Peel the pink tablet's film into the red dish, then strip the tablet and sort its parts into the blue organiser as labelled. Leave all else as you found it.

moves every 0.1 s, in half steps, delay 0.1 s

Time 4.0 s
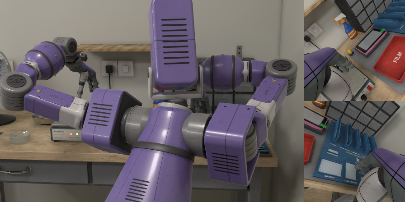C514 R537609611500600500546500589096t515488623i521606624m504606625r487607622e598562565 L436590643500600500454500411096t515512623i521394624m504394625r487393622e394569560

hold
R500496500 L500496500
R500484500e501494502 L499484498e498490501
R500468500e501484502 L499470498e496476502
R499456498502500499500e497472499 L500456500502500499500e496464502
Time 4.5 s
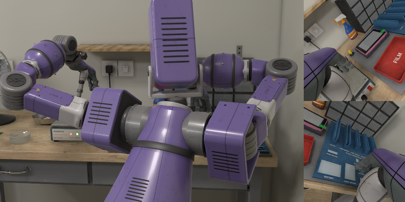C514 R537605611500600500546500589096t515488623i521606624m504606625r487607622e598560565 L436586642500600500454500411096t515512623i521394624m504394625r487393622e393566560

R499448498e497464497 L500448500e498462505
R500446500e496462495 L499446498e499462507
R500456500e498464494 L500456500e497464503
R500462500e498464494 L500462500e496466502
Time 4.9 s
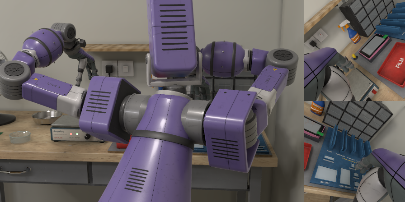C514 R537594611500600501546499589096t515488623i521606624m504606625r487607622e597552564 L436575642500600501454501411096t515512623i521394624m504394625r487393622e393558561

R500460500e498462494 L500460500e496464502
R500460500e497462493 L500460500e496464502
R500460500e497462493 L500460500502500499500e496466502
R500464500e497464493 L500464500e494468502
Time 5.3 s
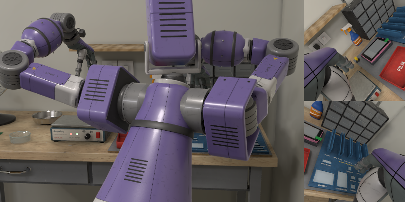C514 R537585611500600501546499589096t515488623i521606624m504606625r487607622e596543562 L436566642501600501454501411096t515512623i521394624m504394625r487393622e392550562

R500462500e496462491 L500464500500500500500e494464502
R500462500e496460491 L500460500e495460504
R500468500e497464488 L501466502e495460504
R501480502e498470490 L501480502498500501500e494464500
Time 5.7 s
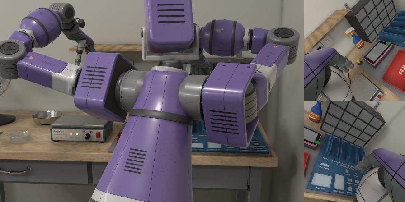C514 R537577611500600501546499589096t515488623i521606624m504606625r487607622e596535560 L436558642501600501454501411096t515512623i521394624m504394625r487393622e391542562

R501494502498500501500 L502494504e496478502
R501504502 L502502504498500501500
hold
hold
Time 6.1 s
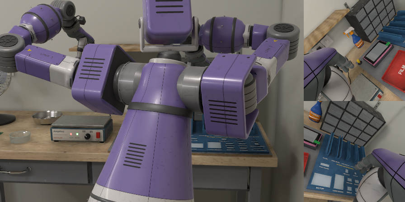C514 R537577611500600500546500589096t515488623i521606624m504606625r487607622e595534560 L436558643500600499454500411096t515512623i521394624m504394625r487393622e391539563

hold
hold
B500501500
B502505501
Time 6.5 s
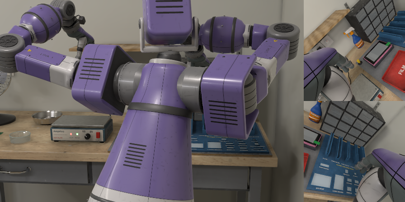C514 R537577611500600500546500589096t515488623i521606624m504606625r487607622e595533560 L436557643500600500454500411096t515512623i521394624m504394625r487393622e390539563

R500498500 B503509503
B504513504
B506517505
B507520506
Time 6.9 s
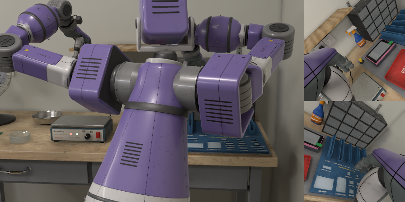C514 R532577615500600500545500589096t515488623i521606624m504606625r487607622e591533565 L430557646500600500455500411096t515512623i521394624m504394625r487393622e386539566

B508523507
B509527507
B509529508
B510531509
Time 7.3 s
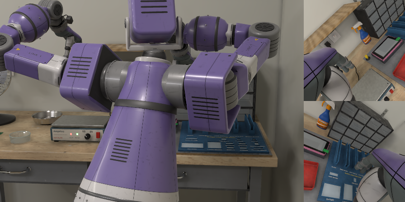C514 R522577625500600500543500590096t515488623i521606624m504606625r487607622e582533575 L419557653500600500457500410096t515512623i521394624m504394625r487393622e377539572

B511534510
B512535510
B512538511
B513539511
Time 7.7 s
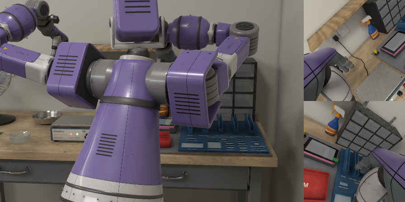C514 R507577637500600500541500591096t515488623i521606624m504606625r487607622e568533589 L404557662500600500460500409096t515512623i521394624m504394625r487393622e363539579

B513538511
B513538511
B512538511
B512537511
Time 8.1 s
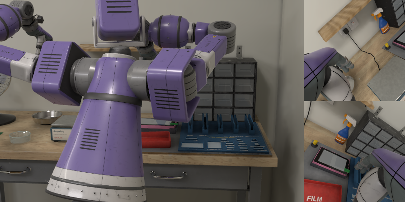C514 R491577650500600500538500593096t515488623i521606624m504606625r487607622e553533604 L386557671500600500463500407096t515512623i521394624m504394625r487393622e349539587

B512537511
B512536510
B511533509
B510530509
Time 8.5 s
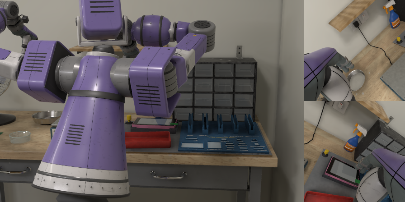C514 R474577661500600500535500594096t515488623i521606624m504606625r487607622e539533617 L370558679500600500466500406096t515512623i521394624m504394625r487393622e335539594

B509528508
B508525507
B507522506
B506519505
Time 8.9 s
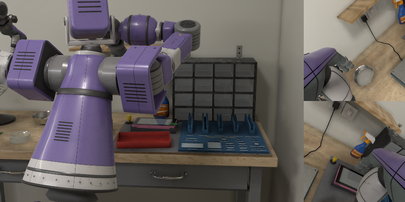C514 R463577669500600500533500595096t515488623i521606624m504606625r487607622e528533626 L358557685500600500468500405096t515512623i521394624m504394625r487393622e325539599

B505515504
B504512504
B503508503
hold
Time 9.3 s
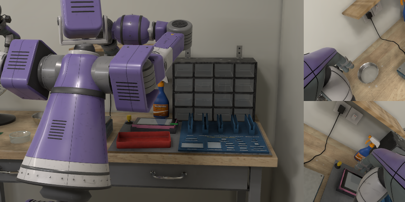C514 R457577672500600500531500595096t515488623i521606624m504606625r487607622e523533631 L352557687500600500469500405096t515512623i521394624m504394625r487393622e320539601

hold
hold
hold
hold
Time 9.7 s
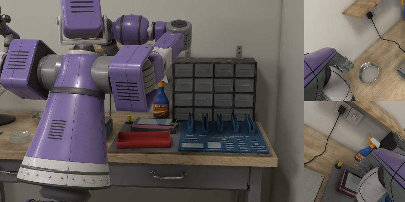C514 R458577672500600500532500595096t515488623i521606624m504606625r487607622e523533631 L352557687500600500469500405096t515512623i521394624m504394625r487393622e320539601

hold
Lt509495502i500496498m500499500
Lt540471500i501488494m500489498r500496499
Lt558440485i504472483m500473493r498485494
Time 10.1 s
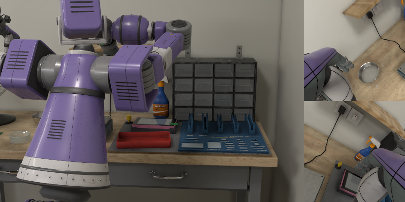C514 R457577672500600500531500595096t515488623i521606624m504606625r487607622e523533631 L352557687500600500469500405096t529505625i521392623m504391625r487392621e320539601

Lt547416465i505465474m500465486r497477489
Lt506413453i505471476m500471483r496474484
Lt482440465i502486487m501485489
Lt483474484m501491492
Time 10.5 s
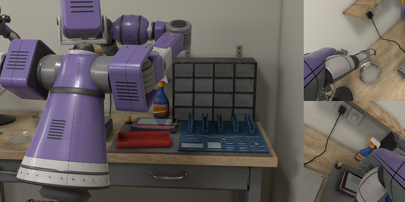C514 R457577672500600500531500595096t515488623i521606624m504606625r487607622e523533631 L352557687500600500469500405035t569406579i526358599m504354609r484364606e320539601

Lt492494498i498506506m500498499
Lt496508507i492530523m499524514r500513509
Lt490521512i491562529m499579513r502556516
Lt480536510i493580519m501599476r506590489
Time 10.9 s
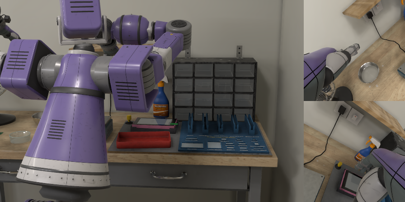C514 R457577672500600500531500595096t515488623i521606624m504606625r487607622e523533631 L352557687500600500469500405007t556407584i519387621m503384623r483382616e320539601

Lt470544499i498564504m503572453r506577456
Lt473536495i501536496m502528462r507540452
Lt483521494i501512497r503509473
Lt491510497i501505499m500501494r500502493
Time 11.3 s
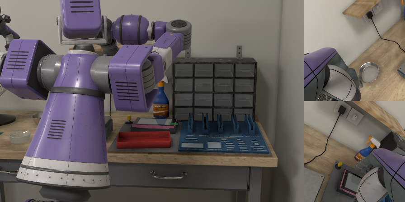C514 R457577672500600500531500595096t515488623i521606624m504606625r487607622e523533631 L352557687500600500469500405000t526452584i517450625m506456580r490460572e320539601

Lt496502498i501504499r500500494
Rm500497500 Lt498502499i500502500m500500496
Ri498500500m500480498r500487501 Lt499501498
Ri496500500m501453483r500460494
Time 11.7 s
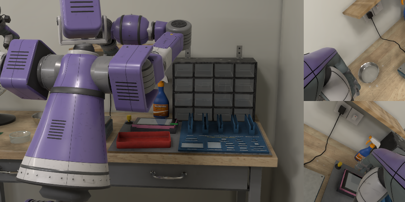C514 R457577672500600500531500595096t515488623i521606624m504600625r487604622e523533631 L352557687500600500469500405000t522456581i517453624m506456575r490460566e320539601

Ri495500500m502444459r502439468 Lt499500499
Rm502461454r503450451
Ri498500500m501485468r503476453
hold
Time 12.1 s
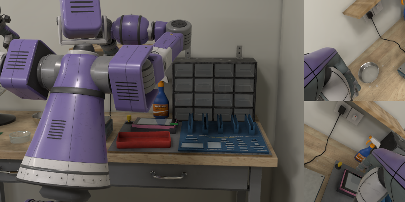C514 R457577672500600500532500595071t515488623i516604624m506544578r490540576e523533631 L352557687500600500469500405000t521456580i517453624m506456575r490460566e320539601

Rm500500496r500500491
Rr500500498
Rr500500499
R497504497497500503500
R493510492492502507500
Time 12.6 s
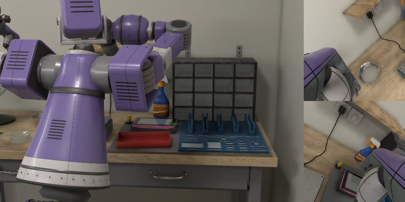C514 R457577672499600499531501595072t515488623i515606624m506544575r490540566e523534631 L352557687500600500469500405000t521456580i517453624m506456575r490460566e320539601

R490516487488504513500e504508500
R486520482482506518500e510508498
R482524477477508522500e509516501
R475526471473510528500e512524502
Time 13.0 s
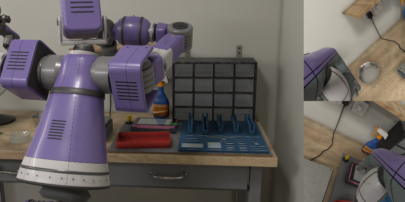C514 R453581668486598487534517592072t515488623i515606624m506544574r490540566e525536631 L352557687500600500469500405000t521456580i517453624m506456575r490460566e320539601

R470526465468514533500e512526502
R466522460463518537500e513530501
R460516456458520541500e514528498
R456510451451524544500e517536499
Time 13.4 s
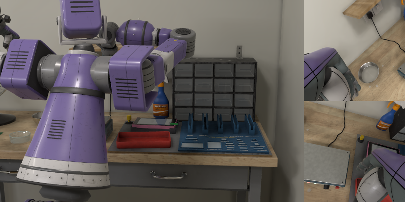C514 R445586658458584466536550579072t515488623i515606624m506544574r490540566e527542631 L352557687500600500469500405000t521456580i517453624m506456575r490460566e320539601

R454500452445528546500e516538498
R453488454440532548500e520544496
R453470459435536548500e517544495
R458462465426540547500e520548492
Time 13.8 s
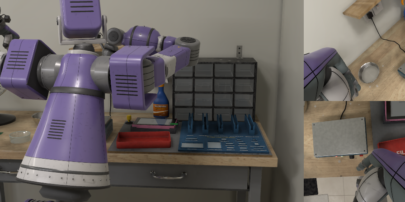C514 R433582648424543452525588539072t515488623i515606624m506544574r490540566e531551630 L352557687500600500469500405000t521456580i517453624m506456575r490460566e320539601

R461446479420544548500e521548489
R468434496412546549500e521554487
R479426513405546548500e520556485
R494424533400544545500e520554481
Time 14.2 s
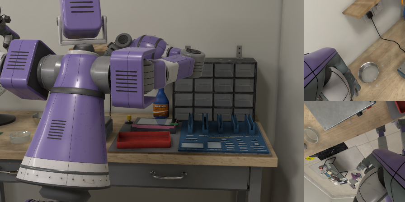C514 R425565647405486473493596473072t515488623i515606624m506544574r490540566e535562628 L352557687500600500469500405000t521456580i517453624m506456575r490460566e320539601

R509430555395544545500e520556479
R525434576391542545500e520556475
R544444597387540546500e519554473
R561458613386540549500e519552468
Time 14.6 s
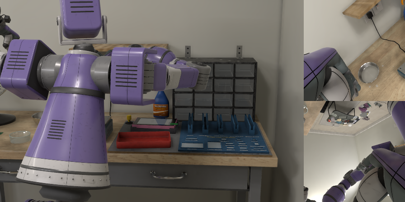C514 R431550665416455530451541423072t515488623i515606624m506544574r490540566e540572623 L352557687500600500469500405000t521456580i517454624m506456575r490460566e320539601

R580476627389540550500e519548466
R600492632393542550500e521540466
R615514632399544548500e522536463
R626532623403544544500e522530463
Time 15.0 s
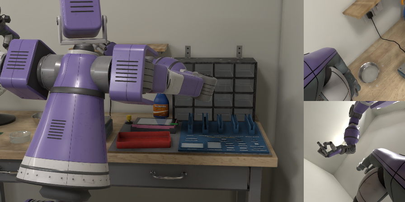C514 R452549695448477582429459443072t515488623i515606624m506544574r490540566e544581616 L352557687500600500469500405000t521456580i517454624m506456575r490460566e320539601

R635548609406544541500e522522463
R634566585411542536500e522518463
R632580563413538531500e522516463
R619588533417530523500e520512464
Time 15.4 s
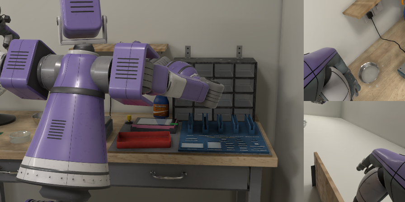C514 R482564714474529592439421507072t515488623i515606624m506544574r490540566e549583608 L352557687500600500469500405000t521456580i517454624m506456575r490460566e320539601

R609588507421524519500e520510464
R589584481427514512500e518508465
R576578464434506508500e515506468
R566570449441498503500e515500468
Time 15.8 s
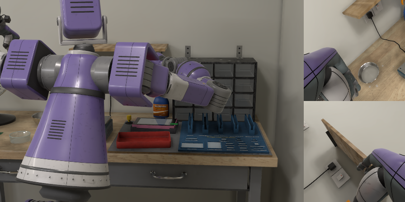C514 R503584710479572566451433556072t515488623i515606624m506544574r490540566e553585600 L352557687500600500469500405000t521456580i517454624m506456575r490460566e320539601

R555560439451490496500e516498470
R550550432458484491500e514498471
R543540431466480490500e511498474
R540528429474474489500e510498477
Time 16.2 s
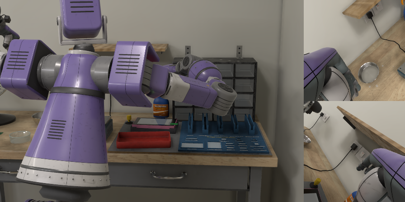C514 R513596695477589538442456568072t515488623i515606624m506544574r490540566e556585593 L352557687500600500469500405000t521456580i517454624m506456575r490460566e320539601

R537522431480470489500e510498477
R533516437487470490500e509498479
R528510443492470490500e506498482
R528506447494472492500e505498485
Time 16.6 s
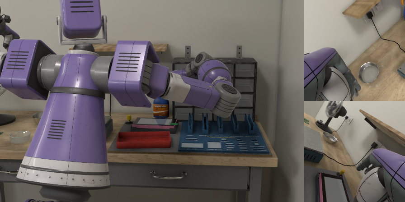C514 R521600680477594523425467557072t515488623i515606624m506544574r490540566e558585588 L352557687500600500469500405000t521456580i517454624m506456575r490460566e320539601

R524504453496474495500e505498487
R518502460498478496500e504498490
R515500468498482496500
R512498476499486498500
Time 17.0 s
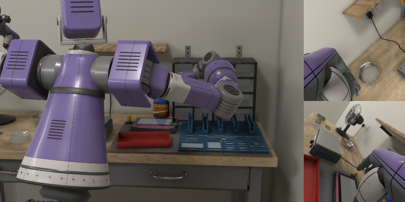C514 R525600671476595518415471544072t515488623i515606624m506544574r490540566e559584585 L352557687500600500469500405000t521456580i517454624m506456575r490460566e320539601

R507500484500490500500
R504500494
R501500497
hold
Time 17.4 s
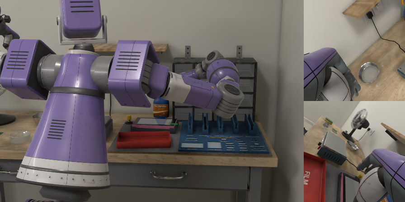C514 R526600668475595517413470540072t515488623i515606624m506544574r490540566e559584584 L352557687500600500469500405000t521456580i517454624m506456575r490460566e320539601

hold
R493516525t500501500i500499500 L530512500504510500500
R486534549t500506502i500494502 L562526503509520501500
R482546566t500512501i500489501 L580534506513526499500
R480550573t500514500i500485498 L589536507512528497500
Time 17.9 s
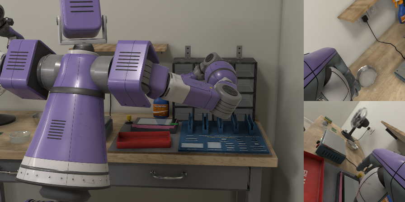C514 R524605675475595517413470540067t515491624i515602625m506544574r490540566e555587592 L361561687500600504460504409000t521456580i517454624m506456575r490460566e320541602

R478554574t500511498i500488496 L597538506514530498500
R479562571501500497500t500509493i500490489 L599542505514532498500
R483570554t500511486i500489484 L604542505514534498500
R490574534t501510485i501491487 L602542506514534498500
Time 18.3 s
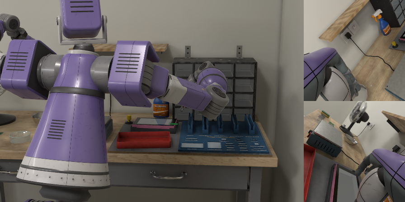C514 R519618691476596517413471540041t515507620i516583618m506544574r490540566e547591605 L382569689503599514440513421000t521456580i517454624m506456575r490460566e320546610

R497568514t500504491i500497493 L601542504516534498500
R499556503500500500500t500501497i500501500 L601542504516534498500
R500532500t500508498i501494498m500500498r500500499 L602542506514532498500
Rt500502498i500499500m500499500r500501500 L602542506514532498500
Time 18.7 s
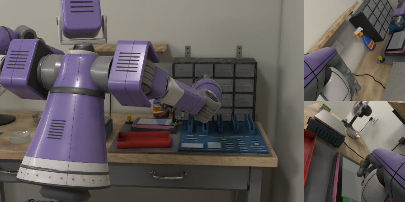C514 R519631693476596517413471540031t516515609i516578608m506544574r490540566e543595607 L404578690509597524422522441000t521456580i517454624m506456575r490460566e323555624

Rt501507497i501494498m500500499r500500499 L602542506516534498500
Rt500498499i500502501m500500501r500500501 L602542506516534498500
L602544506516532498500e551566572
L600542507515532500500e558560567
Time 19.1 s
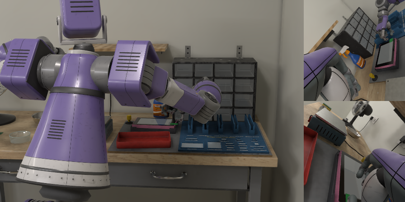C514 R519631694476596517413471540024t516519606i517574607m506544574r490540566e543595607 L426588692517593532411528464000t521456580i517454624m506456575r490460566e332569641

L600542507515534500500
L600542507516534498500
L600544507516532498500
L598542507514532498500
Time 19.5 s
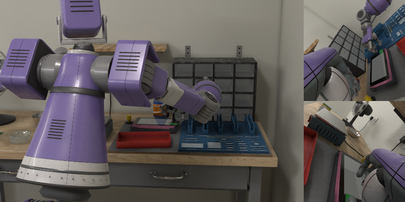C514 R519632694476596517413471540027t516517606i517576608m506544574r490540566e543595607 L449597693526589537405531491000t521456580i517454624m506456575r490460566e348582653

L600542507515532500500
L600542507516532498500
L598542507516532498500
L596546508514532498500
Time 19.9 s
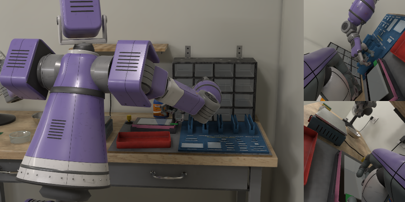C514 R519631694476596517413471540027t516517606i517576608m506544574r490540566e543595607 L471606695536585539407531518000t521456580i517454624m506456575r490460566e366590661

L580560506513526499500
L558572504511518500500
L529574501506510500500
L509564501e507522491
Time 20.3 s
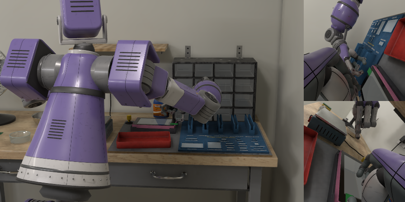C514 R519631694476596517413471540027t516517606i517576608m506544574r490540566e543595607 L487619696543581539412529537000t521456580i517454624m506456575r490460566e378597662

L498538501
hold
hold
hold
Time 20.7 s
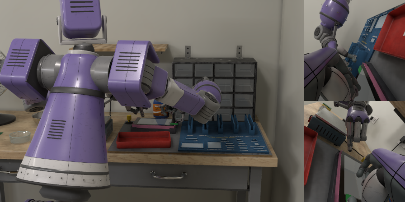C514 R519631694476596517413471540027t516517606i517576608m506544574r490540566e543595607 L487626696543581539412529537000t521456580i517454624m506456575r490460566e377598661

R500526500 L498524501
R498546501 L498548501
R498546501 L497550499
R500528506502498499500 L500530500
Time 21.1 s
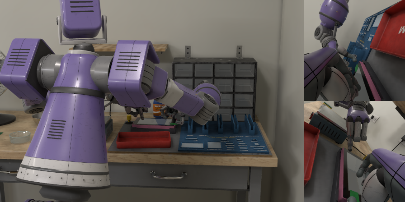C514 R518637694476596517413471540027t516517606i517576608m506544574r490540566e541598607 L487633696543581539412529537000t521456580i517454624m506456575r490460566e378601659

R502516514500494500500 L499524498
R500504522500490500500 L500522500
R498496520500488500500 L500522500
R498488516500486500500t500502500i500498500 L500522500i500498501
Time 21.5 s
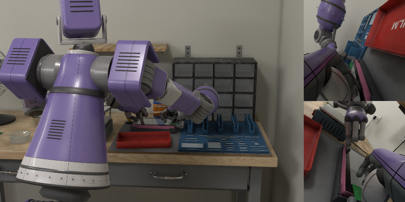C514 R519640696475595516411471535027t516517606i517576608m506544574r490540566e537595614 L487635696544580540412530537000t521456580i517454624m506456575r490460566e378602659

R499486509t500505499i500495498m500500499r500500499 Li500497501
R500486504500496500500t501513497i502488496m500500497r500500497
R501490502500498500500t502522493i503482492
R499492503500498500500t503524491i504480491m500500497r500500497 Li500498501
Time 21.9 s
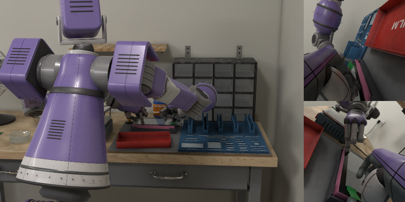C514 R518637698474595515409470530016t516524605i518567605m506544572r490540565e536593617 L487635696544580540412530537000t521456580i517453624m506456575r490460566e378603659

R504498500t503521491i503482492m500500497r500500497 Li500499500
R507500501500498500500t502511497i501491499m500500497r500500497 Li500499500
R504502500t501505501i500495501m500500497r500500497 Li500498501
R503504501i500493499m500500497r500500497 Li500498501
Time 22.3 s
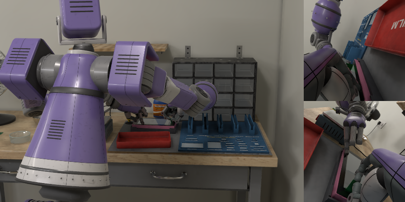C514 R519636697474595514409471528000t518542600i520556602m506544569r490540561e536592618 L487635696544580540412530537000t521456580i517453624m506456575r490460566e378603659

R504506500t501501501i501495498m500500497
R506508500498498501500t501505500i501490496m500500497r500501497 Li500498501
Rt503513494i504484490r500501498
R504508500499498498500t503517491i502481486m500501498
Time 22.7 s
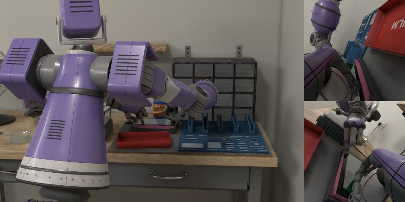C514 R519635697473595514409470528000t518542601i523554604m506544565r490541557e536591618 L487635696545580540412530537000t521456580i517452625m506456575r490460566e378603659

R504510498499498498500t503518490i501480485r500501499
R504510500500498500500t504519490i504478484
Rt505519490i505478483r499502499
R506510500i505477481m500500499
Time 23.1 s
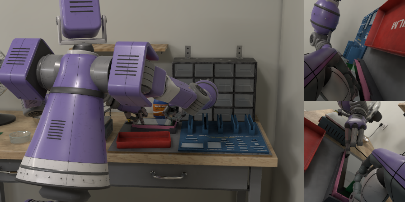C514 R520635697473595513408471526000t517543601i519554605m506545563r490542556e536591619 L487635696544580540412530537000t521456580i517452625m506456575r490460566e378603659

hold
hold
R503512501t505519489i506477479
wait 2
L502522499
L502524499
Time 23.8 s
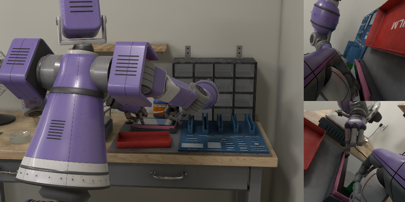C514 R520635697473595514408471526000t516543602i519555606m506545562r489543556e536591619 L487635696545580540412530537000t521456580i517452625m506456575r490460566e378603659

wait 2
R501506502t505518491i506477478 L502526499
R499498503
R497490503
R493484503
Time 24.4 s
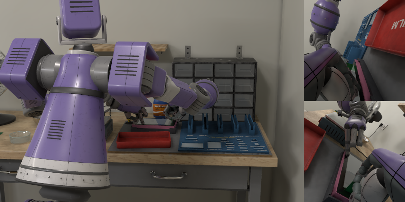C514 R520634697474596513408471527000t516542604i519553606m506545562r489543556e536591618 L487635696545580540412530537000t521456580i517453624m506456575r490460566e378603659

R487478505t505520487i506478476 Li500497501
R483476505
R477476507e507494497
R473476507
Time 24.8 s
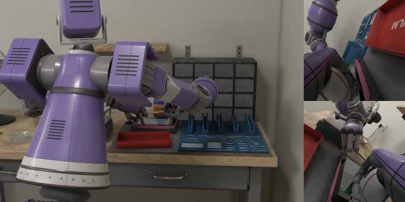C514 R516629697474596513408471526000t516541604i519553606m506545562r489543556e538590617 L487635696545580540412530537000t521456580i517453624m506456575r490460566e378603659

R473476507
R476478505
R474472506 Li500497500
R471470508
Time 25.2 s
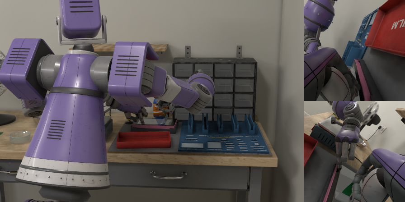C514 R510624698474596513408471527000t517541604i519553606m506545562r489543556e538590617 L487635696545580540412530537000t521456580i517452624m506456575r490460566e377603659

R468470507
R468466507
R471470508t506520488i507478475
R471472508 L499528498i499496501
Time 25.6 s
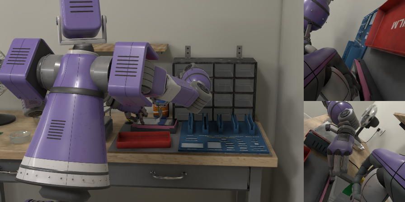C514 R503617699474596513408471526000t517541604i519553606m506545562r489543556e537589618 L487635696545580540412530537000t521456580i517453624m506456575r490460566e378603659

R471472508 Li499495501
R469474508 Li499494501
R468470507t506525483i507477474 Li499494501
R472470505t504525480i505479483 Li499493501
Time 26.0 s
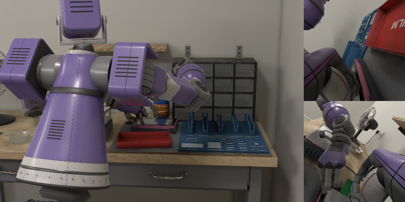C514 R496610701474596513408471526000t519542604i520551605m506545562r489543556e536587620 L486635696545580540412530537000t521456580i517452625m506456575r490460566e377603658

R471472508 Li499493501
R477480507
R489490505t504525480i505478482 Li499492501
Rt504525479
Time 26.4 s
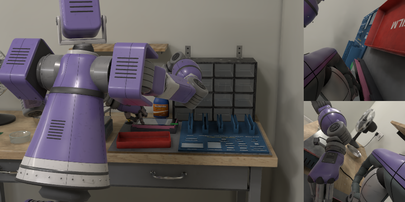C514 R491606701474596513408471526000t518543605i520551606m506545562r489543556e535586622 L486635696545580540412530537000t521456580i517451625m506456575r490460566e377603658

R503502503i506477481
Rt504523480i505478482m500501499r500500499 Li499492502
R516512498500502500500t503517486i504485487m500500501r500500501
R537526491500506500500t500499497i500504497m500500502r501498505 Li499491502
R556536488500508500500t498479502i497523502m500499509r501498507
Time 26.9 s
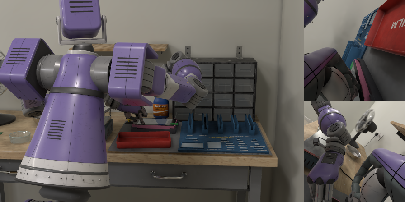C514 R493607701474596514408471527000t518543605i519551606m506545562r489543556e536587620 L486635696545580540412531537000t521456580i517450625m506456575r490460566e377603658

R559540487498510501500t497473503i497528503m500499507
R557540487498510501500t498476502r500499506
R556540488500508500500i499509500m500500505
R555538486500508500500
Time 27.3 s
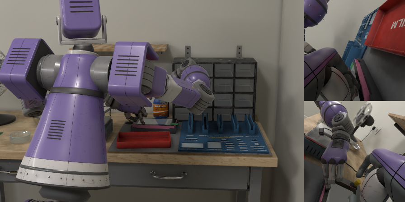C514 R505615697475596515410471534029t516517607i516579608m506544570r490541564e541591613 L486635696545580540412531537000t521456580i517449625m506456575r490460566e377603658

R555540486500508500500t501500500i500499500
R551544488500508500500i500499500 Li499493501
R542548491500506500500i500499500
R526548496498504501500i500499500
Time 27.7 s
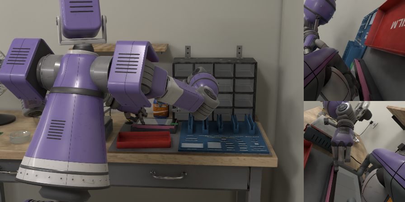C514 R516624694476596517413471539030t516516607i516578608m506544574r490541566e543594608 L486635696545580540412531537000t521456580i517449625m506456575r490460566e377603658

R511546500
R503532501
Rt500501500i500499500
hold
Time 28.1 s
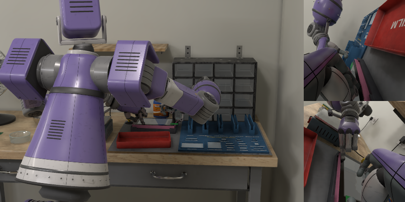C514 R518631693475596516413471540029t517516607i516578608m506544574r490541566e542596607 L486635696545580540412531537000t521456580i517449625m506456575r490460566e377603658

hold
Li499494501
hold
R502504504
R504504505
hold
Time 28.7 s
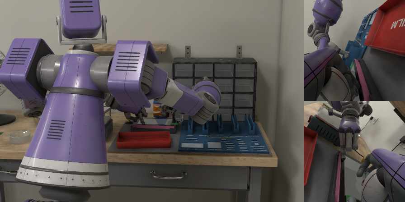C514 R519631694476596516413471540028t516517607i516577608m506544574r490541566e542596608 L486635696545580540412531537000t521456580i517449625m506456575r490460566e377603658

hold
R501526502
R503548501503502501500 Li500495501
R502546504
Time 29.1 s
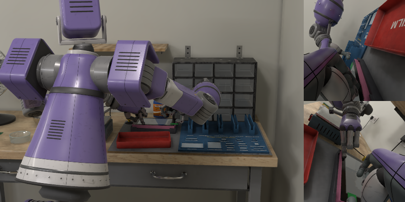C514 R519636694475595517413470540028t516517607i516577608m506544574r490541566e541598608 L486635696545580540412531537000t521456580i517449625m506456575r490460566e377603658

R501530508500498500500
R501514517500494500500
R501504523500490500500
R500498522500488500500
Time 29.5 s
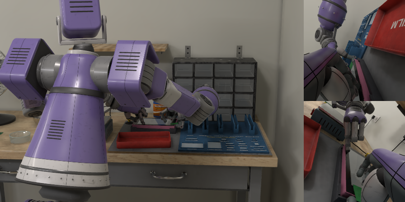C514 R519639696475595517412470537028t517517607i516577608m506544574r490541566e538597612 L487635696545580541412530537000t521456580i517449625m506456575r490460566e377603658

R498490516500486500500t500503500i500497500 L504528498
R499486509t500506499i501494498m500500499r500500499
R498488505500496500500t501514496i502487495m500500497r500500497 L501528497
R496492502t501523493i503482492
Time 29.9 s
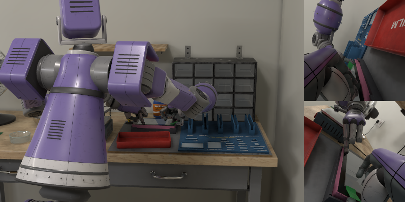C514 R518637698474595515410470531021t516520606i517570606m506544573r490541565e535593617 L487635696545580540412531537000t521456580i517450625m506456575r490460566e377603658

R498496501500498500500t502525490i503481491m500500497r500500497
R504500500t503521491i503483493m500500497r500500497
R507500501500498500500t502511497i501491499m500500497
Rt502503503i501494501m500500497r500500497
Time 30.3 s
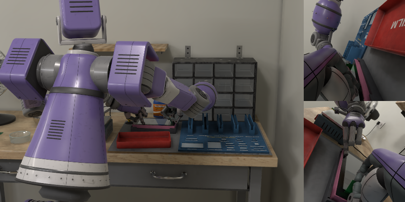C514 R518636698473595515409470529000t518544598i520556602m506544569r490541561e535593618 L486635696545580541412531537000t521456580i517449625m506456575r490460566e377603658

R506506500497498499500t501502503i501494499m500500497
R508508499t501499502i501495498m500500497r500501497
Rt501504500i501491497m500500497 Li500496500
R508510499500498500500t502509496i502485492m500501498
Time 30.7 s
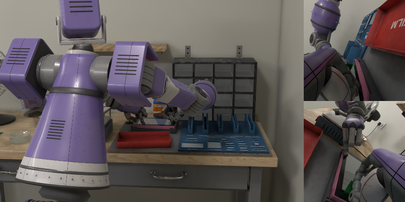C514 R518635698474595514409470528000t518544600i520556604m506544565r490541557e535592618 L486635696545580541412531537000t521456580i517449625m506456575r490460566e377603658

R510512498r500501499
Rt502512494i503483490
R510514498t502513494i503482490r500501500 Li500497500
R510514498498498501500
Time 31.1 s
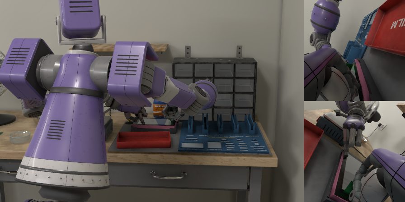C514 R519635697473595514408470527000t518546600i519556605m506545564r490542557e535592619 L486635696545580541412531537000t521456580i517449625m506456575r490460566e377603658

R510516498t503513492i504480488
R508516499t503514492 Li500497500
R508516499499500498500t503515491i504479486 Li500497500
Li500497500
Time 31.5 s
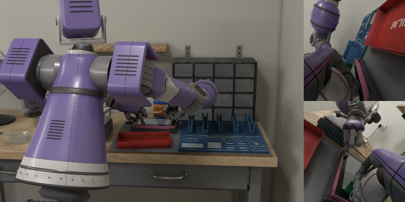C514 R519634697473595514408470526000t518546601i519556606m506545564r490543557e535591619 L486635696545580541412531537000t521456580i517449625m506456575r490460566e378603658

Rt504516490i505478485 Li500497500
R506518500 Li500497500
hold
R506516500t504516489i505477484
R506510500t502507496i503486491m500500502r500499501
R508504499497504499500t498488505i499505500m500499506r500499505 Li500498500
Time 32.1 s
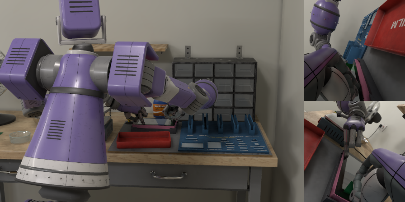C514 R519634697473595514408470526000t518546601i519556606m506545564r490543557e535591619 L487635696545580541412531537000t521456580i517449625m506456575r490460566e378603658

R506504493497510499500t497476506i497519502r500499505e523512471
R501508487498516501500t498471505i497521502r500499506e532524452
R498506484500520500500t500480502m500500502r500499505e530528447
R498506484500520500500t501492500m500500505
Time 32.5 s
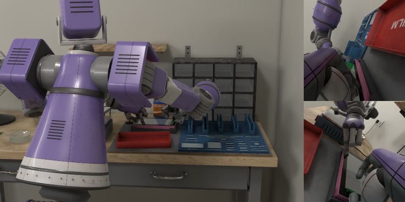C514 R520635694475596515411471536026t515519607i516575608m506544570r490541564e541595611 L487635696545580540412531537000t521456580i517450625m506456575r490460566e377603658

R499504492500512500500i500501500
Li500496500
hold
R501506502
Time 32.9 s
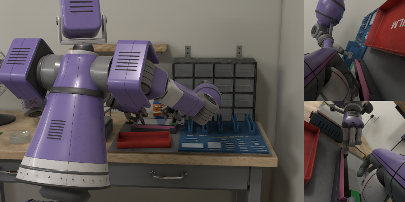C514 R519635693477596517413472541028t516517607i516576608m506544574r490541566e542597607 L487635696545580540412531537000t521456580i517450625m506456575r490460566e378603658

R501514502
R503526501
R503528501
R503524501
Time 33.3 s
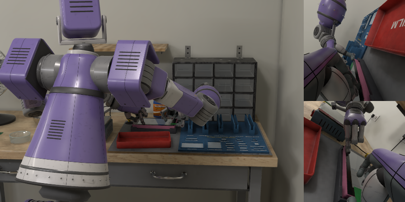C514 R519639693476596517413471541028t516517607i516576608m506544574r490541566e541598607 L487635696545580540412531537000t521456580i517450625m506456575r490460566e378603658

R502518504
R502516504
R501514508498498501500
R501512513
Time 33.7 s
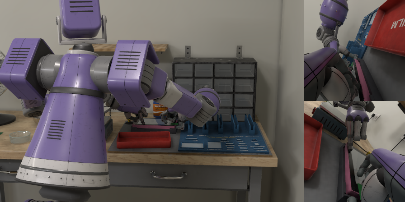C514 R519641694475595517413471540028t516517607i517576606m506544574r490541566e540598608 L487635696545580541412531537000t521456580i517449625m506456575r490460566e378603658

R502512514499496498500
R500512515499496498500 L501530497
R501512517497496499500i499501502
R501510517497494499500t499501499i499501503
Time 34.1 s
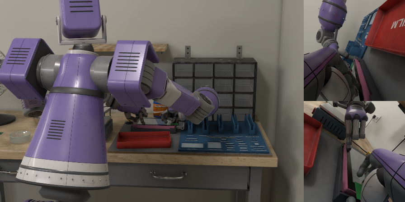C514 R520641696475595516412470538028t517517607i517576606m506544574r490541566e538596613 L487635696545579541412531537000t521456580i517450625m506456575r490460566e378603658

R499506513499494498500 Li500496501
R497500510499494498500i499501503
R496496506499494498500t499501499
R496494506499494498500
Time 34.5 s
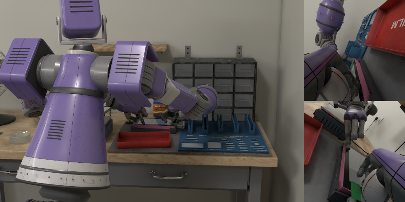C514 R519640697474596515410471534028t516517607i516577609m506544574r490541566e536594616 L487635696545580541412531537000t521456580i517450625m506456575r490460566e377603658

Rt500502499 L501528497
R502500504498498501500t501507499i501493498m500500498r500500498
Rt500499500i500500498m500499500r500499500
Rt500503500i500499500
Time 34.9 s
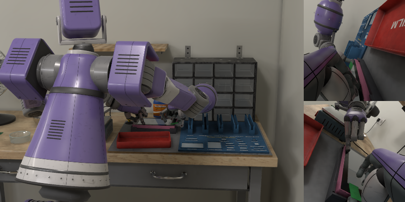C514 R519640698474596514410471532024t516520606i516574608m506544573r490540565e535593618 L487635696545580540412531537000t521456580i517449625m506456575r490460566e377603658

R499500503t501499500i500501500m500500501r500500501
R501494502502498499500
R501490502t500499500
R501488502t500505499i501494498m500500499r500500499
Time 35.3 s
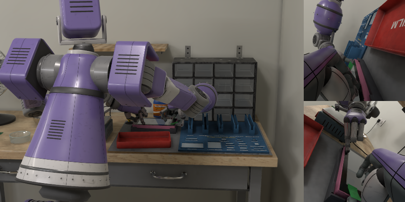C514 R519638698474596514409471531026t517518606i516575608m506543574r490540566e535593618 L487635696545580540412531537000t521456580i517449625m506456575r490460566e378603658

R501490502500498500500t500512497i502488495m500500497r500500497
Rt502521494i504481492
R501500502t503522492i504481491m500500497r500500497
Rt500494503i498505505m500500502r500500503
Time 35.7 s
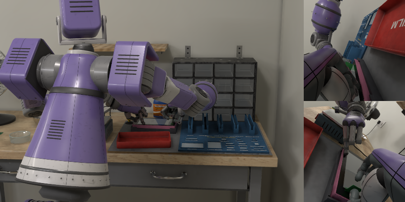C514 R519636698474596514409471530000t518537601i520556600m506543571r490540563e536592618 L487635696545580540412531537000t521456580i517449625m506456575r490460566e378603658

R503502501500498500500t499488505i498506507r500500503
R504504498t499493504i498504505m500501500r500501500
R504502500t500497502i499501502m500500501r500500501
R504502500498498501500t500503501i499501501
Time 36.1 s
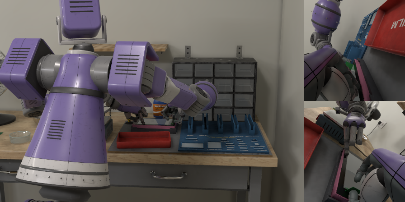C514 R519636697474596514409471529009t517529606i518562607m506544572r490541564e536592618 L487635696545580540412531537000t521456580i517449625m506456575r490460566e378603658

R504502500t500502499i500497499
R504502500500498500500t501512495i502487494m500500498r500500498
Rt500504500i500496500m500500501r499500500
R505502502500498500500t500502501i500498502m500500501r500500501
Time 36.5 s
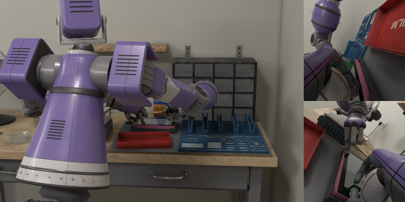C514 R519636697474596514408471528000t518536604i519554605m506543573r490540565e536592618 L487635696545580540412531537000t521456580i517449625m506456575r490460566e378603658

R506502500t500499502i500499503
R504502500500498500500t500501501
R504502500t500503500i500495500 Li500497500
R503502503t500504500
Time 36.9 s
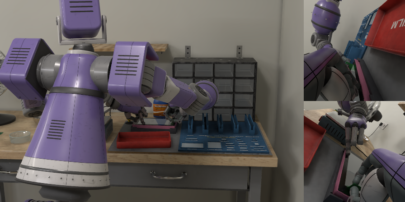C514 R520636697474596514408471526000t518536606i519553608m506543574r490540566e536591619 L487635696545580540412531537000t521456580i517449625m506456575r490460566e378603658

Rt500504500i500498500
Rt500504500
Rt500505497i501494496r500500499
Rt502515490i503484489m500500497r500500497
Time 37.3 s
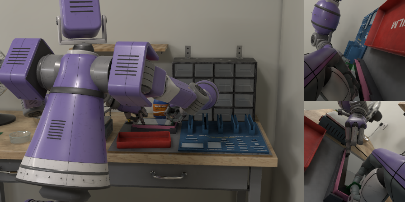C514 R520636697474596514408471526000t517540606i519552608m506543574r490540566e535591619 L487635696545580540412531537000t521456580i517449625m506456575r490460566e378603658

Rt504523481i506477480
Rt505525479i507476478m500500497r500500497
R501496502t505527478i507475476m500500497r500500497
R499488503m500500497r500500497
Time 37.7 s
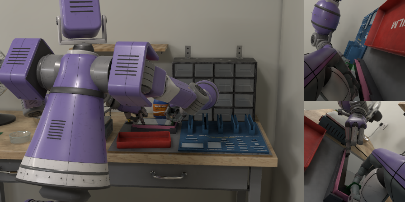C514 R520636697474596513408471526000t517540606i519551608m507543570r490540562e535591619 L487635696545580540412531537000t521456580i517450625m506456575r490460566e378603658

R494482502t505527477m500500497r500500497 Li500496501
R491480504m500500497r500500497 L499528498
R487480505
R481478506m500500497r500501497
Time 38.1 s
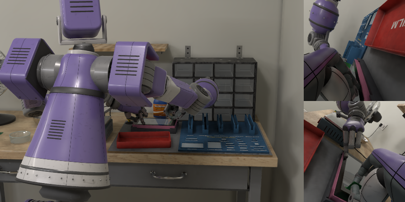C514 R519632697474596513408471526000t517540607i519551608m507543567r490540559e537591618 L487635696545580540412531537000t521456580i517450625m506456575r490460566e377603658

R476476505
R474474506
R479474506i507474475m500501498r500501499
R477474507
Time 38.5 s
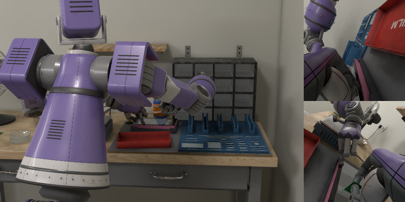C514 R513627698474596513408471526000t517540607i519551608m507544564r490541556e537591617 L487635696545580540412531537000t521456580i517449625m506456575r490460566e377603658

R473472507e503492503
R471468508m500501499r499501499e503490503
R471466508e500492504
R471474508e498496505 Li500497500
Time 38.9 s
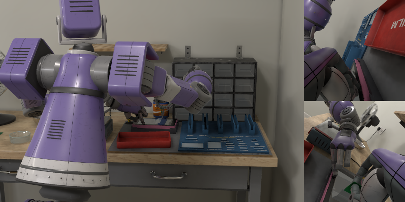C514 R507620699474596514408471527000t517540607i519551608m507545563r489543555e537589618 L487635696545580540412531537000t521456580i517449625m506456575r490460566e378603658

R471474508
R471474508
R471470508
R471468508
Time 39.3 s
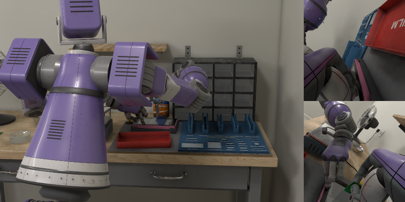C514 R500613700474596514408471526000t517541607i519551609m507545562r489543555e536588620 L487635696545580540412531537000t521456580i517449625m506456575r490460566e377603658

R471474508
R471474508
R469472508
R471468508
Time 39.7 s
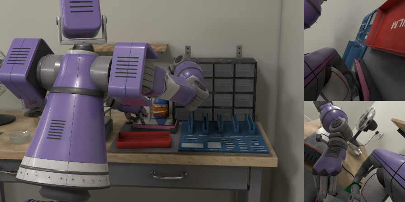C514 R493606701474596514408471526000t517541607i519551609m507545562r489543555e535586622 L487635696545580540412531537000t521456580i517449625m506456575r490460566e377603658

R471476508
R471472508
R471468508
R474466506
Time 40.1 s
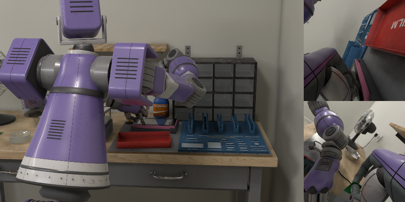C514 R486600703474596514408471526000t517541607i519551609m507545562r489543555e533584625 L487635696545580540412531537000t521456580i517449625m506456575r490460566e377603658

R479472506
R483472505
R491484504
Li500498500
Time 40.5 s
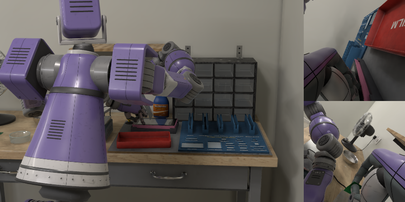C514 R482594703474596513408471526000t517541607i519551609m507545562r489543555e531581627 L487635696545580540412531537000t521456580i517449625m506456575r490460566e378603658

hold
hold
L501512497
L501498497
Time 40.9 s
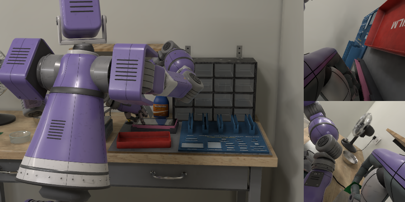C514 R482594703474596513408471527000t517541607i519551609m507545562r489543555e531581627 L487635696544580540412530537000t521456580i517449625m506456575r490460566e378603659

L499482492
L493470488i500497500
L484464483498500501500i500499500
L477466481494496502500i500501500
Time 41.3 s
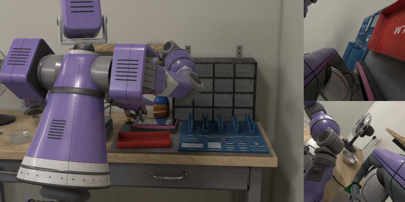C514 R483594703474596514408471526000t517541607i519551609m507545562r489543555e531581627 L485630694543581539412529537000t521456580i517452625m506456575r490460566e375601659

L463466494485490506500i500499500
L445464508476484510500i500499500
L426454520466476516500
L413448525458470519500
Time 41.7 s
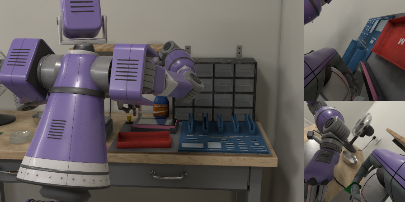C514 R483594704474596513408471527000t517541607i519551609m507545562r489543555e531581627 L473622694533590530406527521000t521456580i517452624m506456575r490460566e368594660

L407446527456468520500
R500502496 L410450528458470519500
R494502474500496500500 L424458525464474517500
R488502451500494500500e527516472 L440466518473480513500e480462504
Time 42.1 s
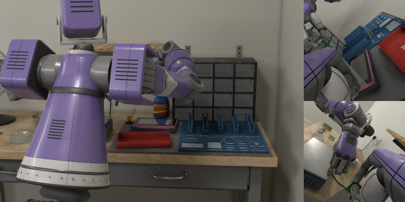C514 R482594701474596513408471526000t517541607i519551609m507545562r489543555e532582626 L454611699516599506402516493000t521456580i518452624m506456575r490460566e360584661

R483502433500494500500e535522464 L465482510484488509500
R481502428498494501500e532524463
R480504426498492501500e528524463
R481502428498492501500e526518463
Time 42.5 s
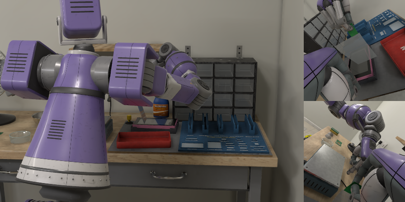C514 R478595686473596512407471521000t517541607i519551609m507545562r489543555e539587618 L449609700512599500402512487000t521456580i518452624m506456575r490460566e359581662

R482502430498492501500
R481504428498492501500
R481502428501492502500 L500500500
R479504428500492500500
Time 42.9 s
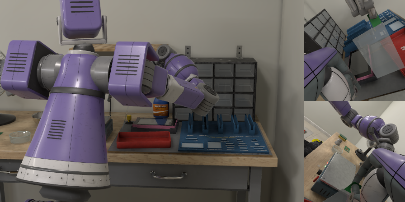C514 R474595670472595511406471516000t517541607i519551609m507545562r489543555e544591610 L449609700512599500402512487000t521456580i518452624m506456575r490460566e359581662

R480502430498494501500
R481502428498494501500
R485502437498494501500
R487502447498494501500
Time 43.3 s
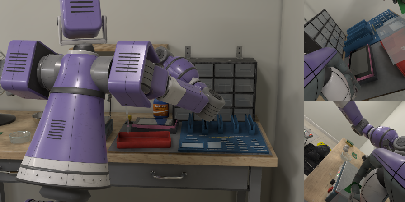C514 R470595655472596509405471512000t517541607i519551609m507545562r489543555e548593603 L449609700512599500402512487000t521456580i518452624m506456575r490460566e359581662

R492502471
R496502491
hold
R500500500500498500500
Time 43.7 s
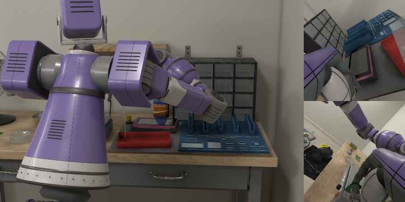C514 R469596652472596509405471511000t517541607i519551609m507545562r489543555e548593601 L449609700512599500402512487000t521456580i518452624m506456575r490460566e359581662

hold
hold
hold
hold
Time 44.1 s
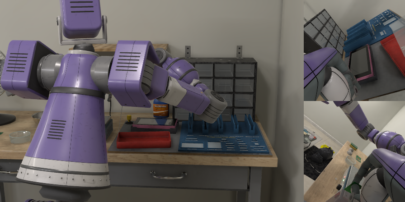C514 R469596651472596508405471510000t517541607i519551609m507545562r489543555e548593601 L449609700512599500402512487000t521456580i518452624m506456575r490460566e359581662

hold
R497498499
hold
hold
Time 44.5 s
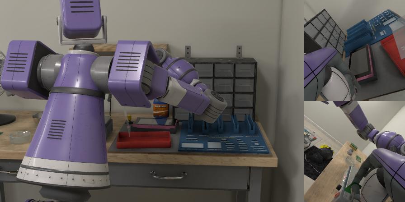C514 R468595651472596508405471510000t517541607i519551609m507545562r489543555e548593601 L449609700512599500402512487000t521456580i518452624m506456575r490460566e359581662

hold
R487502499
R471502499
R463502500
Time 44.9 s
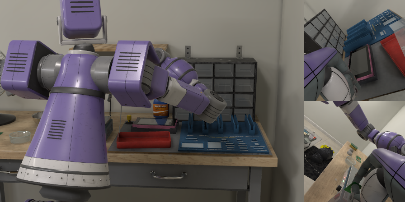C514 R466596651472596508405471510000t517541607i519551609m507545562r489543555e547594603 L449609700512599500402512487000t521456580i518452624m506456575r490460566e359581662

R461502501
R461502499
R465504499
R472510501501502502500
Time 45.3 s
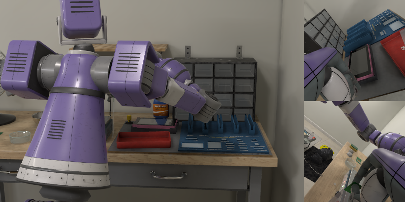C514 R457596651472596508405471510000t517541607i519551609m507545562r489543555e543595608 L449609700512599500402512487000t521456580i518452624m506456575r490460566e359581662

R482516499
R491522499
R496524500
R498518501
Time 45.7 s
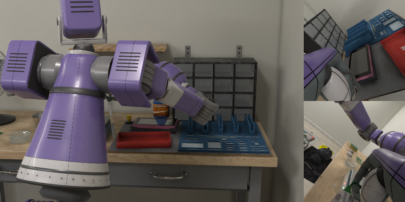C514 R455600651471595509405470511000t517541607i519551609m507545562r489543555e542597607 L449609700512599500402512487000t521456580i518452624m506456575r490460566e359581662

hold
hold
hold
R515500500499500498500
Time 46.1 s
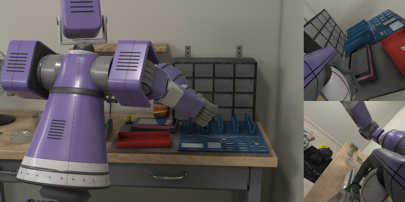C514 R455601651471595509405470511000t517541607i519551609m507545562r489543555e542598607 L449609700512599500402512487000t521456580i518452624m506456575r490460566e359581662

R530500500499498498500
R543502500
R552504500
R560508499e531488459
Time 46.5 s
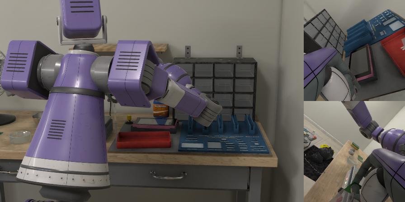C514 R463602651472596508405471510000t517541607i519551609m507545562r489543555e546597602 L449609700512599500402512487000t521456580i518452624m506456575r490460566e359581662

R566514499
R572522501
R576530501
R578542500
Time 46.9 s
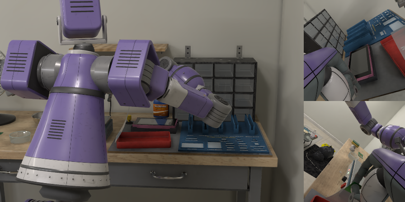C514 R479606651471595508405471510000t517541607i519551609m507545562r489543555e552595591 L449609700512599500402512487000t521456580i518452624m506456575r490460566e359581661

R578552500
R569558500
R563564500
R555564501
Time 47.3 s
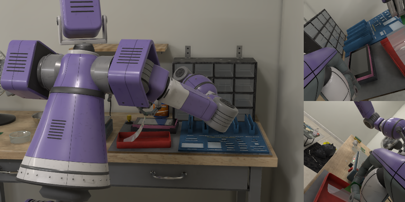C514 R494619651471595508405471510000t517541607i519551609m507545562r489543555e555596581 L449609700512599500402512487000t521456580i518452624m506456575r490460566e359581661

R548562500
R539556499498500496500
R530554500
R524550501500500494500
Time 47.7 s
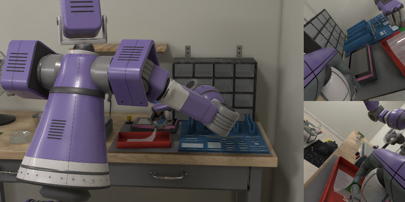C514 R503631651472596508405472510000t517541607i519551609m507545562r489543555e554599577 L449609700512599500402512487000t521456580i518452624m506456575r490460566e359581662

R517542499t505521484i506479481
R508524499500500496500t502508496i502492495
R502508499t500499500i500501500
Rt500499500
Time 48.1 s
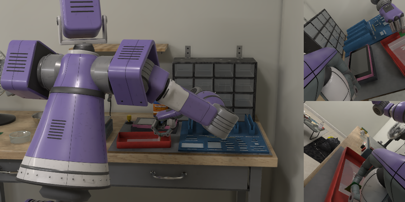C514 R506637651475597508404475510000t517540607i519551609m507545562r489543555e553600577 L449609700512599500402512487000t521456580i518452624m506456575r490460566e359581662

Rt500498500i500502501
Rt500497500i500503501
Rt500494500i499507500m500499502r500499502
Rt500490500i498511499m500499506r500499505
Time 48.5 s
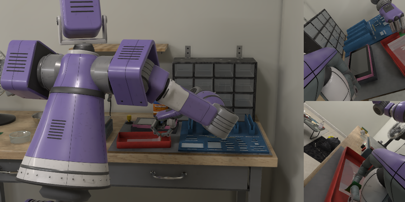C514 R505637651475597508404475510000t517536607i519555610m507545563r489543556e553600577 L449609700512599500402512487000t521456580i518452624m506456575r490460566e359581662

Rt500490499i498512498r501498508
Rt500494500i499508499m500500506r501498507
Rt500498500m500500506r500499505
Rr500500503
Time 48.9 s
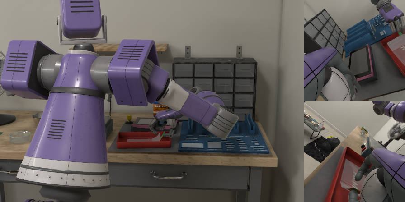C514 R505637651475597508404475510013t517527607i517567608m507544571r490540564e553600577 L449609700512599500402512487000t521456580i518452624m506456575r490460566e359581662

Rm499500503
hold
hold
Rm500500501
R503500501
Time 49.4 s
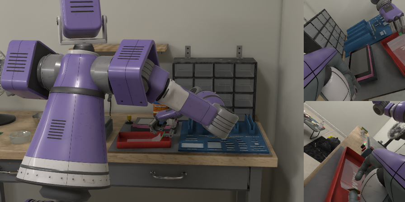C514 R505637651475597508404475510013t517527607i517567608m506544574r490541566e553600577 L449609700512599500402512487000t521456580i518452624m506456575r490460566e359581662

R509494501499500498500
R517488499498500496500i500499500
R517482499500500496500
R513472501500500496500e512480502
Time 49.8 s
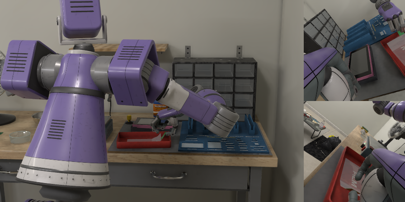C514 R508635651478597507403477510013t517527607i517567608m506544574r490541566e554598577 L449609700512599500402512487000t521456580i518452624m506456575r490460566e359581662

R507446501e515472505
R503424501
R500424500
R500434500
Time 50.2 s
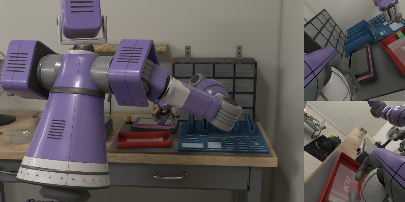C514 R509621651479597508403478510013t517527607i517567608m506544574r490541566e557592578 L449609700512599500402512487000t521456580i518452624m506456575r490460566e359581662

R499466498
R500490500
hold
hold
R500500500 Li500502500
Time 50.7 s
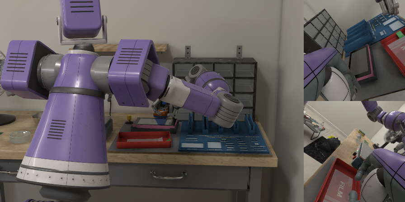C514 R509616651479597507403478510013t517527607i517567608m506544574r490541566e558591579 L449609700512599500402512487000t521456580i517452624m506456575r490460566e359581662

Lt500500508i499493502m500500504
Lt498507528i500476505m499498521
Lt496530542i502456503m499478542
Lt495553533i505454499m500445544
Lt496548515i505471497m501447528
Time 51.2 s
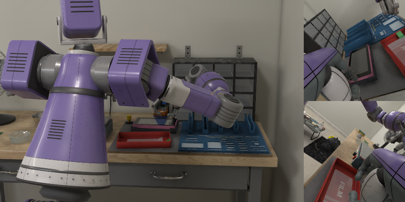C514 R509616651479597507403478510013t517527607i517567608m506544574r490541566e558591579 L449609700512599500402512487044t517483623i519413629m505435618r490460566e359581662

Lt498528501i505481496m501462508
Lt499510498m501483499
Lt500504499
hold
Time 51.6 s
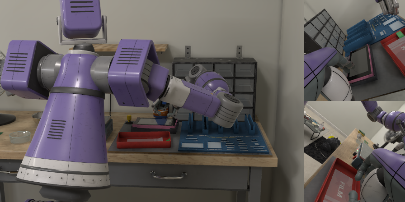C514 R509616651479597507403478510013t517527607i517567608m506544574r490541566e558591579 L449609700512599500402512487096t515511623i524396625m506395625r490460566e359581662

hold
Rt500499502i500502503m500500502
Rt501491510i500511512m499502515
Rt502476517i501525517m499516537
Rt500467514i503532512m500547546
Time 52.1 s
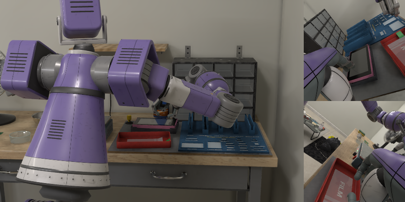C514 R509616651479597507403478510030t518518617i517580621m505546592r490541566e558591579 L449609700512599500402512487096t515513623i524396625m506394625r490460566e359581662

Rt500471506i505523504m501558533
Rt497484500i505512499m501542513
Rt497493499i504505499m501522501
hold
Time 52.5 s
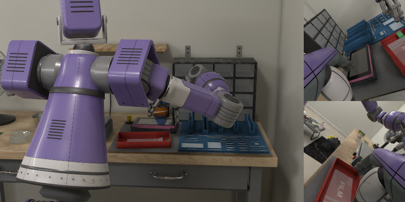C514 R509616651479597507403478510096t516489623i523604625m506602626r490541566e558591579 L449609700512599500402512487096t515513623i524396625m506394625r490460566e359581662

R500500500500502500500t499501500i501499500m500499499 Lt500499500i500501500m500503500
R505494511496512502500t500507501i500492501m500491500 L511506517501498502500t500493502i500506501m500508501
R512484525492528506500t500512501i500487501m500488500 L530516542500492504500t500488501i500511500m500513500
R517476536488542507500t500514500i500487500m500487500 L545524564499488507500t500485501m500513500
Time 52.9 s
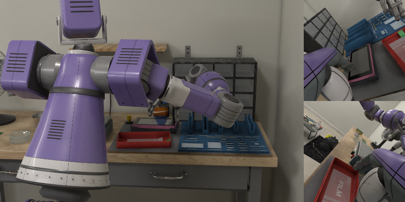C514 R510615653478597507405477520086t515495624i524597626m506597625r490541566e558590579 L452610704510599501402510484088t515506624i523404627m506402625r490460566e363582664

R521474541486548508500t500512500i500489500m500488500 L554528575499488509500t500488500i500504498m500512500
R523472545485552511500t500512500i500488500m500488500 L556528579499486509500t500489500i500506499m500512500
R523470547485556511500t500514500i500488500m500488500 L557528580500486511500t500488500i500511500m500512500
R523468547484558509500t500513500i500488500m500488500 L552532574501486508500t500488500i500512500m500512500
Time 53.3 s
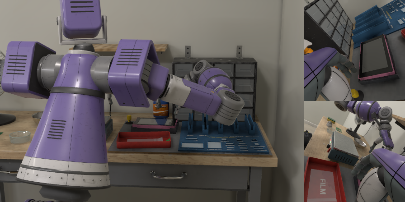C514 R515609663473596505422475557055t515511624i524581625m506581625r490541566e559588579 L464616721503600499403503475059t515491625i523414625m506418625r490460566e383581670

R523468547482558509500t500511500i500488500m500488500 L544538564500488506500t500490500i500512500m500506500
R523470547483556511500t500509500i500488500m500488500 L525542544502492504500t500492500i500505500m500505500
R522470549485556511500t500509500i500495500m500495500 L511542526t500498500i500505500m500503500
R522470547485556511500t500508500i500494500m500495500e504478516 L503530514503500501500i500501500m500501500
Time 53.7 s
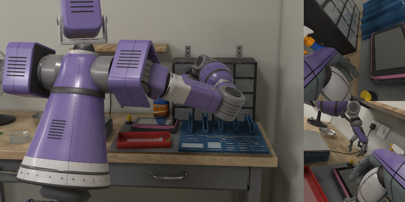C514 R520602673468595505455480587028t515524624i524568625m506567625r490541566e560585582 L470625731500600499405500469040t515480625i523424625m506426625r490460566e397581671

R521470546484556509500t500506499i500495499m500496499 Lt501486497i500509499m500507498r500500499
R523468547484558509500t500499500i500499500m500499500 Lt500498500i500502500m500501500r500499500
R523470545484558509500t500504499i500497499m500498499 Lt501485497i499508499m500508499r500500499
R523470547485558511500t502522493i498489497m500490496r500500498 Lt499506501i500498500m500497501r500500501
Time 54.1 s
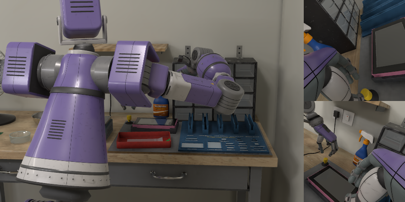C514 R525595683464593508497490599021t515528624i524565625m506565625r490541566e559580588 L470626731500600500405500470028t516473624i523430625m506430625r490459566e398581671

R523468547485556511500t500501500i500499500m500499500r500500501
R523468547482558509500i501504501r500500501
R522468547482558509500i501507502
R522470547482558509500m500502501
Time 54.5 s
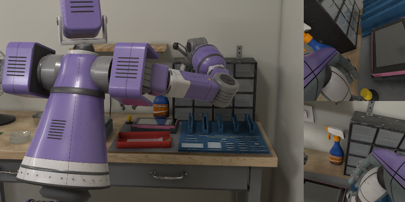C514 R530588694461591512539504592018t515531624i524564625m506563625r490541566e556576599 L470626731500600500405500469036t515478624i523428625m506427625r490460566e398582671

R521470546484556509500
R520470544486554508500
R519472540486550508500
R517478536486544508500
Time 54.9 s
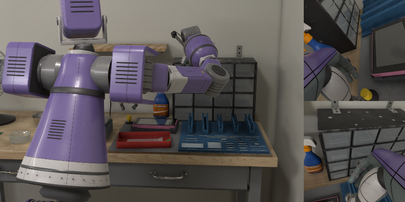C514 R535582703461590517571518568020t515529624i524565625m506564625r490541566e550570612 L470626731500600500405500469036t515479624i523428625m506427625r490460566e398582671

R515480531490538506500
R510488520493524503500
R503494507
R500500500500502500500
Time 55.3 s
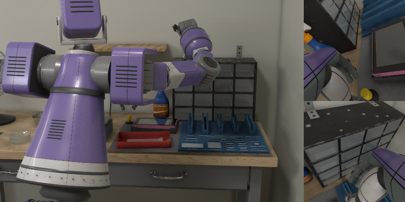C514 R537579708461590519582524553020t515529624i524565625m506564625r490541566e545565619 L470626731500600500405500469036t515479624i523428625m506427625r490460566e398582671

hold
R500500500 L500502500t500498500m500501500
L500514500t501497500
L501532497t502482496i499507499m500507498r500500498
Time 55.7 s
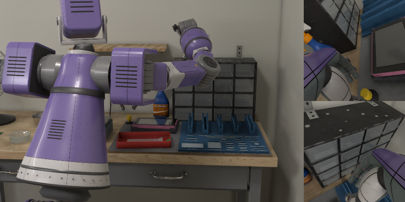C514 R537579708461590520582524552020t515529624i524565625m506564625r490541566e545565619 L470628731500600500405500469034t515477624i523428625m506428625r490460566e398582671

L501542497t500499500i500502500m500503500r500500499
L502540499t501488497i500505499m500506498r500500499
L502532499t499508502i501499501m500499501r500500501e503506497
L502526499m500498501
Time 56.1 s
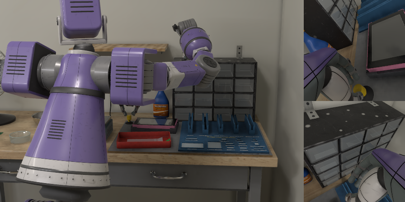C514 R537579708461590520582524553020t515529624i524565625m506564625r490541566e545565619 L470636731500600500405500469020t516468623i523433625m506433624r490460565e399585670

L500514500t499509502
Lt500503500
hold
L500500500
Lt500499500i500502500m500501500
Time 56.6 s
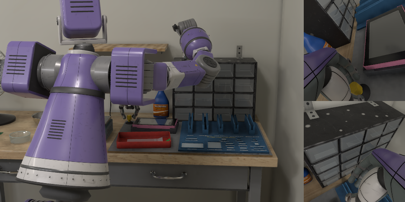C514 R537579708461590520582524553020t515529624i524565625m506564625r490541566e545565619 L470638731500600500405500469030t515476624i524431626m506430625r490460566e399586670

L501500502500498500500t500496500i500506500m500505500
hold
L501500502t500496500i500506500m500505500
Lt500496500i500506500m500505500
Li500506500m500505500
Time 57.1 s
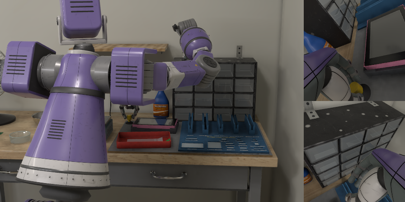C514 R537579708461590520582524553020t515529624i524565625m506564625r490541566e545565619 L471638731500600500405500469019t515471624i524438626m506436625r490460566e400586670

Lt500496500i500506500m500505500
Lt500499499i499502499m500501499
Lt501488497i499505498m500504498r500500498
Lt502479493i498509496m499508496r500500497
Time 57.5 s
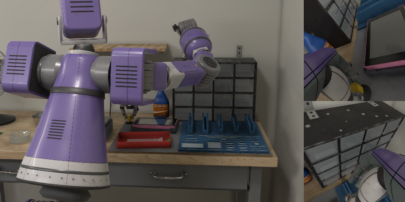C514 R537579708461590520582524553020t515529624i524565625m506564625r490541566e545565619 L471638731500600500405500469016t515471624i524442626m506439625r490460566e400585670

L500480500t503475491i498511495m499511495
L500450500t502480493i498510496m499510496r500500497
L505430491500504500500i498511496m500511495r500500497
L516430476500510500500m500510496
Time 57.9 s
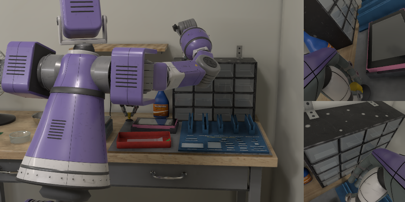C514 R537579708461590520582524553020t515529624i524565625m506564625r490541566e545565619 L471631731500600500405500469011t515467623i524442625m506440625r490460562e398582671

L533444454500518500500r500500497
L548468433500526500500
L556484421498532501500
L554496422498532501500r500499498
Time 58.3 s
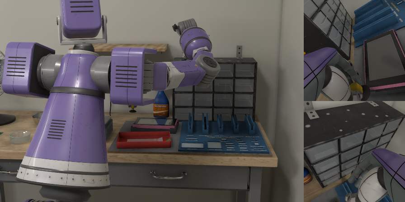C514 R537579708461590520582524553020t515529624i524565625m506564625r490541566e545565619 L479621719500600501401500484010t515467623i524444625m506441625r490460559e399581671

L540516445500522500500
L518538475500510500500e507514495
L504536494r500499498
hold
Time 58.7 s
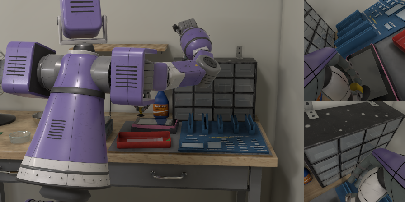C514 R537579708461590520582524553020t515529624i524565625m506564625r490541566e545565619 L485625710499600500400499498010t515467623i524444625m506441625r490459557e401584670

hold
hold
L500500500
L500504500
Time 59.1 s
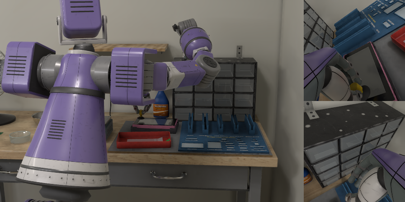C514 R537579708461590520582524553020t515529624i524565625m506564625r490541566e545565619 L485626710500600500400500498009t514467623i524444625m506441625r490458556e401584670

L500508500500502500500
L500510500
L500508500
L499510498499502498500
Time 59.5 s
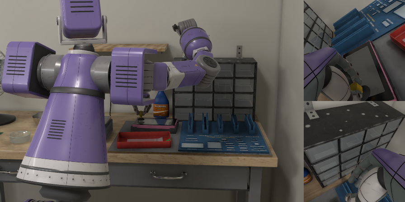C514 R537579708461590520582524553020t515529624i524565625m506564625r490541566e545565619 L485628710500600500400500499009t514467623i524444625m506441625r490458556e401585670

L499510498
L500510500
L500510500t504481494r500499500
Lt504479492i497510496
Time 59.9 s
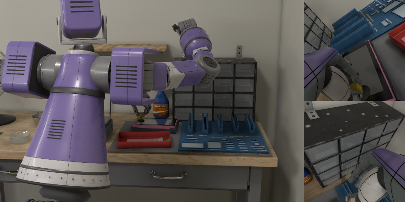C514 R537579708461590520582524553020t515529624i524565625m506564625r490541566e545565619 L485629710501600500400501499009t514467623i524444625m506441624r490458556e401586670

L500510500t504477492i497511496m500510496
hold
hold
L500506500m499510495
L500502500
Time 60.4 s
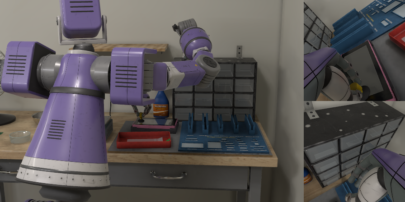C514 R537579708461590520582524553020t515529624i524565625m506564625r490541566e545565619 L485629710501600500400501499009t515466623i523444625m507441625r490457556e401586670

L500498500
L500494500
L500490500499500498500
L500488500
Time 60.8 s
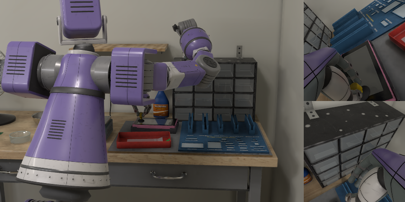C514 R537579708461590520582524553020t515529624i524565625m506564625r490541566e545565619 L485628710501600500400501499008t515466624i523444625m507441625r490457556e401585670

hold
hold
hold
R474510504 L502468499502502499500
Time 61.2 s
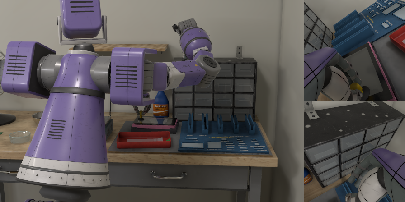C514 R537579708461590520582524553020t515529624i524565625m506564625r490541566e545565619 L485627710501600500400501499008t515466624i523443625m507441625r490457556e401585670

R445520508e489508511 L502440499507504495500
R423528512 L504440498522514485500
R417530513 L506460498536524477500
R425530511 L509472496542528472500
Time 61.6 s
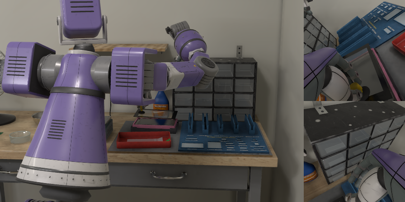C514 R525583710461590520582524553020t515529624i524565625m506564625r490541566e541568622 L487617710509599511401508508008t515466623i523443625m507441625r490457556e396584671

R447520509502500499500 L510478498542528472500
R471510503 L510484498542528472500e464526487
L510484498542528470500e466528486
R500500500 L510484498542528470500
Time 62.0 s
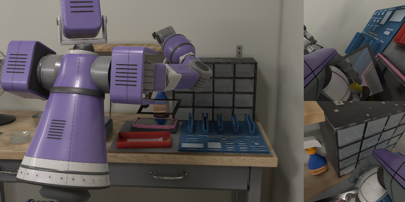C514 R515587711462590521582523553020t515529624i524565625m506564625r490541566e538570624 L490612710534587537408522533008t515466623i523443625m507441625r490457556e388589668

L510486498542528472500
L511484500544528471500
L509488501542528472500
L510490503544528471500
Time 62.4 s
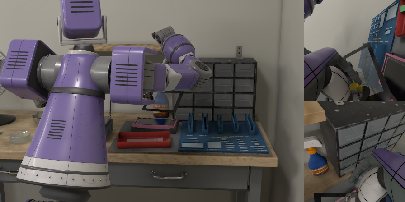C514 R515587711462590520582523553020t515529624i524565625m506564625r490541566e538570624 L493608710560562550423526559008t515466623i523443625m507441625r490457556e386598664

L510488504542526472500
L510490503534522477500
L507492501527518482500
L504496500517510489500t505479492i498512495
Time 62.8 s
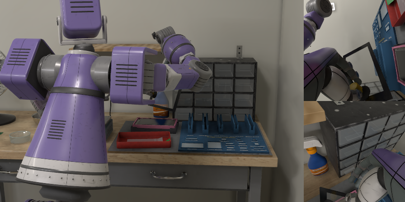C514 R515587711462590520582523553020t515529624i524565625m506564625r490541566e538570624 L496604711579535551441520578008t514466623i523443625m507441625r490457556e391605660

hold
hold
hold
R491520495501498497500t500501500i500498500m500499500
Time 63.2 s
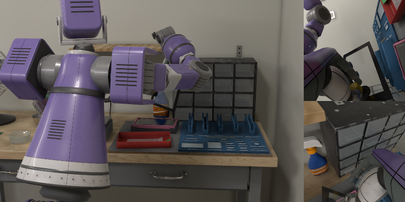C514 R515587711462590520582523553020t515529624i524565625m506564625r490541566e538570624 L496604711581529551443518580008t515466624i524444625m507441625r490457556e391605659

R485536489503496497500t500508499i500496499m500496499r500500499
R485538491503496497500t500501500i500498500m500498500r500499500
R491530493t500504499i500497499m500498499 L500498500
R497518497t501515495i499491497m500493497r500500498
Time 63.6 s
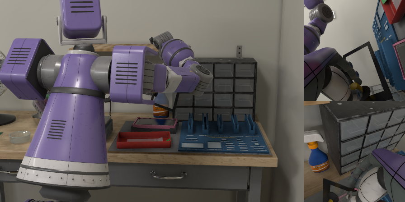C514 R512594710463591521581520555013t515533624i524562625m506562625r490540566e539575622 L496604711581529551443518580008t515466624i524444625m507441625r490457556e391605659

Rt500501500i500499500m500499500r500501500
R500500500t501509497i499496499m500495499r500501498
Rt502517493i499492498m499492497r500500497
Rt503525488i498487495m499487494r500500497
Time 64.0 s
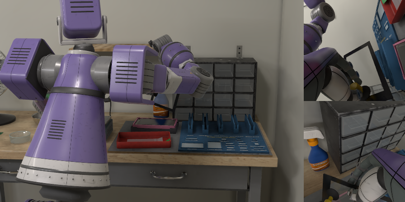C514 R512595710463591521581520555001t516541621i523557624m506557623r490541565e539576622 L496604711581529551443518580008t515466623i524444625m507441625r490457556e391605660

Rt503520490r500500497
Rt503521490i498488495m500489495r500500497
Ri498487495
Rm499488495r500501497
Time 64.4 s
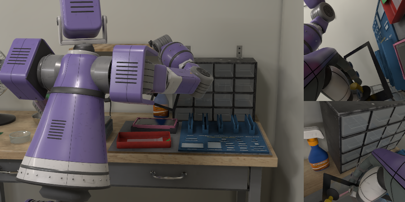C514 R512595710463591521581520555000t516545621i523555624m506555623r490541560e539576622 L496604711581530551443518580008t515466624i524444625m507441625r490457556e391605660

Rt502522489i497486494r500501497
hold
hold
R502498499499498503500t503523488i497486494m500488493r500501499 L500500500499502498500
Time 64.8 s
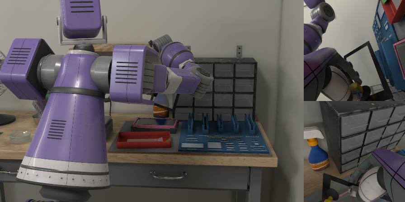C514 R512595710463591521581520555000t516544621i523555624m505554624r490542557e539576622 L496604711581530551443518580008t515466624i524444625m507441625r490457556e391605659

R506498500498496505500 L498502501501502497500
R509496501498496505500 L496502502501502497500
R509496501500496504500 L496502502500504496500
R511494500500496504500 L494502502
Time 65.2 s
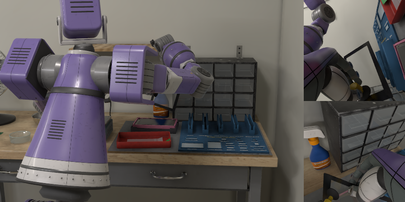C514 R512595710460590519579523557000t516544621i522555624m506554623r490543556e540576622 L496603711583528549445519582008t515466623i524444625m507441625r490457556e392606659

R511496500 L494504502501502497500
R513494499499498503500 L494504502503502497500
R512494497497498503500 L492506501
hold
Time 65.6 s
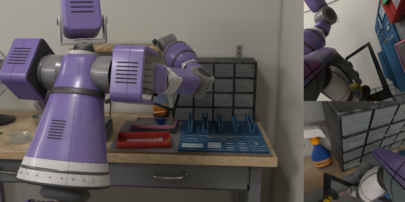C514 R513594709457588517576526559000t516543622i522554624m506553623r490543556e540575621 L496603711584525548448519583008t515465623i524443625m507440625r490457556e393606659

R509494501500500500500 L493504503500500500500t505481492m499513494
hold
L494504502
R508494499t502525487m500489494r500501499
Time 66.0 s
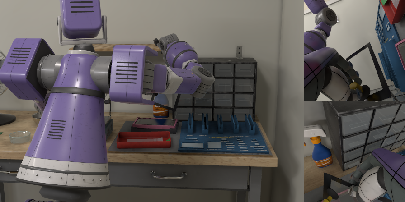C514 R514594709456588516576527560000t516543622i522554624m506553623r490543556e540575621 L496603711585524547448519583008t515465623i524443625m506440625r490457556e393606659

R510494498501500502500 L493506503500500500500
R513492499500498504500 L493506503501502497500
R517492499497498503500 L493506503
R517490499499498503500 L491506504501502497500
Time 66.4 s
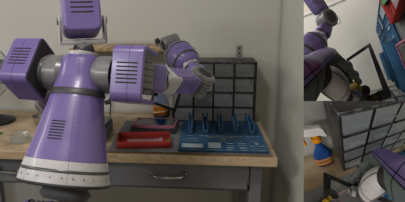C514 R515593709454587515574529560000t517543622i522554624m508553623r490543555e541575621 L495604711586523546449519584008t516466623i524443625m506441625r490457556e393607658

L496502500
Lt503479492m499510495
hold
hold
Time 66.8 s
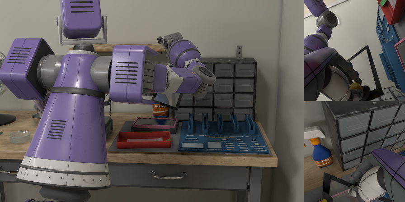C514 R516593709453587515574530561000t517543622i522554624m508553623r490543555e541575621 L495604711586522546450520585008t517466623i524443625m506442625r490457556e393607658

R515490505501506497500e504486498 L487496490493496505500
R532484509503516492500 L476492479487490510500
R539488501507530486500 L488500481477484518500
R543504493509542481500 L507512491465478525500e473470520
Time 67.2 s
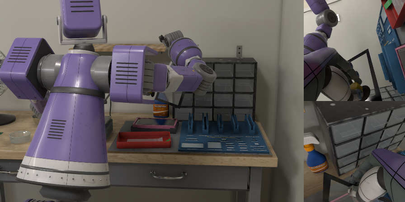C514 R522591710460589522582524552000t517543622i522554624m508553623r490543555e542573620 L492605708581533549443524578008t517466623i524443625m506442625r490457556e387606658

R545510493511546478500 L518512497459474527500
R546512492510548477500 L519514499458472530500t501479492m500509495
R543512493512548476500 L518516497458474530500
R541512494512548478500 L518516497458474530500
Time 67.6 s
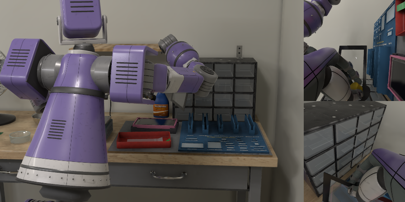C514 R532593709486591540598505521000t517543622i522554624m508553623r490543555e542574619 L495609708560563548423529557008t516466623i524443625m506442624r490457556e386597664

R543514493512548478500 L519516499456472531500
R543516493511546478500 L520516501456472531500
R529528497507532484500e487508510 L520518501458472530500
R514536498503518490500e493510503 L520518501458472530500
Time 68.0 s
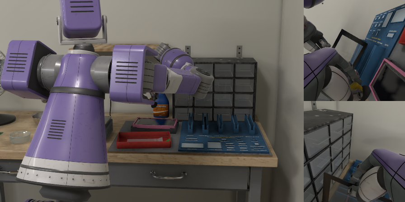C514 R542597708513588547599490490000t517543622i522554624m508553623r490543555e540577622 L498614707534588534408523531008t516466623i524443625m506441624r490457556e395588669

R506526500 L520518502458472530500
L520520502458472530500
L518528501462474529500
L516536502465476525500
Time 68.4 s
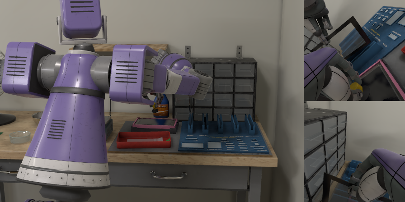C514 R543600708517587546598489486000t517543622i522554624m508553623r490543555e539578622 L501619707508599509400507506008t516466623i524443625m506441624r490457556e410581670

L509542501478486515500
Rt501525487i499487495 L504544500
L500530500501498502500
hold
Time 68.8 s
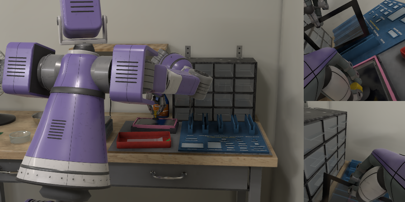C514 R543601708516587546598489487000t517544622i524554625m508553624r490543555e539578622 L502628707500600500400500499008t516466623i524443625m506441624r490457556e417582668

Ri497488495m497488494
Lt501480492
R500502500 L500502500
R497510499500504496500 L500508500499500498500
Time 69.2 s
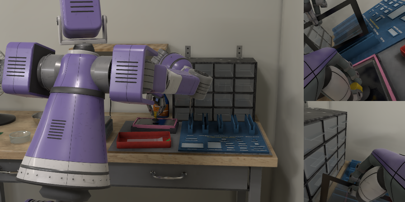C514 R543601708516587546598489487000t517544622i524554625m507554624r490543555e539578622 L502628707500600500400500499008t515466623i524443625m506441624r490457556e417582668

R496518500498508490500 L501514502
R496526500499506492500 L501516502499500498500
R500532500 L500512500
R501540497
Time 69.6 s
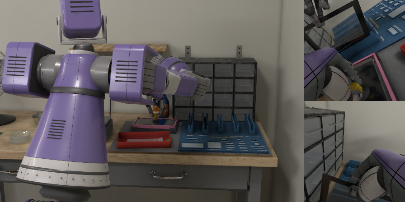C514 R542606708522586545597484483000t516544622i524554625m507554624r490543555e537580623 L502630707502600500400502499008t515466623i524444625m506441624r490457556e417583667

R501544497
R498536496498500501500
R498528494496500500500
R500522500492500501500
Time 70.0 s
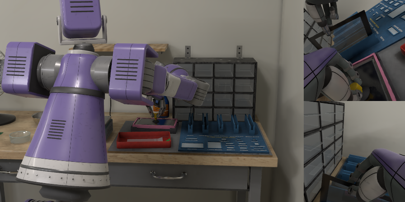C514 R542614707522587544597484483000t516544622i524554625m507554624r490543555e536584621 L502630707502600500400502499008t515466623i524444625m506442624r490457556e417583667

R501520508488500503500
R501516513490500502500
R502514510492500501500
R502512510492500501500
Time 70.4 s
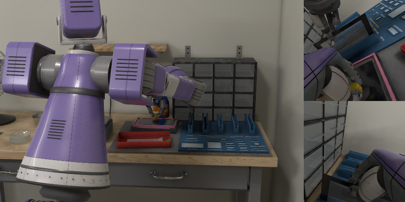C514 R542618709521590537597484485000t517544622i524554625m507554624r490543555e533584624 L502630707502600500400502499008t515466623i524444625m506442624r490457556e417583667

R502510510494500500500
R500506506496500500500
hold
R502504504
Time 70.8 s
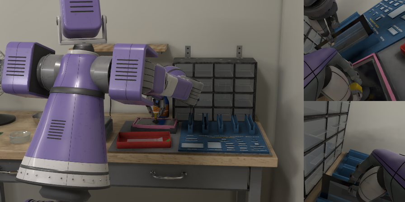C514 R543619709521592534597483485000t516544622i524554625m507554624r490543555e531584626 L502630707502600500400502499008t515466623i524444625m506442624r490457556e417583667

hold
hold
L500510500
L500512500
hold
hold
R501502502
hold
Rt502524488i497487494m498487492
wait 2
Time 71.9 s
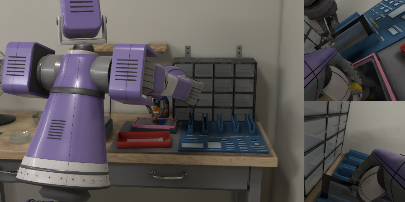C514 R542619709521592534597483485000t516544622i524554625m506554624r490543555e531584626 L502630707502600500400502499008t515466623i524444625m506442624r490457556e417583667

Rm500488493
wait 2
Rt502517492i498491496m500491496 L498504501
Rt500505498i499497499m500497499 L498496501
Rt500499500i500501500m499500500 L500490500
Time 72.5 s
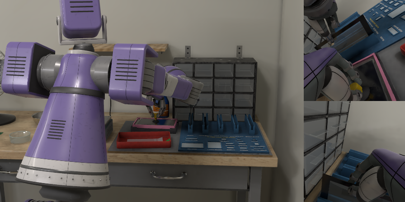C514 R543619709521592534597483485000t516543622i523555625m506554624r490543555e532584626 L502630707501600500400501499008t515466623i524444625m506442624r490457556e417583668

Rt500499500i500501500m499501500 L500482500
Rt500498500i500502500m499502500 L500466500
R500496500t500498500i500502500m500502500 L500452500503504497500
R498472501t500494501i500505500m500505500r500499502 L501448491519514488500
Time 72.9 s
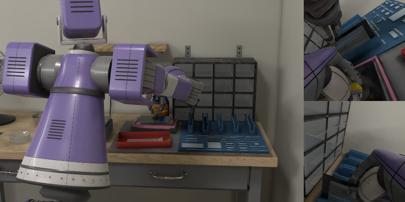C514 R543618710521592534597483485001t516541622i523557625m505556625r490543555e532584626 L502623707502600501400502500008t515466623i524444625m506442624r490457556e416581669

R493446503t499495501i500503500m500504500r500498504 L499454483534522477500
R473428502501498502500t499491501i500506500m501506500r500497506 L497466482541526473500
R455422501500492504500t499493501r500498506 L499476481542528472500
R451432492497474514500r500499506 L501484480542528472500t503479492m499509496
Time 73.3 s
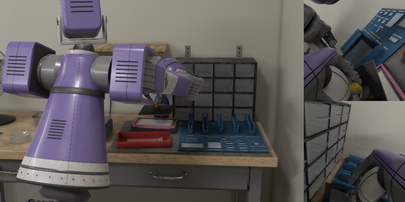C514 R537604710519592535598485488015t515532624i523563625m506563625r490540561e531578628 L503614704523594526404518521008t515466623i524444625m506442624r490457556e403586669

R456446481495458524500t500497501m500502501e541480474 L501484482544528471500e449530491
R466460475494450528500e550486464 L501484482544530471500
R469470476494448528500r500500501e545494462 L499484483542530472500
R469476476493448531500 L498486486544528469500
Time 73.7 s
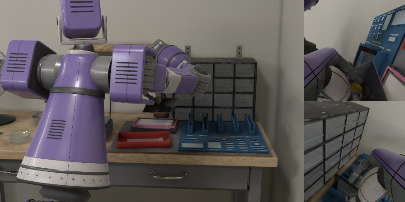C514 R528595706489594533598503522020t515529624i523564625m506564626r490540565e540575621 L504610701550573546417526549008t515466623i524444625m505441624r490457556e393592667

R469476478493450531500 L499486487544528469500
R475480480495456526500 L501486487544528471500
R481484486497466519500 L502486488542528472500
R491490493497482510500 L503490490536524477500
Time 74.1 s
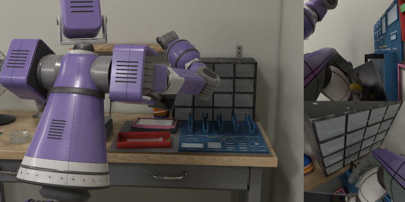C514 R521590701463591522583521551020t515529625i523564625m506564626r490540566e545576616 L505605698573543552435523572008t515466623i524444625m505441624r490457556e389601662

L501492493529518482500
L501494497517510489500
L500498500
hold
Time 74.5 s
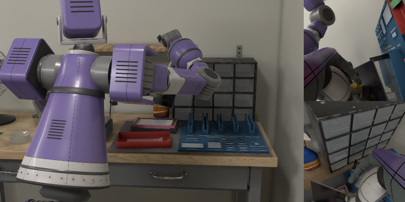C514 R520589701462590520582523553020t515529625i523564625m506564626r490540566e545575616 L505604697581529551443519580008t515466623i524444625m505441624r490457556e391606659

R500502500
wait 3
R500502500
hold
hold
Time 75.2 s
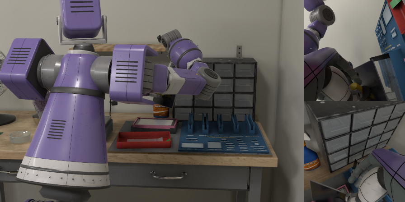C514 R520590701462590520582523553020t515529625i523564625m506564626r490540566e545576616 L505604697581530551443519580008t515466623i524444625m505441624r490457556e391606659

hold
R494520496t500504500i500497501m500496500
R487538495502498499500t501509498i500498500m500496499
R487540495t500502500i500499500m500498500
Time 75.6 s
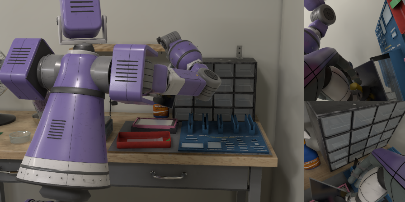C514 R519594700462590521582522553014t515533624i524562626m506562625r490540566e545578615 L505604697581530551443519580008t515466623i524444625m505441624r490457556e391606659

R491528495t500505499i500497499m500497499
R496514495t499498501i500499500m501500500
R499506498m501500500
Rm500501500
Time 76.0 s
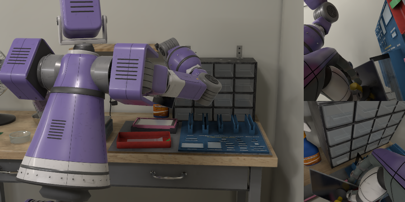C514 R518598699462590521581522554012t515534624i524561625m507561625r490540566e546581614 L505604697581530551443519580008t515466623i524444625m505441624r490457556e391606659

Rt500502500i500498500m499498500
Rt500505500i500496500m499495500
Rt500505500i500496500
Rt500505500i500496500m500495500
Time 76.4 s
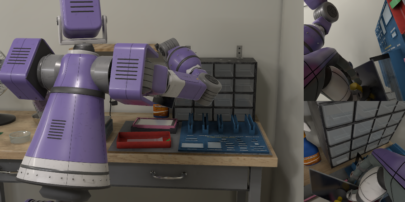C514 R518598699462590521581522554005t515537625i524558625m506557625r490540566e546581614 L505604697581530551443519580008t515466623i524444625m505441624r490457556e391606659

Rt500505500i500496500m500495500
Rt500505500i500496500m500495500
Rt500501500i500495500m500498500
Rt501508497i499498499m500497498
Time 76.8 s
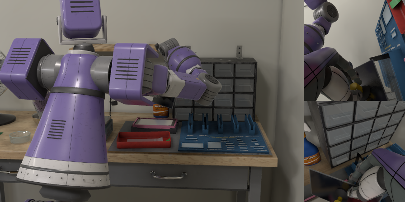C514 R518598700462590521581522554000t515540625i524554626m506553626r490540566e546581614 L505604697581530551443519580008t515466623i524444625m505441624r490457556e391606659

Rt502521491i498492496m500491495r500500498
Rt504532484i497487494m499486492r500500497
Rt504533482i497485493m498485491
Rt504533483m498484491r500500497
Rt504532483r500500497
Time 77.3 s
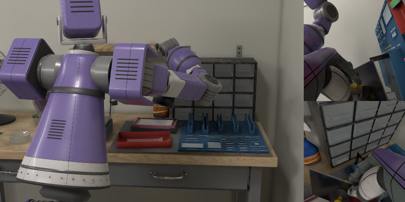C514 R518598699462590521581522554000t516542624i525553625m508553625r490540563e546581614 L505604697581530551443519580008t515466623i524444625m505441624r490457556e391606659

hold
Rr500501497
R500498500
hold
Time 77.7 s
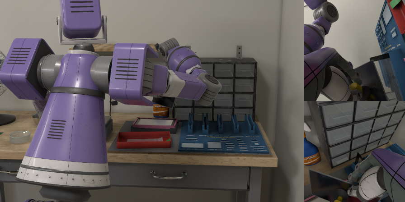C514 R518598699462590521581522554000t515542624i525553625m505553625r490541559e546581614 L505604697581530551443519580008t515466623i524444625m505441624r490457556e391606659

Rr500501498
hold
hold
R504498500498498501500r500501499 L499502498502502499500
R507496501497498503500 L497502499503502497500
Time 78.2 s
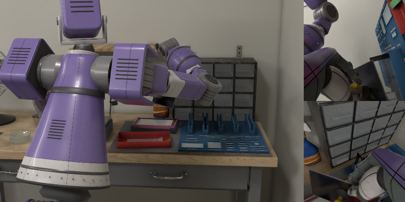C514 R518598699462590521581522554000t515542624i525553625m505553625r490542557e546580614 L505604697581529551443518580008t515466623i524444625m505441624r490457556e391606659

R510494503498498505500 L496502500502502495500
R510494503498498505500 L496504500
R512494502498498505500 L496504500501502497500
R512494502498498505500 L496506500501502497500
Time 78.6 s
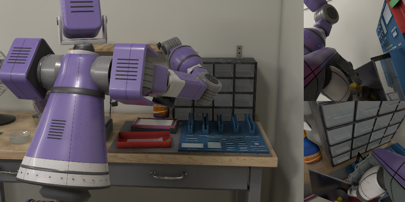C514 R519597700458589518579527555000t515542624i525552625m505552625r490543556e546580614 L505604697583526550445519581008t514465623i524444625m505440625r490457556e391607658

R513494501500498504500 L493506499501502497500
R513492501499498503500 L493506499501502497500t503481493m500511495
hold
R501498502
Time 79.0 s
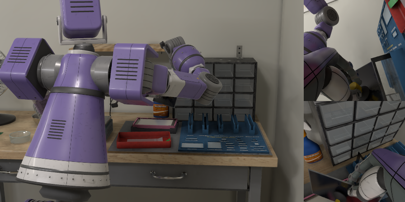C514 R521596700455588516577530556000t515542624i525552625m505552625r490543556e546579614 L505604697584524549447519582008t514465623i524444625m505440625r490457556e391609656

hold
R500500500 L500500500
R502496499502502499500 L497498499
R509482501504508494500 L486496493493496505500
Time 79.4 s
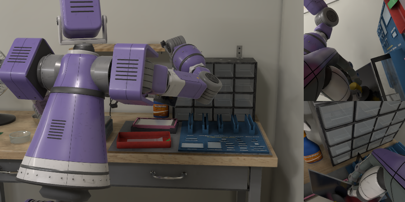C514 R521596700455588516578529556000t515542624i525552625m505552625r490543556e546579614 L505604697584524549447519582008t514465623i524444625m505440625r490457556e391609657

R517468499507514486500 L475496486483490511500
R521464489511526474500t505533483i495485493e508478499 L481502497472480520500
R530470479514538466500e510480494 L497512510459474527500
R554478478514542466500 L507518517455472532500
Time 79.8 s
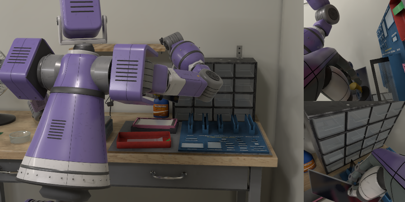C514 R525590699472592527588514545000t515542624i526552625m505552625r490543556e548575613 L501605696575541552436525573008t514465623i524444625m505440625r490457556e385601661

R579490483512542471500 L507520517453472532500
R593500485511540478500 L508520519451470533500t504481493i497512495
R597506488509534485500 L508520519453470532500
R601508489510532492500e521500472 L508520520453468532500
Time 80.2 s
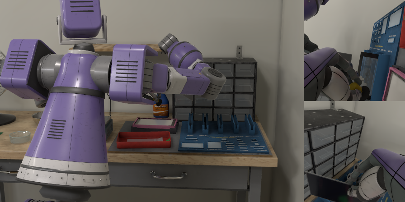C514 R543588696500592540598493516000t515541624i527551624m505552625r490543556e551575609 L501611700550574546416528547008t514465623i523444625m505441625r490457556e391592667

R599512490509528496500e520498470 L508522520453468532500
R600514491509526496500i492486492m499484490 L506522521453470532500
R596522491509524496500 L507522523453470532500
R572548492507520497500 L507532523453470532500
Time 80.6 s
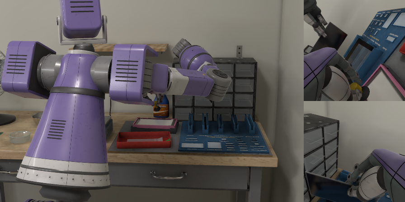C514 R566591694512589545599489495000t515541625i528550624m507553625r490543556e554576603 L502617704521595524403517518008t514465623i523444625m505441625r490457556e405584670

R543566495506512500500 L508536520460474529500
R519570499 L505544513475484519500
R506558500502502499500t506534482m497484490e500518489 L500548506490492508500
R497532499 L496534502
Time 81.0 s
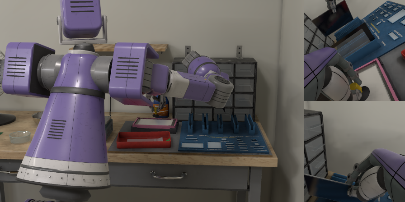C514 R574605693516587547599489487000t515541624i527550624m507553625r490543556e554581600 L502626706501600501400501500008t514465623i523444625m505441625r490457556e417582668

R497510499
L501500502
L503500501500500500500
Rt507534482i492486492
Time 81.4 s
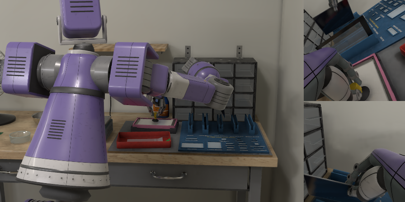C514 R574607693516587547598489487000t515541624i527550624m508553625r490543556e554582600 L502629707501600501400501499008t514465623i523444625m505441625r490457556e417582668

hold
hold
Rt508534482i495486493
R500500500499502503500 L497504499
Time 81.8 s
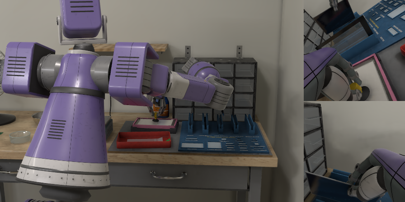C514 R574607693516587547598489487000t515541624i525551624m508553625r490543556e554582600 L502628707501600501400501499008t514465623i523444625m505441625r490457556e417582668

R500504500499506509500 L497512499497498499500
R500508500500510515500i491484492 L497516499
R502512499499514518500 L499514498
R502514499500512515500 L499512498
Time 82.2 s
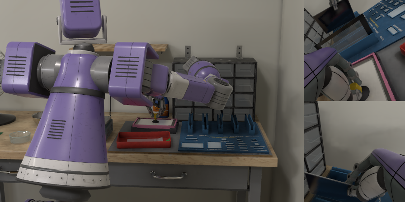C514 R574609693512588546598497481000t516541624i526551624m508553625r490543556e553582602 L502630707502600500400502498008t514466623i523444625m505441625r490457556e417584668

R500518500499508509500i494485492
R502526499500504504500
R503534501
R501538497
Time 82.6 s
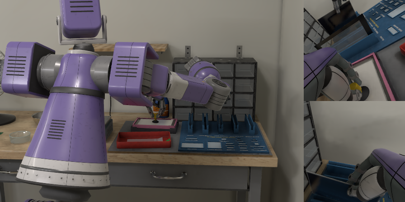C514 R574613692508589545597503476000t516541624i525552625m507552625r490543556e552584603 L502630706502600500400502498008t514465623i523445625m505441624r490457556e417584668

R497542493
R499550492494500500500t503533482i496487494m497486492
R500552496488500503500 L501512502
R501558502484500504500
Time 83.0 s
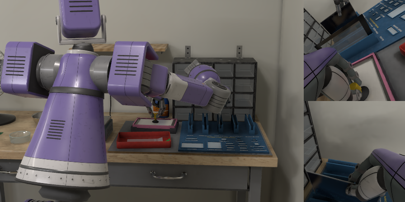C514 R574615692509588546597502477000t519541625i525551624m509552624r490543555e552585602 L502630706502600500400502498007t514465623i523444625m505441624r490457556e417584667

R502560506482500503500
R502562510482502503500
R505562513486502502500
R505550513
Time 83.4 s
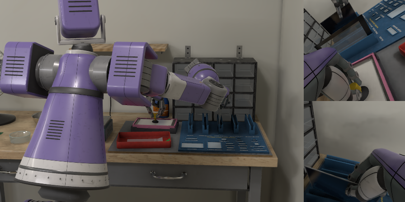C514 R573620692507593536597502477000t519540625i526550624m508551623r490543554e549585607 L502630706502600500400502498007t514465623i523445625m505441624r490457556e417584667

hold
hold
hold
R502498504
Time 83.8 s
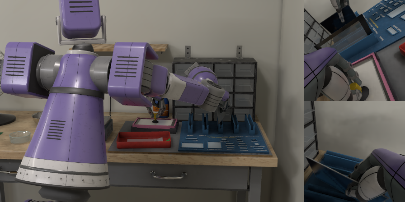C514 R574621693508593535597501476000t519540625i526550624m508551623r490543556e548585608 L502630706502600500400502499007t514465623i523445625m505441624r490457556e417584667

R503474503e504480505
R502450504e507470508
R501436502
R500442500498500501500
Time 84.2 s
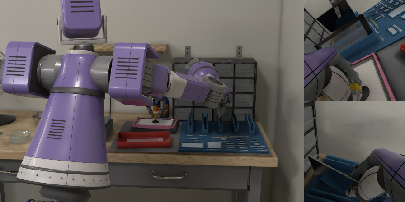C514 R574613693507594534597501476000t519540625i526551624m508550623r490543556e549581609 L502630706502600500400502499007t514466623i523445625m505441624r490457556e417584668

R501448502
R501474502
R501490502
hold
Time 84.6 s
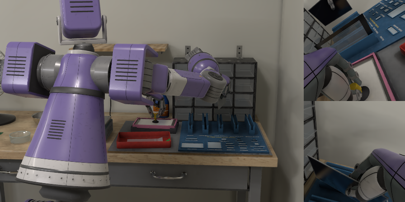C514 R574605693507594534597501476000t519540625i526551624m508550623r490543556e550578610 L502630707502600500400502499007t514466623i523445625m505441624r490457556e417584668

hold
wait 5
R501504502
hold
hold
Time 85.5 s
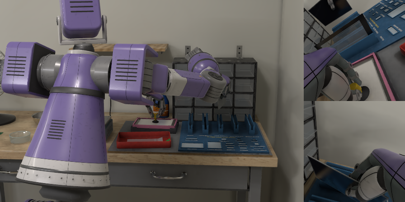C514 R574606694507594534597501476000t519540625i526551624m508550623r490543556e549578610 L502630707502600500400502499007t514466623i523445625m505441624r490457556e417584668

hold
R502510499508500499500
R500518496516498496500
R501522493520498496500
R501524493522498495500
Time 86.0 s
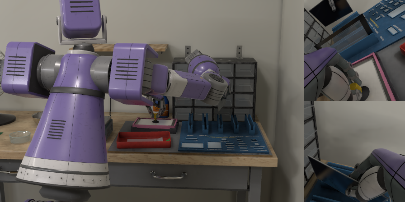C514 R574608693508591541597501477000t519540625i526551624m508550623r490543556e552581605 L502630707502600500400502499007t514466623i523445625m505441624r490457556e417584668

R500526496516498496500
R499526498510498498500
R500532500
R502538499
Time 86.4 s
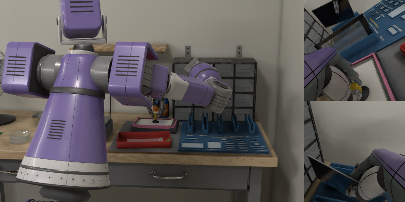C514 R574613693510586550598501479000t519540625i526551624m508550623r490543556e553585600 L502630707502600500400502499007t514466623i523445625m505441624r490457556e417584668

R501538497
R500536494e501508493
R500528496496500500500
R500524500490500502500
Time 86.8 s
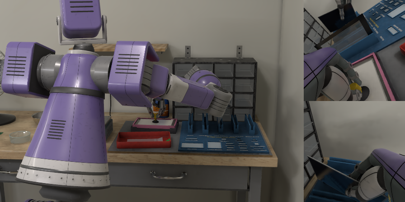C514 R574620692510586550598501479000t519540625i526551624m508550623r490543556e553587599 L502630706502600500400502499007t514466623i523445625m505441624r490457556e417584668

R500522506486500502500
R500524511486500502500m497489495
R501528513487500501500
R503530512488500503500
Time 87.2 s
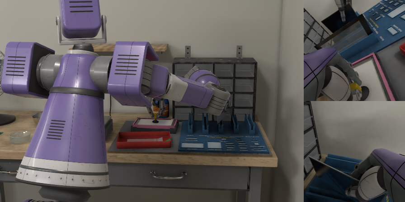C514 R574622692510589544598500478000t519540625i526551624m507550623r490543556e551587603 L502630706502600500400502498007t514466623i523445625m505441624r490457556e417584667

R501530508i494488494m499488493
hold
hold
hold
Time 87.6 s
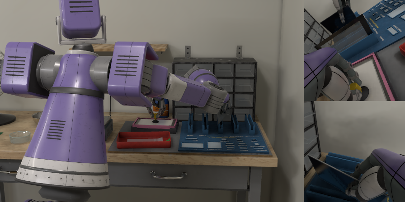C514 R574623693509591541598500478000t520541624i523553624m505550624r490543556e550587604 L502630706502600500400502499007t514466623i523445625m505442624r490457556e417584668

R499494503
R501468502
R501446502t500533483i498484493
R501438502
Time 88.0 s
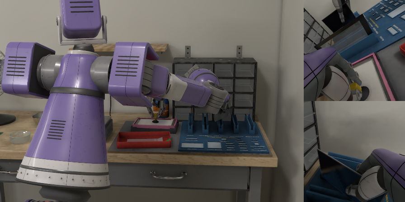C514 R574619693509591540598500478000t520542624i522554625m505549623r490543556e550584605 L502630706502600500400502499007t514466623i523445625m505442624r490457556e417584668

R501442502e505470507
R501448502e505472507
R500470500
hold
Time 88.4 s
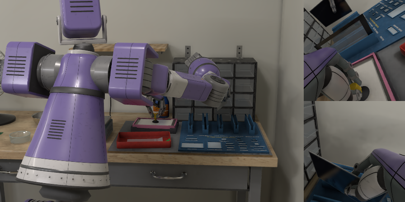C514 R574607693508591540598500478000t522540625i528552624m505549623r490543556e551580606 L502630707502600500400502499007t514466623i523445625m505441624r490457556e417584667

hold
hold
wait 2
Rt498535482i492485493m500491495
hold
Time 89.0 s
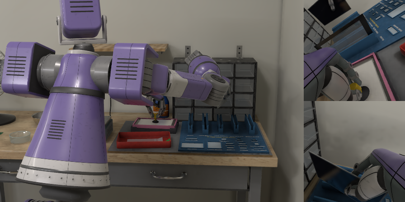C514 R574607693508591540598500478000t522540625i528552624m504549623r490543556e551580606 L502630707502600500400502499007t514466623i523445625m505441624r490457556e417584667

hold
R503504501498494501500i491484491m503490494
R503506501497488503500
R504508500496482506500
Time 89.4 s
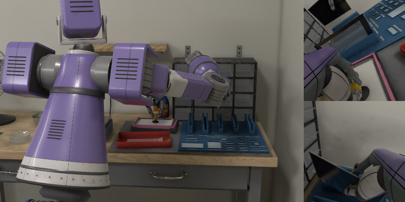C514 R574607693507592539598501481000t522540625i527552624m503548623r490543556e552580605 L502630707502600500400502499007t514466623i523445625m505441624r490457556e417584667

R504510500495480509500
R504512500495478509500
R504512500494478507500
R504510500494480507500
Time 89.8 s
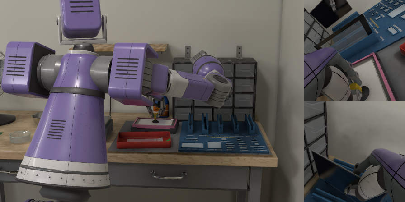C514 R575609693496593536600506496000t522541625i526552624m503548623r490543556e554579602 L502630707502600500400502499007t514466623i523445625m505441624r490457556e417584667

R504510500496482506500
R504518500498488505500t498535481i493482490
R503526501499494503500
R501530502
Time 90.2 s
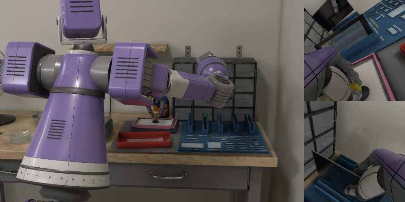C514 R575612693488594532599510507000t521542624i524553625m503547623r490543556e554580601 L502630706502600500400502499007t514466623i523445625m505441624r490457556e417584667

R500530500
R500520500
Ri497480491m501492496
hold
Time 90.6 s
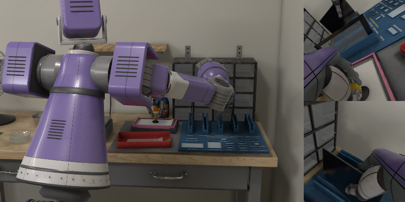C514 R575617693488594532599510508000t521543624i522555625m504547622r490543556e554582600 L502630707502600500400502499007t514466623i523445625m505441624r490457556e417584667

Rt497532482i496480490m500494496
Rt495530484i495481491m498499499
R499500503500494496500t494526487i495483492m499500500
R499500503501490491500t494523489i495485493m501498499
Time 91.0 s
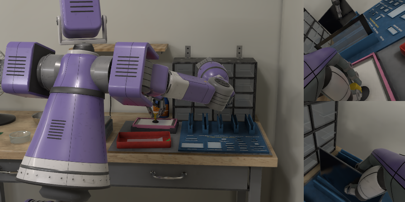C514 R575617693488594532599509508000t521543624i524555625m505549623r490543556e554582600 L502630707502600500400502499007t514466623i523445625m505441624r490457556e417584667

R498502501500488489500t495521491i496486494m500498499
R498502501501486487500t495520492
R498500501503484486500t496519493i499490496e510496483
R501500502503484486500t497518493m500497499
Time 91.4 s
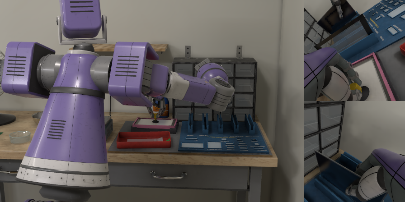C514 R575617693494595532598500518000t519541625i523554625m506550624r490543556e555582597 L502630707502600500400502499007t514466623i523445625m505441624r490457556e417584668

R499500503501484487500
R498502501501484487500t497517493
R498502501502488488500m500497498
R498502501501490491500i498491496
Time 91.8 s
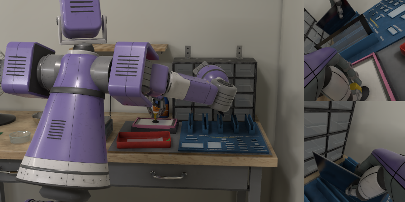C514 R575617693500594533595490530000t519541625i524554625m506551625r490543556e557582594 L502630707502600500400502499007t514466623i523445625m505441624r490457556e417584668

hold
Rt498517493m500498499
hold
hold
R501502502500504504500
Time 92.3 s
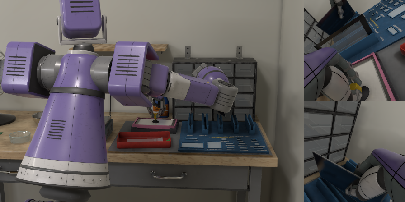C514 R575617693501594533594487533000t520541625i524554625m507551624r490543556e557582594 L502630707502600500400502499007t514466623i523445625m505441624r490457556e417584668

R501502502501508508500
R503502501500510511500
R504504500499510513500
R503504503500512515500
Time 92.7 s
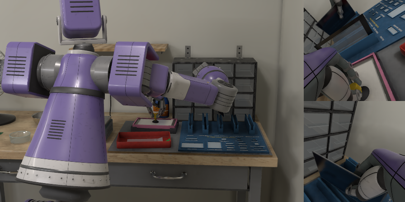C514 R575617693497594533596493527000t520541625i524554625m507551624r490543556e556582595 L502630707502600500400502499007t514466623i523445625m505441624r490457556e417584668

R503504501502514514500t499516494i498491497m499497499
R501504502501512513500
R503504501499512513500
R503502501500510511500
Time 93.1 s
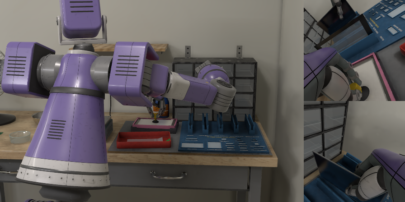C514 R575618693490594534598503518000t520541625i523554625m506551624r490543556e555583597 L502630707502600500400502499007t514466623i523445625m505441624r490457556e417584668

R503502501501506508500
R501502502500504504500
hold
R500500500500500500500
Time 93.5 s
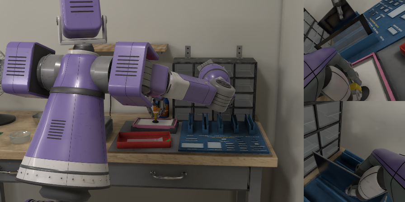C514 R575618693487593535599509513000t520541625i523554625m506551624r490543556e555583598 L502630707502600500400502499007t514466623i523445625m505441624r490457556e417584668

hold
hold
R501502502
R501506502
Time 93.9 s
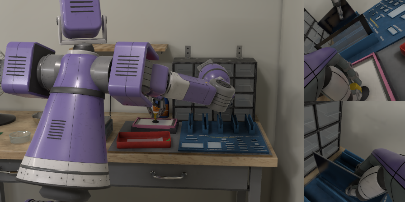C514 R575618693487593535599509514000t520541625i523554625m506551624r490543556e555583598 L502630707502600500400502499007t514466623i523445625m505441624r490457556e417584668

R501510502
R501512502t500516494m500496498
R500514500
R500512500
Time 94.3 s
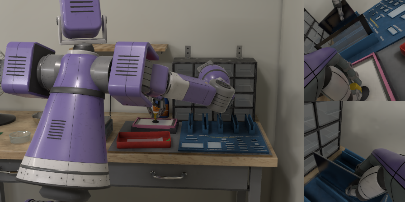C514 R575620693487593535599509514000t520541625i523554625m506551624r490543556e555584598 L502630707502600500400502499007t514466623i523445625m505441624r490457556e417584668

R503512501
R501512502
R500512500
R500512500
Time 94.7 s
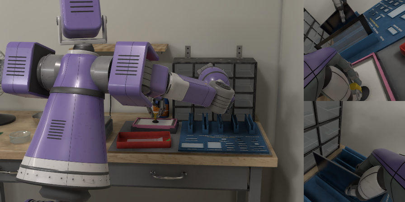C514 R575623693487593535599509514000t520541625i523554625m506551624r490543556e554585598 L502630707502600500400502499007t514466623i523445625m505441624r490457556e417584668

R501512502
R501512502
R501512502
R501512502
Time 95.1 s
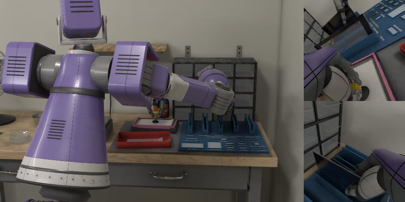C514 R575625693487593535599509514000t520541625i523554625m506551624r490543556e554586597 L502630707502600500400502499007t514466623i523445625m505441624r490457556e417584668

R501512502
R502512504
R500510506
R500508506t501517493
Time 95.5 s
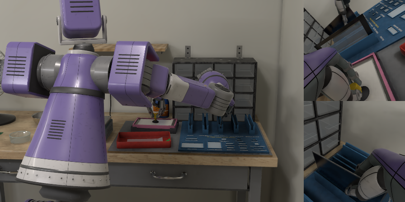C514 R575628694487593535599509514000t520541625i523554625m506551624r490543556e553587598 L502630707502600500400502499007t514466623i523445625m505441624r490457556e417584668

R500508506502500499500
R502508504506500498500e503500492
R502508499510500498500e508500482
R501498502498500501500e497502503 L501500502500500500500
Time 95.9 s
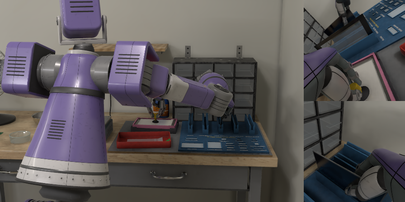C514 R575629695488592537599507514000t521541625i523554625m506550624r490543556e554587597 L502630706502600500400502499007t514466623i523445625m505441624r490457556e417584667

hold
hold
hold
R500502500
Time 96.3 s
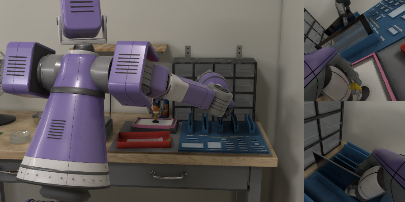C514 R575629695487593536599508514000t521541625i523554625m506550624r490543556e553587598 L502630707502600500400502499008t514466623i523445625m505441624r490457556e417584668

hold
hold
R499504498504500498500
R498506496506500500500
R500506494508500499500
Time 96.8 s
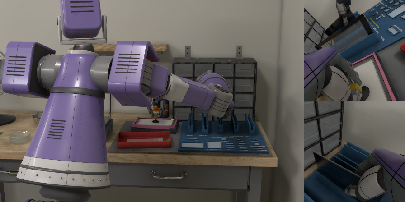C514 R575630694488592538599507514000t521541625i523554625m506550624r490543556e553588597 L502630707502600500400502499008t514466623i523445625m505441624r490457556e417584668

R500504496508500499500t500511496i499494498m500498499
R498504496t500503500i500499500m500499500
Rt500499500i500501500m500501500
Rt500499500i500502500m500502500
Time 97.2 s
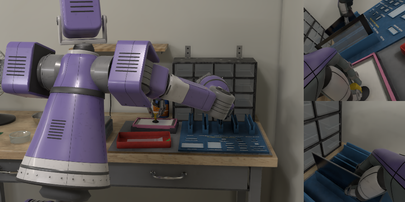C514 R575630694488590541599506514000t521539626i524554626m507550624r490543556e554589594 L502630707502600500400502499008t514466623i523445625m505441624r490457556e417583668

Rt500499499i500502500m500503500
Rt500498500i500503500m500504501
Rt500498499m500505501
Ri500501500
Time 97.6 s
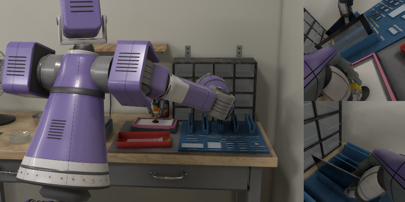C514 R575630694488590541599506514002t521537625i524557625m506552623r490543556e554589594 L502630707502600500400502499008t514466623i523445625m505441624r490457556e417584668

Ri500499500m500505502
R503502501i500499500m500505502
Rt498495500i500503499m500510502r500499502
Rt496493500i500507500m500516503r500499505
Rt496494500i500507500m500517503r500499505
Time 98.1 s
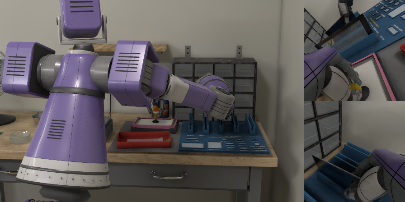C514 R575630694488590541599506514008t520534624i523558625m506556622r490542557e554589595 L502630707502600500400502499008t514466623i523445625m505441624r490457556e417583668

Rt497496500m500516503r500499506
Rt498499500m500505501r500499505
Rm500496500r500499504
Rt499500500m500493500
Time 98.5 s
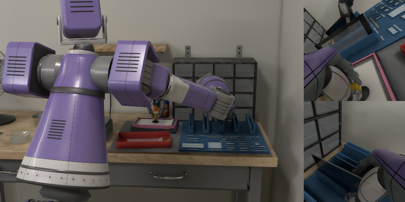C514 R575630694488591541599506514023t516529624i524564625m506571626r490541564e554589595 L502630707502600500400502499008t514466623i523445625m505441624r490457556e417584668

R502500499
R504496498
R503484501
R501472502
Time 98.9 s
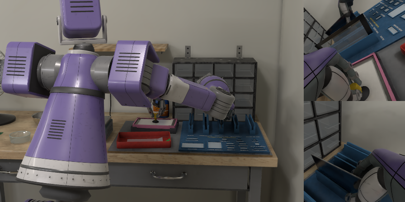C514 R575630694488591541599506514020t516529624i524564625m506565626r490540566e554588594 L502630707502600500400502499008t514466623i523445625m505441624r490457556e417584668

R500466500 Lt502480492i498511495
R500458500
R500446500
R500438500
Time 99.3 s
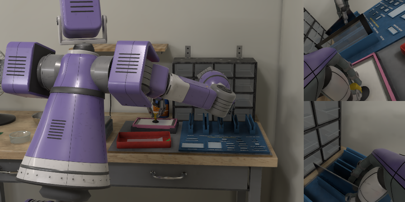C514 R575621694488590541599506514020t516529624i524564625m506565626r490540566e555585595 L502630707502600500400502499007t514466623i523445625m505441624r490457556e417584668

R500438500e507472506
R500450500
R502472499
R500494500
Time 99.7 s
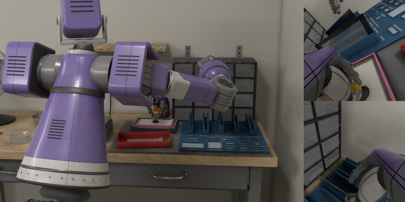C514 R575609694488590541599506514020t516529624i524564625m506565626r490540566e556581596 L502630707502600500400502498007t514466623i523445624m505441625r490457556e417583667

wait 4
R500500500
hold
hold
R498506505490512491500t499503500i500497500m500497500
R495514513480524482500t500503499i500499500m500497499
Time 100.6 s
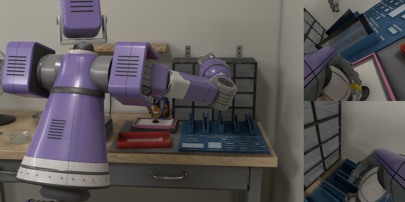C514 R576609694490591540599506513020t516529624i524564625m506565626r490540566e555581598 L502630707502600500400502498008t514466623i523445624m505441625r490457556e417583667

R491520519474530478500t500501500i500499500m500497500
R491522519474530478500t500502500i500499500m500498500
R494526511482522482500t500506499i500496499m500497499r500500498
R496530502491512489500t500499500i500499500m500499500r500500501
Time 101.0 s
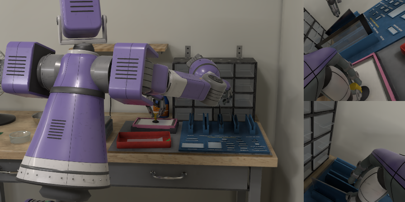C514 R574613697510597524599492493014t515532624i524562625m506561625r490540566e546580613 L502630707502600500400502499007t514466623i523445625m505441625r490457556e417583667

R498534496t500499500m500501500r500500501
R498530496t500499501i500499501m500498501
R501518497t500503500i500496500m500495500
Rt500504500i500495500
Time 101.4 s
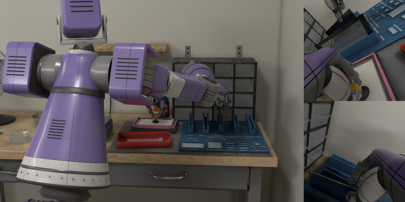C514 R574620696514597521599488490012t515533624i524560626m506560626r490540566e545583613 L502630707502600500400502498007t514466623i523445624m505441625r490457556e417583667

R500500500498500501500t500504500i500494500m500494500
Rt500503500i500495500m500495500
Rt500503500i500494500m500495500
Rt500504501
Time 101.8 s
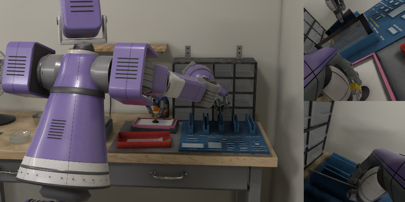C514 R574620696514597520599488490001t515537624i524554626m506553626r490541566e545583613 L502630707502600500400502498007t514466623i523445624m505441625r490457556e417583667

Rt500501499i500499499m500499499
Rt500507497i499497498m500497497r500500498
R500502500t501512494i498495497m500494496r500500497 Lt504480493i498510496m500511495
Rt501513495i498494497
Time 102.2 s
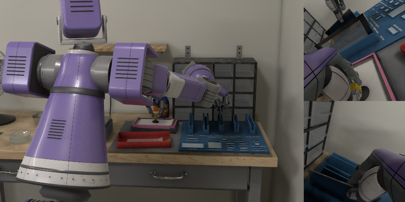C514 R574620696514597520599488490000t515538624i524552625m506552625r490541565e545583613 L502630707502600500400502498007t514466623i523445624m505441625r490457556e417583667

Rr500500497
Ri499494498r500500497
hold
R501498502501500502500r500500497
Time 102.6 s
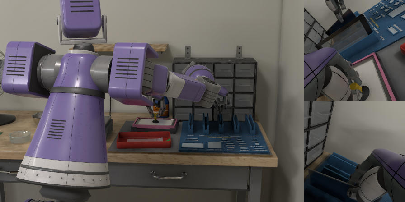C514 R574620696514597520599488490000t515539623i524552625m507551625r490541561e545583613 L502630707502600500400502499008t514466623i524445625m505441625r490457556e417583667

R502496504
R502496506501500502500
R500498506r500501497
R501502502504500500500
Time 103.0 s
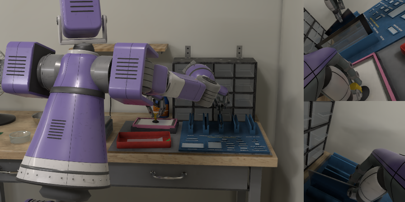C514 R575620697512597520599490490000t515539623i524552625m507551625r490541558e545582614 L502630707502600500400502499008t514466623i524445625m505441625r490457556e417583667

R498506496508500499500
R499510492510500498500t502512496r500501499
R499512492513500499500
R499512492513500499500e515508474
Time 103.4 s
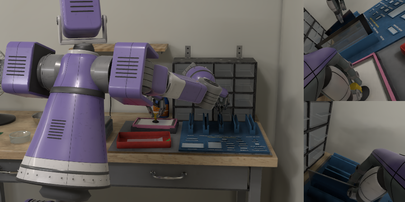C514 R574621696513595528599489489000t515539623i524552625m507551625r490542556e547585610 L502630707502600500400502499008t514466623i524445625m505441625r490457556e417583667

R500514489510500498500
R499512492508500499500
R500510494506500500500
R498506496504500500500
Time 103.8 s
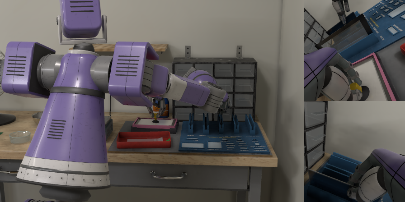C514 R574624694514593534599489488000t516539624i524552625m507551625r490542556e549587605 L502630707502600500400502499008t514466623i524445625m505441625r490457556e417583667

hold
hold
Rt501509497i499496498m499495498r500501500 L499494498
Rt500503499i500499499m500498499r500501500 L499484498501500502500
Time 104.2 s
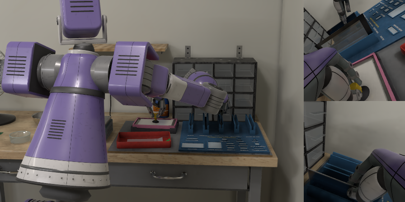C514 R574624694514593535599489488000t516539624i524552625m507552625r490543556e549587605 L502630706502600500400502499008t515466623i524445625m505441625r490457556e417583668

Rt500499500i500501500m500501500r500499500 L500468500
Rt500499500i500501500m500501500r500499500 L501456497504502498500
Rt500498500i500502500m500502500 L501450493517512489500
R500496500t500498500i500502500m500502500 L501450487530522479500
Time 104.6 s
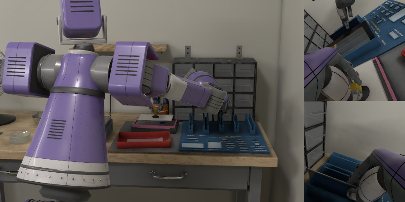C514 R574624694514593535599490488001t515538624i524554625m507553625r490542556e549587605 L503621706504600506400504502008t515466623i524444625m505441625r490457556e413581669

R498470501t500494500i500507500m500507500r500500502 L499462483539526473500
R494442500t500497500i500504500m500505500r500499504 L499472481542528472500
R475428502500498500500t500493500i500508500m500509500r500499505 L499480481544530471500
R453422506499496503500t500496500m499506500r500499506 L501482480544530471500
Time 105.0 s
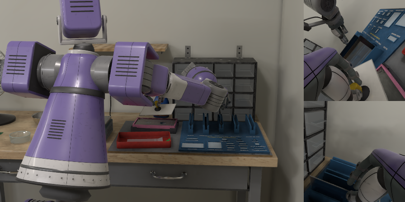C514 R572614694514593535599489489012t515533624i524560625m507560625r490541560e550584606 L503614703528590532406520527008t515466623i524444625m505441625r490457556e401587669

R432432508499486507500r500499505e500474515 L499484483544530471500e452530489
R419446509497474514500r500499504e504478509 L498484486544530469500e458528487
R414458511496464517500e500486506 L500484485544530469500
R410464513497460519500e497490510 L502484484544528471500
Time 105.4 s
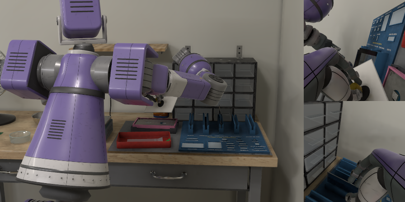C514 R555601696500594535600498506019t515530624i524564625m506564625r490540565e550579609 L504609700556567549421526555008t515466623i524444625m505441625r490457556e391594666

R408468514496460521500r500500501e495490513 L501486487544528471500
R410468513496460521500 L500486489542528472500
R408466514496458521500 L501486491536524477500
R410470513496460521500 L503492492529518482500
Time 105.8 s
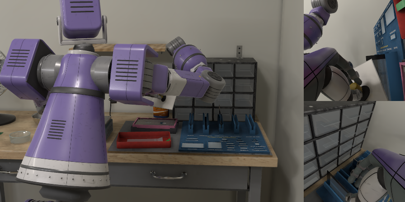C514 R534594699476593528592513536019t515530624i524564625m506564625r490540566e548577612 L505605697577537552438521576008t515466623i524444625m505441625r490457556e389603661

R425474511497466519500 L501496497518510491500
R445480509497474514500
R470488506499486507500
L502500499500500500500
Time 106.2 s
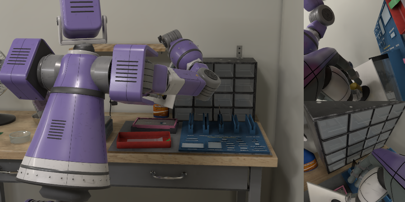C514 R520589701462590520582523553020t515530624i524564625m506564625r490540566e545576617 L505604697581530551443517580008t515466623i524444625m505441625r490457556e390605659

Lt502480492
hold
hold
hold
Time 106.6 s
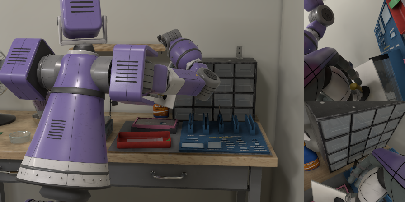C514 R521589701462590520582523553020t515530624i524564625m506564625r490540566e545576617 L506604697581530551443518580008t515466623i524444625m505441625r490457556e390605659

R491520495500500496500t500503500i500497500m500496500
R485540491501500493500t500505499i499497499m500497499r500500499
R485542491t500500501i500499500m500499500r500501500
R491530495499500498500t500501500i499499500m500499500r500501500
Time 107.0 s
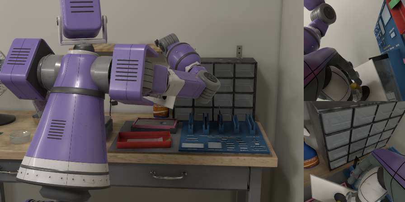C514 R518596699465591521583520553014t515533623i524561625m506562624r490540566e545580615 L506604697581530551443518580008t515466623i524444625m505441625r490457556e390605659

R495518498t501511497i499494499m500494498r500500498
Rt500501500i500501500m500499500r500499500
Rt501510497i500496499m500496498r500500499
Rt499495502i501501501m500501502r500500501
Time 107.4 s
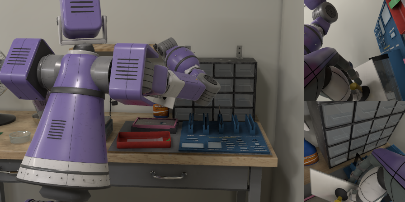C514 R518598699465592520583520553004t516539622i523559624m506558623r490540565e545581615 L506604697581530551443517580008t515466623i524444625m505441625r490457556e390605659

Rt499499502i500498501m500498502r500500501
Rt499498502i500498501m500498501
Rt500503501i500496500m500495500
Rt500505500i500495500m500494500
Rt500505500i500495500
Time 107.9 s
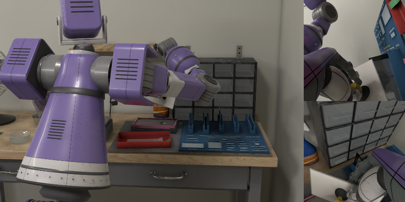C514 R518598699465592520583520553001t515538625i524556626m506555626r490540566e545581615 L506604697581530551443517580008t515466623i524445625m505441625r490457556e390605659

Rt500505500i500495500m500500499
Rt501511496i499495498m499495497r500500499
Rt502521490i497491495m499489494r500500497
Rt503529485i496486493m499485492
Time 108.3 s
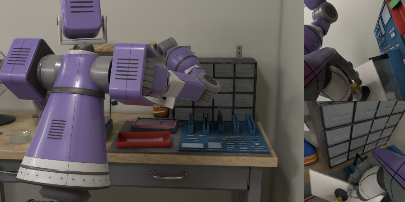C514 R518598699465592520583520553000t515541624i524554626m506553625r490540565e545581615 L506604697581530551443518580008t515466623i524444625m505441625r490457556e390605659

Rt504527486r500500497
Rt504527487r500500497
hold
Rr500500497
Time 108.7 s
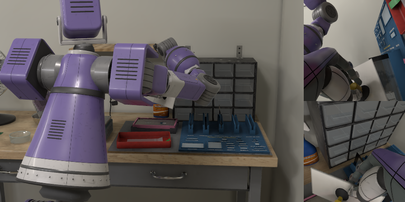C514 R518598699465592520583520553000t514542624i523553625m503552625r490540561e545581615 L506604697581530551443518580008t515466623i524445625m505441625r490457556e390605659

R504498500499498503500 L498502501501500497500
R507496501498498505500r500501497e507490495 L497502499501502497500
R509496501498498505500 L497502499501502497500
R512494502500498504500 L496502500502502495500
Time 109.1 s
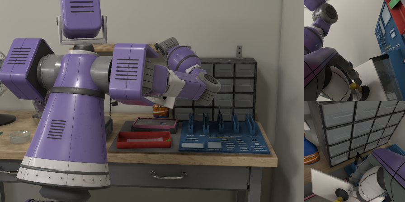C514 R518598699462591518581523554000t514541624i523553625m503552625r490541558e545580614 L506604697582528550444518581007t514465623i524444625m505441625r490457556e391606659

R512494502498498505500t504528486r500501498 L494506500
R512494502 L494504500501502497500m500512494
R513492501499498503500 L494504500501502497500
R513492501499498503500t503529486r500501500 L494506500501502497500
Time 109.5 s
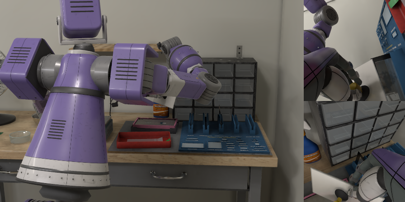C514 R519597700459590516579527555000t515540624i523552625m503551624r490542556e545580614 L505604697583525549446519582008t514465623i524444625m505441625r490457556e391608657

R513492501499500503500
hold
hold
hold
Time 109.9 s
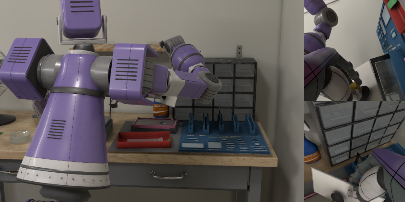C514 R521596700458589516579528555000t514541624i523553625m503551624r490543556e546579614 L505605697584524549446519582008t514465623i524444625m506441625r490457556e391608657

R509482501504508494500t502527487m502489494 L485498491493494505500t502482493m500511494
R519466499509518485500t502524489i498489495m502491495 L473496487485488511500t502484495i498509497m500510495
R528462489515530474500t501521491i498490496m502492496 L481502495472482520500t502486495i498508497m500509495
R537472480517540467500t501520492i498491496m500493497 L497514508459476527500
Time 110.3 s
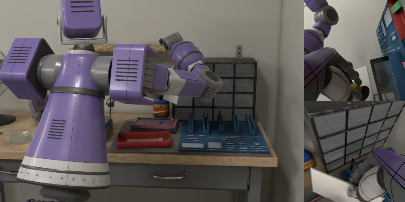C514 R525591699470592526587516546000t515541624i523553625m506552625r490543556e547577614 L501605696577537552438523575008t515466624i524445625m506441624r490457556e385604659

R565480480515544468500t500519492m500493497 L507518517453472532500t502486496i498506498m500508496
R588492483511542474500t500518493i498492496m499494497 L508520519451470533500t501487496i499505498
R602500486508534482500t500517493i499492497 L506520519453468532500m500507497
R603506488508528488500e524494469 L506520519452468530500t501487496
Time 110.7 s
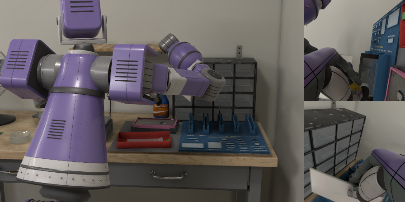C514 R543589696498592539598494518000t514541624i523553625m507553625r490543556e550576610 L501611699553570548418527550008t515467624i524445625m506441624r490457556e388593666

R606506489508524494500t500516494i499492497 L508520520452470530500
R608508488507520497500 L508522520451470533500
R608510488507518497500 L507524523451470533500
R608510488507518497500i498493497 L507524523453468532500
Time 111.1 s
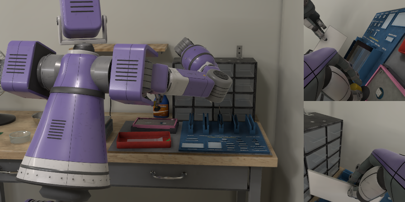C514 R567590693508590544600490502000t514541624i524553625m506553625r490543556e554576603 L502617703524593527404519521008t515467624i524445625m506441624r490457556e400586669

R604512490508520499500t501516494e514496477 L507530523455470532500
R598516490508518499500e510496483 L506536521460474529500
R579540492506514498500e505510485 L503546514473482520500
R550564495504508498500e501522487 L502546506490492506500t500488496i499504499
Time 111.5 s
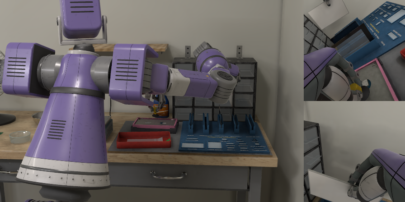C514 R588595691514587547599490489000t514541624i524553625m506553625r490543556e556576599 L502624706502600501400502500008t515467624i524445625m506441624r490457556e416581669

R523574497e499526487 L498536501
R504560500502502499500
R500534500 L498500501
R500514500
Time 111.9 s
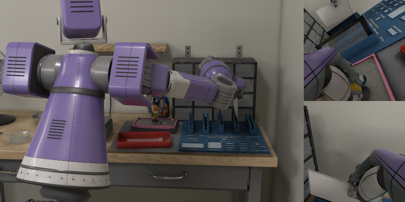C514 R591608691516587547599490487000t514541624i524553625m506553625r490543556e556581597 L502629706501600500400501499009t515467624i524445625m506441624r490457556e416583668

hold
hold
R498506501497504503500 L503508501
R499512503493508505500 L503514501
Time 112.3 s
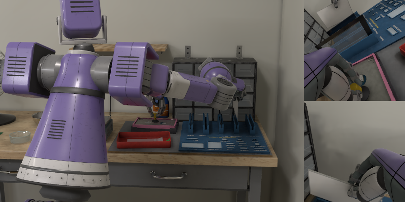C514 R591608691515587546598490486000t514541624i524553625m506553625r490543556e556581598 L502630706501600500400501499009t515467624i524445625m506441624r490457556e417583668

R499518503493508505500 L503514501
R499524503 L500512500
R500534500 L500512500
R500538500500502500500
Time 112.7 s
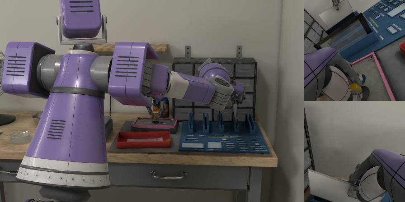C514 R590613691515589543598492482000t514541624i524553625m506553625r490543556e554583600 L502631707502600500400502499009t515467624i524446625m506441624r490457556e417584667

R500538496
R500532494
R500526496496500502500 Lt501486496i499503499m500506498
R501518502490500502500
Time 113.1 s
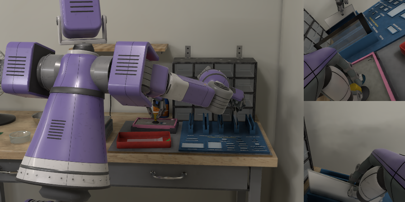C514 R590621690515589542598492481000t514541624i524553625m506553625r490543556e553585599 L502631706501600500400501499009t515467624i524446625m506441624r490457556e417584667

R501516508486500502500t502516494
R501514513487500501500
R501512513490500502500
R502508510492500501500
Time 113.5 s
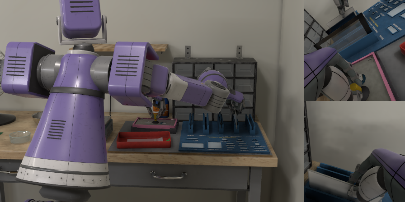C514 R590624692514593534598492482000t515541624i524553625m506553625r490543556e550585604 L502631707501600500400501499009t515467624i523446625m507441624r490457556e417584667

R503504507
hold
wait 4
R502502504
hold
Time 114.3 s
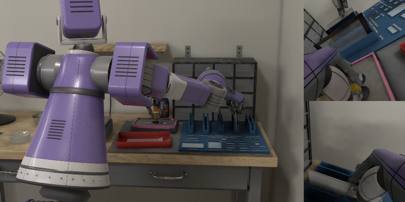C514 R591624692514594532598491482000t515541624i524553625m506553625r490543556e549585606 L502631707502600500400502499009t515467624i523446625m507441624r490457556e417584667

R501502502
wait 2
Rt501508497i499497498m500496498 L500504500
Rt499500500i500499500m500499500 L500496500
Rt500499500i500501500m500501500 L500490500
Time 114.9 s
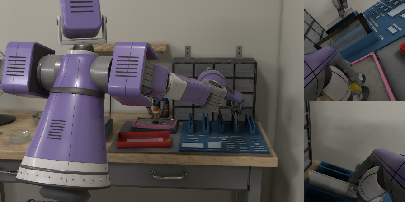C514 R591624692514594532598491482000t515540624i524553625m507554625r490543556e549585606 L502631707501600500400501499009t515467624i523446625m507441624r490457556e417583668

Rt500499500i500502500m500502500 L500480500
Rt500498500i500503500m500503500 L500464500
R500496500t500498500i500503500m500503500 L500452500504502498500e489474511
R496470502t500493500i500507500m500507500r500499504 L501448493517512489500
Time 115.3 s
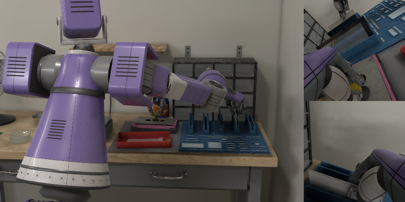C514 R591624692514594532598492482003t515538624i524556625m507556626r490543556e550585606 L502625707501600500400501499009t515467624i524445625m507441625r490457556e416580669

R490440502t500498500i500502500m500502500r500499505e509472501 L500454485532522478500
R469424504500498500500t501494500i500506501m500506500r500499505 L499466481541526473500
R446422505499494503500t501495500r500499505 L499474481544528471500
R424434510499484507500i500504500r500499505 L499480481544530471500
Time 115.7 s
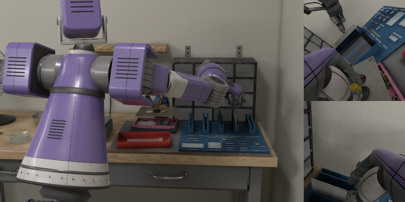C514 R586611693513594533598492484014t515533625i524561625m507562626r490541561e551579607 L503616704519595524403516517009t515467624i524445625m507440625r490457556e403584670

R414450511498476512500t500498500 L499482483542530472500
R405464511497470514500 L501484482542530472500
R401470512498466516500e501492502 L501484482542528472500
R399472513498464516500e499490507 L500482485544528471500
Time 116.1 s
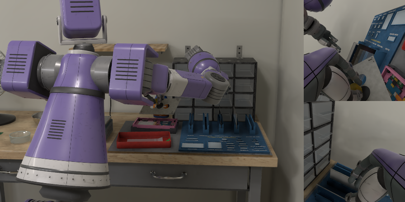C514 R566601696499594533600500502020t515529625i524564625m507564626r490541566e551578607 L504611701546577545414525545009t515467624i524445625m507440625r490457556e393591668

R399470513498464516500 L498484486544530471500
R398472514499464518500 L499486487544530471500
R400472515499464518500 L502486488542528472500
R400472515498464516500 L503488490538524476500
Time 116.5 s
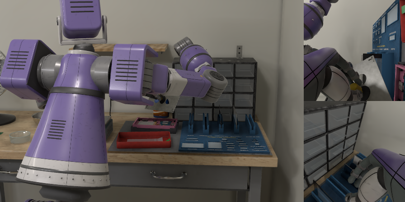C514 R543595698480594529595512529020t515529625i524564625m507564626r490541566e549577611 L505606698570548553432523570009t515467624i524445625m507440625r490457556e389600663

R404474513498466516500e483490527 L501490493529518482500
R416478511499470513500 L500494496517510489500
R438482508499478509500
R466488505500488506500
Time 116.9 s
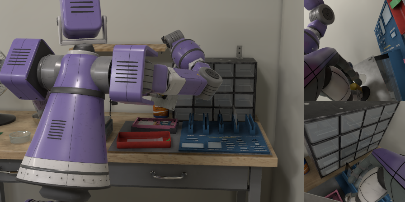C514 R524589701465591521584521550020t515529625i524564625m507564626r490541566e545575616 L506604697581530551443518580009t515466624i524445625m507440625r490457556e390605660

hold
hold
hold
hold
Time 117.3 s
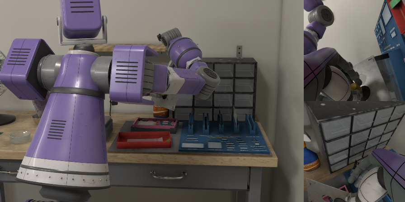C514 R521588701462590520582523553020t515529625i524564625m507564626r490541566e545575617 L506604697581530551443518580009t515466624i524445625m507440625r490457556e390605660

hold
hold
R499500498
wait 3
R497520499498496501500t500502500m500499500
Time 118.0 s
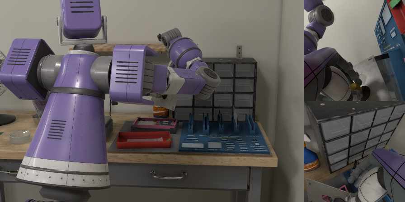C514 R521588701462590520582523553020t515529625i524564625m507564626r490541566e545575617 L506604697581530551443518580009t515466624i524445625m507440625r490457556e390605660

R495538498497494503500t500509498i499496499m499495498r500500499
R492540497t500503500i500498500m500497500r500499500
R491528495501498502500t500506499i500498500m500497499
R494516496500498500500t501514495i499494498m500493497r500500498
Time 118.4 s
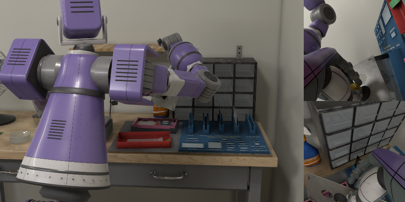C514 R519595700460590518580525555012t515534624i524562625m506561625r490540565e545580615 L506604697581530551443518580009t515466624i524445625m507440625r490457556e390605660

R499506498t500501500i500499500m500499500r500500501
Rt500494502m500502502r500500501
R500500500i501502501m500501502
Ri500497501m500496501 L500500500
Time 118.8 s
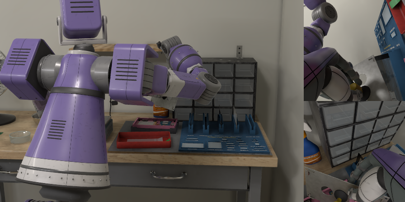C514 R519596700460590518580525555009t515536624i524560625m506560625r490540566e545580615 L506604697581530551443518580009t515466624i524445625m507440625r490457556e390605660

Rm500495500
Ri500495500m500495500
Ri500494500m500494500
Ri500494500 Li499503499m499508496
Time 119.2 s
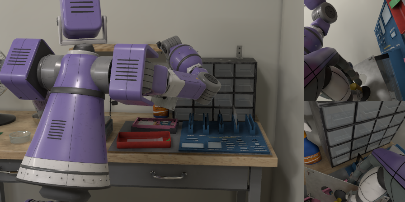C514 R519596700460590518580525555007t515533625i524556626m506554626r490540566e545580615 L506604697581530551443518580009t515466624i524445625m507440625r490457556e390605660

Rt500506498i499498499m500498498
Rt501517494i498494496m499494495r500501498
Rt503527489i497490494m499490493r500500497
Rt503526489i498489495m499489494r500500497
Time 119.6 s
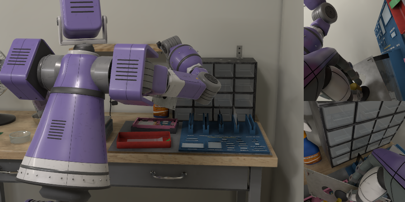C514 R519596700460590518580525555000t515539623i523551624m506551624r490540565e545580615 L506604697581530551443518580009t515466624i523444625m506440625r490457556e390605660

Rt503523489r500500497
Rt502523489i498489495m497488493r500500497
Rr500500497
Rm497487493r500500497
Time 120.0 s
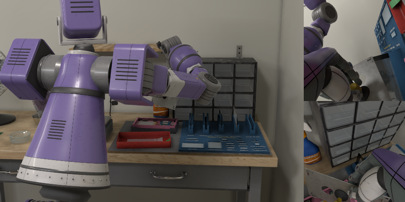C514 R519596700460590518580525555000t516540623i524551624m506551624r490540561e545580615 L506604697581530551443518580009t515466624i523444625m506440625r490457556e390605660

hold
Rr500501497 Lt499488496
R504498500499500503500
R507496501498498505500 L497502499501502497500
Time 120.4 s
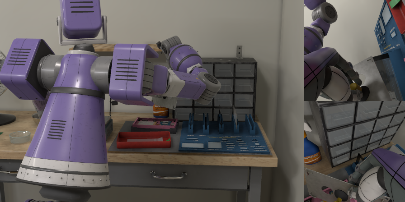C514 R519596700460590517580525555000t516540623i524551624m508550624r490541558e545580615 L506604697581530551443518580009t515466624i523444625m506440625r490457556e390605660

R508494503498498505500r500501499 L497504499503502497500
R510494503498498505500 L497506499503502497500
R510494503498498505500 L496504500503502497500
R510494503498498505500r499501499 L495506498501502497500
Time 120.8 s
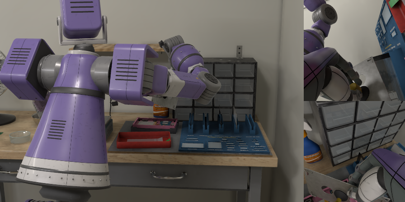C514 R520596700456588515577529556000t516539623i524550624m508550624r490542556e545580615 L506604697582527551444518581009t514466624i523444625m506440625r490457556e391606659

R512492502498498505500 L493506499501502497500
R512492502 L493506499501502497500
R512492502499500503500t502526488i497491496m497489493
hold
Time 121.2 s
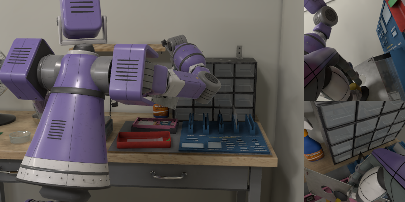C514 R520596700453587513575533557000t516539623i523549624m508549624r489543555e545579615 L505604697583524550446518582009t514465623i523444625m506439625r490457556e391608658

hold
hold
R507482501503508492500t502523489m500490494 L481494495494496502500t501488496i499505498m500510496
R515466500508516484500t502521491i498491496m500492495 L463492494487490505500t501487495m500511495e452482504
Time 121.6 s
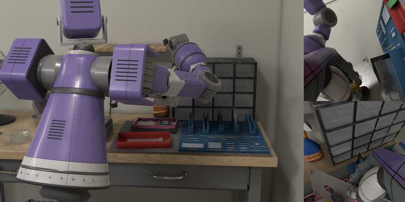C514 R522595701453587513576532556000t516540623i523551624m505549624r489543555e545578615 L504604697583525550445519582009t514465623i523444625m506439625r490457556e388608658

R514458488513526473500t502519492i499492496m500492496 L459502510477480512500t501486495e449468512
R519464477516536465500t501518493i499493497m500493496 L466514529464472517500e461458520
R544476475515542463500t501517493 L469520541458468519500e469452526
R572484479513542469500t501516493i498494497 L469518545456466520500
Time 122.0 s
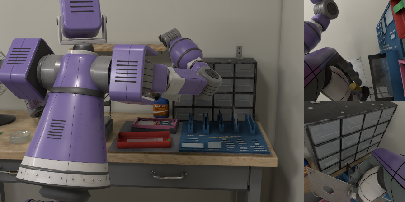C514 R527587698477593530591509540000t516539623i523551624m507549624r489543555e547575614 L496606700571543556431528567008t514466623i524445625m506440625r490457556e379599661

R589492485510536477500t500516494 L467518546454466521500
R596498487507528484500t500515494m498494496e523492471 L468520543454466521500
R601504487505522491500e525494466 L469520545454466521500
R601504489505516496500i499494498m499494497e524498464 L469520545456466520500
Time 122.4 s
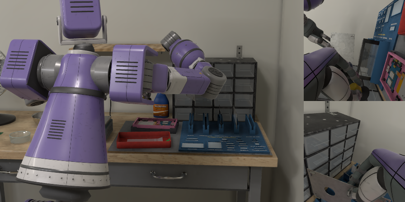C514 R548585695501592539598492516000t515539623i523551624m506550624r489543555e552573608 L488612710548571552413532536008t514466623i524445625m506440625r490457556e378591666

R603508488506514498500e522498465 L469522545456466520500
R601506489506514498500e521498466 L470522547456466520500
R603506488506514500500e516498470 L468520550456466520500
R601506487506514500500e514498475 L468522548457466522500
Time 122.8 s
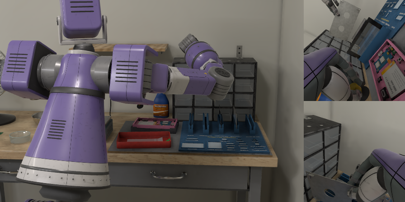C514 R570587693507590542599490504000t515539623i523551624m507550624r489543555e556573601 L480617720524591534403525502008t514466623i524445625m506440625r490457556e384585669

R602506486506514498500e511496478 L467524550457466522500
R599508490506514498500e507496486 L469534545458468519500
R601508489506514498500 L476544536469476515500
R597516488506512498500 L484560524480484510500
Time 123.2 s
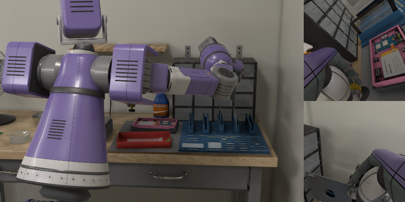C514 R593588690512589545599490493000t515539623i523551624m507550624r489543555e558572598 L472624729504600506404506474008t514466623i524445625m506440625r490457556e395581671

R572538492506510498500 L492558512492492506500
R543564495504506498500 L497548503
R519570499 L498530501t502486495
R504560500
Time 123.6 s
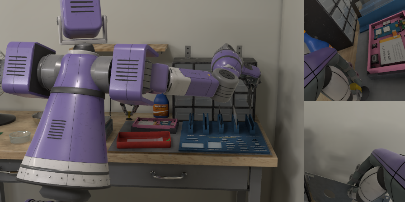C514 R607598688516587546599489487000t515539623i523551624m507550624r489543555e557576597 L471636731501600500405501469008t514466623i524445625m506440625r490457556e399584670

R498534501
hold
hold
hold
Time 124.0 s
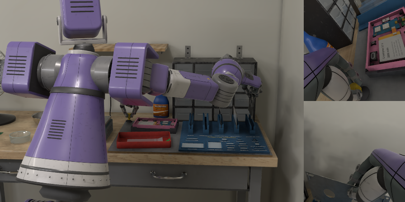C514 R607604688516587547599489487000t515539623i523551624m507550624r489543555e557578596 L471636731501600501405501469008t515465623i524445625m506440625r490457556e399584670

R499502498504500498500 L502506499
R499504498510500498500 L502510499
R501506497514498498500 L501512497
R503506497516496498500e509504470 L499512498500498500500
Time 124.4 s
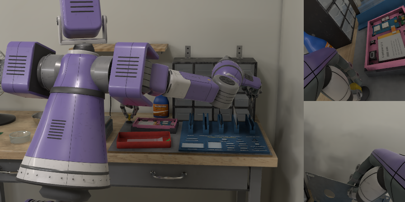C514 R607605688517584552598489487000t515539623i523551624m507550624r489543555e558580593 L471638731501600501405501469008t515465623i524444625m506440625r490457556e399585670

R501506497514498497500 L500508500
R499504498510498498500
hold
R500500500503500501500
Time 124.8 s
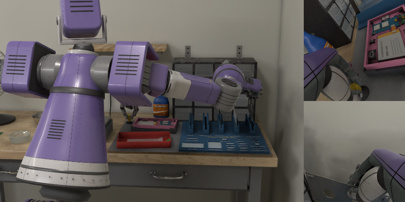C514 R607606688517579558599488488000t515539623i523551624m507550624r489543555e559580589 L471638731501600501405501468008t515466623i523445625m506441624r490457556e399585670

hold
hold
L500500500
hold
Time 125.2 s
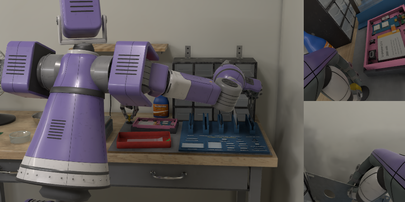C514 R607606688517579559599489487000t515539623i523551624m507550624r489543555e559580589 L471638731501600501405501468008t515466623i523445625m506441624r490457556e399585670

hold
hold
L500500500
hold
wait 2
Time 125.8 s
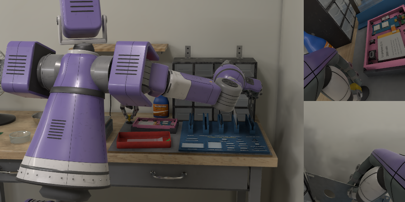C514 R607606688517579559599489487000t515539623i523551624m507550624r489543555e559580589 L471638731501600501405501468008t515466623i523445625m506441624r490457556e399585670

Lt500486495m499509496
R503510501500498500500 Lt500493498i500502499m500504498
R504522500 Lt500501500i500499500m501500500
R503532501503498501500 Lm500499500
R500538500 Lt500501500i500498500m500499500
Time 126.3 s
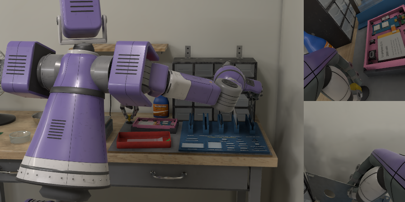C514 R608609688516579559599489488000t515539623i523551624m507550624r489543555e559582589 L471638731501600501405501468011t515468624i524444625m507440625r490457556e399585670

R500538494 Lt500501500i500498500m500498500
R500532489498500501500 Lt500503500i500496500m500497500
R500524496494500500500 Lt500510500i500487500m500490500r500502504
R500520504489500500500 L500498500t500511500i500487500r500503506
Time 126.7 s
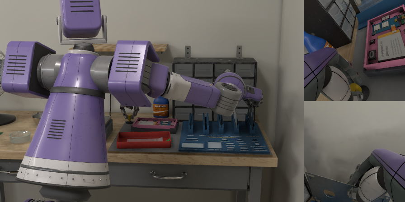C514 R608616687515579559599489489000t515539623i523551624m507550624r489543555e558584588 L471638731501600501405501468017t515470624i524441625m506436625r490457556e399585670

R500514511487500501500 L500486500t500506500r500502508
R500512511488500503500 L498470501
R500510511490500502500 L500458500t500499501r500500504
R500508511492500501500t502514495i499495498m498492496 L500454500
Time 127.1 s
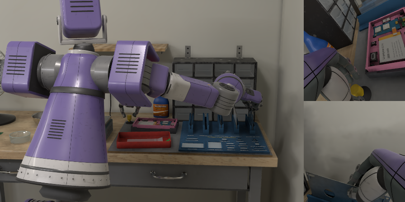C514 R608620689514584552599490490000t515539623i523551624m507550624r489543555e556584594 L471634731501600501405501468034t515478624i524429625m506428625r490460564e398583671

L500458500
L498464501r500500501
L500478500
R500500500
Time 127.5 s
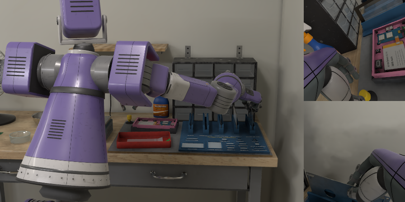C514 R608621690514586550599490490000t515539623i523551624m505550624r489543555e555584595 L471625731501600501405501468034t515478625i524429625m506428625r490460566e397580672

hold
hold
Rt501511496i499496498m500495497 L509500475500518496500t500496500i500501501m500502501
Rt500504499i500499499m500498499 L517498447501538491500t500494500i500507501m500507501
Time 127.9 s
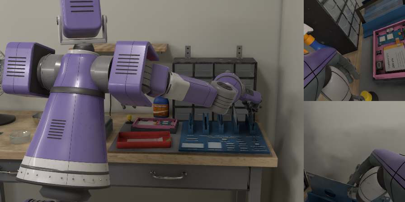C514 R608621690514586550599490490000t515539623i523551624m505550624r489543555e555584595 L471625731501600501405501470034t515477625i524429625m506428625r490460566e396580671

Rt500499500i500501500m500501500 L522498428499550487500i500504500m500504500
Rt500499500i500501500m500501500 L523502424499554487500t500495500i500507500m500506500
Rt500498500i500502500m500502500 L521518435500548489500t500497499i500503499m500502499
R500496500t500498500i500503500m500502500 L516534455499532492500t500494498i499505499m500504499r500500498
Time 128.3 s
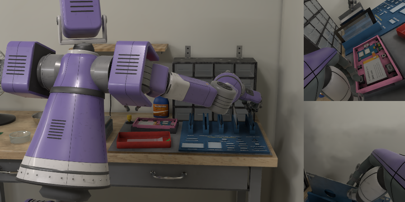C514 R608621690514586550599490490000t515537624i523553624m505552624r489543555e555584595 L476625715510600499401510506021t515471625i524435626m506435625r490460566e395586670

R498470501t500495500i500507500m500507500r500499502 L508544477498516496500t499500500i500501500m500501500r499500500
R490440502t500502501i500500501m501499501r501497511 L503544492t500497500i500502500m500502500r500500499e507514495
R467424503499496498500t500504501 L499526498t500496499i500502499m500502499r500500497
R442424506499492498500i500497501m501496501e512474493 L498510501500500500500t500501500i500501500m500501500r500500501
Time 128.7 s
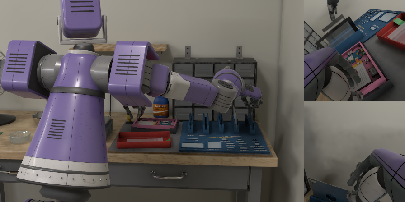C514 R606612690514586550599489490005t515535624i523557625m506555625r490540562e557581595 L478634711512599497402512517015t515468624i524438625m506437625r490460565e396589668

R419444514497478499500t500506500i500495500m500497500e511480485 Lt500502501i500499501
R405472517497462499500t500504499i500498499m500498499 L500500500i500498501
R395490519497454497500t501508497i499496498m500495498r500500497
R397498518497452497500t501508497i499497499
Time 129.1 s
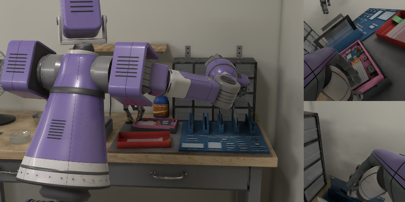C514 R588602693506586551599488510000t515541625i523552625m506551625r490540566e559579591 L478634711512599497402512517016t515469625i523438626m506438625r490460566e397589668

R394502520497448497500t500504499i500498500m500498499r500500497
R394502520497448497500r500500497e503498492
R396500521497448497500e500496500
R394498522497448497500r500501498e497498508
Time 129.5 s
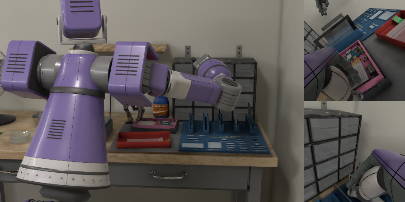C514 R564602697490588547587485546000t515542624i524552625m506550625r490540562e559579589 L478634711512599497402512517016t515469625i523438626m506438625r490460566e397589668

R396502521497450497500e495502515
R396502521497450497500e492502523
R394502522497450497500e488502529
R395502524497450497500
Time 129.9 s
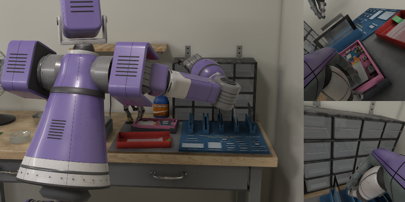C514 R541602702476589538564485576000t515542624i524552625m506550625r490541561e557580594 L478634711512599497402512517016t515469625i523438626m506438625r490460566e396589668

R396520521497454499500
R402534520497462499500
R414558518497474499500
R430576514500486500500
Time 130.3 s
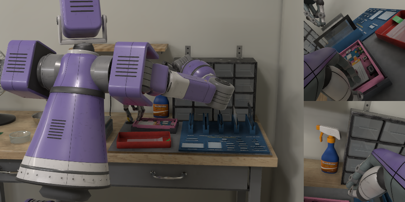C514 R519608706467590527537486592000t515542624i524552625m506550625r490541561e552584602 L478634711512599497402512517016t515469625i523438626m506438625r490460566e397589668

R443590508500494500500e475542512
R459588506e477538507
R476578504
R490560502
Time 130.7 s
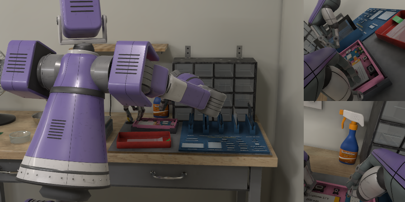C514 R508627708466591525533486593000t515542624i524552625m506550625r490541561e547592604 L478634711512599498402512517016t515469625i523438626m506438625r490460566e397589668

R500534500
hold
hold
hold
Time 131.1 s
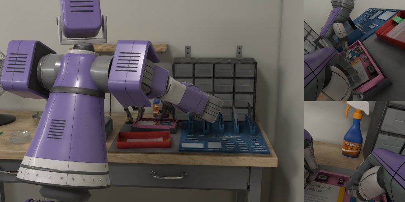C514 R507633708466591526533486593000t515542624i524552625m506550625r490541561e546594603 L478634711512599498402512517016t515469625i523438626m506438625r490460566e397589668

R497514499 L500506500
R496528500501502502500 L500514500
R496528502 L500516500
R498520501 L500514500
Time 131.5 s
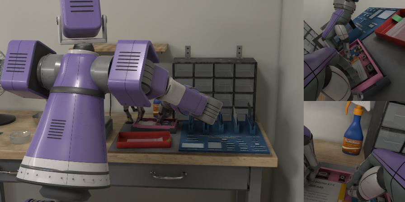C514 R507636708466590526534486593000t515542624i524552625m506550624r490541561e545597603 L478637711512599497402512517016t515469625i523438626m506438625r490460566e397590668

R499522498 L500508500
R499528498
L501504502
hold
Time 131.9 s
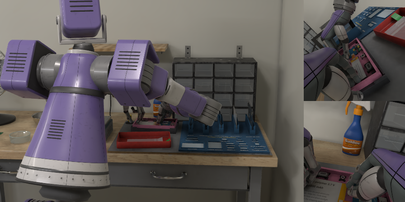C514 R507637708466590528534484593000t515542624i524552625m506549623r490541561e544597603 L478637711512599498402513517016t515469625i523438625m506438625r490460566e397590668

R500526496
hold
Lt500496500i500503500m500502500
L503504501t500494500i500505500m500505500
L505504502t500494500
Lt500494500i500506500m500505500
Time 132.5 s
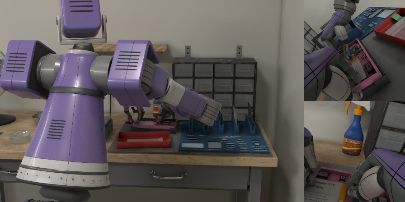C514 R507637708466590528534484593000t515542624i524552625m506549623r490541561e545597603 L478637711513599497402513517008t515464625i523441626m506441625r490460566e398590668

L503504501t500495500i500506500m500505500
Lt500499499i500506499m500505500
Lt500497499i500506499m500501500
Lt501487496i499505498m499504498r500500499
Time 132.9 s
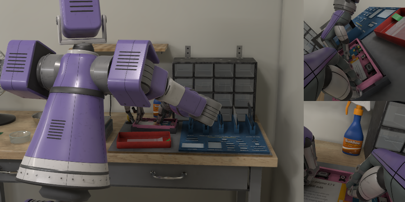C514 R507637708466590528534484593000t515542624i524552625m506549622r490541561e545597603 L479637711512599497402513517002t515463625i524445626m507445626r490460566e398590668

Lt502478492i498508496m499508495r500500497
Lt503472489i497511495m499511494
Lt503474489i497512495r500500497
Rt500503498 Lr500500497
L503498503
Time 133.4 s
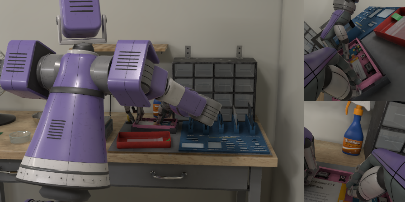C514 R507637708466590528534484593000t515542624i524552625m506549622r490541561e545597603 L478637711512599498402512517000t515460625i524445626m506445625r490460563e398590668

L503494503r500500497
Rm500501502 L503490501
L503488501r500499497
L503484503
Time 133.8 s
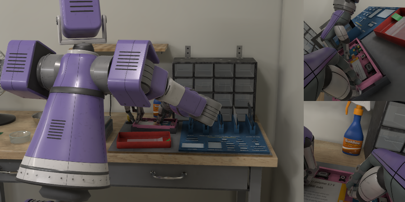C514 R507637708466590528534484593000t516541624i524551625m506548622r490541561e545597603 L479636711512599498402512517000t515460625i524445626m506445625r490460559e398590668

L499492503
Lm499512493r500499498
L501500502
hold
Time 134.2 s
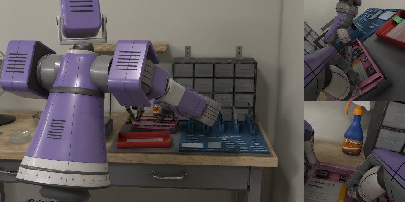C514 R506637708466590528534484593000t516541624i524551625m506549622r490541561e545597603 L478635711512599498402512517000t515460625i524445626m507445625r490458557e397589668

hold
hold
hold
L502502504
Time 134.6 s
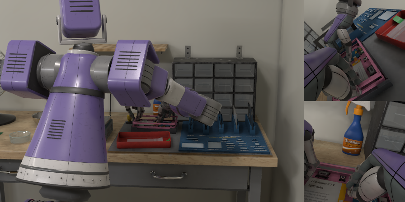C514 R507637708466590528534484593000t516541624i524551625m506549622r490541561e545597603 L479634711512599498402512517000t515460625i524445626m507445625r490458556e397589668

Rt500504499
hold
L503502501
hold
L501500502t504476490m499511494r500499500
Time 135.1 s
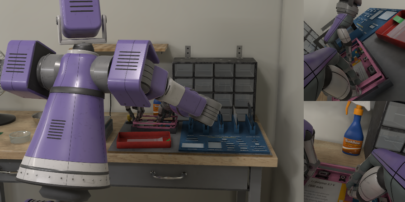C514 R507637708466590528534484593000t516541624i524551625m506549622r490541561e545597603 L479635711512599498402512517000t515460625i524445626m507445625r490458556e398589668

L501484502t504478491i498511496
R500520496 L501468502502500499500t503479492m499510495
R500494496t500499500i500502500m500505503r500500501 L503460503506504498500t503480492i498510496
R503462497t500493500i501508500m500511503r500500504 L508462503508506494500
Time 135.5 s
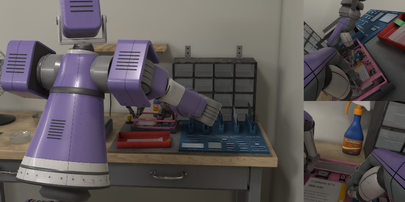C514 R507636708466590526534486593000t516541624i524552625m506551624r490541561e545597603 L479629711513599499402513518000t516460625i524445626m507445625r490457556e397587669

R508422499496502500500t500488500i501512500m500514501r500499505e519460509 L514464503518514486500t502481492m498509495
R514402497493506499500i500511500e521446513 L520470501528520480500
R524402490488512498500e518446512 L524476501538524476500i497509496
R536404487484516498500r500500501e514446514 L527478502541528473500
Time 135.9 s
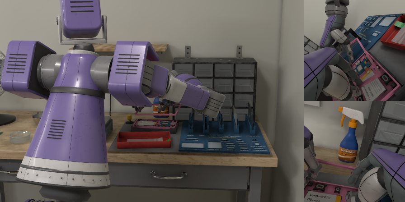C514 R510617707468592524539490592019t515530624i524564625m506564625r490540566e549587605 L484621712527595517408520535000t515460625i524445626m506445625r490457556e394588669

R544412486481518497500e511446517 L527480502541528473500
R544412486481520497500e508444519 L529478503541528473500t503482493
R546414486480520498500 L529478503541528473500
R546410486479522496500 L528478506542530472500
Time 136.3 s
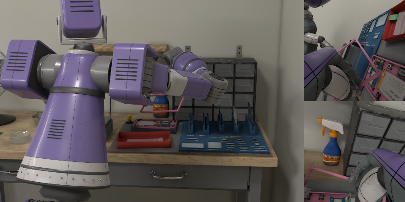C514 R520598703473595515552501585020t516529624i524564625m506564625r490540566e551575609 L491616714551578535423523560000t515460624i523445625m506445625r490457556e394592667

R544414486479522496500 L528482506542530472500
R542416487476526495500 L529480508542528472500
R517452493467534494500 L529480508542528472500
R490490502463538494500 L529480508541528474500
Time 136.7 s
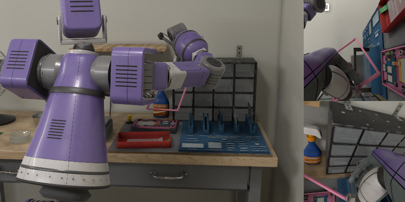C514 R528582700477597502568515572020t516529624i524564625m506564625r490540566e547563617 L498610715574553542443515581000t515460624i523445625m506445625r490457556e400596665

R475516508467534492500 L525486507536522477500
R477524507475526493500 L518488506525516483500
R486518502486516497500 L510494503514510492500
L504496500
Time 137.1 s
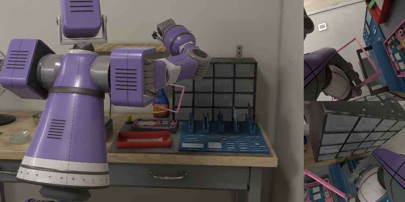C514 R523585700480597487581524553020t516529624i524564625m506564625r490540566e537559627 L502607716585534540456505590000t515460624i523445625m506445625r490457556e406596664

R500502500
hold
hold
hold
hold
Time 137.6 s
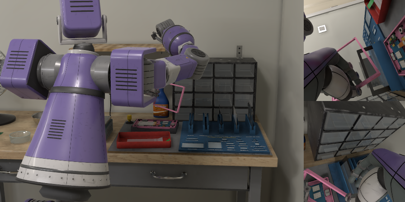C514 R523585700480597487582524552020t516529624i524564625m506564625r490540566e537559627 L503606716585534540456504590000t515460624i523445625m506445625r490457556e406595664

L497500499
Lt502482494e493498503
hold
hold
L502500499
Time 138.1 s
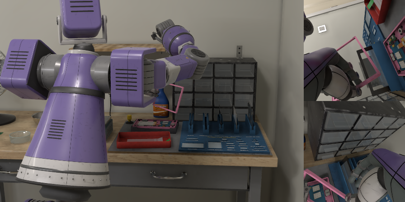C514 R523585700480597487582524552020t516529624i524564625m506564625r490540566e537559627 L502607716585534540456504590000t515460625i523445625m506445625r490457556e405595665

R495510498498502496500t499503500i500496500m500496500e502494499
R485524495498508494500e500492500
R480530493496510495500t500501500i500499500m500499500e498496501
R484528493t500503500i500499500m500499500r500500499
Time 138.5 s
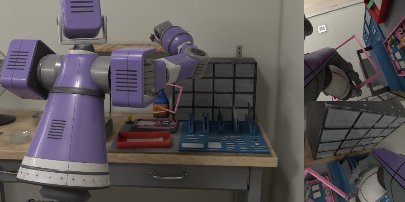C514 R521588700482597487584522549014t515532624i524561625m506561625r490540566e536558627 L502606716585534540456504590000t515460625i523445625m506445625r490457556e405595665

R491522495t500500501r499500500
R499510498t501500500r499500500e503498497
Rt500505499i499497499m500497499r500500498
R500500500500502500500t500501500i500500501m500500501r501500500
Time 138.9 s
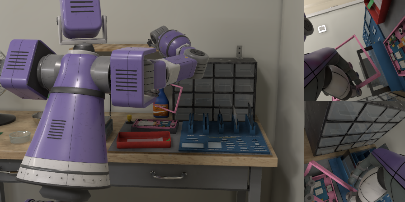C514 R520592699482597486585522548013t515532624i524561625m506561625r489540566e537558626 L502606716585534540456504590000t515460625i523445625m506445625r490457556e405595665

Rt500503500i500496500m500496500
Rt500502501m500496501
Ri500494500m500495500
Rt500504500i500496500m500495500
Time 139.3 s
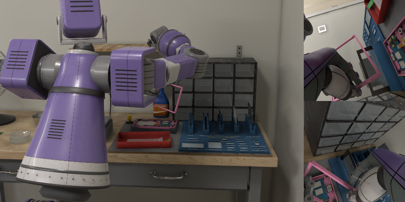C514 R520592699482597486585522547006t515536624i524557625m506557626r490540566e537559627 L502607716585534540456504590000t515460625i523445625m506445625r490457556e405595665

Rt500505500i500495500m500494500
Rt500503499i500499499m500499499
Rt500507498i499497499m500498498r500500498 Lt502481492i499508497
Rt501509497r500500497
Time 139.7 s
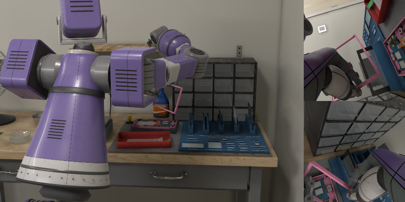C514 R520592699482597486585522547003t515536625i524554626m506554626r490540566e537558627 L502607716585534540456504590000t515460625i523445625m506445625r490457556e405595665

Ri499496499m500495498
Rr500500497
Ri499495498r500500497
hold
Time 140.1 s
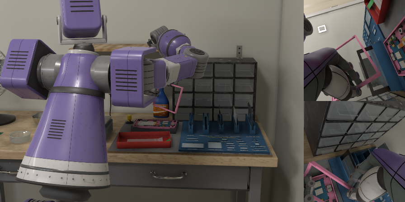C514 R520592699482597486585522547002t515537625i524554626m507554626r490540562e537558627 L502607716585534540456504590000t515460625i524445625m506445625r490457556e405595665

Rr500500497
hold
hold
Ri499497499m499496498r499501499 Lt501491497i499504499m500505498
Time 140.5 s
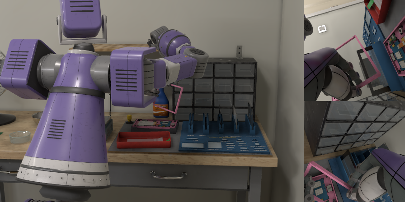C514 R520592699482597486585522547002t515537625i524554625m507554626r490540558e537559627 L502607716585534540456504590001t515460625i524445625m506445625r490457556e405595665

Lt501500500i500501500m500501500
Lt500501500i500499500m500499500
Rr500502499 Lt500501500i500498500m500498500
Lt500501500i500498500m500498500
Lt500502500i500497500m500497500
Lt500508500i500493500m500493500r500501504
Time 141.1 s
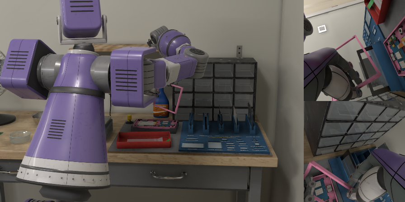C514 R520592699482597486585522547002t515537625i523554626m506554626r490543557e537559627 L502607716585534540456504590005t515463625i524442626m506442625r490457556e405595665

Li500495500m500495500r500502506
Lt500505499r500503507
Lr500501505
Lr500501504
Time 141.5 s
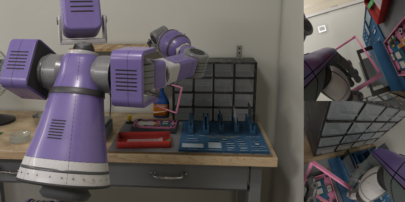C514 R520592699482597486585522547002t515537625i523554626m506554625r490543557e537559627 L502607716585534540456504590018t515470625i524437626m506437625r490460563e405595665

hold
hold
hold
hold
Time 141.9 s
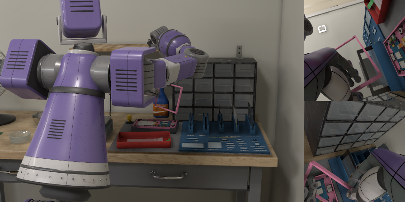C514 R520592699482597486585522547002t515537625i523554626m506554625r490543557e537559627 L502607716585534540456504590018t515470624i524437626m506437625r490460566e405595665

hold
L487496495
L465488484498498501500
L451488481490490506500
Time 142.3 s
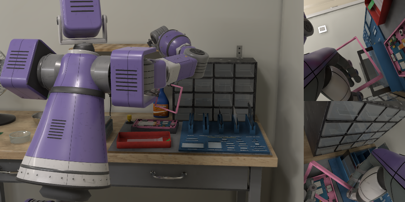C514 R520592699482597486585523547002t515537625i523554626m506554625r490543557e537559627 L499605715585534541455505589018t515470624i524437626m506437625r490460566e401597664

L449496486476480514500
R504484505505502496500 L451504492463472521500
R515456515510508487500e494464502 L453508496456468525500
R535440516515520479500e494448502 L454508497454466525500e449474508
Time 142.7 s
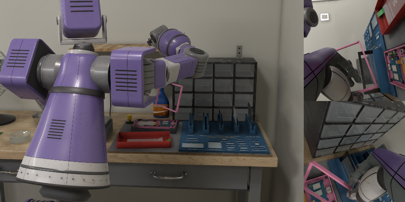C514 R521588700486598490587517546002t515537625i523554626m506554625r490543557e536555627 L488606713570556545438517576018t515470624i524437626m506437625r490460566e388597664

R561446507516534472500e497458499 L454510499454466525500
R584466498514542471500 L455512501455466527500
R598486490514546475500 L457512500455464527500
R602504486514548481500 L457512500455464527500
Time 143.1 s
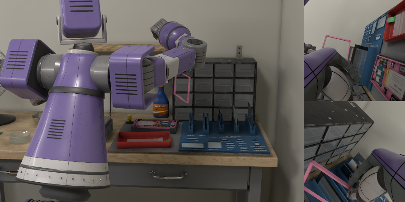C514 R539580701505600502598495519002t515537625i523554626m506554625r490543557e537550626 L477610712545581537416523550018t515470624i524437626m506437625r490460566e380590666

R601516487517546489500 L455510501454466525500
R582534490515538494500 L456510503454466525500
R559560491511528495500e514528492 L456514503455466527500
R531572496506516498500e510530494 L462514503460470525500
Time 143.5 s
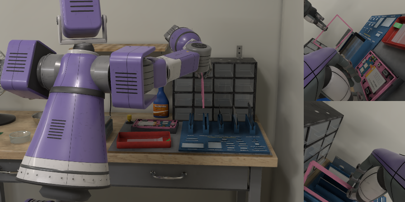C514 R557587699512599510599489489002t515537625i523554626m506554625r490543557e540555623 L466613712520597514403517519018t515470624i524437626m506437625r490460566e378585668

R513568499502506499500 L467510503469474519500
R503548501 L477506503477482514500
R498522501 L490500502
hold
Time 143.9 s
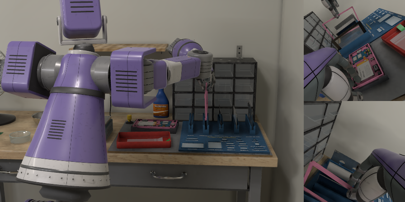C514 R559598699513599511598489486002t515537625i523554626m506554625r490543557e541560623 L461615712509600500400509504018t515470624i524437626m506437625r490460566e378582669

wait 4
L502500499
hold
hold
hold
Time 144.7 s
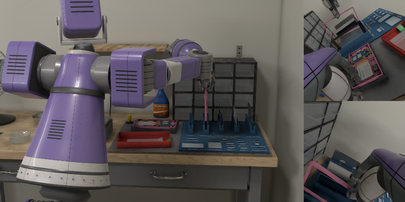C514 R558598699513599511598489487002t515537625i523554626m506554625r490543557e541560623 L461615712509600500400509504018t515470624i524437626m506437625r490460566e378583669

R502508499502496504500
R502518499502492506500
R504526498502492504500
R503530501501496502500
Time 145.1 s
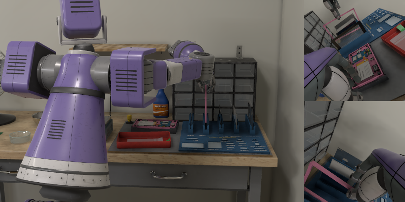C514 R559601699510599512599491491002t515537625i523554626m506554625r490543557e543561621 L461615712509600500400509504018t515470624i524437626m506437625r490460566e378583669

R500538500
R499542498
R500536494498500501500
R499528492496500502500
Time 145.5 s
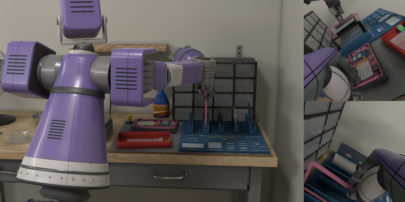C514 R559610698509599511599492491002t515537625i523554626m506554625r490543557e543566620 L461615712509600500400509504018t515470624i524437626m506437625r490460566e378583669

R500520500494500500500
R502518510489500500500
R502516514487500501500 L500500500
R501514513490500502500t500508497i500496499m500497499
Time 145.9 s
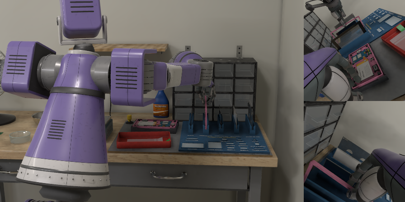C514 R559614699508600504599492492002t515537625i523554626m506554625r490543557e539567624 L461615712509600500400509504018t515470624i524437626m506437625r490460566e378583669

R502510510492500501500
R501508508494500500500
R500504506
hold
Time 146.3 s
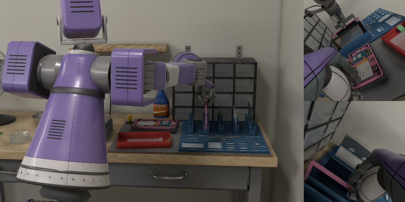C514 R559615701508600500599492492002t515537624i524554626m506554626r490543557e536567627 L461615712509600500400509504018t515470624i524437626m506437625r490460566e378582669

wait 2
Rt500504499i500498499m500498499
Rt501500500i500500501m500499500
Rt500499500i500501500m500501500
Rt500499500i500502500m500502500
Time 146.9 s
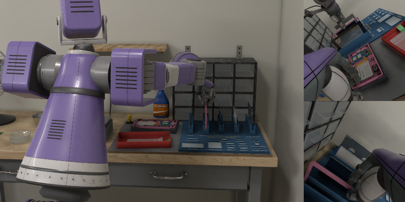C514 R559615701508600500599492492004t515536625i524555627m507554626r490543557e536567627 L461615712509600500400509504018t515470624i524437626m506437625r490460566e378583669

R500502500t500498500i500503499m500503500
Rt500497500i500503500m500503500
Rt500495500i500507500m500507500r500499503
Rt500497500r500498506
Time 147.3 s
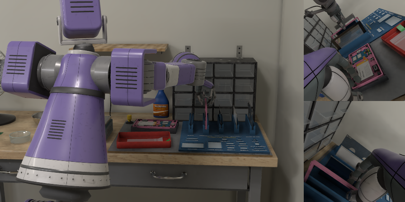C514 R559616701508600500599492492011t515533624i524559626m507558626r490543558e536567627 L461615712509600500400509504018t515470624i524437626m506437625r490460566e378583669

Ri499504500r500498507
hold
Rr500499503
hold
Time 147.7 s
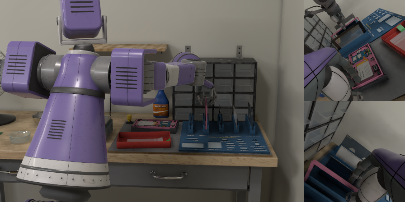C514 R559616701508600500599492492017t515531624i523563626m507563626r490540565e536567627 L461615712509600500400509504018t515470624i524437626m506437625r490460566e378583669

Rr500500501
Rr500500501
R498486501
R497460499500498500500e504474498
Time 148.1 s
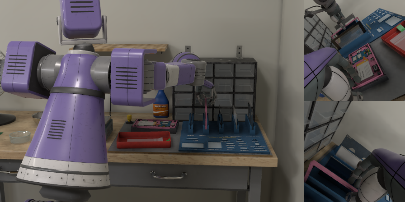C514 R559615701508600500599492492017t515531625i523563626m507563626r490540566e536567627 L461615712509600500400509504018t515470624i524437626m506437625r490460566e378583669

R486444493498484501500t500495500i500504500m500505500
R470446484497466503500t500490500i500510500m500510500
R460456475498452505500t500489500i500511500m500511500
R454456473499446507500
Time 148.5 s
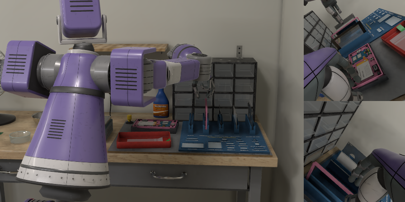C514 R553603698506600501599494514034t515523625i523571626m507571626r490540566e543561620 L461615712509600500400509504018t515470624i524437626m506437625r490460566e379582669

R452456472498444505500
R452458472496446506500e538480454
R458462476496450506500e531480459
R466470481498462505500
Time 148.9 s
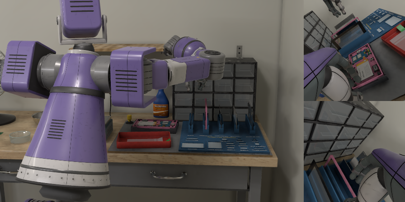C514 R543594692502600500585498552040t515519625i523575626m507575626r490540566e552558610 L461615712509600500400509504018t515470624i524437626m506437625r490460566e379582669

R478480489500476504500
R490492496499488503500
hold
hold
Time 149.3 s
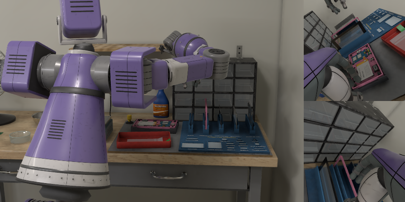C514 R540592691500600500579500562040t515519625i523575626m507575626r490540566e553557608 L461615712509600500400509504018t515470624i524437626m506437625r490460566e378582669

hold
R501500497 L499500498
R501502493 L500500494 B503500501
R501502487 L501500487 B506501501
R501502482500502500500 L502502484 B509501502
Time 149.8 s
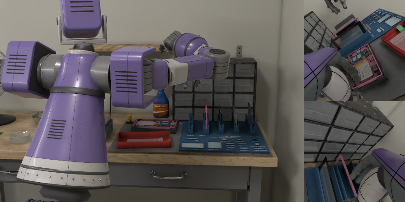C514 R540592690500600500579500562040t515519625i523575626m507575626r490540566e554557608 L461614711509600500400509504018t515470624i524437626m506437625r490460566e378583670

R502500478 L501502480 B511501503
R501500471 L500500474 B513502503
R500500468 L501500471500502500500e485498495 B514502503
R500500470500502500500 L502500473e486496497 B514502503
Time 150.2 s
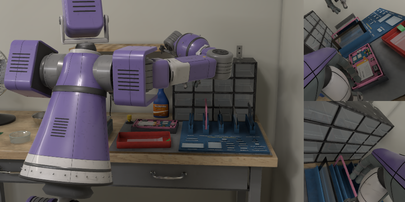C514 R540592690500600500579500562040t515519625i523575626m507575626r490540566e558557610 L461615712509600500400509503018t515470624i524437626m506437625r490460566e375583673

R500500470 L502500473 B514502503
R501500471 L502500473498502501500 B513501503
R501498476 L500500478 B510501503
R501500480498502501500 L501500482 B508501502
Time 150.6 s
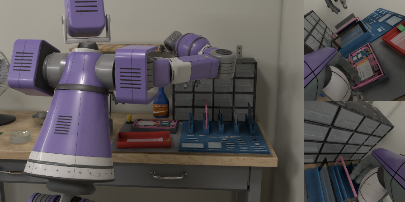C514 R541592691500600500579499562040t515519625i523575626m507575626r490540566e561558612 L462615712509600500400509503018t515470624i524437626m506437625r490460566e372583677

R498500486 L499500487 B506501501
R500500494
hold
hold
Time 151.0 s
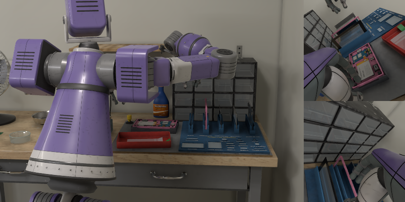C514 R540592691500600500579500561040t515519625i523575626m507575626r490540566e561558613 L461615712509600500400509503018t515470624i524437626m506437625r490460566e372584678

L501498497
R498500501
hold
hold
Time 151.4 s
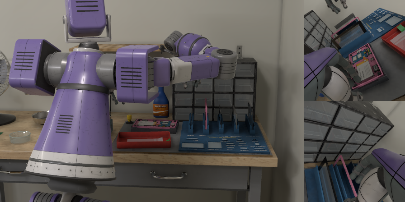C514 R540592691500600500579500561040t515519625i523575626m507575626r490540566e561558613 L461615712509600500400509503018t515470624i524437626m506437625r490460566e372584678

hold
Lt502499500i500497500
Lt523489499i501479501m501489503r500500504
Lt544472488i503453495m501467505r499496526
Lt547455472i502436481m500438496r496461552
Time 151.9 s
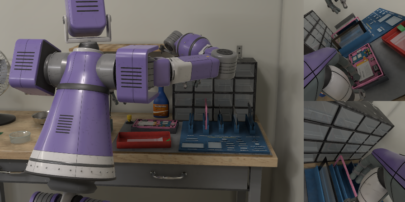C514 R540592691500600500579500561040t515519625i523575626m507575626r490540566e561558613 L461615712509600500400509503026t538460623i526415627m507424629r489461574e372584678

Lt526446459i501448476m498430480r493409536
Lt498451460i499470480r494404506
hold
Lt492487488i499498499
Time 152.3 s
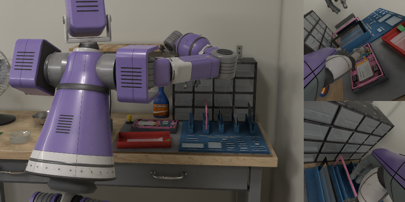C514 R540592691500600500579500561040t515519625i523575626m507575626r490540566e561558613 L462615712509600500400509503027t561400577i526362602m505355610r483363606e372584678

Lt498502502i495515513m499514509r500501500
Lt497518511i491546525m499559516r501534516
Lt487533514i493577521m500593489r505582505
Lt474543506i497574508m502581456r507591465
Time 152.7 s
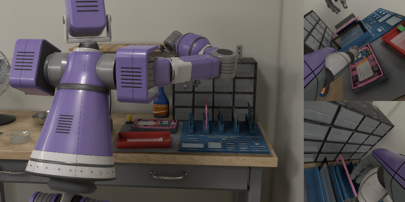C514 R540592691500600500579500561040t515519625i523575626m507575626r490540566e561558613 L462615712509600500400509503000t553414586i517406627m501415624r485400619e372584678

Lt470541495i500546498m505541452r505560448
Lt479526493i500519496m502509473r502519464
Lt489513496i500504499m500501492r501502490
Lt495503498i500502499m500501497r500500495
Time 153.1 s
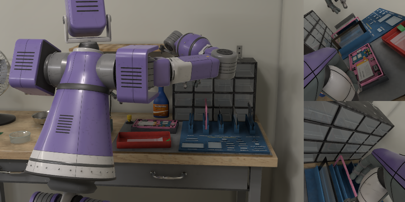C514 R540592691500600500579500561040t515519625i523575626m507575626r490540566e561558613 L461615712509600500400509503000t525453582i517450625m506456576r490460571e372584678

Ri500501500 Lt498502499
Rt500494501i499507501m499492496 Lt498502499m500500499
Rt500484501i496518501m498478482 Li500501500r500500499
Rt500475500i495526499m499470462 Li500502499
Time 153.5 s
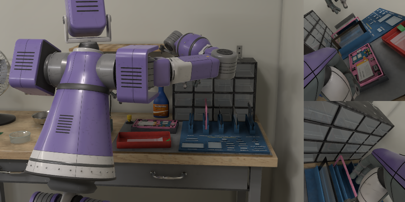C514 R540592691500600500579500561045t515513625i522583627m505564620r490540566e561558613 L461615712509600500400509503000t522456581i517452625m506456574r490460566e372584678

Rt500475498i494523497m501480461 Li500501500
Ri495513496m501492470
Ri497505498m501498488
Rm500499494
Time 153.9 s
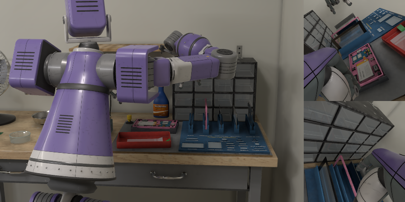C514 R540592691500600500579500561070t515489623i516605624m506544578r490540566e561558613 L461615712509600500400509503000t522456581i517452625m506456574r490460566e372584678

Rm500500497
hold
hold
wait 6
L524512490495504493500
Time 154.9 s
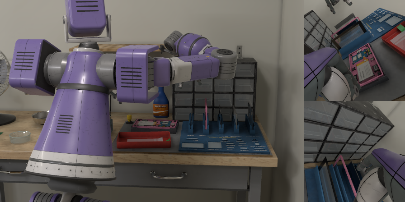C514 R540592691500600500579500561071t515488623i515606624m506544575r490540566e561558613 L461615712509600500400509503000t522456581i517452624m506456574r490460566e372584678

R496504502500498500500t500507501i499492502 L548524480489508485500
R476522510498482501500t500513501i499486502 L565532473486512477500
R449542519498462501500t500514500i500484498 L574536470485514474500
R430558524498450501500t500512495i500488494 L578540468485514474500
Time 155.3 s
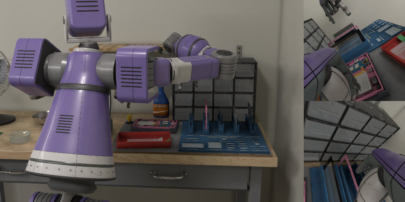C514 R535597693500600499570501572052t515500624i515592625m506544575r490540566e561560614 L475621706523597489403524510000t522456581i517452624m506456574r490460566e380592677

R423566527499444503500t500511488i500490487 L578540468485514474500
R417570530499442503500t501511484i501489485 L568544472486512477500
R421572528499444503500t501510487i502490489e484528524 L552546479491508482500
R426578526499452503500t501511493i502490495e482528525 L530546488494504490500
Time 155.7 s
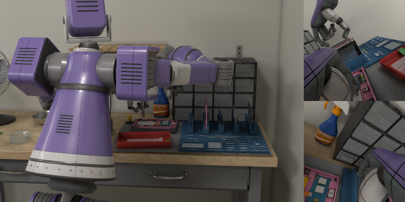C514 R518611699500600497534503594030t516515609i516577609m506544575r490540566e558567619 L490630700537590477410541515000t522456581i517452624m506456574r490460566e392601674

R433584521499464503500t501510497i501491499 L509542496
R445592514501480502500t501511499i501489500 L500524500
R462592507501492502500t501508500i500495500
R477582503t501506500i501496500
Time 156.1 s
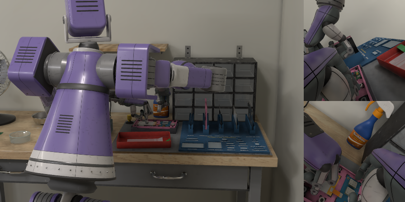C514 R506631702499600496517504598012t517527606i517566608m506543575r490540566e553576624 L491635699538589475411542515000t522456581i517452624m506456574r490460566e395604673

R494562500t499495500i500497499m500500499
R500536500t499496499i501494498m500500497r500501498
R500512500t500499500i500499500m500501500r500501500
Rt501503500m500500501e501494502
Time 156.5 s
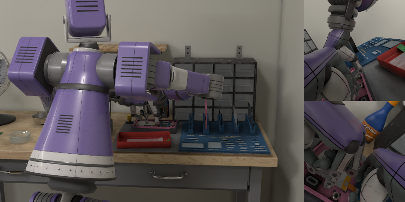C514 R505639702499600496517504598012t517526606i518562607m506543573r490541565e552580624 L491635699538589476411542515000t522456581i517452624m506456574r490460566e394604673

Rt501504500r500499501
Rt500501500i500499500
Rt500502499i500496499m500500497r500500498
Rt500501500i500501500m500501500r501500500
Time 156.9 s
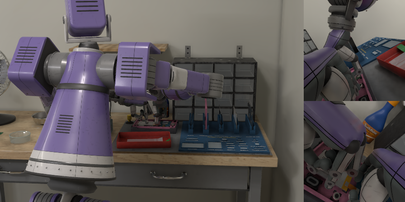C514 R505639702499600496517504598009t517529606i518562608m506543573r490540565e552580624 L491635699538589476411542515000t522456581i517452624m506456574r490460566e394604673

R500498500m500500501r500500501
Ri500502500
hold
hold
L502512499
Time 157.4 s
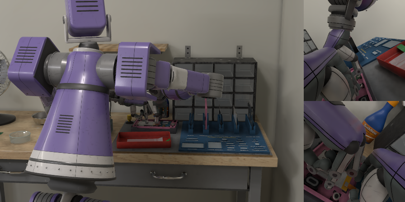C514 R505639702499600496517504598008t517530606i518564608m506543574r490540566e552580624 L491635699538589476411542515000t522456581i517452624m506456574r490460566e394604673

L502524499502502499500
L500526500
L500518500
L500512500
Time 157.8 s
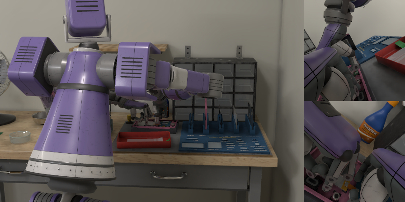C514 R505639702499600496517504598008t517530606i518564607m506543574r490540566e552579624 L492639699538589476411543516000t522456581i517453624m506456574r490460566e396605672

hold
L500512500
Li500499500
L500514500
L500518500
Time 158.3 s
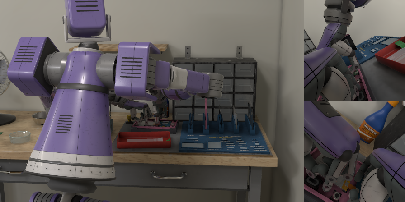C514 R504639702499600496517504598008t517530606i518564607m506543574r490540566e552580624 L491639699539589476411543516000t521456581i517453624m506456574r490460566e396605672

L500522500i500499500
hold
hold
L499524498
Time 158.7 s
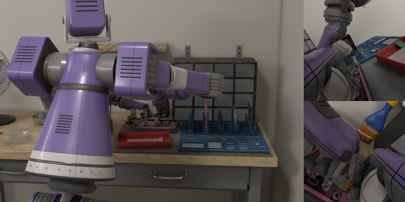C514 R504639702499600496517504598008t517530606i518564607m506543574r490540566e552580624 L492639699539589476411544516000t521456581i518453624m506456574r490460566e396606671

L499526498
L499528498
L499530498
R503502503
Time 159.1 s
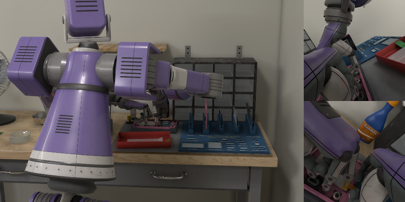C514 R504639702499600496517504598008t517530606i518564607m506543574r490540566e552580624 L492639699540589476412544516000t521456581i518453624m506456574r490460566e396606671

R504506505502502499500 Li499498500
R503510503
R501510502
R502510504
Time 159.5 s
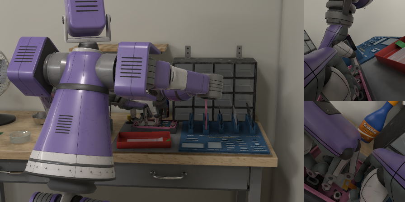C514 R505640702499600497518503598008t517530606i518564607m506543574r490540566e551581624 L492639699540589476412544516000t521456581i517453624m506456574r490460566e396606671

R502510504
Li499497501
hold
Rt500501500i500499500
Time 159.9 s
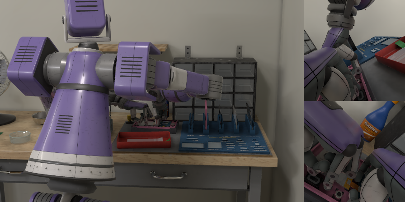C514 R505642702499600497518503598008t517530606i518564607m506543574r490540566e551581624 L491639699540589476412544516000t521456581i517453624m506456574r490460566e396606671

Rt500505500i500495500 L500530500i499496501
Li499496501
Ri500495500 Li499495501
Rt500502500i501495500 Li499496501
Ri501495500
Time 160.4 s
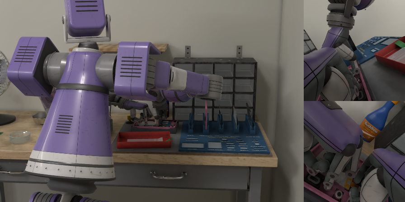C514 R505642702499600497518503598001t517535606i518559608m506543574r490540566e551581624 L491639699540589476412544516000t521456581i517452624m506456574r490460566e396606671

Rt500502500i500500499 L502532499i499495501
Rt500502500i500501499
Rt500503500
Rt500503500 Li498494501
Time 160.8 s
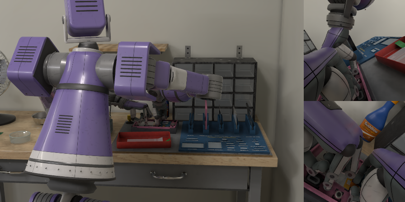C514 R505642702499600497518503598000t517538606i519559608m506543574r490540566e551581624 L491639699540589476412544516000t521456581i517452624m506456574r490460566e396606671

Rt500503500 Li498493501
Rt500499500i500499500 Li498492501
Rt500502498i500496498m500500498r500500498
Rt501506495i501492496m500500497r500500497 Li498491502
Rt501508494i501491495m500500497
Rt501508495m500500497r500500497 Li498491502
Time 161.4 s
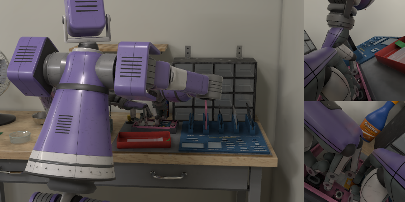C514 R505642702500600497518503598000t517539606i518558608m506543572r490540564e551581624 L491639699540589476412544516000t521456581i517451625m506456574r490460566e396606671

Rt501509495i502491495m500500497r500500497 Li498491502
Rm500500497 Li498490502
R503496501m500500497r500500497
R501494502
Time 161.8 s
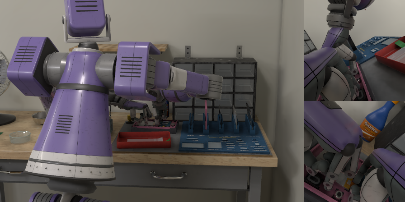C514 R505642702500600497518503598000t518539606i519558608m506543568r490540561e551581624 L491639699540589476412544516000t521456581i517451625m506456574r490460566e396606671

R502490504t501507495m500500497r500501497 Li498490502
R503492503t500504497i500494497m500500497 Li498490502
R503492503t500502498i500496498m500501499r500502499 Li498490502
R503496503m500501501r500501501 Li498490502
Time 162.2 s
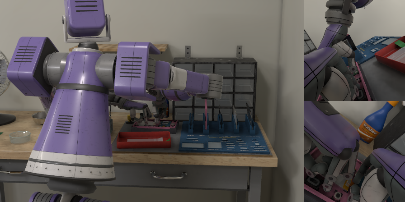C514 R504639702499600497518503598000t518538606i518558607m506544565r490541558e552580624 L491639699540589476412544516000t521456581i517450625m506456574r490460566e396606671

Rm500500503r500500502 Li498489502
Rr500499502
Rr500499502
Rm500500501
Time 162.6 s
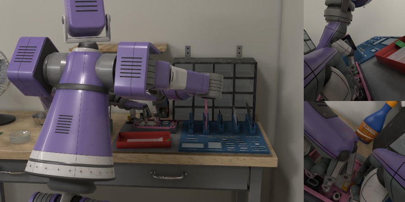C514 R504639702499600497518503598000t518538606i518558607m506544568r490541561e552580624 L491639699540589476412544516000t521456581i517450625m506456574r490460566e396606671

hold
hold
R504506505
hold
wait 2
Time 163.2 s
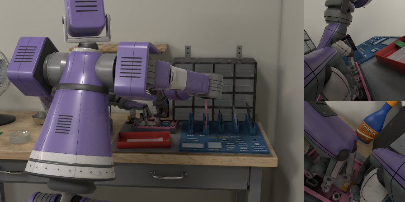C514 R505639702499600497518503598000t518538606i518558607m506544568r490541561e551580624 L491639699540589476412544516000t521456581i517450625m506456574r490460566e396606671

R506480493t500503499 L504508498i498489502
R511462480499498498500 L504488498
R522466454 L506466500i498489502
R530480425498498496500m500500499r500501499e540476440 L498448501501498502500i500499500
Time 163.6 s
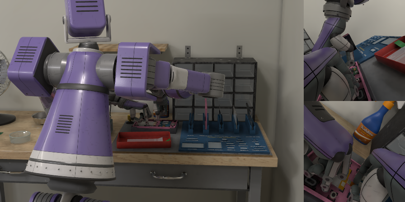C514 R506634699500600497517503599000t518538606i518558607m506544568r490541561e555577619 L492638699538589476411542516000t521456581i516444627m506456574r490460566e395605672

R536486408498498496500 L479450506503494507500i501506498
R539488404498498496500m500501498r500501498 L461458516508492514500i501508498
R546494408497496497500 L441458524511490521500e444454521
R557496412497496497500 L424454531515486526500
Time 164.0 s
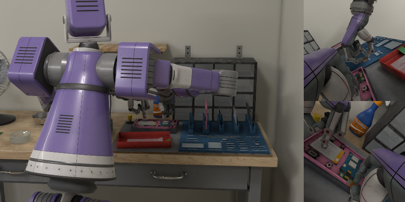C514 R514631680503600497515502599000t518538606i518558607m506544566r490542559e564573601 L485627702532593482407535514000t521456581i517452625m506456574r490460566e386597676

R567500416496498495500m500500499r500500499 L417452534516486528500
R574500427498498494500 L420454531514486529500
R583504440498496496500 L433462527512488525500
R592506445497496497500 L447470524510490520500
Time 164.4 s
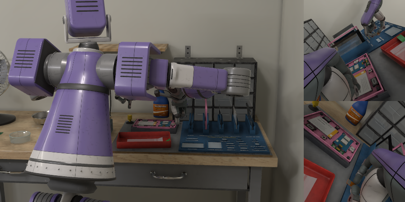C514 R529630663507600496513503599000t518538606i518558607m506544565r490542558e568566577 L467617709514599496401514506000t521456581i517452625m506456574r490460566e375586678

R597508452497498497500 L470484512505494511500
R599508457498498496500m500500499 L491496504502498504500
R599510462498498496500 L500502500
R601510461500498496500
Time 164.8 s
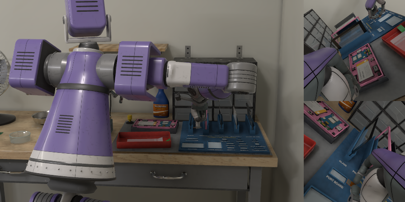C514 R550631652509599495511504599000t518538606i518558607m506544565r490542558e566560561 L462614712507600500400507503000t521456581i517452625m506456574r490460566e373584679

R600510459500496496500
R600510459498496494500e489486461
R597508462498498494500e490494471
R597508462498498496500
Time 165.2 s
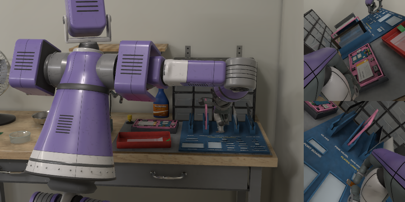C514 R572633643513599494509504599000t518538606i518558607m506544564r490542558e563557552 L462614712507600499400507503000t521456581i517452625m506456574r490460566e373584679

R598510460498496496500
R598510460500496494500
R595514463
R582524468498498496500
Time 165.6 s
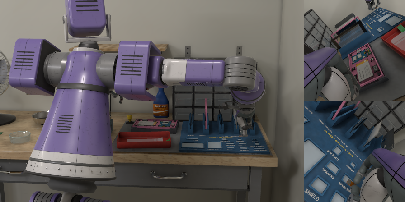C514 R593635635516599495507504600000t518538606i518558607m506544564r490542558e562556551 L462614712507600499400507503000t521456581i517452625m506456574r490460566e373584678

R554538478
R522544491
R506532498
hold
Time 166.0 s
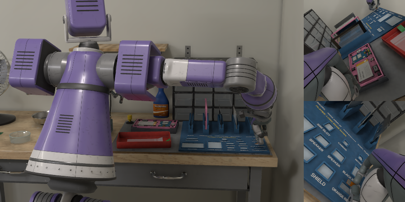C514 R603643631516598494506505600000t518538606i518558607m506544564r490542558e564558554 L462614712507600499400507503000t521456581i517452625m506456574r490460566e373584678

hold
hold
hold
hold
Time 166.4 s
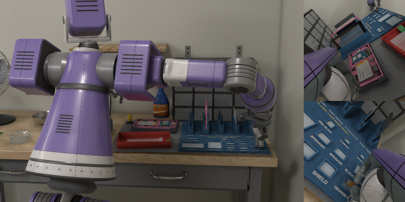C514 R603643631517598494507505600000t518538606i518558607m506544564r490542558e564558554 L462614712507600499400507503000t521456581i517452625m506456574r490460566e373584678

R497498499
R495498498
hold
hold
hold
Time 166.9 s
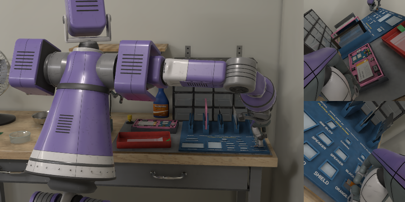C514 R602643631517598494507505600000t518538606i518558607m506544564r490542558e564558554 L462614712507600499400507503000t521456581i517452625m506456574r490460566e373584678

R501502497
R502506495502502499500
R502508495
R501506497
R500506500
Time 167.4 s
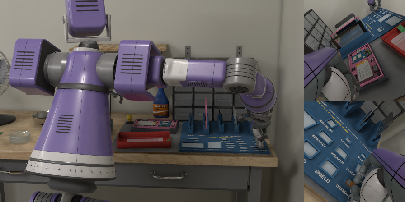C514 R603644630517598495507504600000t518538606i518558607m506544564r490542558e564558554 L462614712507600499400507503000t521456581i517452625m506456574r490460566e373584678

R500506500
R500506500
R500508500r500501499
R500508500t500502499i500499500
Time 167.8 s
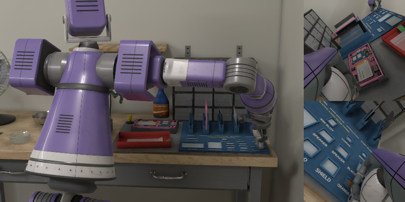C514 R603645630517598495507504600000t518541605i519555606m506544564r490542558e564558554 L462614712507600499400507503000t521456581i517452625m506456574r490460566e373584678

R500500500
hold
Ri500499501
hold
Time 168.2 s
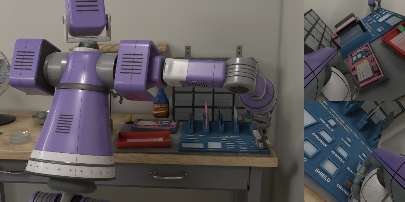C514 R603645630517598495507504600000t518541605i519554606m506544564r490543557e564558554 L462614712507600499400507503000t521456581i517452625m506456574r490460566e373584678

hold
R500496500
R500490500t500501500i500500501m500500502r500499502
R502476499t500495501i499505501m500500504r500498506
R502468499t500491501i499508501m500499508r500497507
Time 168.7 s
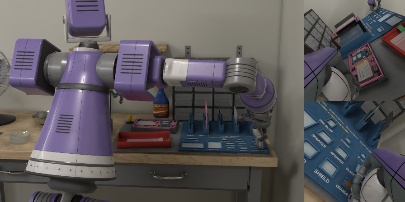C514 R603643630517598494507504600000t518541605i519555607m507544566r490542559e563557553 L462614712507600499400507503000t521456581i517452625m506456574r490460566e373584678

R500478500t500491501r500498507
Rm500500505
hold
R500500500m500500502
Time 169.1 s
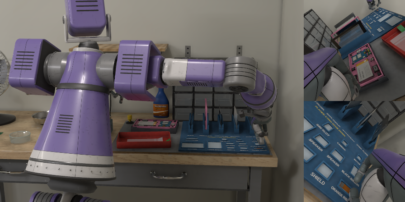C514 R603640630517598495507504600006t518532606i518562608m507544573r490540566e563556552 L462614712507600499400507503000t521456581i517452625m506456574r490460566e373584678

R496496502t500497500i500503500
R483486507500494500500t500493502i499507500
R466476516501488502500t500493501
R439480529499478503500t499496500
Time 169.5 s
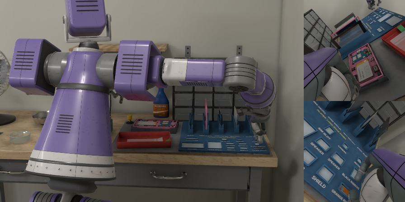C514 R599637632517598495503504600014t518526608i517568608m507543574r490540566e562556551 L462614712507600499400507503000t521456581i517452625m506456574r490460566e373584678

R415486539499470503500
R403492544500468504500
R406492545500468504500
R404492546498466505500
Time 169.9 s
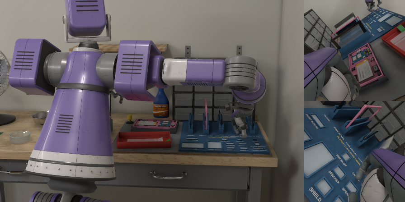C514 R580635641516599499480505598016t517525607i517569608m507543574r490540566e563556553 L462614712507600499400507503000t521456581i517452625m506456574r490460566e373584678

R403490544498466505500
R403490544500466504500
R404490546500468504500
R404490546498468505500
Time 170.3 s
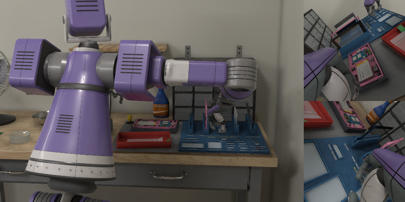C514 R559632651513599501456505590016t517525607i517569608m507543574r490540566e566559560 L462614712507600499400507503000t521456581i517452625m506456574r490460566e373584678

R402492546498466505500
R405492548500466506500
R409492548500466506500e507522569
R411492556498464505500e503522587
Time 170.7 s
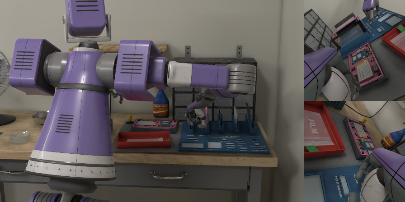C514 R538631662508600503434503575016t517525607i517569608m507543574r490540566e568565574 L462614712507600499400507503000t521456581i517452625m506456574r490460566e373584678

R419494566497466503500e497524598 L504502498502500499500
R428498577498464505500e488528609 L525512492508502494500
R438498586500462504500e479526617 L549522482517502489500
R454500592499464503500 L567532475523502486500
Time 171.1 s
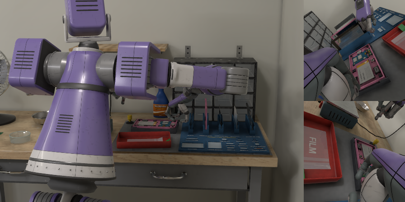C514 R522630678504600503416502555016t517525607i517569608m507543574r490540566e565570597 L467616710511599506401511504000t521456581i517452625m506456574r490460566e374586678

R465502599496466502500 L578536470525504483500
R475504603496466502500 L582538468529504482500
R482508603497468503500 L581538471529504482500
R486512592499472503500 L576534473525504483500
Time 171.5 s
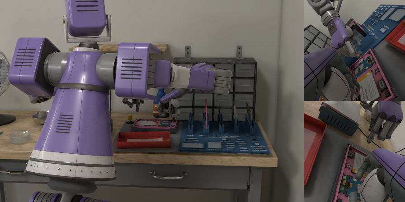C514 R516631700502600501405501531016t517525607i517569608m507543574r490540566e553575624 L485624704524594525403522510000t521456581i517452625m506456574r490460566e381595676

R489514584500474500500 L571532473524504484500
R493526563500482500500 L564532476521502487500
R496540532500492500500 L558530483514502492500
R501540508501498497500 L551526488508500494500
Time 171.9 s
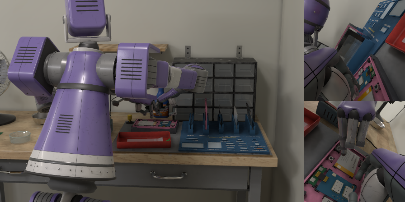C514 R514636713500600500402500517016t517525607i517569608m507543574r490540566e536578640 L499631700532587537405528516000t521456581i517452625m506456574r490460566e390604672

R505522502501500497500 L546524490
L530516494
L513506499
hold
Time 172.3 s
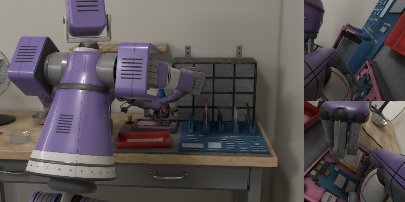C514 R514639713501600500402501517016t517525607i517569608m507543574r490540566e535579641 L506634699533586539406529516000t521456581i517452625m506456574r490460566e396606671

hold
hold
hold
L500512500500502500500
L500524500
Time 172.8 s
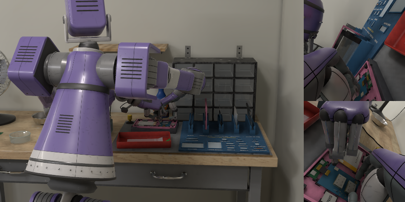C514 R514639713501600500402501517016t517525607i517569608m507543574r490540566e535579641 L506635699534586539406529517000t521456581i517452625m506456574r490460566e396606671

L500524500498500501500
L500518500
L500514500
hold
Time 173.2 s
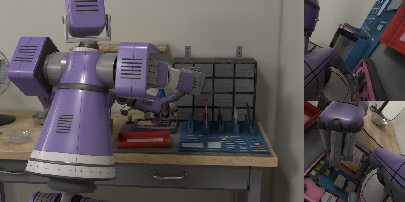C514 R514639713501600500402501517016t517525607i517569608m507543574r490540566e535579641 L506638699534586539406530517000t521456581i517452625m506456574r490460566e396607670

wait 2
L498518501
L498522501
hold
L500522500
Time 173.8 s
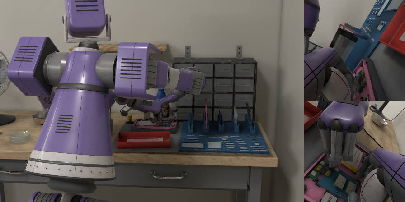C514 R514639713501600500402501517016t517525607i517569608m507543574r490540566e535579641 L506638699535585539406531517000t521456581i517452625m506456574r490460566e395607670

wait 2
L500524500
R501504502 L500526500
R503508501 L498528501
R503510501
R501510502 L500530500
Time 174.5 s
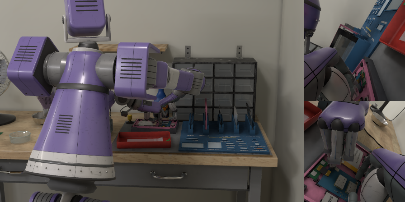C514 R514640713501600500402501518016t517525607i517569608m507543574r490540566e535579641 L506638699535585539406531517000t521456581i517452625m506456574r490460566e395608670

R501508502 L500530500i500501500
R503508503
R503506503
R502506504
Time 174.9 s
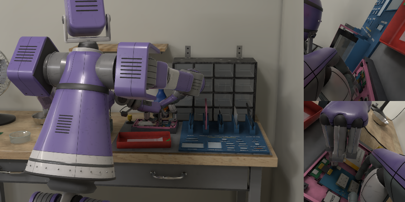C514 R514642713501600500402501517016t517525607i517569608m507543574r490540566e534580641 L507638699536585539407531517000t521456581i517452625m506456574r490460566e395608670

R501506502
R503506501t501503500i500498501
R503502503t501505500i500496501
hold
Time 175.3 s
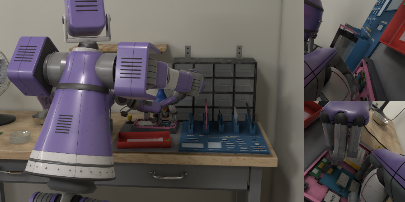C514 R514642713501600500402501517014t517526607i517568607m507543574r490540566e534580641 L507638699536585539407531517000t521456581i517452625m506456574r490460566e395608670

Ri500495500
Rt500499499i500499499
Rt500500499i500499499m500500497r500501498
Rt500501499i500498499r500500497
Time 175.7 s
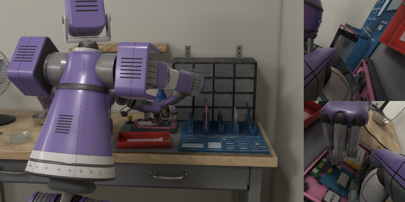C514 R514642713501600500402501518010t517528606i518564607m507543574r490540566e534580641 L507638699536585539407531517000t521456581i517452625m506456574r490460566e395608670

Rt500503499i500497499m500500497r500500497
Rt500503499r500500498
Rt500504499i500496499r500501499
R501502502i501495499m500500499
R501500502t500505498i501494498
R501498502t501506498i501493498r500500499
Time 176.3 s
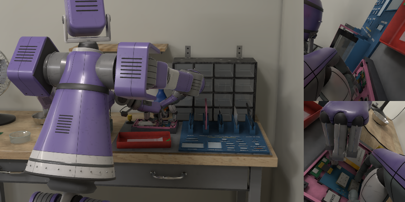C514 R514642713501600500402501518009t517529607i518564608m507543570r490541563e534580641 L507638699536585539407531517000t521456581i517452624m506456574r490460566e395608670

R501496502t501507497i501493497m500500499 L498530501498500505500
R501492502t501508496i502492496
R503488501t501510496i502491496r500500499
R503486501
R503494501t500511495i501490495m500500499
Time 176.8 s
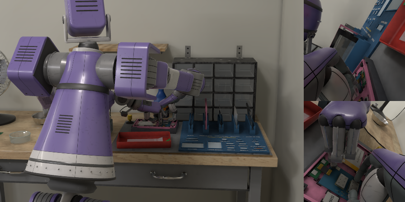C514 R514640713501600500402501517009t518529607i518563608m507543569r490541561e535579641 L506638699536585539407531517000t521456581i517452625m506456574r490460566e395608670

hold
Rt501512494i502489494m500501498r500501499 L500532500
hold
Rt501514494i502488494 L498532501
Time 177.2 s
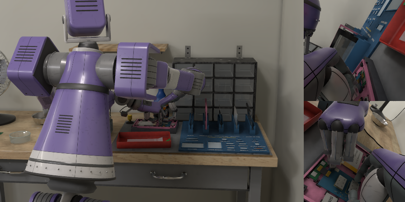C514 R514639713501600500402501517010t518529607i518563608m507544568r490541560e536579640 L507638699536585539407531517000t521456581i517452624m506456574r490460566e395608670

hold
Rt501515493i502487493m500500499r500500499
R504504505
Rt501516491i503486492r500500499
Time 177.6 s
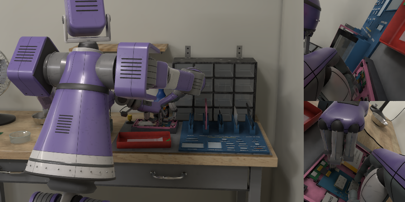C514 R514639713501600500402501517010t518529607i518563608m507544567r490542560e535579641 L507638699536585539407531517000t521456581i517452625m506456574r490460566e395608670

R503504503
Rt501517491i503484492m500500499r500500499
hold
Rt502518490i503483490m500500499 L498528501
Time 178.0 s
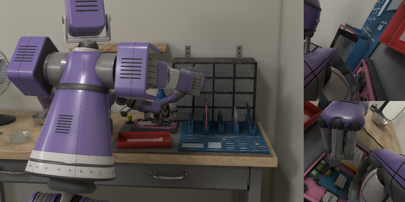C514 R514639713501600500402501517010t518529607i518563608m507544566r490542559e535579641 L507638699536585539407531517000t521456581i517452625m506456574r490460566e395608670

Rt501517491i503485491m500500498r500501498 L500510500
Rt501513493i502487493 L500488500
R501500502t500511495i501489495m500501498r500501498 L499468503
R499496498t501509495i502491495 L493450505499500503500
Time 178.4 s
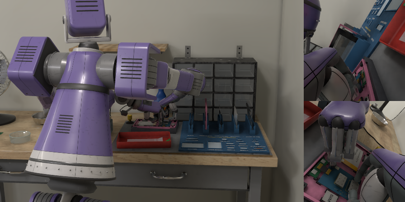C514 R515640713501600500402501518010t518529607i518563608m507544564r490543557e535579641 L506636699534586538406529517000t521456581i517452624m506456574r490460566e395606671

R500478489t500508496i501492496 L471454510492500506500
R503462475t500507496i501493496 L449462517484498509500
R506468446 L426468526477496514500
R510482414502498499500t499506497i501494497 L411468530475496517500
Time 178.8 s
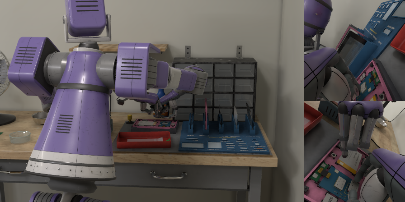C514 R515634710501600501402501517010t518529607i518563608m507545563r490543556e543578634 L498627701529590532404526514000t521456581i517453624m506456574r490460566e389599675

R513488395504498500500e584494399 L404466531473498518500
R514490393e572488397 L406466530473498518500
R518492391503500501500 L405468532473496518500
R525494392503498501500t500505497i501494497 L407470532473496518500
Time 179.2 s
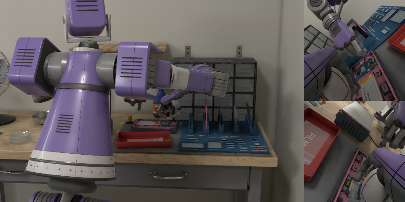C514 R518631687502600504401501517010t517529607i518564608m507545563r490543556e560576612 L478620708516598514401515507000t521456581i517453624m506456574r490460566e378590678

R538494398503498501500t500505498 L423472527476498516500
R551500403503498501500 L439480521483498511500
R565504411503498501500m500499501r500500501 L466490512490498506500
R573504420503498501500
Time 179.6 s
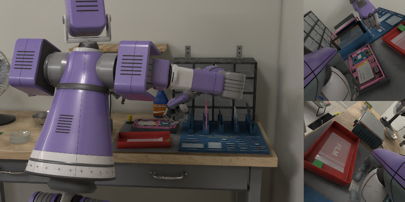C514 R527630666502600507401501516010t517529607i518563608m507545563r490543556e567572589 L462614712507600499400507504000t521456581i517453624m506456574r490460566e374585678

R583508429502500499500
R592510439502500499500i501495498
R594512444502498499500 L500502500
R595512448504498498500
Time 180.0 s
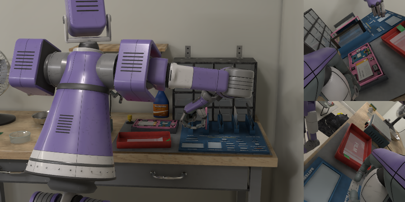C514 R545631651502600510401501515010t517529607i518563608m507544564r490543557e568567574 L461614712506600498400506503000t521456581i517453624m506456574r490460566e374585679

R596512450
R596514450504500498500
R592518451
R583526455502498499500
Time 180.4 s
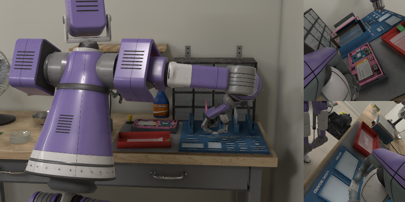C514 R566634640503599513401501515010t517529607i518563608m507544564r490543557e567564568 L461614712506600498400506503000t521456581i517453624m506456574r490460566e374585679

R553538472502498499500
R521546487
R503534497
hold
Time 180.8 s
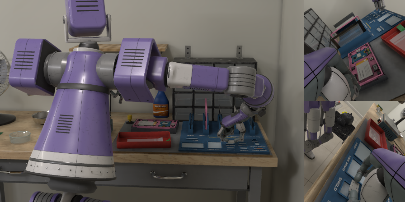C514 R575642635502599514401500514010t517529607i518563608m507544564r490543557e567566570 L461614712506600498400506503000t521456581i517453624m506456574r490460566e374585679

hold
R500500500
hold
R497504499
R495506498500502500500
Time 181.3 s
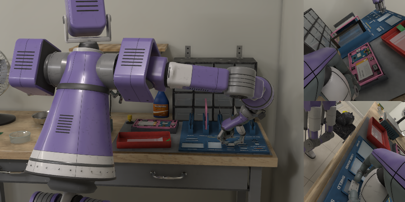C514 R575642635503599514401501514010t517529607i518563608m507544564r490543557e567566570 L461614712506600498400506503000t521456581i517453624m506456574r490460566e374585679

R497506497
R499506498
R500508500
R500508500
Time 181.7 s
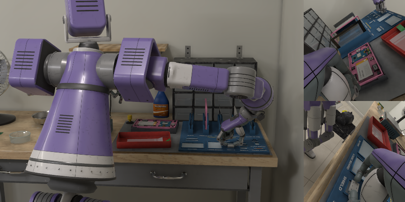C514 R575644634503599514401501515010t517529607i518563608m507544564r490543557e567567570 L461614712506600498400506503000t521456581i517453624m506456574r490460566e374585679

R500506500
R500504500
R500504500
R500506500
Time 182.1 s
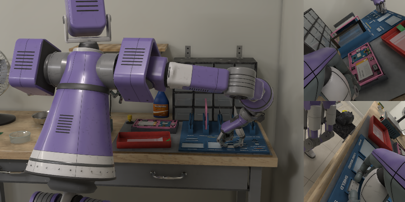C514 R575645634503599514401501515010t517529607i518563608m507544564r490543557e567567570 L461614712506600498400506503000t521456581i517453624m506456574r490460566e374585679

R500500500
hold
hold
hold
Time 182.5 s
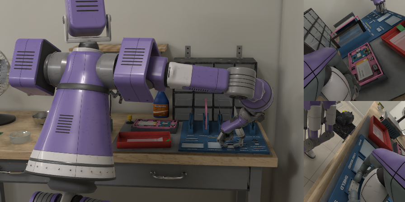C514 R575645634503599514401501515010t517529607i518563608m507544564r490543557e567567570 L461614712506600498400506503000t521456581i517453624m506456574r490460566e374585679

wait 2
R499500498
R498500496t501504498i501496498
Rt500501499i500499499
Rt500499500i500501500
Rt500498500
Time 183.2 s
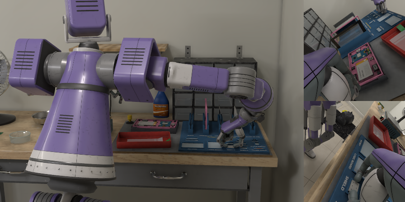C514 R574645634503599514401501515010t517529607i518564608m507544564r490543557e567567569 L461614712506600498400506503000t521456581i517453624m506456574r490460566e374585679

Rt500497500i500502500
Rt499497500i499505500m500499503r500499503
Rm500499504
Rt500499500m500499506r500499505
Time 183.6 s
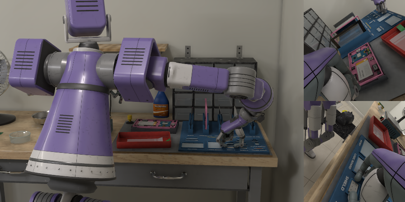C514 R574645634503599514401501515015t517526607i517567608m507544566r490542558e567567569 L461614712506600498400506503000t521456581i517453624m506456574r490460566e374585679

R500498500m500500506r500499505
R500494500r500499505
R500488500m500500503r500499503
R500478500r500499502
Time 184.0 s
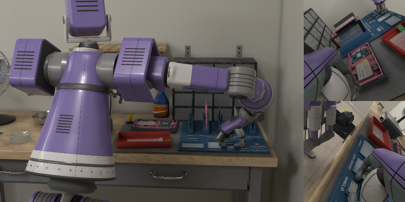C514 R574644634503599514401501515016t517525607i517569608m507543572r490541564e567566569 L461614712506600498400506503000t521456581i517453624m506456574r490460566e374585679

R502470499m500500502
R502478499t500500499
R500492500
hold
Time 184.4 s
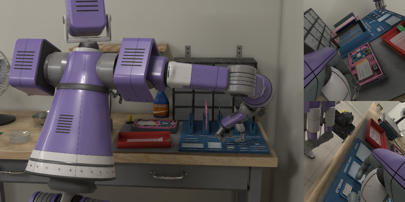C514 R574639634503599514401501515016t517525607i517569608m507543574r490540566e567565568 L461614712506600498400506503000t521456581i517453624m506456574r490460566e374585679

hold
R500500500
hold
R497498499
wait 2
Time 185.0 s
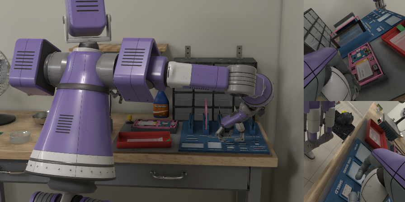C514 R574639634503599514401501515016t517525606i517569608m507543574r490540566e567564567 L461614712506600498400506503000t521456581i517453624m506456574r490460566e374585679

hold
R482486509498500501500
R461472520
R435474535497500499500
R414482548496500500500
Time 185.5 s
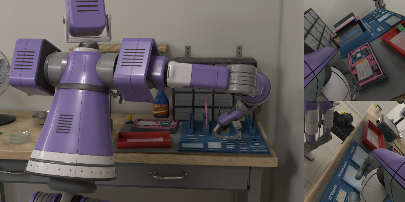C514 R568635637503599513401501515016t517525606i517569608m507543574r490540566e567564567 L461614712506600498400506503000t521456581i517453624m506456574r490460566e374585679

R405488554496502502500
R404488555496502502500
R404488555496500502500
R404488557496500502500
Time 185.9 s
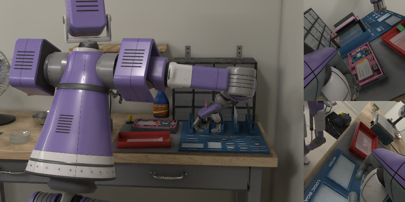C514 R548632648503600509401501516016t517525606i517569608m507543574r490540566e567568574 L461614712506600498400506503000t521456581i517453624m506456574r490460566e374585679

R404488561496502502500e498526564
R411490567496502502500e494526574
R421492576496500502500e486530588
R427496586496500502500e477530598 L504502498502500499500
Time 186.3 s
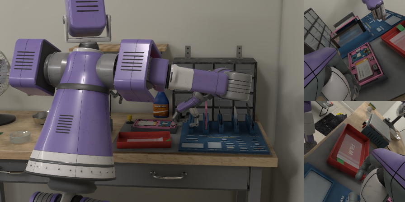C514 R528630662502600506401501516016t517525606i517569608m507543574r490540566e566574591 L461614712506600499400506503000t521456581i517453624m506456574r490460566e374585679

R444500594496502502500e469528604 L527522487512502493500
R457502602496502502500e462522607 L553538476524504484500
R469506608496502502500e452518608 L573554466534504477500
R479506608496500502500e443510603 L580556463540504475500
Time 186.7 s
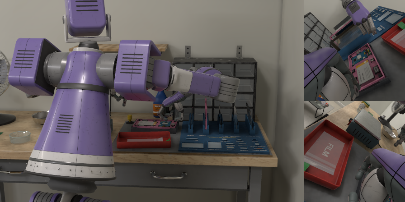C514 R517630683501600502401501517016t517525606i517569608m507543574r490540566e558579614 L469620709514599510401513506000t521456581i517453624m506456574r490460566e375591676

R484512608498500501500e432506603 L587562458540504475500
R488520598497502499500 L585558461536504477500
R492534564 L578540470525504483500
R497546525 L568524481515502489500
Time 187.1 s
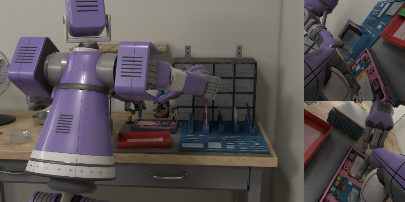C514 R513633705500600499402501517016t517525606i517569608m507543574r490540566e543581633 L488632702531589535405527515000t521456581i517453624m506456574r490460566e381604670

R502534506 L564512487
L556506490
R500502500 L553502493
L546502496
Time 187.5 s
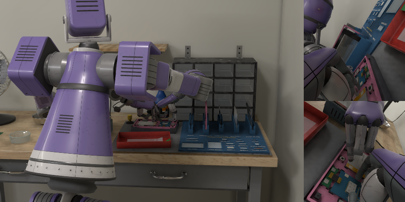C514 R513639706501600499402501518016t517525606i517569608m507543574r490540566e542583634 L501634699534586539406529517000t521456581i517453624m506456574r490460566e393607670

L527502498
hold
L500500500
hold
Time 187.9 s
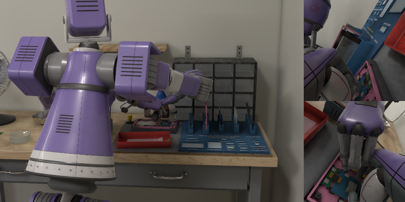C514 R513639706501600499402501518016t517525606i517569608m507543574r490540566e542583634 L506634699534586539406529517000t521456581i517453624m506456574r490460566e396608670

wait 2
L500510500
L500522500
L499526498
L500520500
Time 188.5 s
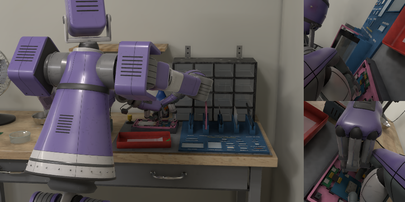C514 R513639706501600499402501518016t517525606i517569608m507543574r490540566e542583634 L506637699534586539406529517000t521456581i517453624m506456574r490460566e396609669

L500514500
hold
Li500499500
hold
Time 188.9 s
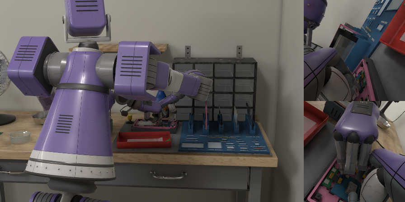C514 R513639706501600500402501518016t517525606i517569608m507543574r490540566e542583634 L507638699535585539406530517000t521456581i517453624m506456574r490460566e396609669

hold
L497520499i499497501
L497522499i499496502
L500524500
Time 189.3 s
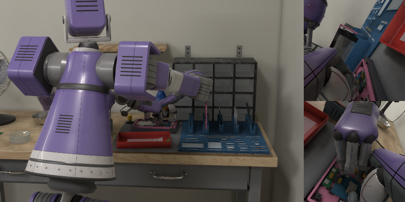C514 R513639706501600500402501518016t517525606i517569608m507543574r490540566e542583634 L506638699535585539406531517000t521456581i517452625m506456574r490460566e396609668

R503500501 Li500499500
L500522500i500501499
hold
hold
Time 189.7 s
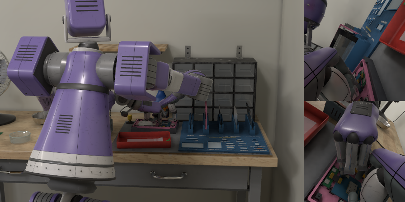C514 R513639706501600500402501518016t517525606i517569608m507543574r490540566e542583634 L507638699535585539406531517000t521456580i517452624m506456574r490460566e396609668

R502504504 L497524499
R503506503500498500500 L497528499
R503508501
R503510501
R501510502 L497530499
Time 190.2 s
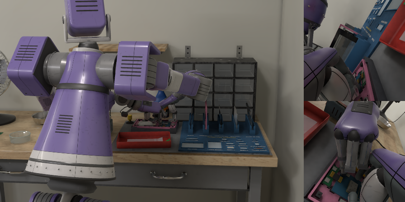C514 R513640706501600500401501517016t517525606i517569608m507543574r490540566e541583634 L507638699536585539407531517000t521456580i517452624m506456574r490460566e396609668

R501506502
R502504504
R503506503 Li500499501
R503506501
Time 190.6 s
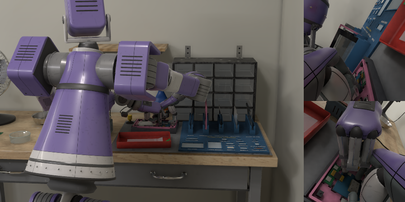C514 R513642706501600500401501517016t517525606i517569608m507543574r490540566e541584634 L507638699536585540407532517000t521456580i517452624m506456574r490460566e396610668

R503506501t500502500i500497500 Li500498501
R503502501t500505500i500496500 Li501500500
R503500503500500500500 Li500501500
Ri500500501
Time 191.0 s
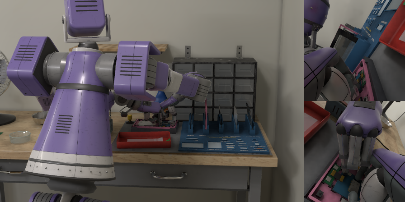C514 R513642706501600500401501517011t517528606i517566607m507543574r490540566e541584634 L506638699536585540407532517000t521456581i517451625m506456574r490460566e396610668

L500530500
R501502502t500498500i500500501 Li500501500
Rt500499499i500498499m500500498r500500499 Li500502499
R503502501t501505498i501492497m500500497r500501498
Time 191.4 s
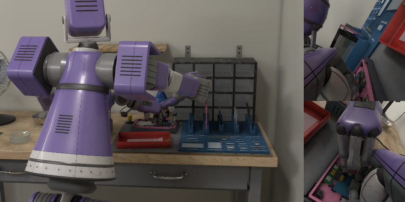C514 R513642706501600500401501517011t517528606i518565608m507543574r490540566e541584634 L506638699536585540407532517000t521456581i517451625m506456574r490460566e396610668

Rt502514494i503486493m500500497r500500497 Li500501500
Rt502516493i503484492m500500497r500500497 Li500501500
Rt502517492i503483491m500500497r500500497
Rt502518491i503482490m500500497r500500497 L498532501i500501500
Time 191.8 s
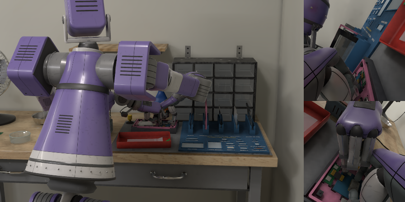C514 R513642706501600500401501517009t517530606i518564608m507543570r490540562e541584634 L507638699536585540407532517000t521456581i517451625m506456574r490460566e396610668

R503500501i504481490m500500497r500500497
R503496501t502519490i503480489m500500497r500501497
R502494499
R503490501t502520488i503480487m500500497r500501498
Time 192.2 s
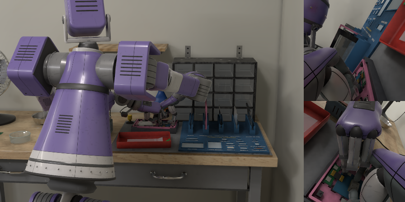C514 R513641706501600500401501517009t517530607i519564608m507543566r490541558e541584634 L507638699536585539407532517000t521456581i517452625m506456574r490460566e396610668

R503490501
R502494504
Rt503521488m500501498r500501499
hold
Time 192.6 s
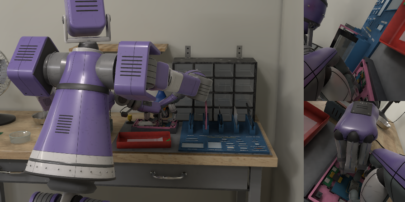C514 R513639706501600500401501517009t517530607i519564608m507544564r490542557e541583634 L507638699536585540407532517000t521456581i517452625m506456574r490460566e396610668

hold
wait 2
R503502503
R504504505
hold
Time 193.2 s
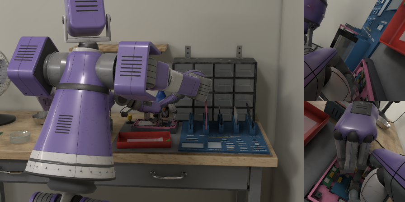C514 R513639706501600500401501517009t517530607i519564608m507544563r490543556e541583634 L507638699536585540407532517000t521456581i517452625m506456574r490460566e396610668

hold
hold
R509478501500506500500t504520489i502481489m500501500r500501499
R520454501500516500500t503515491i501485492
R540452497502534499500t503512493i501488494
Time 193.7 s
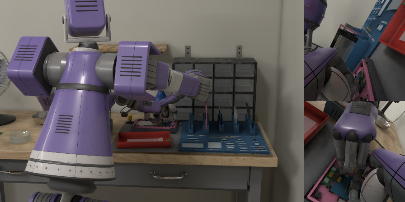C514 R514636706501600500402501520010t518530607i519564608m507545563r490543556e544581632 L507638699536585539407532517000t521456581i517452625m506456574r490460566e396610668

R552466490502550499500t502510494i501491495
R545478468502560499500t501508495i501492496
R526488448502562499500t500507496i500493497e567484399 Li500500499
R507496428502564499500t500506497i501494498
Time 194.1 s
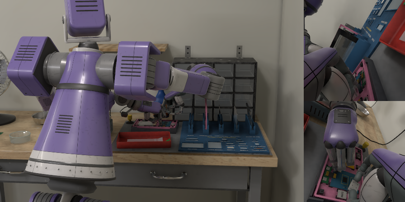C514 R523629701503600501416502555010t519529607i518564608m507545563r490544555e557578615 L507638699536585539407532517000t521456581i517452625m506456574r490460566e396609668

R494498416502564499500t500505497 L498528501i500499500
R488502412502564499500i501495498 L497512499i500500499
R488502412501562502500t500504498 L498492501i500499500
R494500418501562502500 L501472502i500499500
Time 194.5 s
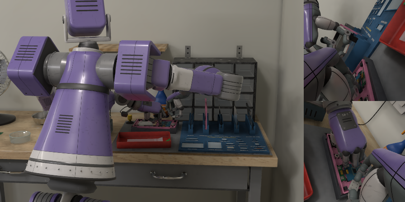C514 R523628683505600501451501587010t519530606i518564609m507545563r490544555e566574594 L507638699535585539406530517000t521456580i517453624m506456574r490460566e396609669

R507500422500564500500 L502456504496500502500i500498500
R527504433499564498500r500499501 L503466512482502503500i500499500
R546508442499566498500i501496497m500500501 L504478526468504507500
R563510453497566499500 L507490538455504507500i500499500
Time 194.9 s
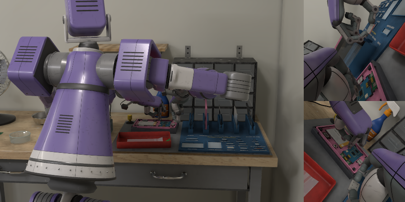C514 R526629667506600500496501600010t519529606i518564609m507545563r490543556e567571580 L507631700533589531406530515000t521456580i518454624m506456574r490460566e399603673

R573510457497564497500 L509496544447504507500i500499500
R578510457497564497500t499503498i500496498m500499501 L507500545445504508500
R578508457497564497500 L508500540447504507500i500499500
R579510457497564497500 L507500534455504506500i499497501
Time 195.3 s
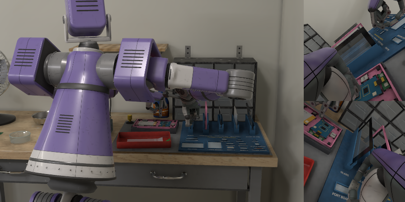C514 R542630657506600495543502590010t518530606i518564608m507545564r490543556e567568573 L508630708528596494404528507000t521457580i518455623m506456574r490460566e413594677

R578510459497562497500 L504502524467502505500
R580510458497564497500 L502504514482500503500i500498501
R578508457497564497500 Li500498501
R576508458497562497500
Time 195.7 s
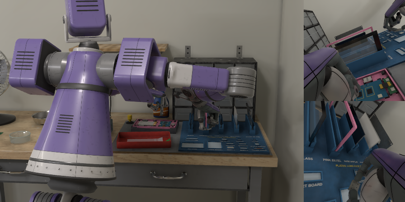C514 R559632648504599491580502560010t518530606i518564608m507544564r490543556e567566569 L509630712525593474404527503000t521456581i518454624m506456574r490460566e422589676

R576510458497562497500 L498502501
R578510457497564497500 L498502501500500500500
R577508460497562497500
R576514458497562497500 L500502500
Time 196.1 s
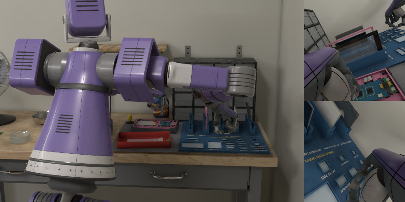C514 R575634639500599488599502517010t518530606i518564608m507544564r490543556e567565569 L509630712525593474404527503000t521456581i518453624m506456574r490460566e422589677

R568522461497556497500
R544536475499536498500
R518546491499514498500e501510513
R504534498499504498500
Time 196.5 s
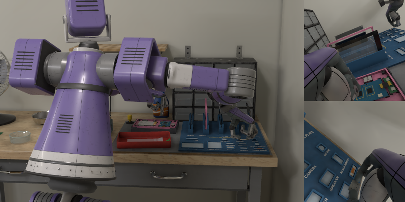C514 R587640632497599487598501483010t518530606i518564608m507544564r490543556e567568571 L509630712525593474404527503000t521456581i518453624m506456574r490460566e422589677

hold
hold
hold
hold
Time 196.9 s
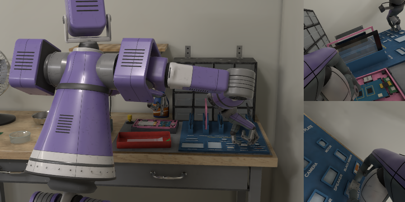C514 R587643632498599487598500482010t518530606i518564608m507544564r490543556e567568572 L509630712525593474404527503000t521456581i518453624m506456574r490460566e422589677

hold
R499498498
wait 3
R499502498499492503500
R498506496500476504500
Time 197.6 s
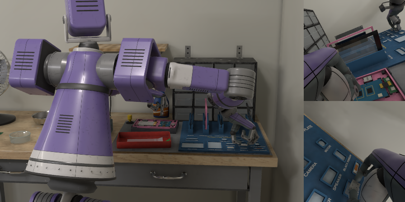C514 R587642632497599487598500483010t518530606i518564608m507544564r490543556e567568571 L509630712525593474404527503000t521456581i518453624m506456574r490460566e422589677

R498508496500474504500
R499508498501486502500
R498508501
R500508500
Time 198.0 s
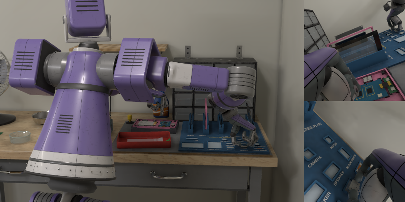C514 R587644631497599486600502496010t518530606i518564608m507544564r490543556e567566569 L509630712525593474404527503000t521456581i518453624m506456574r490460566e422589677

R500506500
R500506500
R500506500
R500500500
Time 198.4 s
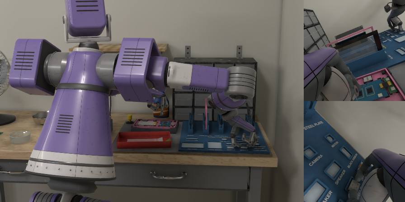C514 R587645631497599486600502496010t518530606i518564607m507544564r490543556e567567569 L509630712525593474404527503000t521456581i518453624m506456574r490460566e422589677

hold
hold
hold
hold
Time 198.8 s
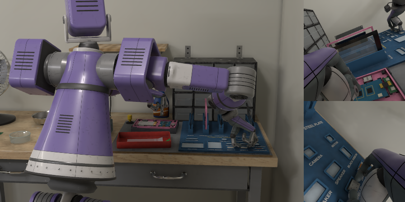C514 R587645631497599486600502496010t518530606i518564607m507544564r490543556e567566569 L509630712525593474404527503000t521456581i518453624m506456574r490460566e422589677

hold
R501500502
R500500504t499502499i501496499
Rt499501500i500499500
Rt500499500i500501500
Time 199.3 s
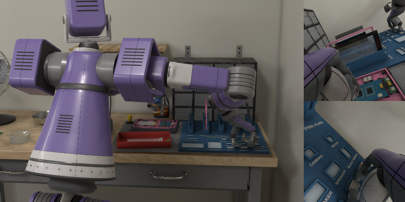C514 R587645632497599486600502496010t518530606i518564608m507544564r490543556e567567569 L509630712525593474404527503000t521456581i518453624m506456574r490460566e422589677

Ri500502500
Rt501497500i500503500
Rt500496500i500504500m500500502r500499502
Ri499504500
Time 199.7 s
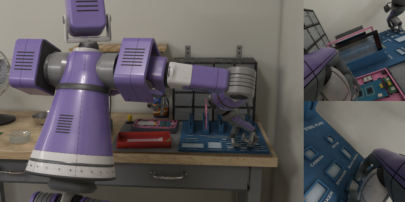C514 R587645632497599486600502496013t518527606i518566608m507544564r490543556e567567569 L509630712525593474404527503000t521456581i518453624m506456574r490460566e422589677

hold
R502498499i499502500
R502494499m500499502r500500502
R500488500i500499500m500499505r500499504
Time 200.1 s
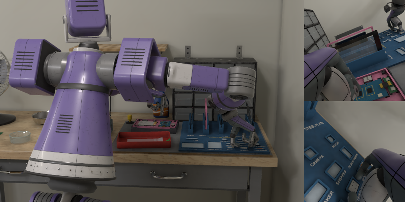C514 R587644631497599486600502496017t518525606i517570607m507544566r490542558e567566569 L509630712525593474404527503000t521456581i518453624m506456574r490460566e422589677

R498478501i500499500m500500506r500499505
R500470500t499500500m500500505r500499505
R502478499
Rm499500502r500500502
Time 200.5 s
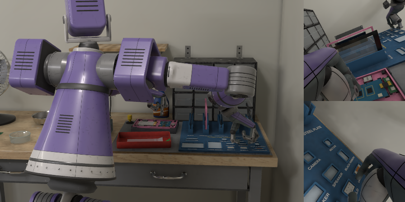C514 R587639632497599486600502496016t517525606i517569607m507543573r490540564e567565568 L509630712525593474404527503000t521456581i518453624m506456574r490460566e422589677

hold
Rm500500501r500500501
R496498502500498500500t500502500i500497500 L500502500
R484486509500486500500t501505500i501495500 L500518500501500497500
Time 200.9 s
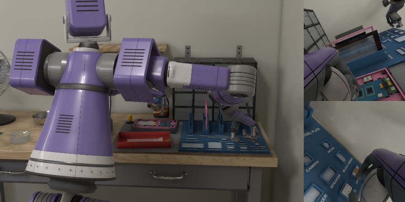C514 R587639632497599486600502497016t517525606i517569608m506543574r490540566e567565568 L509630712525593474404527503000t521456581i518453624m506456574r490460566e422589677

R468476517501470502500 L499534498502500495500
R450480527502454504500i500497500 L497526499
R436488535502442504500t500498500i500499500
R431492537502438504500t500501499i501497499m500500498r500500498
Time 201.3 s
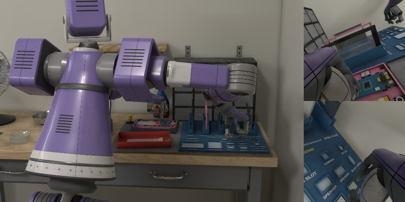C514 R577635637500599486596504529009t518529606i518564608m506543574r490540566e567563566 L509635712527593475404529503000t521456581i518453624m506456574r490460566e422591675

R431494537502438504500t500501500i500499500m499500500r500499500
R431494537503436503500t500501499i500498499r500500499
R433494536503436503500t500500501i499501501m500500501r500500501
R433492536502436504500
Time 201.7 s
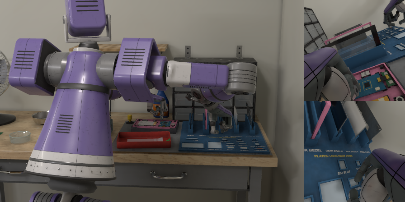C514 R563634645504599489572505569008t518530606i518563607m506543574r490540565e567562565 L509635712527593475404529503000t521456581i518453624m506456574r490460566e422591675

R431492537502436506500
R431494537502438506500
R431494537502436504500
R433492536502436504500
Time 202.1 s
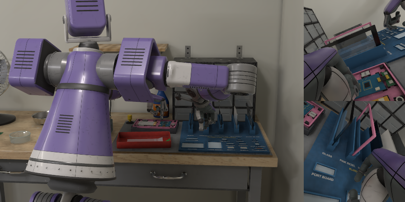C514 R547632654506599492532506595008t518530607i518564608m506543574r490540566e567564567 L509635712527593475404529503000t521456581i518453624m506456574r490460566e422591675

R433492536502438506500
R433494536502438506500
R435494537503436503500
R437494541503436503500e501518549
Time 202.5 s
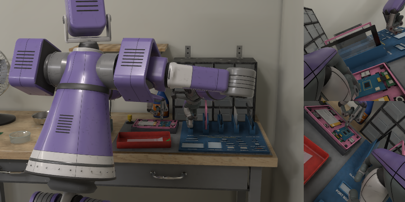C514 R533630662506600497484504599008t518530607i518564608m506543574r490540566e567568574 L509635712527593475404529503000t521456581i518453624m506456574r490460566e422591675

R443496545502438504500
R447496550500436504500
R452500552499436503500
R459502558501436502500
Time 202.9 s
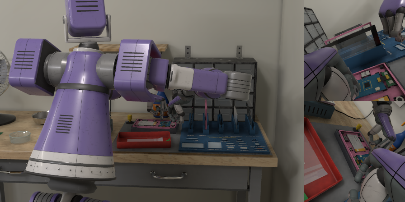C514 R521630672504600499441503581008t518530607i518564608m506543574r490540566e566573588 L509635712527593475404529503000t521456581i518453624m506456574r490460566e422592675

R466504564499436503500
R472506568499436503500
R473508572499434503500
R476512573498436501500
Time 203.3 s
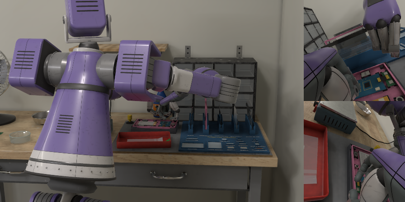C514 R514631687502600500410502544008t518530607i518564608m506543574r490540566e559580610 L509635712527593475404529503000t521456581i518453624m506456574r490460566e422592675

R480520567498444501500
R487536542500464500500
R494546518502484499500
R502532504 L502500499
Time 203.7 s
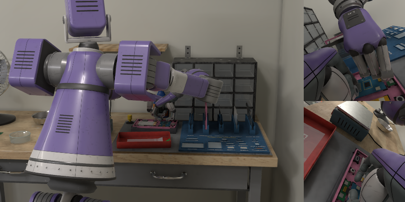C514 R511638697501600499401502517008t518530607i518564608m506543574r490540566e549584625 L509635712527593475404529503000t521456581i518453624m506456574r490460566e422592675

R503512501
R502502499
hold
L500502500
L499512498
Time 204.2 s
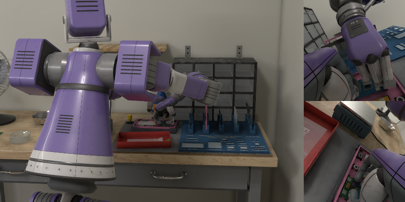C514 R511639697502600500401502517008t518530607i518564608m506543574r490540566e549585625 L509635712527593475404529503000t521456581i518453624m506456574r490460566e422591675

L497522499499500498500
L498524501
L500518500
L500514500
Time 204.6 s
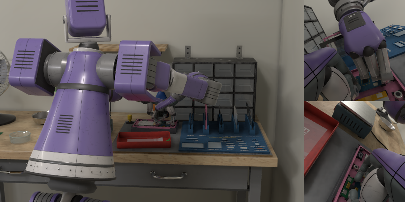C514 R511639697502600500402502517008t518530607i518564608m506543574r490540566e549585625 L509638712528592475405530503000t521456581i518454624m506456574r490460566e424592674

Li499498501
hold
hold
hold
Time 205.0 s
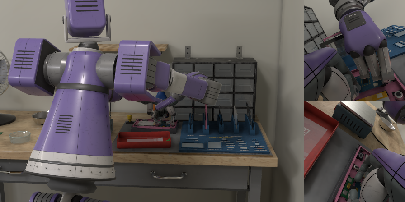C514 R511639696502600500402502517008t518530607i518564608m506543574r490540566e549585625 L509638712529592475405531503000t521456581i517454624m506456574r490460566e424592674

L498518501
L498520501
hold
L498522501
hold
Li499497501
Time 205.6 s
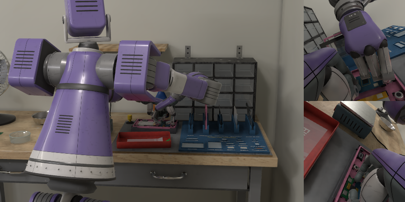C514 R511639696502600500402502517008t518530607i518564608m506543574r490540566e549585625 L509638712529592475405531503000t521456581i518454624m506456574r490460566e424592674

hold
R502504504 L498524501i499496501
R504506505
R504508505498500501500 L496526500i499494502
R502510504 L496526500i498493502
R501508502
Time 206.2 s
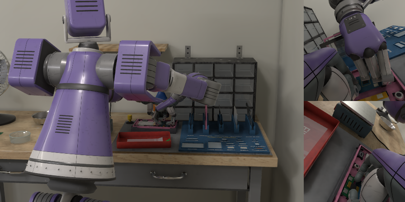C514 R511641697502600499402502517008t518530607i518564608m506543574r490540566e548585625 L509638712529592475405531503000t521456581i517454624m506456574r490460566e424592674

R502506504 Li499495502
R502506504
R502506504e502494499 Li498492502
R502502504 Li499495501
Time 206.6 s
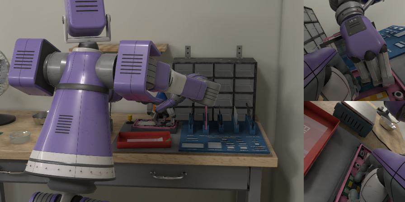C514 R511642697502600500402502517008t518530607i518563607m506543574r490540566e548585625 L509638712529592475405531503000t521456581i517453624m506456574r490460566e424592674

Re499504498 Li499494502
Li498490503
R503502501 Li499496501
Li499495501
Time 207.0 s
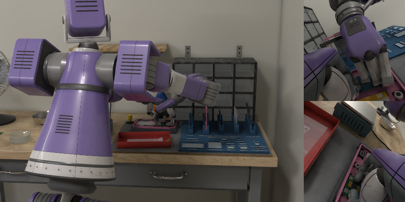C514 R511641697502600499402502517008t518530607i518563608m506543574r490540566e548586625 L509638712529592475405531503000t521456581i517452624m506456574r490460566e424592674

Li499494502
Rt500502499i500499500 Li500499501
Rt500505500i501495500 Li500501500
R502504504 Li499498501
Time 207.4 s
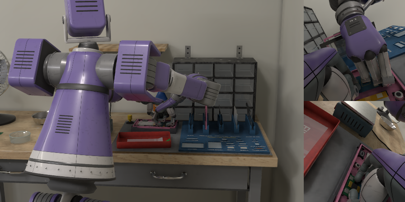C514 R511641697502600499402502517006t518532606i518562608m506543574r490540566e548586625 L509638712529592475405531503000t521456581i518453624m506456574r490460566e424592674

Ri501495500 Li499500500
R501504502t500502500i500495501 Li500501500
Ri500495500 Li500502499
Rt500498499i500499500 Li500503499
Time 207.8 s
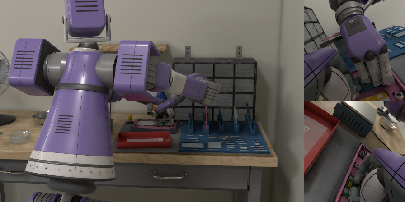C514 R511641697501600499401502517001t517534607i518557608m506543574r490540566e548586625 L509638712530592475405531503000t521456581i518454624m506456574r490460566e424592674

R505504502t501502497i501497497m500500499r500500499 Li501504498
R505500502t501506496i501494496m500500497r500500497
R503494501 L496528500i501505498
R501492502m500500497r500500497 Li500504499
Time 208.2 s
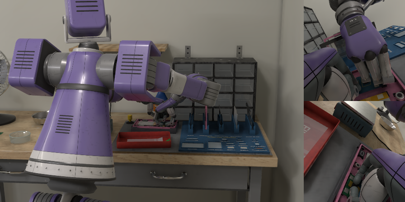C514 R512641697502600499402502517001t518535606i518557607m506543572r490540563e548586625 L510638712530592475405531503000t521456581i518455623m506456574r490460566e425592674

R502492504t500502499i501496498m500500497r500500497 Li500504498
R502492504m500500497r500501498 Li501505498
hold
Li501504498
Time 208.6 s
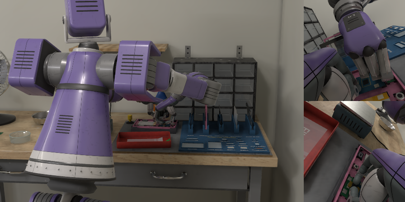C514 R512639697502600499402502517001t518534606i519557607m506543568r490541561e548585625 L510638712530592475405531503000t521456581i518456623m506456574r490460566e425592674

R501500502 Li500503498
Li500504498
Li501506498
hold
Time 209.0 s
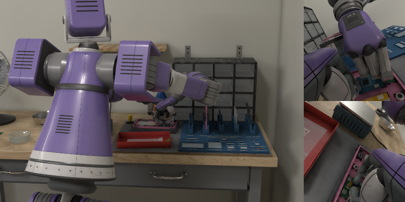C514 R512639697502600499402502517001t518534606i519557607m506543568r490541561e549585625 L510638712530592475405531503000t521456581i518456623m506456574r490460566e425592674

Li501506497
R502502504 Li500505497
Li500504498
R500502504 Li500502499
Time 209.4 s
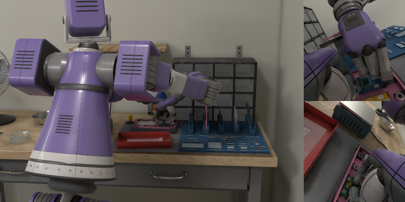C514 R512639697502600499402502517001t518534606i519557607m506543568r490541561e548585625 L510638712530592475405531503000t521456581i518456623m506456574r490460566e425592674

hold
hold
R504480494500506500500 L494506500i500503498
R506462482500514500500t499503499 L494484500
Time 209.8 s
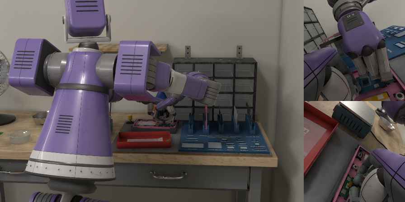C514 R512638696502600499402502519001t518534606i519557607m506543568r490541561e549584624 L509638712529592475405530503000t521456581i518455623m506456574r490460566e424592674

R514464460498532501500 L493462499501500502500i501505498
R518476434497550503500r500500499 L490448497503500501500i499497502
R521486420495558504500m500501499 L469456498504500505500i499494503
R523488419495560504500r500501498 L444464499507500508500i499494502
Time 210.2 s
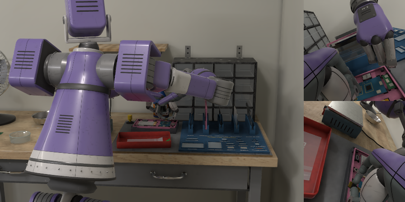C514 R515631684500600497413501550001t518534606i519557607m506544568r490541560e560581606 L506629712527594477404528504000t521456580i518455624m506456574r490460566e417592677

R524488427496560506500m500501498 L418470499511498511500
R529490434498558505500 L404470498513498512500e397496512
R541494438498560505500r500500499 L398468499514498514500
R549498445498560505500m500500499 L400468498514498514500i500498501
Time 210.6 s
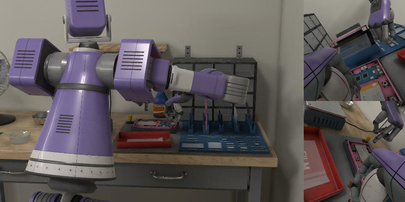C514 R522629669496600497444500583001t518534606i519557607m506545566r490542559e567573584 L486622712518597487402519504000t521456580i518455624m506456574r490460566e395592680

R559502454499560507500 L400470498512498514500
R567502462500562506500 L400468500512498514500
R570504469500560504500 L419474498512500513500
R577508473502560506500 L437480500508500510500
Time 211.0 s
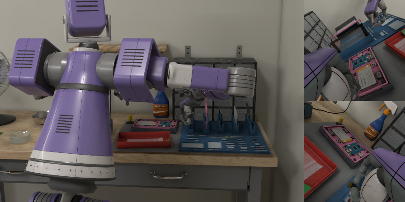C514 R536629661491600501485498599001t518534606i519557607m506545565r490542558e567564568 L465615712509600498401509504000t521456581i518453624m506456574r490460566e378588678

R583510477502562506500 L463490500504500505500
R582508479502560506500 L489496500501500502500
R580508480504560505500 L500502500
R583508477503562503500
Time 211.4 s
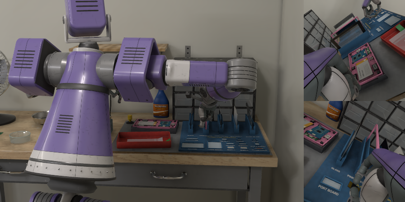C514 R553631656489599508530496595001t518534606i519557607m506545565r490542558e565558560 L460614712507600500400507504000t521456581i518453624m506456574r490460566e374587678

R582508477503562503500
R580508480504560505500
R580508480504560505500
R582508479502562506500
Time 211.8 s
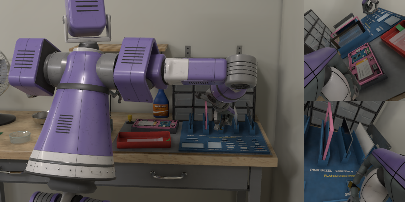C514 R571632651491598515569495572001t518534606i519557607m506545565r490542558e565555557 L460614712507600499400507504000t521456581i518453624m506456574r490460566e374587678

R580508480504562505500
R580508480503562503500
R580506478503560503500
R580508478503560503500
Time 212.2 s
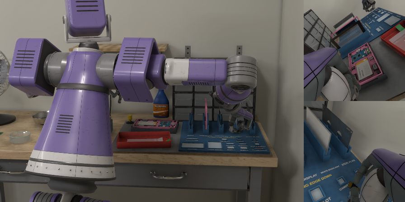C514 R589634647496598521594497534001t518534606i519557607m506545565r490542558e565557559 L460614712507600499400507504000t521456581i518453624m506456574r490460566e374587678

R578514479502558506500
R570522482502552504500
R543536489501534502500
R516544496500514500500
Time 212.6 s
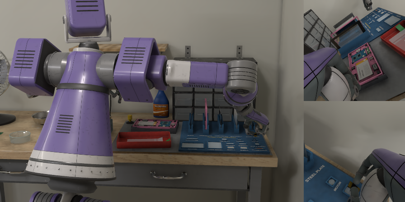C514 R603639643501597524600500498001t518534606i519557607m506545565r490542558e566562564 L461614712507600499400507504000t521456581i518453624m506456574r490460566e374587678

R504532498
hold
hold
hold
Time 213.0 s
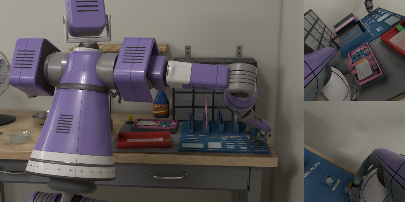C514 R604643643501597524600499497001t518534606i519557607m506545565r490542558e567564565 L460614712507600499400507504000t521456581i518453624m506456574r490460566e374587678

hold
hold
hold
R499498498
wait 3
R501502502
R501506502501502502500
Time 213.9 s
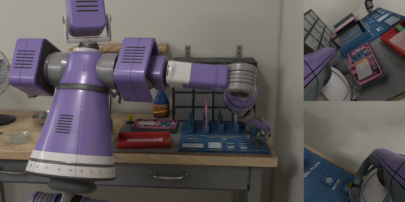C514 R604642643501597524600499497001t518534606i519557607m506545565r490542558e567563565 L460614712507600499400507504000t521456581i518453624m506456574r490460566e374587678

R499510503501504502500
R499512503
R500510500
R500508500
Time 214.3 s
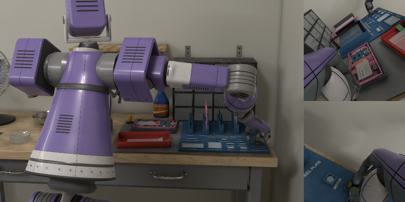C514 R604644643501597524600500495001t518534606i519557607m506545565r490542558e567565566 L460614712507600499400507504000t521456581i518453624m506456574r490460566e374587678

R500506500
R500504500
R500500500
hold
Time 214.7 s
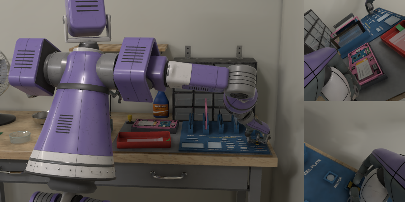C514 R604645643501597524600500495001t518534606i519557607m506545565r490542558e567565566 L460614712507600499400507504000t521456581i518453624m506456574r490460566e374587678

hold
hold
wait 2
R501500497
R500500496t500502499i500498499m500500499
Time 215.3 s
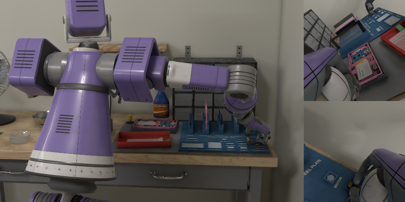C514 R604645643501597524600500495001t518534606i519557607m506545565r490542558e567565566 L460614712507600499400507504000t521456581i518453624m506456574r490460566e374587678

Rt500501500i500499500m500500499
Rt500499500i500501500m500500501
Rt500498500i500502500m500500501
Rt500497500i500503500
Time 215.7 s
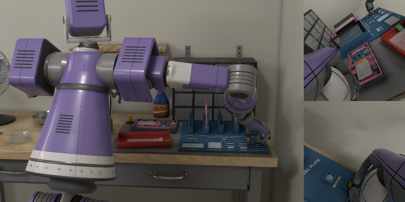C514 R604645643501597524600500495002t518534606i519557607m507545565r490542558e567565566 L460614712507600499400507504000t521456581i518453624m506456574r490460566e374587678

Rt500497500i500503500
Rt500497500i500504500m500500501r500500501
Rt500499500i499503500m500499504r500499504
R500498500i499503500m500500506r500499505
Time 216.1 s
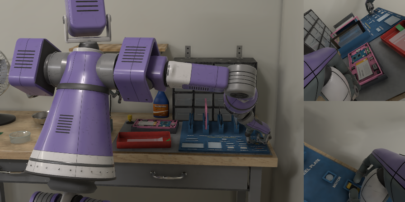C514 R604645643501597524600500495007t518530606i519561607m506545566r490542559e567565566 L460614712507600499400507504000t521456581i518453624m506456574r490460566e374587678

R500494500m500500506r500499505
R500488500m500500504r500499504
R500478500
R500470500m500500502
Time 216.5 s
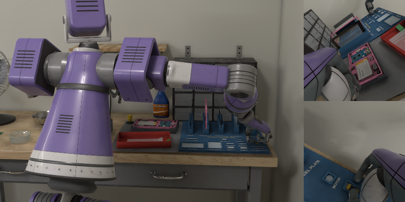C514 R604643643501597524600500495008t518531606i518564607m507544573r490540565e567564565 L461614712507600499400507504000t521456581i518453624m506456574r490460566e374587678

R500478500r500500501
hold
hold
hold
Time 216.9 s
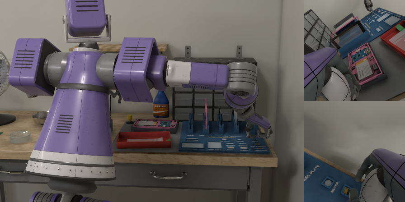C514 R604639643501597524600500495008t518531606i518564608m507544574r490540566e566562564 L460614712507600499400507504000t521456581i518453624m506456574r490460566e374587678

R484488492499494498500t500497500i500503500
R463476485495488498500
R435478501490480496500t500497500
R411486521486472493500
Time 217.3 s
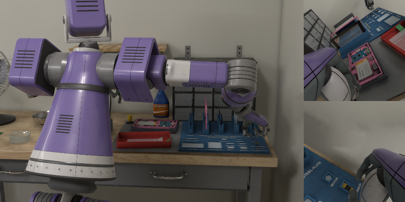C514 R596636641501598520600498504012t518528606i518566608m507544574r490540566e566559561 L460614712507600499400507504000t521456581i518453624m506456574r490460566e374587678

R399490533484468492500
R393490535482466492500
R391490534482466492500
R394492532482466492500
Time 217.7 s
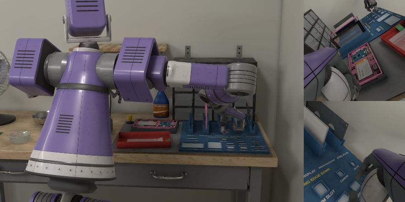C514 R573634648504600508596494529013t518527606i518567608m507544574r490540566e567565567 L460614712507600499400507504000t521456581i518453624m506456574r490460566e374587678

R393492533482466492500
R393492533482466494500
R391492534482464492500e494546576
R391492534482464492500
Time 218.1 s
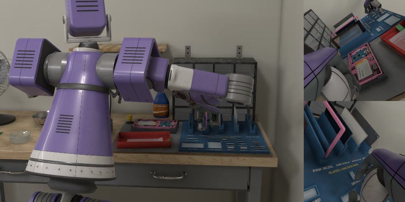C514 R550632655509599497585494553013t518527606i518567608m507544574r490540566e566575581 L461614712507600499400507504000t521456581i518453624m506456574r490460566e374587678

R391492534482466492500
R393492535484466492500
R401492549483464490500
R413494566482460488500e456524609
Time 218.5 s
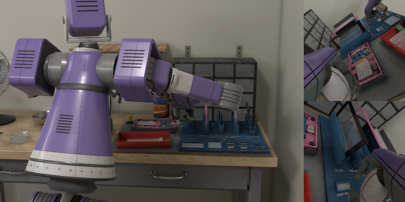C514 R528630663519597487567497574013t518527606i518567608m507544574r490540566e560586602 L461614712507600500400507504000t521456581i518453624m506456574r490460566e374587678

R442496586484460487500e459504595
R472498600488462486500e464492575
R492500607491464484500e469488562
R502504611493464483500e471486555
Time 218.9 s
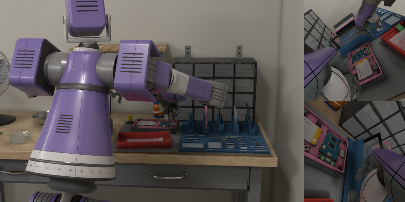C514 R520629684534593485543499590013t518527606i518567608m507544574r490540566e551585621 L461614712507600500400507504000t521456581i518453624m506456574r490460566e374587678

R512514603494466485500e475490540
R518524592497468486500e479494528
R516542556499480492500e486506512
R511550521501492497500
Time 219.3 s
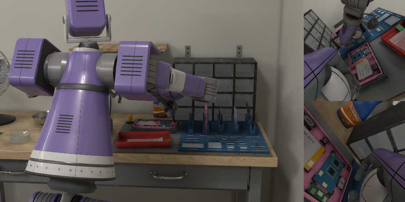C514 R523634702546588489523501597013t518527606i518567608m507544574r490540566e546584628 L460614712507600499400507504000t521456581i518453624m506456574r490460566e374587678

R505536502
hold
hold
hold
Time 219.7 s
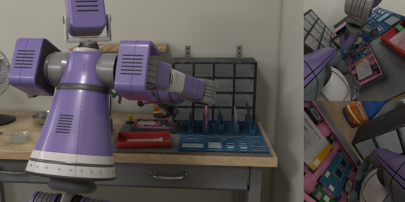C514 R523638703546588490522500598013t518527606i518567608m507544574r490540566e546586628 L460614712507600499400507504000t521456581i518453624m506456574r490460566e374587678

hold
R503504501
R503508501500502500500
R501510502
R500510500
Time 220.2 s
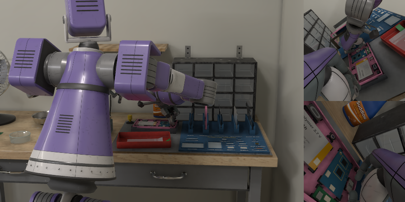C514 R524640703546588489523500597013t518527606i518567608m507544574r490540566e546587628 L461614712507600499400507504000t521456581i518453624m506456574r490460566e374587678

R500510500
R500508500
hold
hold
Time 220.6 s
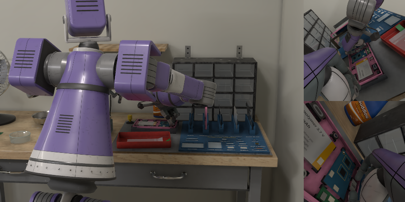C514 R524641703546588489523500597013t518527606i518567608m507544574r490540566e545588628 L460614712507600499400507504000t521456581i518453624m506456574r490460566e374587678

Rt500503500i500497500
Rt500505500i500495500
hold
Ri501495500
Rt500499500i500499500
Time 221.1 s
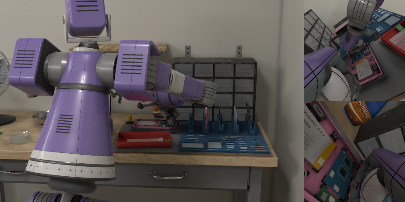C514 R524641703546588489523500597008t517530607i518563608m507544574r490540566e545588628 L460614712507600499400507504000t521456581i518453624m506456574r490460566e374587678

Rt500501498i500497498m500500498r500500498
Rt500502498i500497498m500500497r500500497
Rm500500497
Rt500502499m500500497r500500497
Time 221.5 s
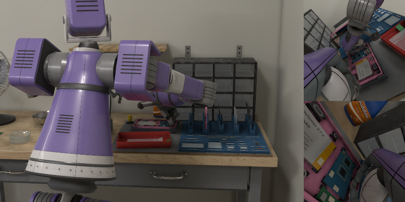C514 R524641703546588489523500597008t518530606i518563608m507544572r490540564e545588628 L461614712507600499400507504000t521456581i518453624m506456574r490460566e374587678

R500498500m500500497
R500496500m500500497r500501498
R500492500
R500490500
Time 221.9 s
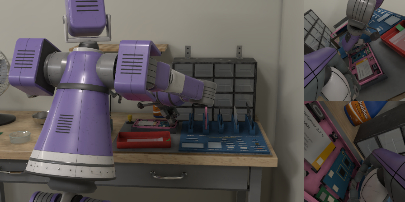C514 R524640703546588489523500597008t518530606i518563608m507544568r490541561e545587628 L460614712507600499400507504000t521456581i518453624m506456574r490460566e374587678

R500490500
R500490500
hold
hold
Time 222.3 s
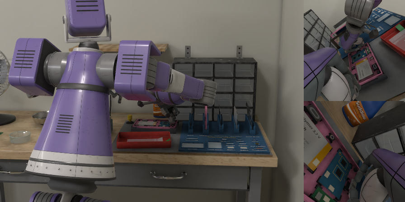C514 R524639703546588489523500597008t518530606i518563608m507544568r490541561e546587628 L460614712507600499400507504000t521456581i518453624m506456574r490460566e374587678

hold
R499478492
R497460477501500502500
R497466450502498504500
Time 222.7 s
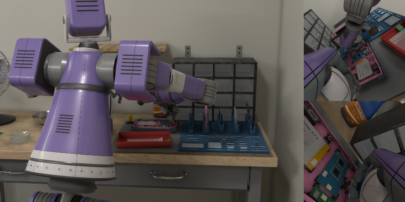C514 R523634701545588490523500597008t518530606i518563608m507544568r490541561e547585626 L460614712507600499400507504000t521456581i518453624m506456574r490460566e374587678

R493482421500498504500e539490454
R492490402500498506500e540492445
R492490395500498506500e541492436
R502492393500498506500i501496499e541490427
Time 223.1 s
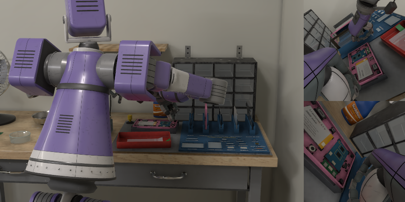C514 R522631681542590492521499598008t518530606i518563608m507544568r490541561e556583614 L461614712507600499400507504000t521456581i518453624m506456574r490460566e374587678

R517494400499498509500r500500499
R545500408499496509500t500502499i501495498m500500499r500501498
R568502424499496509500t500503499m500500498
R588508447499496509500t500502499m500500498r500501498
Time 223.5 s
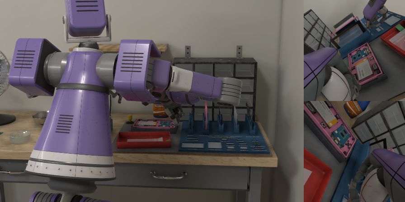C514 R530630662537593494518500598008t518530607i518563608m507544567r490542559e565577592 L460614712507600499400507504000t521456581i518453624m506456574r490460566e374587678

R597510469501496508500t500503499
R605512483501498508500t500503498m500500499
R605510492500498506500
R604510494500496506500m500500499
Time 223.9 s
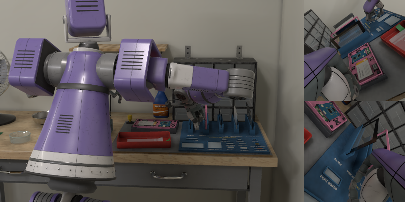C514 R552633658532595495516500599008t518530607i518562608m507544565r490542558e567567572 L460614712507600499400507504000t521456581i518453624m506456574r490460566e374587678

R604514494500496506500
R595520500502498506500
R584528505502498506500
R553538513
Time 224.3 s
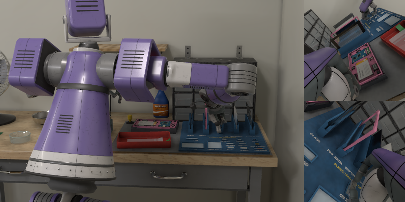C514 R572637657527596496513500599008t518530607i518562608m507544565r490542558e567563566 L460614712507600499400507504000t521456581i518453624m506456574r490460566e374587678

R518540518
R503528512
Rt499502499i500496499
R500500500t499501499i500497499m500500501r500500501
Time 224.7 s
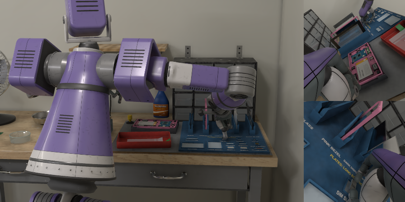C514 R575643660527596496513500599008t518530607i518562608m507544565r490542558e567566569 L460614712507600499400507504000t521456581i518453624m506456574r490460566e374587678

Rm500500502r500499502
R498500501
R498502501500502500500m500500502
R498506501500504500500
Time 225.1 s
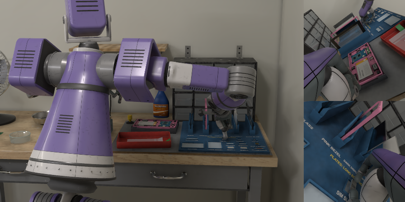C514 R575643660527596496514500599008t517530607i518562609m507544567r490541560e567566569 L460614712507600499400507504000t521456581i518453624m506456574r490460566e374587678

R498506501
R498506501
R500506500
R500506500
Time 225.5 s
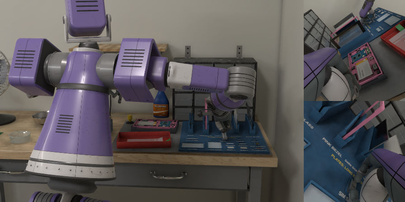C514 R574644660527596496515500599008t517530607i518562608m507544568r490541560e567567570 L460614712507600499400507504000t521456581i518453624m506456574r490460566e374587678

R499506498
R500500500
hold
R500500500
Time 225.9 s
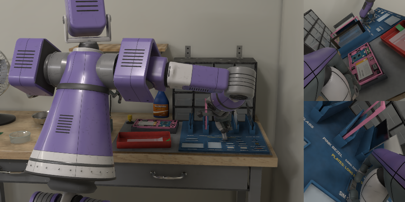C514 R574644660527596496515500599008t517530607i518562608m507544568r490541560e567567570 L460614712507600499400507504000t521456581i518453624m506456574r490460566e374587678

hold
hold
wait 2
R502500499
R504500498t500501499
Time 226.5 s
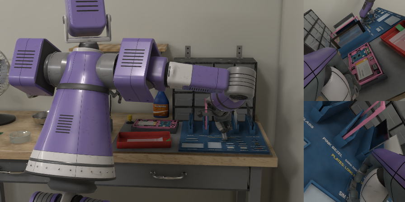C514 R574644660527596496515500599008t517530607i518562608m507544568r490541560e567567570 L460614712507600499400507504000t521456581i518453624m506456574r490460566e374587678

Ri500499500
Rt500499500i500501500
Rt500498500i500502500
Rt500497500i500503500
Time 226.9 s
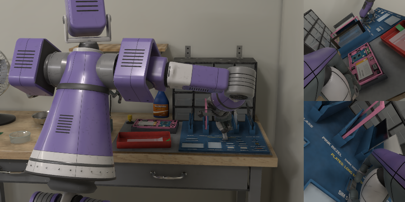C514 R575644660527596496515500599009t517529607i518563608m507544568r490541560e567567570 L460614712507600499400507504000t521456581i518453624m506456574r490460566e374587678

Rt500497500i500505500m500500501r500500501
hold
Ri499502500
Rm500500503r500499503
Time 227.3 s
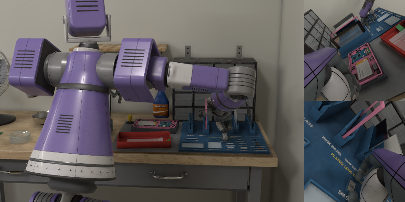C514 R575644660527596496515500599014t517526607i517568608m507544569r490541561e567567570 L460614712507600499400507504000t521456581i518453624m506456574r490460566e374587678

R500494500m500500504r500499504
R500488500m500500504r500499504
R500476500m500500503
R500466500
R500454500r500500501
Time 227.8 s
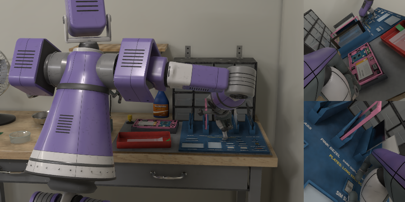C514 R575641660527596496515500599014t517526607i517568608m507544573r490540565e567565568 L461614712507600499400507504000t521456581i518453624m506456574r490460566e374587678

R500452500
R500470500
R500488500
hold
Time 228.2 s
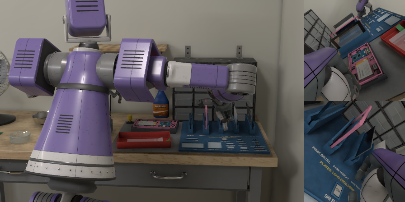C514 R575633660527596496515500599014t517526607i517568608m507544574r490540566e567563566 L460614712507600499400507504000t521456581i518453624m506456574r490460566e374587678

hold
Rt500500501i500501502
Rt501494509i499508510
Rt501480516i497523516
Rt500469515i498530513
Rt498469507i500524505
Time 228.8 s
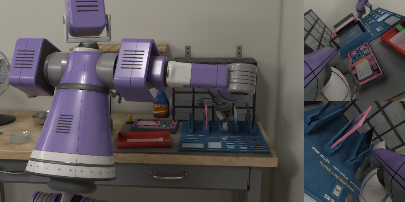C514 R575633660527596496515500599035t518514620i515585623m507544574r490540566e567563566 L460614712507600499400507504000t521456581i518453624m506456574r490460566e374587678

Rt498481501i501515499
Rt498491499
hold
hold
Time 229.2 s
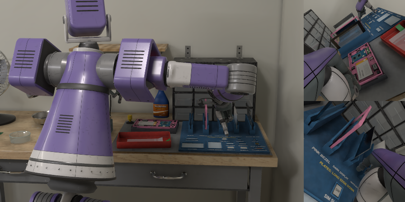C514 R575633660527596496515500599072t516488623i515606624m507544574r490540566e567563566 L460614712507600499400507504000t521456581i518453624m506456574r490460566e374587678

R487488488498494501500t500510501i500495501
R468478481497484503500t500511502i500489502
R440480490497470508500t500513501i500489501
R414492505495456513500t500512500i500488500
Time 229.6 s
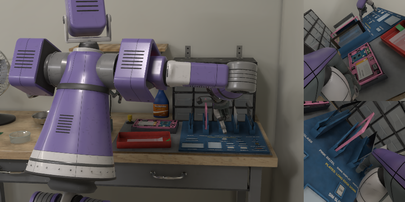C514 R567630657525597498502502600056t516499625i515596625m507544574r490540566e566561563 L460614712507600499400507504000t521456581i518453624m506456574r490460566e374587678

R403498512493448516500t500510500i500488500
R396500515493444516500t499510500i500488500
R397498516495444515500t500512500i500487500
R397498518493444516500t500510500i500488500
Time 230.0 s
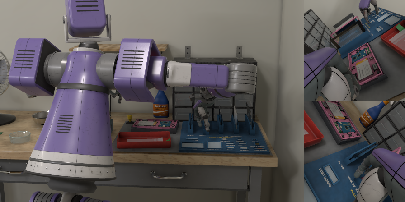C514 R545629661514599501463504593035t515512625i515580625m507544574r490540566e567564568 L460614712507600499400507504000t521456581i518453624m506456574r490460566e374587678

R402498525493444516500t500509500i500488500
R404498535492442516500t500508500i500495500e500536580
R416498547491442515500t500508500i500495500e493538600
R423496560490442513500t500501499i500496499
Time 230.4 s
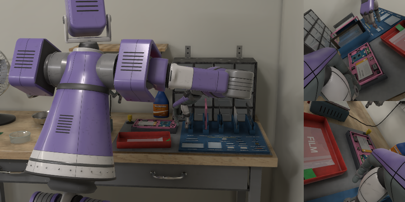C514 R524629668503600499427503568019t515523625i515570625m507544574r490540566e567572585 L461614712507600499400507504000t521456581i518453624m506456574r490460566e374587678

R440496574487442512500t500505498i501490498m500500498r500500498
R453496591487442510500t500501500i499500500m500500501r500501500
R464502597488446507500t500505500i500498500m499500500r500500499
R470512590489452505500t500506499i500498499m500500497r500500497
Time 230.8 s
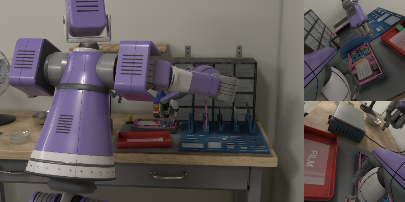C514 R513628686497599489405501531013t515526624i515566625m507544574r490541565e556579616 L461614712507600500400507504000t521456581i518453624m506456574r490460566e374587678

R482530555494472502500t500499500i500501500m500500501r500500501
R493542520498488501500t500498501r500500502
R503532503m500500502
Ri500501501
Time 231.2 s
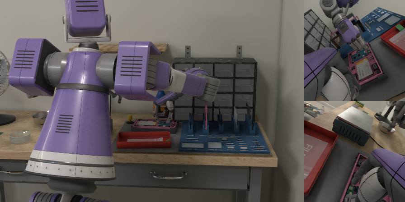C514 R511635693497599485401500517013t515526625i515567625m507544574r490540566e547583628 L461614712507600499400507504000t521456581i518453624m506456574r490460566e374587678

hold
hold
R500500500
R500502500
R500504500502500499500
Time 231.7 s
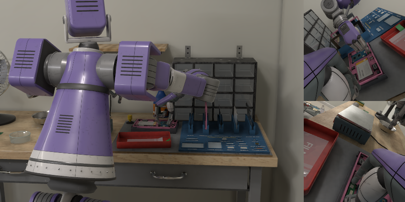C514 R511635693498599486402500517014t515526625i515567626m507544574r490540566e547583628 L460614712507600499400507504000t521456581i518453624m506456574r490460566e374587678

R498506501
R500506500
R500506500
R500506500
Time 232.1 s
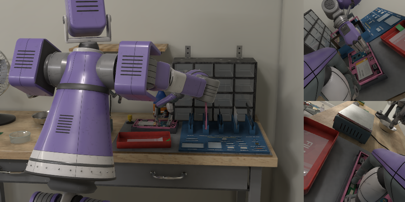C514 R511636693498599486402500517014t515526625i515567626m507544574r490540566e547583628 L460614712507600499400507504000t521456581i518453624m506456574r490460566e374587678

R500506500
R500500500
hold
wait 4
R500502500t500504500i500497500
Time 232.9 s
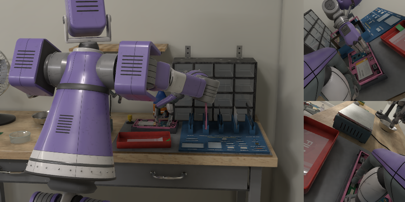C514 R511637694498599486402500517014t515526625i515567626m507544574r490540566e547583628 L460614712507600499400507504000t521456581i518453624m506456574r490460566e374587678

Rt500507500i500495500
Ri500494500
Rt499506500i500494500
Rt500504499i500496499
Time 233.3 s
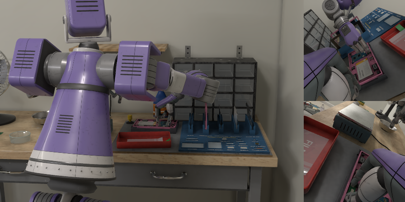C514 R511637694498599486402500517008t515531626i515563626m507544574r490540566e547583628 L460614712507600499400507504000t521456581i518453624m506456574r490460566e374587678

Rt500508497i501492497m500500499r500500498
R500500500t501513496i502488496m500500497r500500497
R500496500t501514496i502487496
R500492500m500500497r500500497
R500490500m500500497r500500497
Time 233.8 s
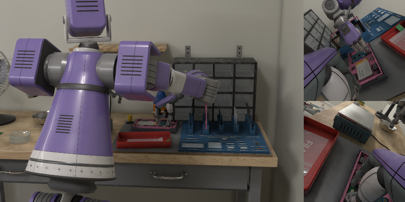C514 R511636693498599486402500517008t515530625i515563626m507544571r490540563e547583628 L461614712507600499400507504000t521456581i518453624m506456574r490460566e374587678

R500490500m500500497
R500492500m500500497r500500497
R500494500
Rm500500497r500501497
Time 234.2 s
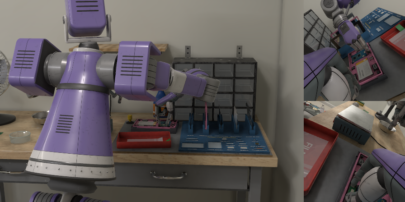C514 R511634693498599486402500517008t515530625i515563626m507544567r490540559e548583628 L460614712507600499400507504000t521456581i518453624m506456574r490460566e374587678

hold
Rm500500497r500501498
R502498499
R503480492
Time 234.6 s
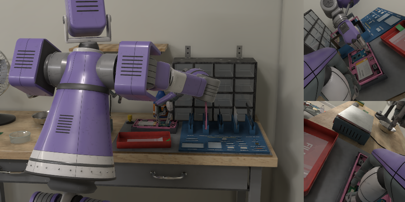C514 R511634693498599486402500517008t515530625i515563626m507544564r490542557e548582627 L460614712507600499400507504000t521456581i518453624m506456574r490460566e374587678

R507464480m500501498r500501499
R518470454500498500500
R531484427
R541494414498496501500
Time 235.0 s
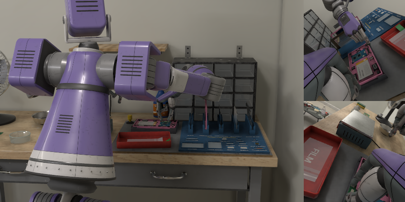C514 R514628684498599487401501517009t515530625i515563626m507545562r490543556e555580618 L460614712507600499400507504000t521456581i518453624m506456574r490460566e374587678

R549498413498496501500
R566500423498494501500e538482424
R579504440e528480437
R582512458500496500500
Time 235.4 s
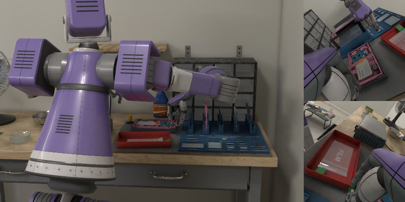C514 R528628668499599486401500513009t515530625i515563626m507545562r490543556e563577603 L460614712507600499400507504000t521456581i518453624m506456574r490460566e374587678

R578524470500496500500
R552538485
R522544495
R502530499
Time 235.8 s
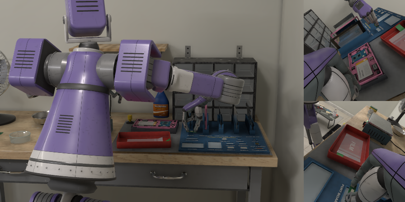C514 R539635663498599486401500512009t515530625i515563626m507545562r490543556e563579599 L461614712507600499400507504000t521456581i518453624m506456574r490460566e374587678

hold
hold
R500500500
hold
R500504500
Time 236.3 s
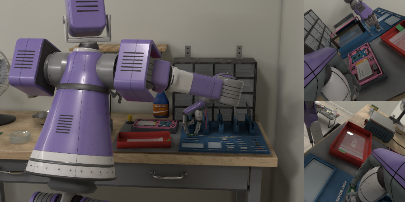C514 R539637663499599486401500512009t515530625i515563626m507545562r490543556e563579599 L461614712507600499400507504000t521456581i518453624m506456574r490460566e374587678

R500508500
R500510500
R500510500
R500508500
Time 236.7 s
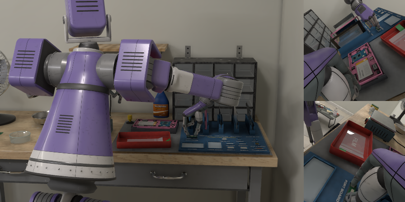C514 R539639663499599486401500512009t515530625i515563626m507545562r490543556e563580599 L461614712507600499400507504000t521456581i518453624m506456574r490460566e374587678

R500506500
R500506500
R500506500
R500504500
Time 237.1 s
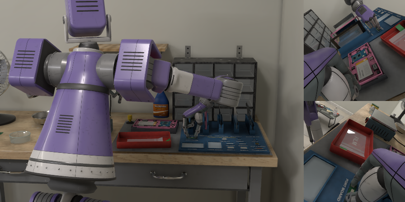C514 R539640663499599486401500512009t515530625i515563626m507545562r490543556e563581599 L461614712507600499400507504000t521456581i518453624m506456574r490460566e374587678

R500504500
R500506500
Rr500501500
R500500500t501510497i502491497m500500502r500500502
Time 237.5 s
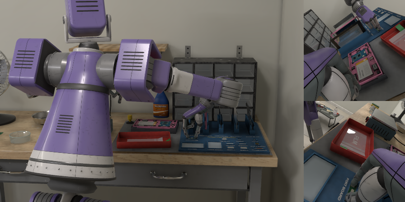C514 R539641663499599486401500512009t515530625i515563626m507545562r490543556e563581599 L460614712507600499400507504000t521456581i518453624m506456574r490460566e374587678

Rt500504499i500497499m499499507r500498506
Rt500499499i500501499m499499510r500498506
Rr500499506
Rt500498500m500500505r500499505
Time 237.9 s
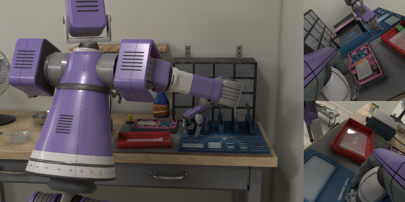C514 R539641663499599486401500512009t515530624i515564625m506544571r490541562e563581599 L460614712507600499400507504000t521456581i518453624m506456574r490460566e374587678

Rt500499500
Rm500500502
R500496500
R500492500
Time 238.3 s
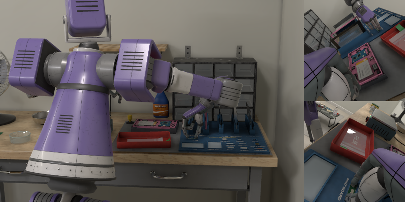C514 R539641663499599486401500512010t515529624i515565625m506544574r490540566e563581599 L460614712507600499400507504000t521456581i518453624m506456574r490460566e374587678

R500482500
R500470500
R500472500
hold
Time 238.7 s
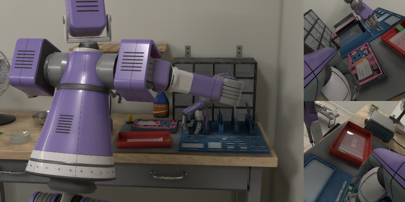C514 R539636663499599487401501512010t515529624i515565625m506544574r490540566e563579599 L460614712507600499400507504000t521456581i518453624m506456574r490460566e374587678

R500498500
hold
Rt500498500i500502500
R488490503t500493500i500507500
R469476508502500499500t500487500i500512500
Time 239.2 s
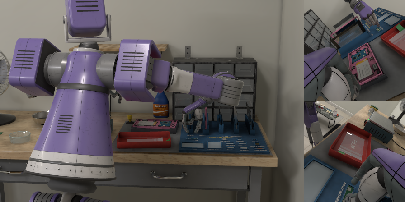C514 R538634663499599486401500512014t515527624i516567625m506544574r490540566e563579599 L461614712507600499400507504000t521456581i518453624m506456574r490460566e374587678

R442472522504502500500t500484500i499516500
R417476534506504500500t500482500i499518500
R408484549506504500500t500486500i500514500
R410490565506502500500e474508563
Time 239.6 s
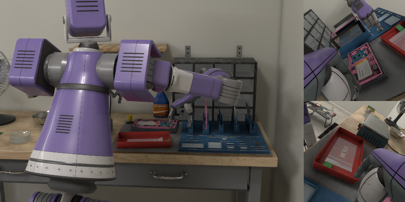C514 R523629671499600490401501514044t515507625i515588625m506544574r490540566e561580604 L460614712507600499400507504000t521456581i518453624m506456574r490460566e374587678

R418492579506502500500e466506576
R426492584506502500500
R429496585507504501500
R433494590509504501500
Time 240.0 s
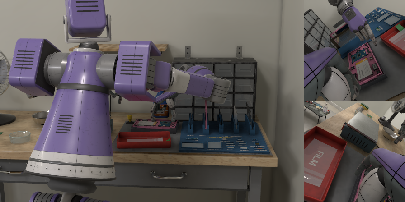C514 R506628689499600494401500515049t515503624i515590625m506544574r490540566e552582622 L461614712507600499400507504000t521456581i518453624m506456574r490460566e374587678

R437500589508502499500
R436506587508502499500
R453522565
R476540531504502498500
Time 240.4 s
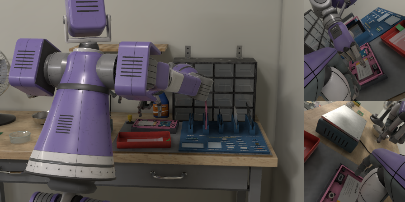C514 R493630706499600498401500517049t515503624i515590625m506544574r490540566e539583637 L460614712507600499400507504000t521456581i518453624m506456574r490460566e374587678

R495540509e491510504
hold
hold
hold
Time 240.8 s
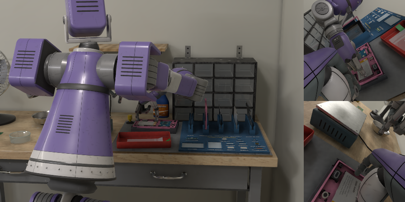C514 R492635708500600500402500518049t515503624i515590625m506544574r490540566e538584637 L461614712507600499400507504000t521456581i518453624m506456574r490460566e374587678

hold
R500504500
R500506500
R499508498
R500508500
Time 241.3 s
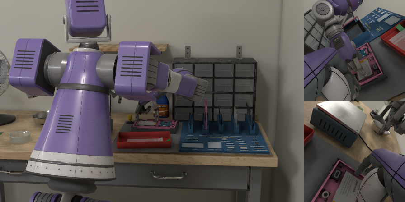C514 R492635708500600500402500518049t515503624i515590625m506544574r490540566e538585637 L460614712507600499400507504000t521456581i518453624m506456574r490460566e374587678

R500508500503500501500
R500506500
R502506499500500500500
R500504500
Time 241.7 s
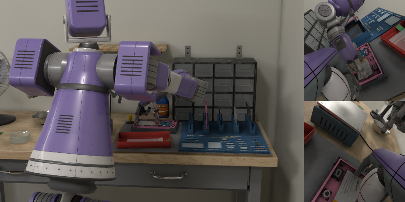C514 R492637708500600501402500518049t515503624i515590625m506544574r490540566e538586637 L460614712507600499400507504000t521456581i518453624m506456574r490460566e374587678

R500506500
R500506500i500497501
R500500500t500505500i500493500
hold
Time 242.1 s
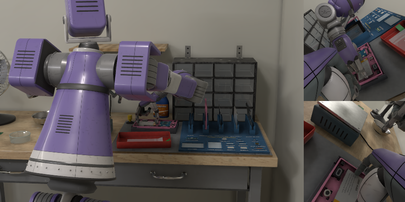C514 R492637708500600500402500518049t515503624i515590625m506544574r490540566e537586637 L460614712507600499400507504000t521456581i518453624m506456574r490460566e374587678

Ri500495500
Rt500505500i500499500
hold
Rt500505500
Rt500505500
hold
Rt500503500i500496500
Rt500507500i500491500m500500498r500500498
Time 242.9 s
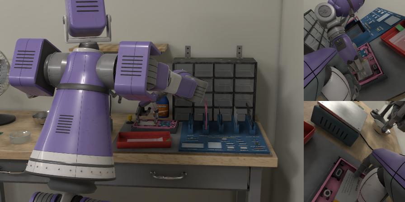C514 R492637707500600500402500517042t515508624i515587625m506544574r490540565e537586637 L460614712507600499400507504000t521456581i518453624m506456574r490460566e374587678

Rt501512500i501487500m500500497r500500497
R500500500i501486500m500500497
R500498500m500500497r500500497
R500494500m500500497r500500497
R500490500m500500497
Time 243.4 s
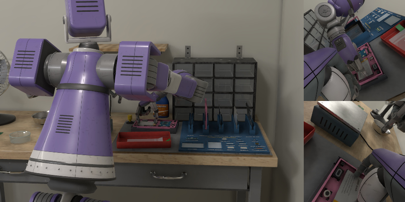C514 R492637707500600500402500518042t515508625i515586625m506544570r490540561e538585637 L461614712507600499400507504000t521456581i518453624m506456574r490460566e374587678

R500488500m500500497r500501497
R500490500
R500494500m500500497r500501497
R500496500
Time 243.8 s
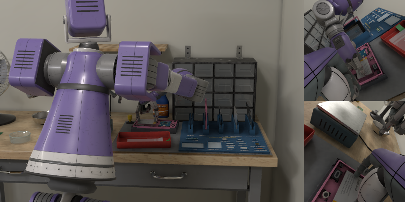C514 R492635707500600500402500518042t515508625i515586626m506544566r490541558e538585637 L460614712507600499400507504000t521456581i518453624m506456574r490460566e374587678

Rm500500497r500501498
hold
hold
R504484494m500501499r500501499
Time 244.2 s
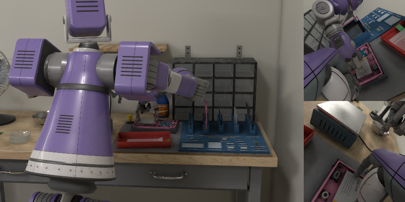C514 R492635707500600500402500518042t515508625i515586626m506544564r490542556e538585637 L460614712507600499400507504000t521456581i518453624m506456574r490460566e374587678

R511466485
R528466463500498500500
R543482437
R554496422
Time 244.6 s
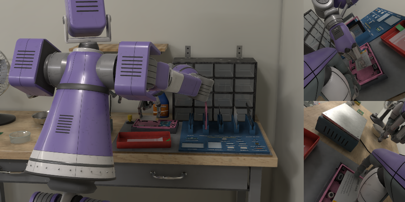C514 R498629700500600501401500517042t515508625i515586626m506545563r490543555e546583630 L460614712507600499400507504000t521456581i518453624m506456574r490460566e374587678

R558498416
R560498415498498501500e557488416
R560498415
R560498415498498501500
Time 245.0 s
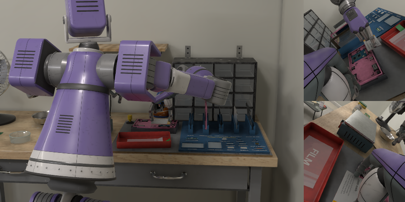C514 R511628681500600501401500516042t515508625i515586626m506545563r490543555e558581611 L460614712507600499400507504000t521456581i518453624m506456574r490460566e374587678

R558500416500498500500
R559500413500498500500
R558502416498498501500
R560502415498498501500
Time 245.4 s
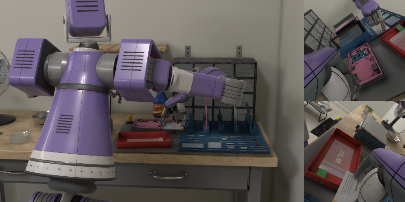C514 R524628662500600501401500515042t515508625i515586626m506545563r490543555e565577591 L461614712507600499400507504000t521456581i518453624m506456574r490460566e374587678

R560504415498498501500
R558510420
R555518423500498500500
R533530450
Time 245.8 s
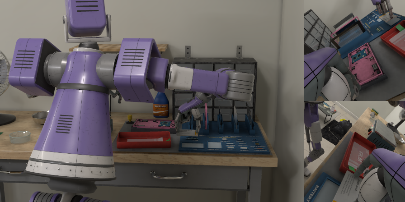C514 R536631644500600501401499513042t515508625i515586626m506545563r490543555e567568573 L461614712507600499400507504000t521456581i518453624m506456574r490460566e374587678

R516542476
R503534497
R501514502497498499500
hold
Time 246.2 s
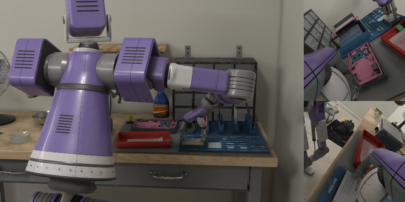C514 R538637641500600500401500512042t515508625i515586626m506545563r490543555e567569572 L461614712507600499400507504000t521456581i518453624m506456574r490460566e374587678

R500500500
hold
R500502500
R500506500
R497508499
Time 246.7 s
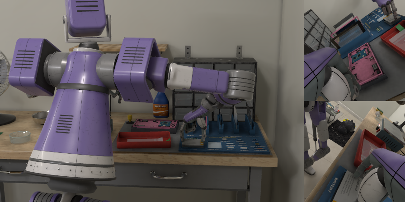C514 R538638641500600500401500512042t515508625i515586626m506545563r490543555e567569572 L460614712507600499400507504000t521456581i518453624m506456574r490460566e374587678

R497508499
R500506500
R500506500
R500506500
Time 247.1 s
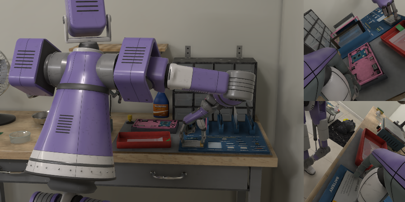C514 R538639641500600500401500512042t515508625i515586626m506545563r490543555e567570572 L461614712507600499400507504000t521456581i518453624m506456574r490460566e374587678

R500506500
R500504500
R500504500
R500504500
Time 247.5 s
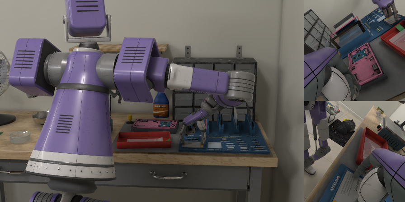C514 R538640641500600500401500512042t515508625i515586626m506545563r490543555e567570573 L460614712507600499400507504000t521456581i518453624m506456574r490460566e374587678

R500506500
Rt500510500i500490500m500500502r500499502
R500500500t500503500i500498500m500499506r500499505
Rt500497500i500503500m500499510r500498509
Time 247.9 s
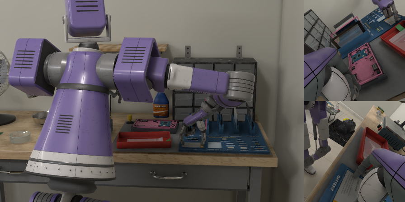C514 R538640641500600500401500512042t515507625i515585626m506544565r490542558e567570573 L460614712507600499400507504000t521456581i518453624m506456574r490460566e374587678

Rt500496500i500505500m500499508r500498508
Rt500495500i500505500m500500505r500499505
Rt500496499i500506499m500500502r500500502
Rr500500501
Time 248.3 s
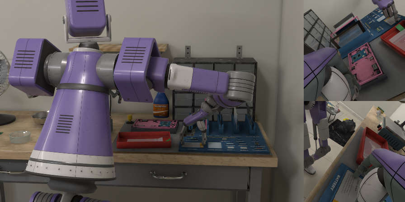C514 R538640641500600500401500512047t515503625i515587626m506544574r490540565e567570573 L461614712507600499400507504000t521456581i518453624m506456574r490460566e374587678

Rt500500499i499506499
R498494501t500501500
R500486500i500499501
R502474499
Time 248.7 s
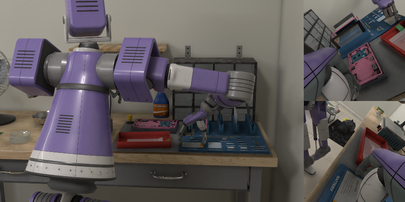C514 R538639641500600500401500512050t515503624i515593625m506544574r490540566e567570572 L460614712507600499400507504000t521456581i518453624m506456574r490460566e374587678

R500470500
R500480500i500499500
hold
hold
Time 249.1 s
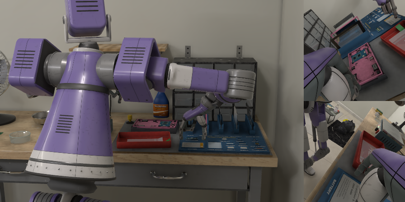C514 R538635641500600500401500512048t515503624i515590626m506544574r490540566e567568572 L460614712507600499400507504000t521456581i518453624m506456574r490460566e374587678

hold
R491486515t500505501i500497500
R479474532t500511500i500491500
R464478556500502500500t500512500i500489500
R454488573t500510500i500489500
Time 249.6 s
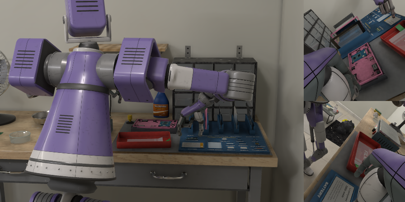C514 R533631648500600500401500513035t515513624i515583626m506544574r490540566e567572577 L460614712507600499400507504000t521456581i518453624m506456574r490460566e374587678

R450490583500502500500t499500500i500499500
R449490588500502500500t500505499i500495499m500500499r500500499
R453492591t500501500i500495500m500500501r500500501
R460494592502502499500t500503500i500495500r500500501e474520590
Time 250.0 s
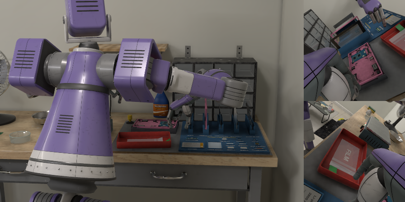C514 R523629667500600499401500514027t515518624i515576625m506544574r490540566e563581596 L461614712507600499400507504000t521456581i518453624m506456574r490460566e374587678

R465494594502504499500i500499500m500500501r500500501
R470494595t500507499i500494499m500500498r500500498
R475494597500502500500t501500500i500499500m500500499r500500499
R477496598500502500500t500504500i500495500r500500499
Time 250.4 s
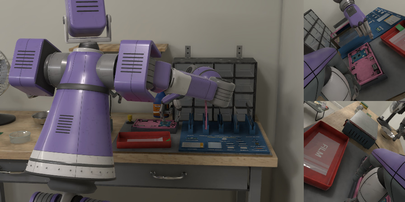C514 R516628688500600499401500516021t515521624i515571625m506543573r490540565e555583616 L461614712507600500400507504000t521456581i518453624m506456574r490460566e374587678

R480504594502502499500t500499501i500502501m500500501r500500501
R483514580502502499500i500502500
R491530551
R497540519
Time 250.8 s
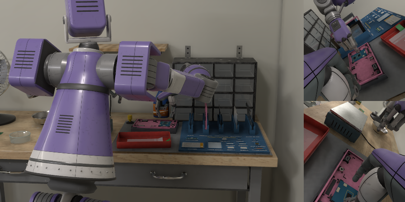C514 R513631704499600499401500517023t515520625i515573625m506543574r490540566e544583632 L460614712507600499400507504000t521456581i518453624m506456574r490460566e374587678

R501530502
R502512499
hold
hold
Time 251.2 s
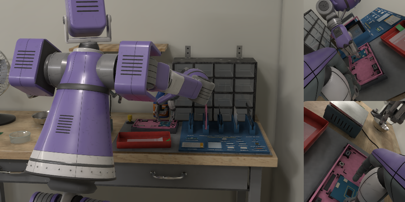C514 R513635705500600500401500517023t515520625i515574625m506543574r490540566e543585632 L460614712507600499400507504000t521456581i518453624m506456574r490460566e374587678

R500500500
R500504500
R500508500502502499500e503496497
R500508500
R500506500
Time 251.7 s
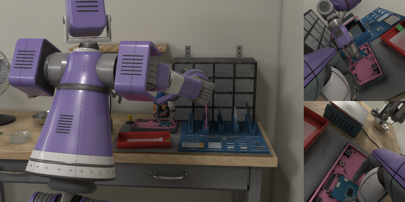C514 R513636705500600500402500518023t515520625i515574625m506543574r490540566e543585631 L460614712507600499400507504000t521456581i518453624m506456574r490460566e374587678

R499510498
R500506500
R500504500
R500504500
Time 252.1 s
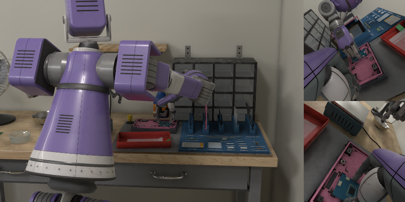C514 R513637705500600501402500518023t515520625i515574625m506543574r490540566e543585631 L460614712507600499400507504000t521456581i518453624m506456574r490460566e374587678

R500506500
R500506500t500504499i500498500
R500500500t500506499i500496500
Rt500506500
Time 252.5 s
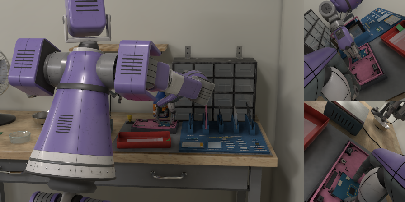C514 R513638705500600501402500518021t515522624i515573625m506543574r490540566e543585631 L460614712507600499400507504000t521456581i518453624m506456574r490460566e374587678

Ri500495500
Rt500498500i500495500
Rt500502500i500499500
Rt500505499i500496499m500500499r500500498
Rt501510498i501493498m500500497r500500497
Rt501513497i501489497
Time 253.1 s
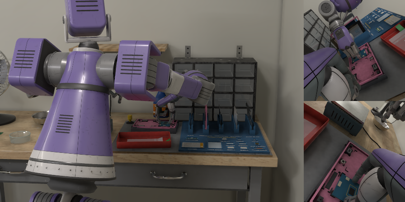C514 R513637705500600501402500518018t515523625i515571625m506543573r490540565e543585631 L460614712507600499400507504000t521456581i518453624m506456574r490460566e374587678

Rm500500497r500500497
Rm500500497r500500497
R500500500m500500497
R500498500m500500497r500500497
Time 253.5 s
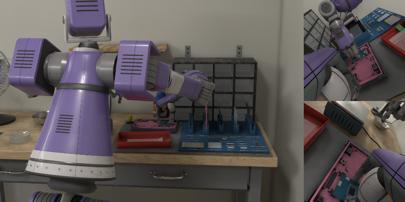C514 R513637705500600501402500518018t515524625i515571625m506543569r490540561e543585631 L460614712507600499400507504000t521456581i518453624m506456574r490460566e374587678

R500496500
R500492500m500500497r500501497
R500490500
R500488500m500500497r500501498
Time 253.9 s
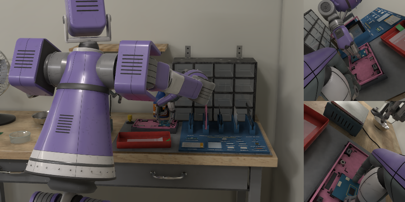C514 R513636705500600501402500518018t515524625i515571625m506543565r490541558e543585631 L460614712507600499400507504000t521456581i518453624m506456574r490460566e374587678

R500490500
hold
Rm500501499r500501499
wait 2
R503480490
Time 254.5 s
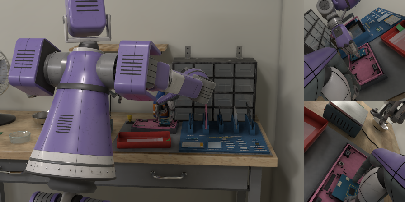C514 R513635705500600501402500518019t515524625i515571625m506544563r490542556e543584631 L460614712507600499400507504000t521456581i518453624m506456574r490460566e374587678

R505462476
R512466445500498500500
R518486417
R524494400
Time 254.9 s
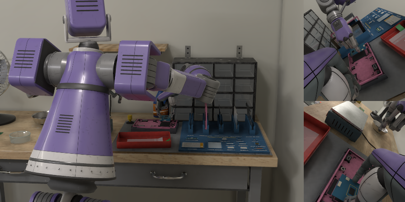C514 R514629696501600501401500517019t515524625i515571625m506544563r490542556e552584621 L460614712507600499400507504000t521456581i518453624m506456574r490460566e374587678

R527496398498498501500e555490406
R539498400e547482405
R549500404498498501500e539480406
R561502410e532474409
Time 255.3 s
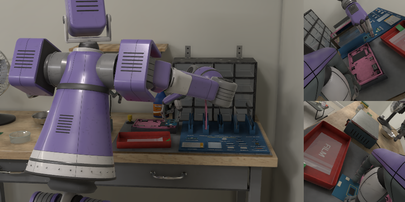C514 R522628675501600501401501516019t515524625i515571625m506544563r490542556e562580600 L460614712507600499400507504000t521456581i518453624m506456574r490460566e374587678

R570504417498496501500
R577502425
R583504429
R587504434500498500500
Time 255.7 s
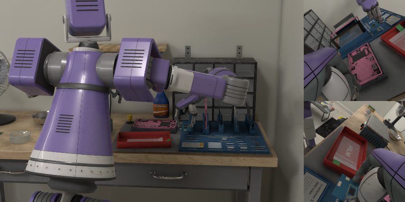C514 R537629657501600500401501514019t515524625i515571625m506544563r490542556e567574583 L460614712507600499400507504000t521456581i518453624m506456574r490460566e374587678

R587506438
R586512441498498501500
R576520447498498501500
R550534464
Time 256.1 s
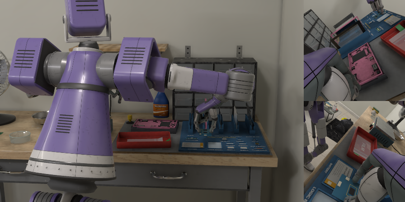C514 R555631644500600501401500513019t515524625i515571625m506544563r490542556e567569573 L460614712507600499400507504000t521456581i518453624m506456574r490460566e374587678

R522544485
R503534497
hold
hold
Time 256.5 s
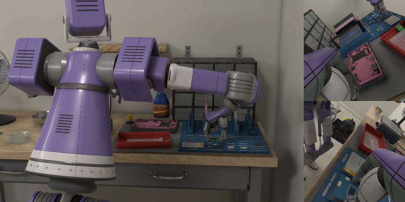C514 R560638640500600500401500513019t515524625i515571625m506544563r490542556e567570573 L461614712507600499400507504000t521456581i518453624m506456574r490460566e374587678

hold
R500500500
R501504502
R501508502500498500500
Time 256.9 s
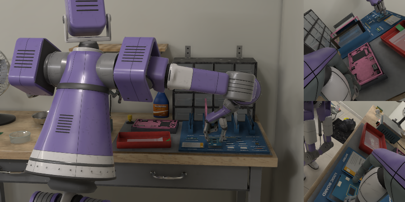C514 R560638640500600500401500513019t515524625i515571625m506544563r490542556e567570573 L460614712507600499400507504000t521456581i518453624m506456574r490460566e374587678

R500510500
R500508500
R500508500
R500506500
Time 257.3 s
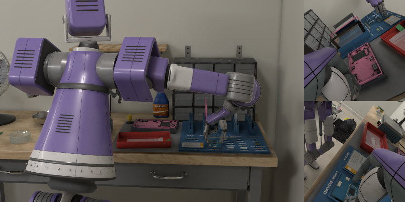C514 R560640640500600500401500512019t515524625i515571625m506544563r490542556e567571574 L460614712507600499400507504000t521456581i518453624m506456574r490460566e374587678

R500506500
R500506500
R500506500
R500500500
hold
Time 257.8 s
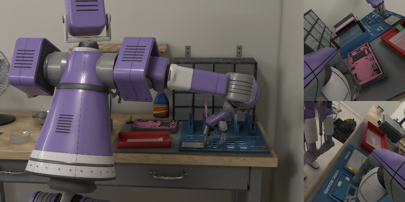C514 R560640640500600500401500512019t515524625i515571625m506544563r490542556e567572574 L460614712507600499400507504000t521456581i518453624m506456574r490460566e374587678

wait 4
Rr500501500
Rt500508498i501493499m500500503r500499503
Rt500500499i500499500m500500506r500499505
Rt500497500i500503500m500497508r500496508
Rt500496500m500499508r500498507
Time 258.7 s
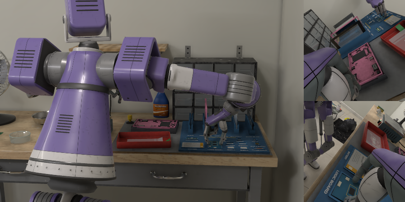C514 R560640640500600500401500512019t515523624i515571625m506544567r490541560e567572574 L460614712507600499400507504000t521456581i518453624m506456574r490460566e374587678

Ri500504500m500499504
R500498500r500501502
R500494500m500501501
R500486500
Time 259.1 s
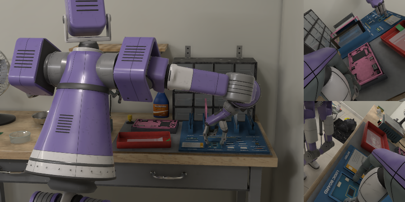C514 R560640640500600500401500512024t515520624i515575625m506543573r490540566e567571574 L460614712507600499400507504000t521456581i518453624m506456574r490460566e374587678

R500476500i500499500
R500470500
R500480500
hold
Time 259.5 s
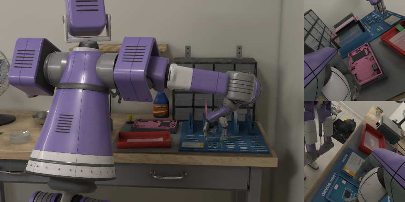C514 R560635640500600500401500512024t515520624i515574625m506543574r490540566e567570573 L460614712507600499400507504000t521456581i518453624m506456574r490460566e374587678

hold
R485488511t500504500i500497500
R467476524t500509500i500491500
R443478541500502500500t500512500i500489500
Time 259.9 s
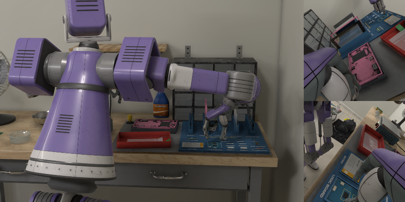C514 R558633642500600500401500512021t515521624i515572625m506543574r490540566e567570574 L461614712507600499400507504000t521456581i518453624m506456574r490460566e374587678

R425488554t500503500i500497500
R417494560498502501500t501507498i501493498m500500498r500500498
R415494563t500502500i500497500m500500501r500500501
R416494565t500502500i500497500m500500501r500500501
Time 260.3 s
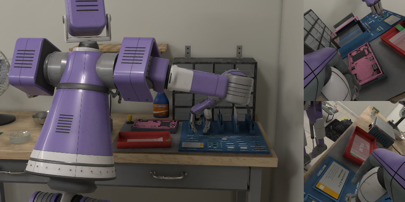C514 R542631654500600499401500513007t515531624i516563624m506544573r490540565e566576584 L461614712507600499400507504000t521456581i518453624m506456574r490460566e374587678

R419494566500502500500t500504499i500496499m500500499r500500499e485526569
R420494569t500498500i500501500m500500501r499500500e481522575
R423494577500502500500t500502500i500498500m499500500r500500499
R429496579t500498501i500502501m500500501r500500501
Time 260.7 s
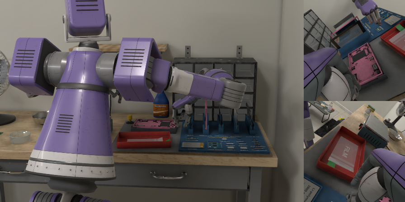C514 R524629668500600498401500514005t515532623i516561624m507543574r490540565e562582600 L461614712507600499400507504000t521456581i518453624m506456574r490460566e374587678

R432496582500502500500t500501500i500499500
R438496581t501506499i501495499m500500498r500500499
R440496585501502502500t500500501i500501500m500500501r500500501
R441496589m500500501
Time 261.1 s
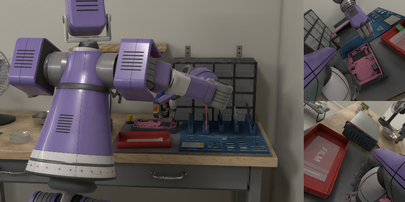C514 R510628686500600498401500515001t516535624i516558624m506543573r490540565e552586620 L461614712507600499400507504000t521456581i518453624m506456574r490460566e374587678

R446498589500502500500r500500501e438490586
R445498592
R448498588500502500500
R449504586500502500500t500500499
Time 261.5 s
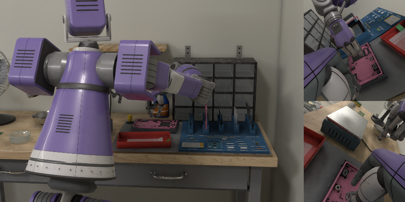C514 R498628706499600496401500516005t515532625i516562625m506543575r490540566e536583638 L461614712507600499400507504000t521456581i518453624m506456574r490460566e374587678

R454514577
R470532549502502499500
R491542519
R502532504
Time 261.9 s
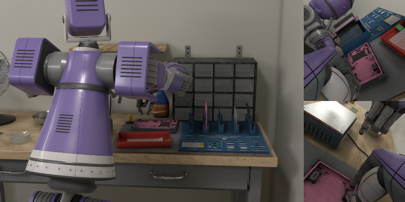C514 R490632719499600496402500518005t515532624i516562625m506543575r490540566e521581648 L460614712507600499400507504000t521456581i518453624m506456574r490460566e374587678

hold
hold
hold
R500502500
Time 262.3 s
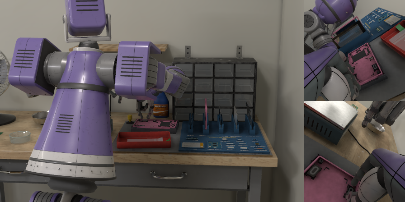C514 R490635719499600497402500518005t515532624i516562625m506543575r490540566e521582648 L460614712507600499400507504000t521456581i518453624m506456574r490460566e374587678

R498504501
R498506501
R498508501
R500508500
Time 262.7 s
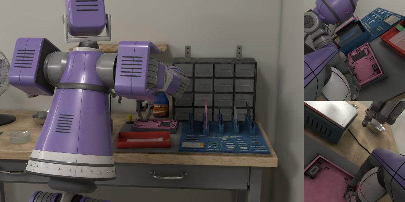C514 R489636719499600497402500518005t515532624i516562625m506543575r490540566e520582648 L460614712507600499400507504000t521456581i518453624m506456574r490460566e374587678

R500506500
R500504500
R500504500
R500506500
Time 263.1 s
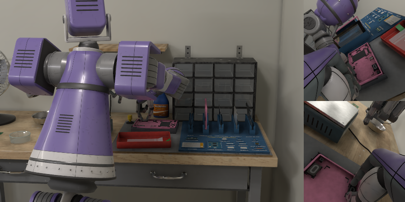C514 R489637719499600497402500518005t515532624i516562625m506543575r490540566e520583648 L460614712507600499400507504000t521456581i518453624m506456574r490460566e374587678

R500506500t500502500i500499500m500500499
R500500500t500506499i500494499m500500497r500500498
Rt501511497i501491497r500500497
Ri501491497m500500497r500500497
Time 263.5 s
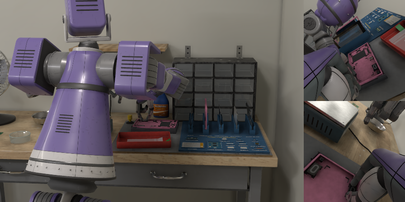C514 R489637719499600497402500518002t515535624i516559625m507544573r490540565e520583648 L460614712507600499400507504000t521456581i518453624m506456574r490460566e374587677

Rt501509497m500500497r500500497
Rm500500497r500500497
Rm500500497r500500497
Rm500500497r500500497
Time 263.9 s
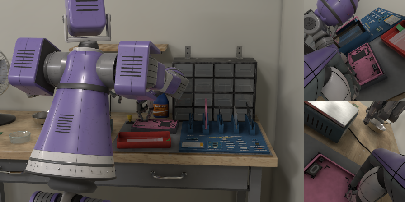C514 R489637719499600497402500518002t515535624i516560625m507544569r490540561e520583648 L460614712507600499400507504000t521456581i518453624m506456574r490460566e374587678

hold
Rm500500497r500501497
hold
Rm500500497r500501498
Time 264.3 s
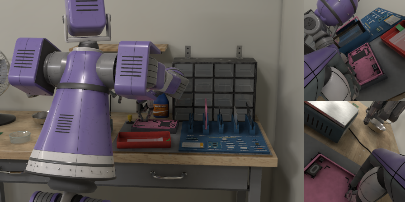C514 R489637719499600497402500518002t515535624i516560625m507544565r490541557e520583648 L460614712507600499400507504000t521456581i518453624m506456574r490460566e374587678

R500500500
R500496500m500501498r500501499
R500492500
R500490500
R500490500
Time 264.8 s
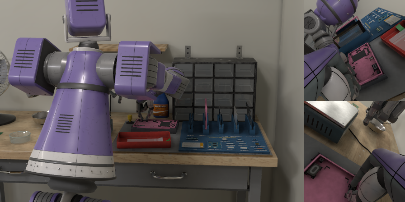C514 R489636719499600497402500518002t515535624i516560625m507545563r490542556e520583648 L461614712507600499400507504000t521456581i518453624m506456574r490460566e374587678

R500490500
hold
hold
hold
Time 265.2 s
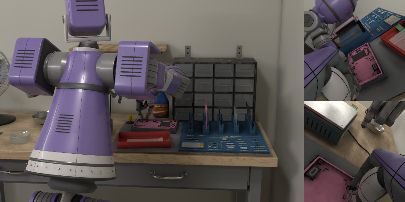C514 R489634719499600497402500518002t515535624i516560625m507545563r490542556e521582648 L460614712507600499400507504000t521456581i518453624m506456574r490460566e374587678

R505480491
R513462479
R530468453500498500500
R544488428
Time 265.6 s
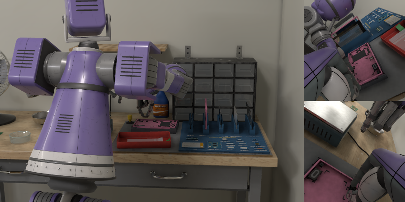C514 R491629716499600497402500518002t515535624i516560625m507545563r490542556e529583644 L460614712507600499400507504000t521456581i518453624m506456574r490460566e374587678

R555496413
R557498407
R555498408e575504415
R558500405
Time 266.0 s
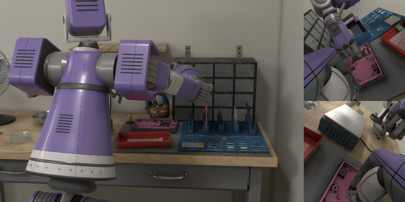C514 R503628698500600497401500517002t515535624i516560625m507545563r490542556e547586626 L461614712507600499400507504000t521456581i518453624m506456574r490460566e374587677

R562500410
R566500413
R571498419498498501500
R576500426
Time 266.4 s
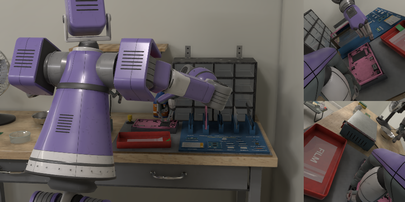C514 R516628678500600497401500517002t515535624i516560625m507545563r490542556e559585606 L461614712507600499400507504000t521456581i518453624m506456574r490460566e374586677

R584502431
R587502438
R592502445e521470442
R594502451e517470452
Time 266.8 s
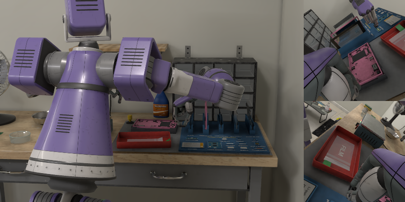C514 R534628664499600497401500516002t515535624i516560625m507545563r490542556e564579591 L461614712507600499400507504000t521456581i518453624m506456574r490460566e374587677

R600502453
R599502457
R596504461
R598504460499498498500
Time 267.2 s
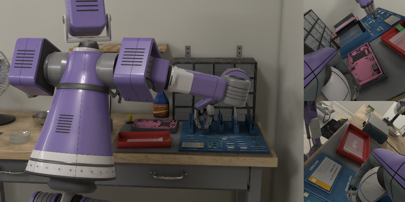C514 R556629654499600497401500516002t515535624i516560625m507545563r490542556e566575584 L460614712507600500400507504000t521456581i518453624m506456574r490460566e374587678

R594508459
R586516463
R554534478
R522544491
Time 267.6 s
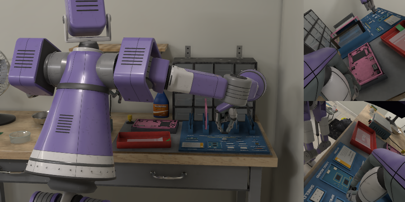C514 R575631645499600497401500516002t515535624i516560625m507545563r490542556e566576584 L461614712507600499400507504000t521456581i518453624m506456574r490460566e374587678

R504532498
hold
hold
R500500500
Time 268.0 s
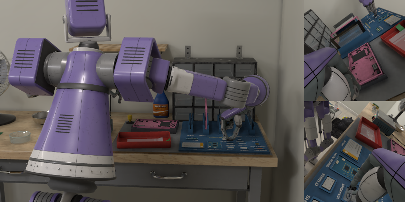C514 R576636645500600497401500515002t515535624i516560625m507545563r490542556e566577585 L460614712507600499400507504000t521456581i518453624m506456574r490460566e374587678

R500502500
R501504502
R501508502
R500510500
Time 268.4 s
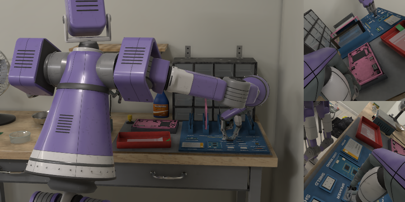C514 R576637645500600497401500515002t515535624i516560625m507545563r490542556e566578585 L460614712507600499400507504000t521456581i518453624m506456574r490460566e374587678

R500510500
R500508500
R500506500
R500506500
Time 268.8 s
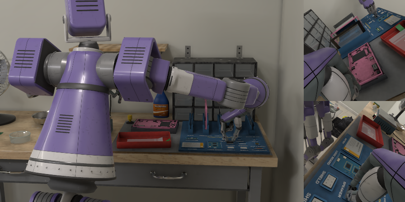C514 R576639645500600497401500516002t515535624i516560625m507545563r490542556e565578586 L461614712507600499400507504000t521456581i518453624m506456574r490460566e374587678

R500506500
R500506500
R500506500
R500504500
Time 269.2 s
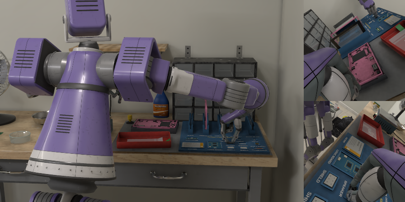C514 R576640645500600497401500515002t515535624i516559624m507545563r490542556e565579586 L460614712507600499400507504000t521456581i518453624m506456574r490460566e374587678

R500500500r500501500
Rt500505498i501495498m500500502r500500502
Rt500499500i500501500m500500504r500499505
Rt499494501i499505501m500497508r500496508
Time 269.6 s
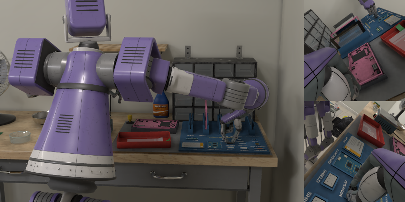C514 R576640645500600497401500515002t515535623i516560624m507545565r490542558e565579586 L460614712507600499400507504000t521456581i518453624m506456574r490460566e374587678

Rt500493501i499506501m499499509r500498507
Rt500493501i499506501r500499505
hold
R500496500t500499500i500501500m500500502
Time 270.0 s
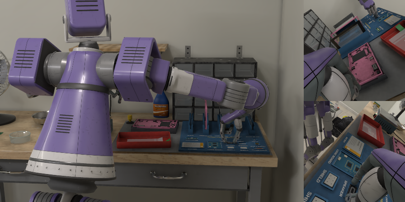C514 R576640645500600497401500515012t515528625i515567626m506543573r490540566e565579586 L461614712507600499400507504000t521456581i518453624m506456574r490460566e374587678

R500492500i500499500m500500501
R500480500t500501500
R500468500
R500474500
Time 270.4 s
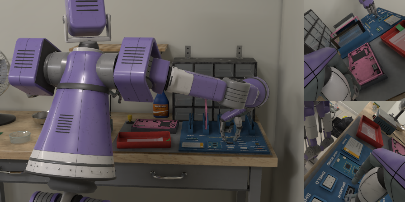C514 R576636645500600497401500515012t515528624i515566626m506543574r490540566e566577585 L461614712507600499400507504000t521456581i518453624m506456574r490460566e374587678

R500490500
hold
hold
R483488507t500504500i500496500
R463476515t500505499i500495499
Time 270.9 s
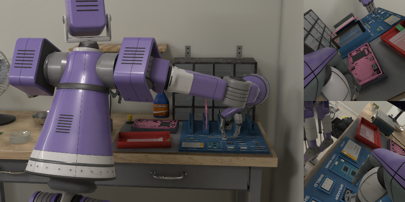C514 R576635645500600496401500516011t515528624i515566626m506543574r490540566e566577584 L461614712507600499400507504000t521456581i518453624m506456574r490460566e374587678

R437480526498500501500t500502500i500497500
R417490536t500502499i500497499
R408494540498500501500t500506498i501494498m500500498r500501498
R405494541t500500501i500500501m500501500r500501500
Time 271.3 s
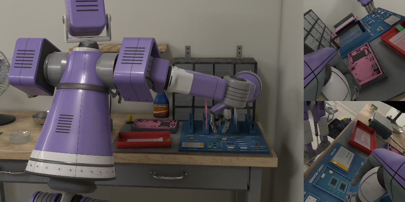C514 R561631652500600495401501515005t515532624i515561625m506543574r490540566e566578585 L460614712507600499400507504000t521456581i518453624m506456574r490460566e374587678

R406494539498502501500t500498501i500502501m500500501r500500501e495510524
R405494541e493512531
R405494543499500503500t500499500e490518539
R407496542499500503500
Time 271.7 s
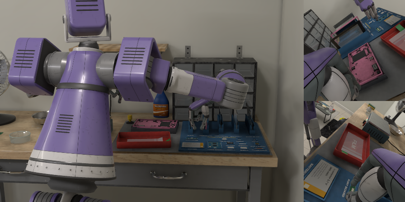C514 R540630661500600494401501516005t515532624i516561625m506543575r490540566e564581592 L460614712507600499400507504000t521456581i518453624m506456574r490460566e374587678

R407494547
R410496550498502501500
R412496553
R413496557498500501500
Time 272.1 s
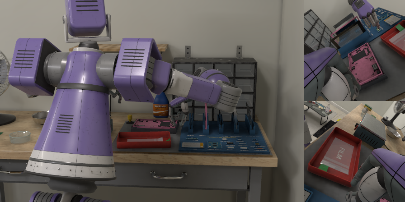C514 R520629671499600492401501517005t515532624i516561625m506543575r490540566e559586605 L460614712507600499400507504000t521456581i518453624m506456574r490460566e374587678

R415496561498500501500e460512577
R419496561e457506574
R418496564e450506574
R419498566499502503500e444504575
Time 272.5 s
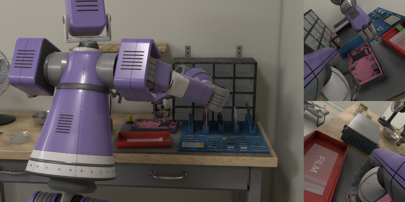C514 R502628684499600491401501517005t515532624i516561625m506543575r490540566e549588622 L461614712507600500400507504000t521456581i518453624m506456574r490460566e374587678

R423504564
R432512556500500500500
R457530533
R486540512
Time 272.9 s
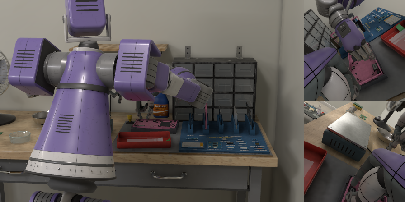C514 R486630697498599489401500517005t515532624i516561625m506543575r490540566e537590634 L460614712507600499400507504000t521456581i518453624m506456574r490460566e374587678

R499530503
hold
hold
hold
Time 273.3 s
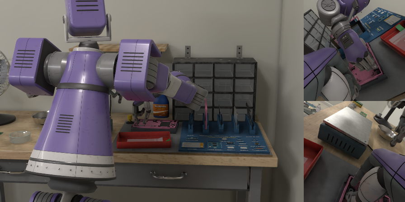C514 R486635698498599490401500517005t515532624i516561625m506543575r490540566e536591634 L461614712507600499400507504000t521456581i518453624m506456574r490460566e374587678

R501502497
R501504497
R500506500
R500506500
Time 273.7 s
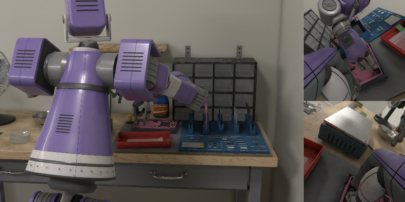C514 R486635698498599490401500517005t515532624i516561625m506543575r490540566e537592633 L461614712507600499400507504000t521456581i518453624m506456574r490460566e374587678

R500506500
R500506500
R500506500
R500506500
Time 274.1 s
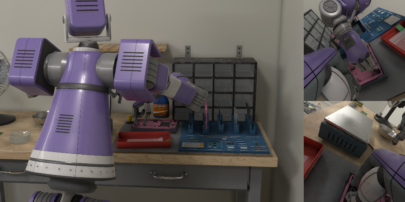C514 R486637698498599490401500517005t515532624i516561625m506543575r490540566e536592633 L460614712507600499400507504000t521456581i518453624m506456574r490460566e374587678

R500504500
R500506500
R500500500t500505500i500496500
hold
Rt500505500i500495500
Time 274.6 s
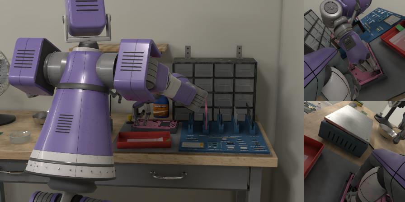C514 R485637698498599490401500517003t515534625i516560626m506543575r490540566e536592633 L460614712507600499400507504000t521456581i518453624m506456574r490460566e374587678

Rt500505500
Rt500504499i501496499m500500499r500500499
Ri501496498m500500497r500500497
Rt500508497i501492497
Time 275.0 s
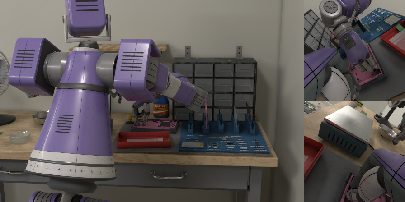C514 R485637698498599490401500517001t515535625i516558626m506543574r490540566e536592633 L460614712507600499400507504000t521456581i518453624m506456574r490460566e374587678

Rt501512496i502488496m500500497r500500497
Rm500500497r500500497
Rm500500497
Rm500500497r500500497
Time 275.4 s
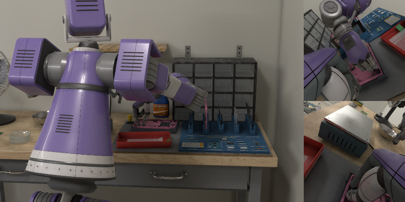C514 R485637698498599490401500517001t515535625i516558626m506544570r490540562e536592633 L460614712507600499400507504000t521456581i518453624m506456574r490460566e374587678

R502498499m500500497r500501497
R502496499
R500492500m500500497r500501497
R500490500
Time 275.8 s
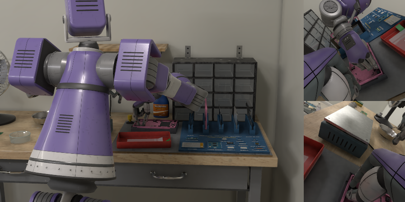C514 R486636698498599490401500517001t515536625i516559626m506544567r490541559e536592633 L460614712507600499400507504000t521456581i518453624m506456574r490460566e374587678

R500490500m500500497r500501498
R500492500
hold
Rm500501499r500501499
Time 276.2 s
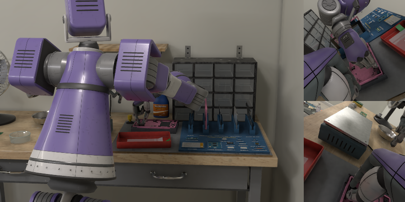C514 R486634698498599490401500517001t515535625i516558626m506544564r490542556e537591634 L461614712507600499400507504000t521456581i518453624m506456574r490460566e374587678

R500500500
hold
R502492499498504501500
R510472492498510501500
R523464482500520500500
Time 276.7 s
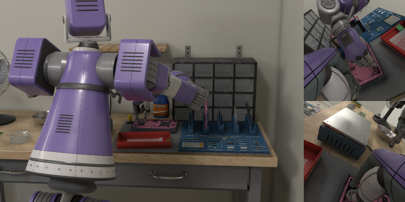C514 R486631697498599489402500521001t515535625i516558626m506545563r490543555e538591633 L460614712507600499400507504000t521456581i518453624m506456574r490460566e374587678

R542476465500540500500
R556492453500554500500
R563498448500560500500
R564500446500562500500
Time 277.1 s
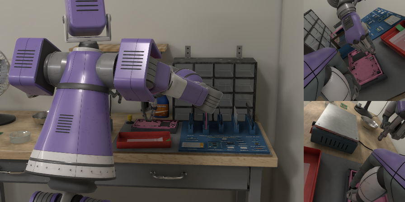C514 R497628688495599491416500554001t515535625i516558626m506545563r490543555e552590615 L461614712507600499400507504000t521456581i518453624m506456574r490460566e374587678

R563498448500562500500
R565498447498562501500
R564498450499562503500
R565500454500562500500e532456409
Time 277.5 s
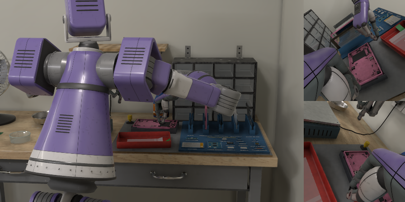C514 R511628677491599495449500586001t515535625i516558626m506545563r490543555e562585593 L461614712507600499400507504000t521456581i518453624m506456574r490460566e374587678

R568500455500562500500
R568500459498560501500
R570500460498562501500
R572500464500562500500
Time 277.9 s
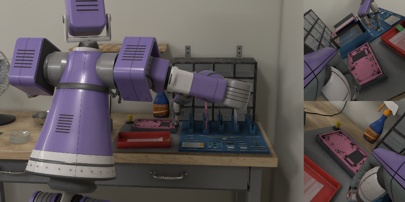C514 R526628668490599499493500600001t515535625i516558626m506545563r490543555e566575576 L460614712507600499400507504000t521456581i518453624m506456574r490460566e374587677

R575502467500564500500
R575502472500562500500
R577502473498564501500
R577502473498564501500
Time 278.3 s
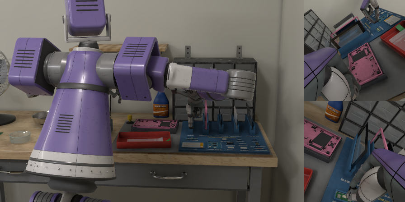C514 R543628661490599504540500592001t515535625i516558626m506545563r490543555e567566568 L460614712507600499400507504000t521456581i518453624m506456574r490460566e374587677

R577502473500562500500
R579502472499564498500
R576502473499562498500
R576502475500562500500
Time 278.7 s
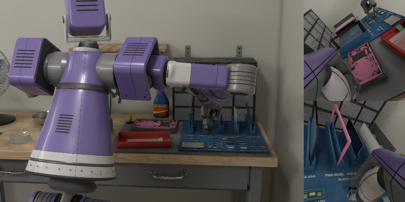C514 R559628655493599508577500564001t515535625i516558626m506545563r490543555e567563565 L460614712507600499400507504000t521456581i518453624m506456574r490460566e374587677

R576502473500562500500
R576502473499562498500
R576502473499562498500
R574504476500560500500
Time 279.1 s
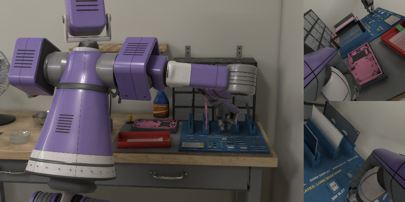C514 R576629649498599510598500522001t515535625i516558626m506545563r490543555e567564566 L460614712507600499400507504000t521456581i518453624m506456574r490460566e374587678

R573510477500560500500
R561522479497550499500
R534536488497528499500
R511540495499510498500
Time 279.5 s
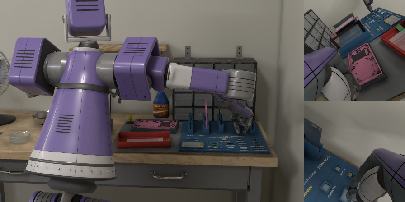C514 R589633645501600510599500487001t515535625i516558626m506545563r490543555e567570569 L461614712507600499400507504000t521456581i518453624m506456574r490460566e374587678

R501524497
R500508500
R500502500500500500500
hold
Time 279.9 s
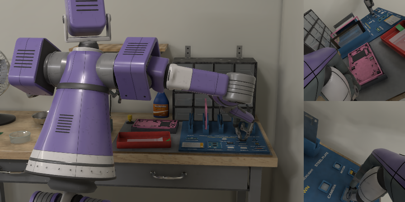C514 R589637645501599510599500486001t515535625i516558626m506545563r490543555e566571570 L460614712507600499400507504000t521456581i518453624m506456574r490460566e374587678

R498500501
R499504503
R500508504
R499510503
R498510501
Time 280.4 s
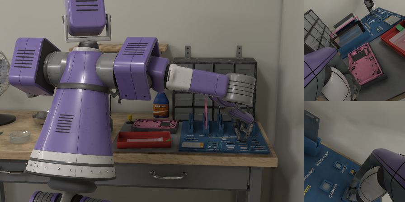C514 R589638646501599510599500486001t515535625i516558626m506545563r490543555e566572571 L460614712507600499400507504000t521456581i518453624m506456574r490460566e374587678

R500508500
R500506500
R500506500
R500506500
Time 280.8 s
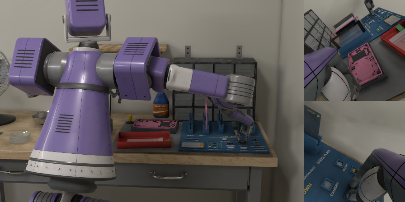C514 R589639645501599510599500486001t515535625i516558626m506545563r490543555e566573571 L461614712507600499400507504000t521456581i518453624m506456574r490460566e374587678

R500504500
R500504500
R500506500
R500500500t501511496i501489496r500500501
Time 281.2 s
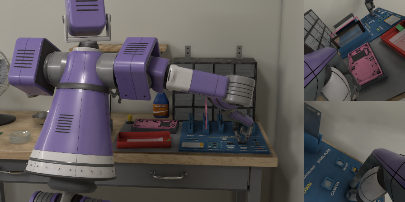C514 R589640645502599510599500486001t515535625i517558626m506545563r490543555e566573571 L460614712507600499400507504000t521456581i518453624m506456574r490460566e374587678

Rt501507497i501493497m500499503r500499504
Rt500500499i499499499m500499504r500498508
Rt500498500i499502500m500500507r500499507
Rt500498500i499503500m500500505r500499506
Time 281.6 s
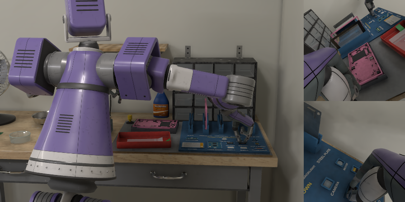C514 R589640645501599510599500486002t515535624i516559625m506544566r490541561e566573571 L461614712507600499400507504000t521456581i518453624m506456574r490460566e374587678

Rr500499504
R500498500m500500502
R500494500m500500502
R500488500m500500502
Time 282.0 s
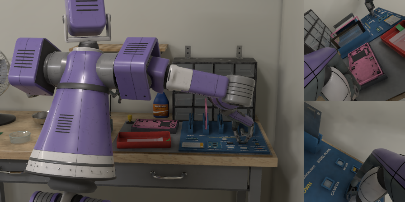C514 R589640645501599510599500486004t515533624i515561625m507544571r490540566e566573571 L461614712507600499400507504000t521456581i518453624m506456574r490460566e374587678

R500476500m500500502
R500468500
R500478500m500500502
R500494500
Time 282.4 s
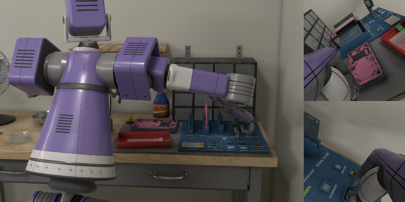C514 R589635645502599510599500486005t515533624i515561625m507544573r490540566e566571570 L460614712507600499400507504000t521456581i518453624m506456574r490460566e374587678

hold
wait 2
Rt500494502i499507502
Rt500480503i499522503
Rt500466501i499536500
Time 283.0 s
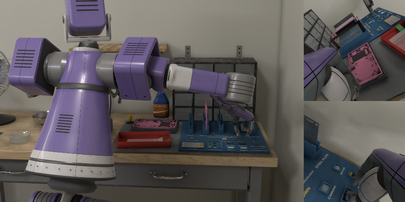C514 R589635645501599510599500486016t515526626i514570628m507544575r490540566e566571570 L460614712507600499400507504000t521456581i518453624m506456574r490460566e374587678

Rt501463497i501535496
Rt500473496
Rt500486497i501510497
hold
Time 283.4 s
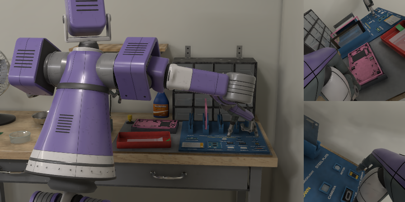C514 R589635645501599510599500486070t515489623i515605624m507544575r490540566e566571570 L460614712507600499400507504000t521456581i518453624m506456574r490460566e374587678

hold
hold
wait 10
R483488505500488500500t500508502i500491502 L523516497505502487500
R461476510499474498500t500513502i500485502 L548536496511506474500
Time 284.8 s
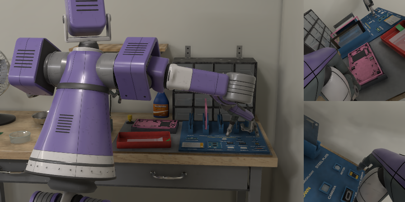C514 R587634646501599510599500490070t515489623i515604624m507544575r490540566e567570570 L463615712511599501401510505000t521456581i518453624m506456574r490460566e374588677

R436480518499458498500t500515500i499483497 L564548493516508465500
R417490523499446498500t500511497i500488492 L572556492518508460500
R410498524499442498500t500509491i500489484 L564558493517506463500
R408498525499438498500t501511484i502490486 L552558494513504469500
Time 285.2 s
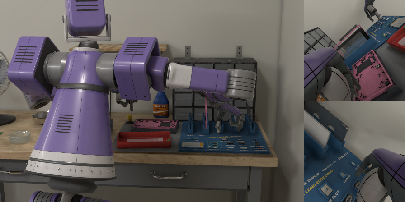C514 R571631650500600509596498527042t515507621i515583617m507544575r490540566e567567567 L478626711537592511407535513000t521456581i518453624m506456574r490460566e378601671

R408496525499438498500t501509485i502490491 L529552497508502482500
R407496525499440498500t501511490i501490497 L510544498
R407498525499440498500t501511496i501489499 L503526501
R407498525499438498500t501510499i501488500 L500510500
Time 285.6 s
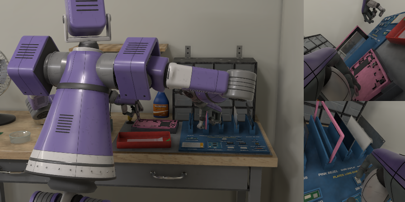C514 R550630656498600508574496567021t517520607i517569607m507544575r490540566e566569568 L482635711544589513411542515000t521456581i518453624m506456574r490460566e381608667

R410498524500440500500t501509500i501495500
R410496524500440500500t501506500i501496500
R410496528499438498500t500505500i500498500
R419496535499440498500t499498500e495534536
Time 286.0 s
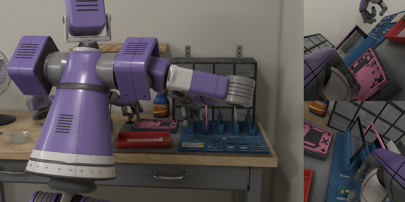C514 R531629661496600506537496593008t518530607i518562608m507544575r490540566e566576573 L482635710544589513411542515000t521456581i518453624m506456574r490460566e381608667

R435498546499438498500t499498499i500495499m500500498r500500498e496528543
R455498559501438497500t500502500i500499500m499500500r500500499
R477500576502438499500r500500501
R495500588502438499500t501504500m500500501r500500501
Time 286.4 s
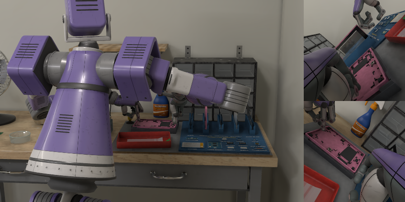C514 R520629674496600504491496599006t517530607i518560607m506544574r490540565e564582584 L482635710544589513411542515000t521456581i518453624m506456574r490460566e381608667

R506500593502440499500t500500499i500499499
R507500597504440498500t500501500i500501500
R507500597504438498500
R504500594504438498500
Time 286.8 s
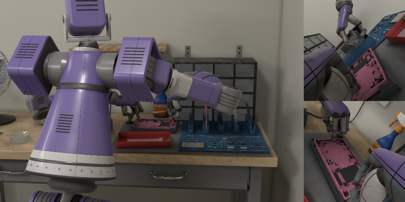C514 R521629695495600503448495585005t517532606i518561607m506544574r490540566e559587603 L482635710544589513410542515000t521456581i518453624m506456574r490460566e381608667

R490502586504438498500
R474504578504438498500
R452508563504438498500
R436512550504440498500
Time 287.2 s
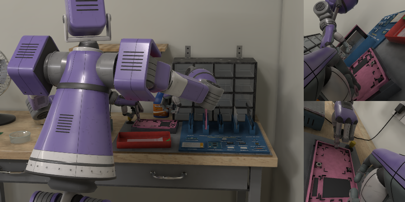C514 R515630711493600502415493552005t517532607i518561608m506544574r490540566e545587628 L482635711544589513410542515000t521456581i518453624m506456574r490460566e381608667

R428518540504442498500
R429526533502448499500
R452540520502466499500
R481546508502486499500
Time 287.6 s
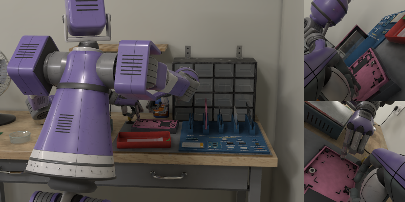C514 R501635719492600501402492518005t517532607i518561608m506544574r490540566e526584645 L482635711544589513411542515000t521456581i518453624m506456574r490460566e381607667

R500532500
hold
hold
hold
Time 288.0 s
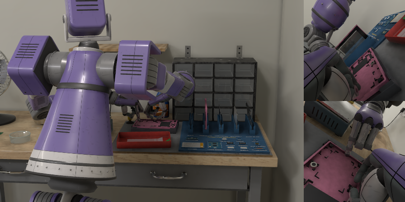C514 R501639719492600501402492517005t517532607i518561608m506544574r490540566e524585646 L482635710544589513411542515000t521456581i518453624m506456574r490460566e381608667

L500512500
L500522500
L500524500499500498500
L501518502
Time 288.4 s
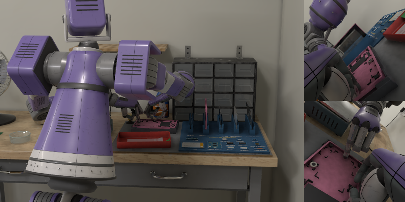C514 R501639719493600501402492517005t517532607i518561608m506544574r490540566e524585646 L482639711545589513411543515000t521456581i518453624m506456574r490460566e382609666

L500514500
L500514500501500502500i499499500
hold
hold
Li499498501
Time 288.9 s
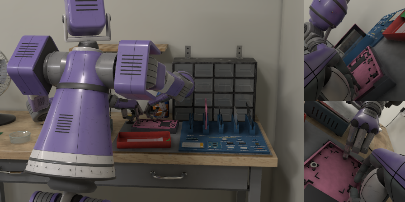C514 R501639718493600501402492517005t517532607i518561608m506544574r490540566e524585646 L482639710545588513411543516000t521456580i517453624m506456574r490460566e382609665

L500514500i499499501
L501518502i499497501
L501518502
hold
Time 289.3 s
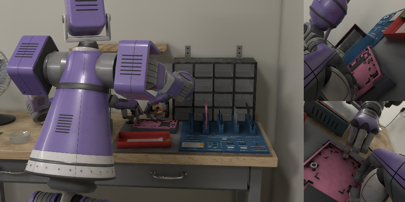C514 R501639718493600501402492517005t517532607i518561608m506544574r490540566e524585646 L482639710546588514411543516000t521456581i517452625m506456574r490460566e382609665

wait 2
R501504502 L501520502
R501508502
R501510502 L503522501i500499500
R503510503
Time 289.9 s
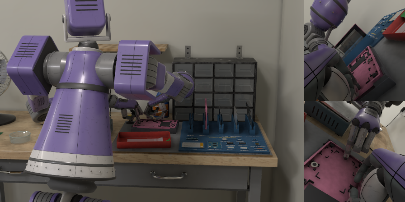C514 R501640718493600501402492517005t517532607i518561608m506544574r490540566e523585646 L482639711546588514411544516000t521456581i517452625m506456574r490460566e382609665

R503508503
R502508504 L500522500
Li500501500
Li500501500
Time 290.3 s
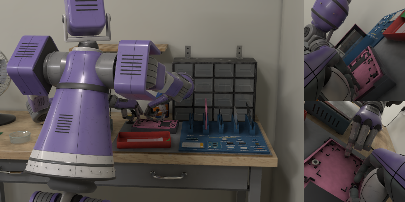C514 R501642718493600501402492517005t517533606i518561608m506544574r490540566e522585646 L482639710546588514411544516000t521456581i517451625m506456574r490460566e382609665

Rt500502500i500498500 Li500503499
Rt500505500i500495500 Li500501500
L503524501
Rt500499500i500495500
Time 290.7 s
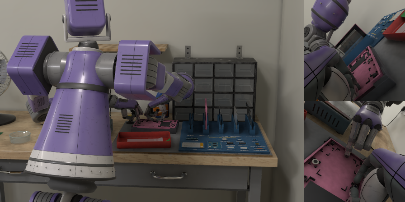C514 R501642718493600501402493517001t517534607i518558608m506544574r490540566e522585646 L482639711546588514412544516000t521456581i517453624m506456574r490460566e382610665

Rt500499499i500499500 L500524500
Rt501501498i501498498m500500498r500500498 Li500499500
Rt501503498m500500497r500500497
Ri500498499m500500497r500500497 Li500499501
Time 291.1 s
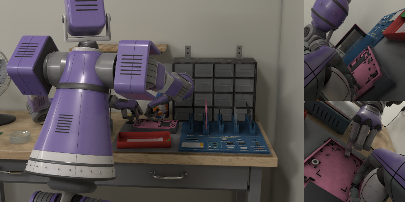C514 R501642718493600501402492517002t517533606i519557607m506544573r490540564e522585646 L482639711546588514412544516000t521456580i517453624m506456574r490460566e382610665

Rt500503499m500500497r500500497 Li499498501
Rm500500497r500501498
Rr500501498 Li499500500
Li500501500
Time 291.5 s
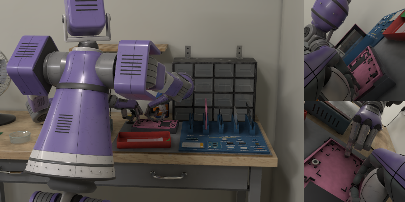C514 R501642718493600501402492517002t517533607i518557608m507544569r490541561e522585646 L482639711546588514412544516000t521456581i517451625m506456574r490460566e382610665

Rm500500499
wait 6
Li500501500
hold
Li500502499
Li500501500
hold
L500522500i500499500
hold
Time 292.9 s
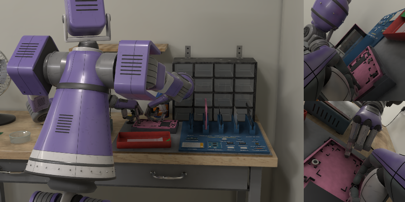C514 R501642718493600502402492517002t517533607i518557608m507544568r490541561e522585646 L482639711546588514412544516000t521456580i517452624m506456574r490460566e382610665

L500524500
Li500501500
hold
Li500499500
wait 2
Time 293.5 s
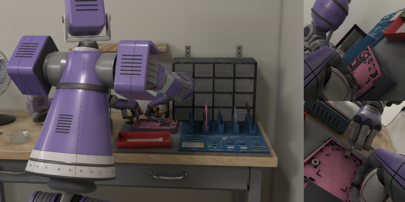C514 R501642718493600501402492517002t517533607i518557608m507544568r490541561e522585646 L482639711546588514412544516000t521456580i517452624m506456574r490460566e382610665

Li499498501
hold
hold
Li500499500
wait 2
Rt500503498 Li500499500
hold
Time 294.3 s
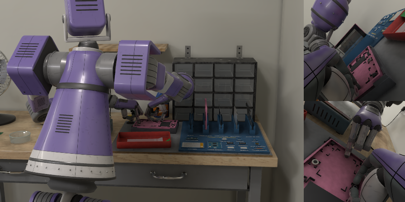C514 R501642718493600502402492517002t517533607i518557608m507544568r490541561e522585646 L482639711546588514412544516000t521456580i517452624m506456574r490460566e382610665

hold
hold
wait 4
Li500498500
hold
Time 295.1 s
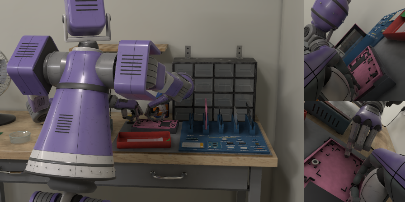C514 R501642718493600502402492517001t517534606i518557608m507544568r490541561e522585646 L482639711546588514412544516000t521456580i517452624m506456574r490460566e382610665

Li499497500
Li499497500
Li499496501
R501500502 Li499495501
Li499495501
R503498501 Li499495501
R503496501 Li499494501
R503494501 Li499494501
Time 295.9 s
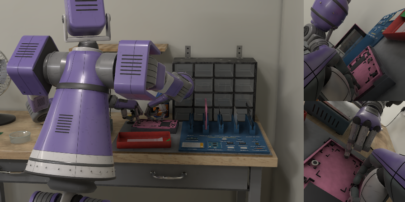C514 R501641718493600502402492517001t517534606i518557608m507544568r490541561e523585646 L482639711546588514411544516000t521456580i517451625m506456574r490460566e382610665

R501494502 Li499494501
R501494502 Li499494501
R501494502 Li499493501
Li499493501
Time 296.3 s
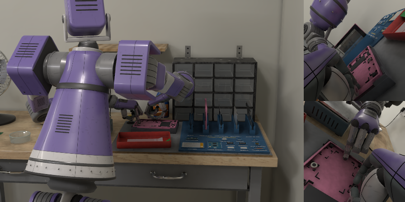C514 R501639718493600502402493517001t517534606i518557608m507544568r490541561e524585645 L482639711546588514411544516000t521456580i517451625m506456574r490460566e382610665

hold
Li499493501
hold
Li499493501
Li499493501
R503502503 Li499492501
R503504503
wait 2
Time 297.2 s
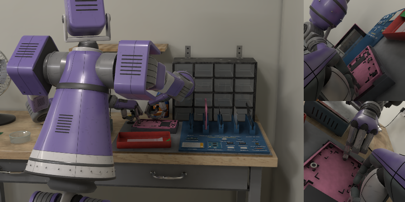C514 R501639718493600502402492517001t517534606i518557608m507544568r490541561e524585646 L482639711546588514411544516000t521456581i517450625m506456574r490460566e382610665

L504524500
hold
R504490498500502500500 Li499492501
R508470488500506500500
R516466470500512500500e573512451
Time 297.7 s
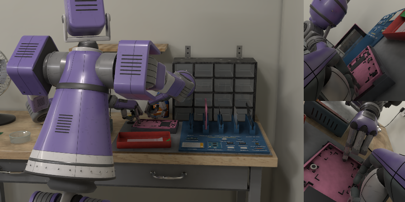C514 R502636717493600502402493519001t517534606i518557608m507544568r490541561e527585643 L482639711546588514412544516000t521456581i517450625m506456574r490460566e382610665

R525478444498522501500
R528490426499528503500
R531492412501532502500t501502499i501497498
R535492401499534503500
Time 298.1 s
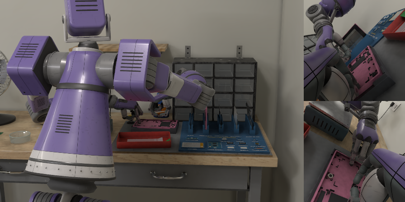C514 R507632702494600504408493539001t517534606i518557608m507544568r490541561e547590622 L482639711546588514412544516000t521456581i517450625m506456574r490460566e382610665

R537492396499536503500
R540492397499538503500
R549494402499540503500
R560496409498542501500e545442373
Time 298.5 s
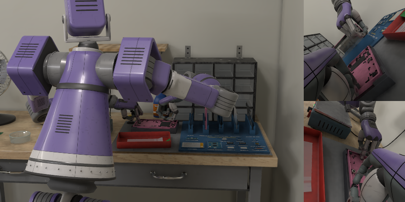C514 R516630679494600505423492563001t518534606i519557607m507544568r490541561e562587594 L482639711546588514412544516000t521456581i517450625m506456574r490460566e382610665

R573498420498542501500e535426384
R585502433498544501500
R595506448498542501500
R605508461498542501500
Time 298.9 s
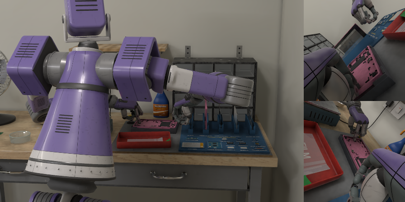C514 R534630664496600506447492585001t518534606i519557607m507544568r490541561e567570571 L482639711546588514412544516000t521456581i517449625m506456574r490460566e382610665

R609512477500540500500
R611512485500538500500
R611512487500538500500
R613512486500538500500
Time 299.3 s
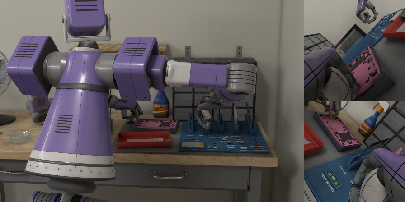C514 R557632659498600508474492596001t518534606i519557607m507544568r490541561e566561564 L482639711546588514412544516000t521456581i517449625m506456574r490460566e382610665

R613514486500538500500
R612514489500538500500
R605520494499536498500
R594528498499532498500
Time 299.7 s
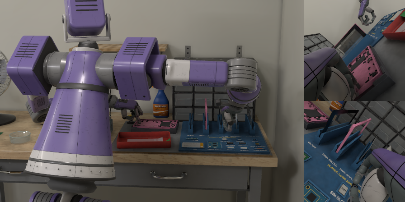C514 R581635656500600508502492600001t518534606i519557607m507544568r490541561e566560563 L482639711546588514412544516000t521456581i517449625m506456574r490460566e382610665

R558538511500520500500
R527546519
R506532515499502498500
R500512506
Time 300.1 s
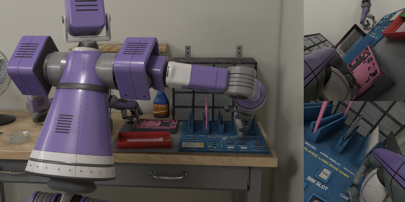C514 R589643658500600508512492599001t518534606i519557607m507544568r490541561e566567566 L482639711546588514412544516000t521456581i517449625m506456574r490460566e382610665

L502524499
hold
hold
R503506503500498500500 Li499493501
R503510503 Li499493501
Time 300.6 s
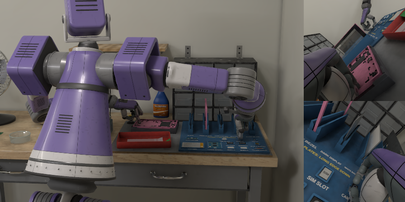C514 R589643658501600508511492599001t518534606i519557607m507544568r490541561e566567567 L482639711546588514412544516000t521456581i517449625m506456574r490460566e382610665

R503510503
R503508503
R501508502
R501508502 Li499494501
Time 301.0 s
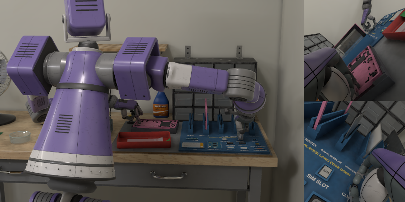C514 R589644658501600508511492599001t518534606i519557607m507544568r490541561e566568567 L482639711546588514412544516000t521456581i517449625m506456574r490460566e382610665

R501508502 Li499494501
R501508502 Li499494501
R503508501 Li499494501
R501502502 Li499494501
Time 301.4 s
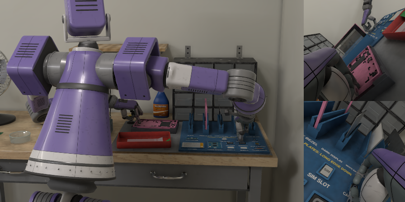C514 R589645658501600508511492599001t518534606i519557607m507544568r490541561e566568567 L482639711546588514412544516000t521456581i517449625m506456574r490460566e382610665

hold
hold
R503502503
Li499495501
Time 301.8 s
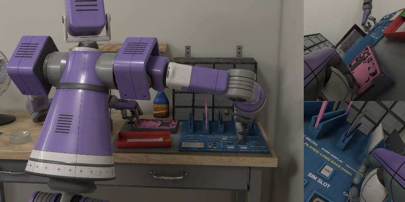C514 R589645658501600508511492599001t518534606i519557607m507544568r490541561e566568567 L482639711546588514412544516000t521456581i517449625m506456574r490460566e382610665

hold
Rt500502500i500498500
Rt500501500i500499500
Rt500499500i500501500
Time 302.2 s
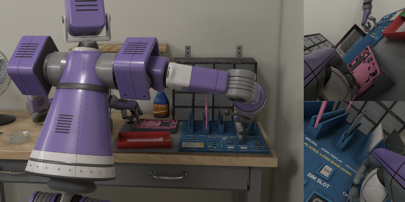C514 R589645658501600508511492599001t518534606i519557608m507544568r490541561e566568567 L482639711546588514412544516000t521456581i517449625m506456574r490460566e382610665

Rt500498500i500502500
Rt500497500i500503500
Rt500497500i500503500
Rt500497500i500503500
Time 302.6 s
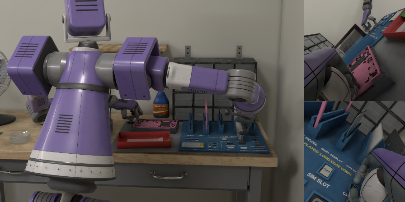C514 R589645658501600508511492599005t518531606i519560608m507544568r490541561e566568567 L482639711546588514412544516000t521456581i517449625m506456574r490460566e382610665

Ri499503500m500500501r500500501
Rt500499500m500500503r500499503
R501496502t500501500i499502500m500500504r500499504
R501490502t500501500 Li499495501
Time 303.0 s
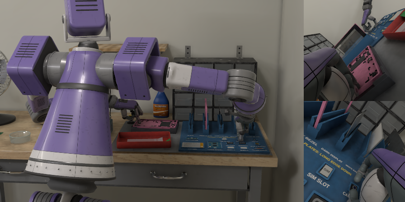C514 R589645658501600508511492599008t518530606i518563608m507544571r490540563e566568567 L482639711546588514412544516000t521456581i517449625m506456574r490460566e382610665

R501478502m500500503r500500502
R501472502
R503480503r500500501
hold
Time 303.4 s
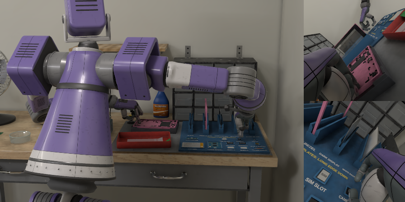C514 R589640658501600508511492599008t518531606i518564608m507544574r490540565e567565566 L482639711546588514412544516000t521456581i517449625m506456574r490460566e382610665

hold
R498500501500498500500i500499500
R487490490500494500500t500501500
R471480482498488501500t500502499i501497499m500500498r500500498 Li499495501
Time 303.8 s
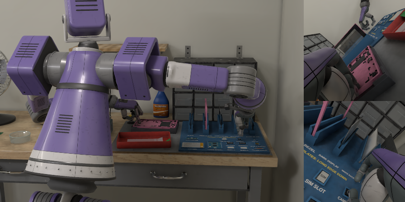C514 R588638658501600508509492599007t518531606i518563608m507544574r490540566e566564565 L482639711546588514412544516000t521456581i517449625m506456574r490460566e382610665

R442480491498476501500t500501500i500499500m500500501r500500501
R415486504498466501500t500502499i500498499m500500499r500500499
R401490512498460501500t500501501i500500501m500500502r500500501
R397490516500458500500t500501500i500498500m499500500
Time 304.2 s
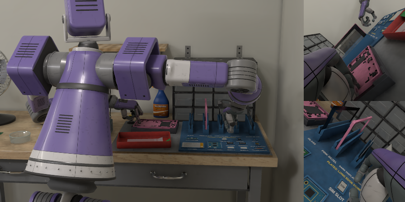C514 R571634657500600507486493599005t518533606i518561607m507544573r490540565e566560563 L482639711546588514412544516000t521456581i517449625m506456574r490460566e382610665

R398490516501458502500t500501500m500500498r500500498
R397490516499456503500t499500500i499500500m500500501r500500501
R395490517498456501500i500501500r500500501
R395490519498458501500
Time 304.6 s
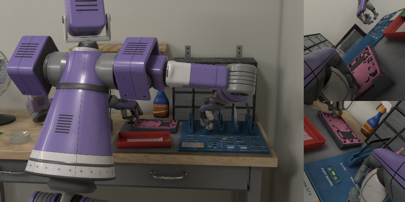C514 R548632660498600506455493589004t517533606i518561608m507543574r490540566e567565566 L482639711546588514412544516000t521456581i517449625m506456574r490460566e382610665

R395490524498456501500
R397492529498456501500
R401496538500454500500e491564573 Li499496501
R409498548500454500500
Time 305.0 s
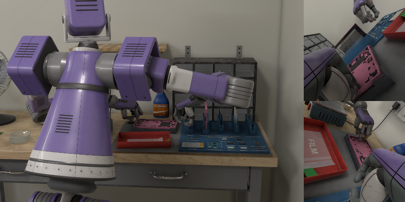C514 R525630666496600505428494569004t517533606i518561608m506543575r490540566e566578578 L482639711546588514412544516000t521456581i517449625m506456574r490460566e382610665

R417500560498456501500
R420502574498456501500 Li499495501
R430506583500456500500
R438510586500456500500
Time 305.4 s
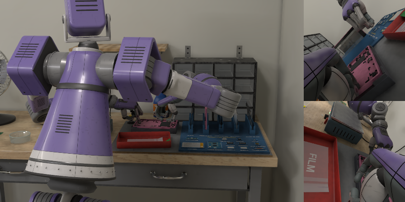C514 R508630681495600502409494542004t517533606i518561608m506543575r490540566e557590603 L482639711546588514412544516000t521456581i517449625m506456574r490460566e382610665

R442516584500460500500
R448522578500464500500
R467536550500478500500
R489546520500492500500
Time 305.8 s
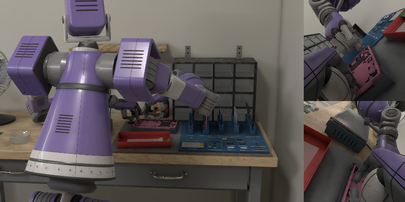C514 R497635696494600500402494517004t517533606i518561608m506543575r490540566e544594625 L482639711546588514412544516000t521456581i517449625m506456574r490460566e382610665

R502534504
R503512503
hold
R501502502
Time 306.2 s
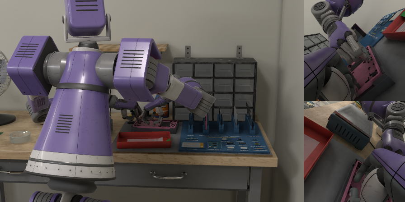C514 R497639696494600500402494516004t517533606i518561608m506543575r490540566e542595625 L482639711546588514412544516000t521456581i517449625m506456574r490460566e382610665

hold
R504506505502502499500
R506510508
R505510507 Li499496501
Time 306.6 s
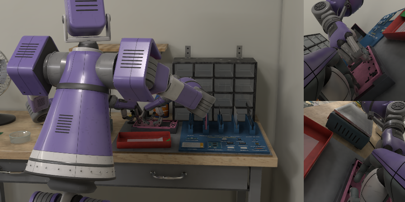C514 R498640697495600501402495517004t517533606i518561608m506543575r490540566e542596625 L482639711546588514412544516000t521456581i517449625m506456574r490460566e382610665

R502510504
R501510502
R501508502
R503506501 Li500497500
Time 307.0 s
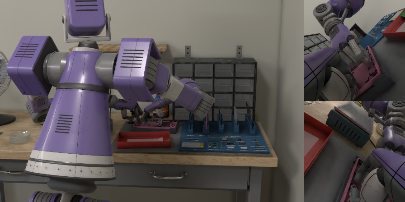C514 R498642697495600501402495517004t517533606i518561608m506543575r490540566e542596625 L482639711546588514412544516000t521456581i517449625m506456574r490460566e382610665

hold
hold
Rt500503500i500497500 Li500498500
Rt500505500i500495500
Li500497500
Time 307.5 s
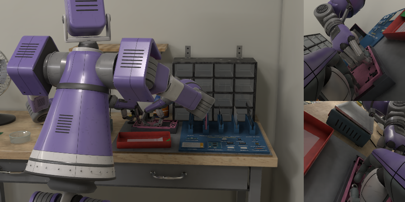C514 R498642697495600501402495517002t517534606i518560608m506543575r490540566e542596625 L482639711546588514412544516000t521456581i517450625m506456574r490460566e382610665

Ri501495500
Rt501498499i501498499m500500499
R502502504499500498500t501499498m500500497r500500498
Rt500501498i500497498r500500497
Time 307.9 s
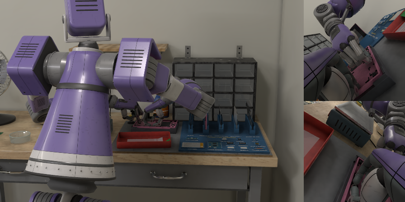C514 R498642697495600501402495517000t517535606i519557608m507544574r490540566e542596625 L482639711546588514412544516000t521456581i517450625m506456574r490460566e382610665

R501502502500500500500t500502500m500500497
Rm500500498r500501498
Rm500500498r500501498 Li499496500
hold
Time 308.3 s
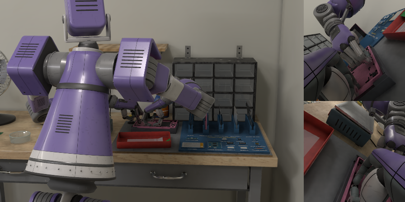C514 R498642697495600501402495517000t517535606i519556608m507544571r490541563e542596625 L482639711546588514412544516000t521456581i517450625m506456574r490460566e382610665

hold
hold
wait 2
R501500502
hold
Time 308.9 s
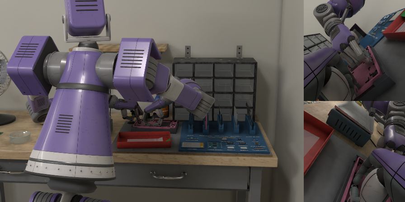C514 R498642697495600501402495517000t517535607i519556608m507544570r490541562e542596625 L482639711546588514412544516000t521456581i517450625m506456574r490460566e382610665

Li499496501
R502500504
R502498504
R501496502e504492500
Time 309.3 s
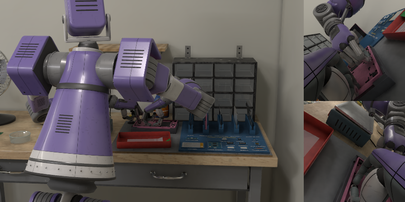C514 R498641697495600501402495517000t517535607i519556608m507544570r490541562e542596625 L482639711546588514412544516000t521456581i517449625m506456574r490460566e382610665

R503496501
R503494501
R501492502
R502492504
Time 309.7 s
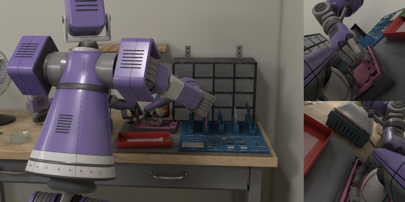C514 R498640697495600501402495517000t517535607i519556608m507544570r490541562e543595625 L482639711546588514412544516000t521456581i517449625m506456574r490460566e382610665

Li500497500
hold
hold
R506480493500504500500 L502502499
R515460479500510500500 L502482499
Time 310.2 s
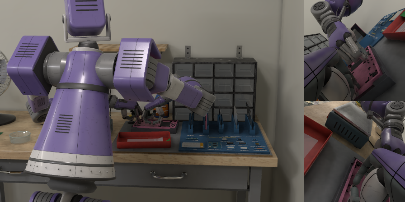C514 R498639697495600501402495518000t517535607i519556608m507544570r490541562e544594624 L482639711546588514411544516000t521456581i517450625m506456574r490460566e382610665

R535464453500520500500 L502460499
R550480428498530501500 L494448500498500505500i500499500
R559486413498536501500 L477448501493498516500i500501500
R563490411501538502500 L458448504489494526500i500501500
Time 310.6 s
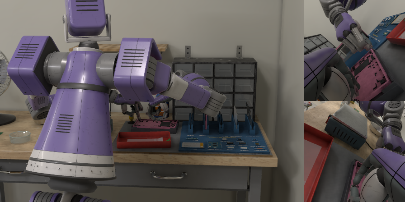C514 R506632685496600502406495535000t517535607i519556608m507544570r490541562e556591606 L481631711542590512410540515000t521456581i517452625m506456574r490460566e380604669

R574492418500542500500e555452371 L440442507484492535500
R581494428498542501500e542438386 L433442506482492540500
R594498440498542501500 L438446508485494537500
R600504453499542503500 L455460506488496529500
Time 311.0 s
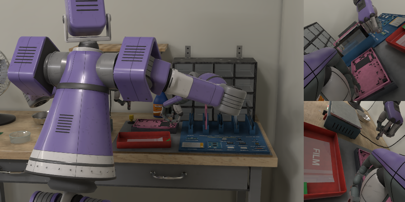C514 R522630668497600504422495562000t517535607i519556608m507544570r490541562e565579581 L467618712517598504402517506000t521456581i517452625m506456574r490460566e376591676

R606506463498542501500 L474478504492496516500
R610506472500540500500 L490492502496498506500
R606508480500538500500
R612508484499540498500
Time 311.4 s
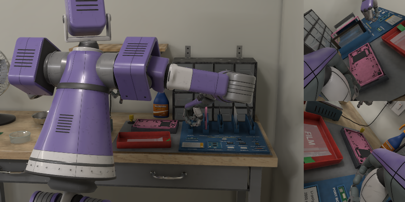C514 R545631661497600505444495583000t517535607i519556608m507544570r490541562e567567568 L462614712507600499400507504000t521456581i517452625m506456574r490460566e376588677

R611510487499540498500 L502502499
R609510486500538500500
R612510484500540500500
R611510485500540500500
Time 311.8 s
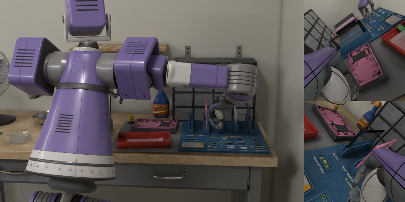C514 R569632658498600505471495595000t517535607i519556608m507544570r490541562e566562564 L462614712507600499400507504000t521456581i517452625m506456574r490460566e376588677

R611510485499540498500
R606510485499538498500
R601516489500536500500
R594524496500534500500
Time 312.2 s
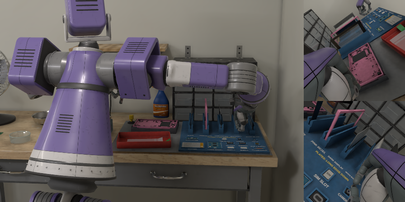C514 R593634654500600505500495600000t517535607i519556608m507544570r490541562e567564565 L462615712507600499400507504000t521456581i517452625m506456574r490460566e376588677

R559538508499520498500
R522544517499508498500
R503530514
hold
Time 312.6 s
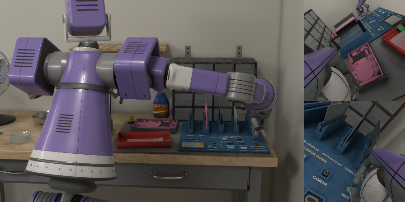C514 R604642656500600505513495599000t517535607i519556608m507544570r490541562e566572570 L462615712507600499400507504000t521456581i517452625m506456574r490460566e376588677

hold
hold
hold
hold
hold
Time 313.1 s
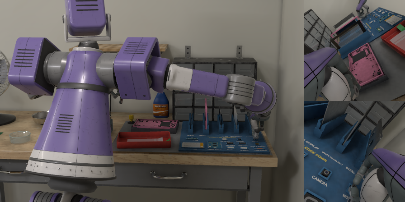C514 R604643656501600505513495599000t517535607i519556608m507544570r490541562e566572570 L462615712507600499400507504000t521456581i517452625m506456574r490460566e376588677

R499500498
hold
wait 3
R501504502502498499500
R502508504
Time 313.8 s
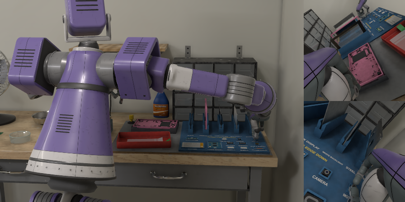C514 R604643656501600505513495599000t517535607i519556608m507544570r490541562e566572570 L462615712507600499400507504000t521456581i517452625m506456574r490460566e376588677

R501508502
R500506500
R500506500
R500504500
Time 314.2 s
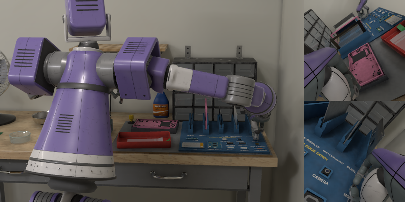C514 R604644656501600506512494599000t517535607i519556608m507544570r490541562e566573570 L462615712507600499400507504000t521456581i517452625m506456574r490460566e376588677

R500504500
R498506501t500503498i500499500
R498506501
R500500500t500501500
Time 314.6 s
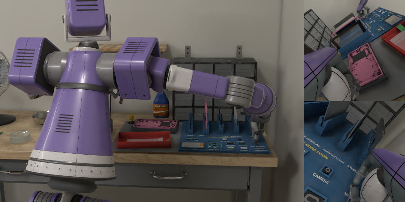C514 R604645656501600506512494599000t517535606i518556608m507544570r490541562e566574571 L462615712507600499400507504000t521456581i517452625m506456574r490460566e376588677

Rt500500501i500499500
Rt500498501i500501500
Rt500498500
Rt500496500i499505500m500500501
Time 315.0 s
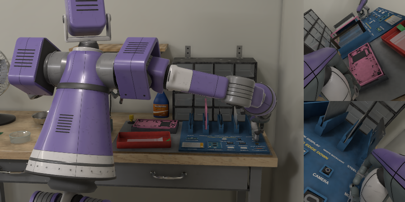C514 R604645656501600506512494599001t517535607i519557608m507544570r490541562e566574571 L462615712507600499400507504000t521456581i517452625m506456574r490460566e376588677

Ri499506500m500500502r500499502
R500498500r500499503
R500494500m500500502r500499503
R500488500m500500502r500500502
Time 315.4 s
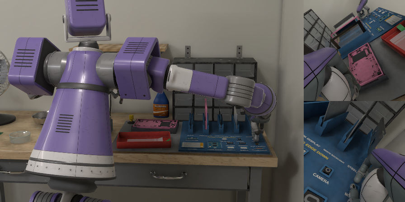C514 R604645656501600506512494599007t517531607i518563608m507543571r490540564e566573570 L462615712507600499400507504000t521456581i517452625m506456574r490460566e376588677

R500476500m500500502r500500502
R502466499
R502454499
R500452500m500500501
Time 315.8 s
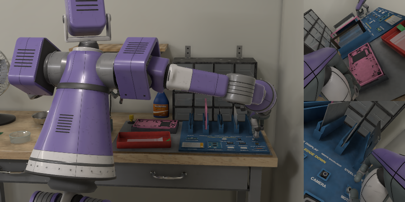C514 R604639656501600506512494599007t517531607i518563608m507543573r490540566e566570569 L462615712507600499400507504000t521456581i517452625m506456574r490460566e376588677

R499468498
hold
hold
hold
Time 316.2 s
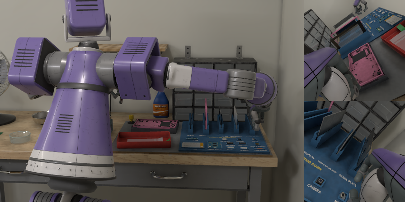C514 R604633656501600506512494599007t517531607i518563608m507543574r490540566e567568568 L462615712507600499400507504000t521456581i517452625m506456574r490460566e376588677

R500518500t501505500i501494500
R500536500498500501500
R498546501496500502500i501494500
R498542501i501494500
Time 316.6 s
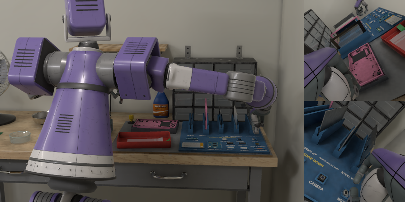C514 R604639656500600504512496599000t518535607i519557608m507543574r490540566e566571570 L462615712507600499400507504000t521456581i517452625m506456574r490460566e376588677

R499524498i501495500
Rt499501499i500495499
Rt500503499
Rt500503500
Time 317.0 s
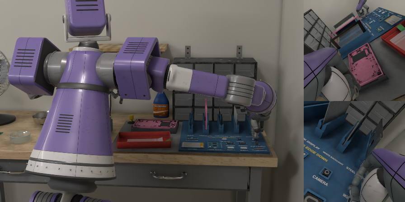C514 R604642656500600504512496599000t518537606i519552608m507543574r490540566e566573570 L462615712507600499400507504000t521456581i517452625m506456574r490460566e376588677

Rt500504500i500499500
Rt500504500
Rt500502500
R500504500497502499500t500502498i501497498m499500499r500500499
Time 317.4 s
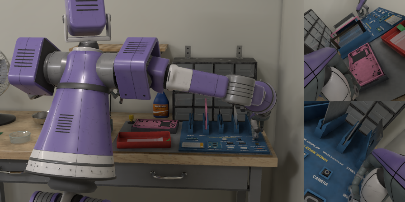C514 R604642656500600504512496599000t518540607i519552608m507543574r490540566e566573570 L462615712507600499400507504000t521456581i517452625m506456574r490460566e376588677

R500506500t500502498m500500497r500500497
R498508501
R500508500m500500497r500500497
R500506500m500500497r500501497
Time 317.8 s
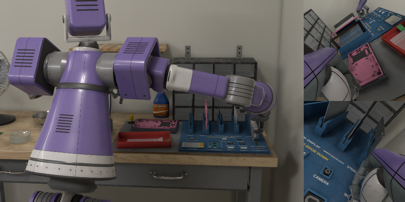C514 R604644656501600503513497599000t517540606i520551608m507543571r490540563e566573571 L462615712507600499400507504000t521456581i517452625m506456574r490460566e376588677

R500504500
R500504500
R500504500m500500499
R503504501
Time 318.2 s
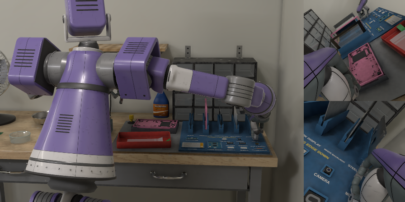C514 R604645656501600503513497599000t517540606i520551607m507543569r490541561e566574571 L462615712507600499400507504000t521456581i517452625m506456574r490460566e376588677

R504502500
R500500500i500497499
Rt500504498i500496498m500501499r500500499
Rm500501498r500501498
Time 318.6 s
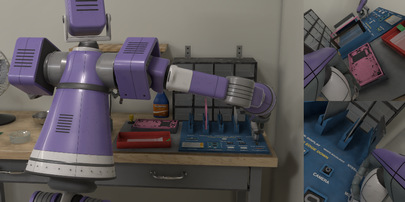C514 R604645656501600503513497599000t517540606i519551607m507544568r490541561e566574571 L462615712507600499400507504000t521456581i517452625m506456574r490460566e376588677

Rm500500497r500501497
Rm500500498
Rm500500498
hold
R500494500
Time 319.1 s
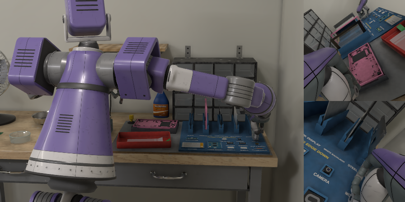C514 R604645656501600503513497599000t517540606i519551607m507544565r490542558e566574571 L462615712507600499400507504000t521456581i517452625m506456574r490460566e376588677

R498486501t501503499
R492474501t501500499i500501499m500500502r500499502
R490464502t500495500i499507500m500497505r500499505
R494454500t500493501i499511500m500500506r500499506
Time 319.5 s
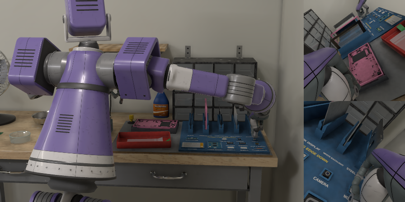C514 R603640656501600503513497599000t518539606i519553607m507543567r490541560e566571569 L462615712507600499400507504000t521456581i517452625m506456574r490460566e376588677

R498454501t500494501i499509501m500500504r500499506
R500474500m500500503
R500492500m499500504
Rt500499500
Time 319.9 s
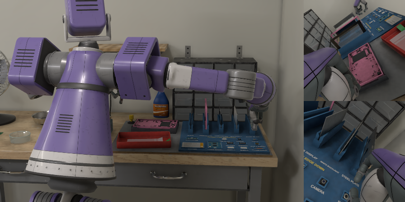C514 R602634656501600503513497599004t518533607i518562608m506543572r490540566e567568568 L462615712507600499400507504000t521456581i517452625m506456574r490460566e376588677

hold
R500492494t500496500i499503500 L495494493
R495468476500498500500t499491501i498509500 L482474473
R485442459500494500500t499487500i498514499 L467454451
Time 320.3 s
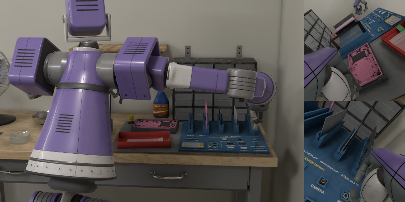C514 R602631654501600503512497599011t517529607i517565608m506543574r490540566e567564566 L461612710507600499400507504000t521456581i517452625m506456574r490460566e373587677

R467424451500484500500t498485505i498516505 L456440434
R451420455498474501500t497483511i498517513 L455440432
R447416459496470502500t498484515i499514516 L461446442
R444416463496468502500t502481512i500515511 L473460459
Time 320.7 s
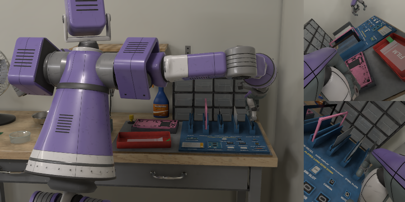C514 R593614644501600502496498600042t514508618i515588621m506543574r490540566e563545557 L451600696507600500400507504000t521456581i517452625m506456574r490460566e362583673

R442416463496466502500t501483506i500515504 L485478478
R444422464499468503500t502486501i501513499
R453432470499472503500t499491499
R466452479498480501500
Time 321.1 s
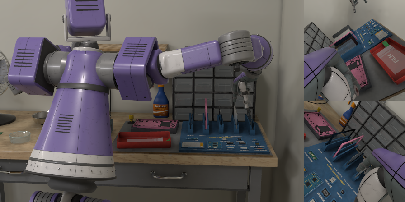C514 R581597637500600501474499597068t516489624i515602625m506543574r490540566e558536549 L449597693507600500400507504000t521456581i517452625m506456574r490460566e360582673

R482474488498488501500
R494494496
hold
hold
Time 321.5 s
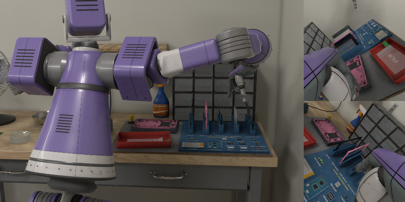C514 R579594635500600500469500595070t515487623i516601625m506543574r490540566e557535548 L449597694507600499400507504000t521456581i517452625m506456574r490460566e360582673

hold
hold
hold
hold
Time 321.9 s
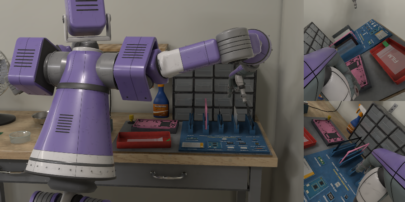C514 R579594635500600500469500595070t515487623i516601625m506543574r490540566e557535548 L449597694507600499400507504000t521456581i517452625m506456574r490460566e360582673

hold
hold
hold
hold
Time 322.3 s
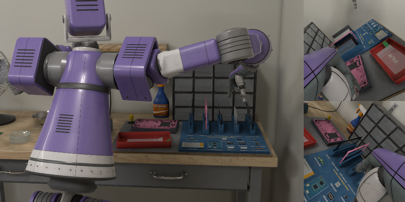C514 R579594635500600500469500595070t515487623i516601625m506543574r490540566e557535548 L449597694507600499400507504000t521456581i517452625m506456574r490460566e360582673

done
